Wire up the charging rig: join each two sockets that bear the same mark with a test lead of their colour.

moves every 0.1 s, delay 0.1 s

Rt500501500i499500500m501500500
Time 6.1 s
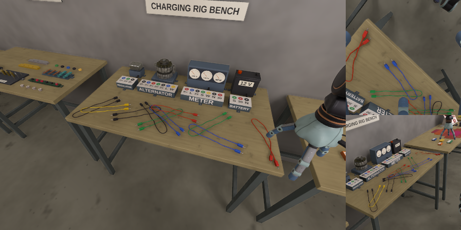C545 R591603311500600500400500501142t500418647i571541647m429541647e552508241 E500545

R500501502500500498500t500512500i490494500m510494500
R501503505500500494500
R502507510499501489500t500510499i491495499m509495499
R503510516499501486500t500507499i491495499m509495499
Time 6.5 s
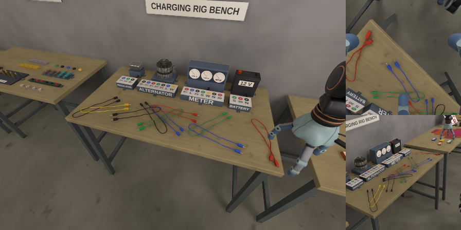C545 R592605314509600499400509501123t500430647i560535647m440535647e553508242 E500545

R505514524500501484500t500506500i490495500m510495500
R507519531500501483500t500505500i490494500m510494500
R508521534500501482500t500506500i489494500m511494500
R508522535500501482500t500507500i490494500m510494500
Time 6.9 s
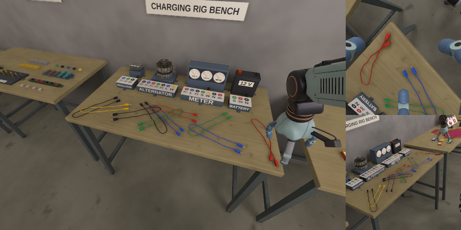C545 R596612326533594498406533503099t500438646i548528647m452528647e556511254 E500545

R508522534500501482500t500508500i490494500m510494500
R507520531500500483500t500509500i490494500m510494500
R506517526500500483500t500509500i490494500m510494500
R505514520500501482500t500509500i490494500m510494500
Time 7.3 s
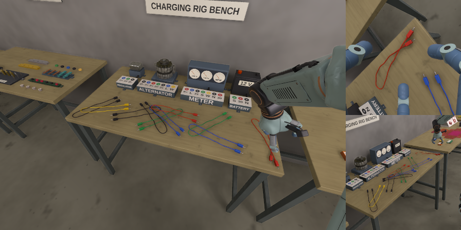C545 R600620339556582496418557503073t500449646i536521647m464521647e556518271 E500545

R503510514500501485500t500511500i490494500m510494500
R502507509500501488500t500512500i489494500m511494500
R501503505501500493500t500512500i489494500m511494500
Rt500512500i494496500m506496500
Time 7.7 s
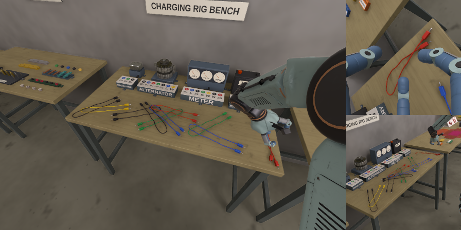C545 R601623344570571496429570504045t500463647i523514647m477514647e554523279 E500545

R500500499500500499500t500512500i495497500m505497500
Rt500512500i497498500m503498500
Rt500504498i492496497m508496497
Rt500499500i499499500m501499500
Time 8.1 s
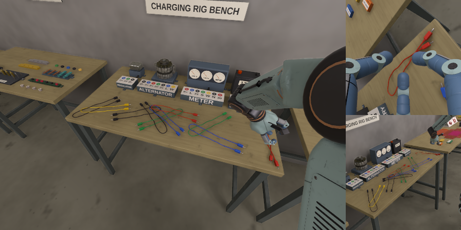C545 R601623344571570496430571504026t500477646i517510646m483510646e554524280 E500545

Rt500506498i493496497m507496497 B500501500
Rt500517494i483490490m517490490 B502503499
Rt500525488i472484480m528484480 B503505498
Rt500498502i503501502m498502502 B505508497
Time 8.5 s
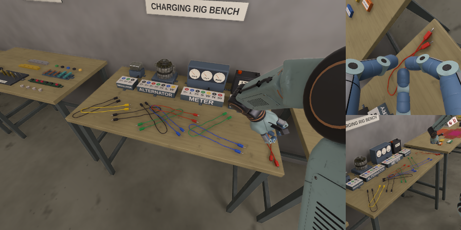C545 R601623344571570496430571504000t500490641i505501640m494501640e554524280 E500545

Rt500489506i512509507m488509507 B506511496
Ri512509506m488509506 B508513495
B510516494
Ri503502501 B511518494
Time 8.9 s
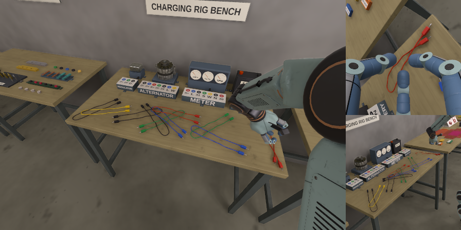C545 R601623344571570496430571504023t500480647i517510646m483510646e554524280 E500545

B512521493
B514523492
B515525491
B516527490
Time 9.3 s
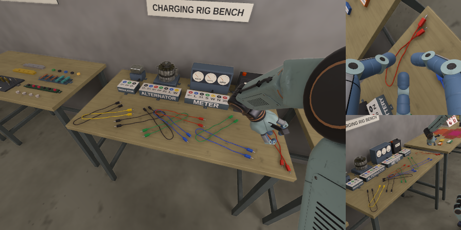C545 R601623344571570496430571504025t500479647i518510646m482510646e554524280 E500545

B518529489
B519530489
B520533488
B520534488
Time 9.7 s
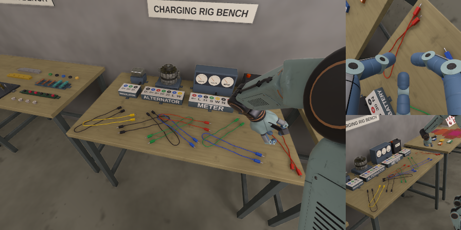C545 R601623344571571496430571504025t500479647i518510646m482510646e554524280 E500545

B521535487
B522537487
B523537487
B523537486
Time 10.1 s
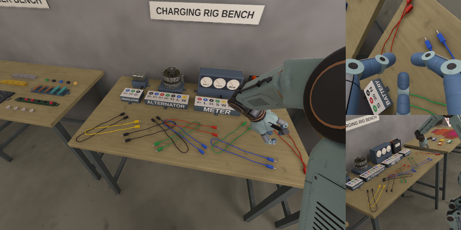C545 R601623344571570496430571504025t500479647i518510646m482510646e554523280 E500545

B524539485
B524540486
B524540486
B524539486
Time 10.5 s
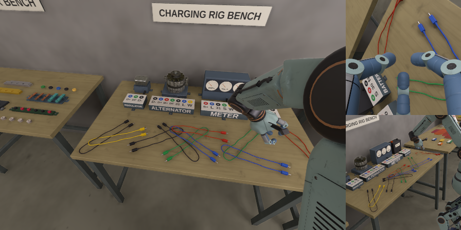C545 R601623344571570496430571504025t500479647i518510646m482510646e554523280 E500545

B524539486
B523538486
B523538486
B523538486
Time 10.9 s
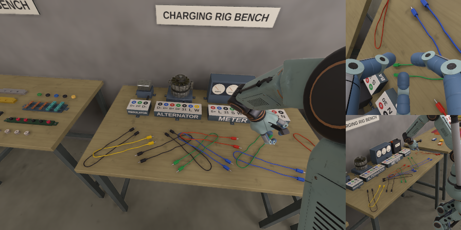C545 R601623344571570496430571504025t500479647i518510646m482510646e554523280 E500545

B523538486
B522536487
B521534488
B521534488
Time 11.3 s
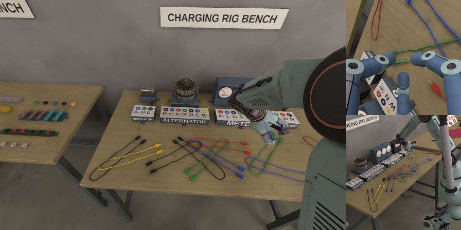C545 R601623344571570496430571504025t500479647i518510646m482510646e554524280 E500545

B519532488
B518530489
B517528490
B516527490
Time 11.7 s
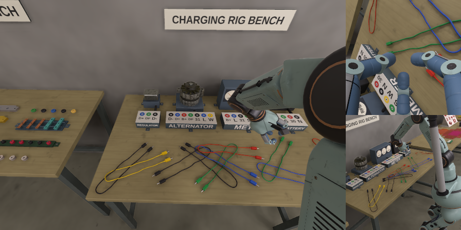C545 R601623344571570496430571504025t500479647i518510646m482510646e554524280 E500545

B515525491
B514523492
B512520493
B511518493
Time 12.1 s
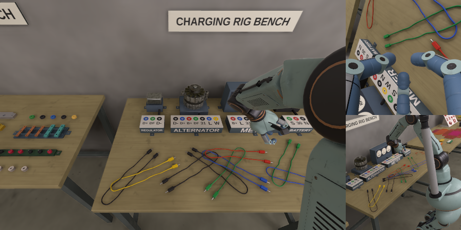C545 R601623344571570496430571504025t500479647i518510646m482510646e554524280 E500545

B510516494
B508513495
B506510496
B505508497
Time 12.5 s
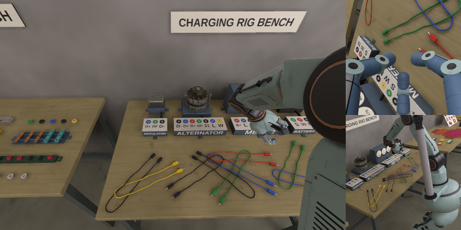C545 R601623344571570496430571504025t500479647i518510646m482510646e554524280 E500545

B503506498
hold
hold
hold
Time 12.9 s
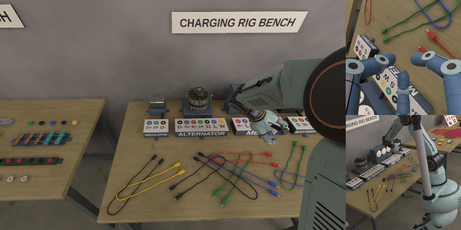C545 R601623344571570496430571504025t500479647i518510646m482510646e554524280 E500545

hold
hold
E497502
E480511
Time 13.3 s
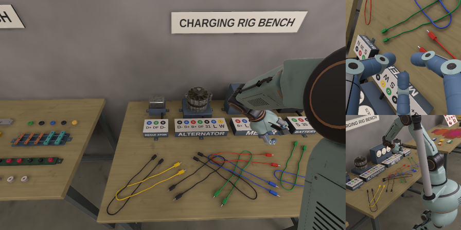C545 R601623344571570496430571504025t500479647i518510646m482510646e554523280 E500545

E455525
E436535
E436535
E456524
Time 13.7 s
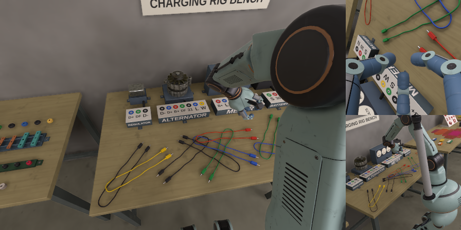C552 R573620365570570512431571488025t500479647i518510646m482510646e541521292 E487552

hold
hold
hold
hold
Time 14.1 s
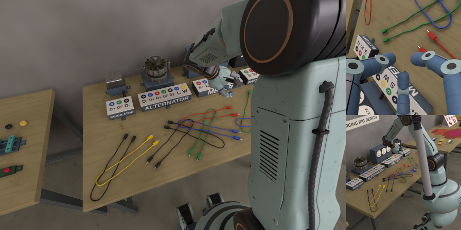C554 R563619371569570517432571483025t500479647i518510646m482510646e536520296 E483554

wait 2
R498505501
R496512502
R493524504
R491534505500499500500
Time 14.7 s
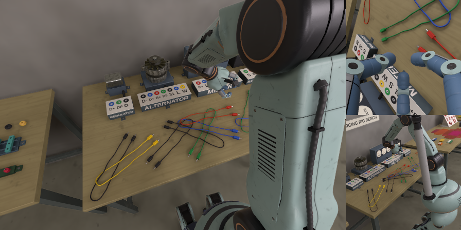C554 R561623371569570517432571483025t500479647i518510646m482510646e535523299 E483554

R493544506
R498549507
R505544506
R511533505500499501500
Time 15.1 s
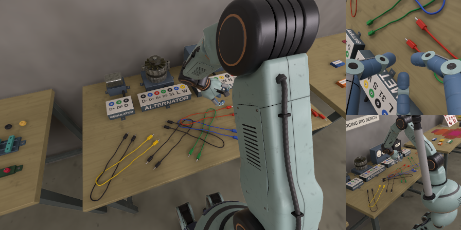C554 R560642374569570517432571482025t500479647i518510646m482510646e532534310 E483554

R511520502
R507512501
R503506501
hold
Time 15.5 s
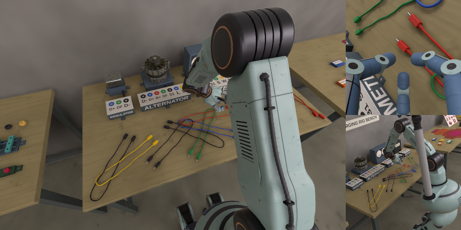C554 R563651375568571518432571482025t500479647i518510646m482510646e533537314 E483554

hold
hold
R502501501
R505504501
R509507502
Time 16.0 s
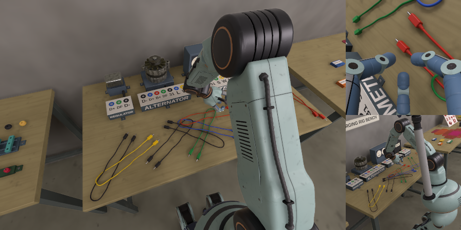C554 R564651376568571518432571482025t500479647i518510646m482510646e533537314 E483554

R512508503
R513508504
R512509503
R512510502
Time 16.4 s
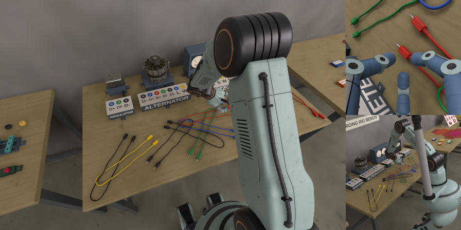C554 R569655377568571518432571482025t500479647i518510646m482510646e535540317 E483554

R511510503
R508509502
R505508501
R503506501
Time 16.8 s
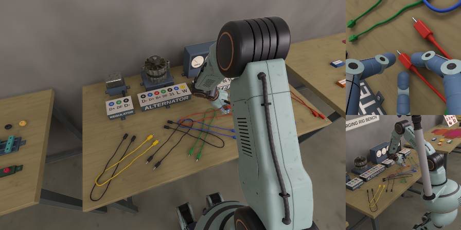C554 R573659378568571518432571482025t500479647i518510646m482510646e537543319 E483554

R501504500
R501503500
hold
Ri501503501m499503502
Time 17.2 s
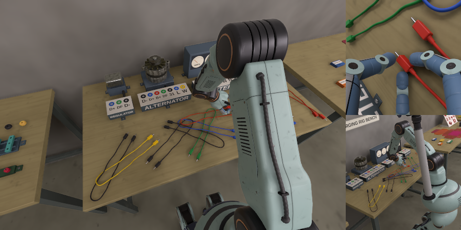C554 R574660378568571518432571482023t500479647i517508646m483508646e537543320 E483554

hold
Rt500505500i497501502m503501502
Ri497500501m504500501
R501503500t500505500i496499501m504499501
R500504500t500505500i495499500m505499500
R500503500t500505500i496499500m505499500
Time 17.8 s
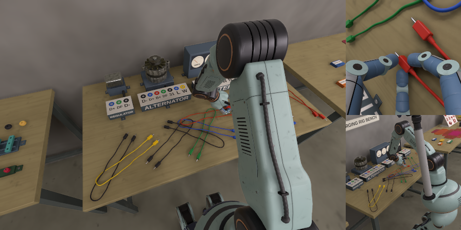C554 R574660378568571518432571482013t500485647i514505646m487505646e537543320 E483554

Rt500505500i500503500m501503500
Rt500505500
Rt500505497i492499497m509498496
R500501500t500517489i477489486m524489485
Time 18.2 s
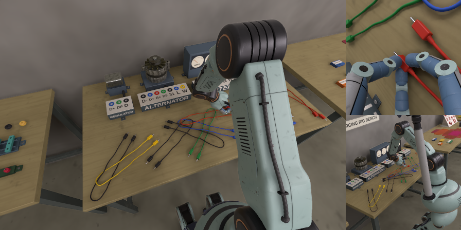C554 R574660378569571518432571482008t500490647i513505646m488504646e537544320 E483554

R500496500t500526480i465482471m535482470
R500489500t500528478i463481465m538481465
R500478500t500525482i463483466
R500469500t500523483m537483466
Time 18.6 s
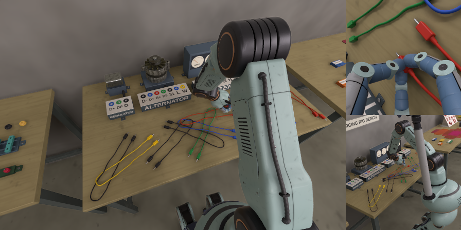C554 R574656378568571518432571482002t500495643i511502645m490502645e537540318 E483554

R500458500500501502500i462483466
R500451499499501505500i462484466
R501446499498500508500
R501444498498501510500
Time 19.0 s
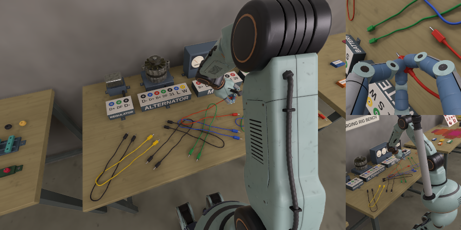C554 R574635378563576517427565481002t500495643i511502645m490502645e541527306 E483554

R500446497497501511500
R498446495497501512500t500522484i462484465m538484465
R491448492498501512500
R482453489497501511500
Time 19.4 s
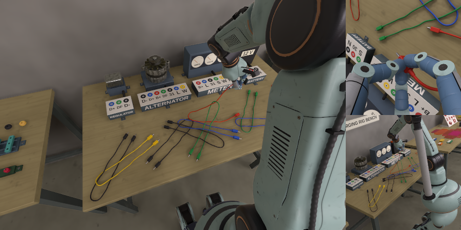C554 R571612375549586513416551481002t500495643i511502645m490502645e544516291 E483554

R471464485497501511500
R461473483497501512500
R455484482497501512500
R451492482497501512500
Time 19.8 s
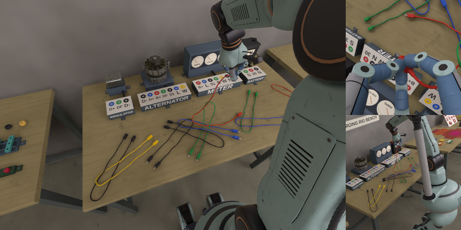C554 R555600368534594510408535480002t500495643i511502645m490502645e544511281 E483554

R450500484497501511500t500521485i461485464m538485464
R450506486497501511500
R448512488497501512500
R450515491497501512500
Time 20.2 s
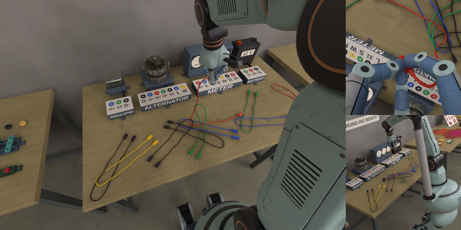C554 R533601361517598506404518480002t500495643i511503645m490502645e542511279 E483554

R450518493497501512500
R451521495497500512500
R452523496497501512500t500520486i460485463m539485463
R452525497498501513500
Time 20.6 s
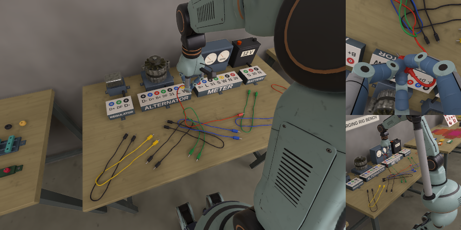C554 R511609359500600502402501480002t500495643i511503645m490502645e538513283 E483554

R452527499498501513500
R454527501497501512500
R455528505497501512500
R456530511498501512500t500519487m540485462
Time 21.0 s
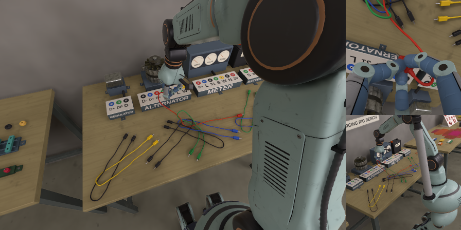C554 R490620359482598498403482482002t500495643i511503645m490502645e532518291 E483554

R463530521498501512500
R471529530498501512500
R487525541498501512500
R501520549498501512500
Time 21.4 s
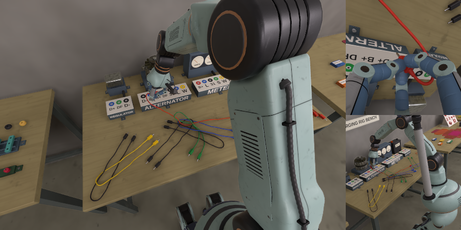C554 R477631372466594495408465484002t500495643i511503645m490502645e528530305 E483554

R508517548498501512500t500519488i460486462
R509516543498501512500
R506515536498501512500
R503514527498501511500
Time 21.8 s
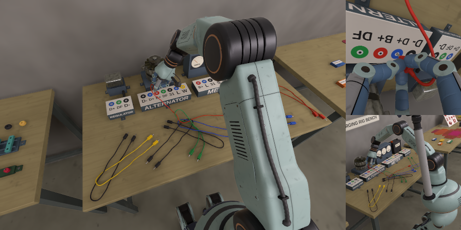C554 R480636391449586492415449486002t500495644i511503645m490503645e531545320 E483554

R500511516498501509500
R499507509499501507500t500518489i460486463m540485463
R499504504
hold
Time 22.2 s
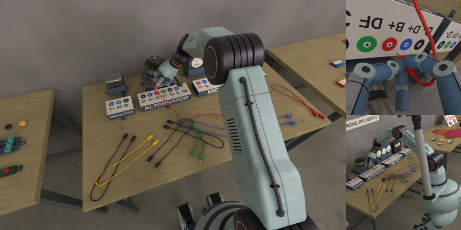C554 R479640396441580491421440488002t500495644i511503645m490503645e533552325 E483554

Rt500517488i459486462m540485461
hold
hold
Rt500516489i460486463m540486463
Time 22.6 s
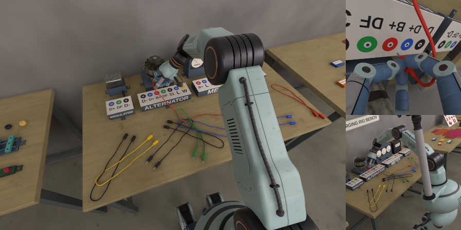C554 R479640396441580491421440488002t500496644i511503645m490503645e533552325 E483554

hold
hold
hold
hold
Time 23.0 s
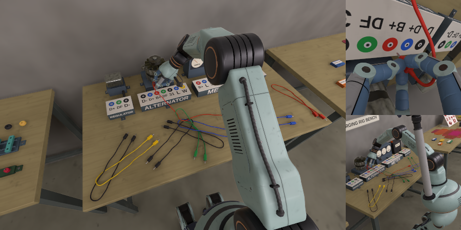C554 R479640396441580491421440488002t500496644i511503645m490503645e533552325 E483554

hold
hold
Rt500515490i459487462m540486462
hold
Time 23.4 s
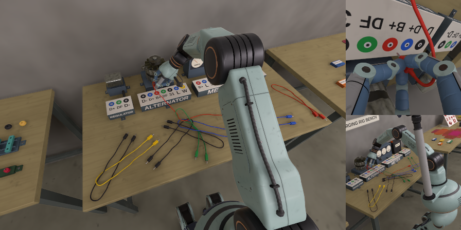C554 R479640396441580491421440488002t500496644i511503645m490503645e533552325 E483554

hold
hold
hold
Rt500514491
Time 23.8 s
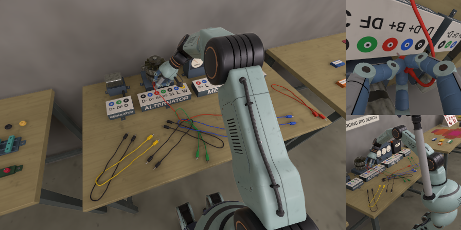C554 R479640396441580491421440488002t500496644i511503645m490503645e533552325 E483554

hold
hold
hold
hold
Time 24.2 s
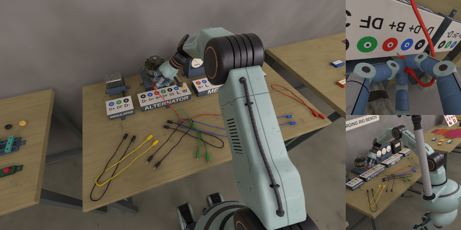C554 R479640396441580491421440488002t500495644i511503645m490503645e533552325 E483554

hold
R502504500500500506500t500513492i459487461m541486461
R505507499501500511500
R506509499502500513500
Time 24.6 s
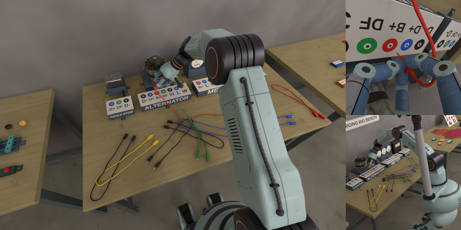C554 R480641395435575492426434488002t500495644i511503645m490503645e535553326 E483554

R505508500502500512500
R503507500501500508500
R501506500
R500505500
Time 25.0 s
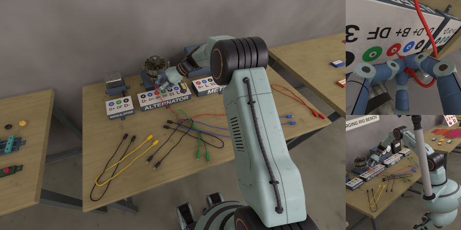C554 R481644395426567493434426487002t500495644i511503645m490503645e537556327 E483554

R500504500t500512493i458487461m541487461
R500505500
R500507500
hold
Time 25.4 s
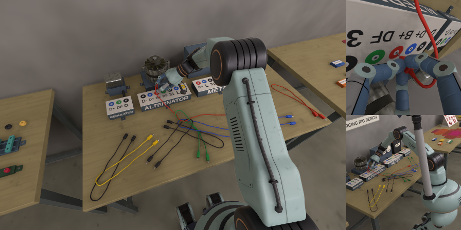C554 R481645396426567493434426486002t500496644i511504645m490503645e537556328 E483554

hold
Rt500511494
Rt500510494
Ri458487460
R498501500m542486460
R498497500
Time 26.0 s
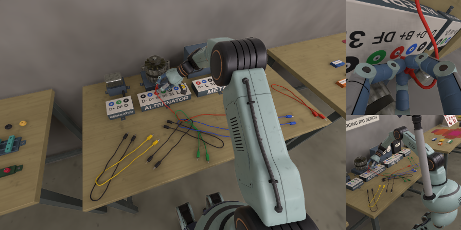C554 R481645396426567493434426486002t500496644i511504645m490503645e537556328 E483554

R498495500m542487460
R500493500
R500494500t500510494
R500497500
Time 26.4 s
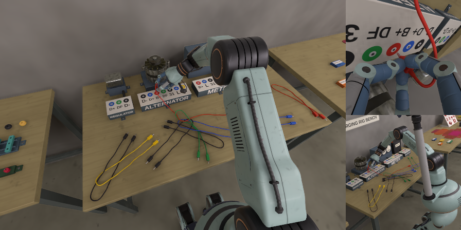C554 R481643396426567493434426487002t500495644i511504645m490503645e537555327 E483554

hold
hold
R499499500500500494500t500510495
R498498499500500489500
R497498499500500487500
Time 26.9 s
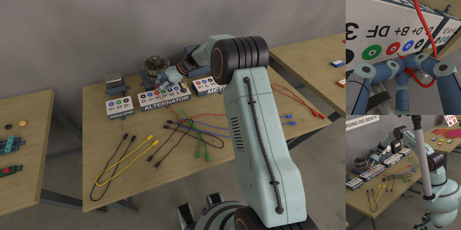C554 R481642396430571493430430486002t500495645i511504645m490503645e536553326 E483554

R498499499500500488500
R499501500500500492500
R500503500t500509494
R500504500m542487459
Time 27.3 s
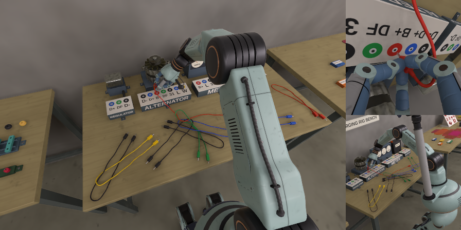C554 R481643395441580493421441486002t500495645i511504645m490503645e533552325 E483554

R500505500t500509495
R500506500
R500506500
hold
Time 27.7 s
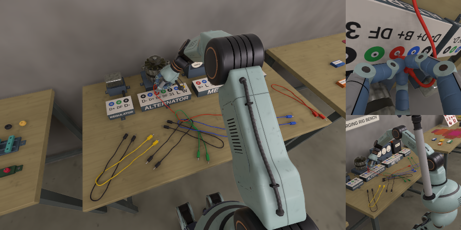C554 R481645395441580493421441486002t500495644i511504645m490503645e533553325 E483554

hold
R500505500
R500508500
R500510500
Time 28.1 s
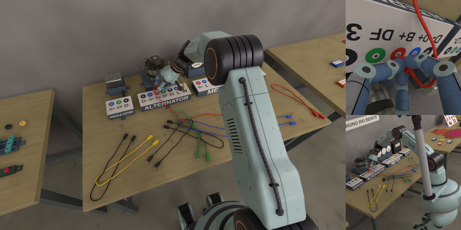C554 R481646395441580493421440486002t500495644i511504645m490503645e533554326 E483554

R499511500
R499513499
R499515499t500524480i464481467m536481466
hold
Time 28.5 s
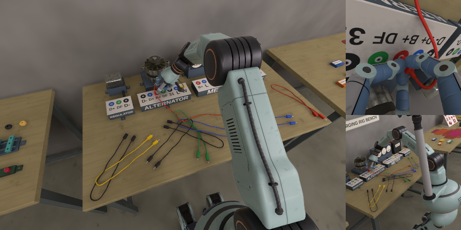C554 R481648396440580493421440486002t500497644i510505645m490504645e533555327 E483554

Rt500522482
R499504499
R499498499
R499497499
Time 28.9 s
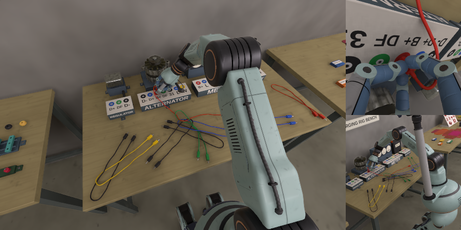C554 R481648395441580493421440487000t500498642i511505645m489504645e533554326 E483554

hold
hold
R500504500t500517488i471486478m530486477
R500507500t500506496i489495494m511495494
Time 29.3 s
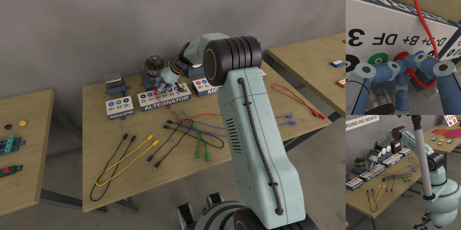C554 R481647395441580493421441487001t500497642i511504645m489503645e533554326 E483554

R502504500t500498500i501500500m499500500
R505500500t500496500i502501500m498501500
R511491500t500494501i504501500m497501500
R519480500t500488503i507504500m495503499
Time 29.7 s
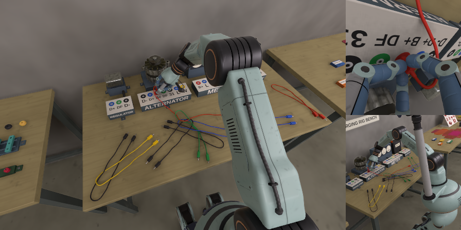C554 R482647395441580493421441487007t500495642i513506646m486506647e534553326 E483554

R527473495500501496500t500488503i505504501m495504500
R534472488500501491500t500491503i502503501m497504501
R537474482500501487500t500495502
R539478478500502483500t500497501i500501500
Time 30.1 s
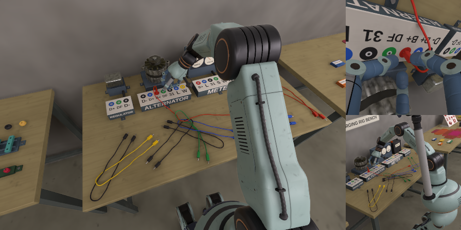C554 R495636392448585494416448487023t500482646i518509646m482509647e539541318 E483554

R539485476500502481500
R541489476501502480500
R543495478500502480500
R544499480500502480500
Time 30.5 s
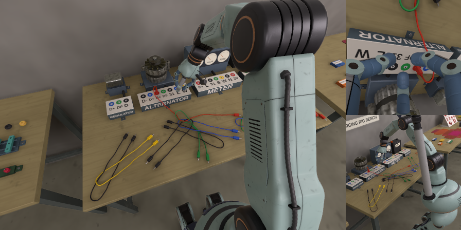C554 R513630382472596497404472490025t500480646i518510646m482510647e540529307 E483554

R544504483500502480500
R546507484501502480500
R546510486501502480500
R545512487500503480500
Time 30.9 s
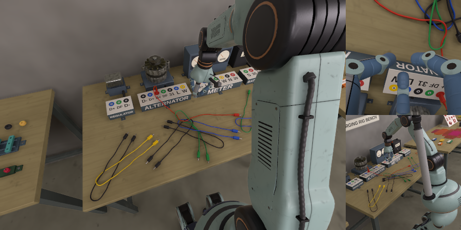C554 R534633374501600498400500493025t500480646i518510646m482510647e541524302 E483554

R544514489500503481500
R545516489501502480500
R545518489501502480500
R542519490501502481500
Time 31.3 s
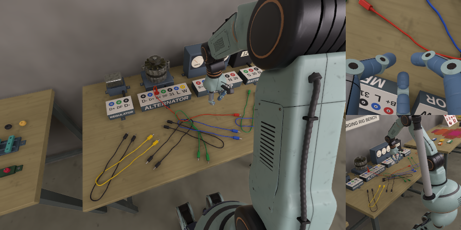C554 R554639369528596498404528497025t500480646i518510646m482510647e542525303 E483554

R538523492501502480500
R531525494501502480500
R523525496501502480500
R515523499501502481500
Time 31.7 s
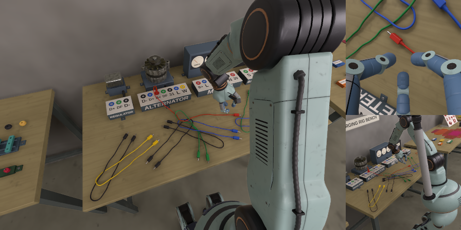C554 R571648366554584498416554500025t500480646i518510646m482510647e541532311 E483554

R508517499501502484500
R504511500501501489500
R502505500500501494500
hold
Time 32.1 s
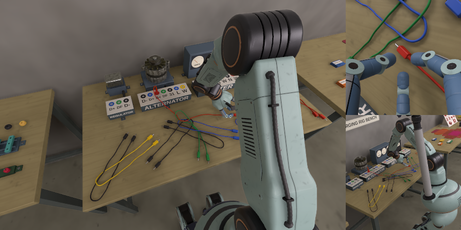C554 R574654366570571497429570503025t500480646i518510646m482510647e537540317 E483554

hold
R502502500
R505504500500499500500
R508505500
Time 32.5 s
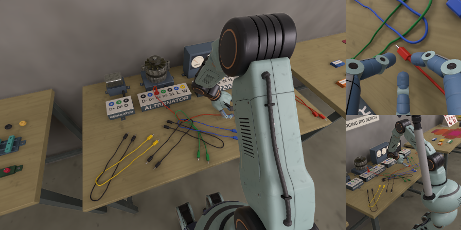C554 R575654366571571497429571503025t500480646i518510646m482510647e538540318 E483554

R509506500
R509508500500499500500
R508509500
R506508500
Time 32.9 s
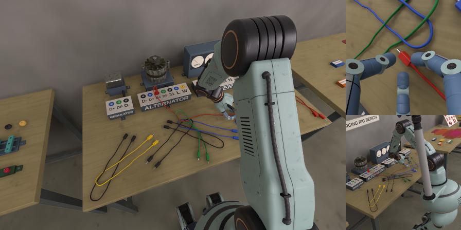C554 R579658366571571498429571502025t500480646i518510646m482510647e539542319 E483554

R504507500
R502505500500499500500
R501504500
Rm499503500
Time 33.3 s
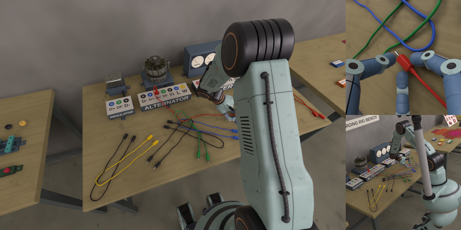C554 R580660366571571498429571501023t500480646i517508646m483508646e540543320 E483554

Ri501503501
Ri501504502m499505501
hold
R501502500t500505500i497502502m503502502
Ri496501501m503501501
R501503500t500505500i496500501m504500501
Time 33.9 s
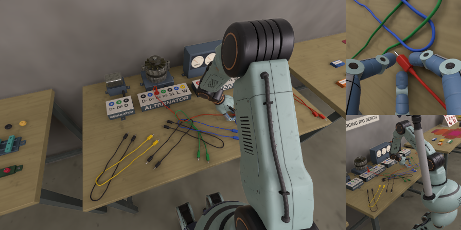C554 R580660366571571498429571501019t500482647i516507646m484507646e540543320 E483554

Rt500505500i495499500m505500500
Rt500505500i495500500
Rt500505500i499502500m500503500
Rt500505500
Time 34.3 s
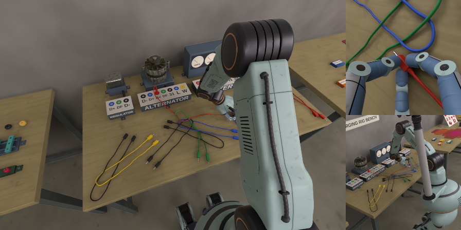C554 R580660366571571498429571501010t500489647i512504646m487505646e540543320 E483554

Rt500501500i498501500m501502500
Rt500511493i483492491m516493492
Rt500522484i470485477m530485478
Rt500529477i463481465m537481466
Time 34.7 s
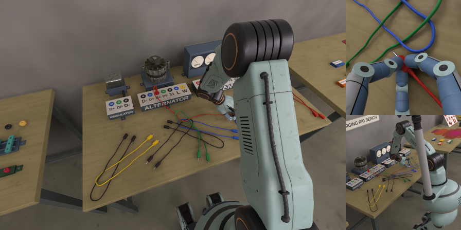C554 R581660366571570498430571501005t500492645i510503646m488504645e540543320 E483554

Rt500528479m536483467
R499503500t500526481m536484468
Rt500525482
Ri464484466
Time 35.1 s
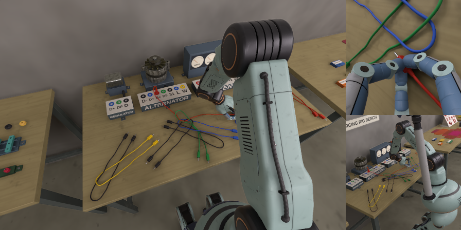C554 R581660366571570498430571501003t500494644i510502645m489503645e540543321 E483554

R500503500
R500502500
R500498500
R500493500
R500485500
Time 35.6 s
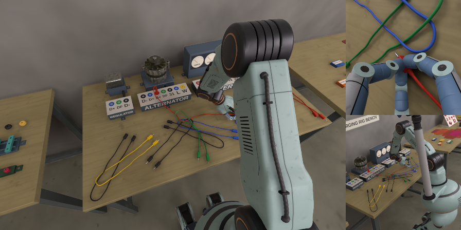C554 R581659366571570498430571501002t500496643i510503645m489503645e540542320 E483554

R500477500500500501500t500522483i463484465m537484467
R499467500500500504500
R498461501501501508500
R494461504501501513500
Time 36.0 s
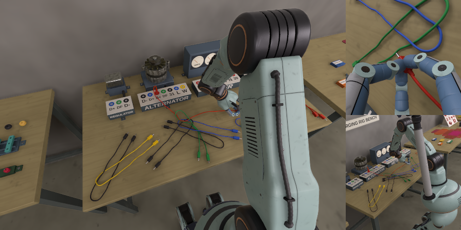C554 R580648366568574499426568502002t500496643i510503645m489503645e542532311 E483554

R489463507501501517500
R481469511501501519500
R473476514501501519500t500522485i462484465m537485467
R468484517501501519500
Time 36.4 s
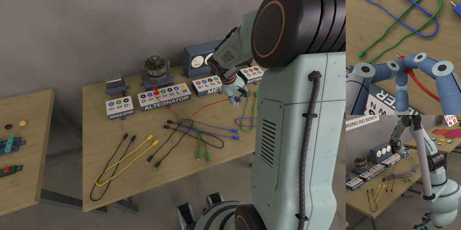C554 R573634370547588499412547504002t500496643i510503645m489503645e545524302 E483554

R466491518501500519500
R467496520501500519500
R468498523501501519500t500521484i462484464m538485466
R472500527501501519500
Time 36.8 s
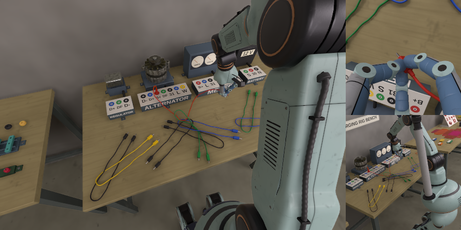C554 R558630378521598501402521505001t500496643i510503645m489503645e546525304 E483554

R475503530501501520500
R480506533501501520500
R484509534501501519500t500520485i461485463m538485465
R488511536501501519500
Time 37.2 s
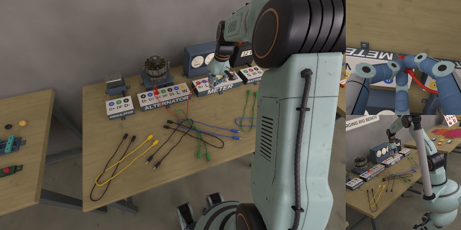C554 R546631391492600502401492506001t500496643i510503645m489504645e549533313 E483554

R491512537501501519500
R492513535501501519500
R493514530501501519500
R495514524501501519500t500519486
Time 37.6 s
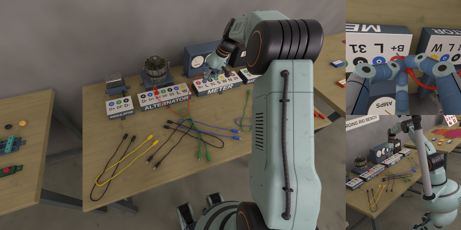C554 R541635407465594503407465507001t500496643i510503645m489504645e555549325 E483554

R497513518501501519500
R498511512501501516500
R499508506501501511500
R499504502500501506500t500519487m539485464
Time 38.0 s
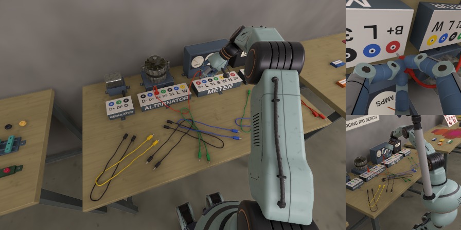C554 R539639414443582505418443507001t500496643i510503645m489504645e561561330 E483554

hold
hold
R501501500
Rt500518487i460485462
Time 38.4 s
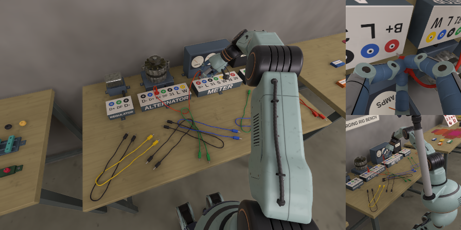C554 R539640415440580505420440508001t500496643i510503645m489504645e562561331 E483554

R500503499
R499506499
R499507500t500517488i461486463m539486465
R499507500
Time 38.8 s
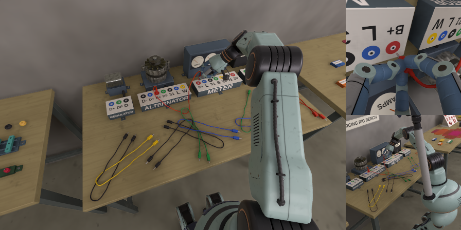C554 R539641414440580505420440508001t500496643i510503645m489504645e562562331 E483554

R499505500
R500504500
R500504500
R500504500t500517489i460486462m539486464
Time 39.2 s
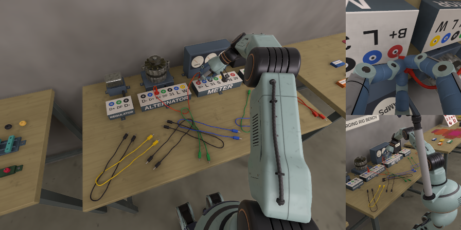C554 R539644414440580505420440508002t500496643i510503645m489504645e562563331 E483554

R500505499
R500506499
R500505500
Rt500516490
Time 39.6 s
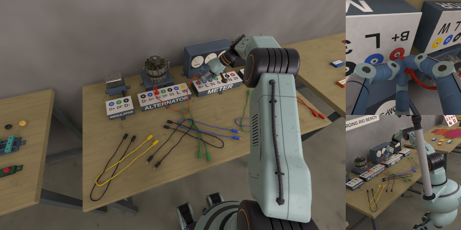C554 R538645414440580506421440508001t500496644i510504645m489504645e562564332 E483554

hold
hold
R500507500
R500510500
R500511500
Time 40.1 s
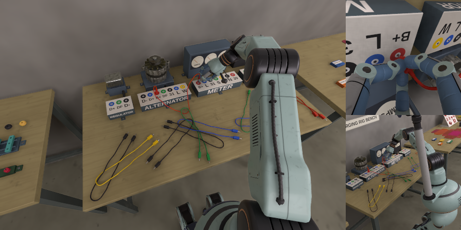C554 R539646415440580506421440507002t500496644i510504645m489504645e562564332 E483554

R499513500t500514490m540486464
R499515500t500514491
R499517500t500522482i465480467m535481468
hold
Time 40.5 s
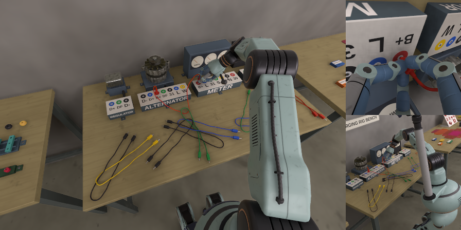C554 R539648415440579506421439507001t500498643i510505645m489506645e562566333 E483554

hold
R498505500
R498500500
R498500500
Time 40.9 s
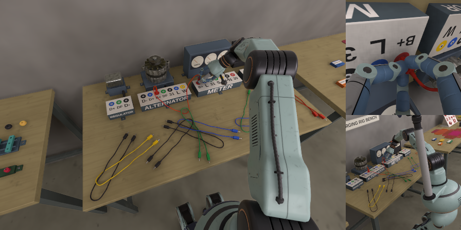C554 R539647415440580505421440508000t500498642i510504645m489505645e562565332 E483554

R499500499
hold
hold
R499506500t500512492i479490486m520490487
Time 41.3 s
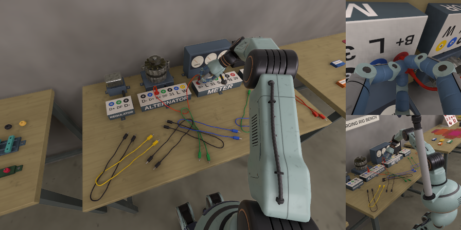C554 R539647414440580505420440508001t500498642i510504645m489504645e562565332 E483554

R500509500t500501500i499500500m501500500
R502506499t500497500i502500500m498501500
R505501499t500495501i503500500m497500500
R511490499t500487502i506503500m495503500
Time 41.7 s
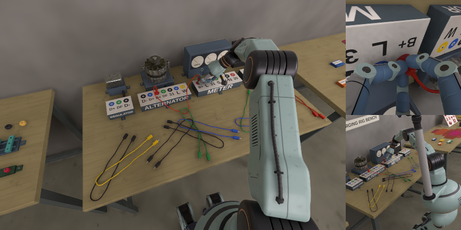C554 R540648414440580505420440508007t500496642i512505646m485507646e562565332 E483554

R518478497500500499500t500487503i506505500m494504500
R526473492500499496500t500489503i504504501m497503501
R534472486500499493500t500494502m500501501
R539474481499498489500t500496501
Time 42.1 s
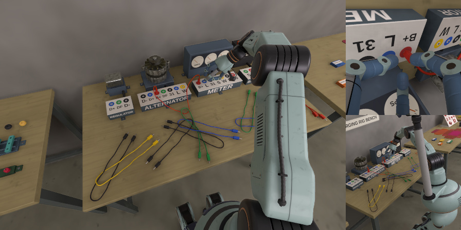C554 R551638411445583505417444507024t500482646i518510646m481510646e566557328 E483554

R541478477498498486500t500498501m501500500
R539484475498498485500
R540488474499497484500
R540492473499497484500
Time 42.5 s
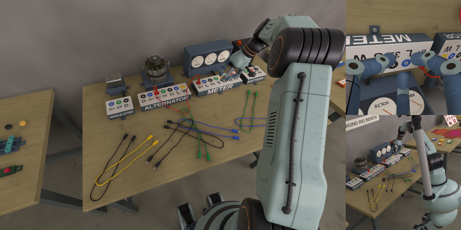C554 R569630400463593502407463505025t500480647i518510647m482510647e567544320 E483554

R541496471499497483500
R541499470499497483500
R540500470499498484500
R540502470499498483500
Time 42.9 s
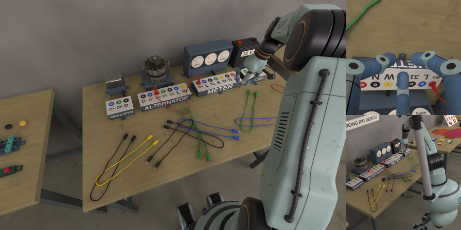C554 R588629387486599501401486502025t500480647i518510647m482510647e567534312 E483554

R539504470499497483500
R539506470499497484500
R540507469500498484500
R540508469500498483500
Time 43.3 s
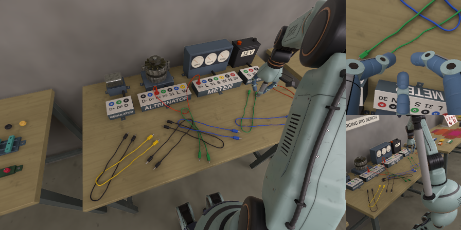C554 R606632374510599501401510498025t500480647i518510647m482510647e567527305 E483554

R538509470500498483500
R538512470500497483500
R538514471500497484500
R538518472501498484500
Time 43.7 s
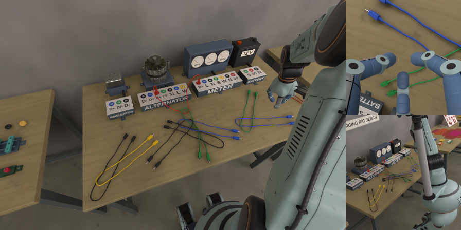C554 R623636361533594502406533495025t500480647i518510647m482510647e568524300 E483554

R537522474501498483500
R532527481501498483500
R527530487501498484500
R520529494501497484500
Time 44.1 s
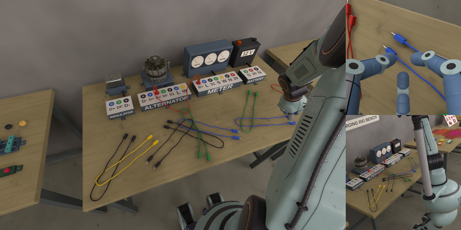C554 R638647352555584504417555493025t500480647i518510647m482510647e572528304 E483554

R514525499502497484500
R508518502502498487500
R503511503501499491500
R501506501501499495500
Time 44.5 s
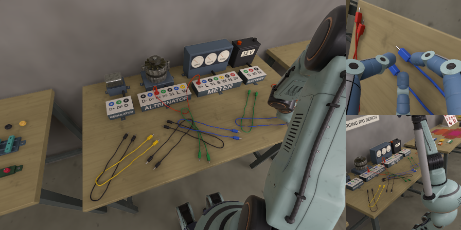C554 R643654352569572508429569492025t500480647i518510647m482510647e574535310 E483554

hold
hold
hold
R504503501
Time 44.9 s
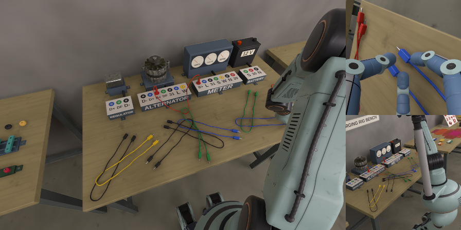C554 R643654352570571508430571492025t500480647i518510647m482510647e574535311 E483554

R508507502
R510510503
R509511502
R505509501
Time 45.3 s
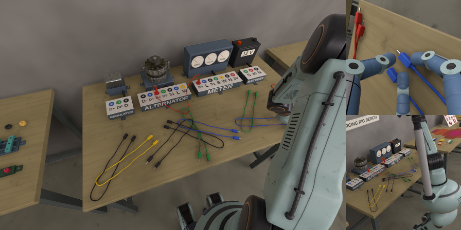C554 R647658353570571508430571492025t500480647i518510647m482510647e577539313 E483554

R502506501
hold
R500502500i500502500m499502501
hold
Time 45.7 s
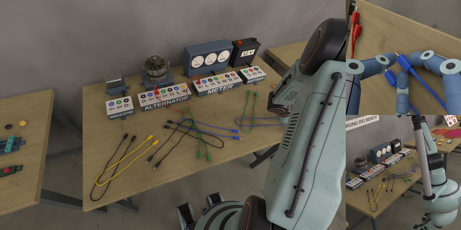C554 R647660353570571508430571492023t500480647i518508646m483508646e578540314 E483554

Ri500503501
Rt500505500i496500501m504500501
R501502500
R501503500t500505500i495499500m504499500
Rt500505500i495499500m505499500
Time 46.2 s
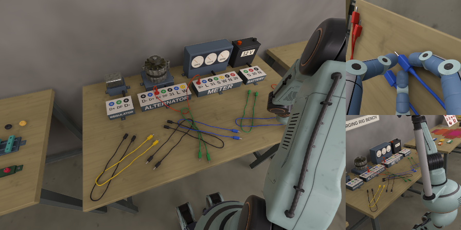C554 R648660353570571509430571492016t500484647i514507646m486507646e578540314 E483554

R500503500t500505500i496499501
Rt500505500i500502501m500502501
Rt500505500i501503500m499503500
Rt500506497i491498496m508498496
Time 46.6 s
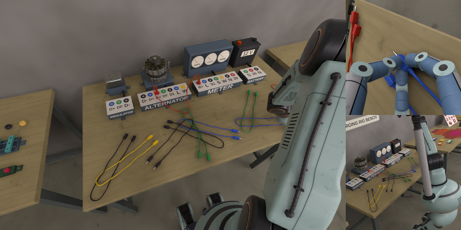C554 R648660353570571509430571492009t500490647i513504646m487505646e578540314 E483554

R500501500t500517489i476489484m523489485
R500496500t500526480i464482470m535482471
R500488500t500529478i462481465m538481466
R500478500t500525481
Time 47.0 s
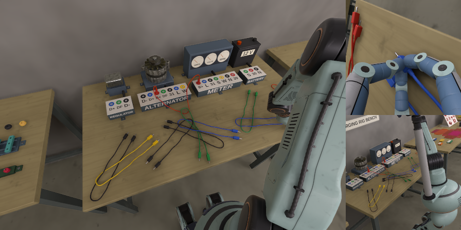C554 R648658353570571509430571492002t500495644i510503645m489503645e577539313 E483554

R498470500t500524482m537483466
R492460502500500503500t500523483
R483455505499501506500
R470462508499501510500i462483465m538484466
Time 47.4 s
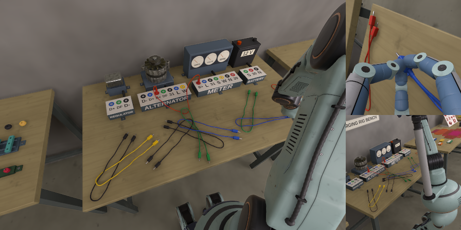C554 R644642354567574508427568492002t500495643i510502645m489503645e571528304 E483554

R459473511500502513500
R453482513500502515500
R449487514499502515500
R448491514499502515500
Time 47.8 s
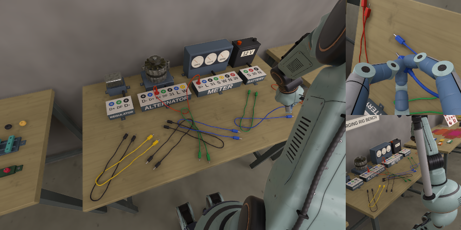C554 R624633359551586506415552494002t500496643i510503645m489503645e563521298 E483554

R449494514500502516500
R449495514500502516500
R449497513499501515500
R449498514499501515500t500522484i461484464m539485465
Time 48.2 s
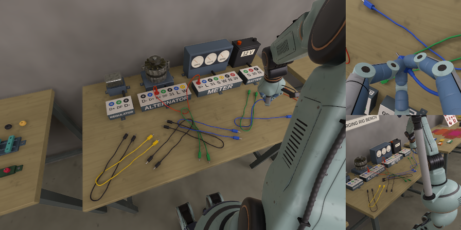C554 R601631365531595505405531496002t500496643i510503645m489503645e558519296 E483554

R449499514500502515500
R449499515500502516500
R450499516500502516500
R450500518499502515500
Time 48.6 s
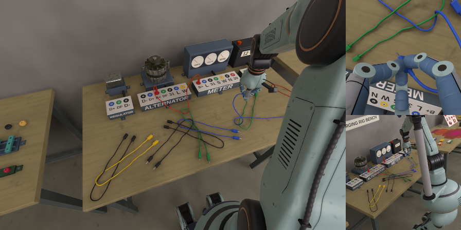C554 R578630371510599505400510498001t500496643i510503645m489503645e555520298 E483554

R451501519499502515500
R451502522500502516500
R454503526500502516500
R459505532499502516500t500521485i460484463m540485464
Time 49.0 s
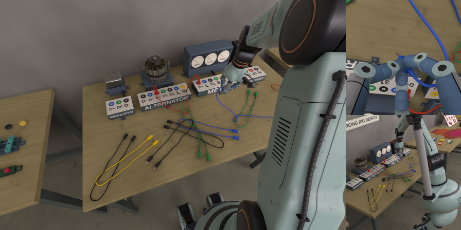C554 R557630381488599504401488501001t500496643i510503645m489503645e553525304 E483554

R466507539499502516500
R481510545500502515500
R497512549500502515500
R506513548500502516500
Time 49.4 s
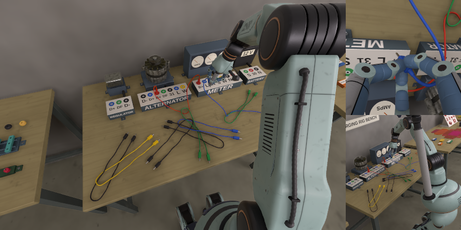C554 R547633399467594504406467504001t500496643i510503645m489503645e556540318 E483554

R508515544500502516500t500520486i460484462m540485463
R505515535500502515500
R502514527500503514500
R500511517501502512500
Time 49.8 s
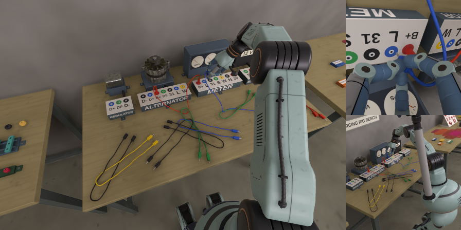C554 R548638415447585504416447506002t500496643i510503645m489503645e564563331 E483554

R500508509501501509500
R500504503500501505500t500519487
hold
R500501500
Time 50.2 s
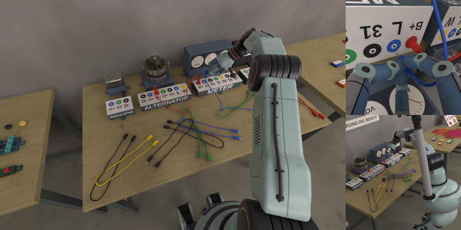C554 R548640418440580505420440507002t500496644i510503645m489503645e567569333 E483554

hold
hold
R499502500
R497504499t500518488i459485461m540486462
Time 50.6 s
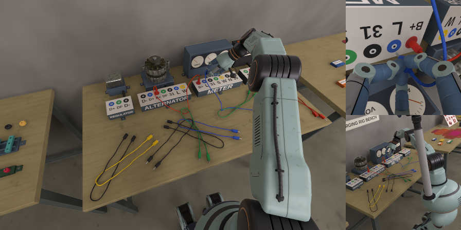C554 R548640418440580505420440507002t500496644i510503645m489503645e567569333 E483554

R497506499
R497505499
R498505500i460485462m540486463
R500504500
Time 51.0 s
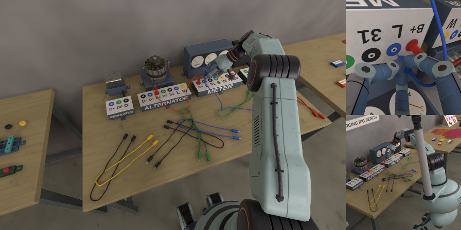C554 R547642418440580505420440507002t500495644i510503645m489503645e566569333 E483554

R500505500
R500505500t500517489i459485461
R500505500
R500505500
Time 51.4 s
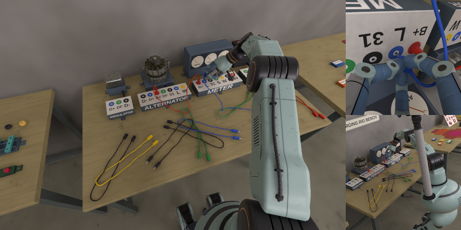C554 R547644418440580505420440507002t500495644i510503645m489503645e566570333 E483554

R500505500i460486463
hold
hold
R499506500t500516490m541486463
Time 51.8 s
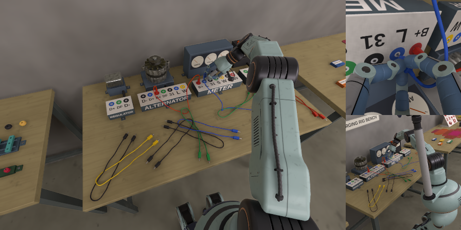C554 R547645418440580505420440507002t500496644i510503645m489504645e566570333 E483554

R499509500
R499512500t500515490i459485462
R499512500
R499515500t500514491i459485462
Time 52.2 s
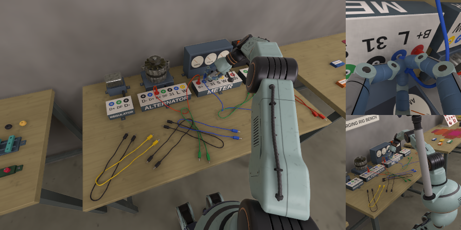C554 R547646418440580506421440507001t500496643i510504645m489504645e567571334 E483554

R498517500499500500500t500523481i463481466m536481467
hold
R498511500
R498505500t500522483
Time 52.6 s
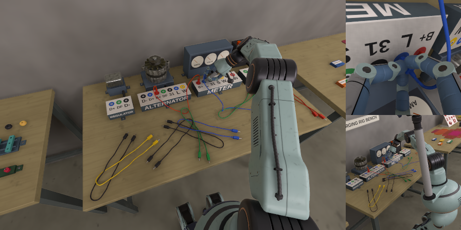C554 R547648418439579506421439507000t500498642i510505645m489505645e567572334 E483554

R498499500
R498499500
hold
hold
R498505500t500512492i479489486m521490486
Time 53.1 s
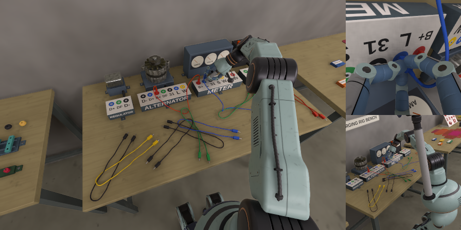C554 R547647418440580505421440507001t500497643i510503645m489503645e567572333 E483554

R499509500t500501500i499500500m501500500
R499508500t500497500i502501500m498501500
R501505500t500495501i503501500m497501500
R503498500t500487503i506503500m494503500
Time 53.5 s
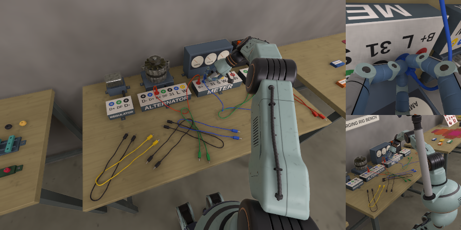C554 R548648417440580505421440507006t500496642i513505646m486506646e567572334 E483554

R507491499t500485503i507505500m493505500
R511485498498503500500t500489502i504504500m497504500
R513483497494506501500t500494502m500502501
R512482495491510502500i500501501
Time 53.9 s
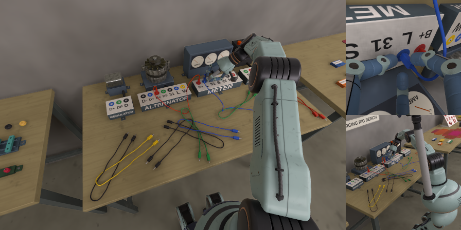C554 R552643417440580505421440513025t500481646i518510646m481510646e569571333 E483554

R510481493489513502500
R508481489488514502500
R506483486488514502500
R504484484488514503500
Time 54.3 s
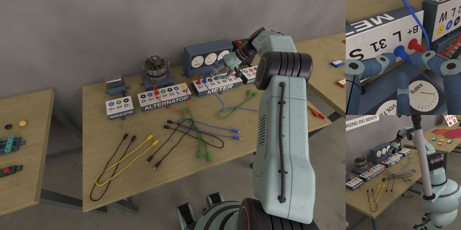C554 R555635412438578504429442539025t500480647i518510647m482510647e571563330 E483554

R502485483488514503500
R501486483488514502500
R501486482487513502500
R500487482487513502500
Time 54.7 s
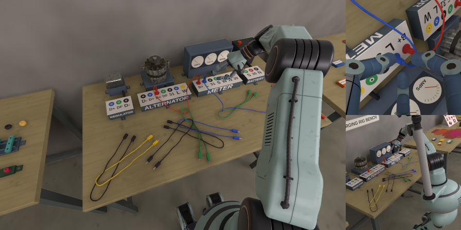C554 R556629404436577503442449564025t500480647i518510647m482510647e571553325 E483554

R498489481488514502500
R495491480488514502500
R493492479488514503500
R491495480488513503500
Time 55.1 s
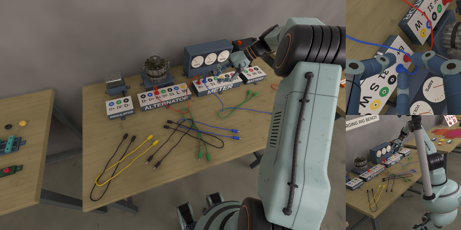C554 R554624396434575503460461583025t500480647i518510647m482510647e569543319 E483554

R490497480488513502500
R489499482488514502500
R487501482487514502500
R486503482487513502500
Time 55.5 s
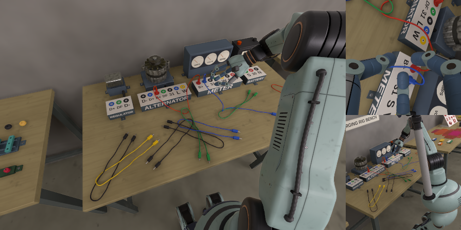C554 R549624387432573504480476595025t500480647i518510647m482510647e566536314 E483554

R485504483488513502500
R485505484488514502500
R484506484488514503500
R484507485488514503500
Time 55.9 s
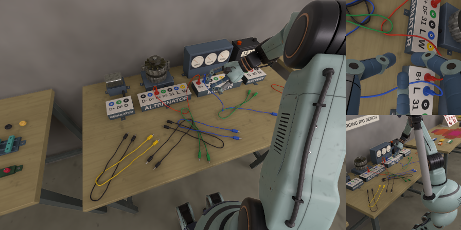C554 R542626380430572505501494600025t500480647i518510647m482510647e563531310 E483554

R485508485488514502500
R484507485488514502500
R484507486488514502500
R484507486488514502500
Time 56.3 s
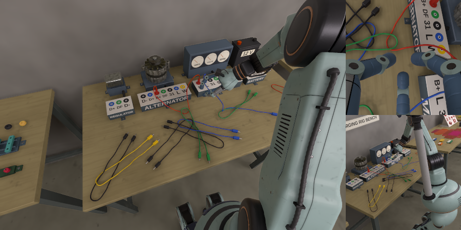C554 R535629374429570507523513597025t500480647i518510647m482510647e560528307 E483554

R484507485488514503500
R484508485488514503500
R485508485488513502500
R484508485488513502500
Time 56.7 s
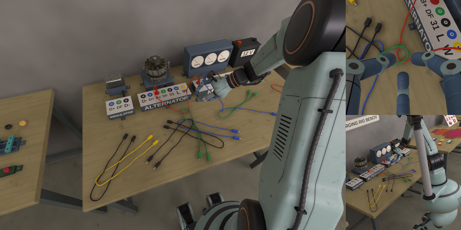C554 R528633367429569510541531586025t500480647i518510647m482510647e557526305 E483554

R484508485488514502500
R485508486488514502500
R484508486488514502500
R484509486488514503500
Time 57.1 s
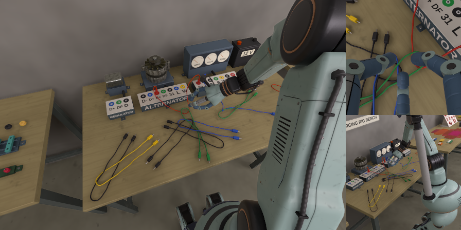C554 R521636361429569512557547568025t500480647i518510647m482510647e554524303 E483554

R484509486488514503500
R485509487488514502500
R484510487488514502500
R484512488488514502500
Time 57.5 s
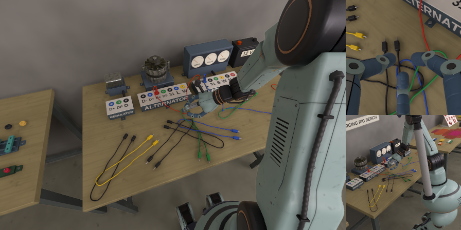C554 R514641355429569515567559545025t500480647i518510647m482510647e551523302 E483554

R485514491488514502500
R486516494488513502500
R487517497488513502500
R488517499488514503500
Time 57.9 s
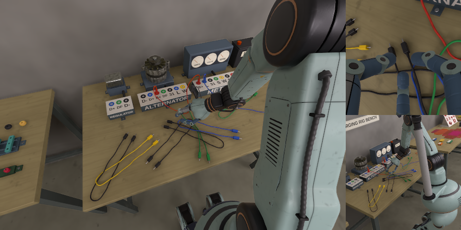C554 R508647352430570517572568518025t500480647i518510647m482510647e548526305 E483554

R490516501488514502500
R492513501488514502500
R493510502489514502500
R496507501491512502500
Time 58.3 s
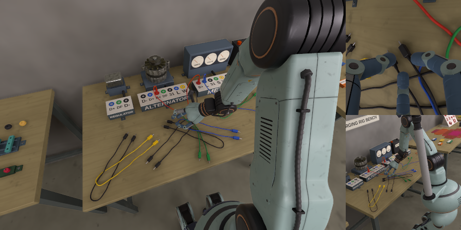C554 R504653353432570519570571490025t500480647i518510647m482510647e545529308 E483554

R498504501494508501500
R499502500497504501500
R500500500499501500500
hold
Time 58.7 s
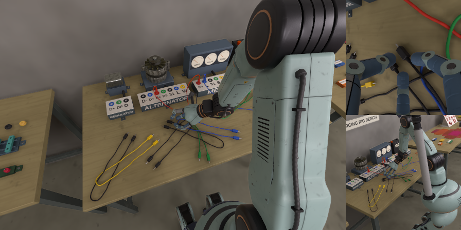C554 R504655353432571520568571480025t500480647i518510647m482510647e545530309 E483554

hold
R497501500500501500500
R494503501
R492505501500502500500
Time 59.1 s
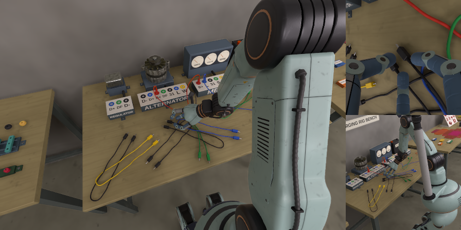C554 R502655353432571520568571480025t500480647i518510647m482510647e544530309 E483554

R491506501500503500500
R490507501500503500500
R491508501500502500500
R493508501500503500500
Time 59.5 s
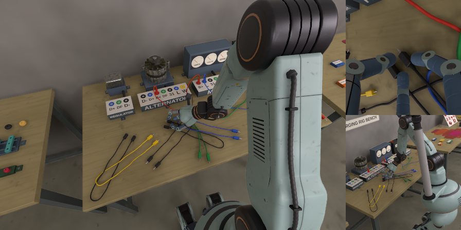C554 R499658354433571523567570477025t500480647i518510647m482510647e541532311 E483554

R496507501500503500500
R498505500500502500500m500501500
R499504500
R499503500500501500500i500502500
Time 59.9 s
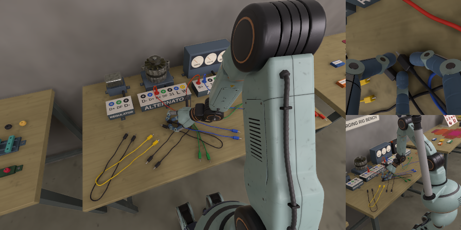C554 R497660354434571525566571475023t500480647i518508646m483508646e540533312 E483554

Ri500503501m499504501
Ri501504501
Rm499505501
Rt500505500i496501501m503501501
R499503500i496500501m503500501
Rt500505500i496500501m504500501
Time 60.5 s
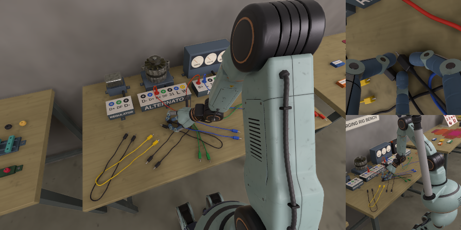C554 R497660354434571525566571475019t500482647i516507646m484507646e540533312 E483554

Rt500505500i495499501m504500501
Rt500505500i495499501m504500501
Rt500505500i499502500m501502500
Rt500505500
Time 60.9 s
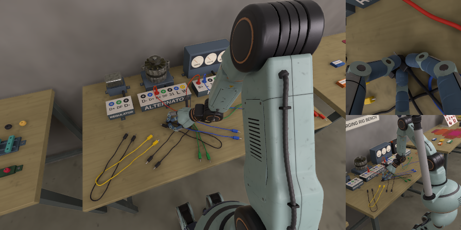C554 R497660354434571525566571475010t500488647i512504647m487505647e540533312 E483554

Rt500506497i489496495m510497496
R500502500t500518489i474487484m525488485
Rt500514491i478489487m521490488
Rt500514491i478490486m521490487
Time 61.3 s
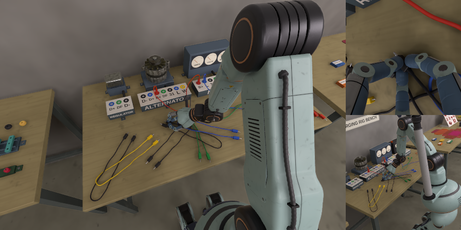C554 R497660354434571525566571475005t500492646i511504646m488504646e540533312 E483554

R500502500t500515491i477489485m522490486
Ri476489484m523490485
Rt500516490i475488483m524489484
Rt500517489i475488482m525489483
Rt500518489i474488481m526488482
Ri473487480m527488481
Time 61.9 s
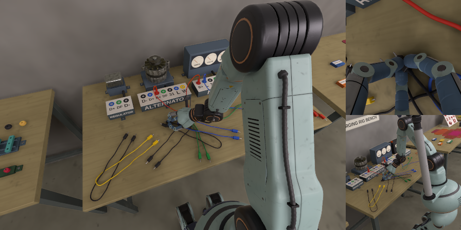C554 R497660354434571525566571475005t500492645i510503646m488504646e540533312 E483554

R501499500t500519488i472487479m528487480
R501495500
R500489500t500520487i470486478m529487479
R500483500501499500500t500520486i470485476m530486477
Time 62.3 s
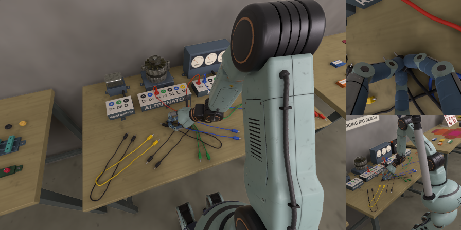C554 R497659354434571525566571474004t500493645i510503646m489503646e540531310 E483554

R500477500503497499500t500521485i469485475m531486476
R501472500505494497500
R501470500507490495500t500522485i468484473m532485474
R503470501510487494500t500522485i467484472m533484473
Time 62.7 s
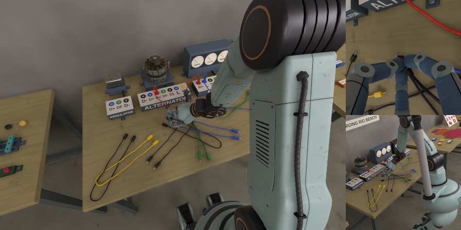C554 R498648354435571525570570483003t500494644i510503646m489503646e541523301 E483554

R507472503511485494500t500523484i466483471m534484472
R511473504511485494500i465483470m534483471
R517478505511485494500t500523483i465482469m535483470
R522482506511485494500t500524482i464482467m536483468
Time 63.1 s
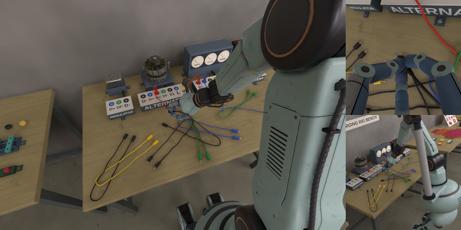C554 R501636355436573523577563510003t500494644i510503646m489503646e544517293 E483554

R525488507510486494500
R527492507511486494500t500525481i463482465m537482466
R528495508511485494500t500526480i462481464
R528497508511485494500m538482465
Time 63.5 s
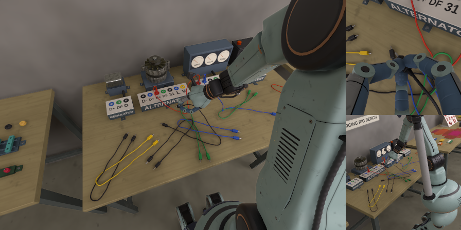C554 R513631358438576522577552537003t500494644i510503646m489503646e548516291 E483554

R527498509511486494500
R527498510511486494500
R527498511511486494500
R527498512511486494500
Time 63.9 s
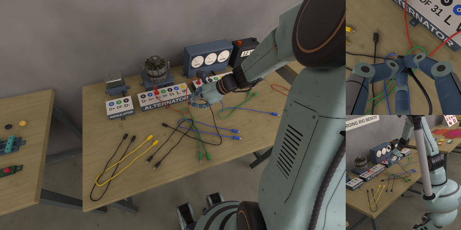C554 R525630362440577521570537561002t500494644i510503646m489503646e552517293 E483554

R526498513511486493500
R526499513511486493500
R526499513511485494500
R526499513510486494500
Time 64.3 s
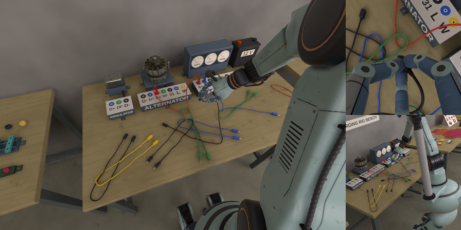C554 R537630368443579521557519580002t500494644i510503646m489503646e556519296 E483554

R526499515511486493500
R525499515511486494500
R524499515511486494500
R524499517511485494500
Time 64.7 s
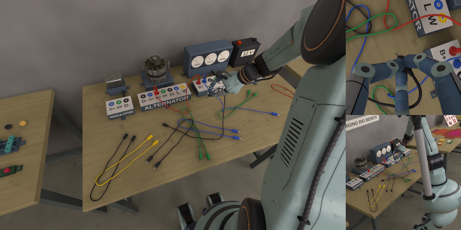C554 R548629374445581522539501592002t500494644i510503646m489503646e560522299 E483554

R523500518511485493500
R522501519511486493500
R520501521511486494500
R517502523511486494500
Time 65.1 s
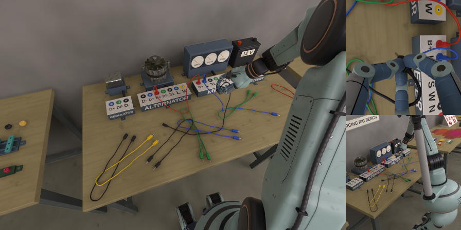C554 R558629382448582524516482597002t500494644i510503646m489503646e564526304 E483554

R514504525512486494500
R510504526512486494500
R504505528511486494500
R499506529511486494500
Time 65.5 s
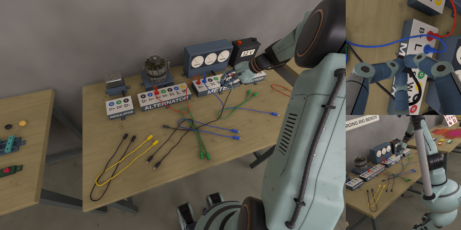C554 R563631393450582527492465593002t500494644i510503646m489503646e567533311 E483554

R495507528512486494500
R492507527512486494500
R490507526511486494500
R490508526511486494500
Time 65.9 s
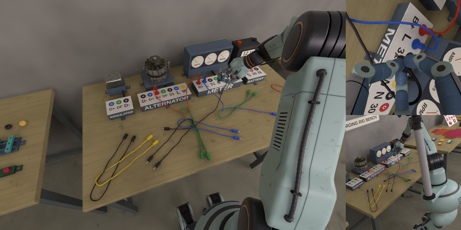C554 R561634406451582530469452582002t500494644i510503646m489503646e566540317 E483554

R492509525512486494500
R493509522512486494500
R494508517512486494500
R496508512511486494500
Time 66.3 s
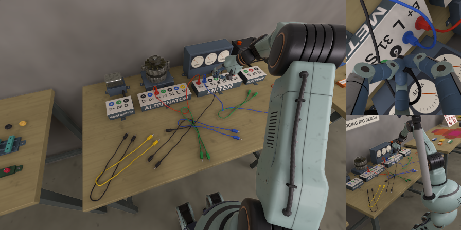C554 R557637416452581533448443563002t500494644i510503646m489503646e566547322 E483554

R498505508509489495500
R498504505506493497500
R499502502504496498500
hold
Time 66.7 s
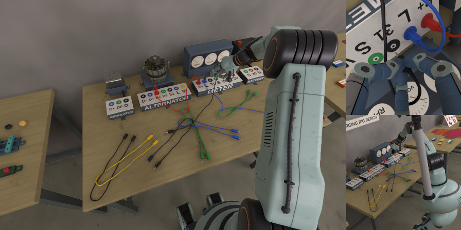C554 R556640419452580535436440548002t500494644i510503646m489503646e566549324 E483554

R500499500
hold
hold
hold
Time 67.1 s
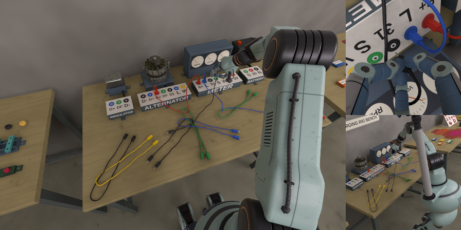C554 R556640419452580536435440547002t500494644i510503646m489503646e565549323 E483554

hold
hold
hold
hold
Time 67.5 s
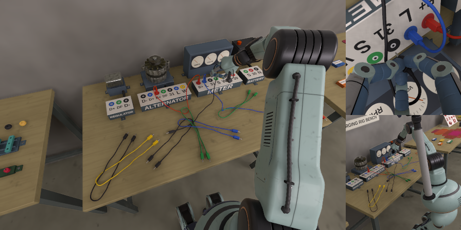C554 R556640419452580536435440547002t500494644i510503646m489503646e565549323 E483554

hold
hold
hold
R498504499501500501500
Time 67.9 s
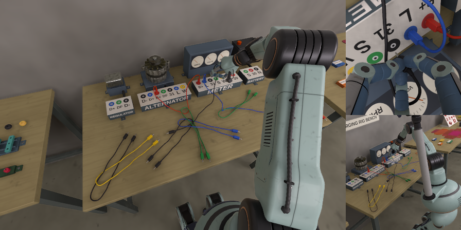C554 R556640419452580536435440547002t500494644i510503646m489503646e565549323 E483554

R497508498
R498508499501500501500
R499505500
R500504500
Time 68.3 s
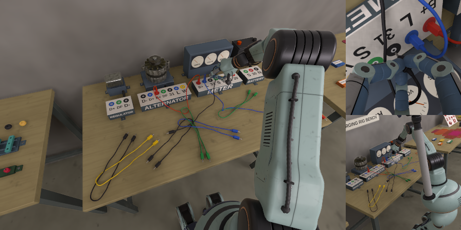C554 R555642419451579537436438546002t500494644i510503646m489503646e566550324 E483554

R500504500
R500505500
R500506500
hold
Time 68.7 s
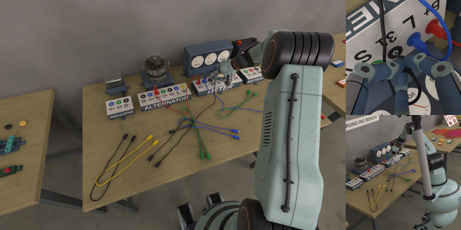C554 R555644419451579537436438546002t500495644i510503646m489503646e566551325 E483554

hold
hold
R500505500
R500508500
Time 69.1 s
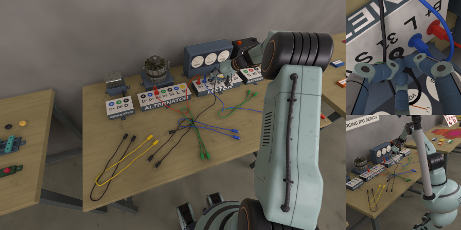C554 R555645419451579537436438546002t500495644i510503646m489503646e566551325 E483554

R499511500
R499512500
R499513500
R499515500
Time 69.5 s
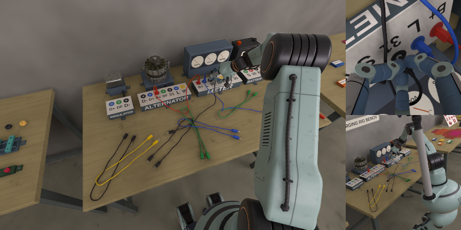C554 R556646420450578538437438546002t500496643i510504646m489505646e566552326 E483554

R499515500
R498513500
R498503500
R498498500
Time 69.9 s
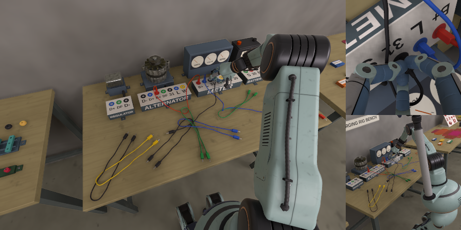C554 R556647419451578538437438546001t500498642i510504646m489505646e566552326 E483554

R498497500
hold
hold
R499503500t500523482m537481465
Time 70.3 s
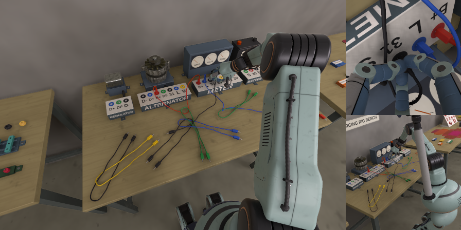C554 R555647419451579537436439547001t500497643i510503646m489504646e566552325 E483554

R499507499t500514489i471486476m530486476
R501505498t500497500i491497493m511496493
R503501496t500484504i506505500m496504500
R508492493t500481505i509506501m494505501
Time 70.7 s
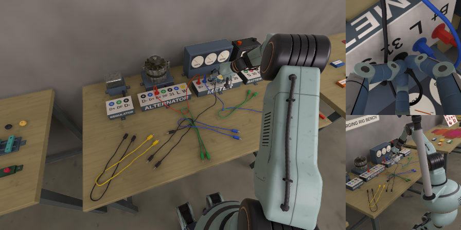C554 R556647418451579537436438546008t500493643i511506646m486507646e566552325 E483554

R512482488500500499500t500484504i509506501m494505500
R513471483499499496500t500490502i505503501
R511466478497497493500t500497501i501501500m496503500
R506464473495496489500t500501500m499501501
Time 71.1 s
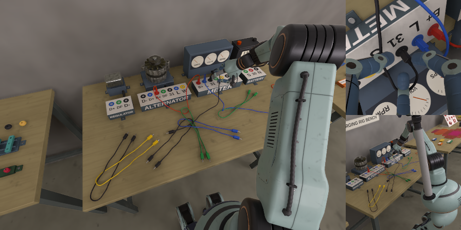C554 R561636411454582535432443546029t500476647i519511647m481511646e566542318 E483554

R501467469493495485500t500503499m501499500
R498472465493495483500
R496478461493495483500
R496487458493494483500t500501500
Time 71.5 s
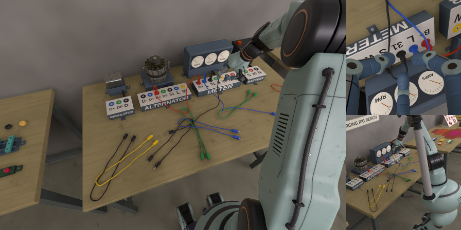C554 R561625396473593525418464545027t500479646i518511647m481511646e559527306 E483554

R496496456493494483500
R496504456492495483500
R497510457492495483500
R497513458493495483500
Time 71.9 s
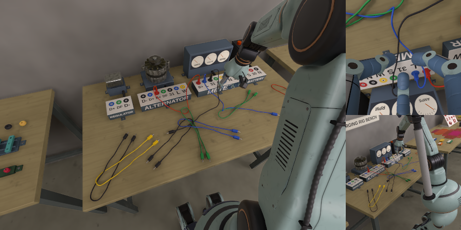C554 R561626377495599514409490540026t500480646i518511647m482511646e552519295 E483554

R496515457493495483500
R496515458493495484500
R497516459493494484500
R497517458493494483500
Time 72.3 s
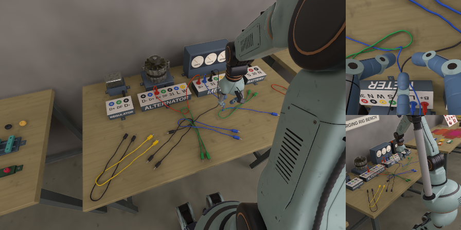C554 R560633358519598505407517532026t500480646i518511647m482511646e546515289 E483554

R497517459493495483500
R498520459493495483500
R500523462493495484500
R505527471493495484500
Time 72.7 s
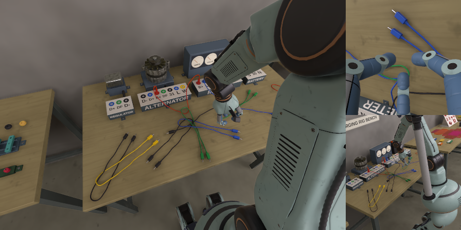C554 R560641340543590498412542522026t500480646i518511647m482511646e541516289 E483554

R510529480493495483500
R511527489493496483500
R510522496494496484500
R507515499495496488500
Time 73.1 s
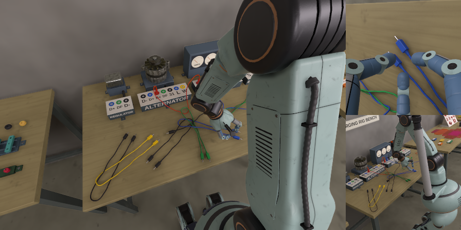C554 R565652334564576494424564511026t500480646i518511647m482511646e535525302 E483554

R504509500496497491500
R502504499498498495500
hold
R500500500
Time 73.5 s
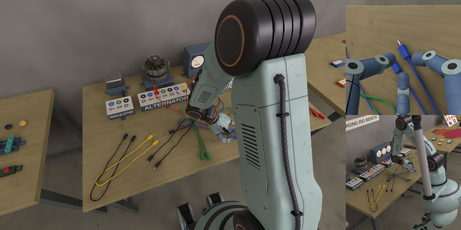C554 R567654334571571493430571507026t500480646i518511647m482511646e532530307 E483554

hold
Rt500499500
R502502500
R504503499500501500500
R507504498
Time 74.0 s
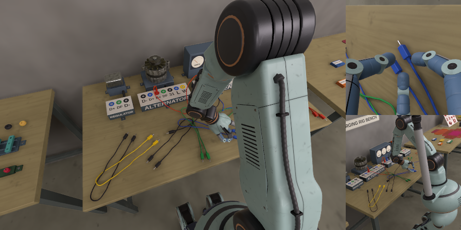C554 R568655334570571493430571507027t500479646i518511647m482511646e532530307 E483554

R509506498500501500500
R510507498500501500500
R508508499500501500500
R506508500500501500500
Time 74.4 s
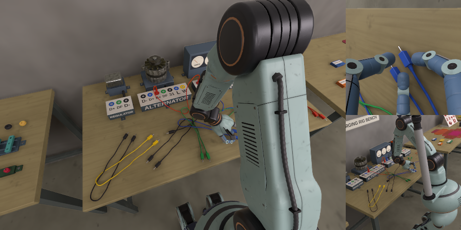C554 R571658333570571492430571508027t500479646i518511647m482511646e534532310 E483554

R504507501500501500500
R502505501
hold
R501502500m499502501
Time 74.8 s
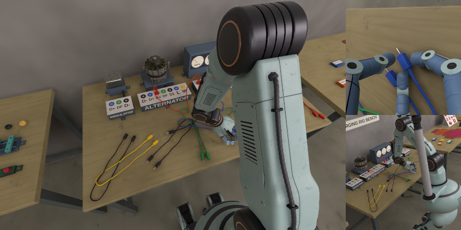C554 R572660334570571491430571509025t500479646i518509646m482509646e534533311 E483554

Ri501502501
R501502500500501500500i501503501
hold
Rm499504502
Rt500505500i497501501m503501501
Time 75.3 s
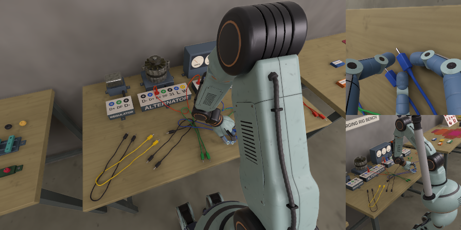C554 R572660334570571491430571509025t500479646i518509646m482509646e534534311 E483554

Ri496500501m503500501
Rt500505500m504499501
Rt500505500i496499500m504499500
Rt500505500i496499500m504499500
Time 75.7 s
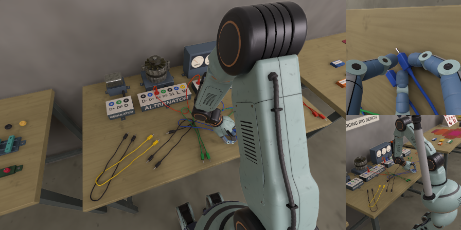C554 R572660334570571491430571509016t500484646i515507646m486506646e534534311 E483554

Rt500505500i496499500m505499500
R500501501t500505500i500502500m500502500
Rt500505500
Rt500505500
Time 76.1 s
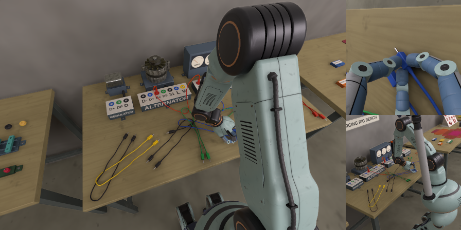C554 R573660334570571491430571509009t500490647i513505646m487505646e534534312 E483554

Rt500505497i490497496m510496496
Rt500505496i489496495m511495495
Rt500503497i492497497m508496497
R500501500t500504497i491497496m508497496
R500501500t500506497i490497496m509497496
Ri489496495m510497495
Rt500507496i488496494m512496494
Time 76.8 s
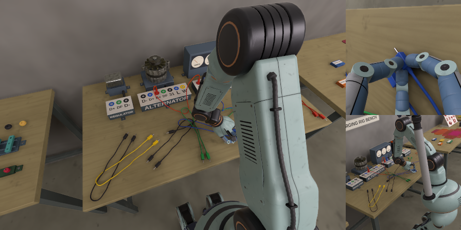C554 R573660334570571491430571509006t500492646i512505646m489504646e534534312 E483554

R500500500t500508496i487495494m513496494
R500495500t500509495i486495493m514495493
R500489500t500509495i485494492m515495492
R500479500i484493491m516494491
R498470500t500508496i482493490m517493490
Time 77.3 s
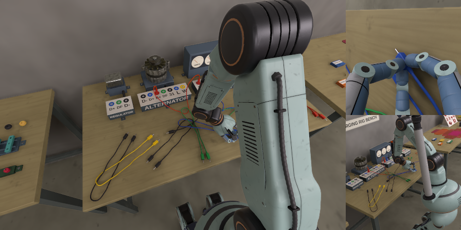C554 R573655334570571491430571509004t500494644i512504646m489504646e535530308 E483554

R492460501501500503500t500509495i481493489m518492489
R483456503501501506500i480493488m519492489
R470463505502502509500t500510494i479492487m520492487
R458472508503502512500i478492486m521491487
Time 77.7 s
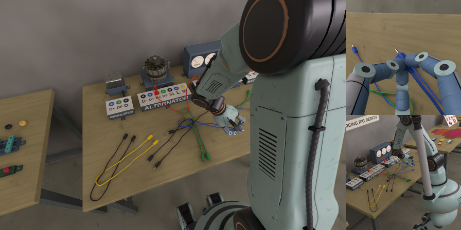C554 R565639335564577492424564512004t500495644i512504646m490504646e537519294 E483554

R452481510503502514500t500511493i477491485m521491486
R450488509503502514500t500512493i476491484m522491485
R449492509504502514500i475491484m523490484
R448493510504502515500t500513492i474490482m524490483
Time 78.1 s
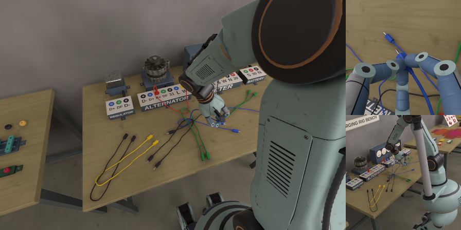C554 R543632339546588495413547517003t500495644i512504646m490504645e536515286 E483554

R449495510503502515500i473490481m525489482
R448497510503502515500t500513491i472489480m526489481
R449498510504503515500t500514491i471489479m527489480
R448499510504503515500i470489479m528488480
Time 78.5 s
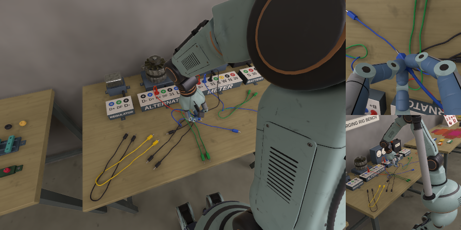C554 R520630343526596499406526522002t500496644i512504645m490504645e534514285 E483554

R447499511503502515500t500515490i469488477m529488478
R448500512503502515500i468488476
R449501514504502515500t500516489i468488475m530487476
R450501516504502515500t500517489i467487474m531487475
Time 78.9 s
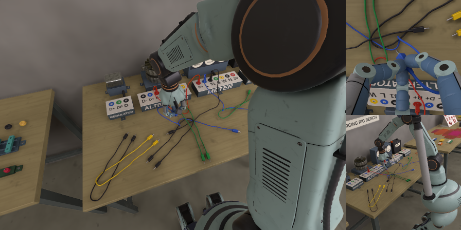C554 R496630348505600503403504525002t500496644i512504645m490504645e530516286 E483554

R451501519504502515500i466487473m532486474
R453503523504502515500t500518488i465486472m533486473
R458505528504502514500i464486471m534486472
R465507536504502515500t500518487i464486469m534485471
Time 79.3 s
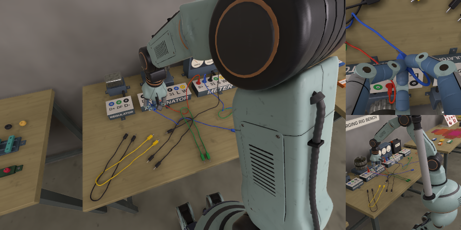C554 R475630358485598509405483528002t500497643i512504645m490504645e525521292 E483554

R481510544504502515500t500519487i463485468m535485470
R498512549504503515500t500519486i462485467m536485468
R507513548504503515500t500520486i462485466m536484467
R509514545504502515500t500520485i461484464m537484466
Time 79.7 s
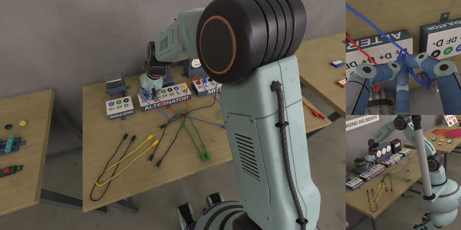C554 R471634377464592515413461529001t500497643i511504645m490504645e525529303 E483554

R506515537504502515500
R503514527504502514500i460484463m538484465
R501511517503502511500
R500507510502502508500
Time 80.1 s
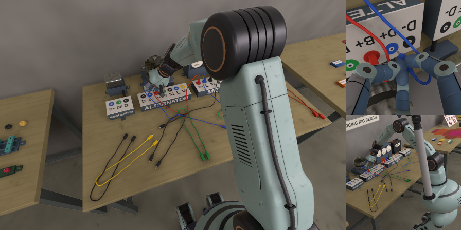C554 R471639390447583520423444529001t500497643i511504645m490504645e528536312 E483554

R500505505t500523481i464481466m535481467
R500502501
R500500500501500501500
R500500500
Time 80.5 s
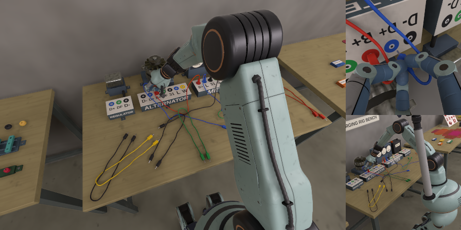C554 R471640391444580522425440529001t500497643i512503645m490504645e528537313 E483554

hold
hold
hold
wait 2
R501503499502500499500
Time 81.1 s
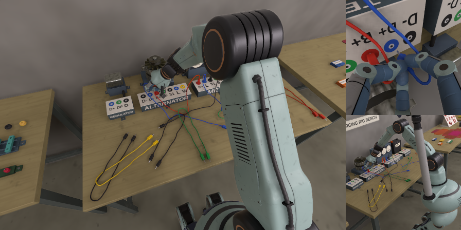C554 R471640391444580522426440529001t500498643i512503645m491504645e528537313 E483554

R502506498504500497500
R502506499
R500504500
R500504500
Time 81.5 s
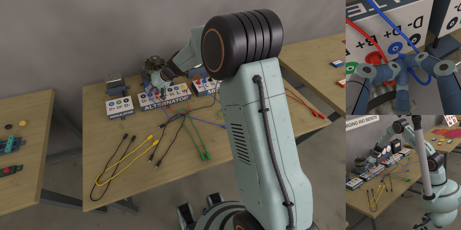C554 R472642391446580525424441527001t500498643i512503645m491504645e528537312 E483554

R500505500
R500506500
R500506500
R500504500
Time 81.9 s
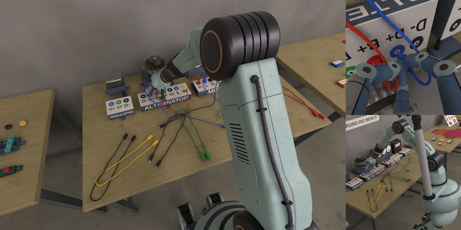C554 R472644391446580525424441527001t500498642i512504645m491504645e528538313 E483554

hold
hold
R500506500500500500500
R500509500
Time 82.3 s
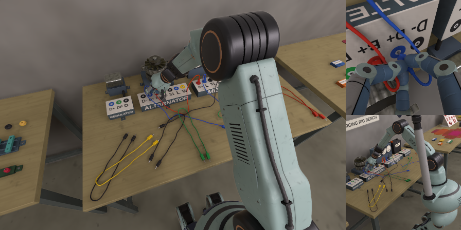C554 R472645391446580525424440526000t500498642i512504645m491504645e527538313 E483554

R500511500
R500511500
R499513500
R499515500
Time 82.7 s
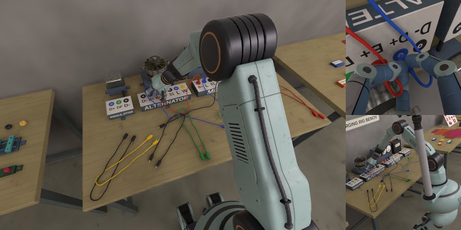C554 R472646391445580526425440526000t500499641i512504645m491505645e527539315 E483554

R499515500
R499512500t500521484i463481467
R499504500
R498498500
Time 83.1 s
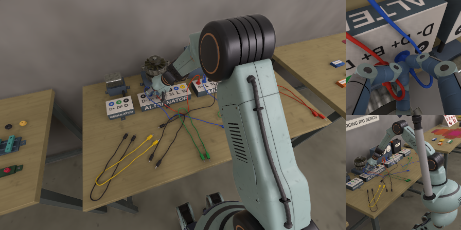C554 R472647391445580525425440526000t500500641i511505645m490505645e527539315 E483554

R499498500
hold
hold
R499504500t500518486i466483471m532483472
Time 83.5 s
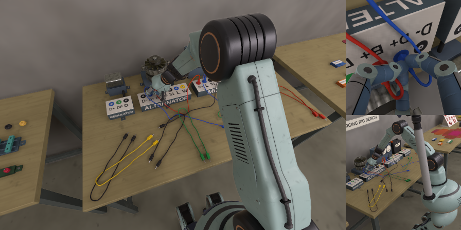C554 R472647391446580525424441527000t500499642i512504645m490504645e527539314 E483554

R500508500t500504496i480491486m518491487
R502506499t500486503i499501498m500502499
R504501498t500480505i506505501m492506501
R509493495t500479506i507505502m492506502
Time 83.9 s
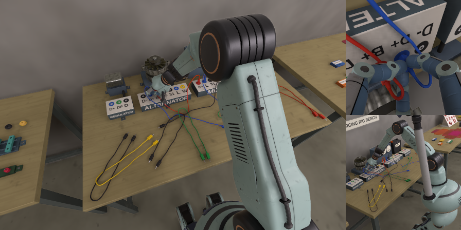C554 R473647391446580525424440527012t500489644i513508645m487508645e528539314 E483554

R514482492t500485504i507504502m493504502
R519474488498502497500t500490502i503502501m497501501
R523472483494504494500t500499500i501500500m500499500
R524473477491506491500t500503499i497499499m503498499
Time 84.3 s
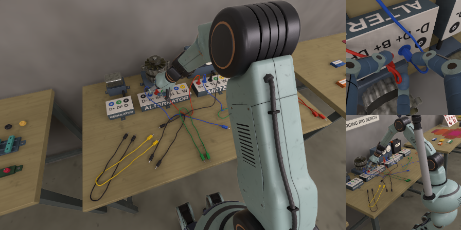C554 R481638385450583523423445531032t500474647i519511647m480512647e532530307 E483554

R525477472488507489500t500511497i490494496m511493495
R524484470487508488500t500515494i483490491m517490491
R524491468487509487500t500502499i498499499m502499499
R524497466487509487500t500495503i508505504m492505504
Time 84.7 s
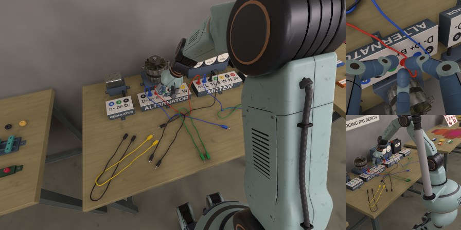C554 R492630372467594513420465549005t500486643i507504642m492504642e534521297 E483554

R524502466487508488500t500493503m490506505
R524505466487508488500
R523507466486508487500t500499500
R523508465486508487500
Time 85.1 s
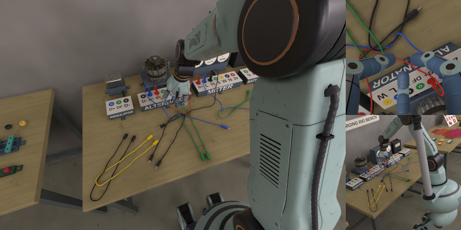C554 R503632357485599497423490563025t500479646i517510647m483510646e535519293 E483554

R523510465487508487500
R523512465487508487500
R523512466486509487500
R523513467486509487500
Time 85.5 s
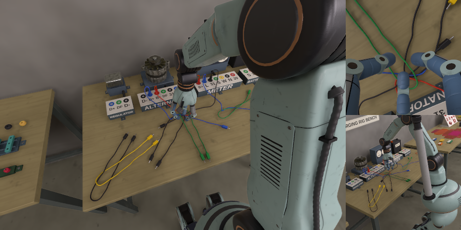C554 R514636341502598479432517571025t500479646i518510647m483510646e534519293 E483554

R523514467487508487500
R521516467487508488500
R520518468487508488500
R518520472487508488500
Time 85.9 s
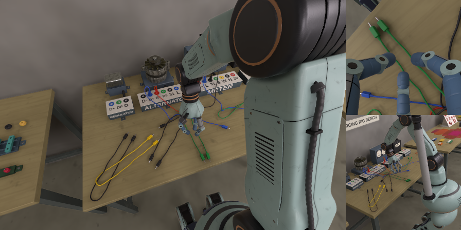C554 R524643326516590460447542573025t500479646i518510647m483510647e533522297 E483554

R515523476487508488500
R509522483487508488500
R505520488488508488500
R503515493490507490500
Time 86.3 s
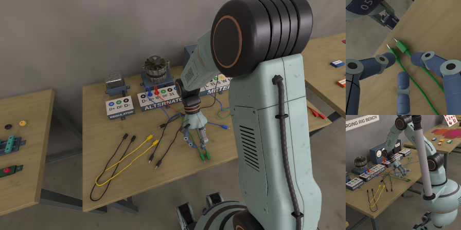C554 R529652318525577441465564569025t500479646i518510647m483510647e529532308 E483554

R502509496493505493500
R501504499497502496500
hold
hold
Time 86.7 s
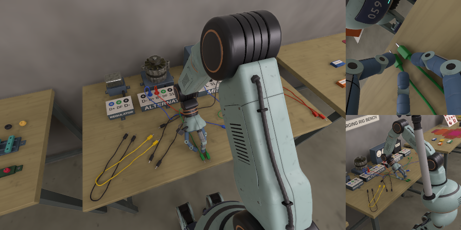C554 R529654317528571435473571566025t500479646i518510647m483510647e528537313 E483554

hold
R500501497
R500503495499499501500
R501504493500497501500
R502505491500496500500
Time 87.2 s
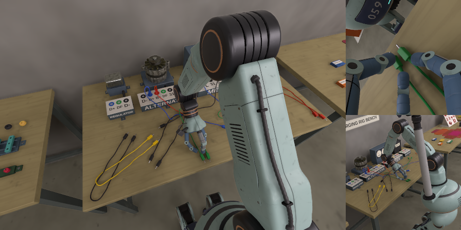C554 R529655315528571435472571565025t500479646i518510647m483510647e527537312 E483554

R502507490500496500500
R502508492500496500500
R502507495500497500500
R502506497500497500500
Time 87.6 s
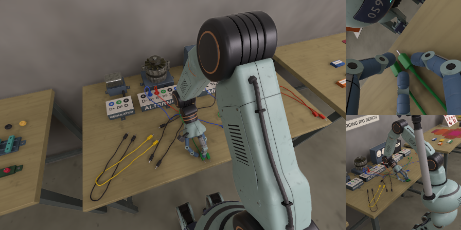C554 R530658311532571437468571563025t500479646i518510647m483510647e526538313 E483554

R502505499500497500500
R501503499
R500502500500499500500
hold
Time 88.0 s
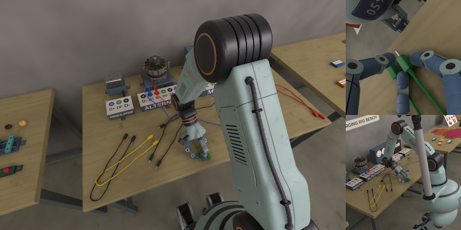C554 R531660311534571438466571562024t500479646i517509646m483509646e525539313 E483554

Rm499503501
R501501499i501503500
Rt500505500i496500501m504500501
R501502500
Rt500505500i496499500m504499500
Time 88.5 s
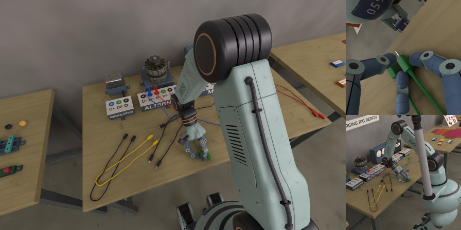C554 R531660311534571438466571562018t500483646i515507647m485507646e525539313 E483554

Rt500505500i495499500m505499500
Rt500505500i495499500m505499500
Rt500505500i500502500m500502500
Rt500505500
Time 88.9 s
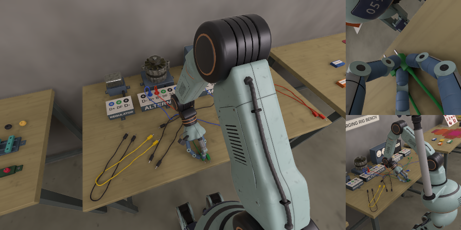C554 R531660311534571438466571562010t500489646i513505647m487505647e525539313 E483554

Rt500505500
Rt500503500
Rt500508496i488495495m512495495
R500501500t500505497i491496497m509497497
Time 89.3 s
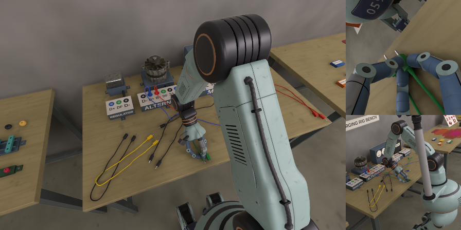C554 R531660311534571438466571562008t500492647i512506646m488506646e525539313 E483554

Rt500505497m508497497
R500501500t500506497i491496496m509496496
Rt500507496i490496495m510496495
Rt500508496i489495494m511495494
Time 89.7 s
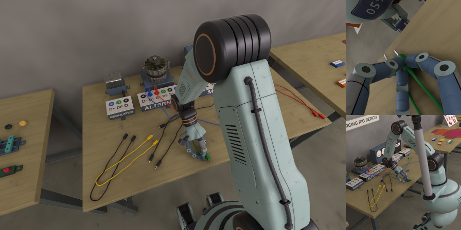C554 R531660311534571438466571562006t500493646i512505646m488505646e525539313 E483554

R500501500i488495494m512495494
Rt500509495i487494493m513494493
R500496500t500510494i486494492m514494492
R500490500t500511494i485493492m515493492
R500481500i484493491m516493491
R500472500t500511494i483492490m517492490
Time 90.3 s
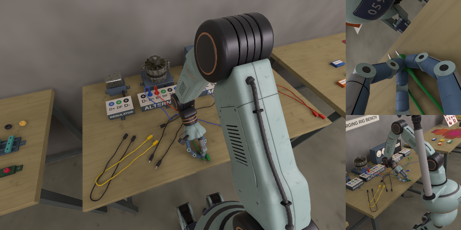C554 R531657311534571438466571562004t500494645i512505646m489504646e526536311 E483554

R498462503502498503500t500511493i482491489m518492489
R495457507504496506500t500512493i481491488m519491488
R490458515506494509500t500513492i480490487m520491487
R484464524507492512500i479490487m521490487
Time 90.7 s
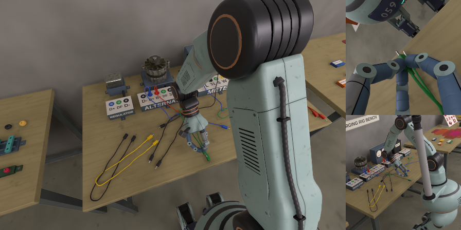C554 R529641313532576443459565564004t500495645i511505646m489504646e530524299 E483554

R479471532508491513500t500514492i478489486m522490486
R477479536509491513500t500514491i477489485m523489485
R476484538509491513500t500515490i476489483m523489484
R476488538508492513500t500516490i475488483m524488483
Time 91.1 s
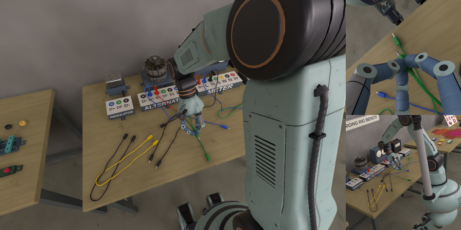C554 R520629328523588457439547564003t500496645i511504646m489504645e532519293 E483554

R475490539509492514500t500516489i474488481m525488482
R475491540509491514500t500517489i474487481m526487481
R476491541509491514500t500517488i473487480m527487480
R477493541509491514500t500518488i472486479m528487479
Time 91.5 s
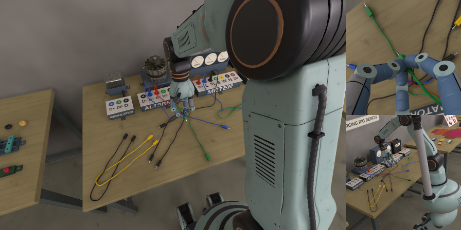C554 R509625345509595471424525559002t500496644i511504646m489504645e532521296 E483554

R478493542510491514500i471486478
R480494543510492514500t500519487i470486477m529486478
R482495543509492514500t500519486i469485475m530485476
R483497545509491514500
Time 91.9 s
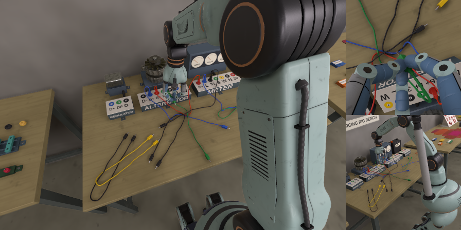C554 R499622364491598484414501550002t500496644i511504646m489504645e531525301 E483554

R487499545509491514500t500521485i468484474m532485474
R489501546510492514500i467484473m532485473
R491507546510492514500t500521484i466484471m533484472
R492515543509491514500t500522484m534484471
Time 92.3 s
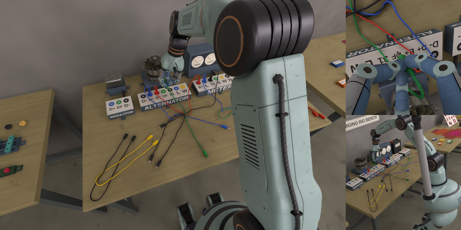C554 R492621384473596495410477537002t500497644i511504646m489504645e532534311 E483554

R495526532509491514500t500523483i465483469m535484470
R497534518509492514500i464483468m535483469
R499533509510492514500t500523482i464482467m536483468
R501528505509492514500t500524481i463482465m536482466
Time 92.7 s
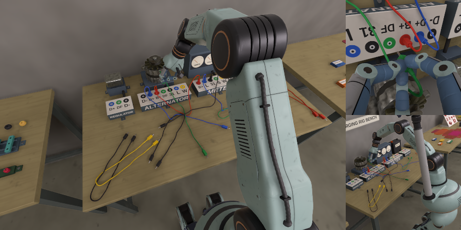C554 R489633397454589502413454520001t500497644i511504645m489504645e535542319 E483554

R501519502507494511500
R501512501506495508500
R500505500503497504500
hold
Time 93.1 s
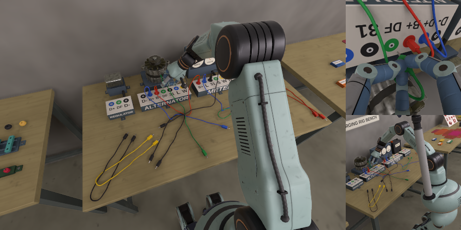C554 R489639398441581505420441507001t500497644i511504645m490503645e537545321 E483554

R501501499
hold
R500500500
Rt500524482m537483466
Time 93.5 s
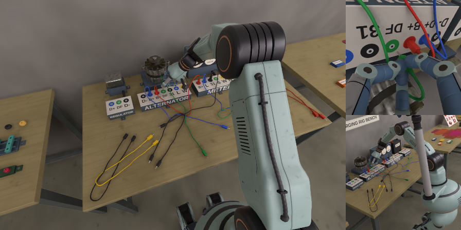C554 R489640398441580505420440507001t500497644i511504645m489504645e537545321 E483554

hold
R498500497t500525480i464481466m536482467
R496501493
R493502490501500500500
R492504490502500500500
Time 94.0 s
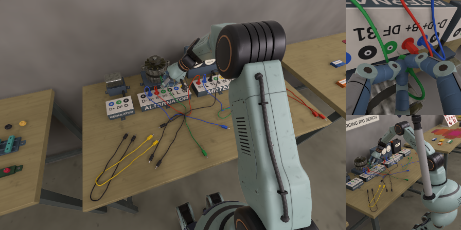C554 R488640396441580506420440507001t500497644i511504645m490504645e536543320 E483554

R495507494
R500509500501500499500
R505507507
R508502510501500500500
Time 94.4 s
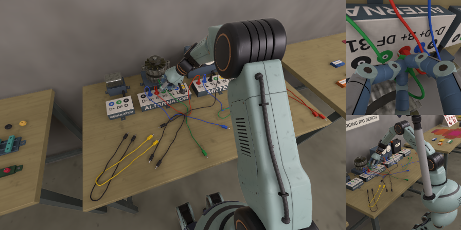C554 R487643394441581507419441506001t500497644i511504645m490504645e536544320 E483554

R508500508501500500500
R505500505501500500500
hold
R500500501
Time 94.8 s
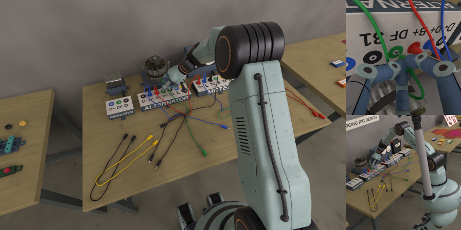C554 R489643398441580508420441505001t500497644i511504645m490504645e537545321 E483554

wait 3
R501499500
hold
R500500500
hold
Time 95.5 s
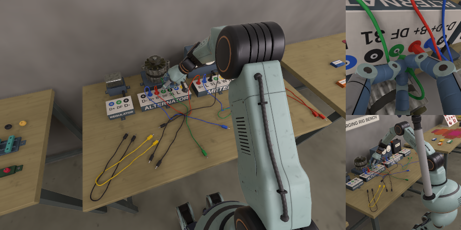C554 R490643398441580508420441505001t500497644i511504645m490504645e537545321 E483554

R500502500
R500504500
R500505500
R500504500
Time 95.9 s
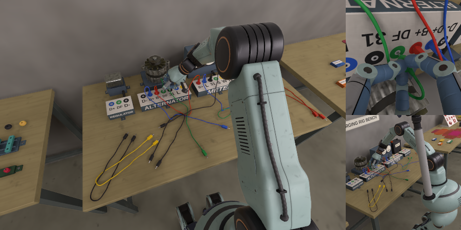C554 R490644398441580508420441505001t500497643i511504645m490504645e537545321 E483554

hold
hold
R500505500
R500508500
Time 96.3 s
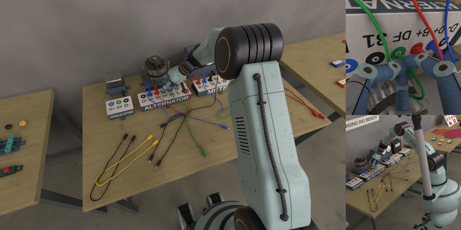C554 R490645398441580509420441505001t500498643i511504645m490504645e537546322 E483554

R500510500
R499510500
R499513500
R499515500
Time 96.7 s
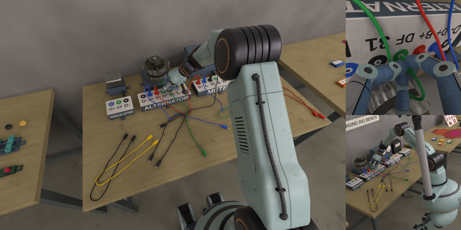C554 R490647398441580509420440504000t500499643i511505645m490505645e537547323 E483554

hold
R499509499
R498503500
R498497500
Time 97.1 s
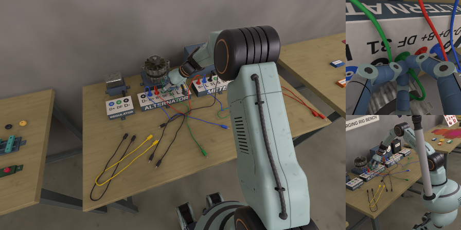C554 R490647398441580509420440505000t500499642i511505645m490504645e537547323 E483554

R499497500500500499500
hold
hold
R500503500t500520484i466483471m533483471
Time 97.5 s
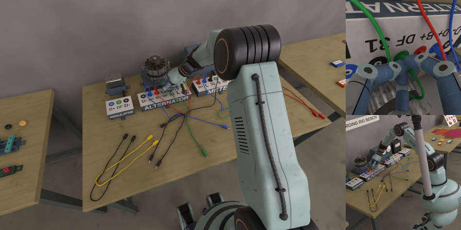C554 R490647398442581509419441505000t500498643i511504645m490504645e537547322 E483554

R500507500t500506494i480491486m519491486
R501507499t500488502i499502498m500502498
R502504499t500482504i507506501m493506501
R505500499t500480505i508506502m493506502
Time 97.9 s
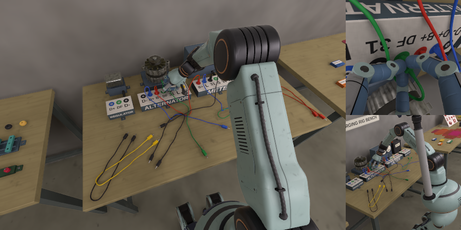C554 R490648398441580509420441505012t500489644i513507645m486507645e537547322 E483554

R507494499t500488503i508505502m493505502
R509489498497503499500t500491502i503502501m495504502
R510486498494507499500t500494501i500499500
R510484497491510498500t500499500m501500500
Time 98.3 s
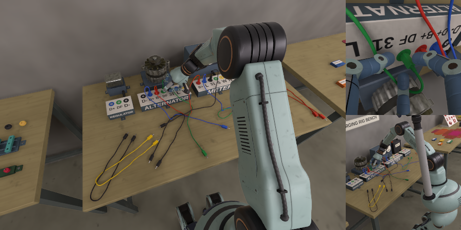C554 R494643397442581508419442511030t500476647i519511647m480512647e539544321 E483554

R510484495488513497500t500507498i493496497m508495497
R509484493487514497500t500515495i486492493m515491492
R508485491487514497500t500518492i481489489m520488488
R506485490487514497500t500496502i506503503m495503503
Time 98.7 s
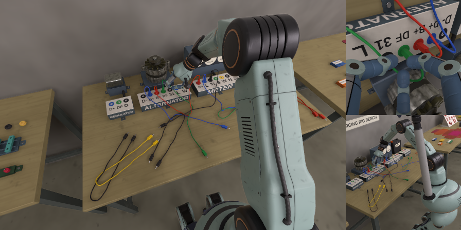C554 R498637394447585504422450537001t500490642i506503641m493504640e539539317 E483554

R505486488487515497500
R504487488488514497500
R504488487488514497500
R503487486487515497500m498501500
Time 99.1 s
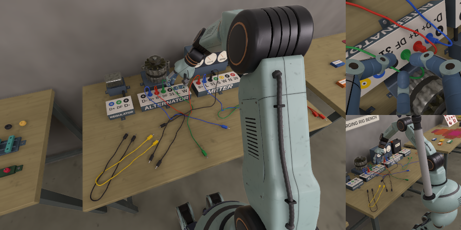C554 R500631388452587499431462562024t500480647i518509647m483510647e540535313 E483554

R503488485487514497500i500501500
R502489485487514497500
R502491484487514497500
R502492484487514498500
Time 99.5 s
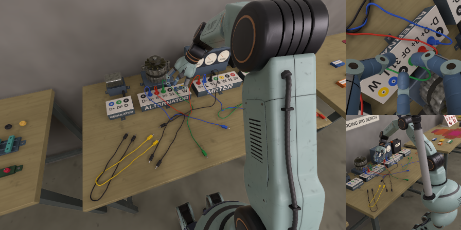C554 R501626381455589492446479582025t500479647i518510647m482510646e540531310 E483554

R502495483487514498500
R502499482487514497500
R501502482487514497500
R500507483487514497500
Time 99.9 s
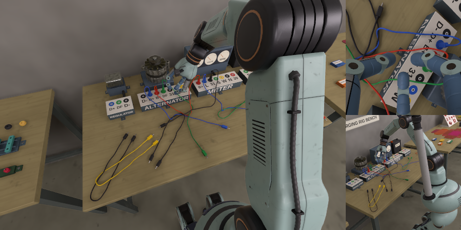C554 R502625373456588485465498594025t500479647i517510647m482510646e540529307 E483554

R499510484487514497500
R499513485487514497500
R499514487488514497500
R499515488487515497500
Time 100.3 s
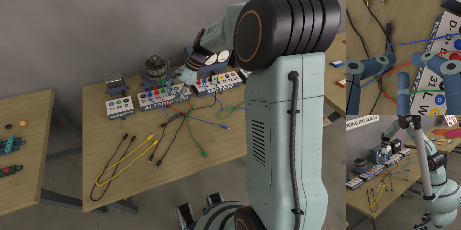C554 R501630367456587477486518597025t500479647i517510647m482510646e539530308 E483554

R499515490488515498500
R498516490488514497500
R498517490487514497500
R497517490487514497500
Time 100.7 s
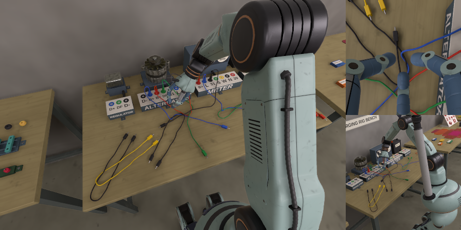C554 R501637362454584471509537593025t500479647i517510647m482510646e539533311 E483554

R497517490487515497500
R496517491488515497500
R496516492488514498500
R495517492487514498500
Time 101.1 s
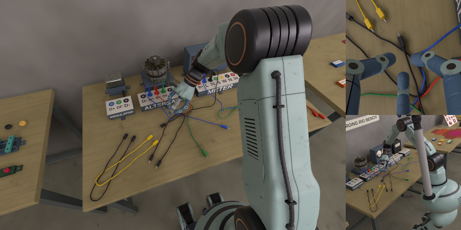C554 R499644358450580466530552580025t500479647i517510647m482510646e539537315 E483554

R494517493487515497500
R493516495488514497500
R493514496488514497500
R495512496488514497500
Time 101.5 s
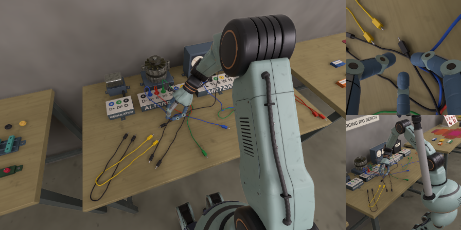C554 R496651355446575462548564560025t500479647i517510647m482510646e538542319 E483554

R497509497488514498500
R498506498490512498500
R498504499493508498500
R499502499496504499500i500501500
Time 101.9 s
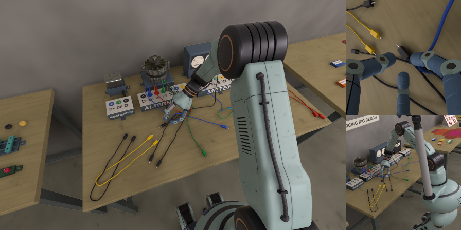C554 R495654354442571461559570540025t500479647i518509647m482510646e538545321 E483554

R500501500
hold
hold
R497500498i500502500
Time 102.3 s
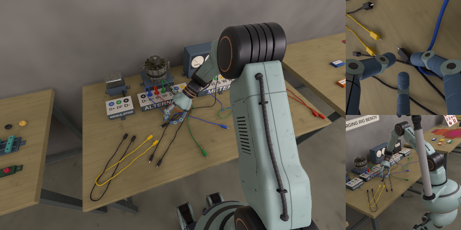C554 R495654354441571461559571539025t500479647i518510646m482510646e538545321 E483554

R494500495
R490500493500501500500
R488500492i501500500
R487501490500501500500i500499500
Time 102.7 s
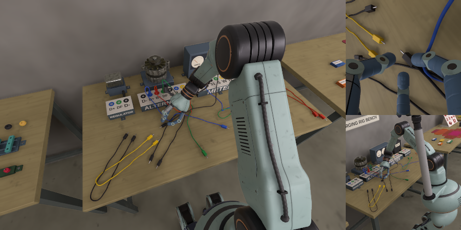C554 R491654351441571461560571538026t500479647i518511646m482510646e536544320 E483554

R486501490
R487503491500501500500
R489507493
R495510496500501500500
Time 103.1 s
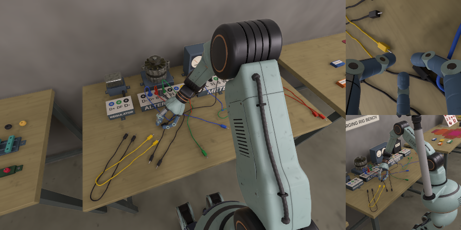C554 R485656348440571462560570537025t500479647i518510646m482510646e533543319 E483554

R501512500
R508509504500501500500
R512504507
R513501507500501500500
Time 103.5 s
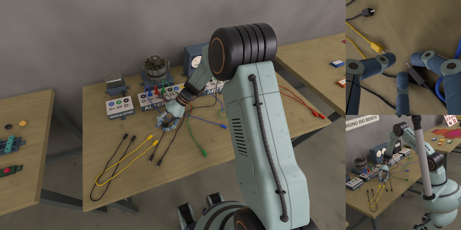C554 R488659349440571463561570537024t500479647i518509646m482508646e534546321 E483554

R510501506500501500500m500503501
R507502504500501500500i500502501
R504502503
Rm500505501
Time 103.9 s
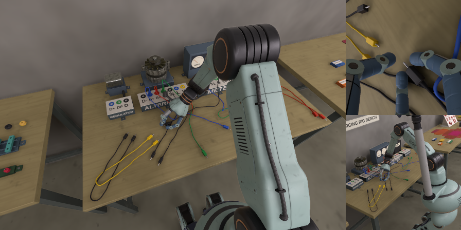C554 R491660351439571464561571536023t500479647i517508646m483507646e536546322 E483554

Ri501504501
Rm499506501
Ri501505501m499507501
R501501501501500500500
R501499501502499499500i501506501m499508502
R502497502502498497500
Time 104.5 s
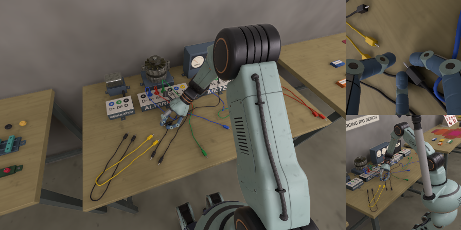C554 R491659351440571464561570537024t500479647i517510646m482509646e536546321 E483554

R503496503503496494500
R504495504505494493500i501503501
R506496505505494493500i501501500
R506499505505494493500i500498500m500500499
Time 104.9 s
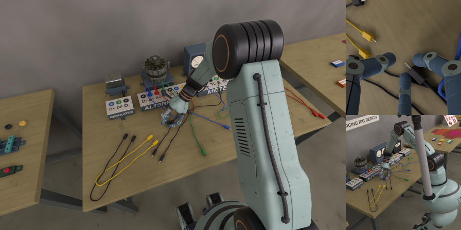C554 R493658352449579465564562545029t500479647i518514647m482515648e535543319 E483554

R504502504504495494500i500497499m500497499
R501504502503497496500m500496499
R500503500502499498500
Rm501498500
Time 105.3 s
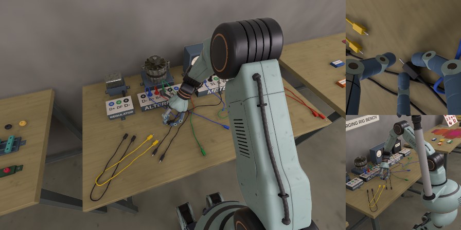C554 R494659353456583466566555551026t500479647i518511646m482510646e533542318 E483554

hold
hold
hold
hold
R500493500m500501500
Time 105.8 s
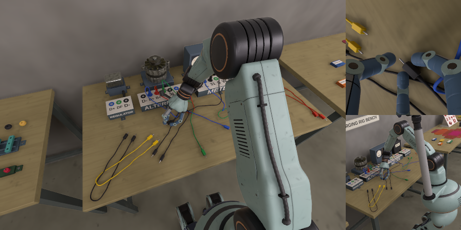C554 R494659353456583466566555551025t500479647i518511646m483509646e533542318 E483554

R500486500
R504485503
R507489505
R506494504
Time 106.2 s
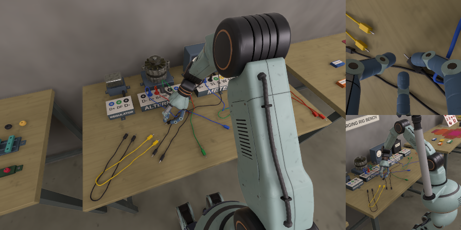C554 R496653354456583466566555551025t500479647i518511646m483510647e535539316 E483554

hold
hold
hold
R499502501
R499505501
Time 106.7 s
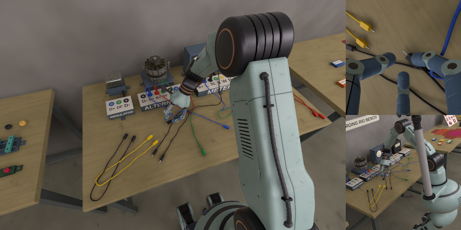C554 R496653355456583466566555551025t500479647i518511646m483510647e535539316 E483554

R499507501
R500509501
R500510501
R500510500
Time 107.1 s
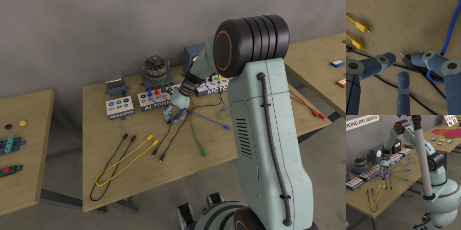C554 R496656355456583466566555551025t500479647i518510646m483510647e535541318 E483554

R500507500
R500504500i499500500
R500502500
hold
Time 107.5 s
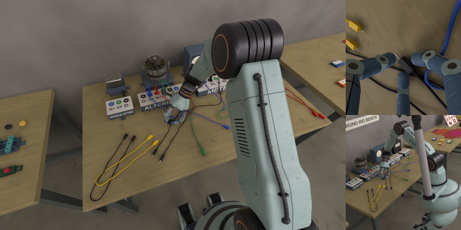C554 R496659355456583466566555551025t500479647i518510646m483510646e534543319 E483554

R500501500
Rm499501501
Ri500501501
R497500498
R495500496
R495502496m498502501
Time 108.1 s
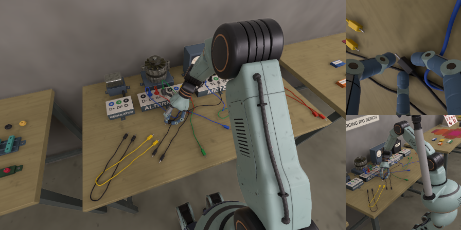C554 R495659355456583466566555551025t500479647i518511647m483510646e534542319 E483554

R496505498
R495505501i500500499
R494504505
R493503507i501500500
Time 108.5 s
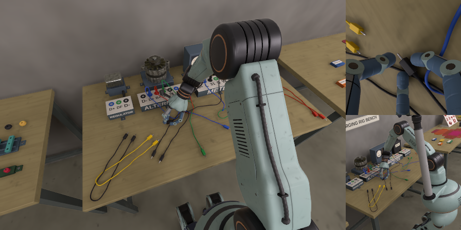C554 R494659355457584466566555551024t500479647i517510646m482508646e533543319 E483554

R493503508500500500500m500505502
R496502505
R499502501m503508502
R500502500m505509501
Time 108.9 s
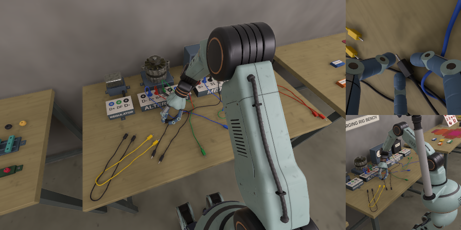C554 R492659357457584466566555551027t500479647i517510646m478506647e532544320 E483554

Rm505509501
Rm505510501
Rm505511500
R500502501500501501500m506511500
R501502502499505503500m506512500
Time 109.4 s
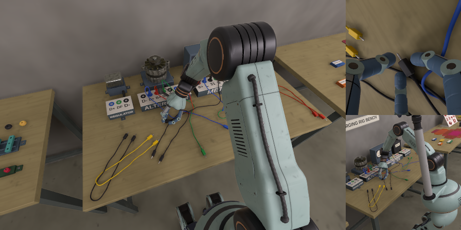C554 R492659357457583466566555551025t500479647i518510647m480507647e533544320 E483554

R503502502498510506500
R504502502497513507500i500501500m505511500
R504502503497514507500m504511501
R504503503497514506500m503511501
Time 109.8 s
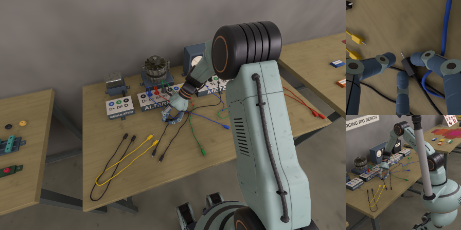C554 R493659357445578470568562538024t500479647i518510647m483509646e537544321 E483554

R504503502497512506500
R502503502499508504500m502511501
R501502502500503501500
Ri499501500m501512501
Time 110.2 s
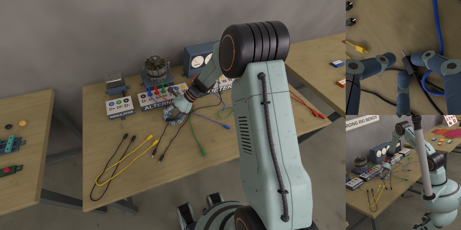C554 R494659358437573475568568526024t500479647i518510647m484509646e539544321 E483554

hold
hold
Ri499501500
Rm500512502
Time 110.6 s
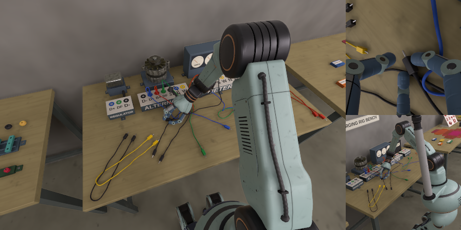C554 R494659358437573475569568526024t500479647i518510647m483510646e539544321 E483554

R501499501
R501496501
R504497503
R507499504m499508501
R506500503m498505501
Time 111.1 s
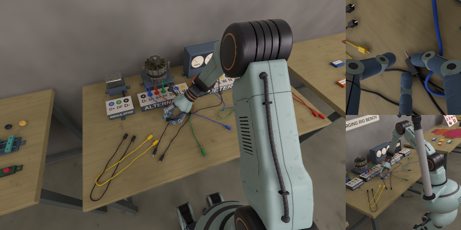C554 R495657358437573475569568526026t500479647i517511647m484516647e540543320 E483554

Rm498504501
Rm497502501
Rm497501501
R501499501m497500500
R500494501m497499500
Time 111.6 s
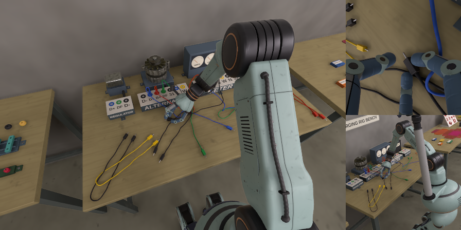C554 R496657359437573476569568526027t500479647i517511647m483515647e540543320 E483554

R500489500500501500500m499497500
R502491500500505500500i501500500m500496499
R504496500500510499500m501496499
R504498501500513499500
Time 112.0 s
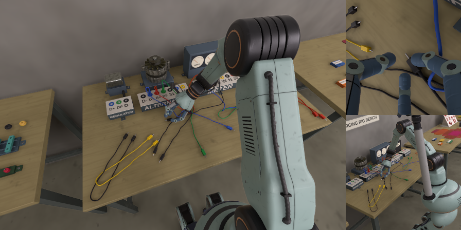C554 R497654359436574479570568523027t500479647i518511647m481512647e541540318 E483554

R504500500501512499500
R503505500501507499500i499500500
R501511500
R500513500
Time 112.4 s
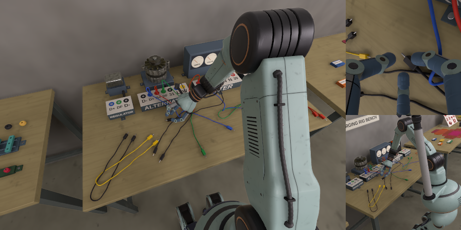C554 R498655359434575489574566513026t500479647i518510647m482511647e542538317 E483554

R500511500
R500506500
hold
hold
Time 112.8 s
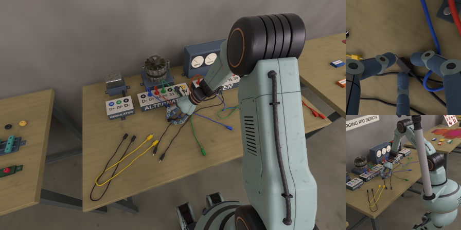C554 R498659359435575489574566513025t500479647i518509647m482509646e541540318 E483554

R500502499t500505500i495499500m504499501
R500503498i495498500
R500504498t500505500i495498500m504499501
R499504499t500505500i495498500m504499501
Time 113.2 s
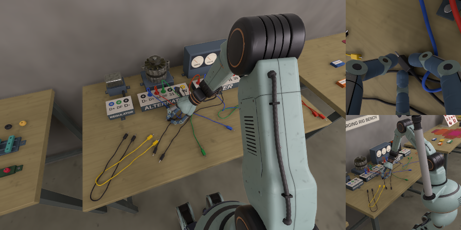C554 R498659359435575489574566513015t500484647i514507647m486506646e541540318 E483554

R499503500t500505500i495498500m504500501
Rt500505500i499501500m500503501
Rt500505499
R499500500t500505500
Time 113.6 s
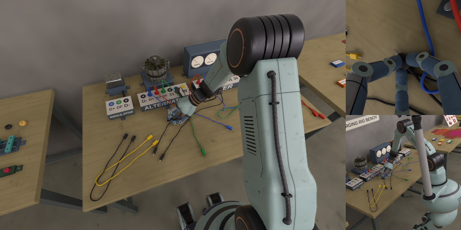C554 R498660359435575489574566513009t500490647i514505647m487504646e541540319 E483554

R499492500t500502500i497501499m501503500
R499482500t500511493i482492490m516493491
R500470499t500522484i468483476m530484477
R501465498t500522484i467482474m532483475
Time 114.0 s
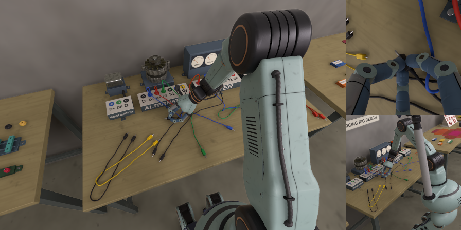C554 R498652358435575489574566513002t500497643i511504646m489504645e542535314 E483554

R501478499t500517488i471486478m528486479
R500492500t500516489
hold
hold
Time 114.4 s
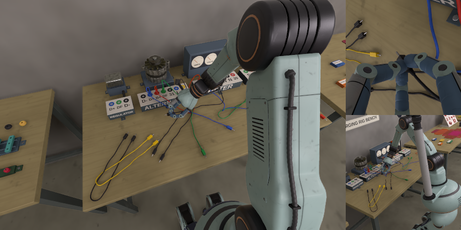C554 R498646358435575489574566513001t500498643i511503646m489503645e542532311 E483554

R500498500502497500500
R499496500505494500500
R498493501509490499500
R498489501512487499500
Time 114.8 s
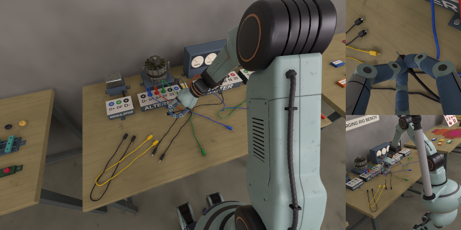C554 R498645358436576489572565524001t500498643i511503646m489503645e542531310 E483554

R498485501513486499500
R498483501512486499500
R499482501512486499500
R501481502512486499500
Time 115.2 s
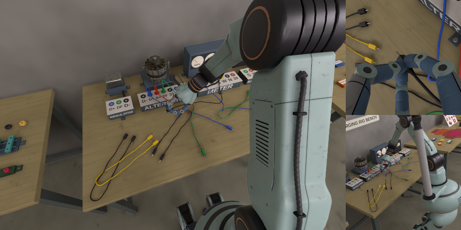C554 R497638359439579490565556551001t500498643i511503646m489503645e541526305 E483554

R503482502512486498500
R504482503513486498500
R506482503513486499500
R507483503512486499500
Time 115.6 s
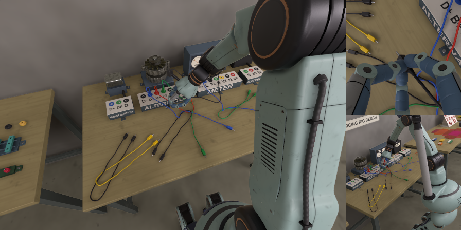C554 R499630360443582494553543573001t500498643i511503646m489503645e542522299 E483554

R507484506512486499500
R505486509512486499500
R504488513512486498500
R502492516512486498500
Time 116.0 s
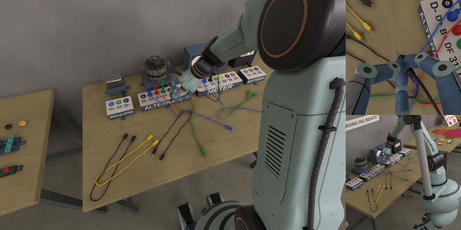C554 R501623364446584497536527589001t500498643i511503646m489503645e542520296 E483554

R500494517513486499500
R499496518513486499500
R499497518513486499500
R498498518512486499500
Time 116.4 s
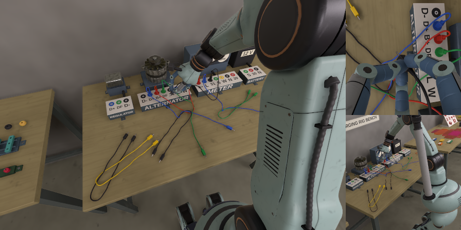C554 R501622372447585502516508598001t500498643i511503646m489503645e542521298 E483554

R498499518513486499500
R497500518513487499500
R497500518512487499500
R497501518512486498500
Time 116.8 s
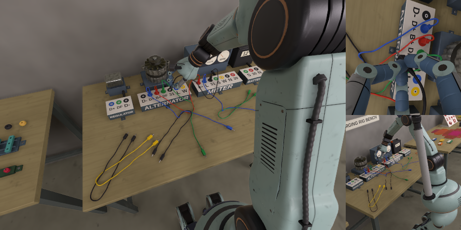C554 R500621380448585507495489599001t500498643i511503646m489503645e541524302 E483554

R497502518513486498500
R497503518513486499500
R497504518513486499500
R498506517513487499500
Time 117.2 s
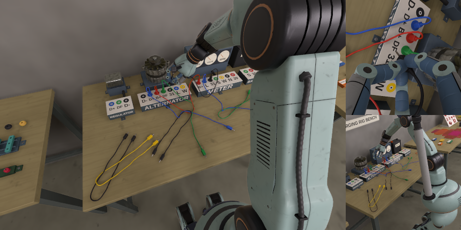C554 R499622388448584512474471592001t500498643i511503646m489503645e541527306 E483554

R497509515513486499500
R497511514513486499500
R498514510513486499500
R499516506512486499500
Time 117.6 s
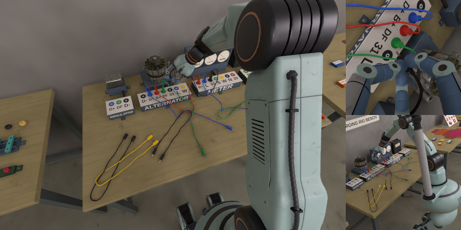C554 R498627394446582516454455577001t500498643i511503646m489503645e540531310 E483554

R499518504512487498500
R499518503513487498500
R499517503513486499500
R500516503513486499500
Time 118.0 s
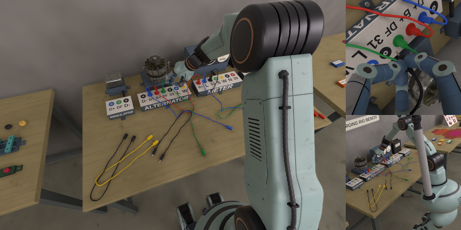C554 R497635396444580520440443556001t500498643i511503646m489503645e540534313 E483554

R500513502513486499500
R500510501512486499500
R500507501510489499500
R500504500507492499500
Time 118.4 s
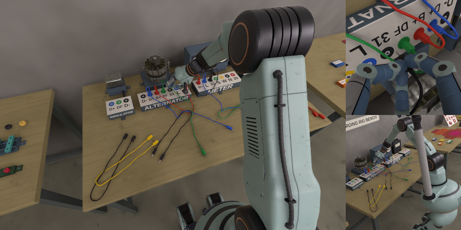C554 R497640397441577523430436532001t500497643i511503646m489503645e541537315 E483554

R500502500504496499500
hold
hold
hold
R499503500
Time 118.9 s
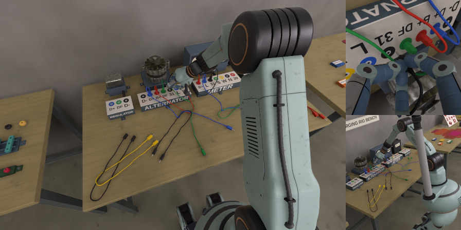C554 R497640397440577524428436528001t500497643i511503646m489503645e541537315 E483554

R499506501501500500500
R501507504
R503507507502500500500
R503504507502500500500
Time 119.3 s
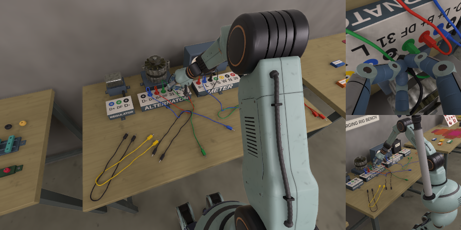C554 R498643398440576525428435526001t500498643i511503646m489503645e541539317 E483554

R503501505502500500500
hold
hold
hold
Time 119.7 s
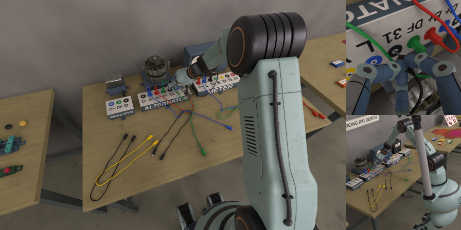C554 R498643400440576526428435525001t500498643i511503646m489503645e541539318 E483554

R500500501499500500500
R501500501497500500500
R501500501
hold
R500501500
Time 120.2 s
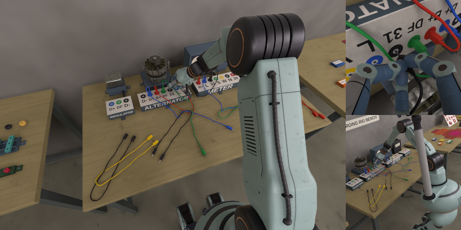C554 R499643400440577524428436527001t500498643i511503646m489503645e541540318 E483554

R500502500
R500504500
R500505500
hold
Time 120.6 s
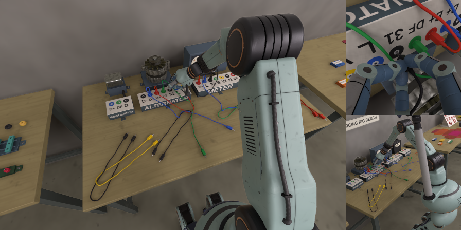C554 R498644400440576524428436527001t500498643i511503646m489503645e541541319 E483554

R500502500t500519487i468485474m531485476
Rt500522484i465483469m534483471
Rt500524481i462481465m536482467
R499502500
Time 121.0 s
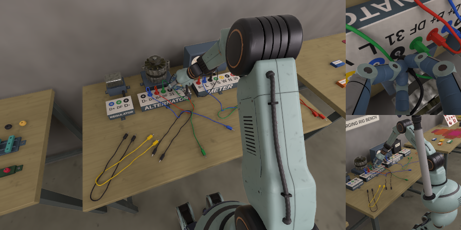C554 R499645400440576524429435527000t500499643i511503646m489504645e541541319 E483554

R499505500
R499508500
R499510500
R499511500
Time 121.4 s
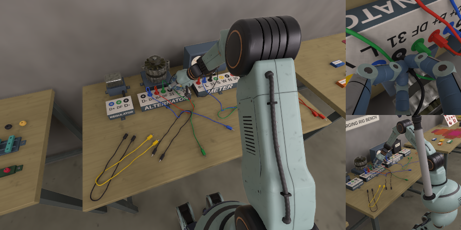C554 R499646400440576525429435527000t500499642i511504646m489504645e541542320 E483554

R499513500
R498514500
R498514500
R498510501499499500500
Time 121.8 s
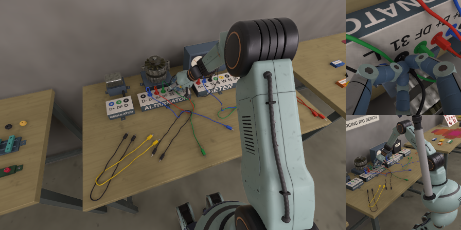C554 R499648400440576525429435527000t500501641i511505646m489505645e541543321 E483554

R498503500
R498497500
R498496500
hold
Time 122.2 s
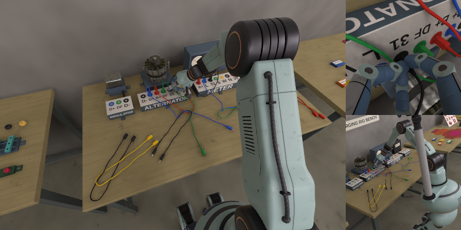C554 R499647400440576524429435527000t500500642i511503646m489504645e541542320 E483554

hold
hold
R500504500t500518485i466483469m534484471
R500507500t500504495i480492485m520492486
R501506499t500486503i499502498m501502499
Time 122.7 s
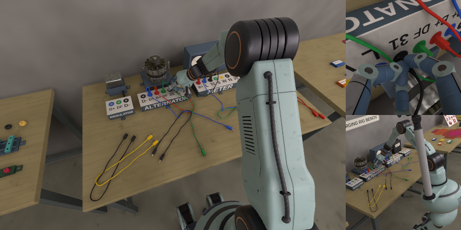C554 R499647400440576524429435527000t500500641i511504646m489504645e541543320 E483554

R503502498t500480506i507506501m493506502
R508496496t500479506i508507501m493506502
R511488495499501499500t500486503i507505501m493505501
R515480492497503498500t500489503i503502501m495504501
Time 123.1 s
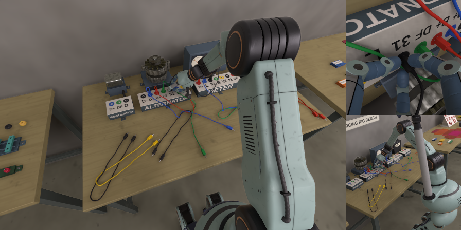C554 R501646399440576524429435527022t500482645i517510646m483509646e543540318 E483554

R515475489494505497500t500494502i500500501
R512474484491508496500i499499500
R507473481488510494500t500503499
R503475478486510493500t500505499m501499500
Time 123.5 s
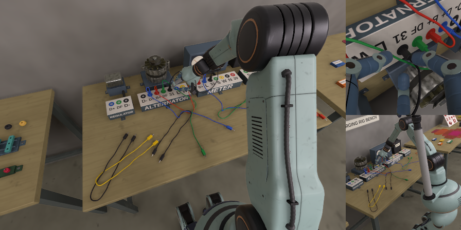C554 R506636393446581521429442540031t500474648i518511647m480512647e543530310 E483554

R500477477486511493500m502498500
R497480475486511493500
R494484472486511493500
R492491470486511493500
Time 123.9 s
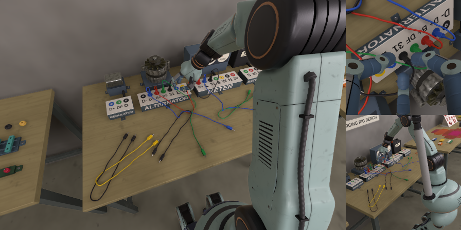C554 R506626382458590512432460562026t500479647i518510647m481511647e541523301 E483554

R490496470486511494500
R488501470486511494500
R487505470486511493500
R486508471486511493500
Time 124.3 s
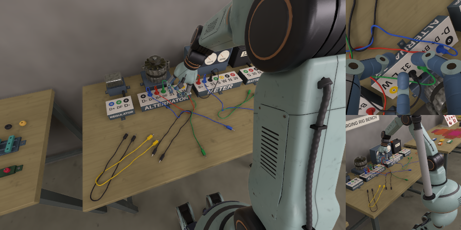C554 R502625368468595499441481579026t500479647i518510647m482510647e537521297 E483554

R486509472486511494500
R486511472485511494500
R486513473486511493500
R486514474486511493500
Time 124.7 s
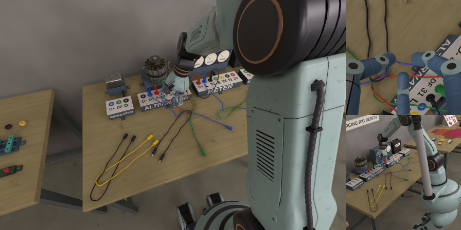C554 R496630355476596483455504589026t500479647i518510647m482510647e533522298 E483554

R486514474486511494500
R486515474486512494500
R487515474486511494500
R487515474486511494500
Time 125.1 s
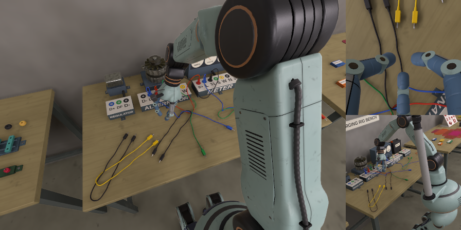C554 R491636343481593467473527592026t500479647i518510647m482510647e528526301 E483554

R487516475487511494500
R488518476487511494500
R489520477486511494500
R492522480486511493500
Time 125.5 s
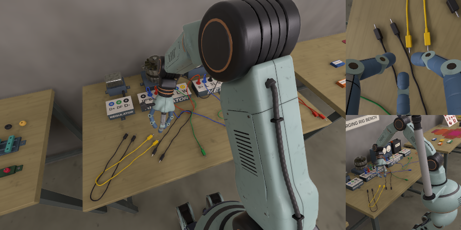C554 R485643332483586452491547588026t500479647i518510647m482510647e523532306 E483554

R494522483486511493500
R495519487487511494500
R497515491487511494500
R499511495489509495500
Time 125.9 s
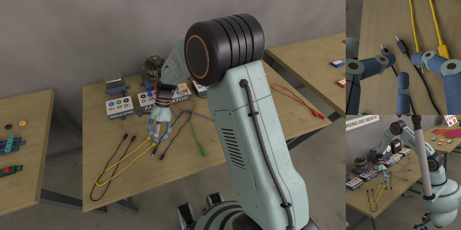C554 R483652325482576438511564576026t500479647i518510647m482510647e520541313 E483554

R500507497492506497500
R500503499
R500501500499501500500
hold
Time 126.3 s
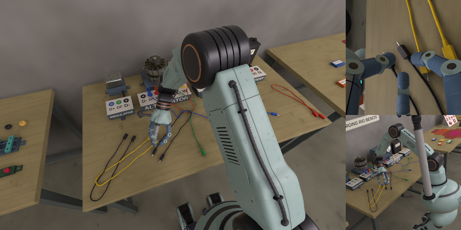C554 R482654323481571432519571568026t500479647i518510647m482510647e519544315 E483554

hold
R500501497
R499503493500501500500
R498506490
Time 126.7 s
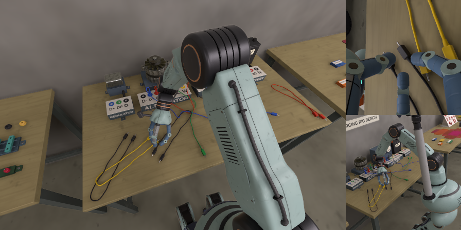C554 R482655322480570432520571568026t500479647i518510647m482510647e519544315 E483554

R498508488
R498509490500501500500
R498509494
R498507497500501500500
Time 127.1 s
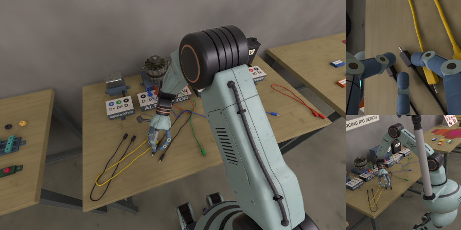C554 R481658318479570432521571567026t500479647i518510647m482510647e518545315 E483554

R499504499
Ri500503501m501500500
R500502500i500504501
hold
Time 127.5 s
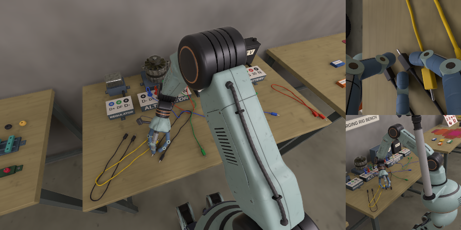C554 R481659318479570432521571567024t500479647i518507646m482509647e518545315 E483554

Ri500505501m500502500
Rt500506500i495502501m505499500
Ri495501500
R500502500t500506500i495500500
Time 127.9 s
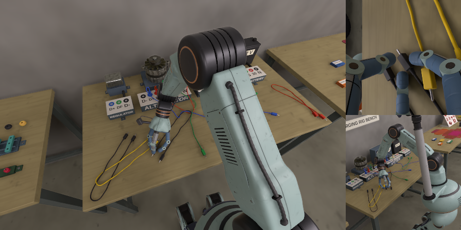C554 R481659318479571432521571567019t500482647i517507647m485508646e518545315 E483554

R500502500t500506500i494500500m504498500
R500502500t500506499i495500500m504498500
Rt500506499i499503500m500501500
Rt500505500i500503500
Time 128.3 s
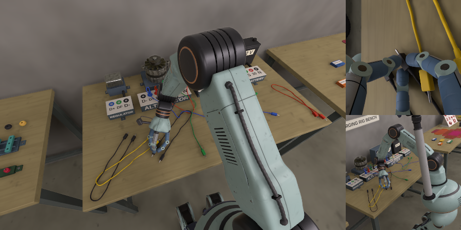C554 R481660318479571432521571567009t500490646i513504647m488505647e518545315 E483554

Rt500500499i497502500m502501500
Rt500509494i484494492m515493492
R500497500t500506496i488496495m511495495
R500492500t500506497i488497494m511495494
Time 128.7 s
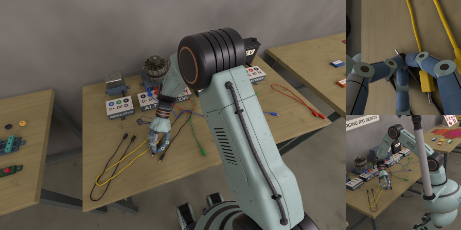C554 R481660318479570432521571567005t500493645i512503646m489505646e518545315 E483554

R500487500t500506497i487496494m512495494
R500482500501500500500i486496493m513494493
R500476500503498501500t500507496i485495492m514494492
R500470500505495502500t500508496i484494492m515493492
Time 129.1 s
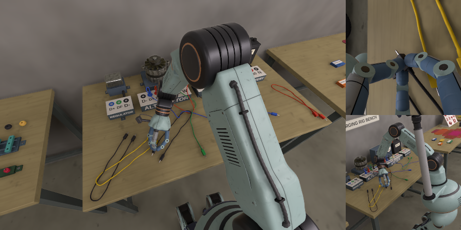C554 R481653318479571433521570568005t500494645i512503646m489505646e520539311 E483554

R499468501509492504500i483494491m516492491
R499468502512489506500t500509495i482493490m517492490
R499469504513488506500t500510494i481493489m518491489
R498470508513488506500i480492488m519491488
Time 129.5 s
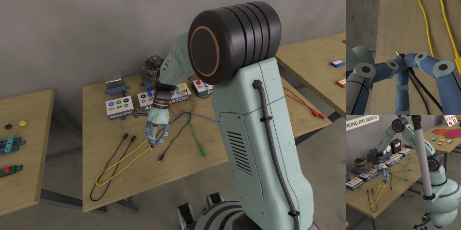C554 R481640318482579442506560580004t500495644i512503646m489504646e523527301 E483554

R496476516513488506500t500511493i479492487m520490487
R495483523512489506500i478491486m521490486
R493489528513489507500t500512493i477491486m522490486
R493494529513488507500i476490485m523489485
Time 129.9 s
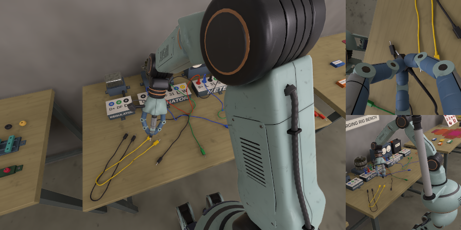C554 R479631327483588455487543589003t500495644i512503646m489504646e525523295 E483554

R492497528513488506500t500513492i475490484m524489484
R490498529513489506500t500514491i474490483m524488483
R489498529513489506500t500515491i473489482m525488482
R490498529514489506500t500515490i473489481m526488481
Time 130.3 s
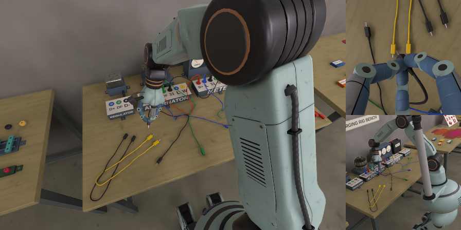C554 R475629340480593470467523592003t500496644i512503646m490504646e524524297 E483554

R491499529514489506500t500516490i472488480m527487480
R491501529514488507500t500516489i471488478m528487479
R492503529513488507500t500517488i470487477m529486478
R493504529513489506500
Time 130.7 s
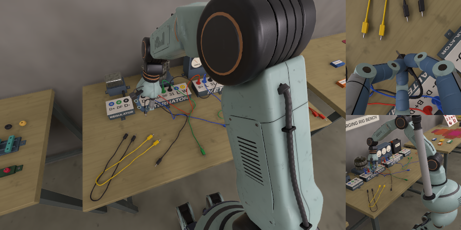C554 R471629353475596485450500586002t500496644i512503646m490504646e524526299 E483554

R493505529514490506500t500518487i468487475m530486476
R494506529514489507500i467486474m531485475
R495507529513488507500t500519487i467486473m532485474
R495508530514489506500t500519486i466485472m532485473
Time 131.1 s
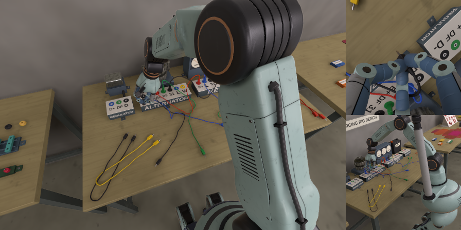C554 R468632366467595499437479575002t500496644i512503646m490504646e524529302 E483554

R495508530514489506500t500520486i465485471m533484472
R495508528513489507500t500521484i465484470m533483471
R495509527514488507500t500522483i465484469m534483470
R496510524514488506500t500523483i464483468m534482469
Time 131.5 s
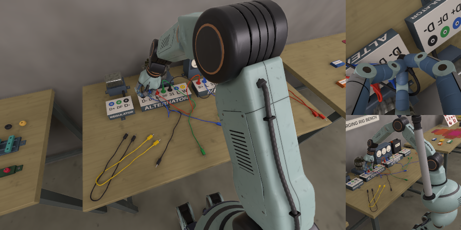C554 R465635379457590511429459557001t500497643i512503646m490503645e524533307 E483554

R497510518514489506500t500523482i463483467m535482468
R497509513513489507500i463483466m536482466
R498506508510491505500t500524481i462482465
R499504506508493503500
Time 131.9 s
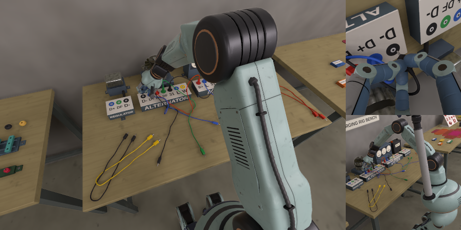C554 R463639387447582520426444536001t500497643i511502646m490503645e524536311 E483554

R499502502505496502500
hold
hold
hold
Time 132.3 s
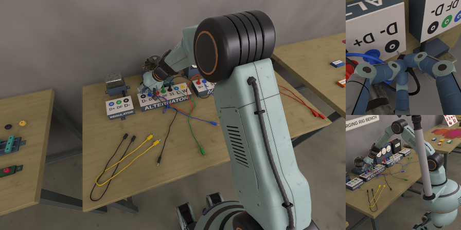C554 R463640388444580522425440528001t500497643i511502646m490503645e525537311 E483554

hold
hold
hold
hold
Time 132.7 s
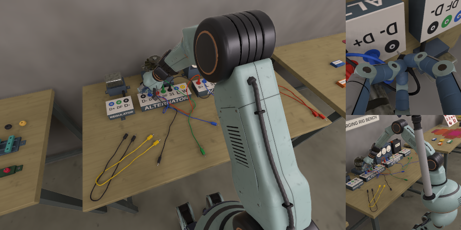C554 R463640388444580522425440528001t500497643i511502646m490503645e525537311 E483554

R500504500504500500500
R500507500508500499500
R500507500
R500505500
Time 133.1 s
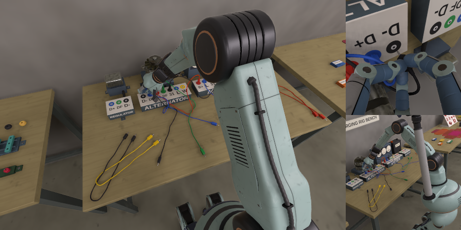C554 R463642388445579527425439524001t500497643i511502646m490503645e524536311 E483554

R500505500
R500505500
R500505500
R500505500
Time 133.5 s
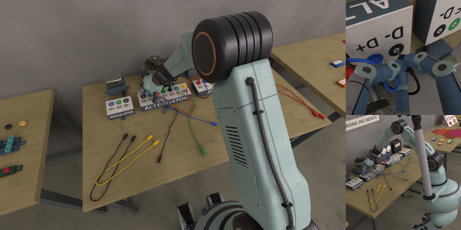C554 R463644388445579527425439524001t500497643i511502646m490503645e524537311 E483554

R500504500
hold
hold
R500505500
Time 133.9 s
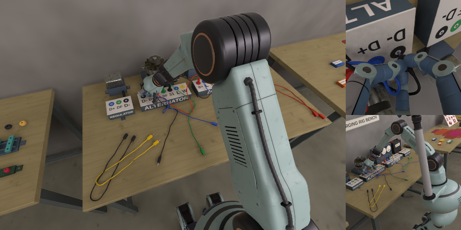C554 R463645388445579528425439524001t500497643i511503646m490504645e524538312 E483554

R500509500
R500511500
R499511500
R499513500
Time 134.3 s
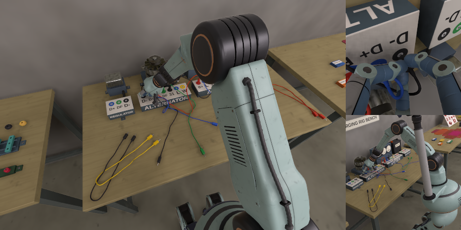C554 R463646388444578528425438524000t500498642i511503646m490504645e523539313 E483554

R498515500
R498514501
hold
R499504500500500499500
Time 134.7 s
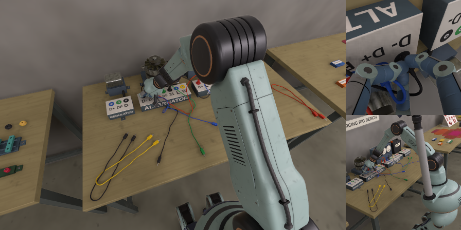C554 R463648389444578528425438524000t500500641i511504646m490505645e523540314 E483554

R498498500
R498497500
R499498500
hold
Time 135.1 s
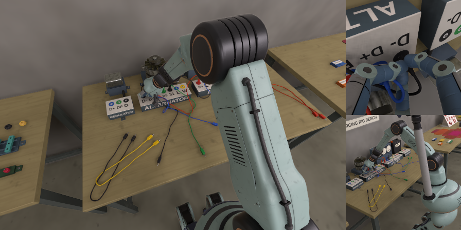C554 R463647388445579528425439524000t500498642i511503646m490504645e523539312 E483554

hold
R500504500t500519485i465484469m533483470
R500508500t500505495i479492486m519491486
R501506499t500487503i499502498m500502498
R503503498t500481505i506506501m493506501
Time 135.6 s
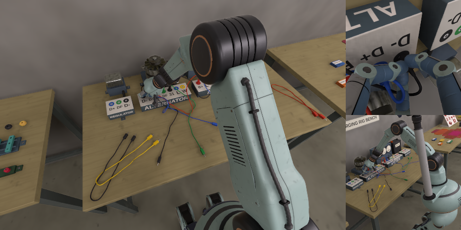C554 R463647388444578528425438524003t500496641i512505645m488505645e523539313 E483554

R507497496t500480505i508507501m493506501
R510488495499500500500t500490503i507506502m493505502
R513480492497502499500i503502500
R514477489494505497500t500500501m496502501
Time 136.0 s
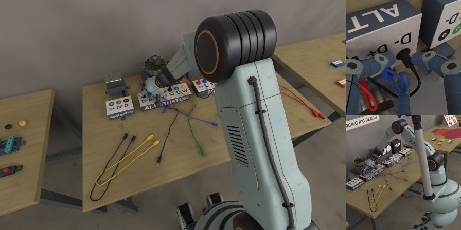C554 R467643385445579527425439526028t500478647i519511647m481511647e526535309 E483554

R513475486491508495500t500501500i499499500
R511474483488510494500
R509475481486511494500m503499499
R508477479486512494500m503498499
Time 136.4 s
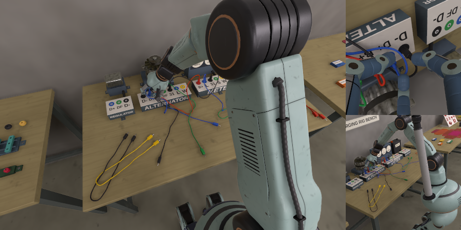C554 R472632378455587520426451546029t500479647i518511647m479513647e528526301 E483554

R507480477486512493500m503498500
R507483476486512493500m502498500
R507489473486512493500
R507495471486511494500
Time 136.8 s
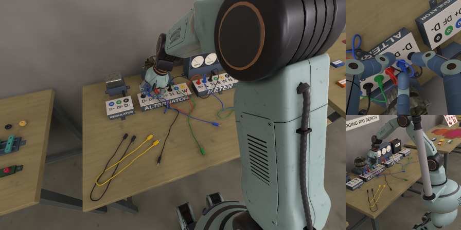C554 R476625367467594509432470567026t500479647i518511647m481511647e529521295 E483554

R507500471486511494500
R508504470486512494500
R507507471486511494500
R507510471486511493500
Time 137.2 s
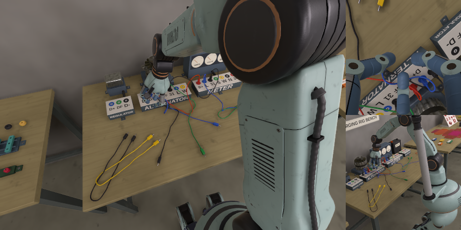C554 R480626354476597494443491582026t500479647i518511647m482510647e529520292 E483554

R507512473486511493500
R508513473486511494500
R508514473487511494500
R507514473487512494500
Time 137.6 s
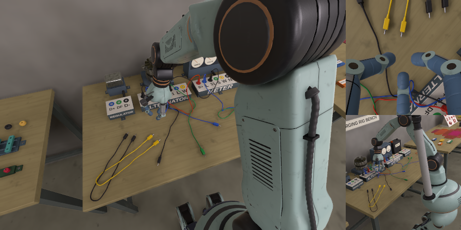C554 R483632341483596478458513590026t500479647i518511647m482510647e528521293 E483554

R506515474486511494500
R507516474486511494500
R507516474486511494500
R506516475487511494500
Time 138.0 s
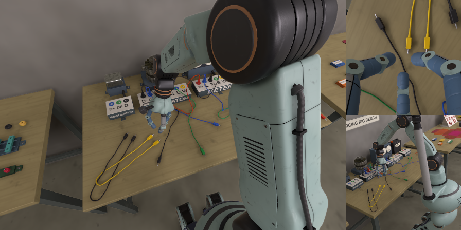C554 R487638329487591461476535591026t500479647i518511647m482510647e526523297 E483554

R505519476487511494500
R504521476486512494500
R502521480486512494500
R500521484486511494500
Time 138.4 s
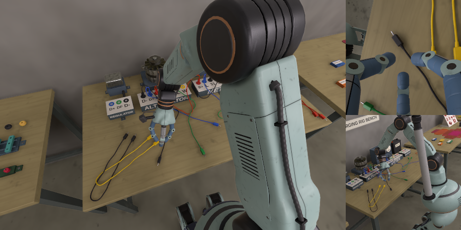C554 R488647318486583446496554584026t500479647i518511647m482510647e524529303 E483554

R499519489487511494500
R499516492487511494500
R499510495490509495500
R499506497493506497500
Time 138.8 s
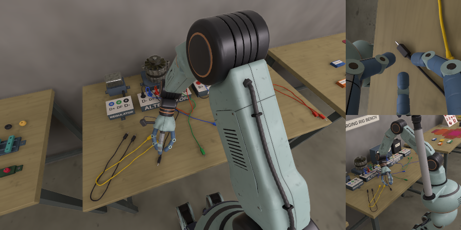C554 R488653314484573433514568572026t500479647i518511647m482510647e521538310 E483554

R500503499496503498500
R500501500
hold
hold
R500502498
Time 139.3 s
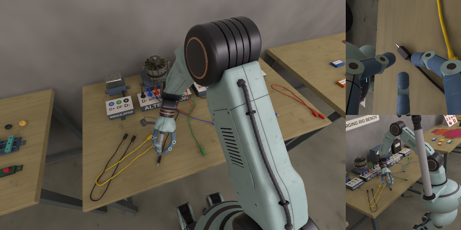C554 R487654314483571431517571569026t500479647i518511647m482510647e521539312 E483554

R499503495
R498504492
R498506491500501500500
R498507491
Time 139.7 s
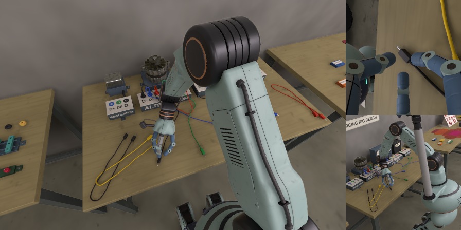C554 R487656311483571431518571569026t500479647i518511647m482510647e520539312 E483554

R498508492
R498508494
R499507496500501500500
R500505498
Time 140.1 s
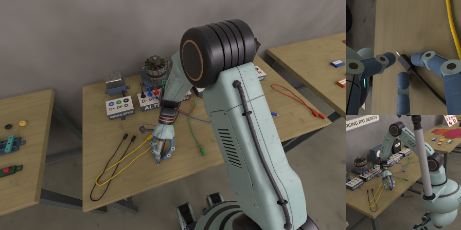C554 R486659308482571431518571568025t500479647i518510647m482510647e519541312 E483554

hold
R500502499m500502500
hold
Ri500503501
Ri501503501m500503501
Rt500506500i496500501m504500501
R500502500
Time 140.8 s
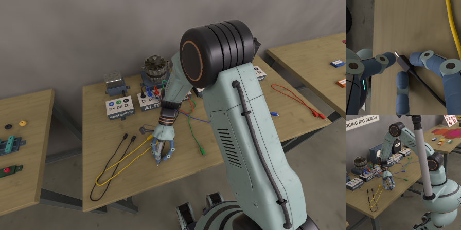C554 R486660308482571432518571568022t500480647i517508646m483508646e519541312 E483554

R500503500t500506499i496499500m504499500
Rt500506499i495499500m505499500
R500502500t500506500
Ri500502500m500502500
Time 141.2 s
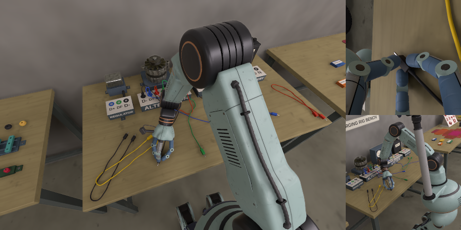C554 R486660308482571432518571568010t500489646i513505646m487505646e519541312 E483554

R500502499t500505500
Rt500506497i491497496m509497496
R500501500t500516490i478490487m522490487
R500497500t500512492i481491490m518492490
R500492500t500512493i482492490m518492490
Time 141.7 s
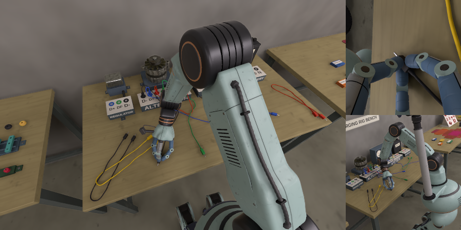C554 R486660308482571431518571568005t500493646i511504645m489504645e519541312 E483554

R501485500i481492489m519492489
R500478500t500511493i479491487m521491487
R500471500503497502500i478491486m522491486
R499465501506494504500t500512492i477490485
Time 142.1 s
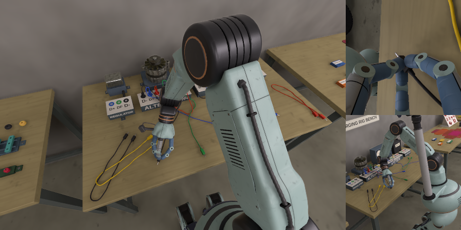C554 R486653308482571432518570569004t500494645i511504646m489504645e521534307 E483554

R497462502508491506500t500513492i476490484m524490484
R494463503511489507500i475490483m525490484
R487468508512487508500t500513492m526489483
R481474513512487508500t500514491i473489481m526489482
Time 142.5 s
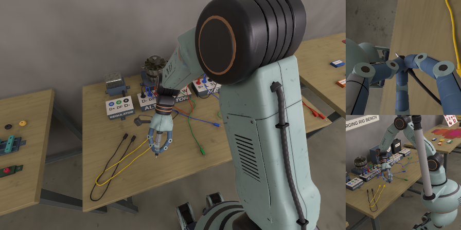C554 R484637309484579441501560580003t500494644i511504646m489504645e525523295 E483554

R475483517512487508500t500515491i472488480m527489481
R472490520512487508500t500515490i472488479m528488480
R471495522512488508500t500516490i471488478m529488479
R471497522512488508500t500516489i470487477m530488477
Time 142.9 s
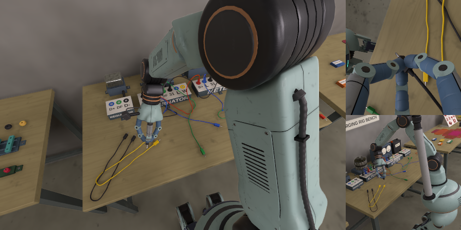C554 R473630318485587453477543587003t500495644i511504645m489504645e522522293 E483554

R472497523512488508500t500517489i469487476m531487476
R473498524513488508500t500517488i468487475m532487475
R473498524513487509500t500518488i467486474m533487474
R473498524513487509500i467486473m533486473
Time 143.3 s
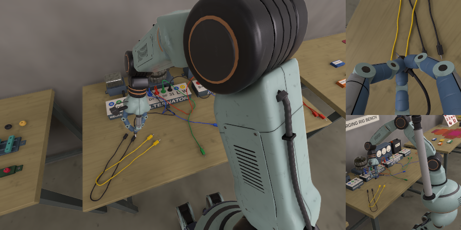C554 R461629328482593467457523587002t500495644i511504645m489504645e518524293 E483554

R475499526513488509500t500519487i466486472m534486472
R477500527513488508500i465485471m535486471
R480501529512488508500t500520486i464485469m536485469
R482503531512488508500i464485468m537485468
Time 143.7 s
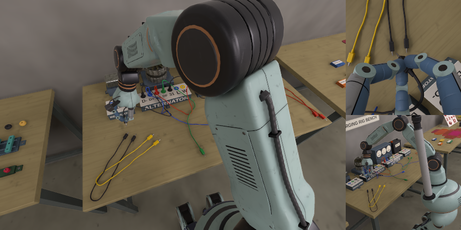C554 R450629340475595480439501579002t500496644i510504645m489504645e515528296 E483554

R486504533513488509500t500520485i463484467m537485467
R490505533513488509500t500521485i462484466m538484466
R494507534513487508500t500521484i462484464m539484465
R498508534513488508500t500524481i464481466m536482466
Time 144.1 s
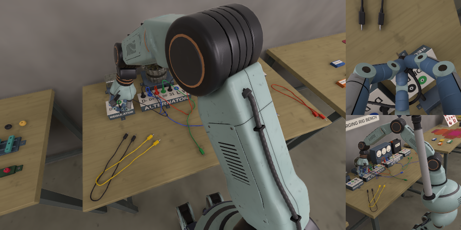C554 R444631355466594492427479564002t500496644i510504645m489503645e513533301 E483554

R500509536513487508500
R500509536513487508500
R499510532513488508500
R500510529513488509500
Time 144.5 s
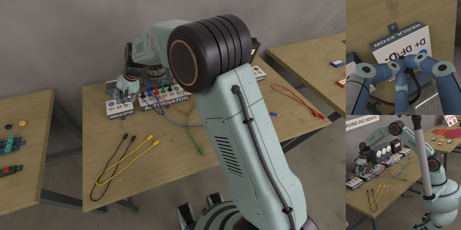C554 R443635371455589502420459543001t500496643i510503645m489503645e514538307 E483554

R499510522513488509500
R498510517513488508500
R498507511510490506500
R499504506507492504500
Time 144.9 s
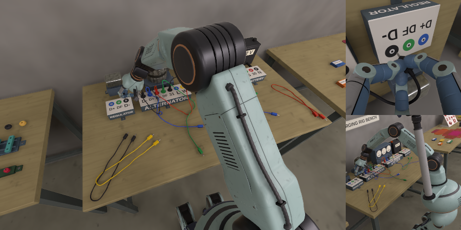C554 R442639380444582509420443520001t500496643i510503645m489503645e515542311 E483554

R499502502504496503500
hold
R500500500501500500500
hold
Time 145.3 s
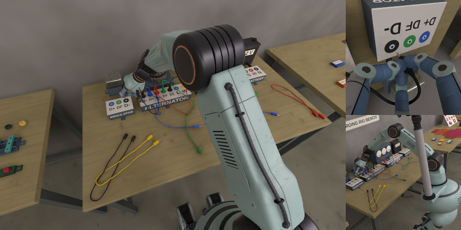C554 R442640381441580510421440513001t500496643i510503645m489503645e516543312 E483554

hold
hold
hold
hold
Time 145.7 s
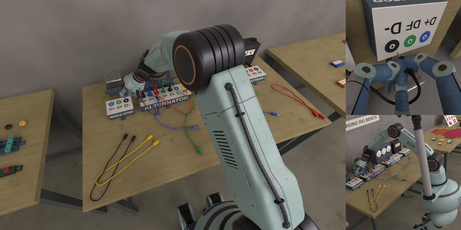C554 R442640381441580510421440513001t500496643i510503645m489503645e516542312 E483554

hold
hold
hold
hold
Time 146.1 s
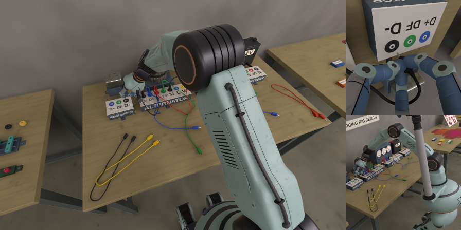C554 R442640381441580510421440513001t500496643i510503645m489503645e516542312 E483554

hold
hold
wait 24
R500503500
R500505500501500500500
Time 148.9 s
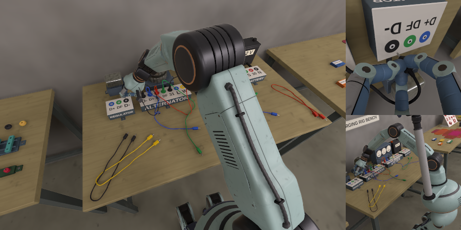C554 R442640381441580510421440513001t500496643i510503645m489503645e515543312 E483554

R499506500502500500500
R499505499
R500505500
R500504500
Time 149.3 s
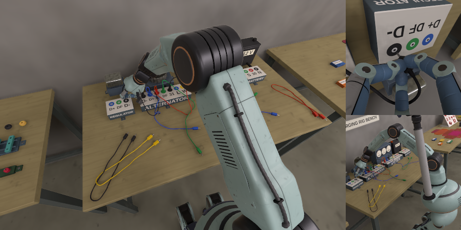C554 R442643381441580512421440512001t500496643i510503645m489503645e515543312 E483554

R500504500
R500504500
R500505500
R500506500
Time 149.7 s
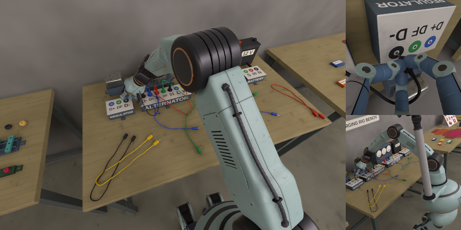C554 R442644381441580512421440512001t500496643i510503645m489503645e515544313 E483554

hold
hold
hold
R500505500
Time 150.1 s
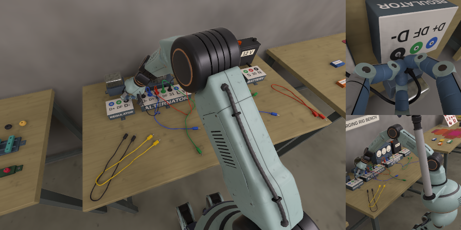C554 R442645381441580512421440512001t500497643i510503645m489503645e515545313 E483554

R499509500
R499511500
R499511500
R499514500
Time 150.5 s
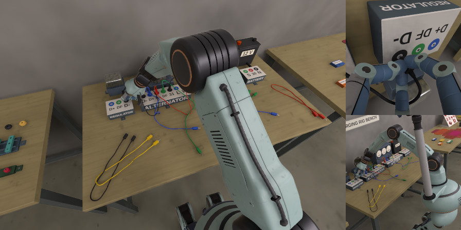C554 R441647381440579512422439512000t500498642i510504645m489504645e514546314 E483554

R499515500500499499500
R498515500
R499510499
R499504499
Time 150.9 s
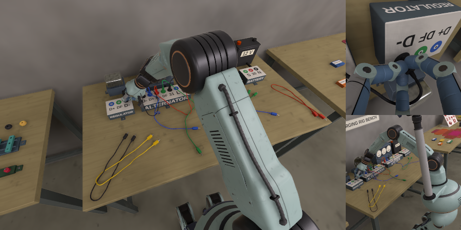C554 R441648381440579512422439511000t500499642i510505645m489504645e514546315 E483554

R498498499
R499497500
hold
hold
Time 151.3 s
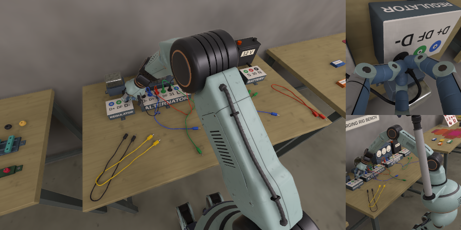C554 R442647381441580511421440511000t500498642i510503645m489503645e514546314 E483554

R499504500t500519486i467483471m534484471
R500508499t500505495i481491486m520492486
R502506499t500488503i500502499m501502499
R505501498t500482504i508506501m494506501
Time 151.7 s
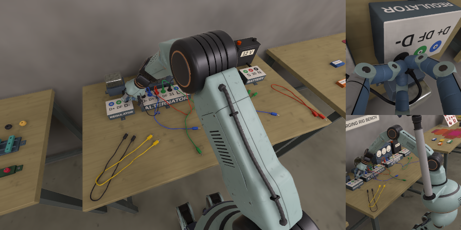C554 R442648381441579512421439511004t500496642i511505645m488505645e514546314 E483554

R511492497t500481506i509506502m494506502
R517482496499501499500t500491503m494505501
R524474492498502497500t500497501i503502501
R529472486496504494500
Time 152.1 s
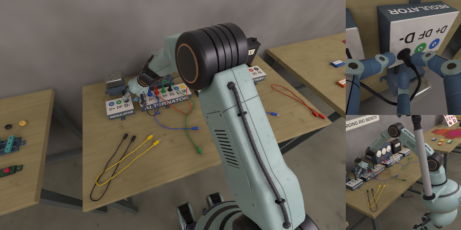C554 R449641379442581512420441513027t500479647i519511647m481511647e518539310 E483554

R532474481493506490500i499500500m500499500
R534478478490507486500m502499500
R534484476489508485500i499499500m502498500
R536488474489509484500
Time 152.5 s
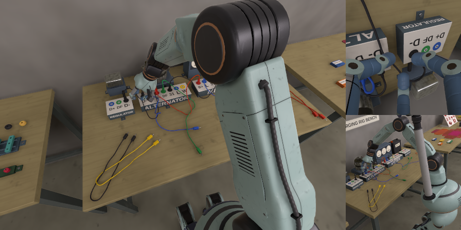C554 R464632369458591506413458528026t500479647i518511647m482511647e524528301 E483554

R536495474490508485500
R538499473490508484500
R537503474489509484500
R537505473489509484500
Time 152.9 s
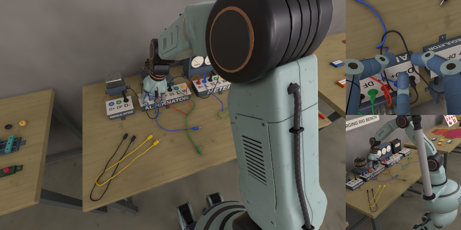C554 R480631358480598496412483544025t500479647i518510647m482510647e527523296 E483554

R536508474489508485500
R536509475489508485500
R537511474489509484500
R537513474490509484500
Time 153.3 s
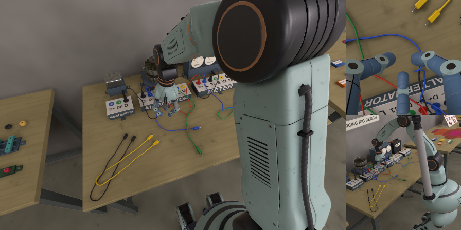C554 R497635346500598482417510555025t500479647i518510647m482510647e528522295 E483554

R535513475490508485500
R535514475489508485500
R535516475489508484500
R533518475490508485500
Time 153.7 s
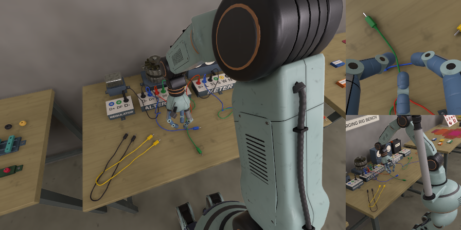C554 R513641334518592466430536561025t500479647i518510647m482510647e528524298 E483554

R528521477490509485500
R523523480490509485500
R515523485490508485500
R509521489490508485500
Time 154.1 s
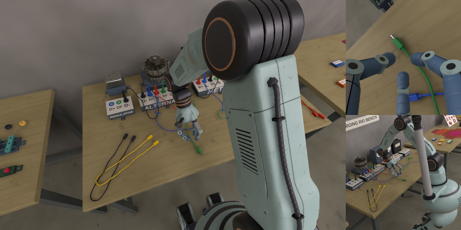C554 R523650325532580450449559562025t500479647i518510647m482510647e526532307 E483554

R504516493492507488500
R502509496495504492500
R501504498497502496500
hold
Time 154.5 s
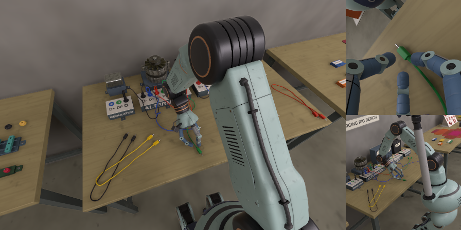C554 R525654323538571441462571560025t500479647i518510647m482510647e522540313 E483554

hold
hold
R502502498
R503503496500501500500
R505504494
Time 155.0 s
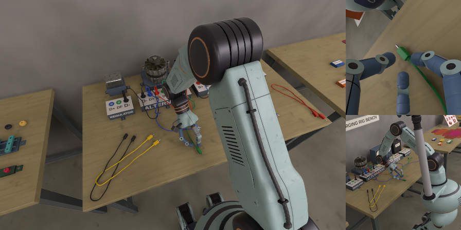C554 R525655322538571440462571560025t500479647i518510647m482510647e523540313 E483554

R506506493
R506507493500501500500
R505508494
R504508495500501500500
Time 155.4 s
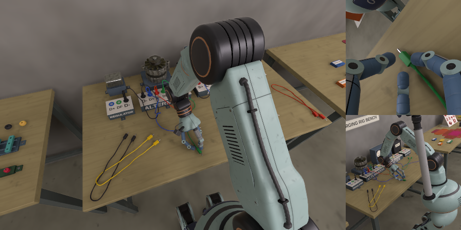C554 R528657320537571440463571560025t500479647i518510647m482510647e523541314 E483554

R502507497500501500500
R501505499
R500503499500501500500m500501500
Ri500502500
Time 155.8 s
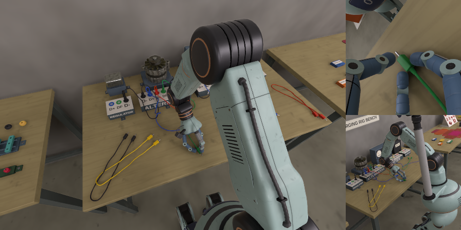C554 R528660318536571439464571561024t500479647i517508646m483508646e523542315 E483554

hold
Ri501503501m499503501
Ri501504501m499504501
Rt500506500i497500501m504501501
R500502500m504500501
Rt500506500i496499501
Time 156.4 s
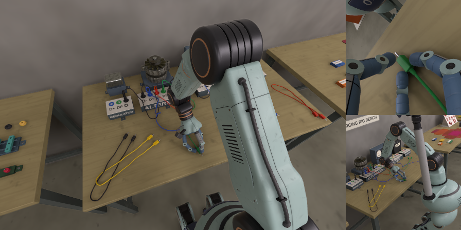C554 R528660318536571439464571561020t500482647i516508646m484507646e523542315 E483554

Rt500506499i496499500m505499500
Rt500506500i495499500m505499500
Rt500505500i497500500m501501500
Rt500505500i500502500m500502500
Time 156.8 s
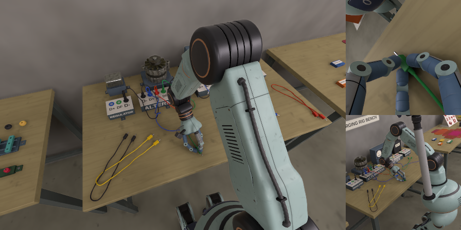C554 R528660318536571439464571561009t500490647i513505647m488505647e523542315 E483554

Rt500502500i498501500m502501500
Rt500512493i483492490m518492490
Rt500522484i469484477m531484477
Rt500529477i462480464m538480464
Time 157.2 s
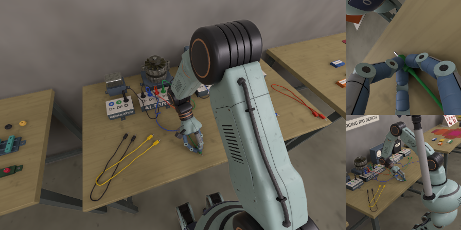C554 R528660318536570439464571561004t500494645i511504646m489504646e523542315 E483554

R500501500
R500503500t500526480
Rt500525481m537483465
Ri463483465
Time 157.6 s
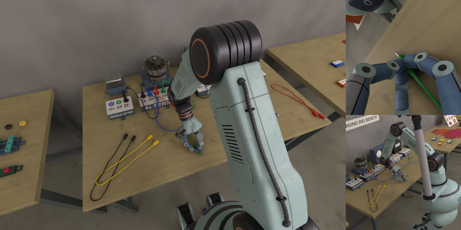C554 R528660318536570439464571560002t500495644i511503646m489503646e523542315 E483554

hold
R500502500
R500497500
R500490501
R500479501t500523483i462483465m538483465
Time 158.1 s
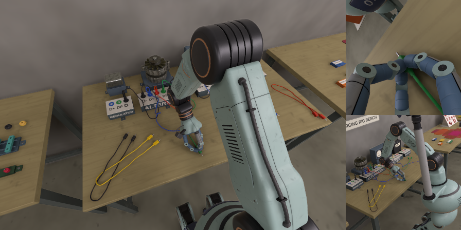C554 R529658318536570439464571561001t500497643i511503645m489503646e524541314 E483554

R499468500501500501500
R496457501502499503500
R491450504504497505500i462483464m538484464
R480453510507496508500
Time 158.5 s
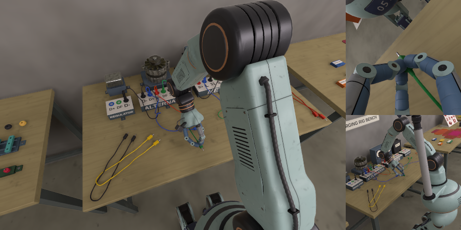C554 R527641319534574442460567563001t500497643i511503646m490503646e528528304 E483554

R469461515509495510500
R460471520510494512500
R455479522510494512500
R452485521510494512500t500522484i461484464m539484464
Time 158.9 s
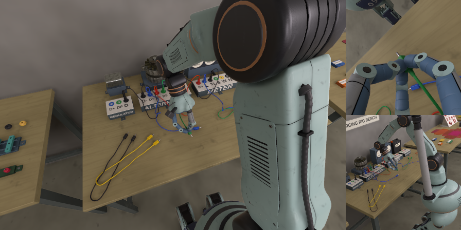C554 R510627328525587457444549567001t500497643i511503646m490503646e528521294 E483554

R451490519510494512500
R449493517510494513500
R449497515510494513500t500521485i461484463m539484463
R448500513510494513500
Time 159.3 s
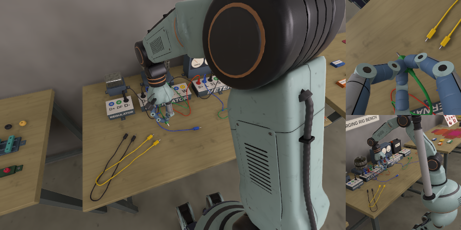C554 R487624336511596473431527567001t500497643i511504646m490503646e524521292 E483554

R447502510511495513500
R445504508511494513500
R447506508510494513500t500520485i460484462m540484462
R447508510511494513500
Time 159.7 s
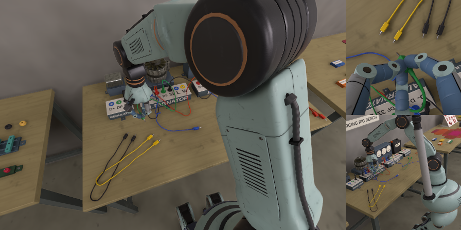C554 R464625340495599488422504562001t500497643i511504646m490503646e518523291 E483554

R449510514511495513500
R452511521511494513500
R456513529511494513500t500520486m540484461
R468514538511494513500
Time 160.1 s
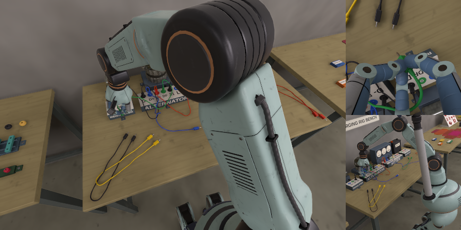C554 R442629349477597502418480554001t500497643i511504646m490503646e511528294 E483554

R480515546511494513500
R489515548511494513500t500519487
R493515544511494513500t500524481i463481466m537481466
R495515536511494513500
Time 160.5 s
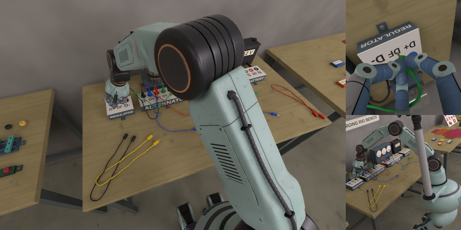C554 R435635368459590514420457541001t500497643i511503646m490503646e509536302 E483554

R496514527510495513500
R498512517508496510500
R500509510507497507500
R501505505
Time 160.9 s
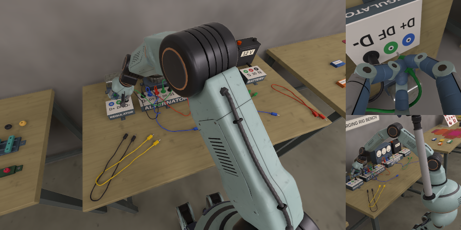C554 R433639377445581521425441530001t500497643i511503646m489503646e510540307 E483554

hold
hold
hold
R500505500502500501500
R501510500503500502500
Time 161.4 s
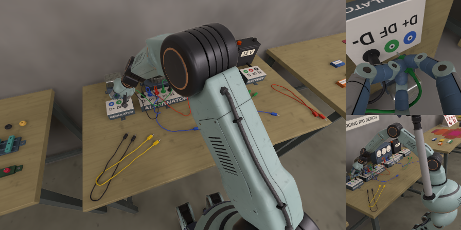C554 R433640378444580522426440529001t500497643i510503645m489503646e511540307 E483554

R501509499
R501505500
R500505500
R500505500
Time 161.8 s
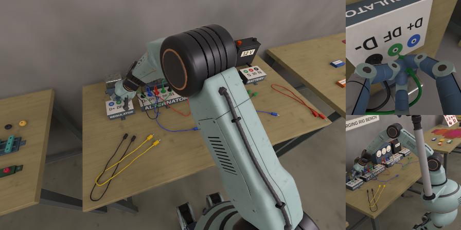C554 R433643378443578524427438528001t500497643i510503645m489503646e510541308 E483554

R500505500
R500506499
hold
hold
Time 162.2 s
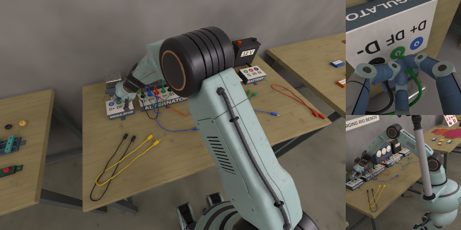C554 R433645378443578524427438528001t500497643i510503645m489503646e510542308 E483554

hold
R500506500
R500509500
R500511500
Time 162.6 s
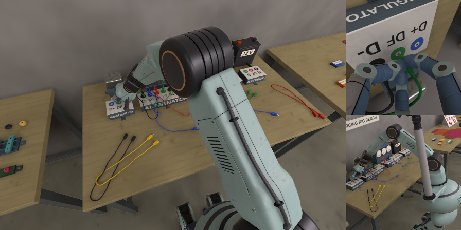C554 R433646378442578524427438527000t500497643i510504645m489503646e509543309 E483554

R499511500
R499514500
R499516500
hold
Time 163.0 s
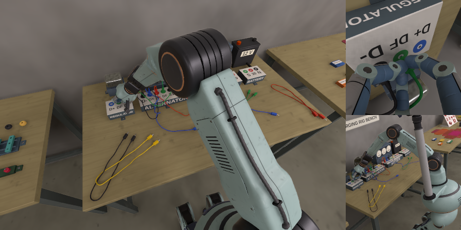C554 R433647378442577525427437527000t500499642i510505646m489504646e509544310 E483554

hold
R498507500
R498501500
R498501500
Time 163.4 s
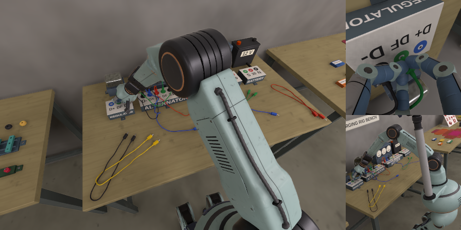C554 R433647378442578524427437527000t500499642i510505646m489504646e509543309 E483554

hold
R499502500
hold
hold
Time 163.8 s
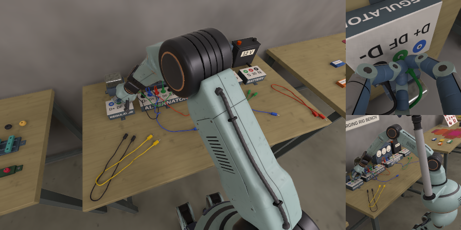C554 R433647378442578524427438527000t500499642i510504646m489503646e509543309 E483554

hold
R499503500
R499508500
R499513500
R499517500
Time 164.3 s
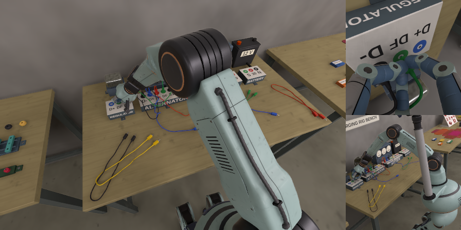C554 R433647378442578525427437527000t500499642i510505646m489504646e509543310 E483554

R499521500
R498521500
R499515500t500518486m537480465
R498506500
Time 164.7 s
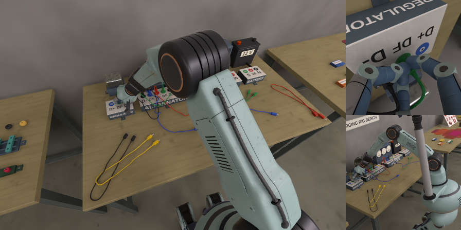C554 R433648378442577525427437527002t500502640i510507646m489505646e509544310 E483554

R498497500
R498496500
hold
hold
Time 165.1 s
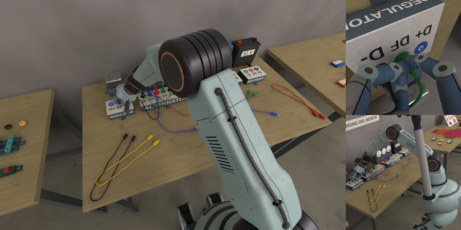C554 R433647377443579524427438528000t500500641i510504646m489503646e509543309 E483554

hold
R500504500t500517486i466482469m535484469
R500507500t500503496i480490485m521492485
R502505499t500485504i500501498m501502498
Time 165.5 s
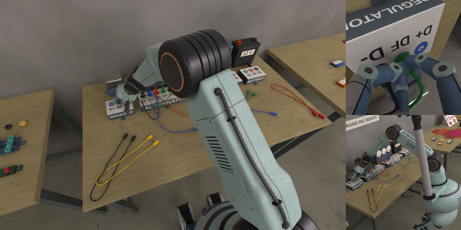C554 R433648378442578524427438527000t500501640i510505646m489504646e509544309 E483554

R504501498t500479506i507505501m494506501
R510493496t500479507i508506502m493507501
R516482493t500490502i507504501
R523475490499498497500t500496501i503502500m495504500
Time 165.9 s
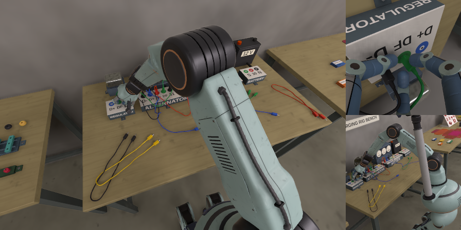C554 R437644376443578524427438528026t500479647i518510647m482511647e512539307 E483554

R528473487497496493500m497502500
R531475484495494488500t500501500i499499500
R534478482494493484500m501498500
R536484482495492483500m502498500
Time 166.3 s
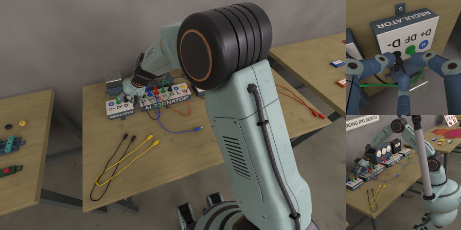C554 R450634369454587515416452524028t500479647i518510647m480512647e519529301 E483554

R537488481495492482500
R537494481495492482500
R539498482496492482500m501499500
R539502482497492482500
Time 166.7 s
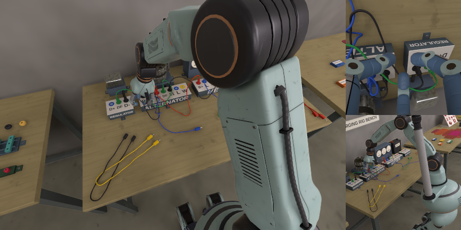C554 R468631360476597505404476515025t500479647i518510647m482511647e523524296 E483554

R539505482497491481500
R537507483498492482500
R538510483498492482500
R538511483499492482500
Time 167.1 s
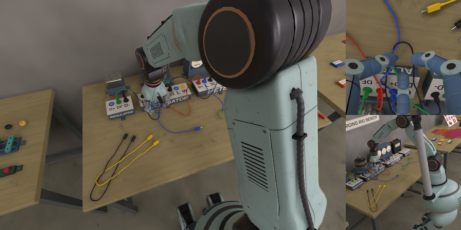C554 R485634352502600501400502504025t500479647i517510647m482510647e524522293 E483554

R538512483500492481500
R538513482500492481500
R537515483500491481500
R537517485501491482500
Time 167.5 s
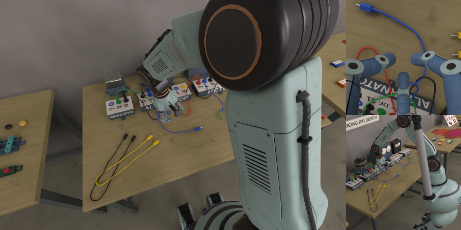C554 R503639345529596503405529491025t500479647i517510647m482510647e523521292 E483554

R536519486502492482500
R532522489503492482500
R526523494503492483500
R519523499503492483500
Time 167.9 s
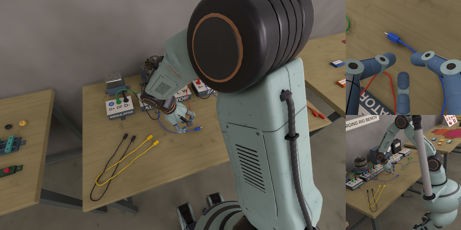C554 R518648341552585512417553482025t500479647i517510647m482510647e519525295 E483554

R512521501504492483500
R507516501504494486500
R503509501503496490500
R502504500502498495500
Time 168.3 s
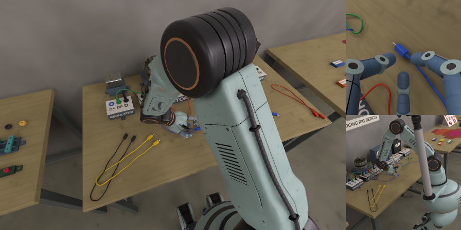C554 R522654342566572521432570478025t500479647i517510647m482510647e510533300 E483554

hold
hold
hold
R502501501
R505503502
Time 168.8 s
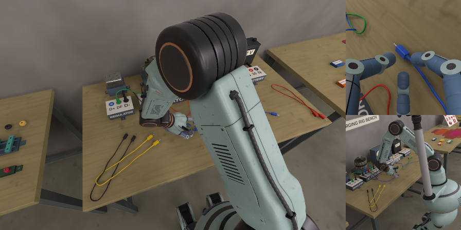C554 R522654342567571522433571478025t500479647i517510647m482510647e510534300 E483554

R508504502
R510505503500499500500
R510507503
R509508503
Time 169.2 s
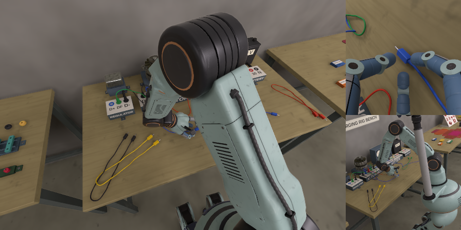C554 R526656343567571523433571478025t500479647i517510647m482510647e511535302 E483554

R507508503
R504507502
R501504501
R501503500
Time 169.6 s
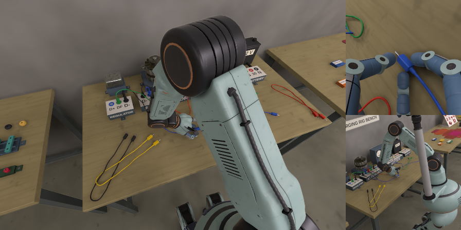C554 R528659344567571523433571478024t500479647i517509646m482509646e511536304 E483554

hold
Ri501502501m499502501
Ri501503501m499503501
Rm499504501
Rt500505500i497500501m504500501
hold
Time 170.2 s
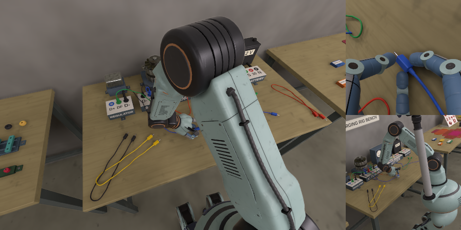C554 R528660344567571523433571478022t500481647i516508646m483508646e511536304 E483554

R500502500t500505500i496499500m504499500
R500502500t500505500i495499500m505499500
Rt500505500i496499500m505499500
Rt500505500i500502500m500502500
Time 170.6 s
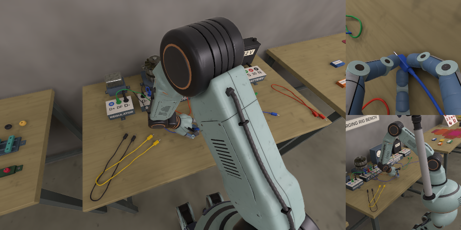C554 R529660344567571523433571478011t500488647i513506647m487505647e511537304 E483554

Rt500505500
Rt500505497i492497496m509497496
Rt500516490i477488486m524488485
Rt500517489i475487484m525487484
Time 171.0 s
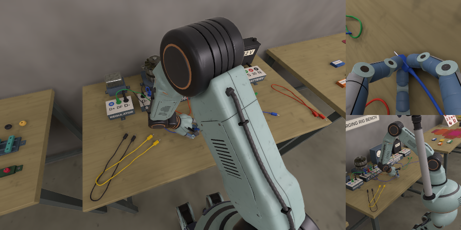C554 R529660344567571523433571478006t500492645i512505646m489504646e511537304 E483554

Ri475488483m525489483
Rt500516490i475488483
R500501500i474488482m526490482
Rt500517489i474487481m527490481
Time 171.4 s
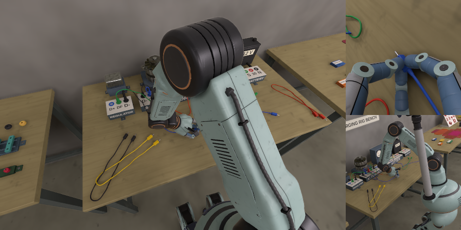C554 R529660344567571523433571478004t500493645i511504645m489503645e511537304 E483554

Rt500518489i473487480m528489481
Rt500518488i472486479m529489479
Rt500519487i471486477m530489478
R500496500
R500489500t500520486i469485475m532488476
R500479500i468484474m533488475
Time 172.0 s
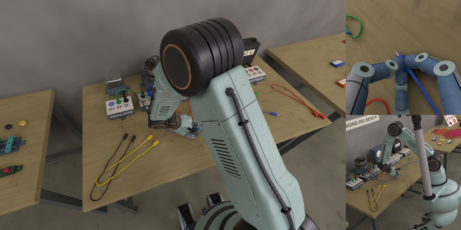C554 R529659344567571523433571478003t500494644i511504645m489503645e512535303 E483554

R499470500t500520487i468484473m534488474
R496459500500501503500t500520486i467484472m534488473
R490452499500503506500t500521486i466483471m535487472
R479454497500504510500t500521485i465483469m536487470
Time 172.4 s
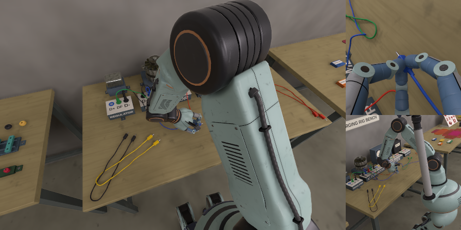C554 R527644344565573522430568478003t500495644i511504645m490503645e519524293 E483554

R468461495500505513500i464483468m537486469
R460468494500506514500
R455476494500506514500t500522484i463482466m538486467
R453481494500506515500i463482465m539486466
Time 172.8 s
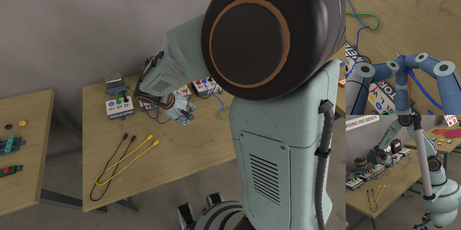C554 R512628341551584518417554484002t500495643i511504645m490503645e524517284 E483554

R450484494500506515500
R449487494500506515500
R448490495500506516500
R448494497500506516500i462482464
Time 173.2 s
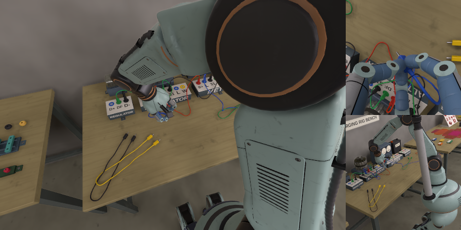C554 R490622339533593515406534492002t500495643i511504645m490503645e523516281 E483554

R447497497500506515500
R448501499500506515500
R448504501500506516500
R448508503501506516500t500521485i462482463m539487465
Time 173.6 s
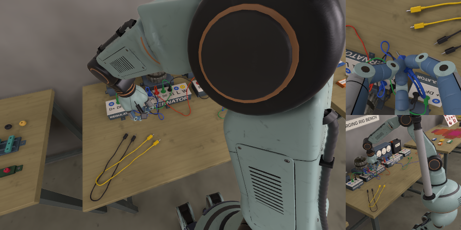C554 R467621338512598513401512501002t500495643i511504645m490503645e518518282 E483554

R448511504501506515500
R450514507500506515500
R452516513500506516500
R457516521501505516500i461481462m540487464
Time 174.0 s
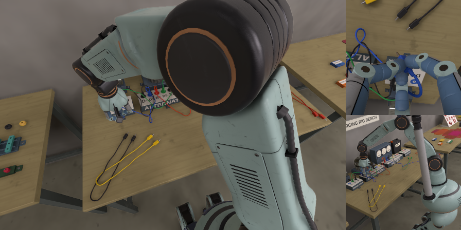C554 R444625340492599513401491510002t500495643i511504645m490503645e510524287 E483554

R462517530501506516500
R473517539501506515500
R482517547501506516500t500524482i464481467m536482467
R490516547501506516500
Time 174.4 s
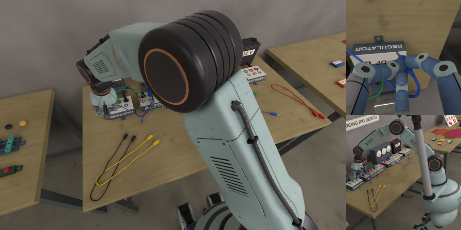C554 R428631354471595515407469518002t500495643i511504645m490503645e505534296 E483554

R494516544501506516500
R496515536501506515500
R497514527501506515500
R498512517501505512500
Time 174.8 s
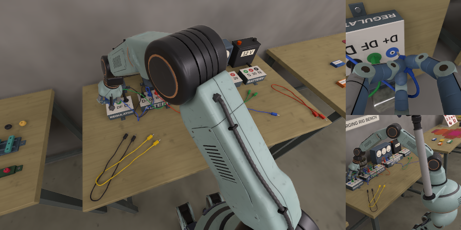C554 R424637371452586519418449526002t500496643i511504645m489502645e505541304 E483554

R500508510501503508500
R500504505500502505500
hold
R500501500
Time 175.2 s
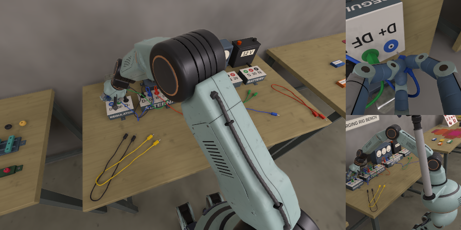C554 R424640375444580522426440529002t500496643i511504645m489502645e506542306 E483554

hold
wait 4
R500501500
R501505500502500498500
R500508500504500497500
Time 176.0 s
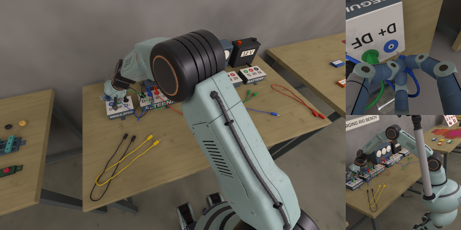C554 R424640375444580522426440529002t500496643i511504645m489502645e506543306 E483554

R500507499503500498500
R500505500
R500505500
R500505500
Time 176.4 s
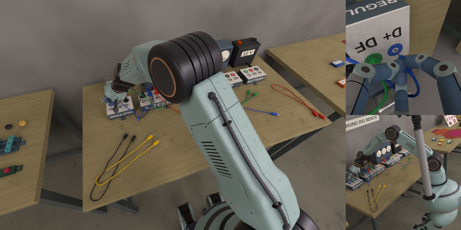C554 R424643375446580525424441527002t500496643i511504645m489502645e505543306 E483554

R500505500
R501506500
hold
hold
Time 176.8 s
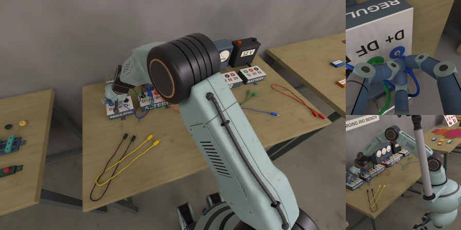C554 R424645375446580525424441527002t500496643i510505645m489502645e504544306 E483554

hold
R499505500
R499509500
R500513500
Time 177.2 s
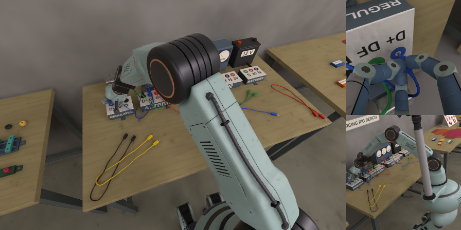C554 R424645375446580525424440527002t500496643i510505645m489502645e504545307 E483554

R500515500500500499500
R499518499
R498521499
R498520500
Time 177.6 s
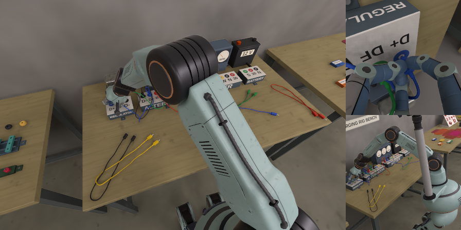C554 R424648375446580526424440526000t500499642i510508645m489502645e503546308 E483554

R498515500
R498506500
R498497500
R499496501
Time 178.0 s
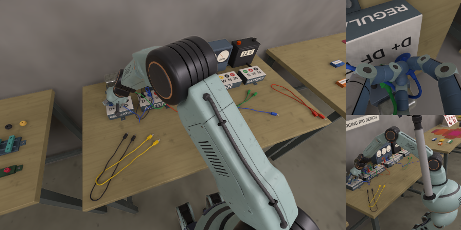C554 R424648375446580526424441526000t500499641i510508645m489502645e504545307 E483554

R499497501
hold
hold
R499503500t500518486i468481471m534485471
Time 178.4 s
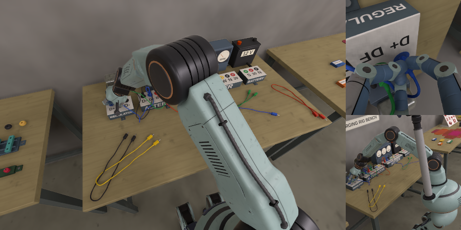C554 R424647374447581525423442527001t500498642i510506645m489501645e504545307 E483554

R500507500t500504495i482489486m520493486
R502504499t500488503i501500499m501503499
R506499497t500482505i508504501m493508501
R513489494t500481506i508504502m492509502
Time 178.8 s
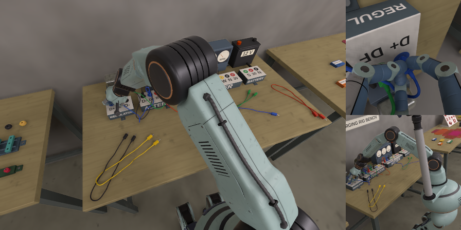C554 R424648374446581525424441526007t500492643i512508645m487503645e505545307 E483554

R519478492t500490502i507503501m494508501
R531473489499498498500t500497501i503501501m495506501
R541472487498495495500t500501500
R547477487497492493500i499500500
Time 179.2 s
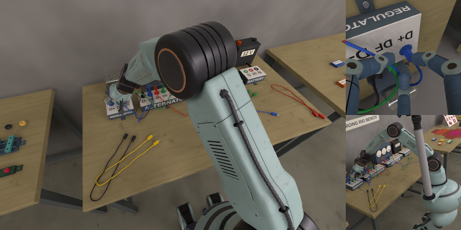C554 R435638370447582524422443525029t500478647i519511647m481513647e513533301 E483554

R550481487496491490500m501498500
R552486491496490489500m502497500
R554490495496489488500m502497500
R554494499497490488500
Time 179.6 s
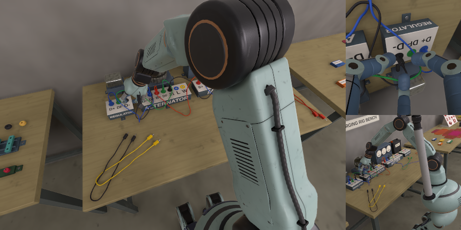C554 R457631366456589513412455516027t500479647i518511647m481512647e524525297 E483554

R554496502498490488500
R555498504498490488500
R556499506498489488500
R555500507499489488500
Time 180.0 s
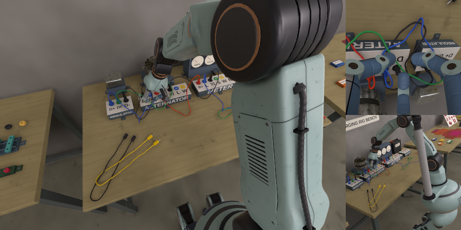C554 R481629366470595505405470503026t500479647i518511647m482511647e530522297 E483554

R555500508500490488500
R556501509500490487500
R555501510500490487500
R554502510501490488500
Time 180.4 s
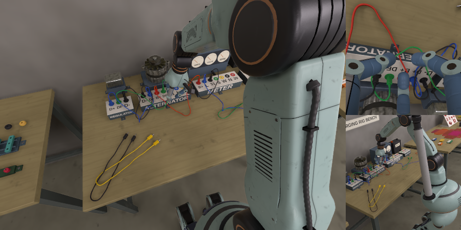C554 R505629369487599501402487488026t500479647i518511647m482511647e535522298 E483554

R554503510501490488500
R554503510502490488500
R555503511503490488500
R554503511503490488500
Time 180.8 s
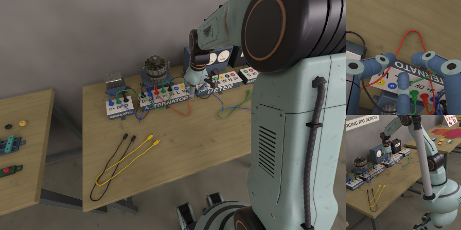C554 R529630374502600503404503473026t500479647i518511647m482511647e540522299 E483554

R554504511503490488500
R555504511504489489500
R554504511504489489500
R554504511505490489500
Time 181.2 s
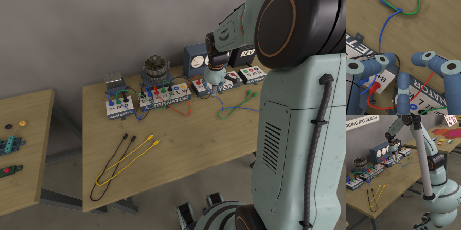C554 R553631378517598510411519459026t500479647i518511647m482511647e545522300 E483554

R554505510505490489500
R554506510506490489500
R554507510506490490500
R554509510506490490500
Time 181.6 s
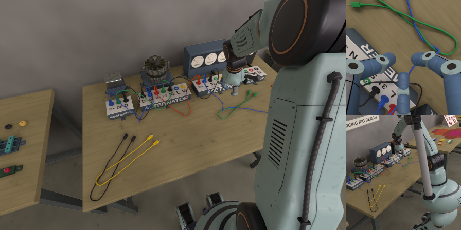C554 R577633383529593521422536449026t500479647i518511647m482511647e551523302 E483554

R554511510507490490500
R552516510508490490500
R549520510508490491500
R537521510507491493500
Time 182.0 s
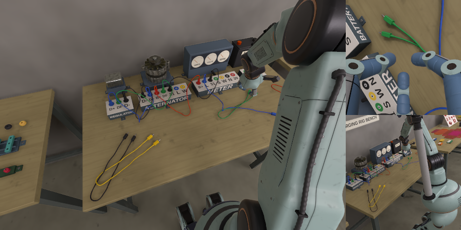C554 R600638388538586535436551443026t500479647i518511647m482511647e559527306 E483554

R523519509505493494500
R517518508505494495500
R514516508505495496500
R511515507504495496500
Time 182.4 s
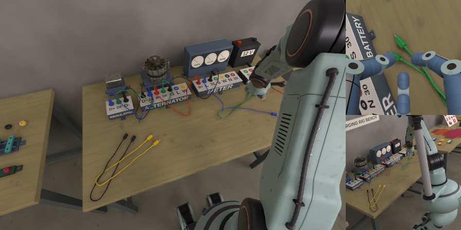C554 R611646392540580545447560441026t500479647i518511647m482511647e564532311 E483554

R507514506504495496500
R504513506505494496500
R503511505505494496500
R502510504505495496500
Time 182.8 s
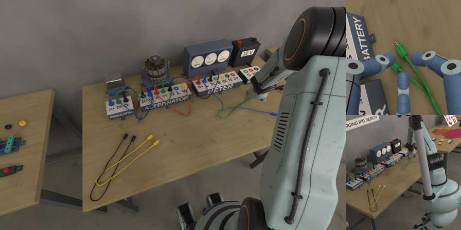C554 R614652394541574553455567441026t500479647i518511647m482511647e567537314 E483554

R501505504504497498500
R500502502
hold
hold
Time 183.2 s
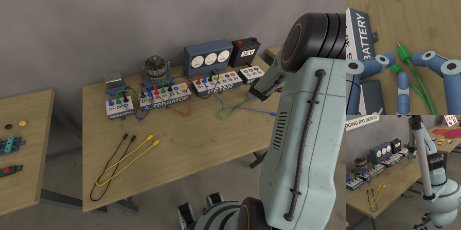C554 R614654396541571558459571442026t500480647i518511647m482511647e568538315 E483554

R501501502t500499500i501500500
R503502504
R505504506
R505506508
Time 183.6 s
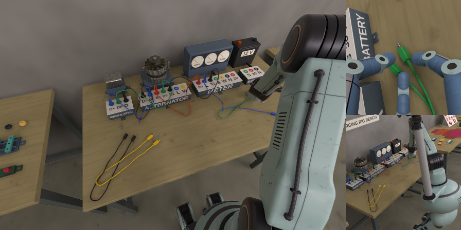C554 R615655397541571558459571442027t500479647i519511647m482511647e568540317 E483554

R505507508
R504507507
R502507506
R501507504500501500500
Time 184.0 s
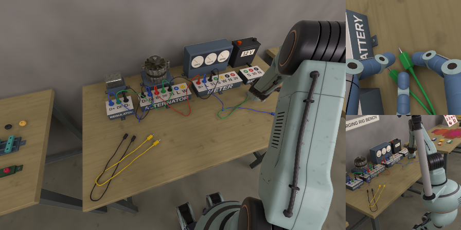C554 R617658400541571558459571442027t500479647i519511647m482511647e570543319 E483554

R500505502
R500503501
hold
Rm498502500
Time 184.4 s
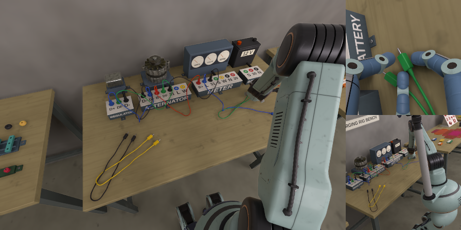C554 R617659401541571557458571443026t500479647i519509646m483509646e570544320 E483554

hold
Ri499502501
Rt500505500i496500501m502500501
R500503501i496499500m503499501
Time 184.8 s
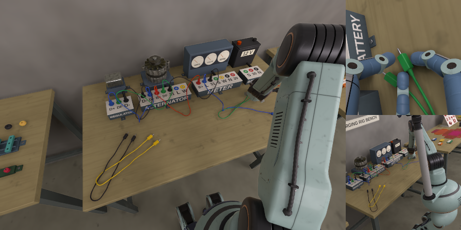C554 R617659401541571557458571443024t500480647i518509647m483509646e570544320 E483554

R500504501t500505500i495499500
R500504500t500505500i495499500m504499501
R500504500t500505500i496499501m504499501
Rt500505500i495499500m505499500
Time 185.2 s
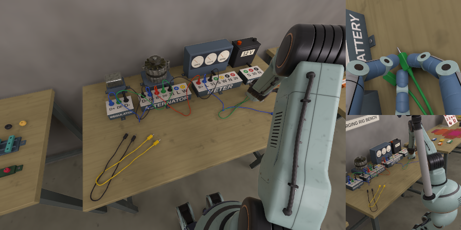C554 R617660401541571558459571443012t500487647i513505647m486505647e570545320 E483554

Rt500505500i500502500m500503500
Rt500505500
R501502500t500501499i497501499m503502499
R501498500t500510494i484493492m516494492
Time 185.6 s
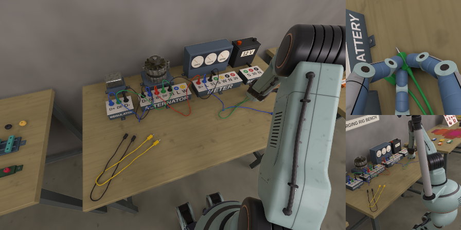C554 R617660401541571558459571443009t500491647i513505646m486505646e570545320 E483554

R500492500t500507496i487495495m513495495
R500482500t500507496i487495494m513495494
R501476500i486495493m513495494
R501475499499502500500t500507496i485494492m514494493
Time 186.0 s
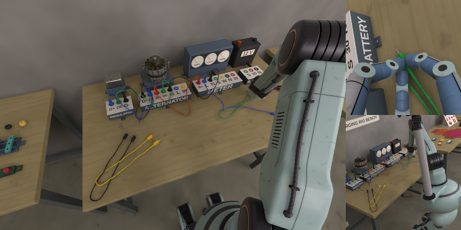C554 R617653401541571557459571443005t500494645i512504647m488505646e569541317 E483554

R500476500498503501500t500507496i484494491m515494492
R500477501497504502500t500508495i483493490m516493491
R501477501497504502500t500509495i482493489m517493490
R500481500497504503500i481492489m518492490
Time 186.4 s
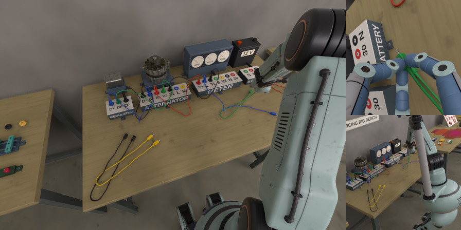C554 R617643401543574553454568442004t500494644i511504646m488504646e567535313 E483554

R500484501497505503500t500510494i480492488m519492489
R500485501497505503500i479491487m520491488
R500486500496505503500t500511493i478491486m520491487
R500485500496505503500t500512493i477491485m521490486
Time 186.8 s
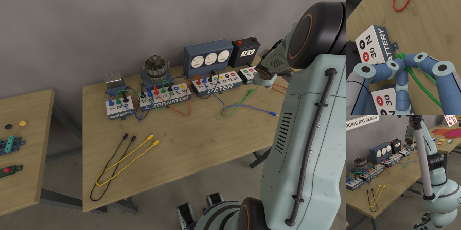C554 R617636401543578546447563443003t500495644i511503646m489504646e565532310 E483554

R500476500495508505500i476490484m522490485
R500466500493512507500t500513492m523489485
R498460500492513510500i474489483m524489484
R497458500492513511500t500514491i473489482m525488483
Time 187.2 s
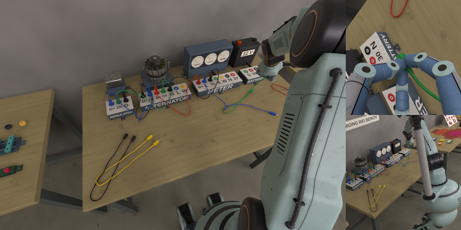C554 R617623401540586532432551447003t500495644i511503646m489504646e565530308 E483554

R496458499492514511500t500515491i473489481m526488482
R494459498493514511500t500515490i472488480m526487481
R489461495494514511500t500516489i471488478m527487480
R483464491494514511500i470487477m528487479
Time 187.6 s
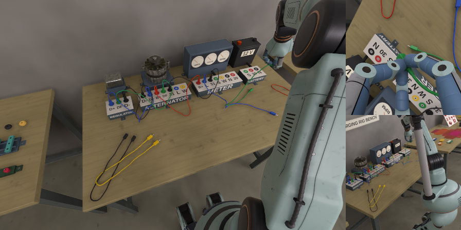C554 R613605399530594516415533458002t500496644i511503646m489504646e566531309 E483554

R475477488494514511500t500517488i469487476m529486478
R469492485495514512500i469487475m530486477
R467507486496515512500t500518487i468486474m531485476
R469519489497515512500i467486473m531485475
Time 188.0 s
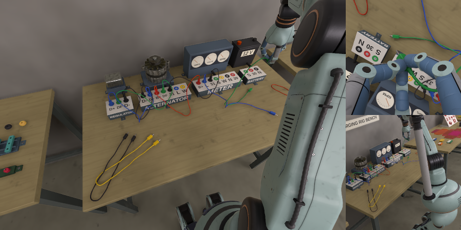C554 R600600393514599504404515476002t500496643i511503646m489504645e564530308 E483554

R473528492497514512500t500519486i466486472m532485473
R477533495498514513500i466485471m533484473
R479537499499514513500t500520486i465485470m533484472
R480537502500514513500t500521485i464484469m534484471
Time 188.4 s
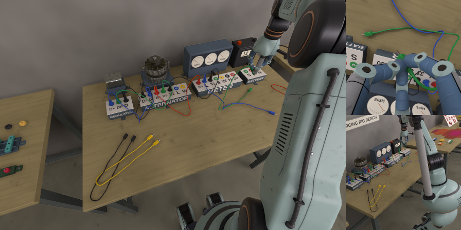C554 R589614391496600500400496497001t500497643i511503646m489504645e565532310 E483554

R480536507500514513500t500521484i463484467m535483469
R482533514501514513500
R483528522502513513500t500522483i462483465m536483467
R484523528503514513500i461483464m537482466
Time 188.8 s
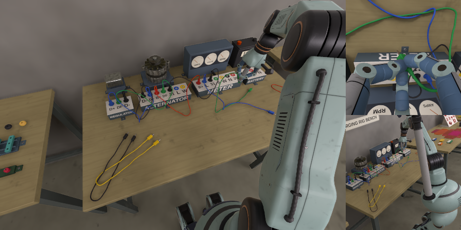C554 R580628397477597504404477517001t500497643i511503646m489504645e567540317 E483554

R485518533504514512500
R487514537504514512500
R489511536505513512500
R490511533506514512500
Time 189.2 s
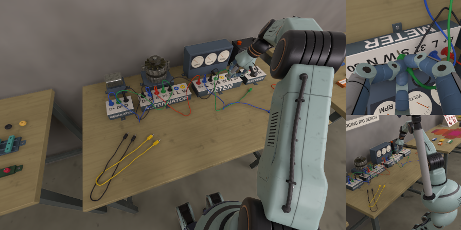C554 R573635412462591515415459535001t500497643i511503646m490503645e571552324 E483554

R492510527506514512500
R493510521507514511500
R496509514507512509500
R498506508506509507500
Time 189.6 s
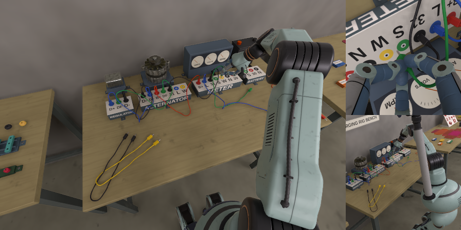C554 R570639422453583531431444546001t500497643i511503646m490503645e572556326 E483554

R500503503503506504500
hold
hold
Ri461484463m537483466
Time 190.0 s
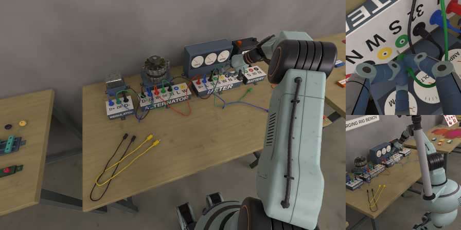C554 R570640423452580536436440548001t500497643i511503646m490503645e573556326 E483554

hold
hold
R499501501501500500500
R498503501501500499500
R497506501502500498500
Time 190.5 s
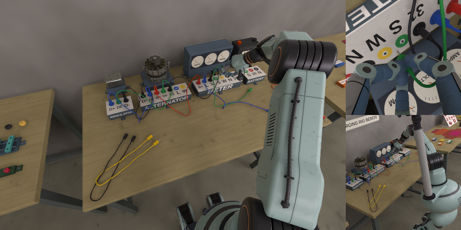C554 R569640423452580536436440547001t500497643i511503646m490504645e572555326 E483554

R495507500502500497500
R491506499502500497500
R489502498503500497500t500523482i463482465m536482467
R491500497
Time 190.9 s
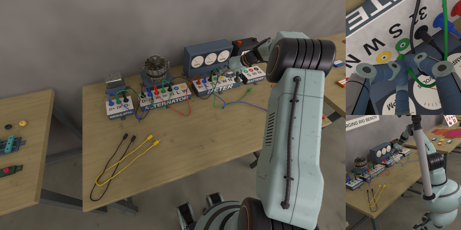C554 R567643423455581539433441545001t500497643i511503646m490504645e570553325 E483554

R494500497502500498500
R496500499
hold
hold
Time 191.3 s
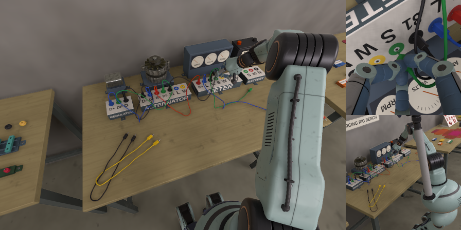C554 R564642422457581541432441544001t500497643i511503646m490503645e568551324 E483554

hold
R501501499499500502500
R502501499498500503500
R502500500499500503500
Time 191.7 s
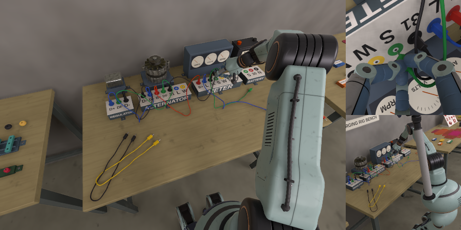C554 R565643422455580539433440545001t500497643i511502646m490503645e569552325 E483554

hold
R500501500
R500504500
R500505500
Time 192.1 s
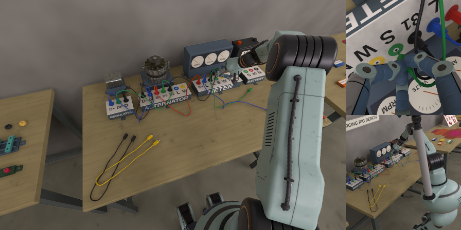C554 R565643422454579539434440545001t500497643i511502646m490504645e569553325 E483554

R500505500
R500504500
hold
hold
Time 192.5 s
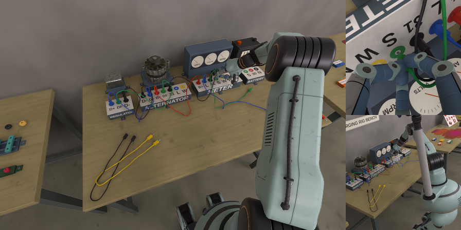C554 R565644422454579540434439545001t500497643i511503646m490504645e569553325 E483554

R500505500
R500509500
R500513500
R499515500
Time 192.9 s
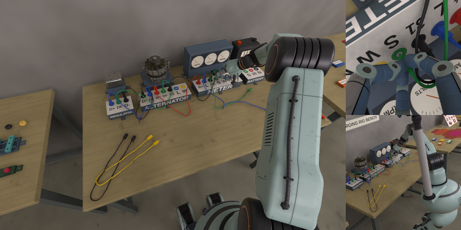C554 R565646422454579540434439544000t500498642i511503646m490504645e570554326 E483554

R499518500
R499521501
R498520501
R498514501
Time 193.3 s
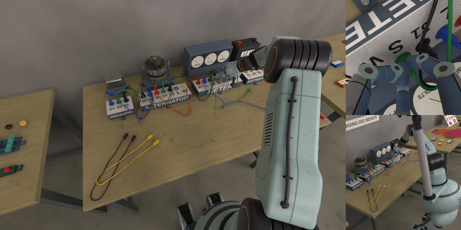C554 R565648423453579541434438544002t500502640i510506646m489505645e570555327 E483554

R498505501t500517486
R498496501
R498495501
hold
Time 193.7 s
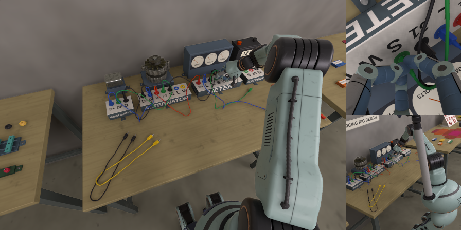C554 R565647422454580539434440545000t500501640i510502645m489501645e570554326 E483554

hold
hold
R500503500t500515488i467484470m533485471
R500507500t500501498i481493487m519493487
R501505499t500484505i500504499m499504499
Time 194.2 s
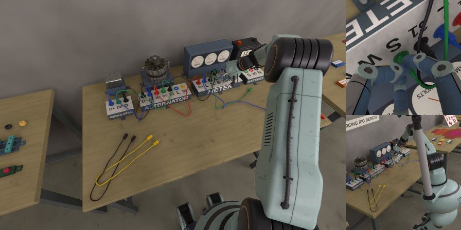C554 R565647422454579540434439544000t500502640i510502645m489500645e570555326 E483554

R502501498t500478507i508508502m492508502
R506493495i510509503
R510483491499500499500i509507502m494508502
R515476486497500496500i504503501m498505501
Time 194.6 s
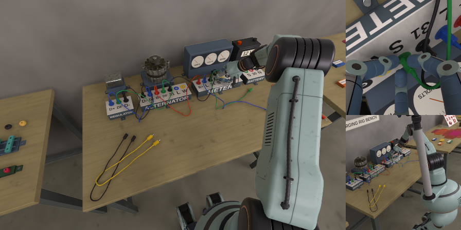C554 R567645420454580540434440545022t500481646i516509647m483507646e571551324 E483554

R518474483495499493500i501500500
R521475481492499490500i499499500m500501500
R523478479490500487500
R524482478489500484500
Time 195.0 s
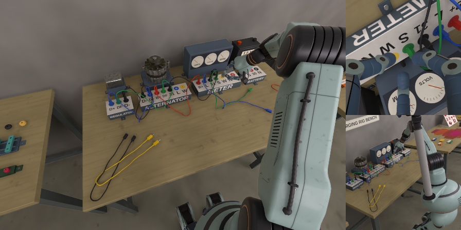C554 R575635413464587532427452549026t500479647i518511647m482510647e570543318 E483554

R525487477488500484500
R526493477488500484500
R527500476488500484500
R527505477488500484500
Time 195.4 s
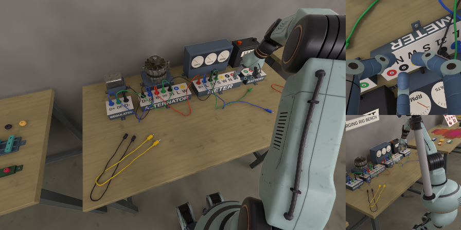C554 R587630402486598517419479555025t500479647i518510647m482510647e568538315 E483554

R528509478488500484500
R528513478488500484500
R527515479488500485500
R527516480488499484500
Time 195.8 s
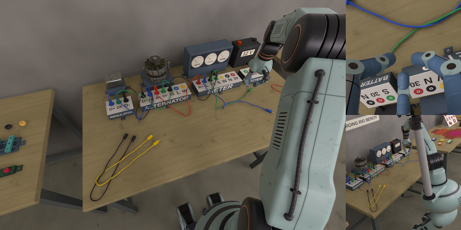C554 R600635391508600499418507556025t500479647i518510647m482510647e568540317 E483554

R526518481488499484500
R525520481488500484500
R524522482488500484500
R520524485489500485500
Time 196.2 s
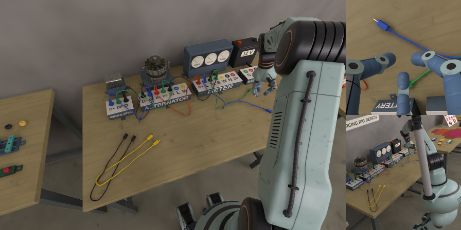C554 R612642383531593482422535552025t500479647i518510647m482510647e568546321 E483554

R516525488489500484500
R512522492489500484500
R508519495489500485500
R505514496491499488500
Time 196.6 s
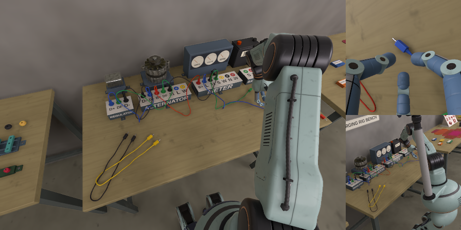C554 R620651377551580468433560544025t500479647i518510647m482510647e567557328 E483554

R502509498493499491500
hold
R500502499499500498500
hold
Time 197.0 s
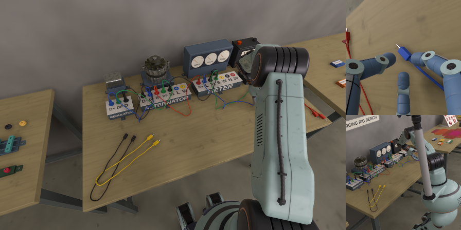C554 R621654376559571462440571538025t500479647i518510647m482510647e565562330 E483554

R500500500
R500500500
R504503498500501500500
R508507495
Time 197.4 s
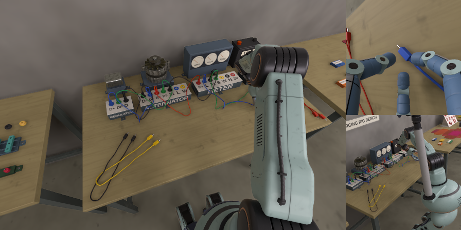C554 R622655376560570462441571538025t500479647i518510647m482510647e566562330 E483554

R509510494500502501500
R508511495500503501500
R506510497500503500500
R503507498
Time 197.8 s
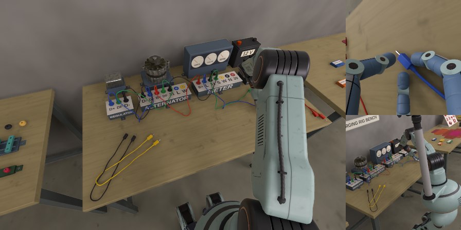C554 R625659374558571459442571540025t500479647i518510647m482510646e568566331 E483554

hold
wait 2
R500503500t500505500i496499501m504499501
hold
R501504499t500505500i495499501m504500501
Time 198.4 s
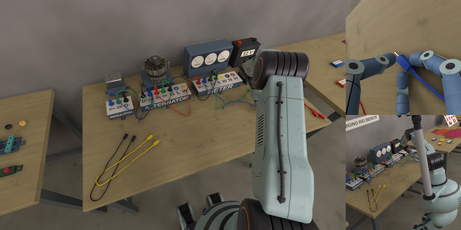C554 R625660374558571459442571541019t500482647i516507646m484507646e569566331 E483554

Rt500505500i495499500m505499500
R500503499t500505500i495499500m504500500
Rt500505500i499502500m500502500
Rt500505500
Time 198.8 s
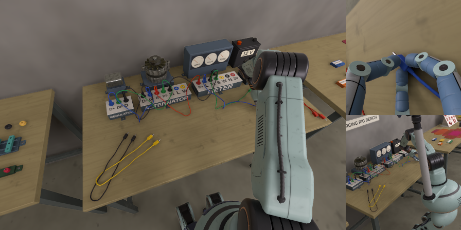C554 R625660374558571460442571541009t500488647i512504647m487504646e569566331 E483554

R501501500t500501500i497501500m502502500
R500496500t500512493i482492490m517493491
R500489500t500523484i469484476m531485477
R500478500t500528478i462480462m538480464
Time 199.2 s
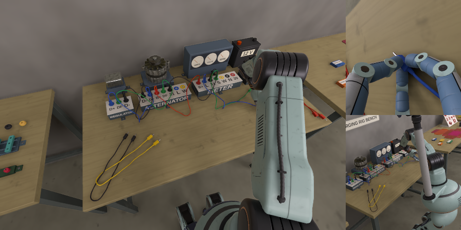C554 R625659374558571459442571541004t500494645i511503646m488504646e568565331 E483554

R499469499t500524481i462482463
R496458498501499503500i462483464
R491452495501498506500t500522484m538483466
R479455490502496509500
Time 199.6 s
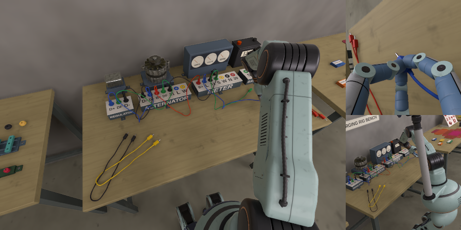C554 R624644373556573461439568541001t500496643i510502645m488503645e567552325 E483554

R467464484502495512500m538483465
R459473480503495513500
R455482479503495514500
R452488481502494514500
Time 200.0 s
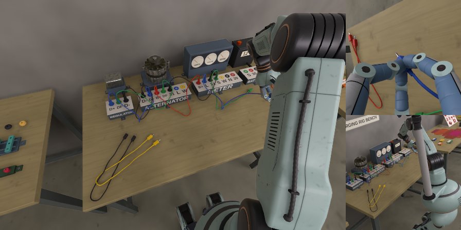C554 R609630366545583469426555538001t500496643i510502645m489503645e560533312 E483554

R451492483502494514500
R449494486503495514500i462484464m539484465
R447495490503495514500
R447497495503494514500
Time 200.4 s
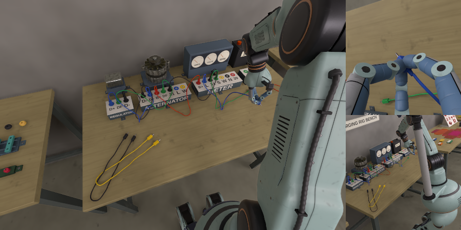C554 R587626359530592476413537533001t500496643i510502645m489503645e553522301 E483554

R446499499503494515500
R446500503503495515500t500521485i461484463m539484464
R447501506502495514500
R448502509502494514500
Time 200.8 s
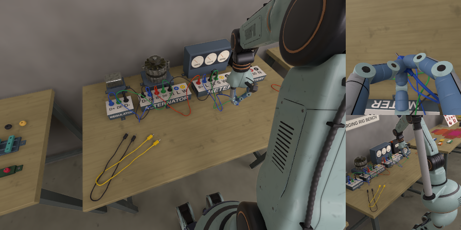C554 R563626359513598482405517526001t500496643i510502645m489503645e548520297 E483554

R448503511503494514500
R449504513503494514500
R448505516503494515500t500520486i460485463m540484463
R450505519503494514500
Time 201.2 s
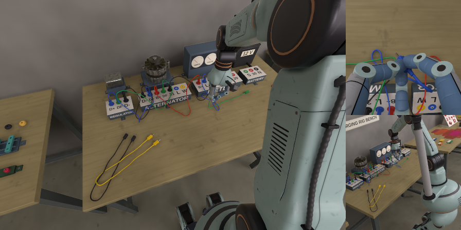C554 R540627364495599486402497517001t500496643i510502645m489503645e545521299 E483554

R451506522504494514500
R454508528504494515500
R460510533503494515500
R470512541503495514500t500519487i460485462m540484462
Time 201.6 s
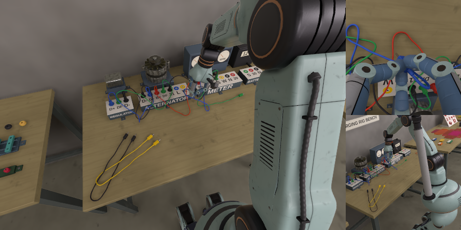C554 R519629375475596490403476507001t500496643i510503645m489503645e541528308 E483554

R480514547504495514500
R488515547504494514500
R492515543504494514500
R495514536504495515500
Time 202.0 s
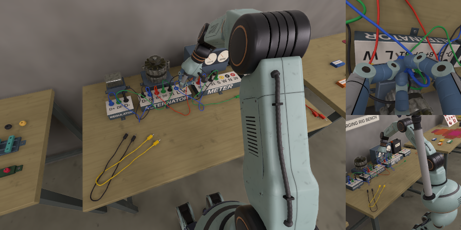C554 R510634394458590491410457497001t500496643i510503645m489503645e543545322 E483554

R496514527503495514500t500524481i464482465m537482467
R497512518503495511500
R498508511503497508500
R499503505502499505500
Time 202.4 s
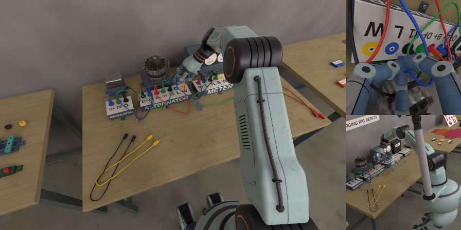C554 R508639404443582490419442489001t500496643i510502645m489503645e546558329 E483554

hold
hold
hold
hold
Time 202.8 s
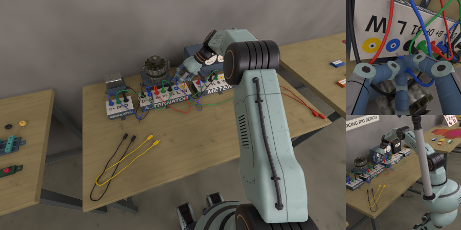C554 R507640405441580491421440488001t500496643i510502645m489503645e546558330 E483554

R500503499499500499500
R499505499498500498500
R498505499497500498500
R498505498
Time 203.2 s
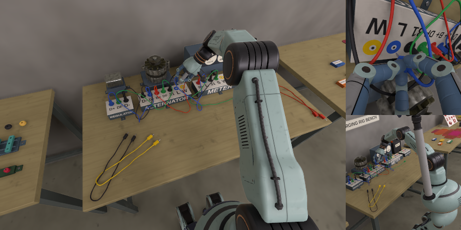C554 R507641405442581490420441489001t500496643i510502645m489503645e546560330 E483554

R499505499499500499500
R499504500
R499504500
R500505500
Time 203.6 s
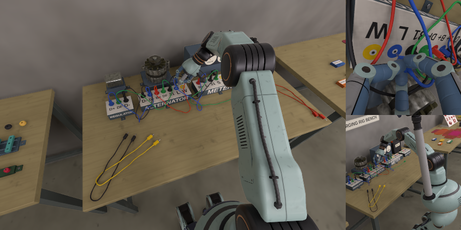C554 R507643404443581488419442490001t500496643i510502645m489503645e545561331 E483554

R500506500
R500505500
R500504500
hold
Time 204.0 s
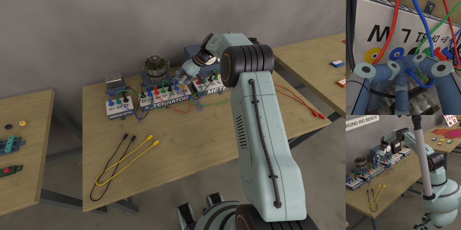C554 R507644404443581488419442489001t500497643i510502645m489503645e545561331 E483554

hold
R499506500
R499509500
R500512500
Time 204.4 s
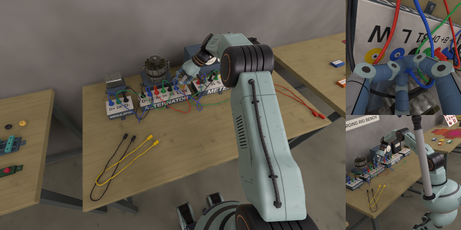C554 R507645404443581489419442489001t500497643i510502645m489503645e545562332 E483554

R500514499
R499517499
R498519499
Rt500521484i464481466
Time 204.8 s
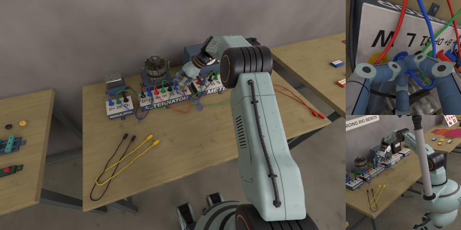C554 R507648405442581489420441489000t500499641i510504645m489505645e545563332 E483554

R498513499
R498506499
R498498499
R498498499
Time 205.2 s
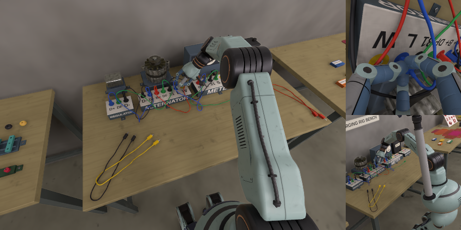C554 R507647405443581489420442489000t500498642i510503645m489505645e545562332 E483554

R499499499499500500500
hold
hold
R499504500m536482467
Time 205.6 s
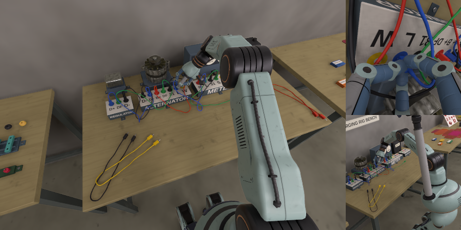C554 R507647404443581488419442490000t500498643i510503645m489504645e545563331 E483554

R500508500t500513489i472487477m528486478
R501506500t500496500i491497494m510497494
R503502500t500483504i506506501m496505501
R508495501t500481505i508507502m494506502
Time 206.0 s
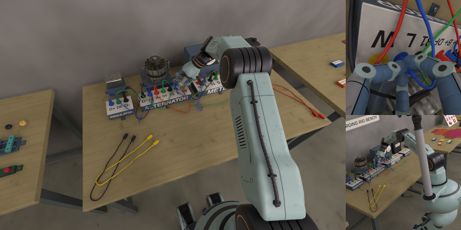C554 R507647405442581488420441490004t500495642i511504645m488505645e546563332 E483554

R513487500500500499500i508507502m493505502
R518479494501499496500t500495501i505503501m495503501
R521476487502498492500i501501500m496502500
R520478479504498487500m499500500
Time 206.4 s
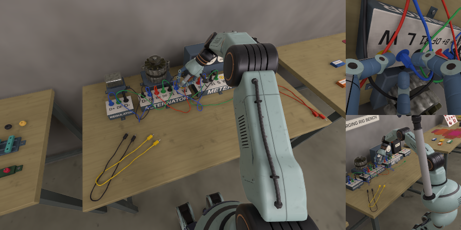C554 R514641403446583489417445489027t500479647i518511647m481511647e547555328 E483554

R517483473505497484500m501499500
R515485469506496482500i500499500
R514487468506496482500
R514488467505496482500
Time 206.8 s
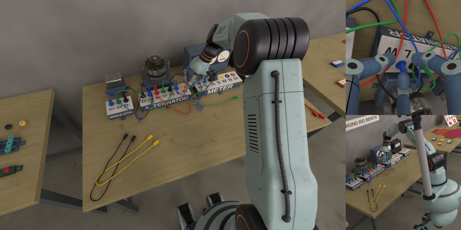C554 R522634391467594494408467481026t500479646i518510647m481511647e544535314 E483554

R514490467505496481500
R513490466505497481500
R513490466506497481500
R513491466506496481500
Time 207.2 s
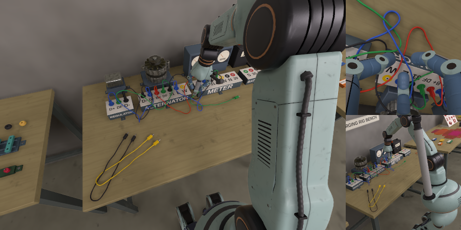C554 R529630376494600502403494475026t500479646i518510647m482511647e541522299 E483554

R513491466505496482500
R512492467505497482500
R512492466505497481500
R512493467505497481500
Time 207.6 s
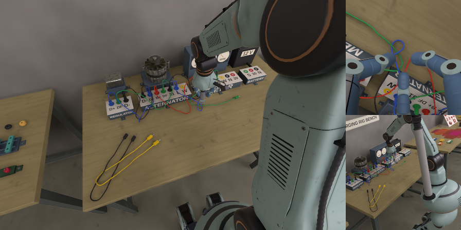C554 R535626362520597511407523470026t500479646i518510647m482511647e539514285 E483554

R511493471505497482500
R508495477505497482500
R506497482505497482500
R504498488504497486500
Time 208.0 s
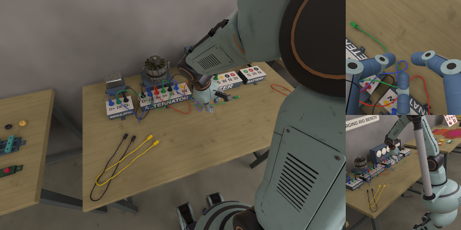C554 R540623350545587520419549469026t500479646i518510647m482511647e538511278 E483554

R502498493503498490500
R501499497502499495500
hold
hold
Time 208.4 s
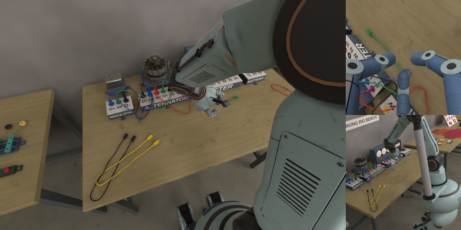C554 R542622348555580526426560469026t500479646i518510647m482511647e537511278 E483554

hold
B501497500
B503491501
B506485502
R502501501 B508480502
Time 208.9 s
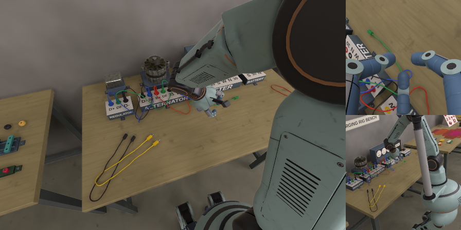C554 R542622348555580526426561470026t500479646i518510647m482511647e538511279 E483554

B510475503
B511471503
B513468504
B514466504
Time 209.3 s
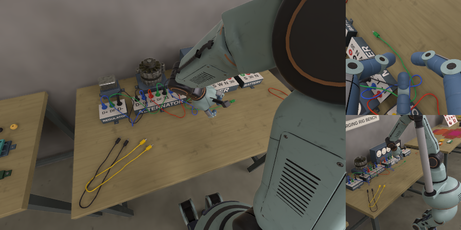C554 R542622348555580525426560469026t500479646i518510647m482511647e538511279 E483554

B514465504
B514465504
B514466504
B513468503
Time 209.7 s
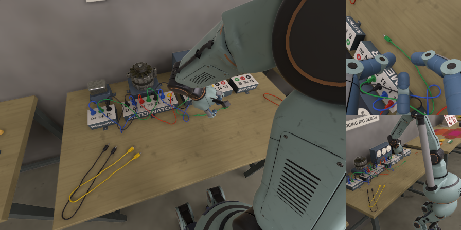C554 R541622348555580525426560469026t500479646i518510647m482511647e538511279 E483554

B511471503
B510475503
B508480502
B506484501
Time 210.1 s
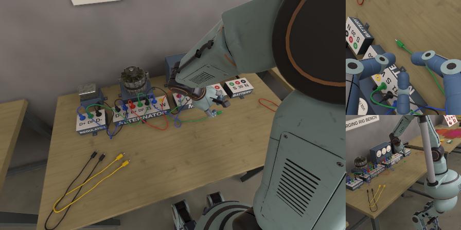C554 R542622348555580525426560469026t500479646i518510647m482511647e537511279 E483554

B504490501
hold
hold
R499500499500500499500
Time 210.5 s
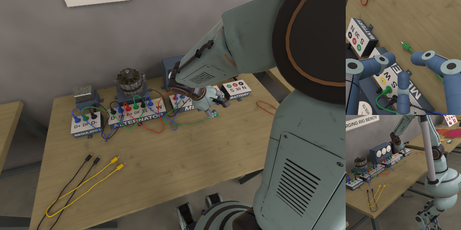C554 R541622348555580525426560469026t500479646i518510647m482511647e536511278 E483554

hold
hold
R500504502
R500509505500500499500
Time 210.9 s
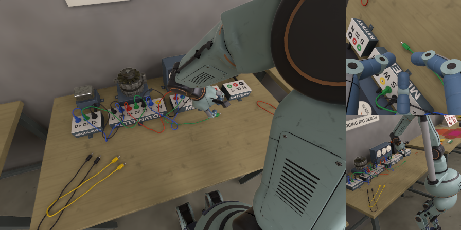C554 R542623348555579525427561469026t500479646i518510647m482511647e536511279 E483554

R501516510501500497500
R502524515501500497500
R503534521501500497500
R505540523501501497500
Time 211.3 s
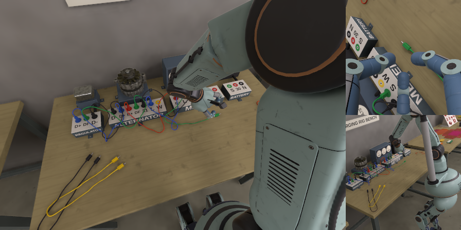C554 R542631353558577526429564470026t500479646i518510647m482511647e531518290 E483554

R508541521502500497500
R511539516502500497500
R512531510501500497500
R511524506501500497500
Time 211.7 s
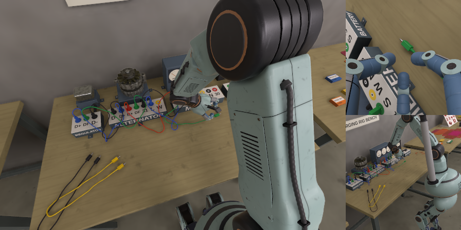C554 R547648361562574526432568472026t500479646i518510647m482511647e526529304 E483554

R508516504501500497500
R505509502501500498500
R502504501
hold
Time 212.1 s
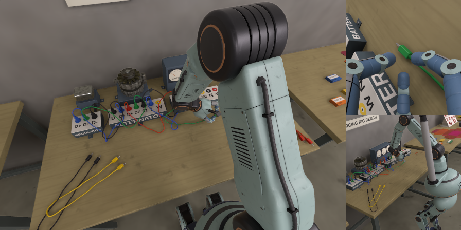C554 R550654363565571527434570473026t500479646i518510647m482511647e526533308 E483554

hold
hold
R503501500
R506504501
R509507503
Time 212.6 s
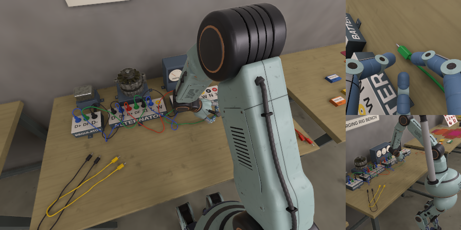C554 R551655363565571527434570473026t500479646i518510647m482511647e526534309 E483554

R511509504500499500500
R510509503
R506509502
R502506501
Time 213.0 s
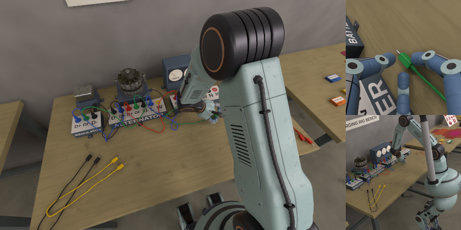C554 R555658364565571527435570472026t500479646i518510647m482511647e527536312 E483554

R501504501
Rm500501500
Ri499502500
hold
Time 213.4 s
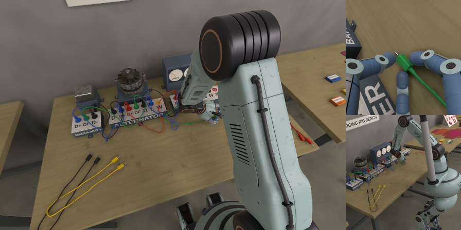C554 R555660365565571528435570472024t500479646i518508646m483508646e527537312 E483554

Ri500503500m499503501
Rt500505500i496500501m503500501
R501502500
Rt500505500m504499500
R500503500t500505500i495499500m504499500
R500503500t500505500i495499500m504499500
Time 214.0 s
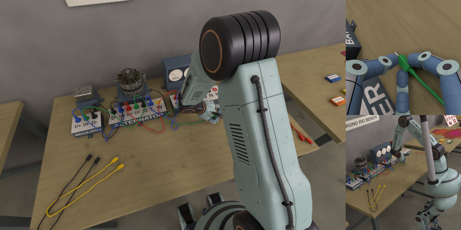C554 R555660365565571528435570472015t500485646i514506646m486506646e527537313 E483554

Rt500505500i498501500m504500500
Rt500505500i500503500m499503500
Rt500505500
R501501500t500510494i484494491m515494492
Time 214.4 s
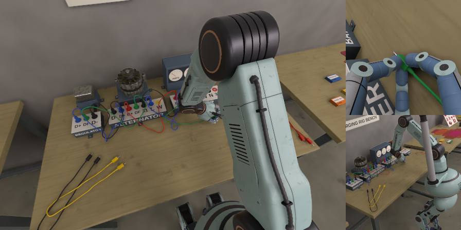C554 R555660365565571528435570472009t500490647i513505646m487505646e527537313 E483554

R500497500t500518488i474487482m526487483
R500492500t500515490i477488485m523488486
R500485500i476489484m523489485
R500479500m524490484
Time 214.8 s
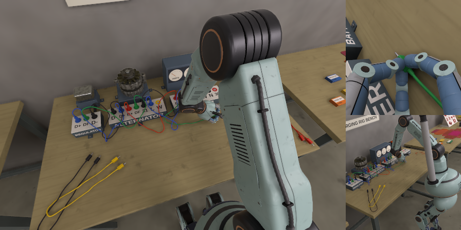C554 R555658364565571528435570472004t500494645i511503645m489503645e528535310 E483554

R501472500500502503500t500514491i474489483m525489483
R502465501500504508500t500515490i474489482m526489482
R507463502500505512500i473488481m527489481
R512465503500507515500t500516489i472488479m528488480
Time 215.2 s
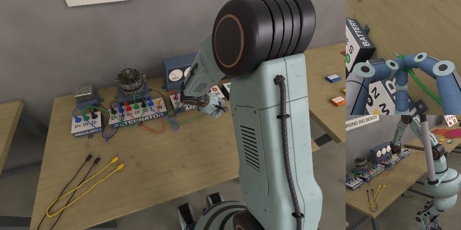C554 R556645365560576525428565475003t500494644i511503645m489503645e534524301 E483554

R519470505500508517500i471488478m529488479
R526475507500508518500t500517488i470487477m529488478
R531482508500508518500i469487476m530487477
R534488509499508517500t500518488i468487475m531487476
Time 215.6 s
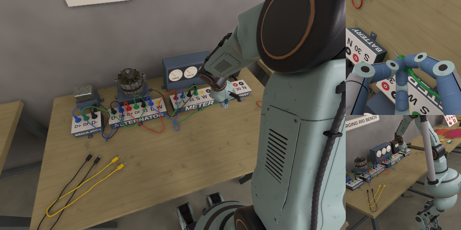C554 R564633367541589520411544484003t500495644i511503645m489503645e544517292 E483554

R536491510499508517500i467486474m532487475
R536495510500508517500t500518488i467486473m533486474
R536497514500508517500t500519487i466486472m534486473
R533499519500508518500t500519486i465486470m534486471
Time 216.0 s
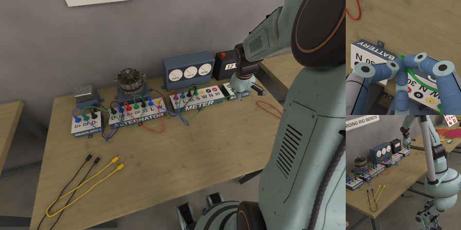C554 R579630371519597515402519496002t500495644i511503645m489503645e554518295 E483554

R526502525501507518500t500520486i464485469m535485470
R517504530501507517500i464485468m536485469
R507506532500508517500t500521485i463485467m537485468
R500509534500508518500i462484466m537484467
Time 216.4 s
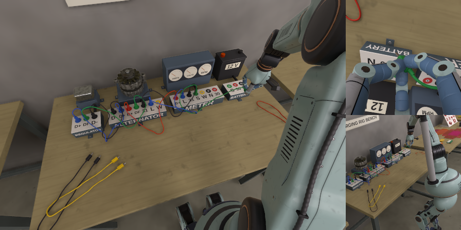C554 R588631383494599515401493507002t500496643i511503645m489503645e565527305 E483554

R495510534501508518500t500521484i461484464m538484465
R492510533501508518500
R491511531500508517500
R492511527500508517500
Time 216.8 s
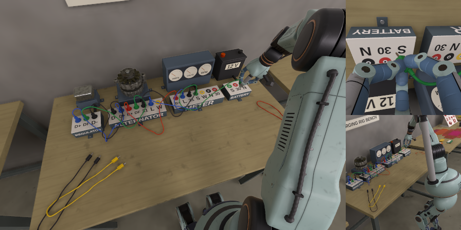C554 R585635397470594517407467519001t500496643i510503645m489504645e573541316 E483554

R494511522501508518500
R496511516501508518500
R497509510500507515500t500520486i461485464
R498505506500505510500
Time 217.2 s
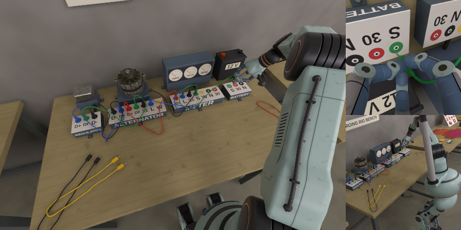C554 R582639406450584521421445529001t500496643i510503645m489504645e579553322 E483554

R499503502501503505500t500519486i461485463m539484464
R500501500501501502500
R500500500500500501500
hold
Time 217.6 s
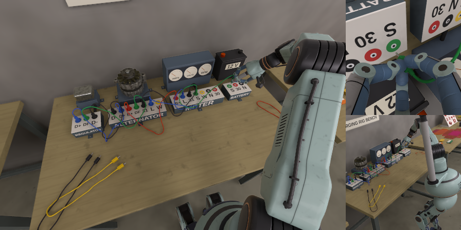C554 R582640408445580524427440531001t500496643i510503645m489504645e581554322 E483554

hold
Rt500518487i460485462m539485463
hold
R498504499
R497508499500500501500
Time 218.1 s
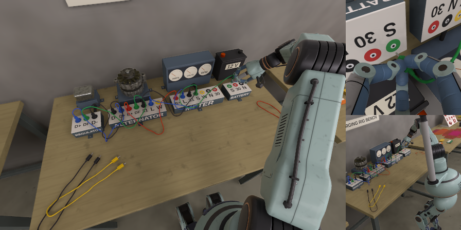C554 R582640407444580524427440531001t500496643i510503645m489504645e581554322 E483554

R497508500
R499506500t500517488i459485461m540485462
R500504500
R500504500
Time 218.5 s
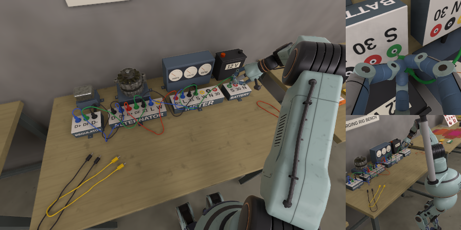C554 R581643407444579524427439531001t500496643i510503645m489504645e581556323 E483554

R500505500
R500506500
Rt500516489i460485462m540485463
Rt500516490i460486463m539485464
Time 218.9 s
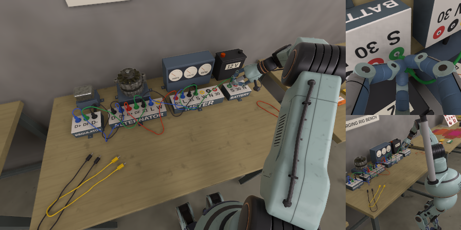C554 R581645407444579524427439531001t500496643i510503645m490504645e581556324 E483554

Ri460486462
Ri459485461m540485463
R499503500
R499505500t500515490i460486462
R499509500i460486463m539485464
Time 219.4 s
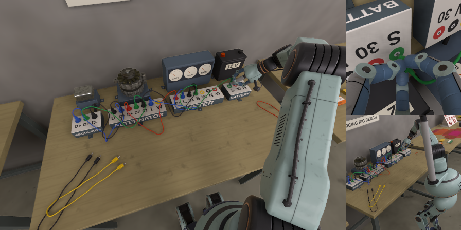C554 R581645407444579524427439531001t500496643i510504645m490504645e581556324 E483554

R499512500
R499513500
R499516500t500514491
R499519500t500522482i464481466m535481467
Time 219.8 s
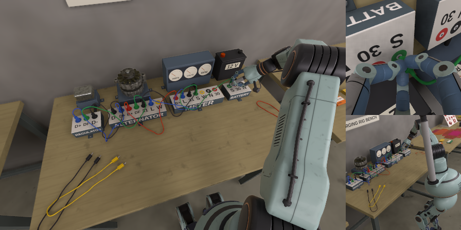C554 R581647408444579525427439531001t500497643i510504645m489505645e582558325 E483554

hold
R498513500t500520483m536480467
R498505500t500519485
R498497500
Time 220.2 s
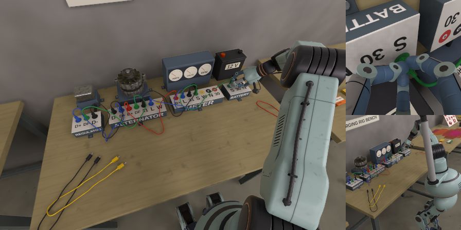C554 R582648408443579525428438531000t500500640i510506645m489506645e582558325 E483554

R498497500
R498498500
hold
Rt500521483i464482467
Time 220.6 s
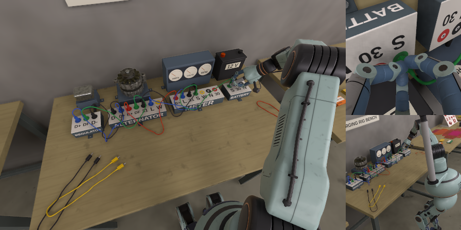C554 R581647407444579524427439531000t500499642i510504645m489504645e581557324 E483554

Rt500516488i471486478m529486478
R499504500t500506496i489495494m511495494
R499508500t500499500i501500500m499500500
R501505499t500496501i502501500m498501500
R504499498t500494501i504501500m496501500
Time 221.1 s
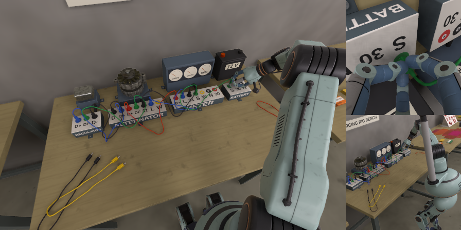C554 R582648407444579524427439531004t500498641i512505646m486506646e582558324 E483554

R510487495t500484504i507504500m494504500
R515476490i506505500m494505500
R516467481499498498500t500490503i503503501m498503501
R512462473498495496500t500495502
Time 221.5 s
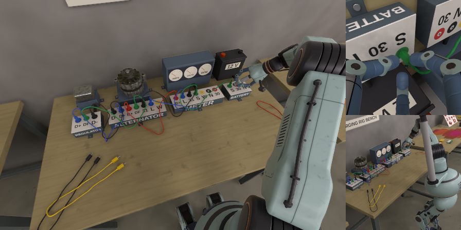C554 R587639402444580523426440531024t500483645i518510646m481510646e583552320 E483554

R502463465498493494500
R491468462497491492500t500498501m501500500
R476477463497490492500
R463486466497490491500
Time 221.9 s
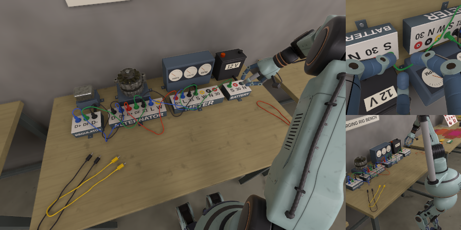C554 R584626387451586514417449523025t500480647i518510647m482510647e576535310 E483554

R455492469497490491500
R452495470497489491500
R453498472498490491500
R452499474498490491500
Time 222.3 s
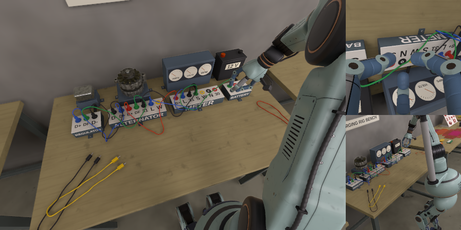C554 R564624373462592505408462512025t500480647i518510647m482510647e561522300 E483554

R452499475499490491500
R452500475499490491500
R452501475499490492500
R451501476500490492500i500501500
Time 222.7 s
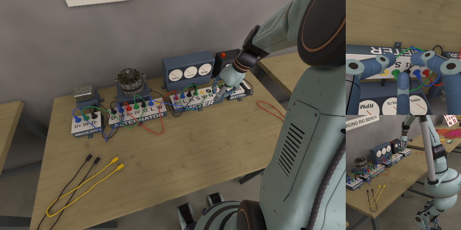C554 R543624362475597499403475498025t500480647i518510647m482510647e550516290 E483554

R451501477500491491500
R451502477500491491500
R450503476501490492500
R450503477502490492500
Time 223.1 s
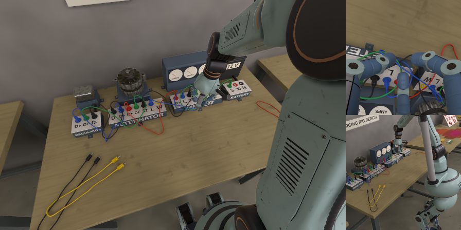C554 R522625351489599498402488483025t500480647i518511647m482510647e542512283 E483554

R450503477502491492500
R450503477502491492500
R450503477502490492500
R450504476502490492500
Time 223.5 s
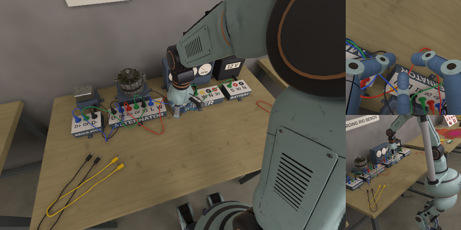C554 R501626341502600501405502469026t500480647i518511647m482510647e534512280 E483554

R451504476503491492500
R450504476503491492500
R450504477503491493500
R450505476503490493500
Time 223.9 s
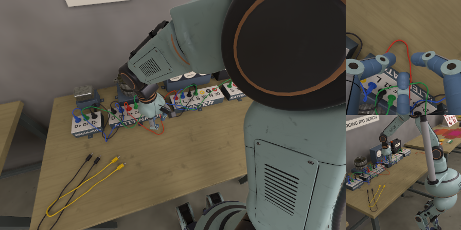C554 R479628331514599507411516456026t500480647i518511647m482510647e523515280 E483554

R451505477504490493500
R451505476505491493500
R450506476505491493500
R451506476505490493500
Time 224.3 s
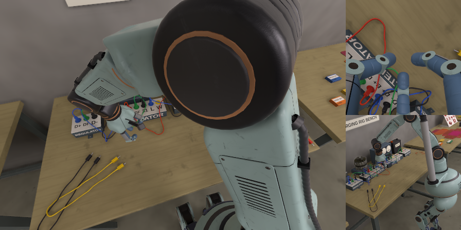C554 R458630321524596517421529446026t500480647i518511647m482510647e508522279 E483554

R451506476505490493500
R451506476505491494500
R451507476506490494500
R452507477506490494500
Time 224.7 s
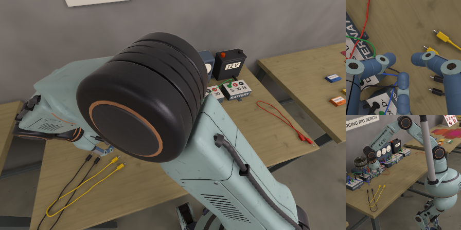C554 R437632311531591529434542438026t500480647i518511647m482510647e490532274 E483554

R452508477506491494500
R453510476507491495500
R454514477507490495500
R456519479507490495500
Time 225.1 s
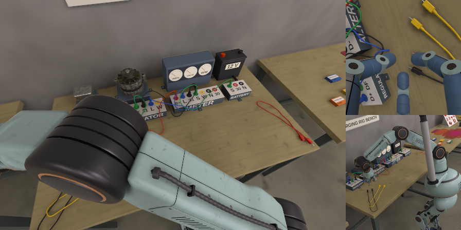C554 R416636301534584542447554434026t500480647i518511647m482510647e473549265 E483554

R465526487507490495500
R475532495508490495500
R489531504508490496500
R500526509508490497500
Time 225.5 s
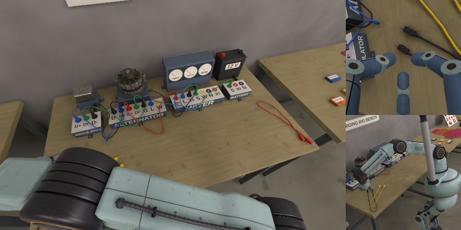C554 R405648298533576556462565434026t500480647i518511647m482510647e464566259 E483554

R504517508506492498500
R503511505504494498500
R501505502
R501502500501499500500
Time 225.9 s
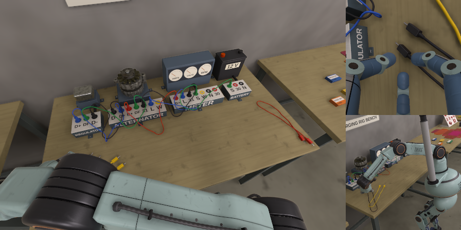C554 R406654301530571563469570436026t500480647i518511647m482510647e463568259 E483554

R500500500
hold
R500500501
R501501503
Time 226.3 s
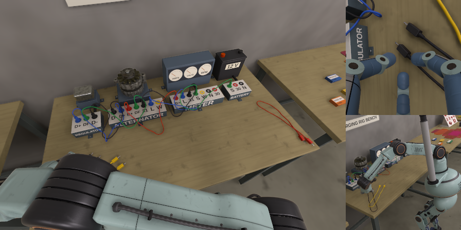C554 R406654301530571564469570436026t500480647i518511647m482510647e463568259 E483554

R502503505
R504505508500501500500
R505506510
R504507510
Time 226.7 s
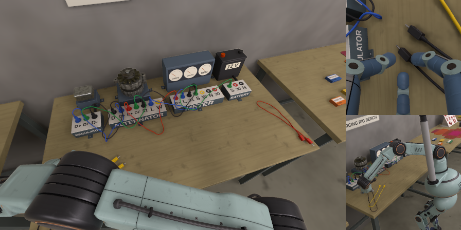C554 R407656304530571564469570436026t500480647i518511647m482510647e463568261 E483554

R504508509
R503508506
R502508503
R501506502
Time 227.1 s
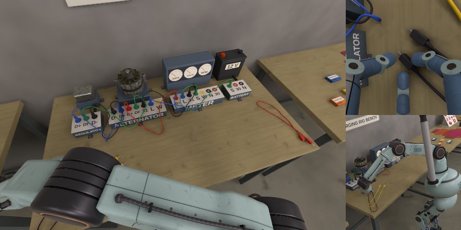C554 R408659307530571564469570436026t500480647i518511647m482510647e463569262 E483554

R501503501500501500500
R501502501
hold
Rm500502501
Ri501502501
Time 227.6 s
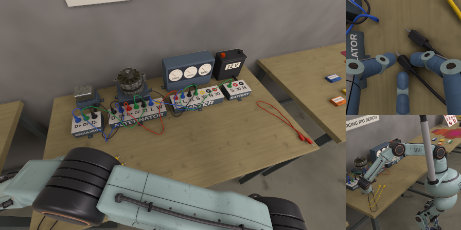C554 R408660307531571563468570437024t500480647i517509646m482509646e463570263 E483554

Rt500505500i497499501m504500501
R500503501m504499501
Rt500505500i496499500m505499500
R500503500t500505500i495499500m505499500
R500503500t500505500m505499500
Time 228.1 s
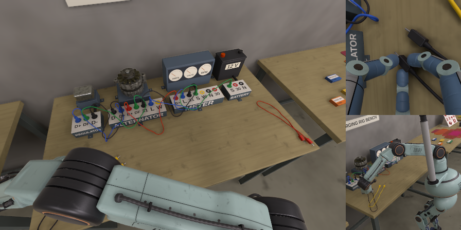C554 R408660307531571563468570437013t500486647i514506646m487505646e463570263 E483554

R501503500t500505500i500502501m500502501
Rt500505500m500503500
Rt500501499i498502499m503501499
R500501501t500512493i483493491m518492490
R500496501t500523484i470485477m531485476
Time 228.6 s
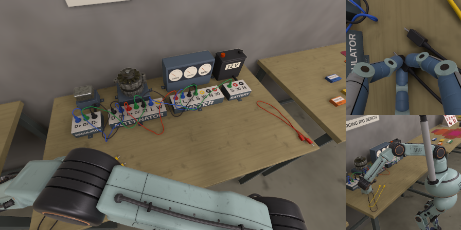C554 R408660307531571564468571437008t500490647i513505646m488504646e463570263 E483554

R500488500t500530478i462481466m538481465
R501477500t500526480i463482466
R501468500t500524482m537482465
R505458499498502501500
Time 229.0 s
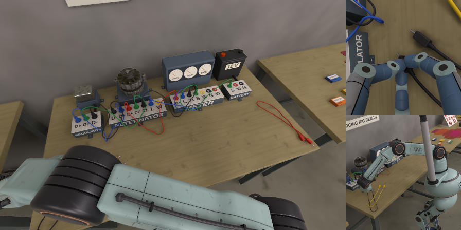C554 R409653307531571563468570436002t500496644i511503645m490503645e465564263 E483554

R513454498497504501500t500523483i463483466m538483465
R528464497495507502500
R543481495493509504500
R551496494492510505500
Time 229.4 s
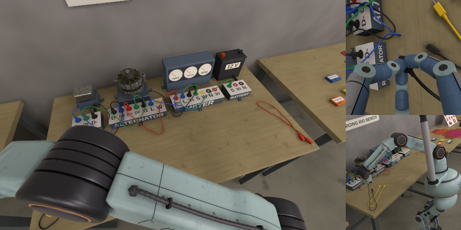C554 R418637306533576557461565435002t500496644i511503645m490503645e475546265 E483554

R553505494492510505500
R554507497492510504500
R554506501492510505500
R555504505492510505500t500522483i462484465
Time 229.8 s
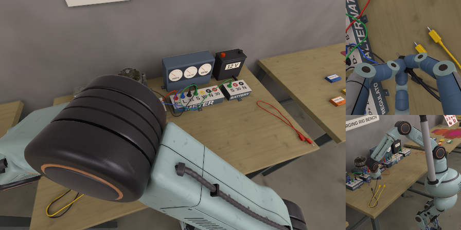C554 R441639304533584543448555435002t500496644i511503645m490503645e490531269 E483554

R556502507493510505500
R555501508493510506500m539484464
R555500509493510506500
R554499510494510506500
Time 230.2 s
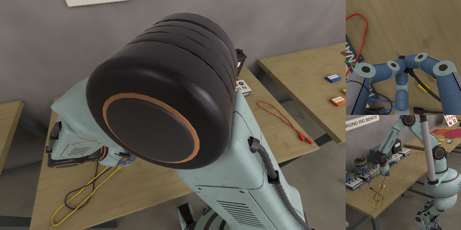C554 R465640306530591529433542438002t500496643i511503645m490503645e507520274 E483554

R554498511494510506500
R554497511494509507500t500521485
R554497512495509507500
R553497512495509506500
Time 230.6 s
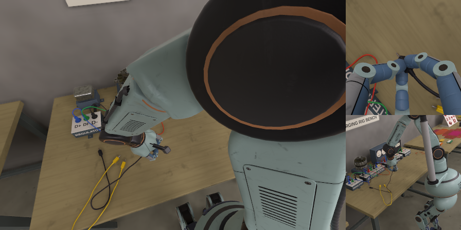C554 R489639311523596517421529446001t500496643i511503645m490503645e525512274 E483554

R554497513495510507500i461485464m539484463
R554496514496510507500
R554496514496509507500
R554496514496509507500
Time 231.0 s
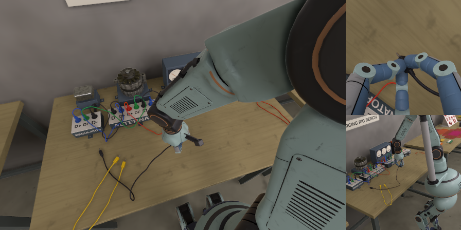C554 R512638316514599507411516456001t500496643i511503645m490503645e539508270 E483554

R554495516497510507500
R553495517497510507500t500520486i461484463m540484462
R553494518497509507500
R552493521498509507500
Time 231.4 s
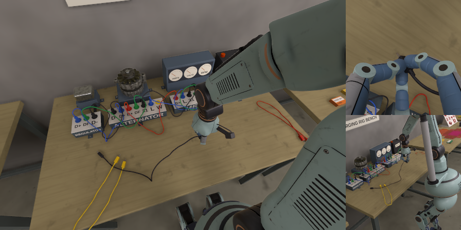C554 R535636323502600501405502469001t500496643i511503645m490503645e545507268 E483554

R550493523498509508500
R548492527498509508500
R544490532498509508500t500519487i460485462
R534487539499510508500
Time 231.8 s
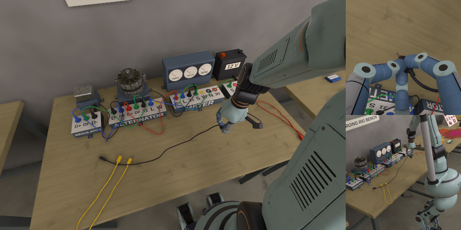C554 R556633334489599498402488483001t500496643i511503645m490503645e550509277 E483554

R521485545499510508500
R507484549499509508500
R497484551500509508500m541485461
R492486552501510509500
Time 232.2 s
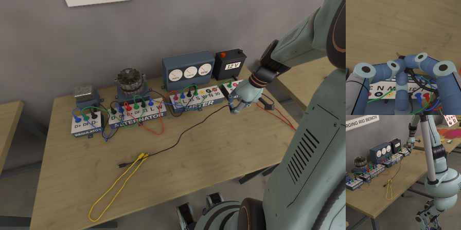C554 R563626354476597499403476498002t500496644i511503645m490503645e556515289 E483554

R490489551501510509500t500518488i460485463m541485462
R488494552501510509500
R486498552502509509500
R485504552502509509500
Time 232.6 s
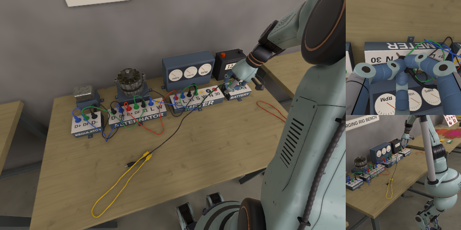C554 R558621377463593504408463511002t500496644i511503645m490503645e559524303 E483554

R486511548502510509500
R489523537503510509500
R492533524503510509500t500517489i460485462
R496534512504510509500
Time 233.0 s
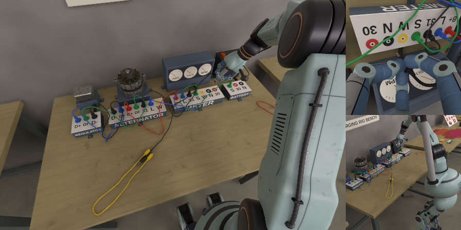C554 R552628395453587512416451523002t500496644i511503645m490503645e562536314 E483554

R498529505504510508500
R499521502503508507500
R500513501502506505500
R501506500
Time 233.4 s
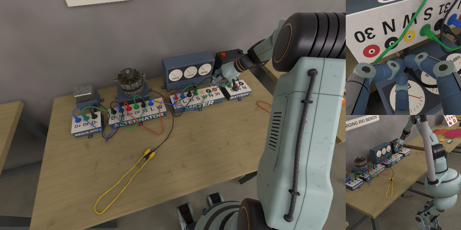C554 R551639398445581522425441531002t500495644i511503645m490503645e564539317 E483554

hold
Rt500516490i460486462m541486461
hold
R499501500
R499503499m541486462
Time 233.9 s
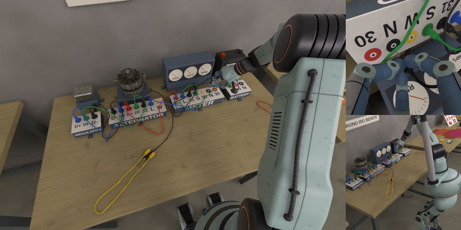C554 R551640398445580523426440531002t500495644i511503645m490503645e564539317 E483554

R498504499
R498505499t500525480i464482467m537481466
R498505499
R499505500
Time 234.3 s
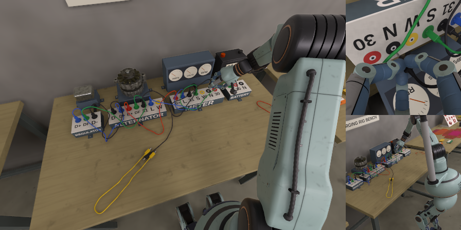C554 R551642398445580523426440531001t500496644i511503645m490503645e564540317 E483554

R499504500
R500504500t500524481
R500505500
R500506500
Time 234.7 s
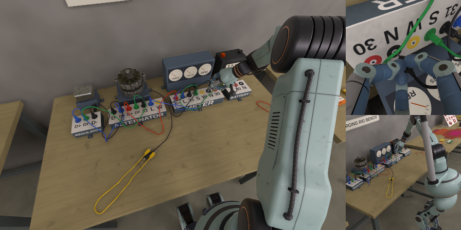C554 R550644398445580523426440531001t500496643i511503645m490503645e564541318 E483554

R500505500
R500504500
R499503500
hold
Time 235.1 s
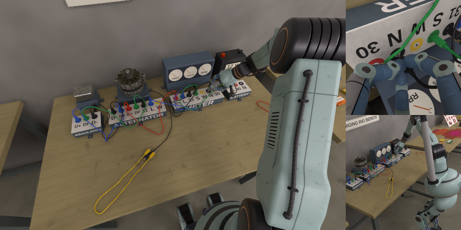C554 R550645398445580523426440531001t500496643i511503645m490503645e564541319 E483554

hold
R499505500
R499508500
R499511500
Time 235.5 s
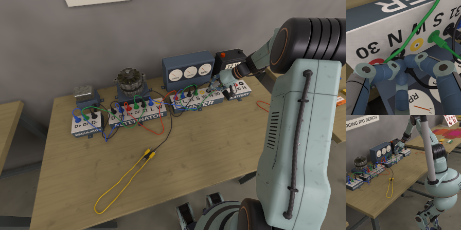C554 R551645398445580524426440531001t500497643i511503645m490503645e564542319 E483554

R499513500
R498516500
R498518500499500499500
R498515500
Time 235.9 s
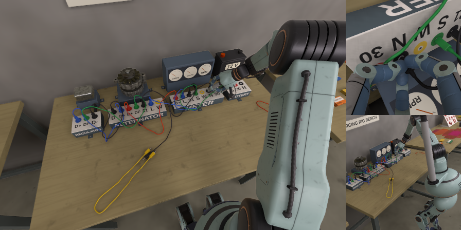C554 R551648399445580524427440531000t500499642i511505645m490504645e565543320 E483554

R497513500
R497505500t500520484
R497497500
R498497500
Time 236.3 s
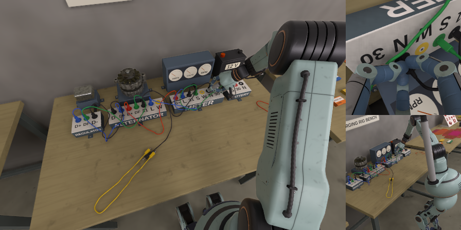C554 R551648398445580524426440531000t500499642i511504645m489504646e564542319 E483554

R498498499
hold
hold
R499504499t500519485i467484471m534484470
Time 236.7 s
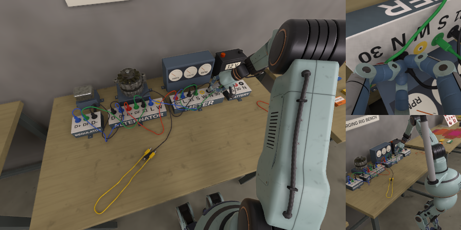C554 R550647398445581523426441532000t500498642i511503645m489503646e564542319 E483554

R499507499t500505495i481492487m520492486
R501504498t500488503i500502499m501503498
R505499497t500482505i507506501m493507501
R512489494t500481505i508506502m493507501
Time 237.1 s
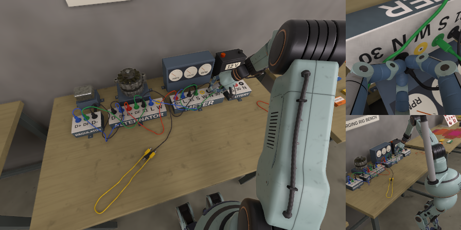C554 R552647397445580523426440531012t500488644i513507645m486507646e565542319 E483554

R519478491t500490503i507505502m494505501
R528472487498501498500t500495501i503502501m498502501
R537472483495503494500t500499500m500499500
R543474480491505491500t500501500i499499500m501499500
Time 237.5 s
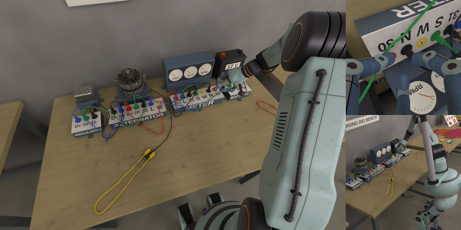C554 R563637392449583522425444535028t500478647i519511647m481511647e568535313 E483554

R545479478489506488500
R545484478488506487500
R547488476487506487500
R547494475488507487500
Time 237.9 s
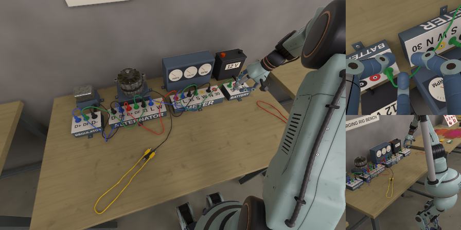C554 R584629382466593511420465550026t500479647i518510647m482510647e570530307 E483554

R548498474488507486500
R546501474488506486500
R547503473487506486500
R546504473487507486500
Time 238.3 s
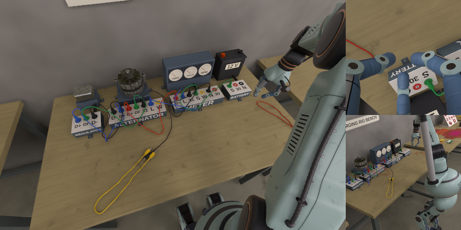C554 R605630370486599496422491562025t500479647i518510647m482510647e574530305 E483554

R545506473488507487500
R546508473488506487500
R546510474488506486500
R546512473488507486500
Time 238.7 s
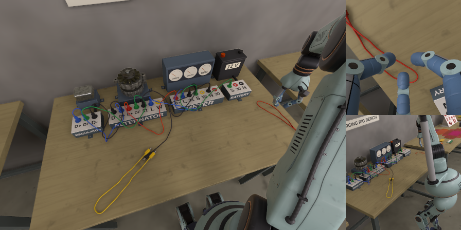C554 R625632358503598480429517568025t500479647i518510647m482510647e579533306 E483554

R545515473487507486500
R543519474487506486500
R542524475488506486500
R534527477488506487500
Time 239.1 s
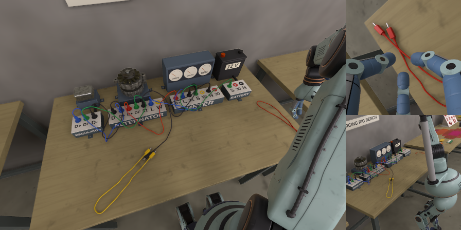C554 R645640345519590461442542570025t500479647i518510647m482510647e586541310 E483554

R527530478488506487500
R517530483488506486500
R509526488489506486500
R504519492490505489500
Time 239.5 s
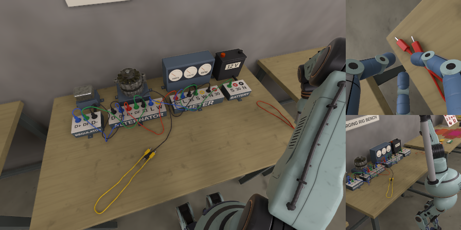C554 R653651337531577444459564565025t500479647i518510647m482510647e591553317 E483554

R502512496493503492500
hold
R500502499499501499500
R500500500
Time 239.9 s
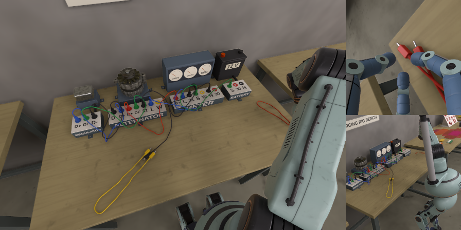C554 R654654336534571438466571562025t500479647i518510647m482510647e591558319 E483554

hold
R500500500
R501500496
R503500493
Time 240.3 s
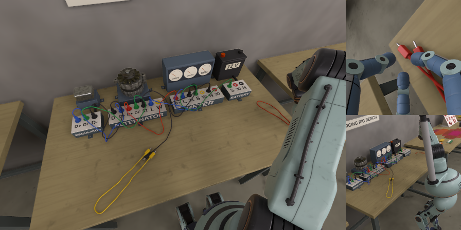C554 R654654335534571438466571562025t500479647i518510647m482510647e591558319 E483554

R505500490
R507500486
R507501485
R506502486
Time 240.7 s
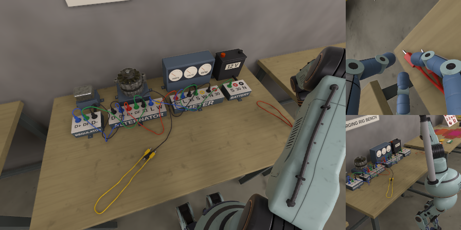C554 R657655330534571438466571562025t500479647i518510647m482510647e593555317 E483554

R505506489
R504510492
R500511500500499500500
R496509506
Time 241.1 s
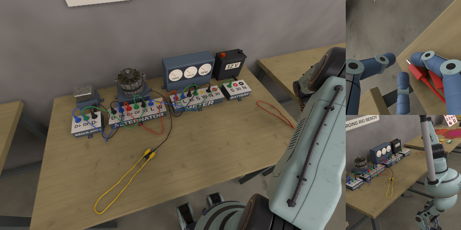C554 R658658327534571438466571562025t500479647i518510647m482510647e594556317 E483554

R495505509
R495503509i500502500
R497503506i500503500
R498502504i500504500
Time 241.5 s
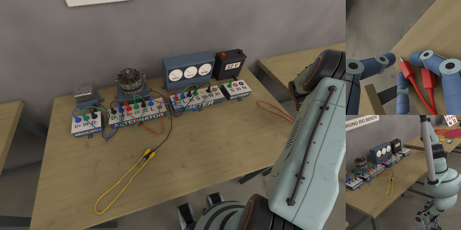C554 R656660330534571438465571562024t500479647i517508646m482508646e594558319 E483554

hold
Ri501505501m500503501
hold
Ri501505501m499504501
hold
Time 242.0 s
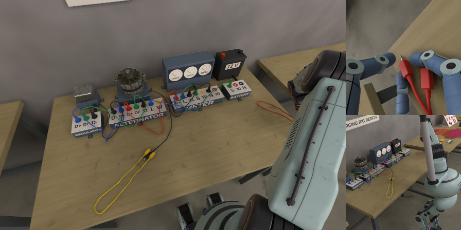C554 R656660330534571438465571562024t500479647i518509646m483508646e593558319 E483554

R500500501503502501500i501505501
R500499501506503502500m499505501
R501498501509505504500i501505502
R502496501511506505500
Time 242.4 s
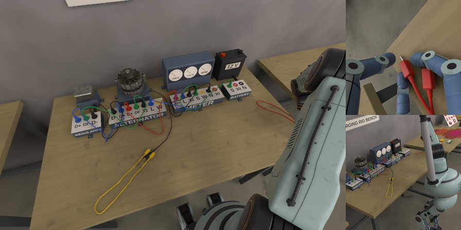C554 R656659331529576442466565568026t500479647i518511647m483511647e594556317 E483554

R502495501513506506500i500504501
R501496501513507506500m500499500
R501498502510506505500i500501500m500498500
R501499501507504504500i500498499m500497499
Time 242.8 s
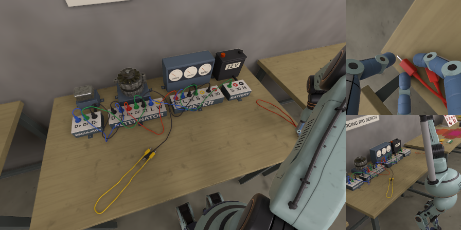C554 R656658332518587455469549582028t500479647i518514648m482512647e597550312 E483554

Ri500496499
hold
hold
hold
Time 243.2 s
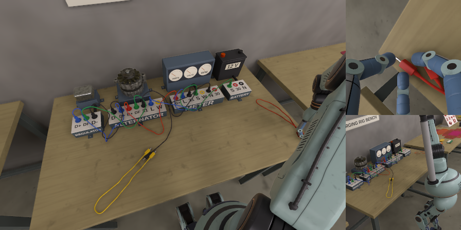C554 R656658332515589457469545583026t500479647i518511647m482510646e597550311 E483554

R502502500499498499500
R503504499499496499500
R503505498499497500500
R503505498
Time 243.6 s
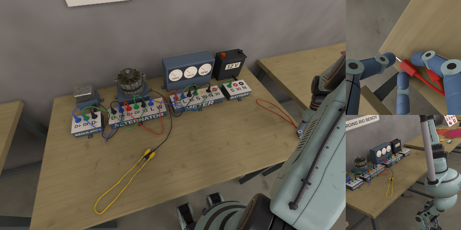C554 R657659332517588457466547582026t500479647i518510647m482510646e598550311 E483554

hold
R501502500
hold
Ri500502501m499501502
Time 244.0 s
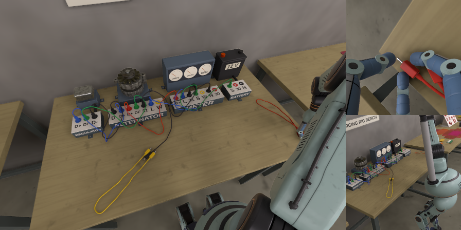C554 R658660331517588457466547582024t500479647i518509646m483509646e598551311 E483554

Rt500506500i496499501m503499501
hold
Rt500506500i495499500m504498500
Rt500506500i495498500m504498500
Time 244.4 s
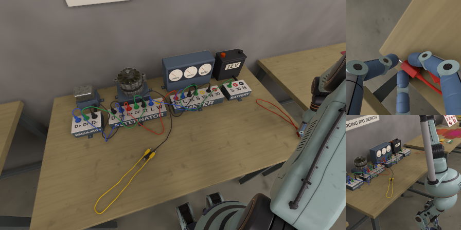C554 R658660331517588457466547582015t500485647i514507647m486508646e598551311 E483554

R500502500t500506500i495498500m504498500
R500502500t500506500i499501500m500501500
R500501499
R499496499500501500500t500505497i492497496m507497497
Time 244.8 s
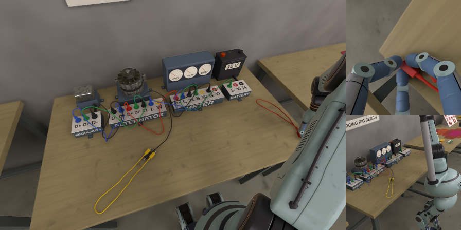C554 R658660331518588457466547582010t500490648i513506647m487507646e598551311 E483554

R495491499500502500500t500509494i486493492m514493493
R486486497500503500500t500511492i481489488m518490489
R476484495500504500500t500511494i482491490
R469489494500505500500i483492490m517492490
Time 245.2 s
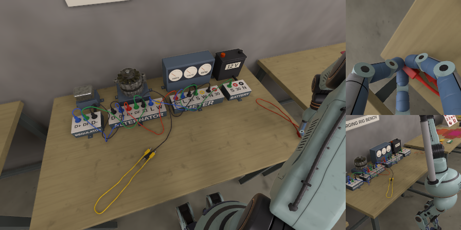C554 R652655330516588456470547583005t500493645i511504646m488505646e594545310 E483554

R466497493500505500500t500508495
R468507494500504500500t500508495i483493490m518493490
R472513494500505500500
R481514496499504501500t500508496i482493490
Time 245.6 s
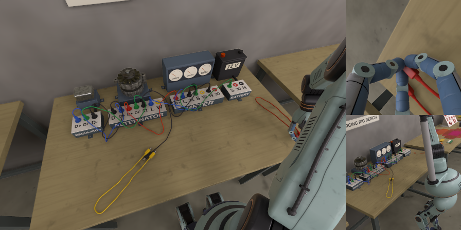C554 R638657327513588455476547585005t500494645i511504646m488505646e588541310 E483554

R492511498499503501500
R498507500
Rm518494490
hold
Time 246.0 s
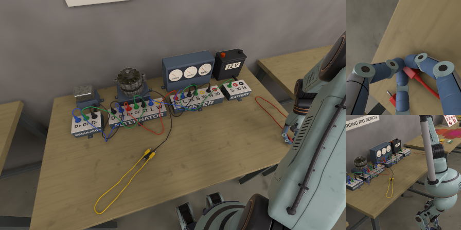C554 R636660327512588454478547585005t500494645i511504646m488505646e588542311 E483554

hold
R500500500t500504498i490497495m510497495
R500501500t500499500i499500500m500499500
Rt500498500i502501500m498501500
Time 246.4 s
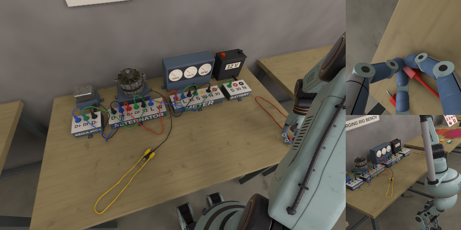C554 R636660327511588454478547585006t500493645i512505647m488505646e588542311 E483554

Rt500496500i503502500m497502500
R499500501498499499500t500489501i507505500m493505500
R499500503495499498500t500487501i506505500m493505500
R499499505491499497500t500492501i503503500m498503500
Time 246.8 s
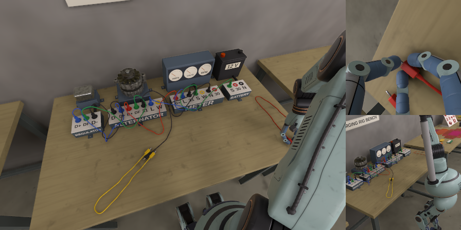C554 R636660327513586451478550583022t500482646i517508646m482509646e588544312 E483554

R498500507488499497500i501502500
R497501507488499497500
R498501507488498496500
R499501505490499497500m500500501
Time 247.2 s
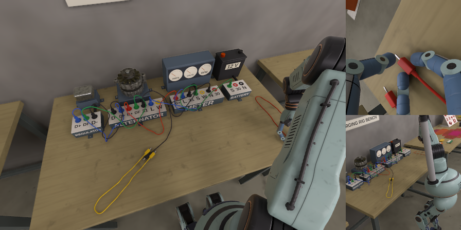C554 R635659330518576437479565573025t500480647i518510646m482510646e587552318 E483554

R499502504492499498500
hold
hold
hold
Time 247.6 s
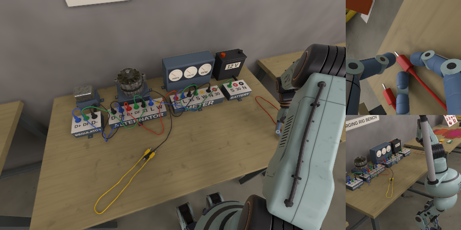C554 R635659331520571432480571568024t500479647i518509646m482509646e586556321 E483554

Rm500502501
Rt500505500i496499501m504499500
R500501500m505499500
R500502500t500505500i496499500m505498500
R500503500t500505500i495498500m504498500
Rt500505500i495498500m504498500
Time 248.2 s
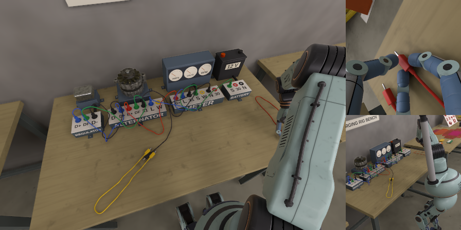C554 R635660331520571432480571568014t500485647i514507647m487507647e586556321 E483554

R500502499t500505500i500501500m500501500
Rt500505500
Rt500505500
R500500500t500505497i491497496m509497496
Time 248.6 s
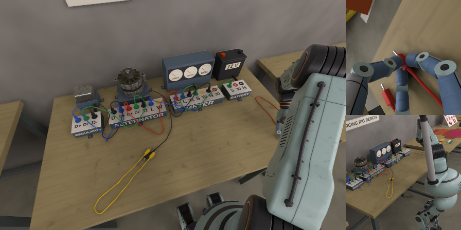C554 R635660331520571432480571568009t500491647i513505646m487505646e586556321 E483554

R500495500t500513491i479490488m520490488
R500488500t500511493i482491490m517491490
R500478500i482492490m518492490
R499469500i482492489m519492489
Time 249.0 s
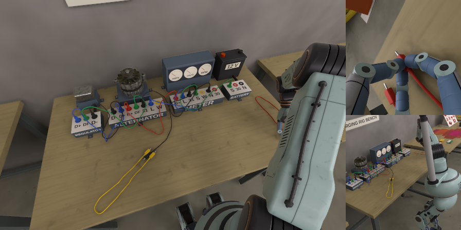C554 R635656331520571432480571568004t500494645i511504645m489504646e585553319 E483554

R495461502502499502500t500510494i481492488m520492488
R488454506505497505500i479492487m521492487
R476458511508494508500t500511493m521491486
R465467516510493510500t500512493i477491486m522491486
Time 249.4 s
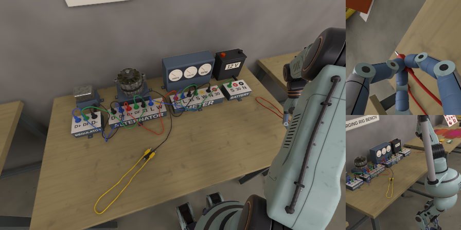C554 R631639333519576437474565571004t500494645i511504645m489504646e579539312 E483554

R458475520512492511500i476491485m523490485
R455481522512492511500t500513492i475490484m524490484
R454486522512493511500i475490483m526490483
R453489522512493511500t500514491i474490482m527489481
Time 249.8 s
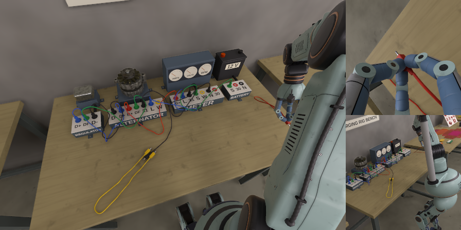C554 R612629342513588454456547577003t500495644i511504645m489504645e569528305 E483554

R454491522512492511500i473489481
R453492523512492512500t500515490i472489479m528489479
R455493523512493512500i471488479m529488479
R455493526512493511500t500516490i470488478m530488478
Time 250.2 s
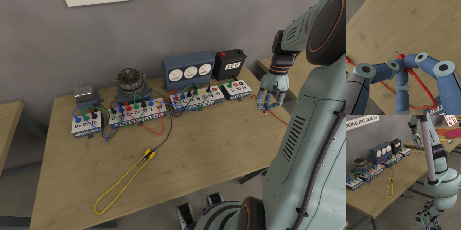C554 R591625352502596471441525577003t500495644i511504645m489504645e561522300 E483554

R456493529512492511500t500516489i469488477m531487476
R458494531512492512500t500517488i468487475m532487475
R462494535513492512500m532487474
R467495538513492511500t500518488i467487473m533486473
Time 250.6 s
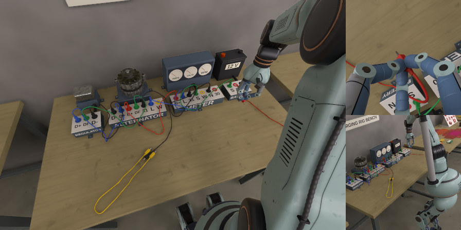C554 R572622365488599488430500571002t500496644i511504645m489504645e557521299 E483554

R476497543512493511500i466486472m534486471
R485500549512493512500t500519487i465486471m535486471
R492506551512492512500i464486470m536486469
R497513549513492511500t500519486i464485469m536485468
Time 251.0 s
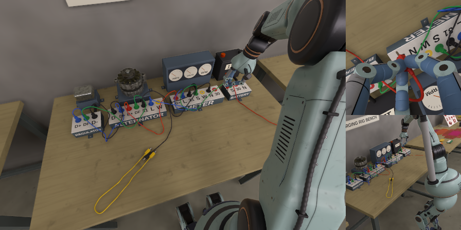C554 R562621385473596503424477561002t500496644i511504645m490504645e559528307 E483554

R499525538513492511500t500520485i463485467m537485467
R499535525513492512500i462485466m538484466
R500535513513493511500t500521485i462484465m538484465
R501531506512493510500m539484464
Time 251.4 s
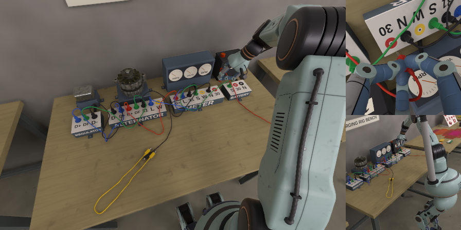C554 R560632399456588516423454545001t500497643i511504645m490504645e565538316 E483554

R501522503510494509500t500520485i461484464
R502513501507496507500
R501506500504498503500
Rt500524481i464482467m536481467
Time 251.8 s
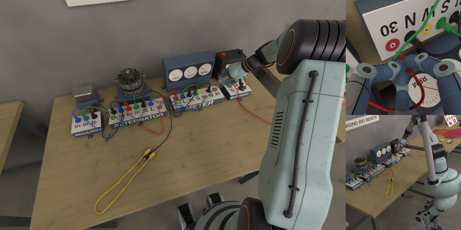C554 R560639401445580523426440532001t500497643i511504645m490504645e569542318 E483554

hold
hold
R499504500501500499500
R498507499501500497500
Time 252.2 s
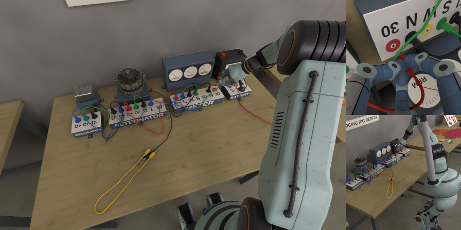C554 R560640401445580523426440531001t500497643i511503645m490503645e569542318 E483554

R498507499
R499505500
R500505500
R500505500
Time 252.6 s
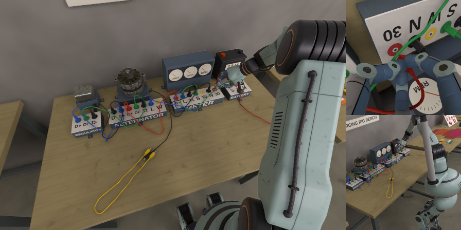C554 R560643401447581524425442531001t500497643i511503645m490503645e568543319 E483554

R499505500
R499505500
R500504500
hold
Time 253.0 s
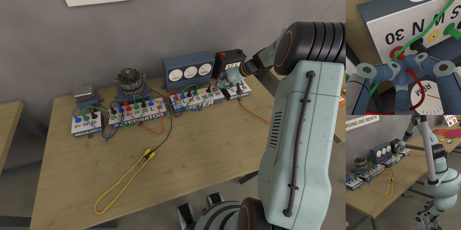C554 R560644401447581524425442530001t500497643i511504645m490503645e568544320 E483554

hold
hold
R500505500
R500508500
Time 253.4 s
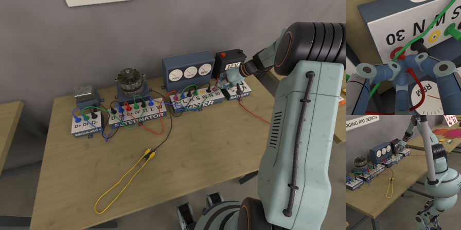C554 R560645401447581524425442530001t500498643i511504645m490504645e568544320 E483554

R499511500
R499513500
R499516500
R498518500
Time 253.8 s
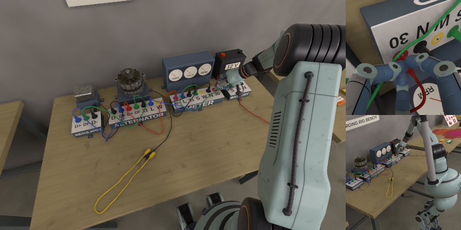C554 R560647401447581525425441530000t500499642i511505645m490505645e569545321 E483554

R498515500
R498513500t500520484i464480467
R498505500
R498497500
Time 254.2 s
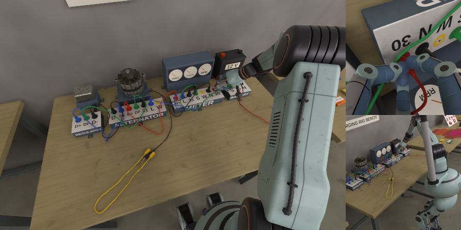C554 R560647401446581525425441530000t500500641i510506645m489505645e569545321 E483554

R498497500
R499498500
hold
hold
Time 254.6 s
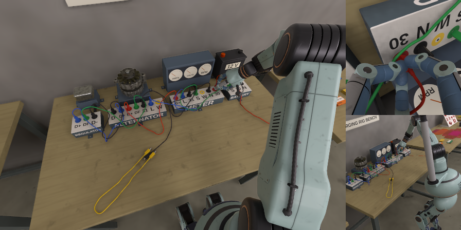C554 R560647401447581524425442531000t500498642i511504645m489503645e568545320 E483554

R499504500t500519485i467483471m533484470
R500508500t500505495i481491487m520492486
R502505499t500487503i500502499m501502499
R504500498t500481505i507506502m493506502
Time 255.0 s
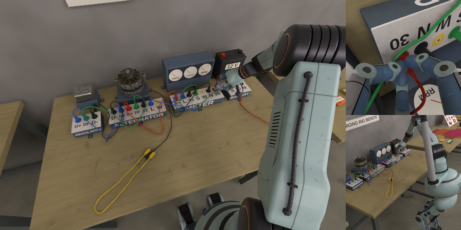C554 R560647401447581524425441530004t500496642i511506645m488505645e569545321 E483554

R510492495t500480506i508506502m493507502
R515482492t500485503i507504501m493505501
R522474487499501496500t500491501i503501500m495504500
R528470483497501492500m499501500
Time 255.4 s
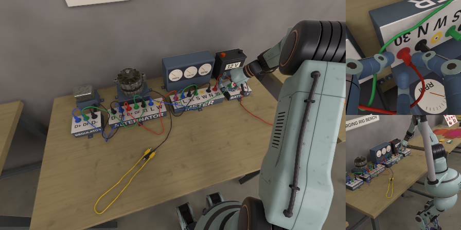C554 R566640397449583524424444531031t500475647i519511646m481512647e570540316 E483554

R530473479494500488500i499499500m501499500
R531479475492500485500t500501500m502498500
R534485473491501483500t500503500i499500500
R535491473492501483500t500505500
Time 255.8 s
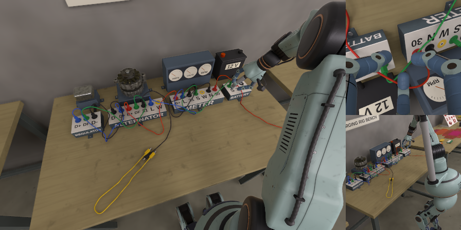C554 R581631386467593516414464537029t500475647i518510646m482511647e569531308 E483554

R535498472492500483500t500505500
R535502472491500483500
R536506472491501482500
R536509473491501482500
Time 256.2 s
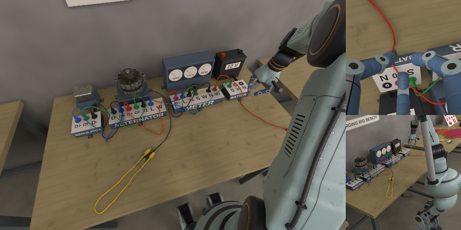C554 R597631374492600504409490540025t500480647i518510646m482510647e568527304 E483554

R535511473491500482500
R534513474492500483500
R534514474492501483500
R535516473492501482500
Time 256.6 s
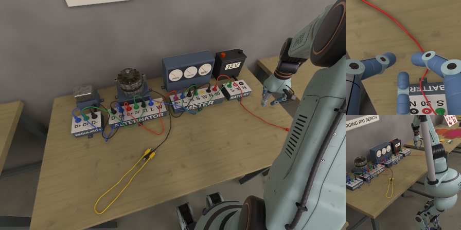C554 R613637362517598492411518541025t500480647i518510646m482510647e569526303 E483554

R534518475492501482500
R532520476492501482500
R529523480491500482500
R524525484491500483500
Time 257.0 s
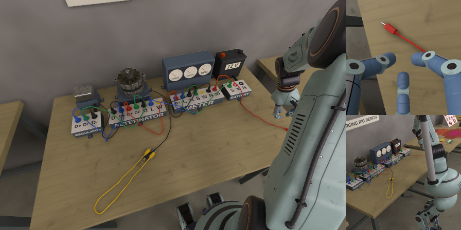C554 R628645351541589480419545538025t500480647i518510646m482510647e571531307 E483554

R518525489492501483500
R512522493492501483500
R506517497494500486500
R503511499496500490500
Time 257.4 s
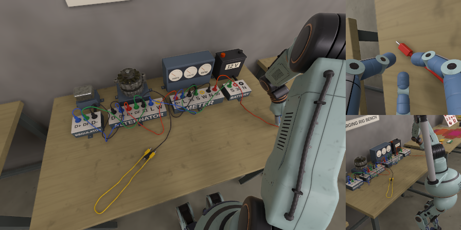C554 R634653347560575471433567532025t500480647i518510646m482510647e571540316 E483554

R501505499498500494500
hold
hold
hold
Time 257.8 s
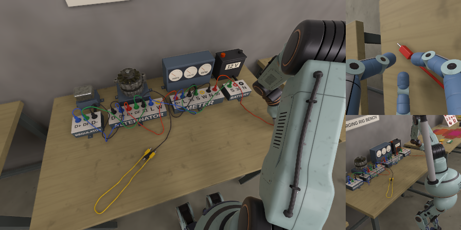C554 R635654347564571470436571531025t500480647i518510646m482510647e571542318 E483554

hold
R503502498
R505505496
R508508495
R509510494499501500500
R507510495
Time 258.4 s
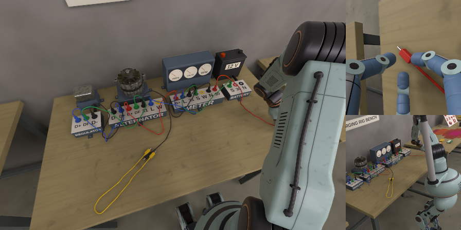C554 R637657345564571469436571531025t500480647i518510646m482510647e573544319 E483554

R504508498
R502506499
R501504499
R501503499
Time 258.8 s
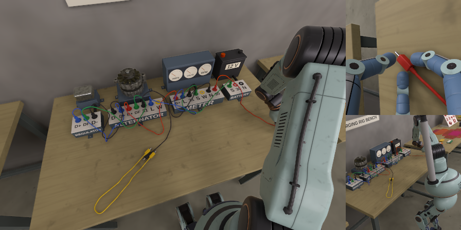C554 R639660344564570469437571531024t500480647i517509646m483508646e574546319 E483554

Rm499503501
Rm499504501
Ri501503502
R501502499500501500500t500506499i497501501m504501501
Ri497500501m504500501
R501503500t500506500i496500501m504500501
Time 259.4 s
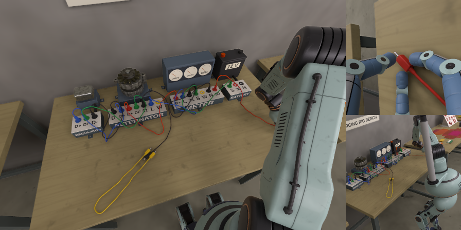C554 R639660344563571468437571532019t500483647i516507646m484507646e574546320 E483554

Rt500504500i496499500m505499500
Rt500505500i496500500m505500500
Rt500505500i500502500m501502500
Rt500505500
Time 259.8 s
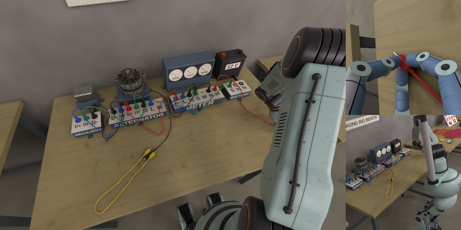C554 R639660344563571468437571532009t500489647i513505646m488505647e574546320 E483554

Rt500501500i498501500m502501500
Rt500511493i483492491m517492490
Rt500523484i470485478m531484477
Rt500529477i463481465m538481464
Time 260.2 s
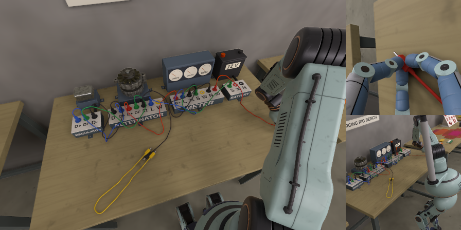C554 R639660344563570468437571532005t500493645i512504645m489503646e574546320 E483554

Rt500528479i463482467m537482466
R500502500t500526480
Ri464484467
hold
hold
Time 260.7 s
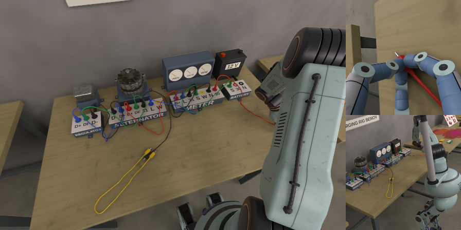C554 R639660344564570468437571531003t500494644i511503645m490502645e574546320 E483554

hold
R499497500
R499490499
R500479500t500523483i463484467m537484466
R500469500501500501500
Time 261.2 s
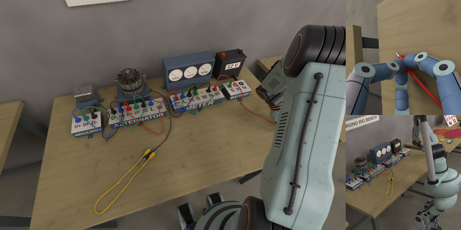C554 R639656344563570468437571531002t500496643i511503645m490503645e573543318 E483554

R496458500502500504500
R489451499503500507500
R475456499505499511500
R461468499506499514500i462485466m538484465
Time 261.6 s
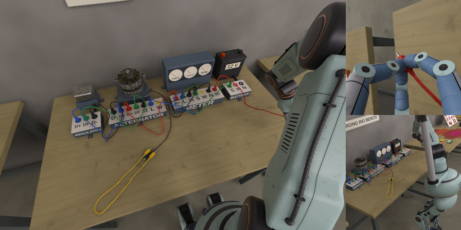C554 R633637344556578473430562535002t500496643i511503645m490503645e568528306 E483554

R452482500506500515500
R447491501507500516500
R447495507507500517500
R452494515507500516500t500522484
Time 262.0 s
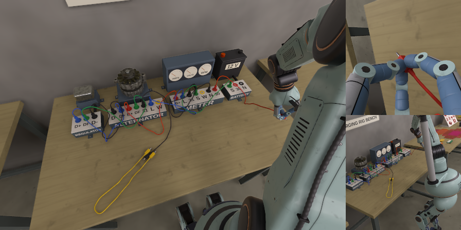C554 R611632345537591482418541539001t500496643i511503645m490503645e561519296 E483554

R462490528507500516500
R473486540507499517500
R485485548507499517500
R494485551507500517500t500521485i462485465m539485464
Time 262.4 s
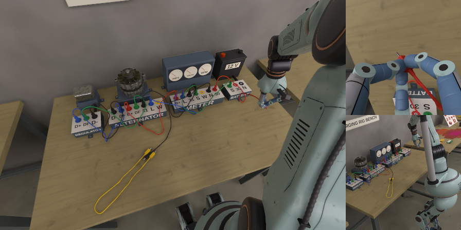C554 R598626361515599492410516541001t500496643i511503645m490503645e561520297 E483554

R497488553507500516500
R497491553507499516500
R496495555508499517500
R495499554508500516500t500520486i461485464m539484463
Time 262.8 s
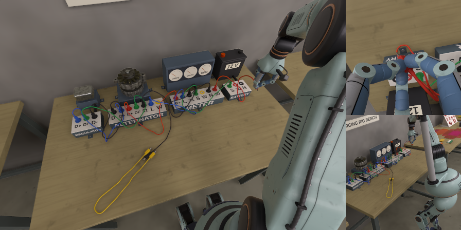C554 R595621384491600502409490541001t500496643i511503645m490503645e568530308 E483554

R494505554508500516500
R494513550508500516500
R495525539508500516500
R497536525508500516500
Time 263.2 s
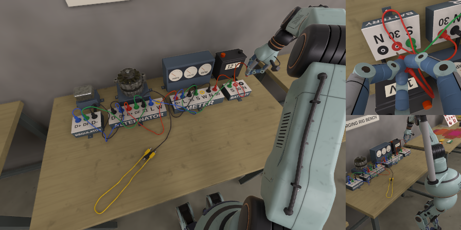C554 R592626405468594513414465538001t500496643i511503645m490503645e577549320 E483554

R499537514508500516500
R500532507508500516500
R500523503506500513500t500519487i460485463m540485462
R501514501504500509500
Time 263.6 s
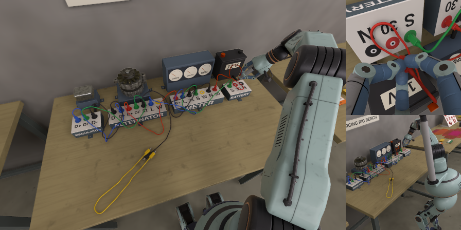C554 R591638410448583522424444533001t500496643i511503645m490503645e584560324 E483554

R500507500503500505500
Ri461486464m539485463
hold
hold
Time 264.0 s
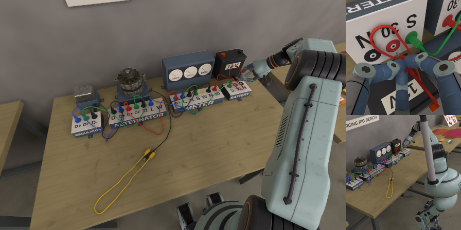C554 R591640410445580524427440531001t500496643i511503645m490503645e586561324 E483554

R499505500500500499500t500518488i460486463m540485462
R497508500
R497508501
R499506501i461486464m539486463
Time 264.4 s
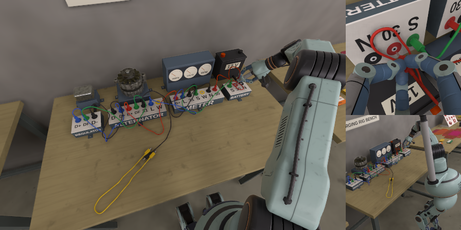C554 R590642410445580524426440531002t500496643i511504645m490503645e586561324 E483554

R500505500
R500504500
R500505500t500517489i460486463m540485462
R500506500
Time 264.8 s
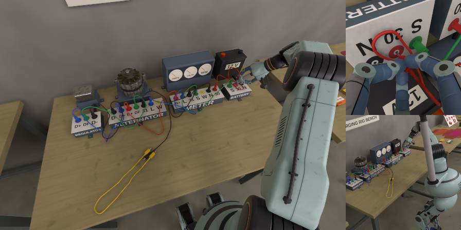C554 R590644410445580524426440531002t500496644i511504645m490503645e586563325 E483554

hold
hold
R500502500500500499500
hold
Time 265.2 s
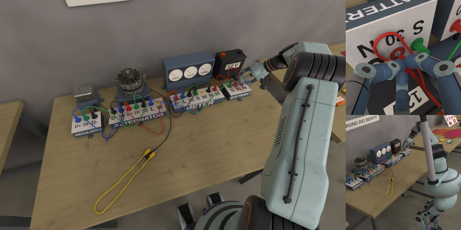C554 R590645410445580524426440531001t500496644i511504645m490503645e586563325 E483554

Rt500516490m540486463
R500503500
R500505500i460486463m540486462
R500509500t500515490
R500512500
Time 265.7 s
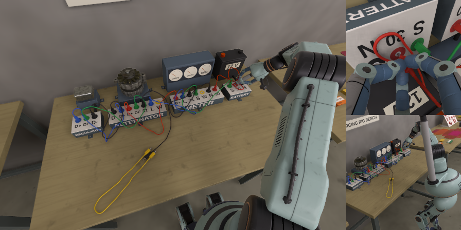C554 R590645411446580524426440531001t500496644i511504645m490504645e586563325 E483554

R499513500i460486463
R499516500t500514491
R499519500t500523481i464481467m536481466
R498517501m536480466
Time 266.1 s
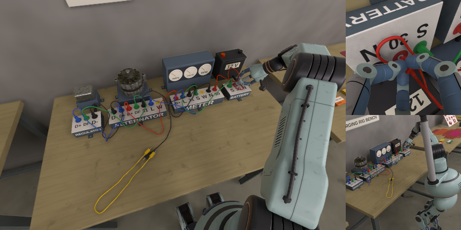C554 R591648411446580525426440531001t500498643i511506645m490505645e586564326 E483554

R498513500t500521483
R498505501
R498497501
R498497500
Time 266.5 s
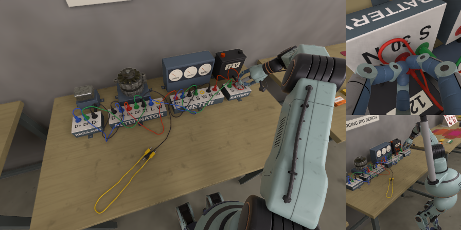C554 R590647410446580524426440531000t500499642i511505645m490504645e586564325 E483554

R499498500
R499498500
Rt500522482i465482468m536482467
R499499500t500517487i471486478m529486477
R499504500t500506496i489495494m511495494
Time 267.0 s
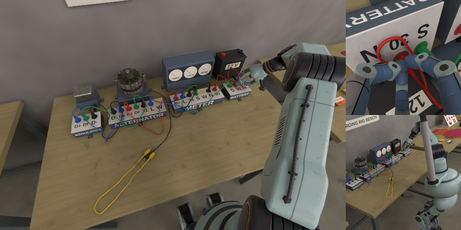C554 R590647410446581524426441531001t500498642i511504645m490503645e586563325 E483554

R500507500t500499500i501501500m499501500
R502505499t500497500i502501500m498501500
R504500498t500495501i504501500m496501500
R509490495t500486503i507504500m494504500
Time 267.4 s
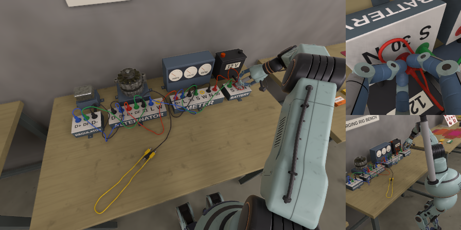C554 R591648410446581524426441531008t500495643i514506646m486505646e586564325 E483554

R513479492t500487503i506505501m494505500
R515471485497503500500t500490503i502503501m497504501
R513466477494506499500
R508464471491509498500t500497501
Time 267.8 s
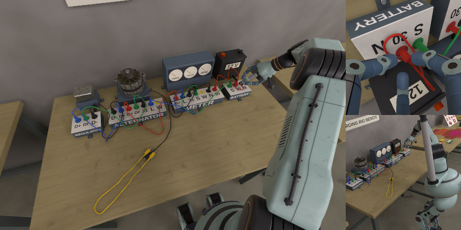C554 R597636403447582523427442537025t500481646i518510646m482510647e587555320 E483554

R501467467488511498500
R489474465486512498500
R479482465486512497500
R470488467486513497500
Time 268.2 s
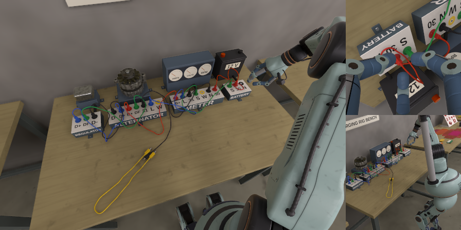C554 R593625388454587517434454559025t500480647i518510646m482510647e579537310 E483554

R464494471486513498500
R462498473486512498500
R460500474486512497500
R460502476486512497500
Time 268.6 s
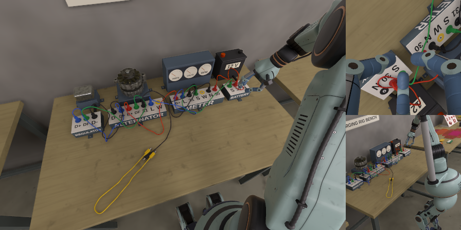C554 R577624376460591507446471579025t500479647i518510646m482510647e568526303 E483554

R460503478487512498500
R459504479487513498500
R458505478486513498500
R459506479486512498500
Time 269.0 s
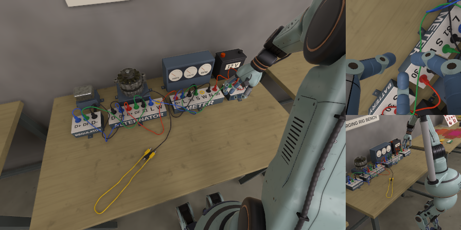C554 R559625365464593496462490592025t500479647i518510646m482510647e559521299 E483554

R459506480487512498500
R459506480487513498500
R457507479486513498500
R458507480486513498500
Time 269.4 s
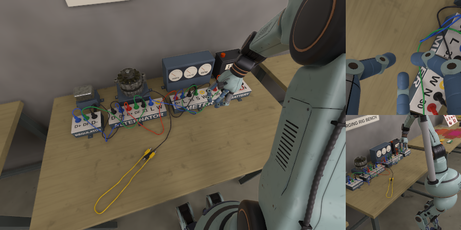C554 R541628356465592484481510598025t500479647i518510646m482510647e551520297 E483554

R460507480487513498500
R458508479487513498500
R459508480487513498500
R459510479486513498500
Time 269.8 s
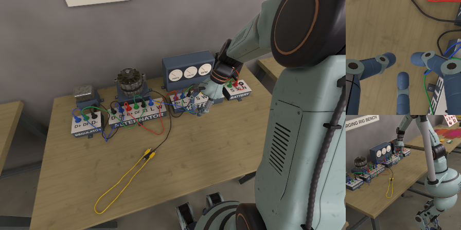C554 R523632347465589472501530595025t500479647i518510646m482510647e545520297 E483554

R460510480487513498500
R459512480487513498500
R461514481487513498500
R463517481487513498500
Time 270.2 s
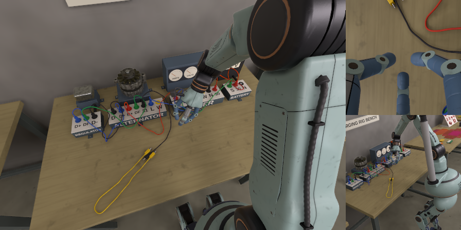C554 R505637337462584462520548585025t500479647i518510646m482510647e539523301 E483554

R465521481487513499500
R470525482487513499500
R477526485488513498500
R484525488488513498500
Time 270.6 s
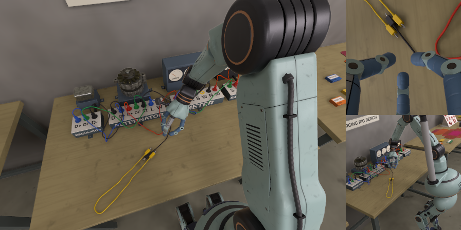C554 R491647329456577454537562569025t500479647i518510646m482510647e533530307 E483554

R490521490487512498500
R495515494490510498500
R497509497493507499500
R499504498496504500500
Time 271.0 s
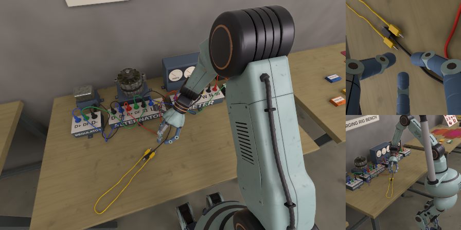C554 R488654326451571449548570552025t500479647i518510646m482510647e531536313 E483554

R500501500
hold
hold
R497502498
R494504496
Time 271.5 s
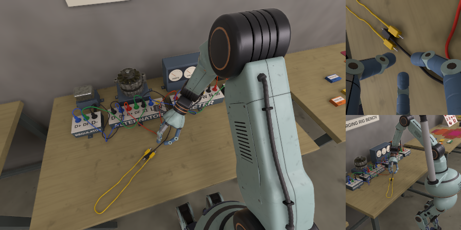C554 R488654326450570449549571551025t500479647i518510646m482510647e531537313 E483554

R492506494
R490508494
R492509495
R495508496
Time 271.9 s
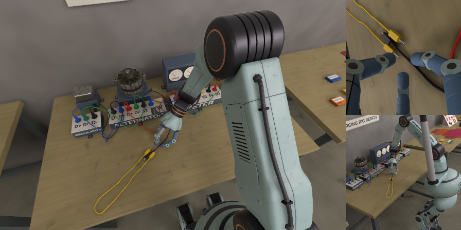C554 R484657324451570449549571551025t500479647i518510646m482510647e528539314 E483554

R497506498
R499504499
hold
R500501500
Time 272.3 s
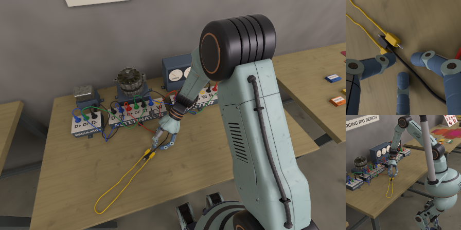C554 R483659323451570449549571551025t500479647i518510646m482509646e528540315 E483554

Rm500501500
Ri500501500
Rt500505500i496499500m504499500
R501501499
R502502498t500505500i496498500m504498500
R502503498t500505500i496498500m504498500
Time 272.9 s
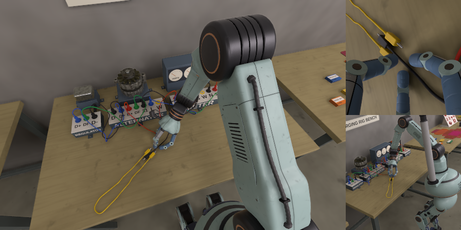C554 R484660322450570449549571551016t500484647i514508646m486508646e528540315 E483554

R501503499t500505500i496498500m504498500
Rt500505500i496499501m504499501
Rt500505500i496499501m504499501
Rt500505500i496499501m504499501
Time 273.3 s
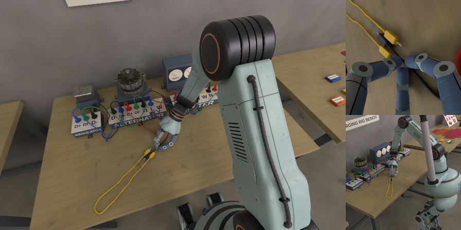C554 R484660322450570449549571551005t500491647i510504647m490504647e528540315 E483554

R500501499t500505500i495499500m505499500
R502501497500501500500i495498500m505498500
R505501494500502500500t500505497i495498497m505498497
R511501489500503500500t500510495i489495494m510495494
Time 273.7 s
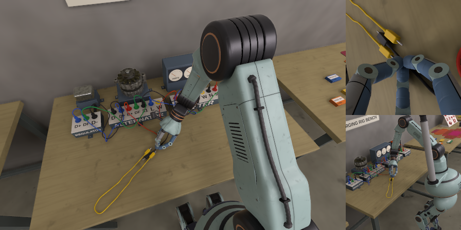C554 R485660321450570450550571550000t500492648i508503647m493503647e529539315 E483554

R517501484500504500500t500514492i484493490m515492490
R522500482500505499500t500514493m516492491
R526500483500505499500
R529500487500504500500m515492490
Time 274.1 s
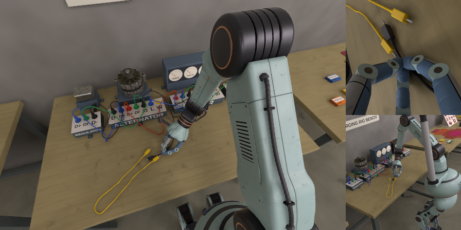C554 R494660314446571454553571546000t500494647i507503647m494503647e534535313 E483554

R531500493499504500500i484492490m515492490
R532501499499504500500
R533501503500504500500
R532500505500504499500
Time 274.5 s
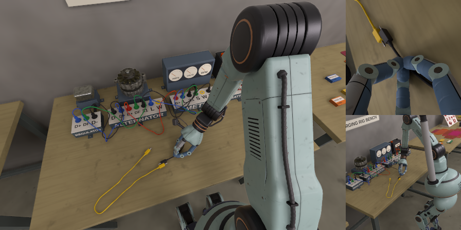C554 R508660313443570457556571542000t500494647i507503647m494503647e543534313 E483554

R532500507500504499500
R528501507500504500500
R524501506500504500500
R518500505500504499500
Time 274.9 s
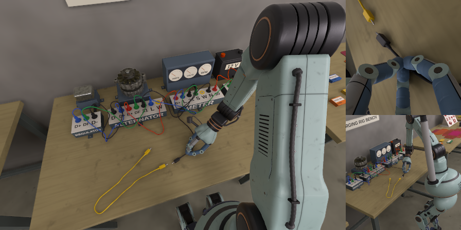C554 R520660316440570461559571539000t500494647i507503647m494503647e551534314 E483554

R511500503
hold
R500501500500500500500
hold
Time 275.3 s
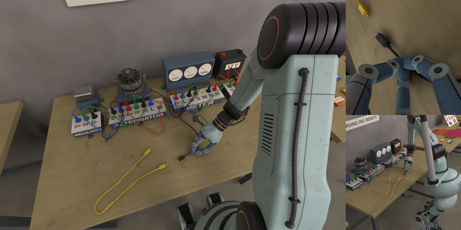C554 R523660317440571462560571538000t500494647i507503647m494503647e553534314 E483554

hold
hold
hold
R500500500t500511494i487493492m513493492
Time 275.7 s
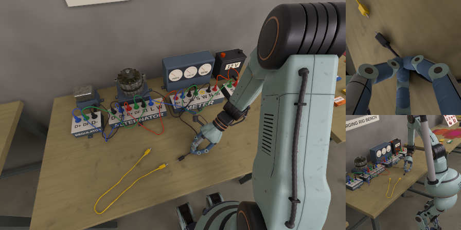C554 R523660317440571462560571537000t500494647i507503647m494503647e553534314 E483554

R500498500t500501497i496499496m503499496
R500496500t500490499i507505499m492505499
R499495499t500486500i511507500m489507500
R497496498501499499500i511507501m488507501
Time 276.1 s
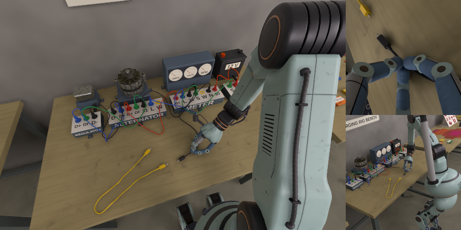C554 R523659317440571462560571537012t500485646i512506646m488507646e553533313 E483554

R493497496502498498500i507504501m493504501
R489496494503497496500
R487496492503496495500i500501500m500501500
R485497490504495495500m501500500
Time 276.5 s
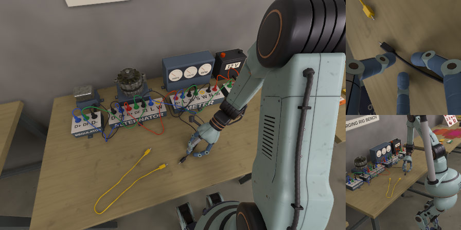C554 R519658314446575463562566543026t500479647i518510647m482511647e548529309 E483554

R485498491504495495500
R485500491504495495500i500499500
R485501491504495495500
R487502492504495495500
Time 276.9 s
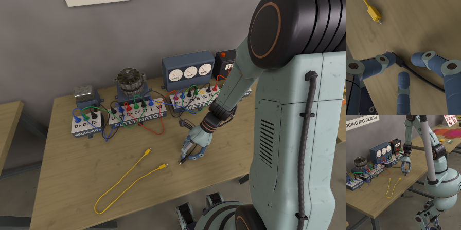C554 R513658310455581464563558552025t500479647i518510647m483510647e542525303 E483554

R489503493504496495500
R492502495503496496500
R495501497502497497500
hold
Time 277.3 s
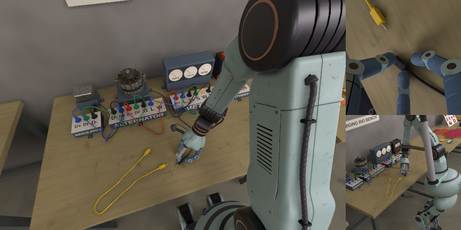C554 R509659308462586465563552558025t500479647i518510647m483510647e538523301 E483554

hold
R500500500
hold
hold
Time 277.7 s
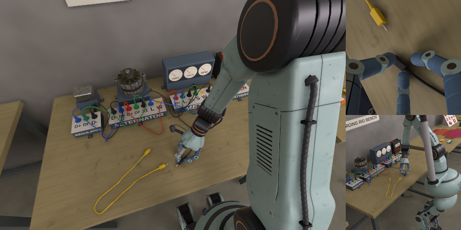C554 R509659307462586465563551558025t500479647i518510647m483510647e538523300 E483554

R501502498495499505500
R502503497491498510500
R503503497489498512500
R503504497489498511500m499500500
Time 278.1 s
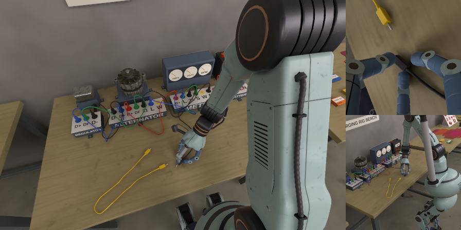C554 R509659306453576455555564553025t500479647i518510647m483510646e540529307 E483554

R502503497493498507500
hold
R499501499i500503500
Ri500503501m497502502
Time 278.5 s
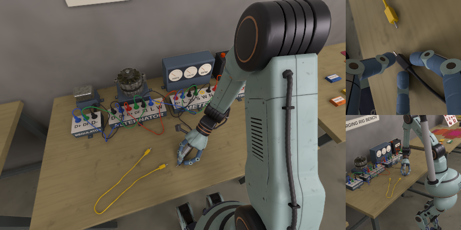C554 R510660306450570450550571550024t500479647i518509646m483509646e542533312 E483554

Rt500506500i496500501m502500502
R500502500m503499501
R499503499t500506499i495499500m504499500
R499503499t500506500i495499500m505499500
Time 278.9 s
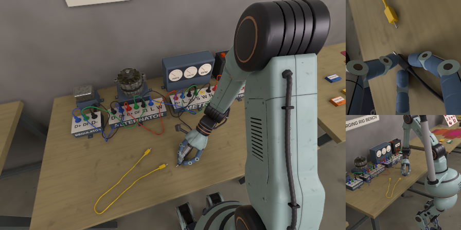C554 R510660306450570450550571550015t500485647i514506646m486506646e541533312 E483554

Rt500505500i496499500m505499500
R500502500t500505500i500502500m500502500
Rt500502500i499502500m502502500
Rt500513493i483493491m517493491
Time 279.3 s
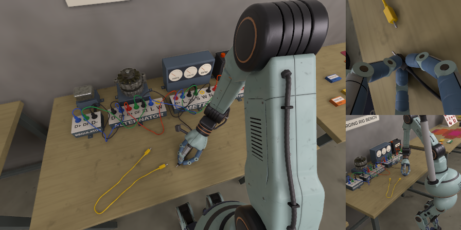C554 R510660306450570450550571549010t500489647i513505646m487505646e541533312 E483554

Rt500524484i470485478m530485478
R499496500t500530476i463481465m538481464
R500488500t500529478i463482466m537481465
R500478500t500525481
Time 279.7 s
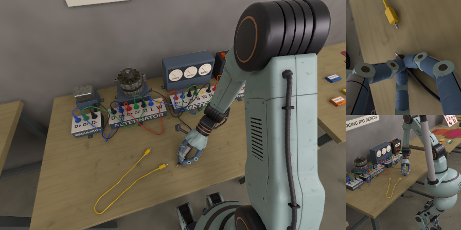C554 R510658305450570450550571550002t500495644i511503645m489503645e542531310 E483554

R501468500t500524482i463484467
R507459501502498500500m537482465
R514453502505496500500
R528457504508493501500
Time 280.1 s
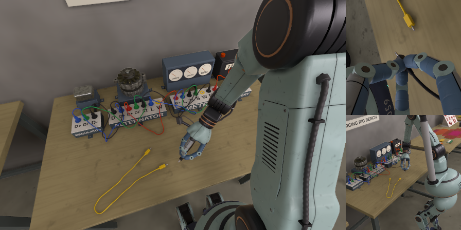C554 R513641306451573452549569554002t500495644i511503645m489503645e544519295 E483554

R540466506509491501500
R549475508510490500500
R552482508510490500500
R555487508511490500500t500523483i462485466m538483464
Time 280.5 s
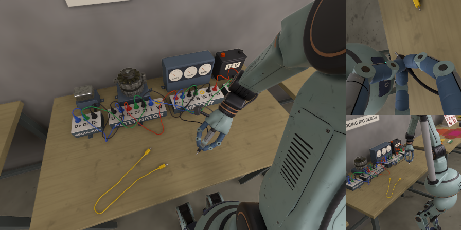C554 R533629309456579457540560570002t500495644i511503645m489503645e550512283 E483554

R555491508511490500500
R555492509511490500500
R555493510511489500500
R556495511511489500500
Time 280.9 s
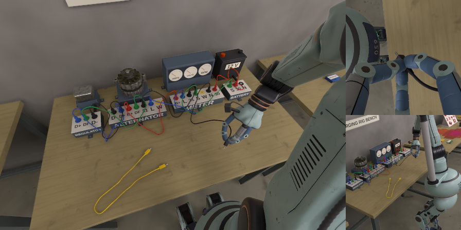C554 R556625313461585465528547584002t500495644i511503645m489504645e554511280 E483554

R557496511511490500500
R555497511510490500500
R555498512511490500500
R554499513511490500500t500522484i462486465m538483463
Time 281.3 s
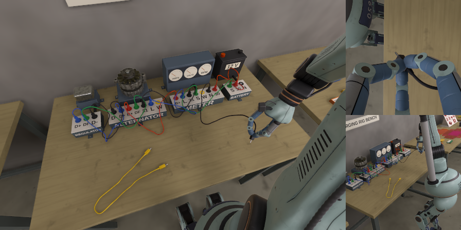C554 R580624318464590474515533593002t500495644i510503645m489504645e562512282 E483554

R554499513511490500500
R555500514511490500500
R555502515511490499500
R555503516511490499500
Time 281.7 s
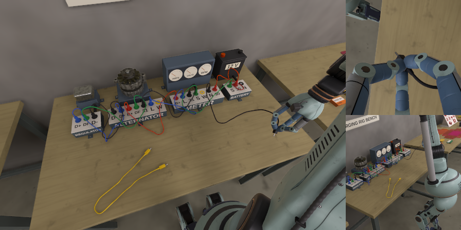C554 R604623325467593484500517599002t500495644i510503645m489504645e573516286 E483554

R553503517511491500500t500521485i461486465m539483462
R553503520512491500500
R550504525512490500500
R541505534511490500500
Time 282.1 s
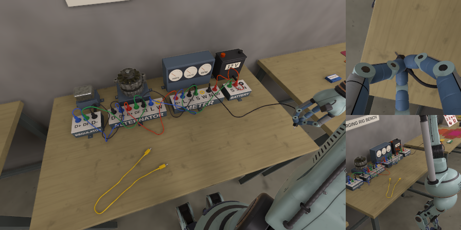C554 R626624334467594495486500599002t500495644i510503645m489504645e586524291 E483554

R529506542511491500500
R509507548512491500500t500520486i461486464m540483461
R488507549512491500500
R473506548512490500500
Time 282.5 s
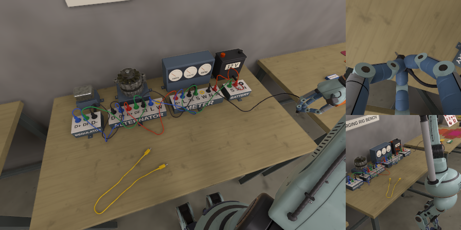C554 R631626353466594506472484595002t500495644i510503645m489504645e592532298 E483554

R466505545512490501500
R465505543512491501500
R465507544512491501500t500519487i460486463
R467508546512491501500
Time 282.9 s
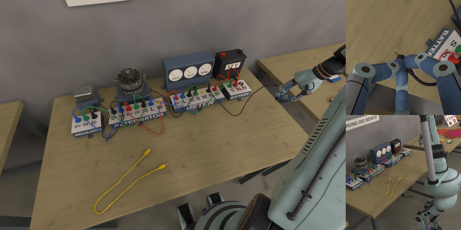C554 R617628373464592516459469586002t500495644i510503645m489504645e587534304 E483554

R470509548512491501500
R475511548512491501500t500519488i460487464m540483460
R478513550512490501500
R483514547512491501500
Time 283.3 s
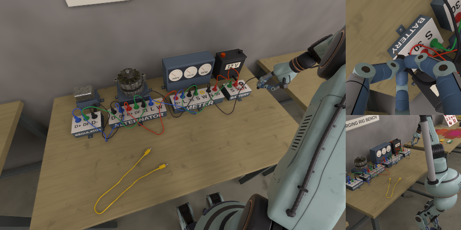C554 R605633394460588526448455572002t500495644i510504645m489504645e585543313 E483554

R486514543512491501500
R489514535512491501500
R492514527511491501500
R495511517509493501500
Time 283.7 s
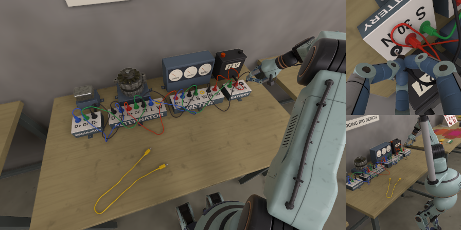C554 R600638409454582534440444556002t500495644i510504645m489504645e587554320 E483554

R497508510507495500500t500518488m540484460
R499504504504498500500
R500501501502499500500
R501500500501500500500
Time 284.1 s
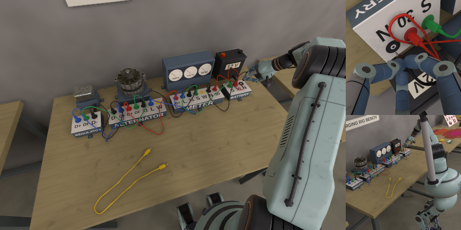C554 R599640412452580537437440549002t500495644i510504645m489504645e587557321 E483554

hold
Rt500517489i460487464
R498503500
R497505499501500500500
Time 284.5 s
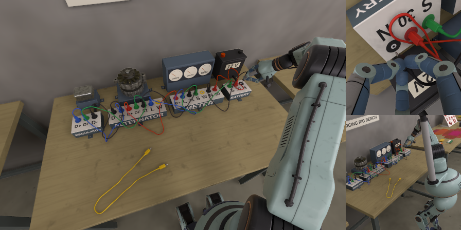C554 R599640412453580537437440549002t500495644i510504645m489504645e587557321 E483554

R498506499
R499504500
R499504500
R500505500t500516490i460488464m541484460
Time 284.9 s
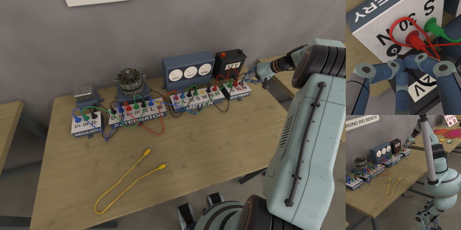C554 R598643412453579538437439549002t500495644i510504645m489504645e587557321 E483554

R500506500
R500505500
R500503500m540485461
Rt500515490
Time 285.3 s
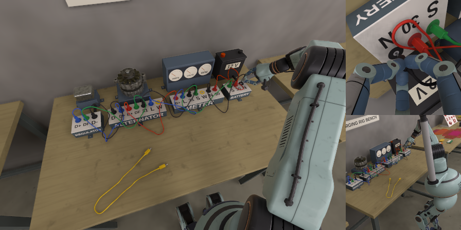C554 R599644412453579538437439548002t500495644i510504645m489504645e587558322 E483554

hold
hold
R500506500t500515491m540484460
R500509500
R500512500t500514491
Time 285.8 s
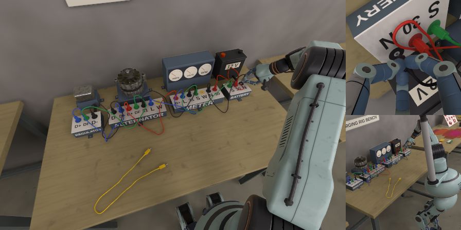C554 R599645412453579538437439548002t500496644i510504645m489504645e587558322 E483554

R499513500
R499516500m541484460
R499519500t500524480i465481467m536480466
R498517501t500523481
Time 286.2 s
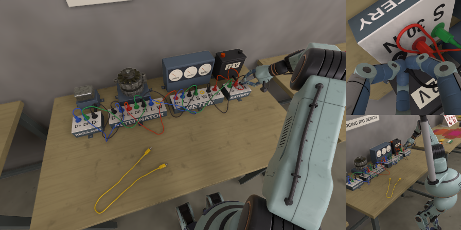C554 R599647413452579539437438548002t500498643i510506645m489506645e588560323 E483554

R498512500
R498505501t500520484
R498497501
R498496501
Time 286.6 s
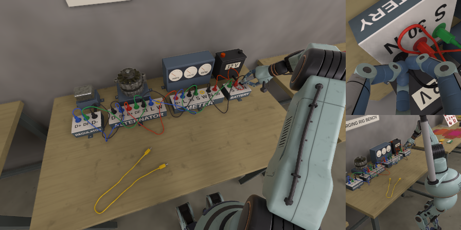C554 R599647412453579538437439549001t500498642i510505645m489504645e588559322 E483554

hold
Rt500523482i465482468m537482467
hold
R499499500t500518487i472486478m530486477
R499504500t500506496i489495494m511494494
R499507499t500499500i501500500m499500500
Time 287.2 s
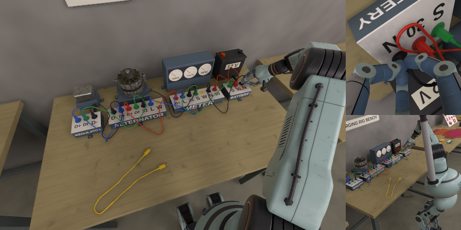C554 R599647412453579538437439549002t500498642i511504645m488505646e587559322 E483554

R501505498t500496501i502501500m498501500
R504499496t500494501i504501500m497501500
R509487492t500486503i507504501m495504500
R513475486500499499500t500488503i506505501m495505500
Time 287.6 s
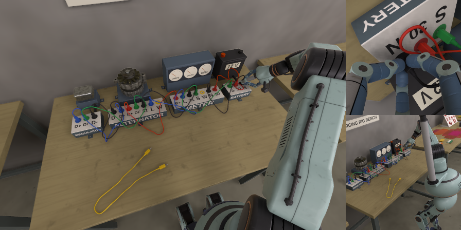C554 R601645410453579538437439549013t500490644i515507645m484507646e588557321 E483554

R512466477499497498500t500491503i503503501m498503500
R508461469497495496500t500495501
R499462464495492493500t500497501
R488467461494489492500i500501500
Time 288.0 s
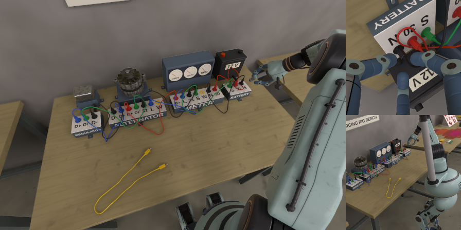C554 R604630398455583532430445546025t500480646i518510646m482510646e586543313 E483554

R474478461494487491500
R463488464494487490500
R456494466494487489500
R453497467494487490500
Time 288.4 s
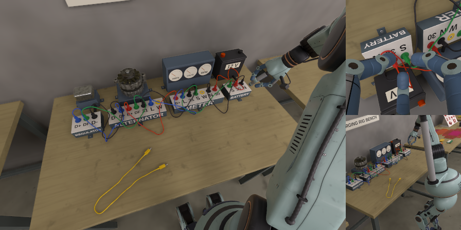C554 R590624381464591518416459536025t500480647i518510646m482510646e573528304 E483554

R452499468495487490500
R452500469496488489500
R453501470496488489500
R453502471497488490500
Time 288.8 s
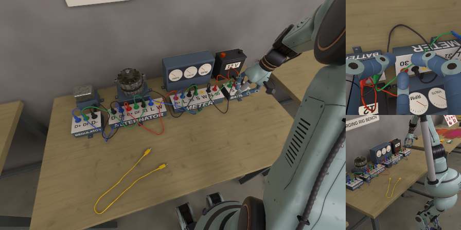C554 R569624367477597507405476521025t500480647i518510646m482510646e558518294 E483554

R452503472497488490500
R451503472498488489500
R450503472499488489500
R451504472499488489500
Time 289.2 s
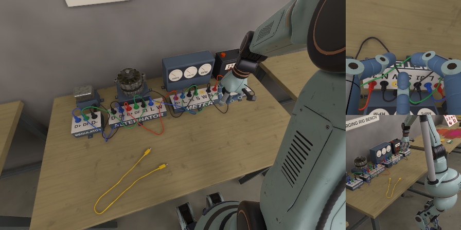C554 R548625354493600502400493504025t500480647i518510646m482510646e548512283 E483554

R452505473499488490500
R450505472500488490500
R451505472501488490500
R451505471501488489500
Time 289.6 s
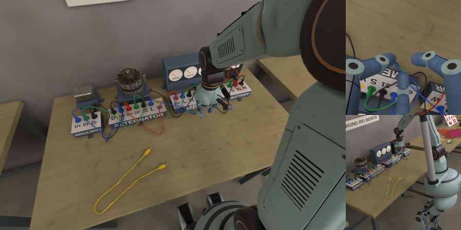C554 R528628342509600503402510485025t500480647i518510646m482510646e541510277 E483554

R451506471501488490500
R451506472502488490500
R451507471503489490500
R451508470503489490500
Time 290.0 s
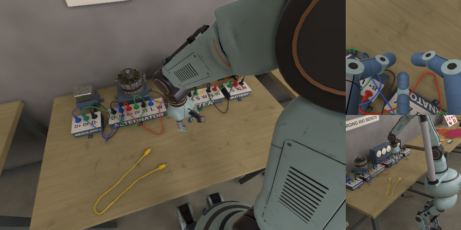C554 R507630330525596509409527469025t500480647i518510646m482510646e533511276 E483554

R451508471503488490500
R451508471504488491500
R452509471504488491500
R453511471505489491500
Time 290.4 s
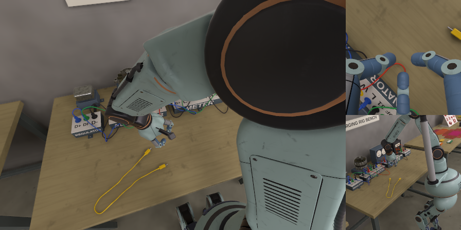C554 R486633317537591521421542456025t500480647i518510646m482510646e518516276 E483554

R453515472505489491500
R455519474506488492500
R465527480506488492500
R477532489506488492500
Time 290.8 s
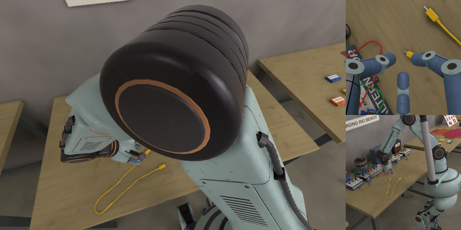C554 R468641307544582536437557448025t500480647i518510646m482510646e498526273 E483554

R491532499507488493500
R502526505507489494500
R506518506506491495500
R504511504505493496500
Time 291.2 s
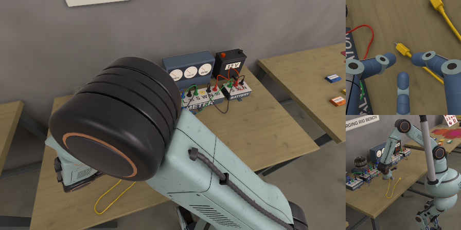C554 R466653308545573551452568445025t500480647i518510646m482510646e486535272 E483554

R502505502503496498500
hold
hold
hold
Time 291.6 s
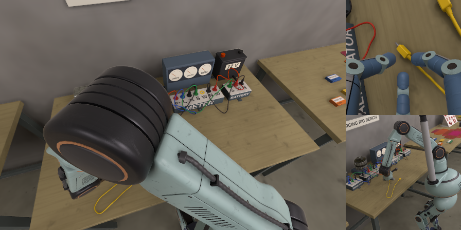C554 R467654309544571555455571445025t500480647i518510646m482510646e485536272 E483554

R502501502
R504503504
R505504506
R506505507
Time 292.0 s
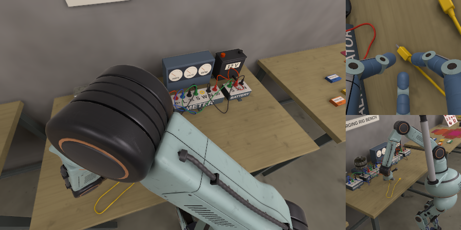C554 R468655310544571555455571445025t500480647i518510646m482510646e485537273 E483554

R507507508500501500500
R506508507
R504508505
R503507503
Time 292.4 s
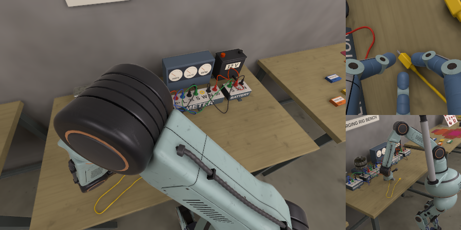C554 R471658313545571554455571446025t500480647i518510646m482510646e485538275 E483554

R501505501
R500503501
R500501500500501500500
Ri500501501m500501501
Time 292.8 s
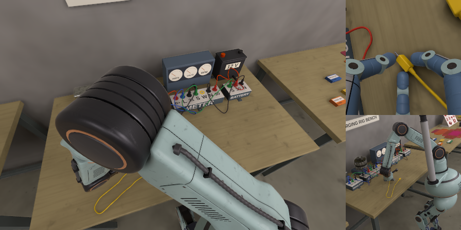C554 R471659314545571554454571446024t500480647i518509646m482509646e484539276 E483554

R500501501500500500500m500502501
hold
Rt500505500i496499501m504499501
Rm504499500
R501502500t500505500i495499500m505498500
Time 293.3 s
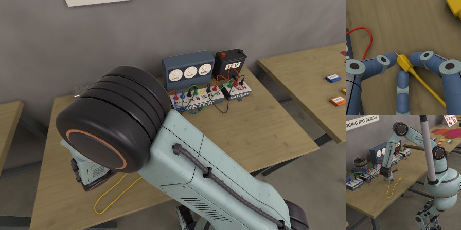C554 R471660314545571554454571446018t500483647i515508647m485508647e484539276 E483554

Rt500505500i495498500m505498500
R500502500t500505500i495498500m504498500
Rt500505500i500501500m500501500
Rt500505500
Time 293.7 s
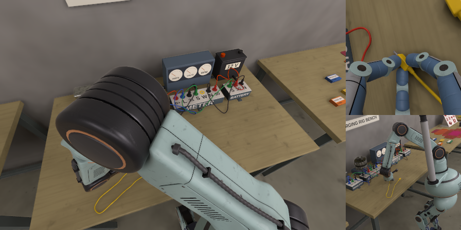C554 R471660314545571554454571446009t500489647i513505647m488505647e484540276 E483554

Rt500505500
R500500500t500505497i491497496m509497496
R500496500t500515490i477489486m522489486
R500491500t500512492i480490488m519490488
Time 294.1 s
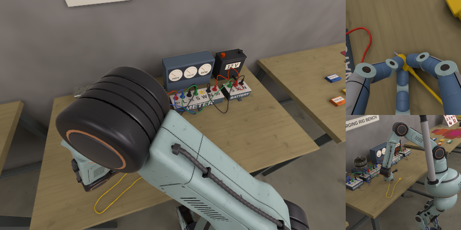C554 R471659314545571554454571446004t500494645i512504646m489504646e484539276 E483554

R500484500i480491488m519491488
R500477500t500510494i480491487m520491487
R501469501499502503500t500511494i479491487m521491487
R502463502498504507500t500512493i478490486m522491486
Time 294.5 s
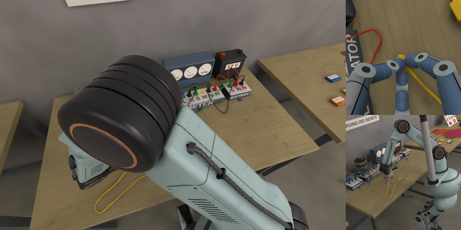C554 R472650314544572553452569446003t500495645i511504646m489504646e491532274 E483554

R505461507496507511500i476490485m523490485
R508462512495509513500t500513492i475490484m524490484
R513466518494510515500i475489483m525489483
R517473523494510515500t500514491i474489482m526489482
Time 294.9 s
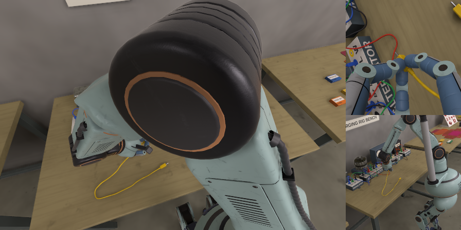C554 R475634318535583543434554448003t500495645i511504646m489504646e509519274 E483554

R521478527495510515500t500515491i473489481m527489481
R523482530495509515500t500515490i472488480m528488480
R523486532495509515500t500516490i471488479m529488479
R522488533495510515500t500516489i470487477m530488478
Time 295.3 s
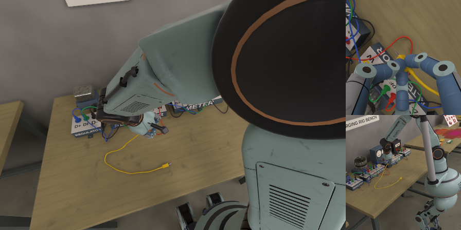C554 R484626331520593531417533456002t500496644i511504646m489504645e526512274 E483554

R519489535495510515500t500517489i469487477m531487477
R516490537495509515500t500517488i468487475m531487475
R512493538495509515500t500518488i467486474m532486475
R507494539495509515500t500518487i467486473m533486473
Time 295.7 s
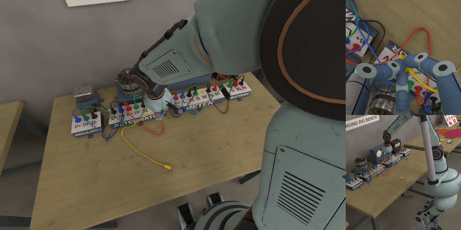C554 R490622346501598522406509467002t500496644i511504646m489504645e533511277 E483554

R501496540495509515500t500519487i466486472m534486472
R496498539495510515500t500519486i465486470m535486471
R492502539495510515500i464485469m535485470
R490505537495509515500t500520486m536485469
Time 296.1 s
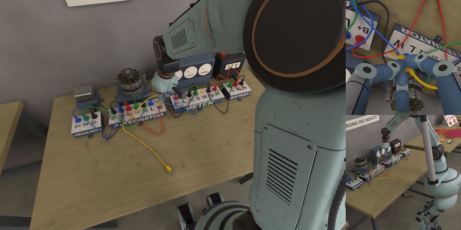C554 R488621363482597515403485481001t500497644i511504645m489504645e533516287 E483554

R491513535495509516500t500520485i463485467m537484467
R493520529495509516500t500521485i462484466
R495527519495510516500t500521484i462484465m538484465
R497531509495510516500t500522484i461484464m539484464
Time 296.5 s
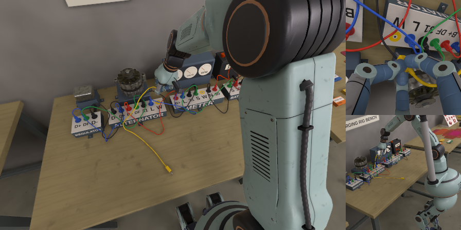C554 R484629376461592511408461497001t500497644i511504645m490504645e532524300 E483554

R499529504495510516500
R500522503495509515500
R501515501496507512500t500524481i463481466m536481466
R500509500497505509500
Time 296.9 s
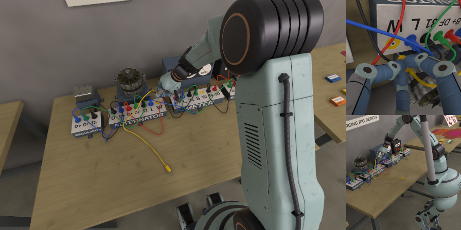C554 R484639378444582511419443512001t500497643i511504645m490504645e534530308 E483554

R500504500
R500501500500501502500
hold
hold
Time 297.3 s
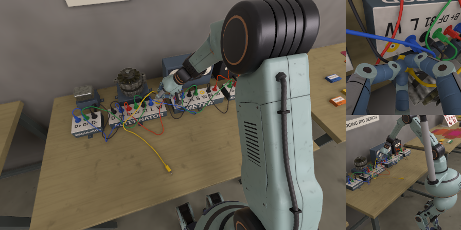C554 R484640378440579512422439515001t500497643i511503645m489503645e535531309 E483554

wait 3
R499501499
hold
hold
R500500500499500500500
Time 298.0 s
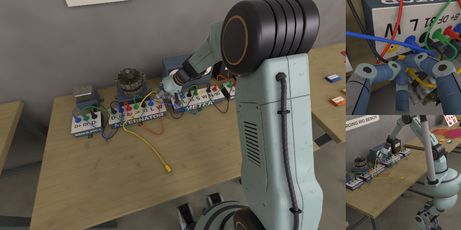C554 R483640378440579512422439515001t500497643i511503645m489504645e535531309 E483554

hold
R500502500
R500505500
R500507501499500500500
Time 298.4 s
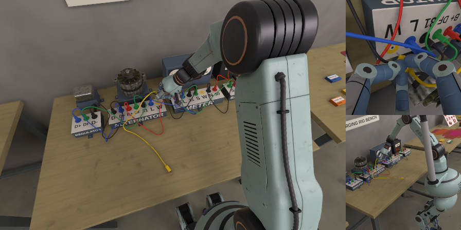C554 R483641378440580511422439515001t500497643i511503645m489504645e535531309 E483554

R500506501
R500504500
R500504499
R500505500
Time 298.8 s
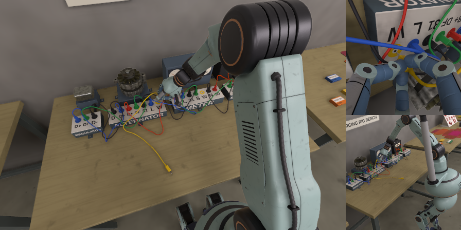C554 R483643378440580510422440516001t500497643i511503645m489504645e534533311 E483554

R500506500
R500505500
hold
R500502500
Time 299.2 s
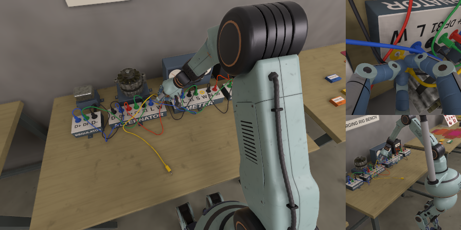C554 R483644378440580511422440516001t500497643i511503645m490504645e534534311 E483554

hold
hold
R500505500
R500508500
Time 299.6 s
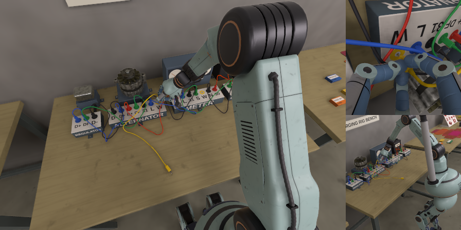C554 R484645378440580511422439516001t500498643i511503645m490504645e534534312 E483554

R500511500
R499512500
R499515500
R498517500
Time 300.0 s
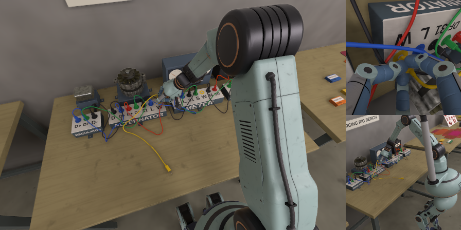C554 R484647379440579511422439515000t500499642i511504645m490505645e534535313 E483554

R499514499
R498512499
R498504500
R498497500
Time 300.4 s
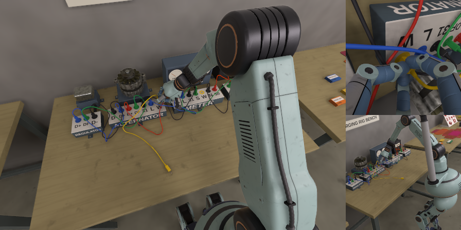C554 R484647378440579511422439516000t500501641i510505646m489506645e534535313 E483554

R498496500
hold
hold
R500503499t500521483i464482466m536481467
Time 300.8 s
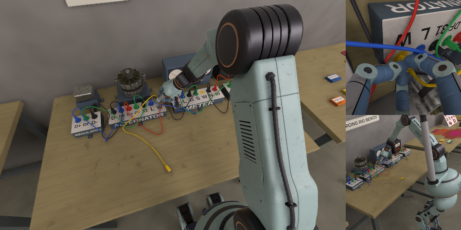C554 R484647378441580510422440516000t500499642i511503646m489504645e534535312 E483554

R500507499t500513490i472486477m528486478
R502505499t500495500i490497493m510496493
R504501499t500481505i505505501m495504501
R509494498t500479505i508506501m493506501
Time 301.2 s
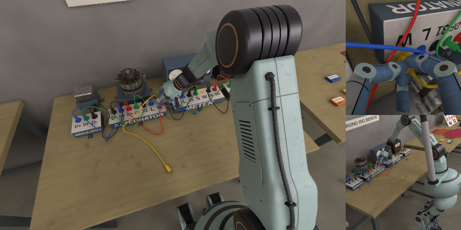C554 R484647378440580511422439516007t500493643i512506646m487506645e535535312 E483554

R514484496t500483504i508506501m493505501
R516474491498502497500t500490502i505503501m494504501
R515470485496503493500t500494501i501501500m497501500
R509469478493505489500t500497501i499499500m500499500
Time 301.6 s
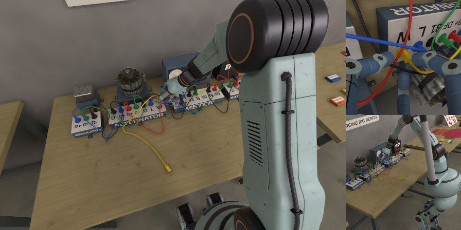C554 R490637374445583510420444519030t500475647i519511647m480512647e537527305 E483554

R504471472491506487500t500503500m502499500
R500474469491507485500t500505499
R498478466490507484500
R496486465490506485500
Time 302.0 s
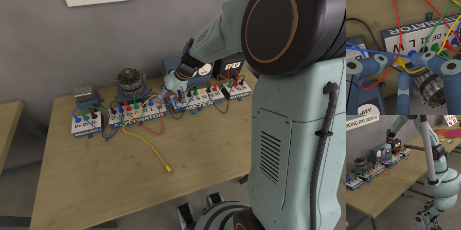C554 R492626361464593503413465534026t500478647i518510646m482511647e536518292 E483554

R495493462490507485500t500501500
R494501460490507485500
R494506461491507484500
R494510463491507485500
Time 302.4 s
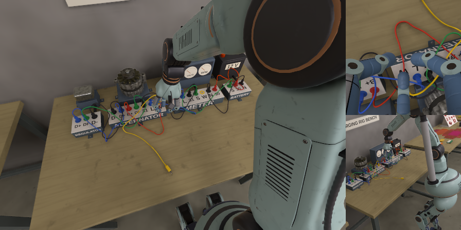C554 R490626343486599492412491546025t500479647i518510646m482510647e533515285 E483554

R494514463490507485500
R494517464490507485500
R493518465490507485500
R494520466491507486500
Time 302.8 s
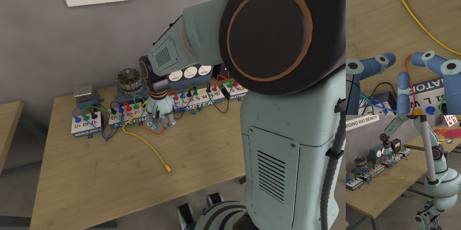C554 R489633327507597479418518555025t500479647i518510646m482510647e526518287 E483554

R495521466491507485500
R496522467490507485500
R498524469490507486500
R501525474491507486500
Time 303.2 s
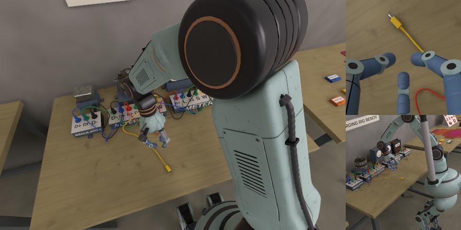C554 R488643312525590464431543559025t500479647i518510646m482510647e515525292 E483554

R503525479491507486500
R504524485490507486500
R505520491491507486500
R504514495493506488500
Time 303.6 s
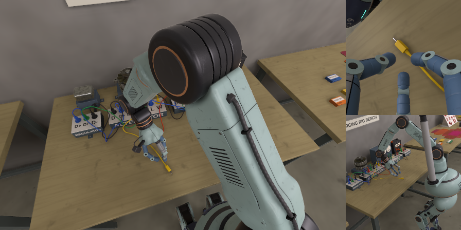C554 R490652305539577449449564558025t500479647i518510646m482510647e506537300 E483554

R503508497495504492500
R502504498497502496500
hold
hold
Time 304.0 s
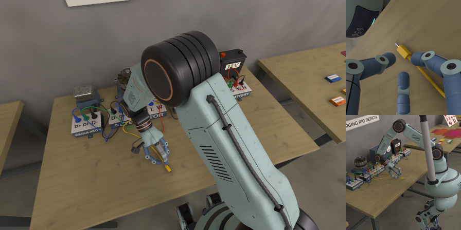C554 R490654304543571444457571556025t500479647i518510646m482510647e503541303 E483554

R501501498500500500500
R503503496
R504504494
R505505493
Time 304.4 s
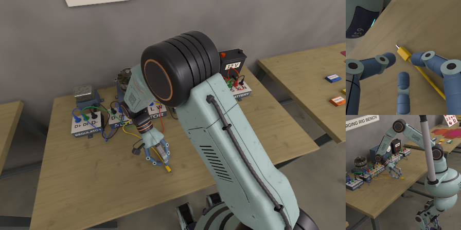C554 R492655302543571444457571556025t500479647i518510646m482510647e503541302 E483554

R506507492500501500500
R506508492
R504507495
R502507497
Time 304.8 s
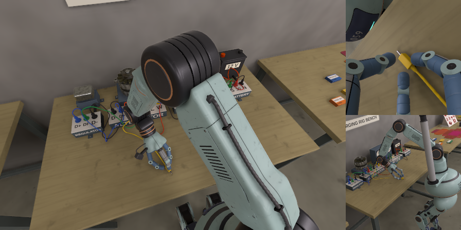C554 R494658299542571443457571557025t500479647i518510646m482510647e503542303 E483554

R501505499
R500503500500501500500
hold
Ri500502501m499502501
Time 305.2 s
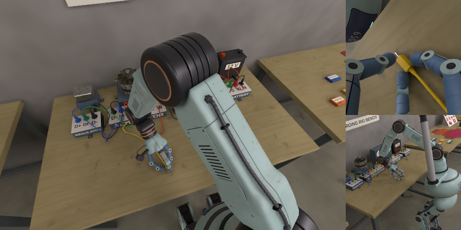C554 R494660299542571443458571557024t500479647i517508646m483509646e503542303 E483554

hold
Rm499503501
Rt500505500i496500501m504500501
Ri496499500
R500502500t500505500i495499500m504499500
R500502500t500505500i495498500m505498500
Rt500505500i496499500
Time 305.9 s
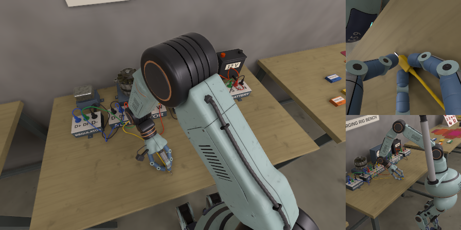C554 R494660299542571443458571557014t500485647i513506646m486506646e503543303 E483554

Rt500505500i500502500m500502500
Rt500505500
Rt500505500
Rt500501500i499501500m501501500
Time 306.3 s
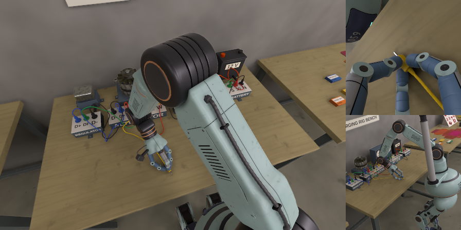C554 R494660299542571443458571557009t500491647i513506646m487506646e503543304 E483554

Rt500511493i483492491m517492491
Rt500514491i480490488m520490488
R500501500t500514492i480490488m520490488
Rt500513492i480490487m520491487
Rt500514492i479490487m521490487
Rt500515491i478490486m522490486
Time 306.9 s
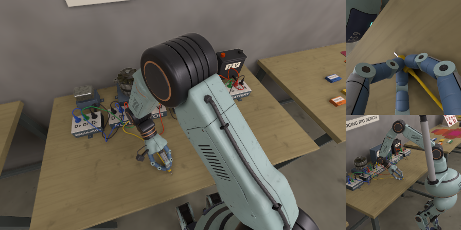C554 R494660299542571443458571557004t500494645i511504646m489504645e502543304 E483554

Ri477490485m523490485
Rt500516490i476489484m524490484
R500496500t500517489i475489483m525489483
R500489500t500518489i474488482m526489482
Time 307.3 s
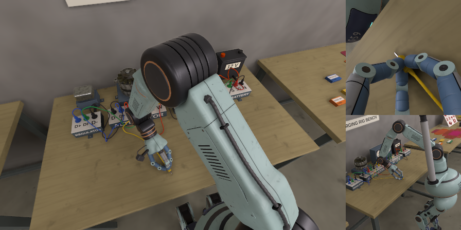C554 R494659299542571443458571557003t500495645i511504645m489504645e503542303 E483554

R500478500t500517489i473488481m527488481
R501468501i472487480m528488480
R505458506502499503500t500517489i472487479m529487479
R512453512504498505500t500518488i471487478m529487478
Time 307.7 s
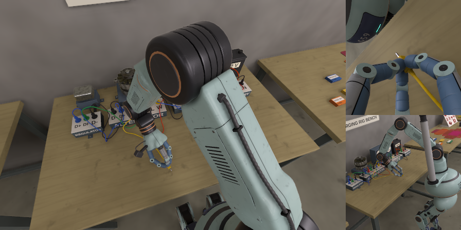C554 R495646300541573444456569558003t500495644i511504645m489504645e509533298 E483554

R522459521507496508500i470486477m530486477
R530468530509495511500t500519487i469486476m531486476
R535476536509495512500t500520486i468486474m532486474
R537482538509495512500
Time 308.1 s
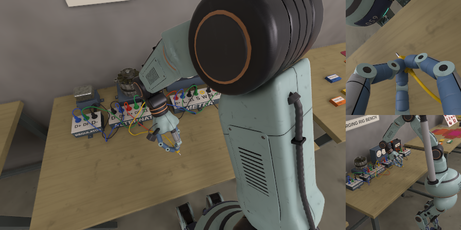C554 R507632312531584456443554562002t500496644i511504645m489504645e525519290 E483554

R537486539510495512500t500520485i467485472m533485472
R538489540511495512500t500521485i466485471m534485471
R539491540510495511500t500521484i465484469m535485470
R538492540510495511500t500522484i464484469m536484469
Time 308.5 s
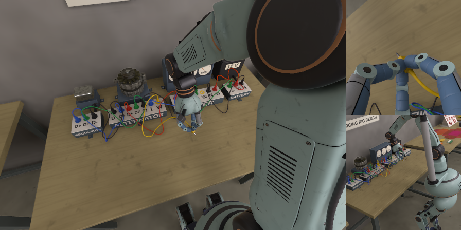C554 R523627330517594471430532564002t500496644i510504645m489504645e537514285 E483554

R537493541510495512500i464484467m536484468
R536494541510495512500t500523483i463483466m537484467
R535493544511495512500i462483465m538483466
R533494545511495512500
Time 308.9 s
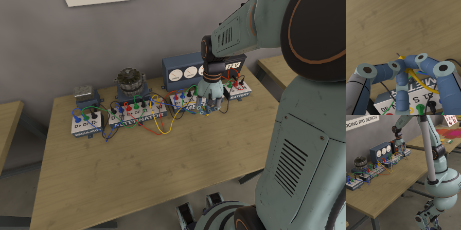C554 R538624348500599486422508562001t500497644i510504645m489504645e544513285 E483554

R529495546510495511500
R523495548510495511500
R514496552511495512500
R504499553511496513500
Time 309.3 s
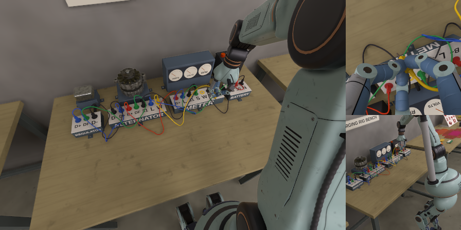C554 R547621370482598500418485555001t500497644i510504645m489504645e550518294 E483554

R494505552510496513500m538484465
R488512549510495512500
R488524539511495512500t500522484i461484464
R492534525511496513500
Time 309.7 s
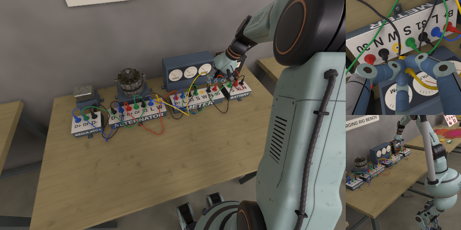C554 R544626391464593512419463545001t500497644i510504645m489504645e554528307 E483554

R496535513510496514500
R497531506510495513500
R498523502508496510500t500521485m539484464
R499513501506498507500
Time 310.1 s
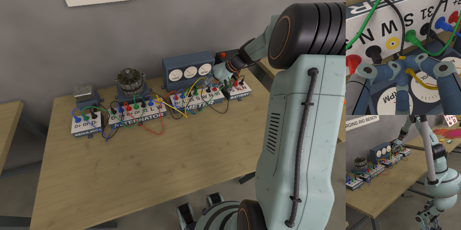C554 R542638395447582522425443534001t500497644i510504645m489504645e559535314 E483554

R499506500503499504500t500525480i464481466m536481467
hold
hold
hold
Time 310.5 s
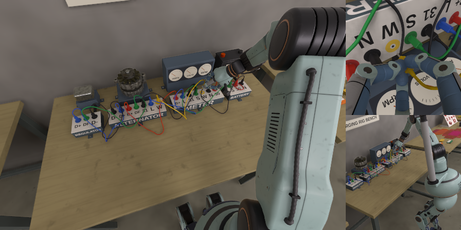C554 R542640395444580523427440531001t500497644i510504645m489504645e560536315 E483554

R501495498
R503489497
R504482495
R504476495
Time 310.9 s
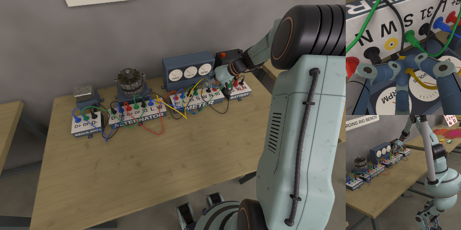C554 R543635394444580523427440531001t500497644i510504645m489504645e560533312 E483554

R501473497
R498475501499500501500
R497481503
R498489502
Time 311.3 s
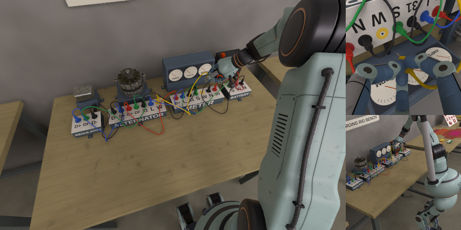C554 R543625394444580523427440532001t500497644i510504645m489504645e559529308 E483554

R499495501
hold
R500500500
hold
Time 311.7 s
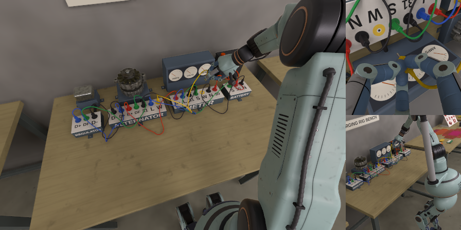C554 R543624394444580523427439532001t500497644i510504645m489504645e559529308 E483554

hold
hold
R498502502
R496505504
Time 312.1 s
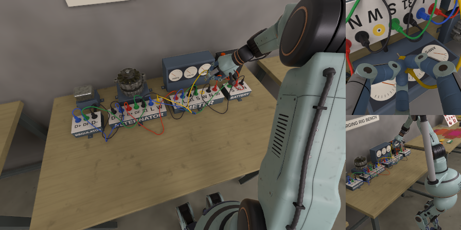C554 R542624394444580523427439532001t500497644i510504645m489504645e559529308 E483554

R493509507
R492512508
R493514508
R495515505
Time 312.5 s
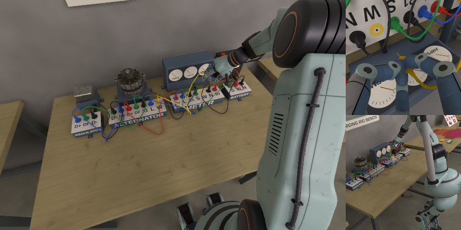C554 R539629397444580523427440532001t500497644i510504645m489504645e558533312 E483554

R497517502
R499516500
R500513499
R500508498
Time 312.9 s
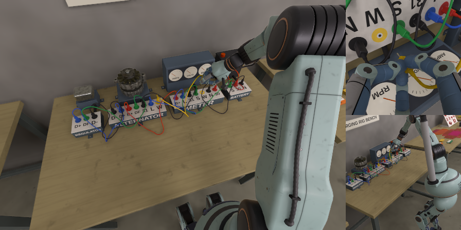C554 R539635398444580523427439532001t500497644i510504645m489504645e558535315 E483554

R502504497
R506502494
R510502490
R512503487
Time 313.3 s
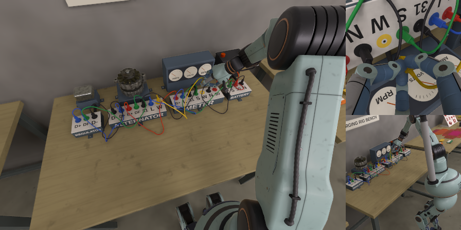C554 R541637395444579523427439532001t500497644i510504645m489504645e559535314 E483554

R513503486
R514503486
R514503486
R512503487
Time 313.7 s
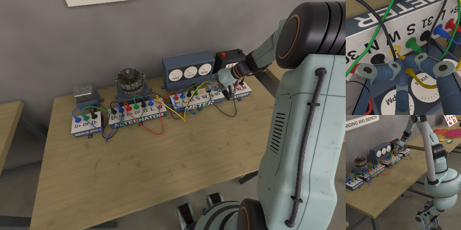C554 R547638389444579523427439532001t500497644i510504645m489504645e562533312 E483554

R509502489
R506500494
R501497499
R496494504
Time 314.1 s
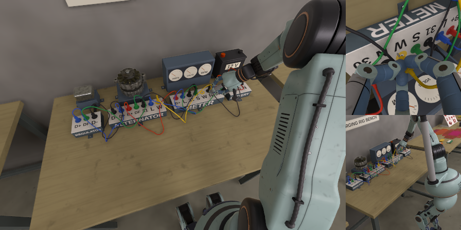C554 R549638386444579523427439532001t500497644i510504645m489504645e563532310 E483554

R492489509
R490487512
R488488514
R487491515
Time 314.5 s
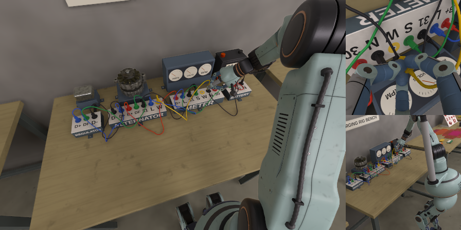C554 R545633391444580523427440532001t500497644i510504645m489504645e561531310 E483554

R487498516
R489506514
R493515508
R498519502
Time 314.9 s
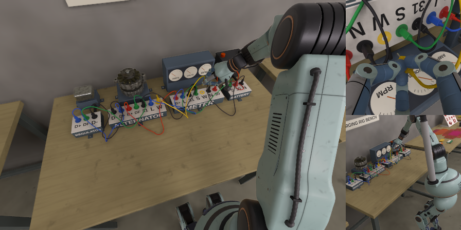C554 R541635396444580522427440532001t500497644i510504645m489504645e559535314 E483554

R500516499
R501511499
R501506499
hold
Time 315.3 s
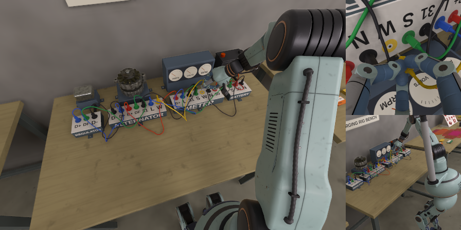C554 R541641396444580523427439532001t500497644i510504645m489504645e560537316 E483554

hold
hold
R502503499
R503505497499500499500
R503506498
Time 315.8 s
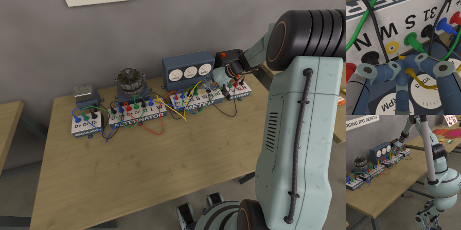C554 R541642395444580522427440532001t500497644i510504645m489504645e560537316 E483554

R501505499
R500504500
R500505500
R500506500
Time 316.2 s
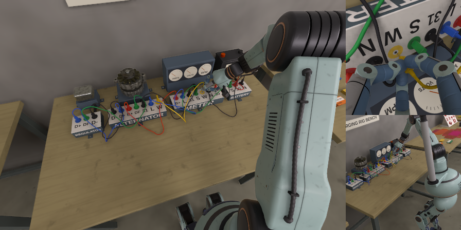C554 R542644395445580522427440532001t500497644i510504645m489504645e560538317 E483554

R500506500
hold
hold
R500502500
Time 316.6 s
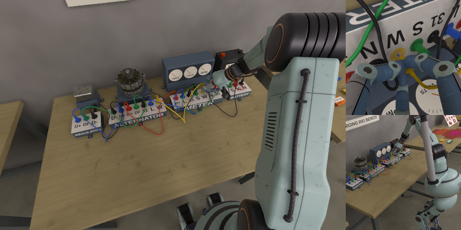C554 R542645395445580522427440532001t500498643i510504645m489504645e560539317 E483554

hold
hold
R500505500
R499508500
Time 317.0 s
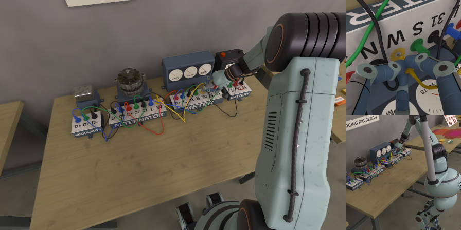C554 R542645395445580522427440532001t500498643i510504645m489504645e560539318 E483554

R499511500
R499513500
R499516500
R498518500
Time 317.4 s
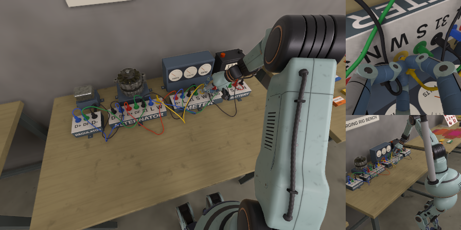C554 R542648396444580523427440532000t500500642i510505645m489505645e560541319 E483554

R498514500t500522483
R498512500
R498504501
R498496501
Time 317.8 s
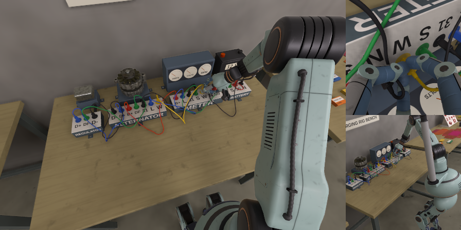C554 R542648396444580523427440532000t500501642i510506645m489506645e561541319 E483554

R498496500
hold
hold
R499503500t500519485i467482471m533483471
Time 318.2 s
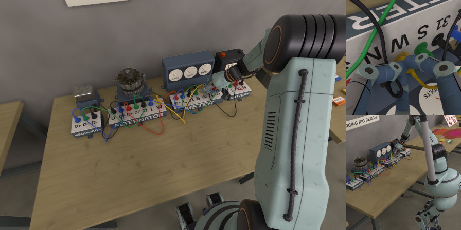C554 R542647395445580522426441533000t500499643i510504645m489504645e560540318 E483554

R499507500t500505494i481490486m520491486
R501504499t500486502i500501498m501501498
R503499498t500480504i507505501m493505501
R509490496t500479506i508506502m493506502
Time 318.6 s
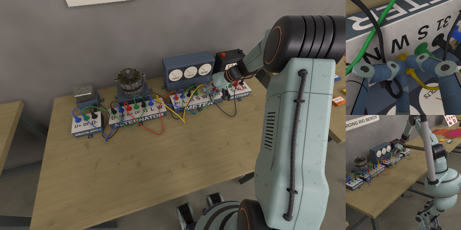C554 R543647395445580522427440533011t500490643i513507645m486507645e561540318 E483554

R514480493t500484505i507505502m494505502
R519471488t500489503i503502501m498502501
R522467483
R524469477t500502499i499499500m502498499
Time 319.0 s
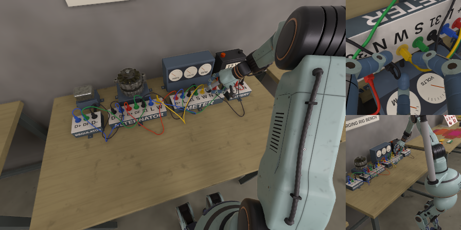C554 R550636390445580522427440532032t500473648i519511647m481512647e563533311 E483554

R525473470t500506499
R524477467t500506499
R522479466
R522481465
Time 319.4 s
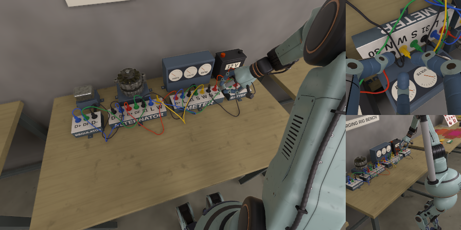C554 R561625376445580523427440532026t500479647i518510647m482510647e565523300 E483554

R522482464
R522483465
R519484468
R515487474
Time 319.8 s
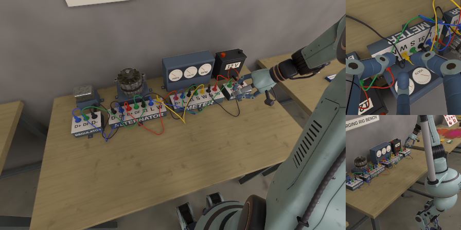C554 R570618361445580523427440532025t500479647i518510647m482510647e565516289 E483554

R512491480
R509494487
R505496493
R502499497
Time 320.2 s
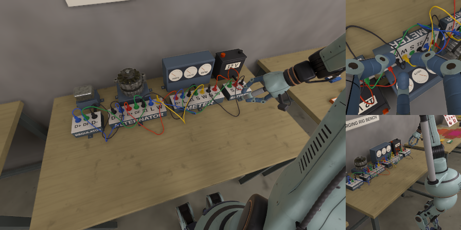C554 R574615355445580523427440532025t500479647i518510647m482510647e565514285 E483554

hold
R500500500
hold
hold
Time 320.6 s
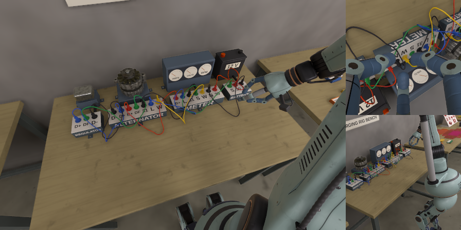C554 R574615355445580522427440532025t500479647i518510647m482510647e565514285 E483554

hold
hold
hold
hold
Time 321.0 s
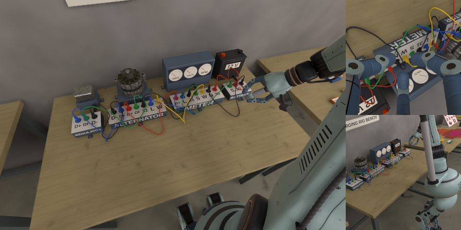C554 R574615355445580522427440532025t500479647i518510647m482510647e565514285 E483554

done
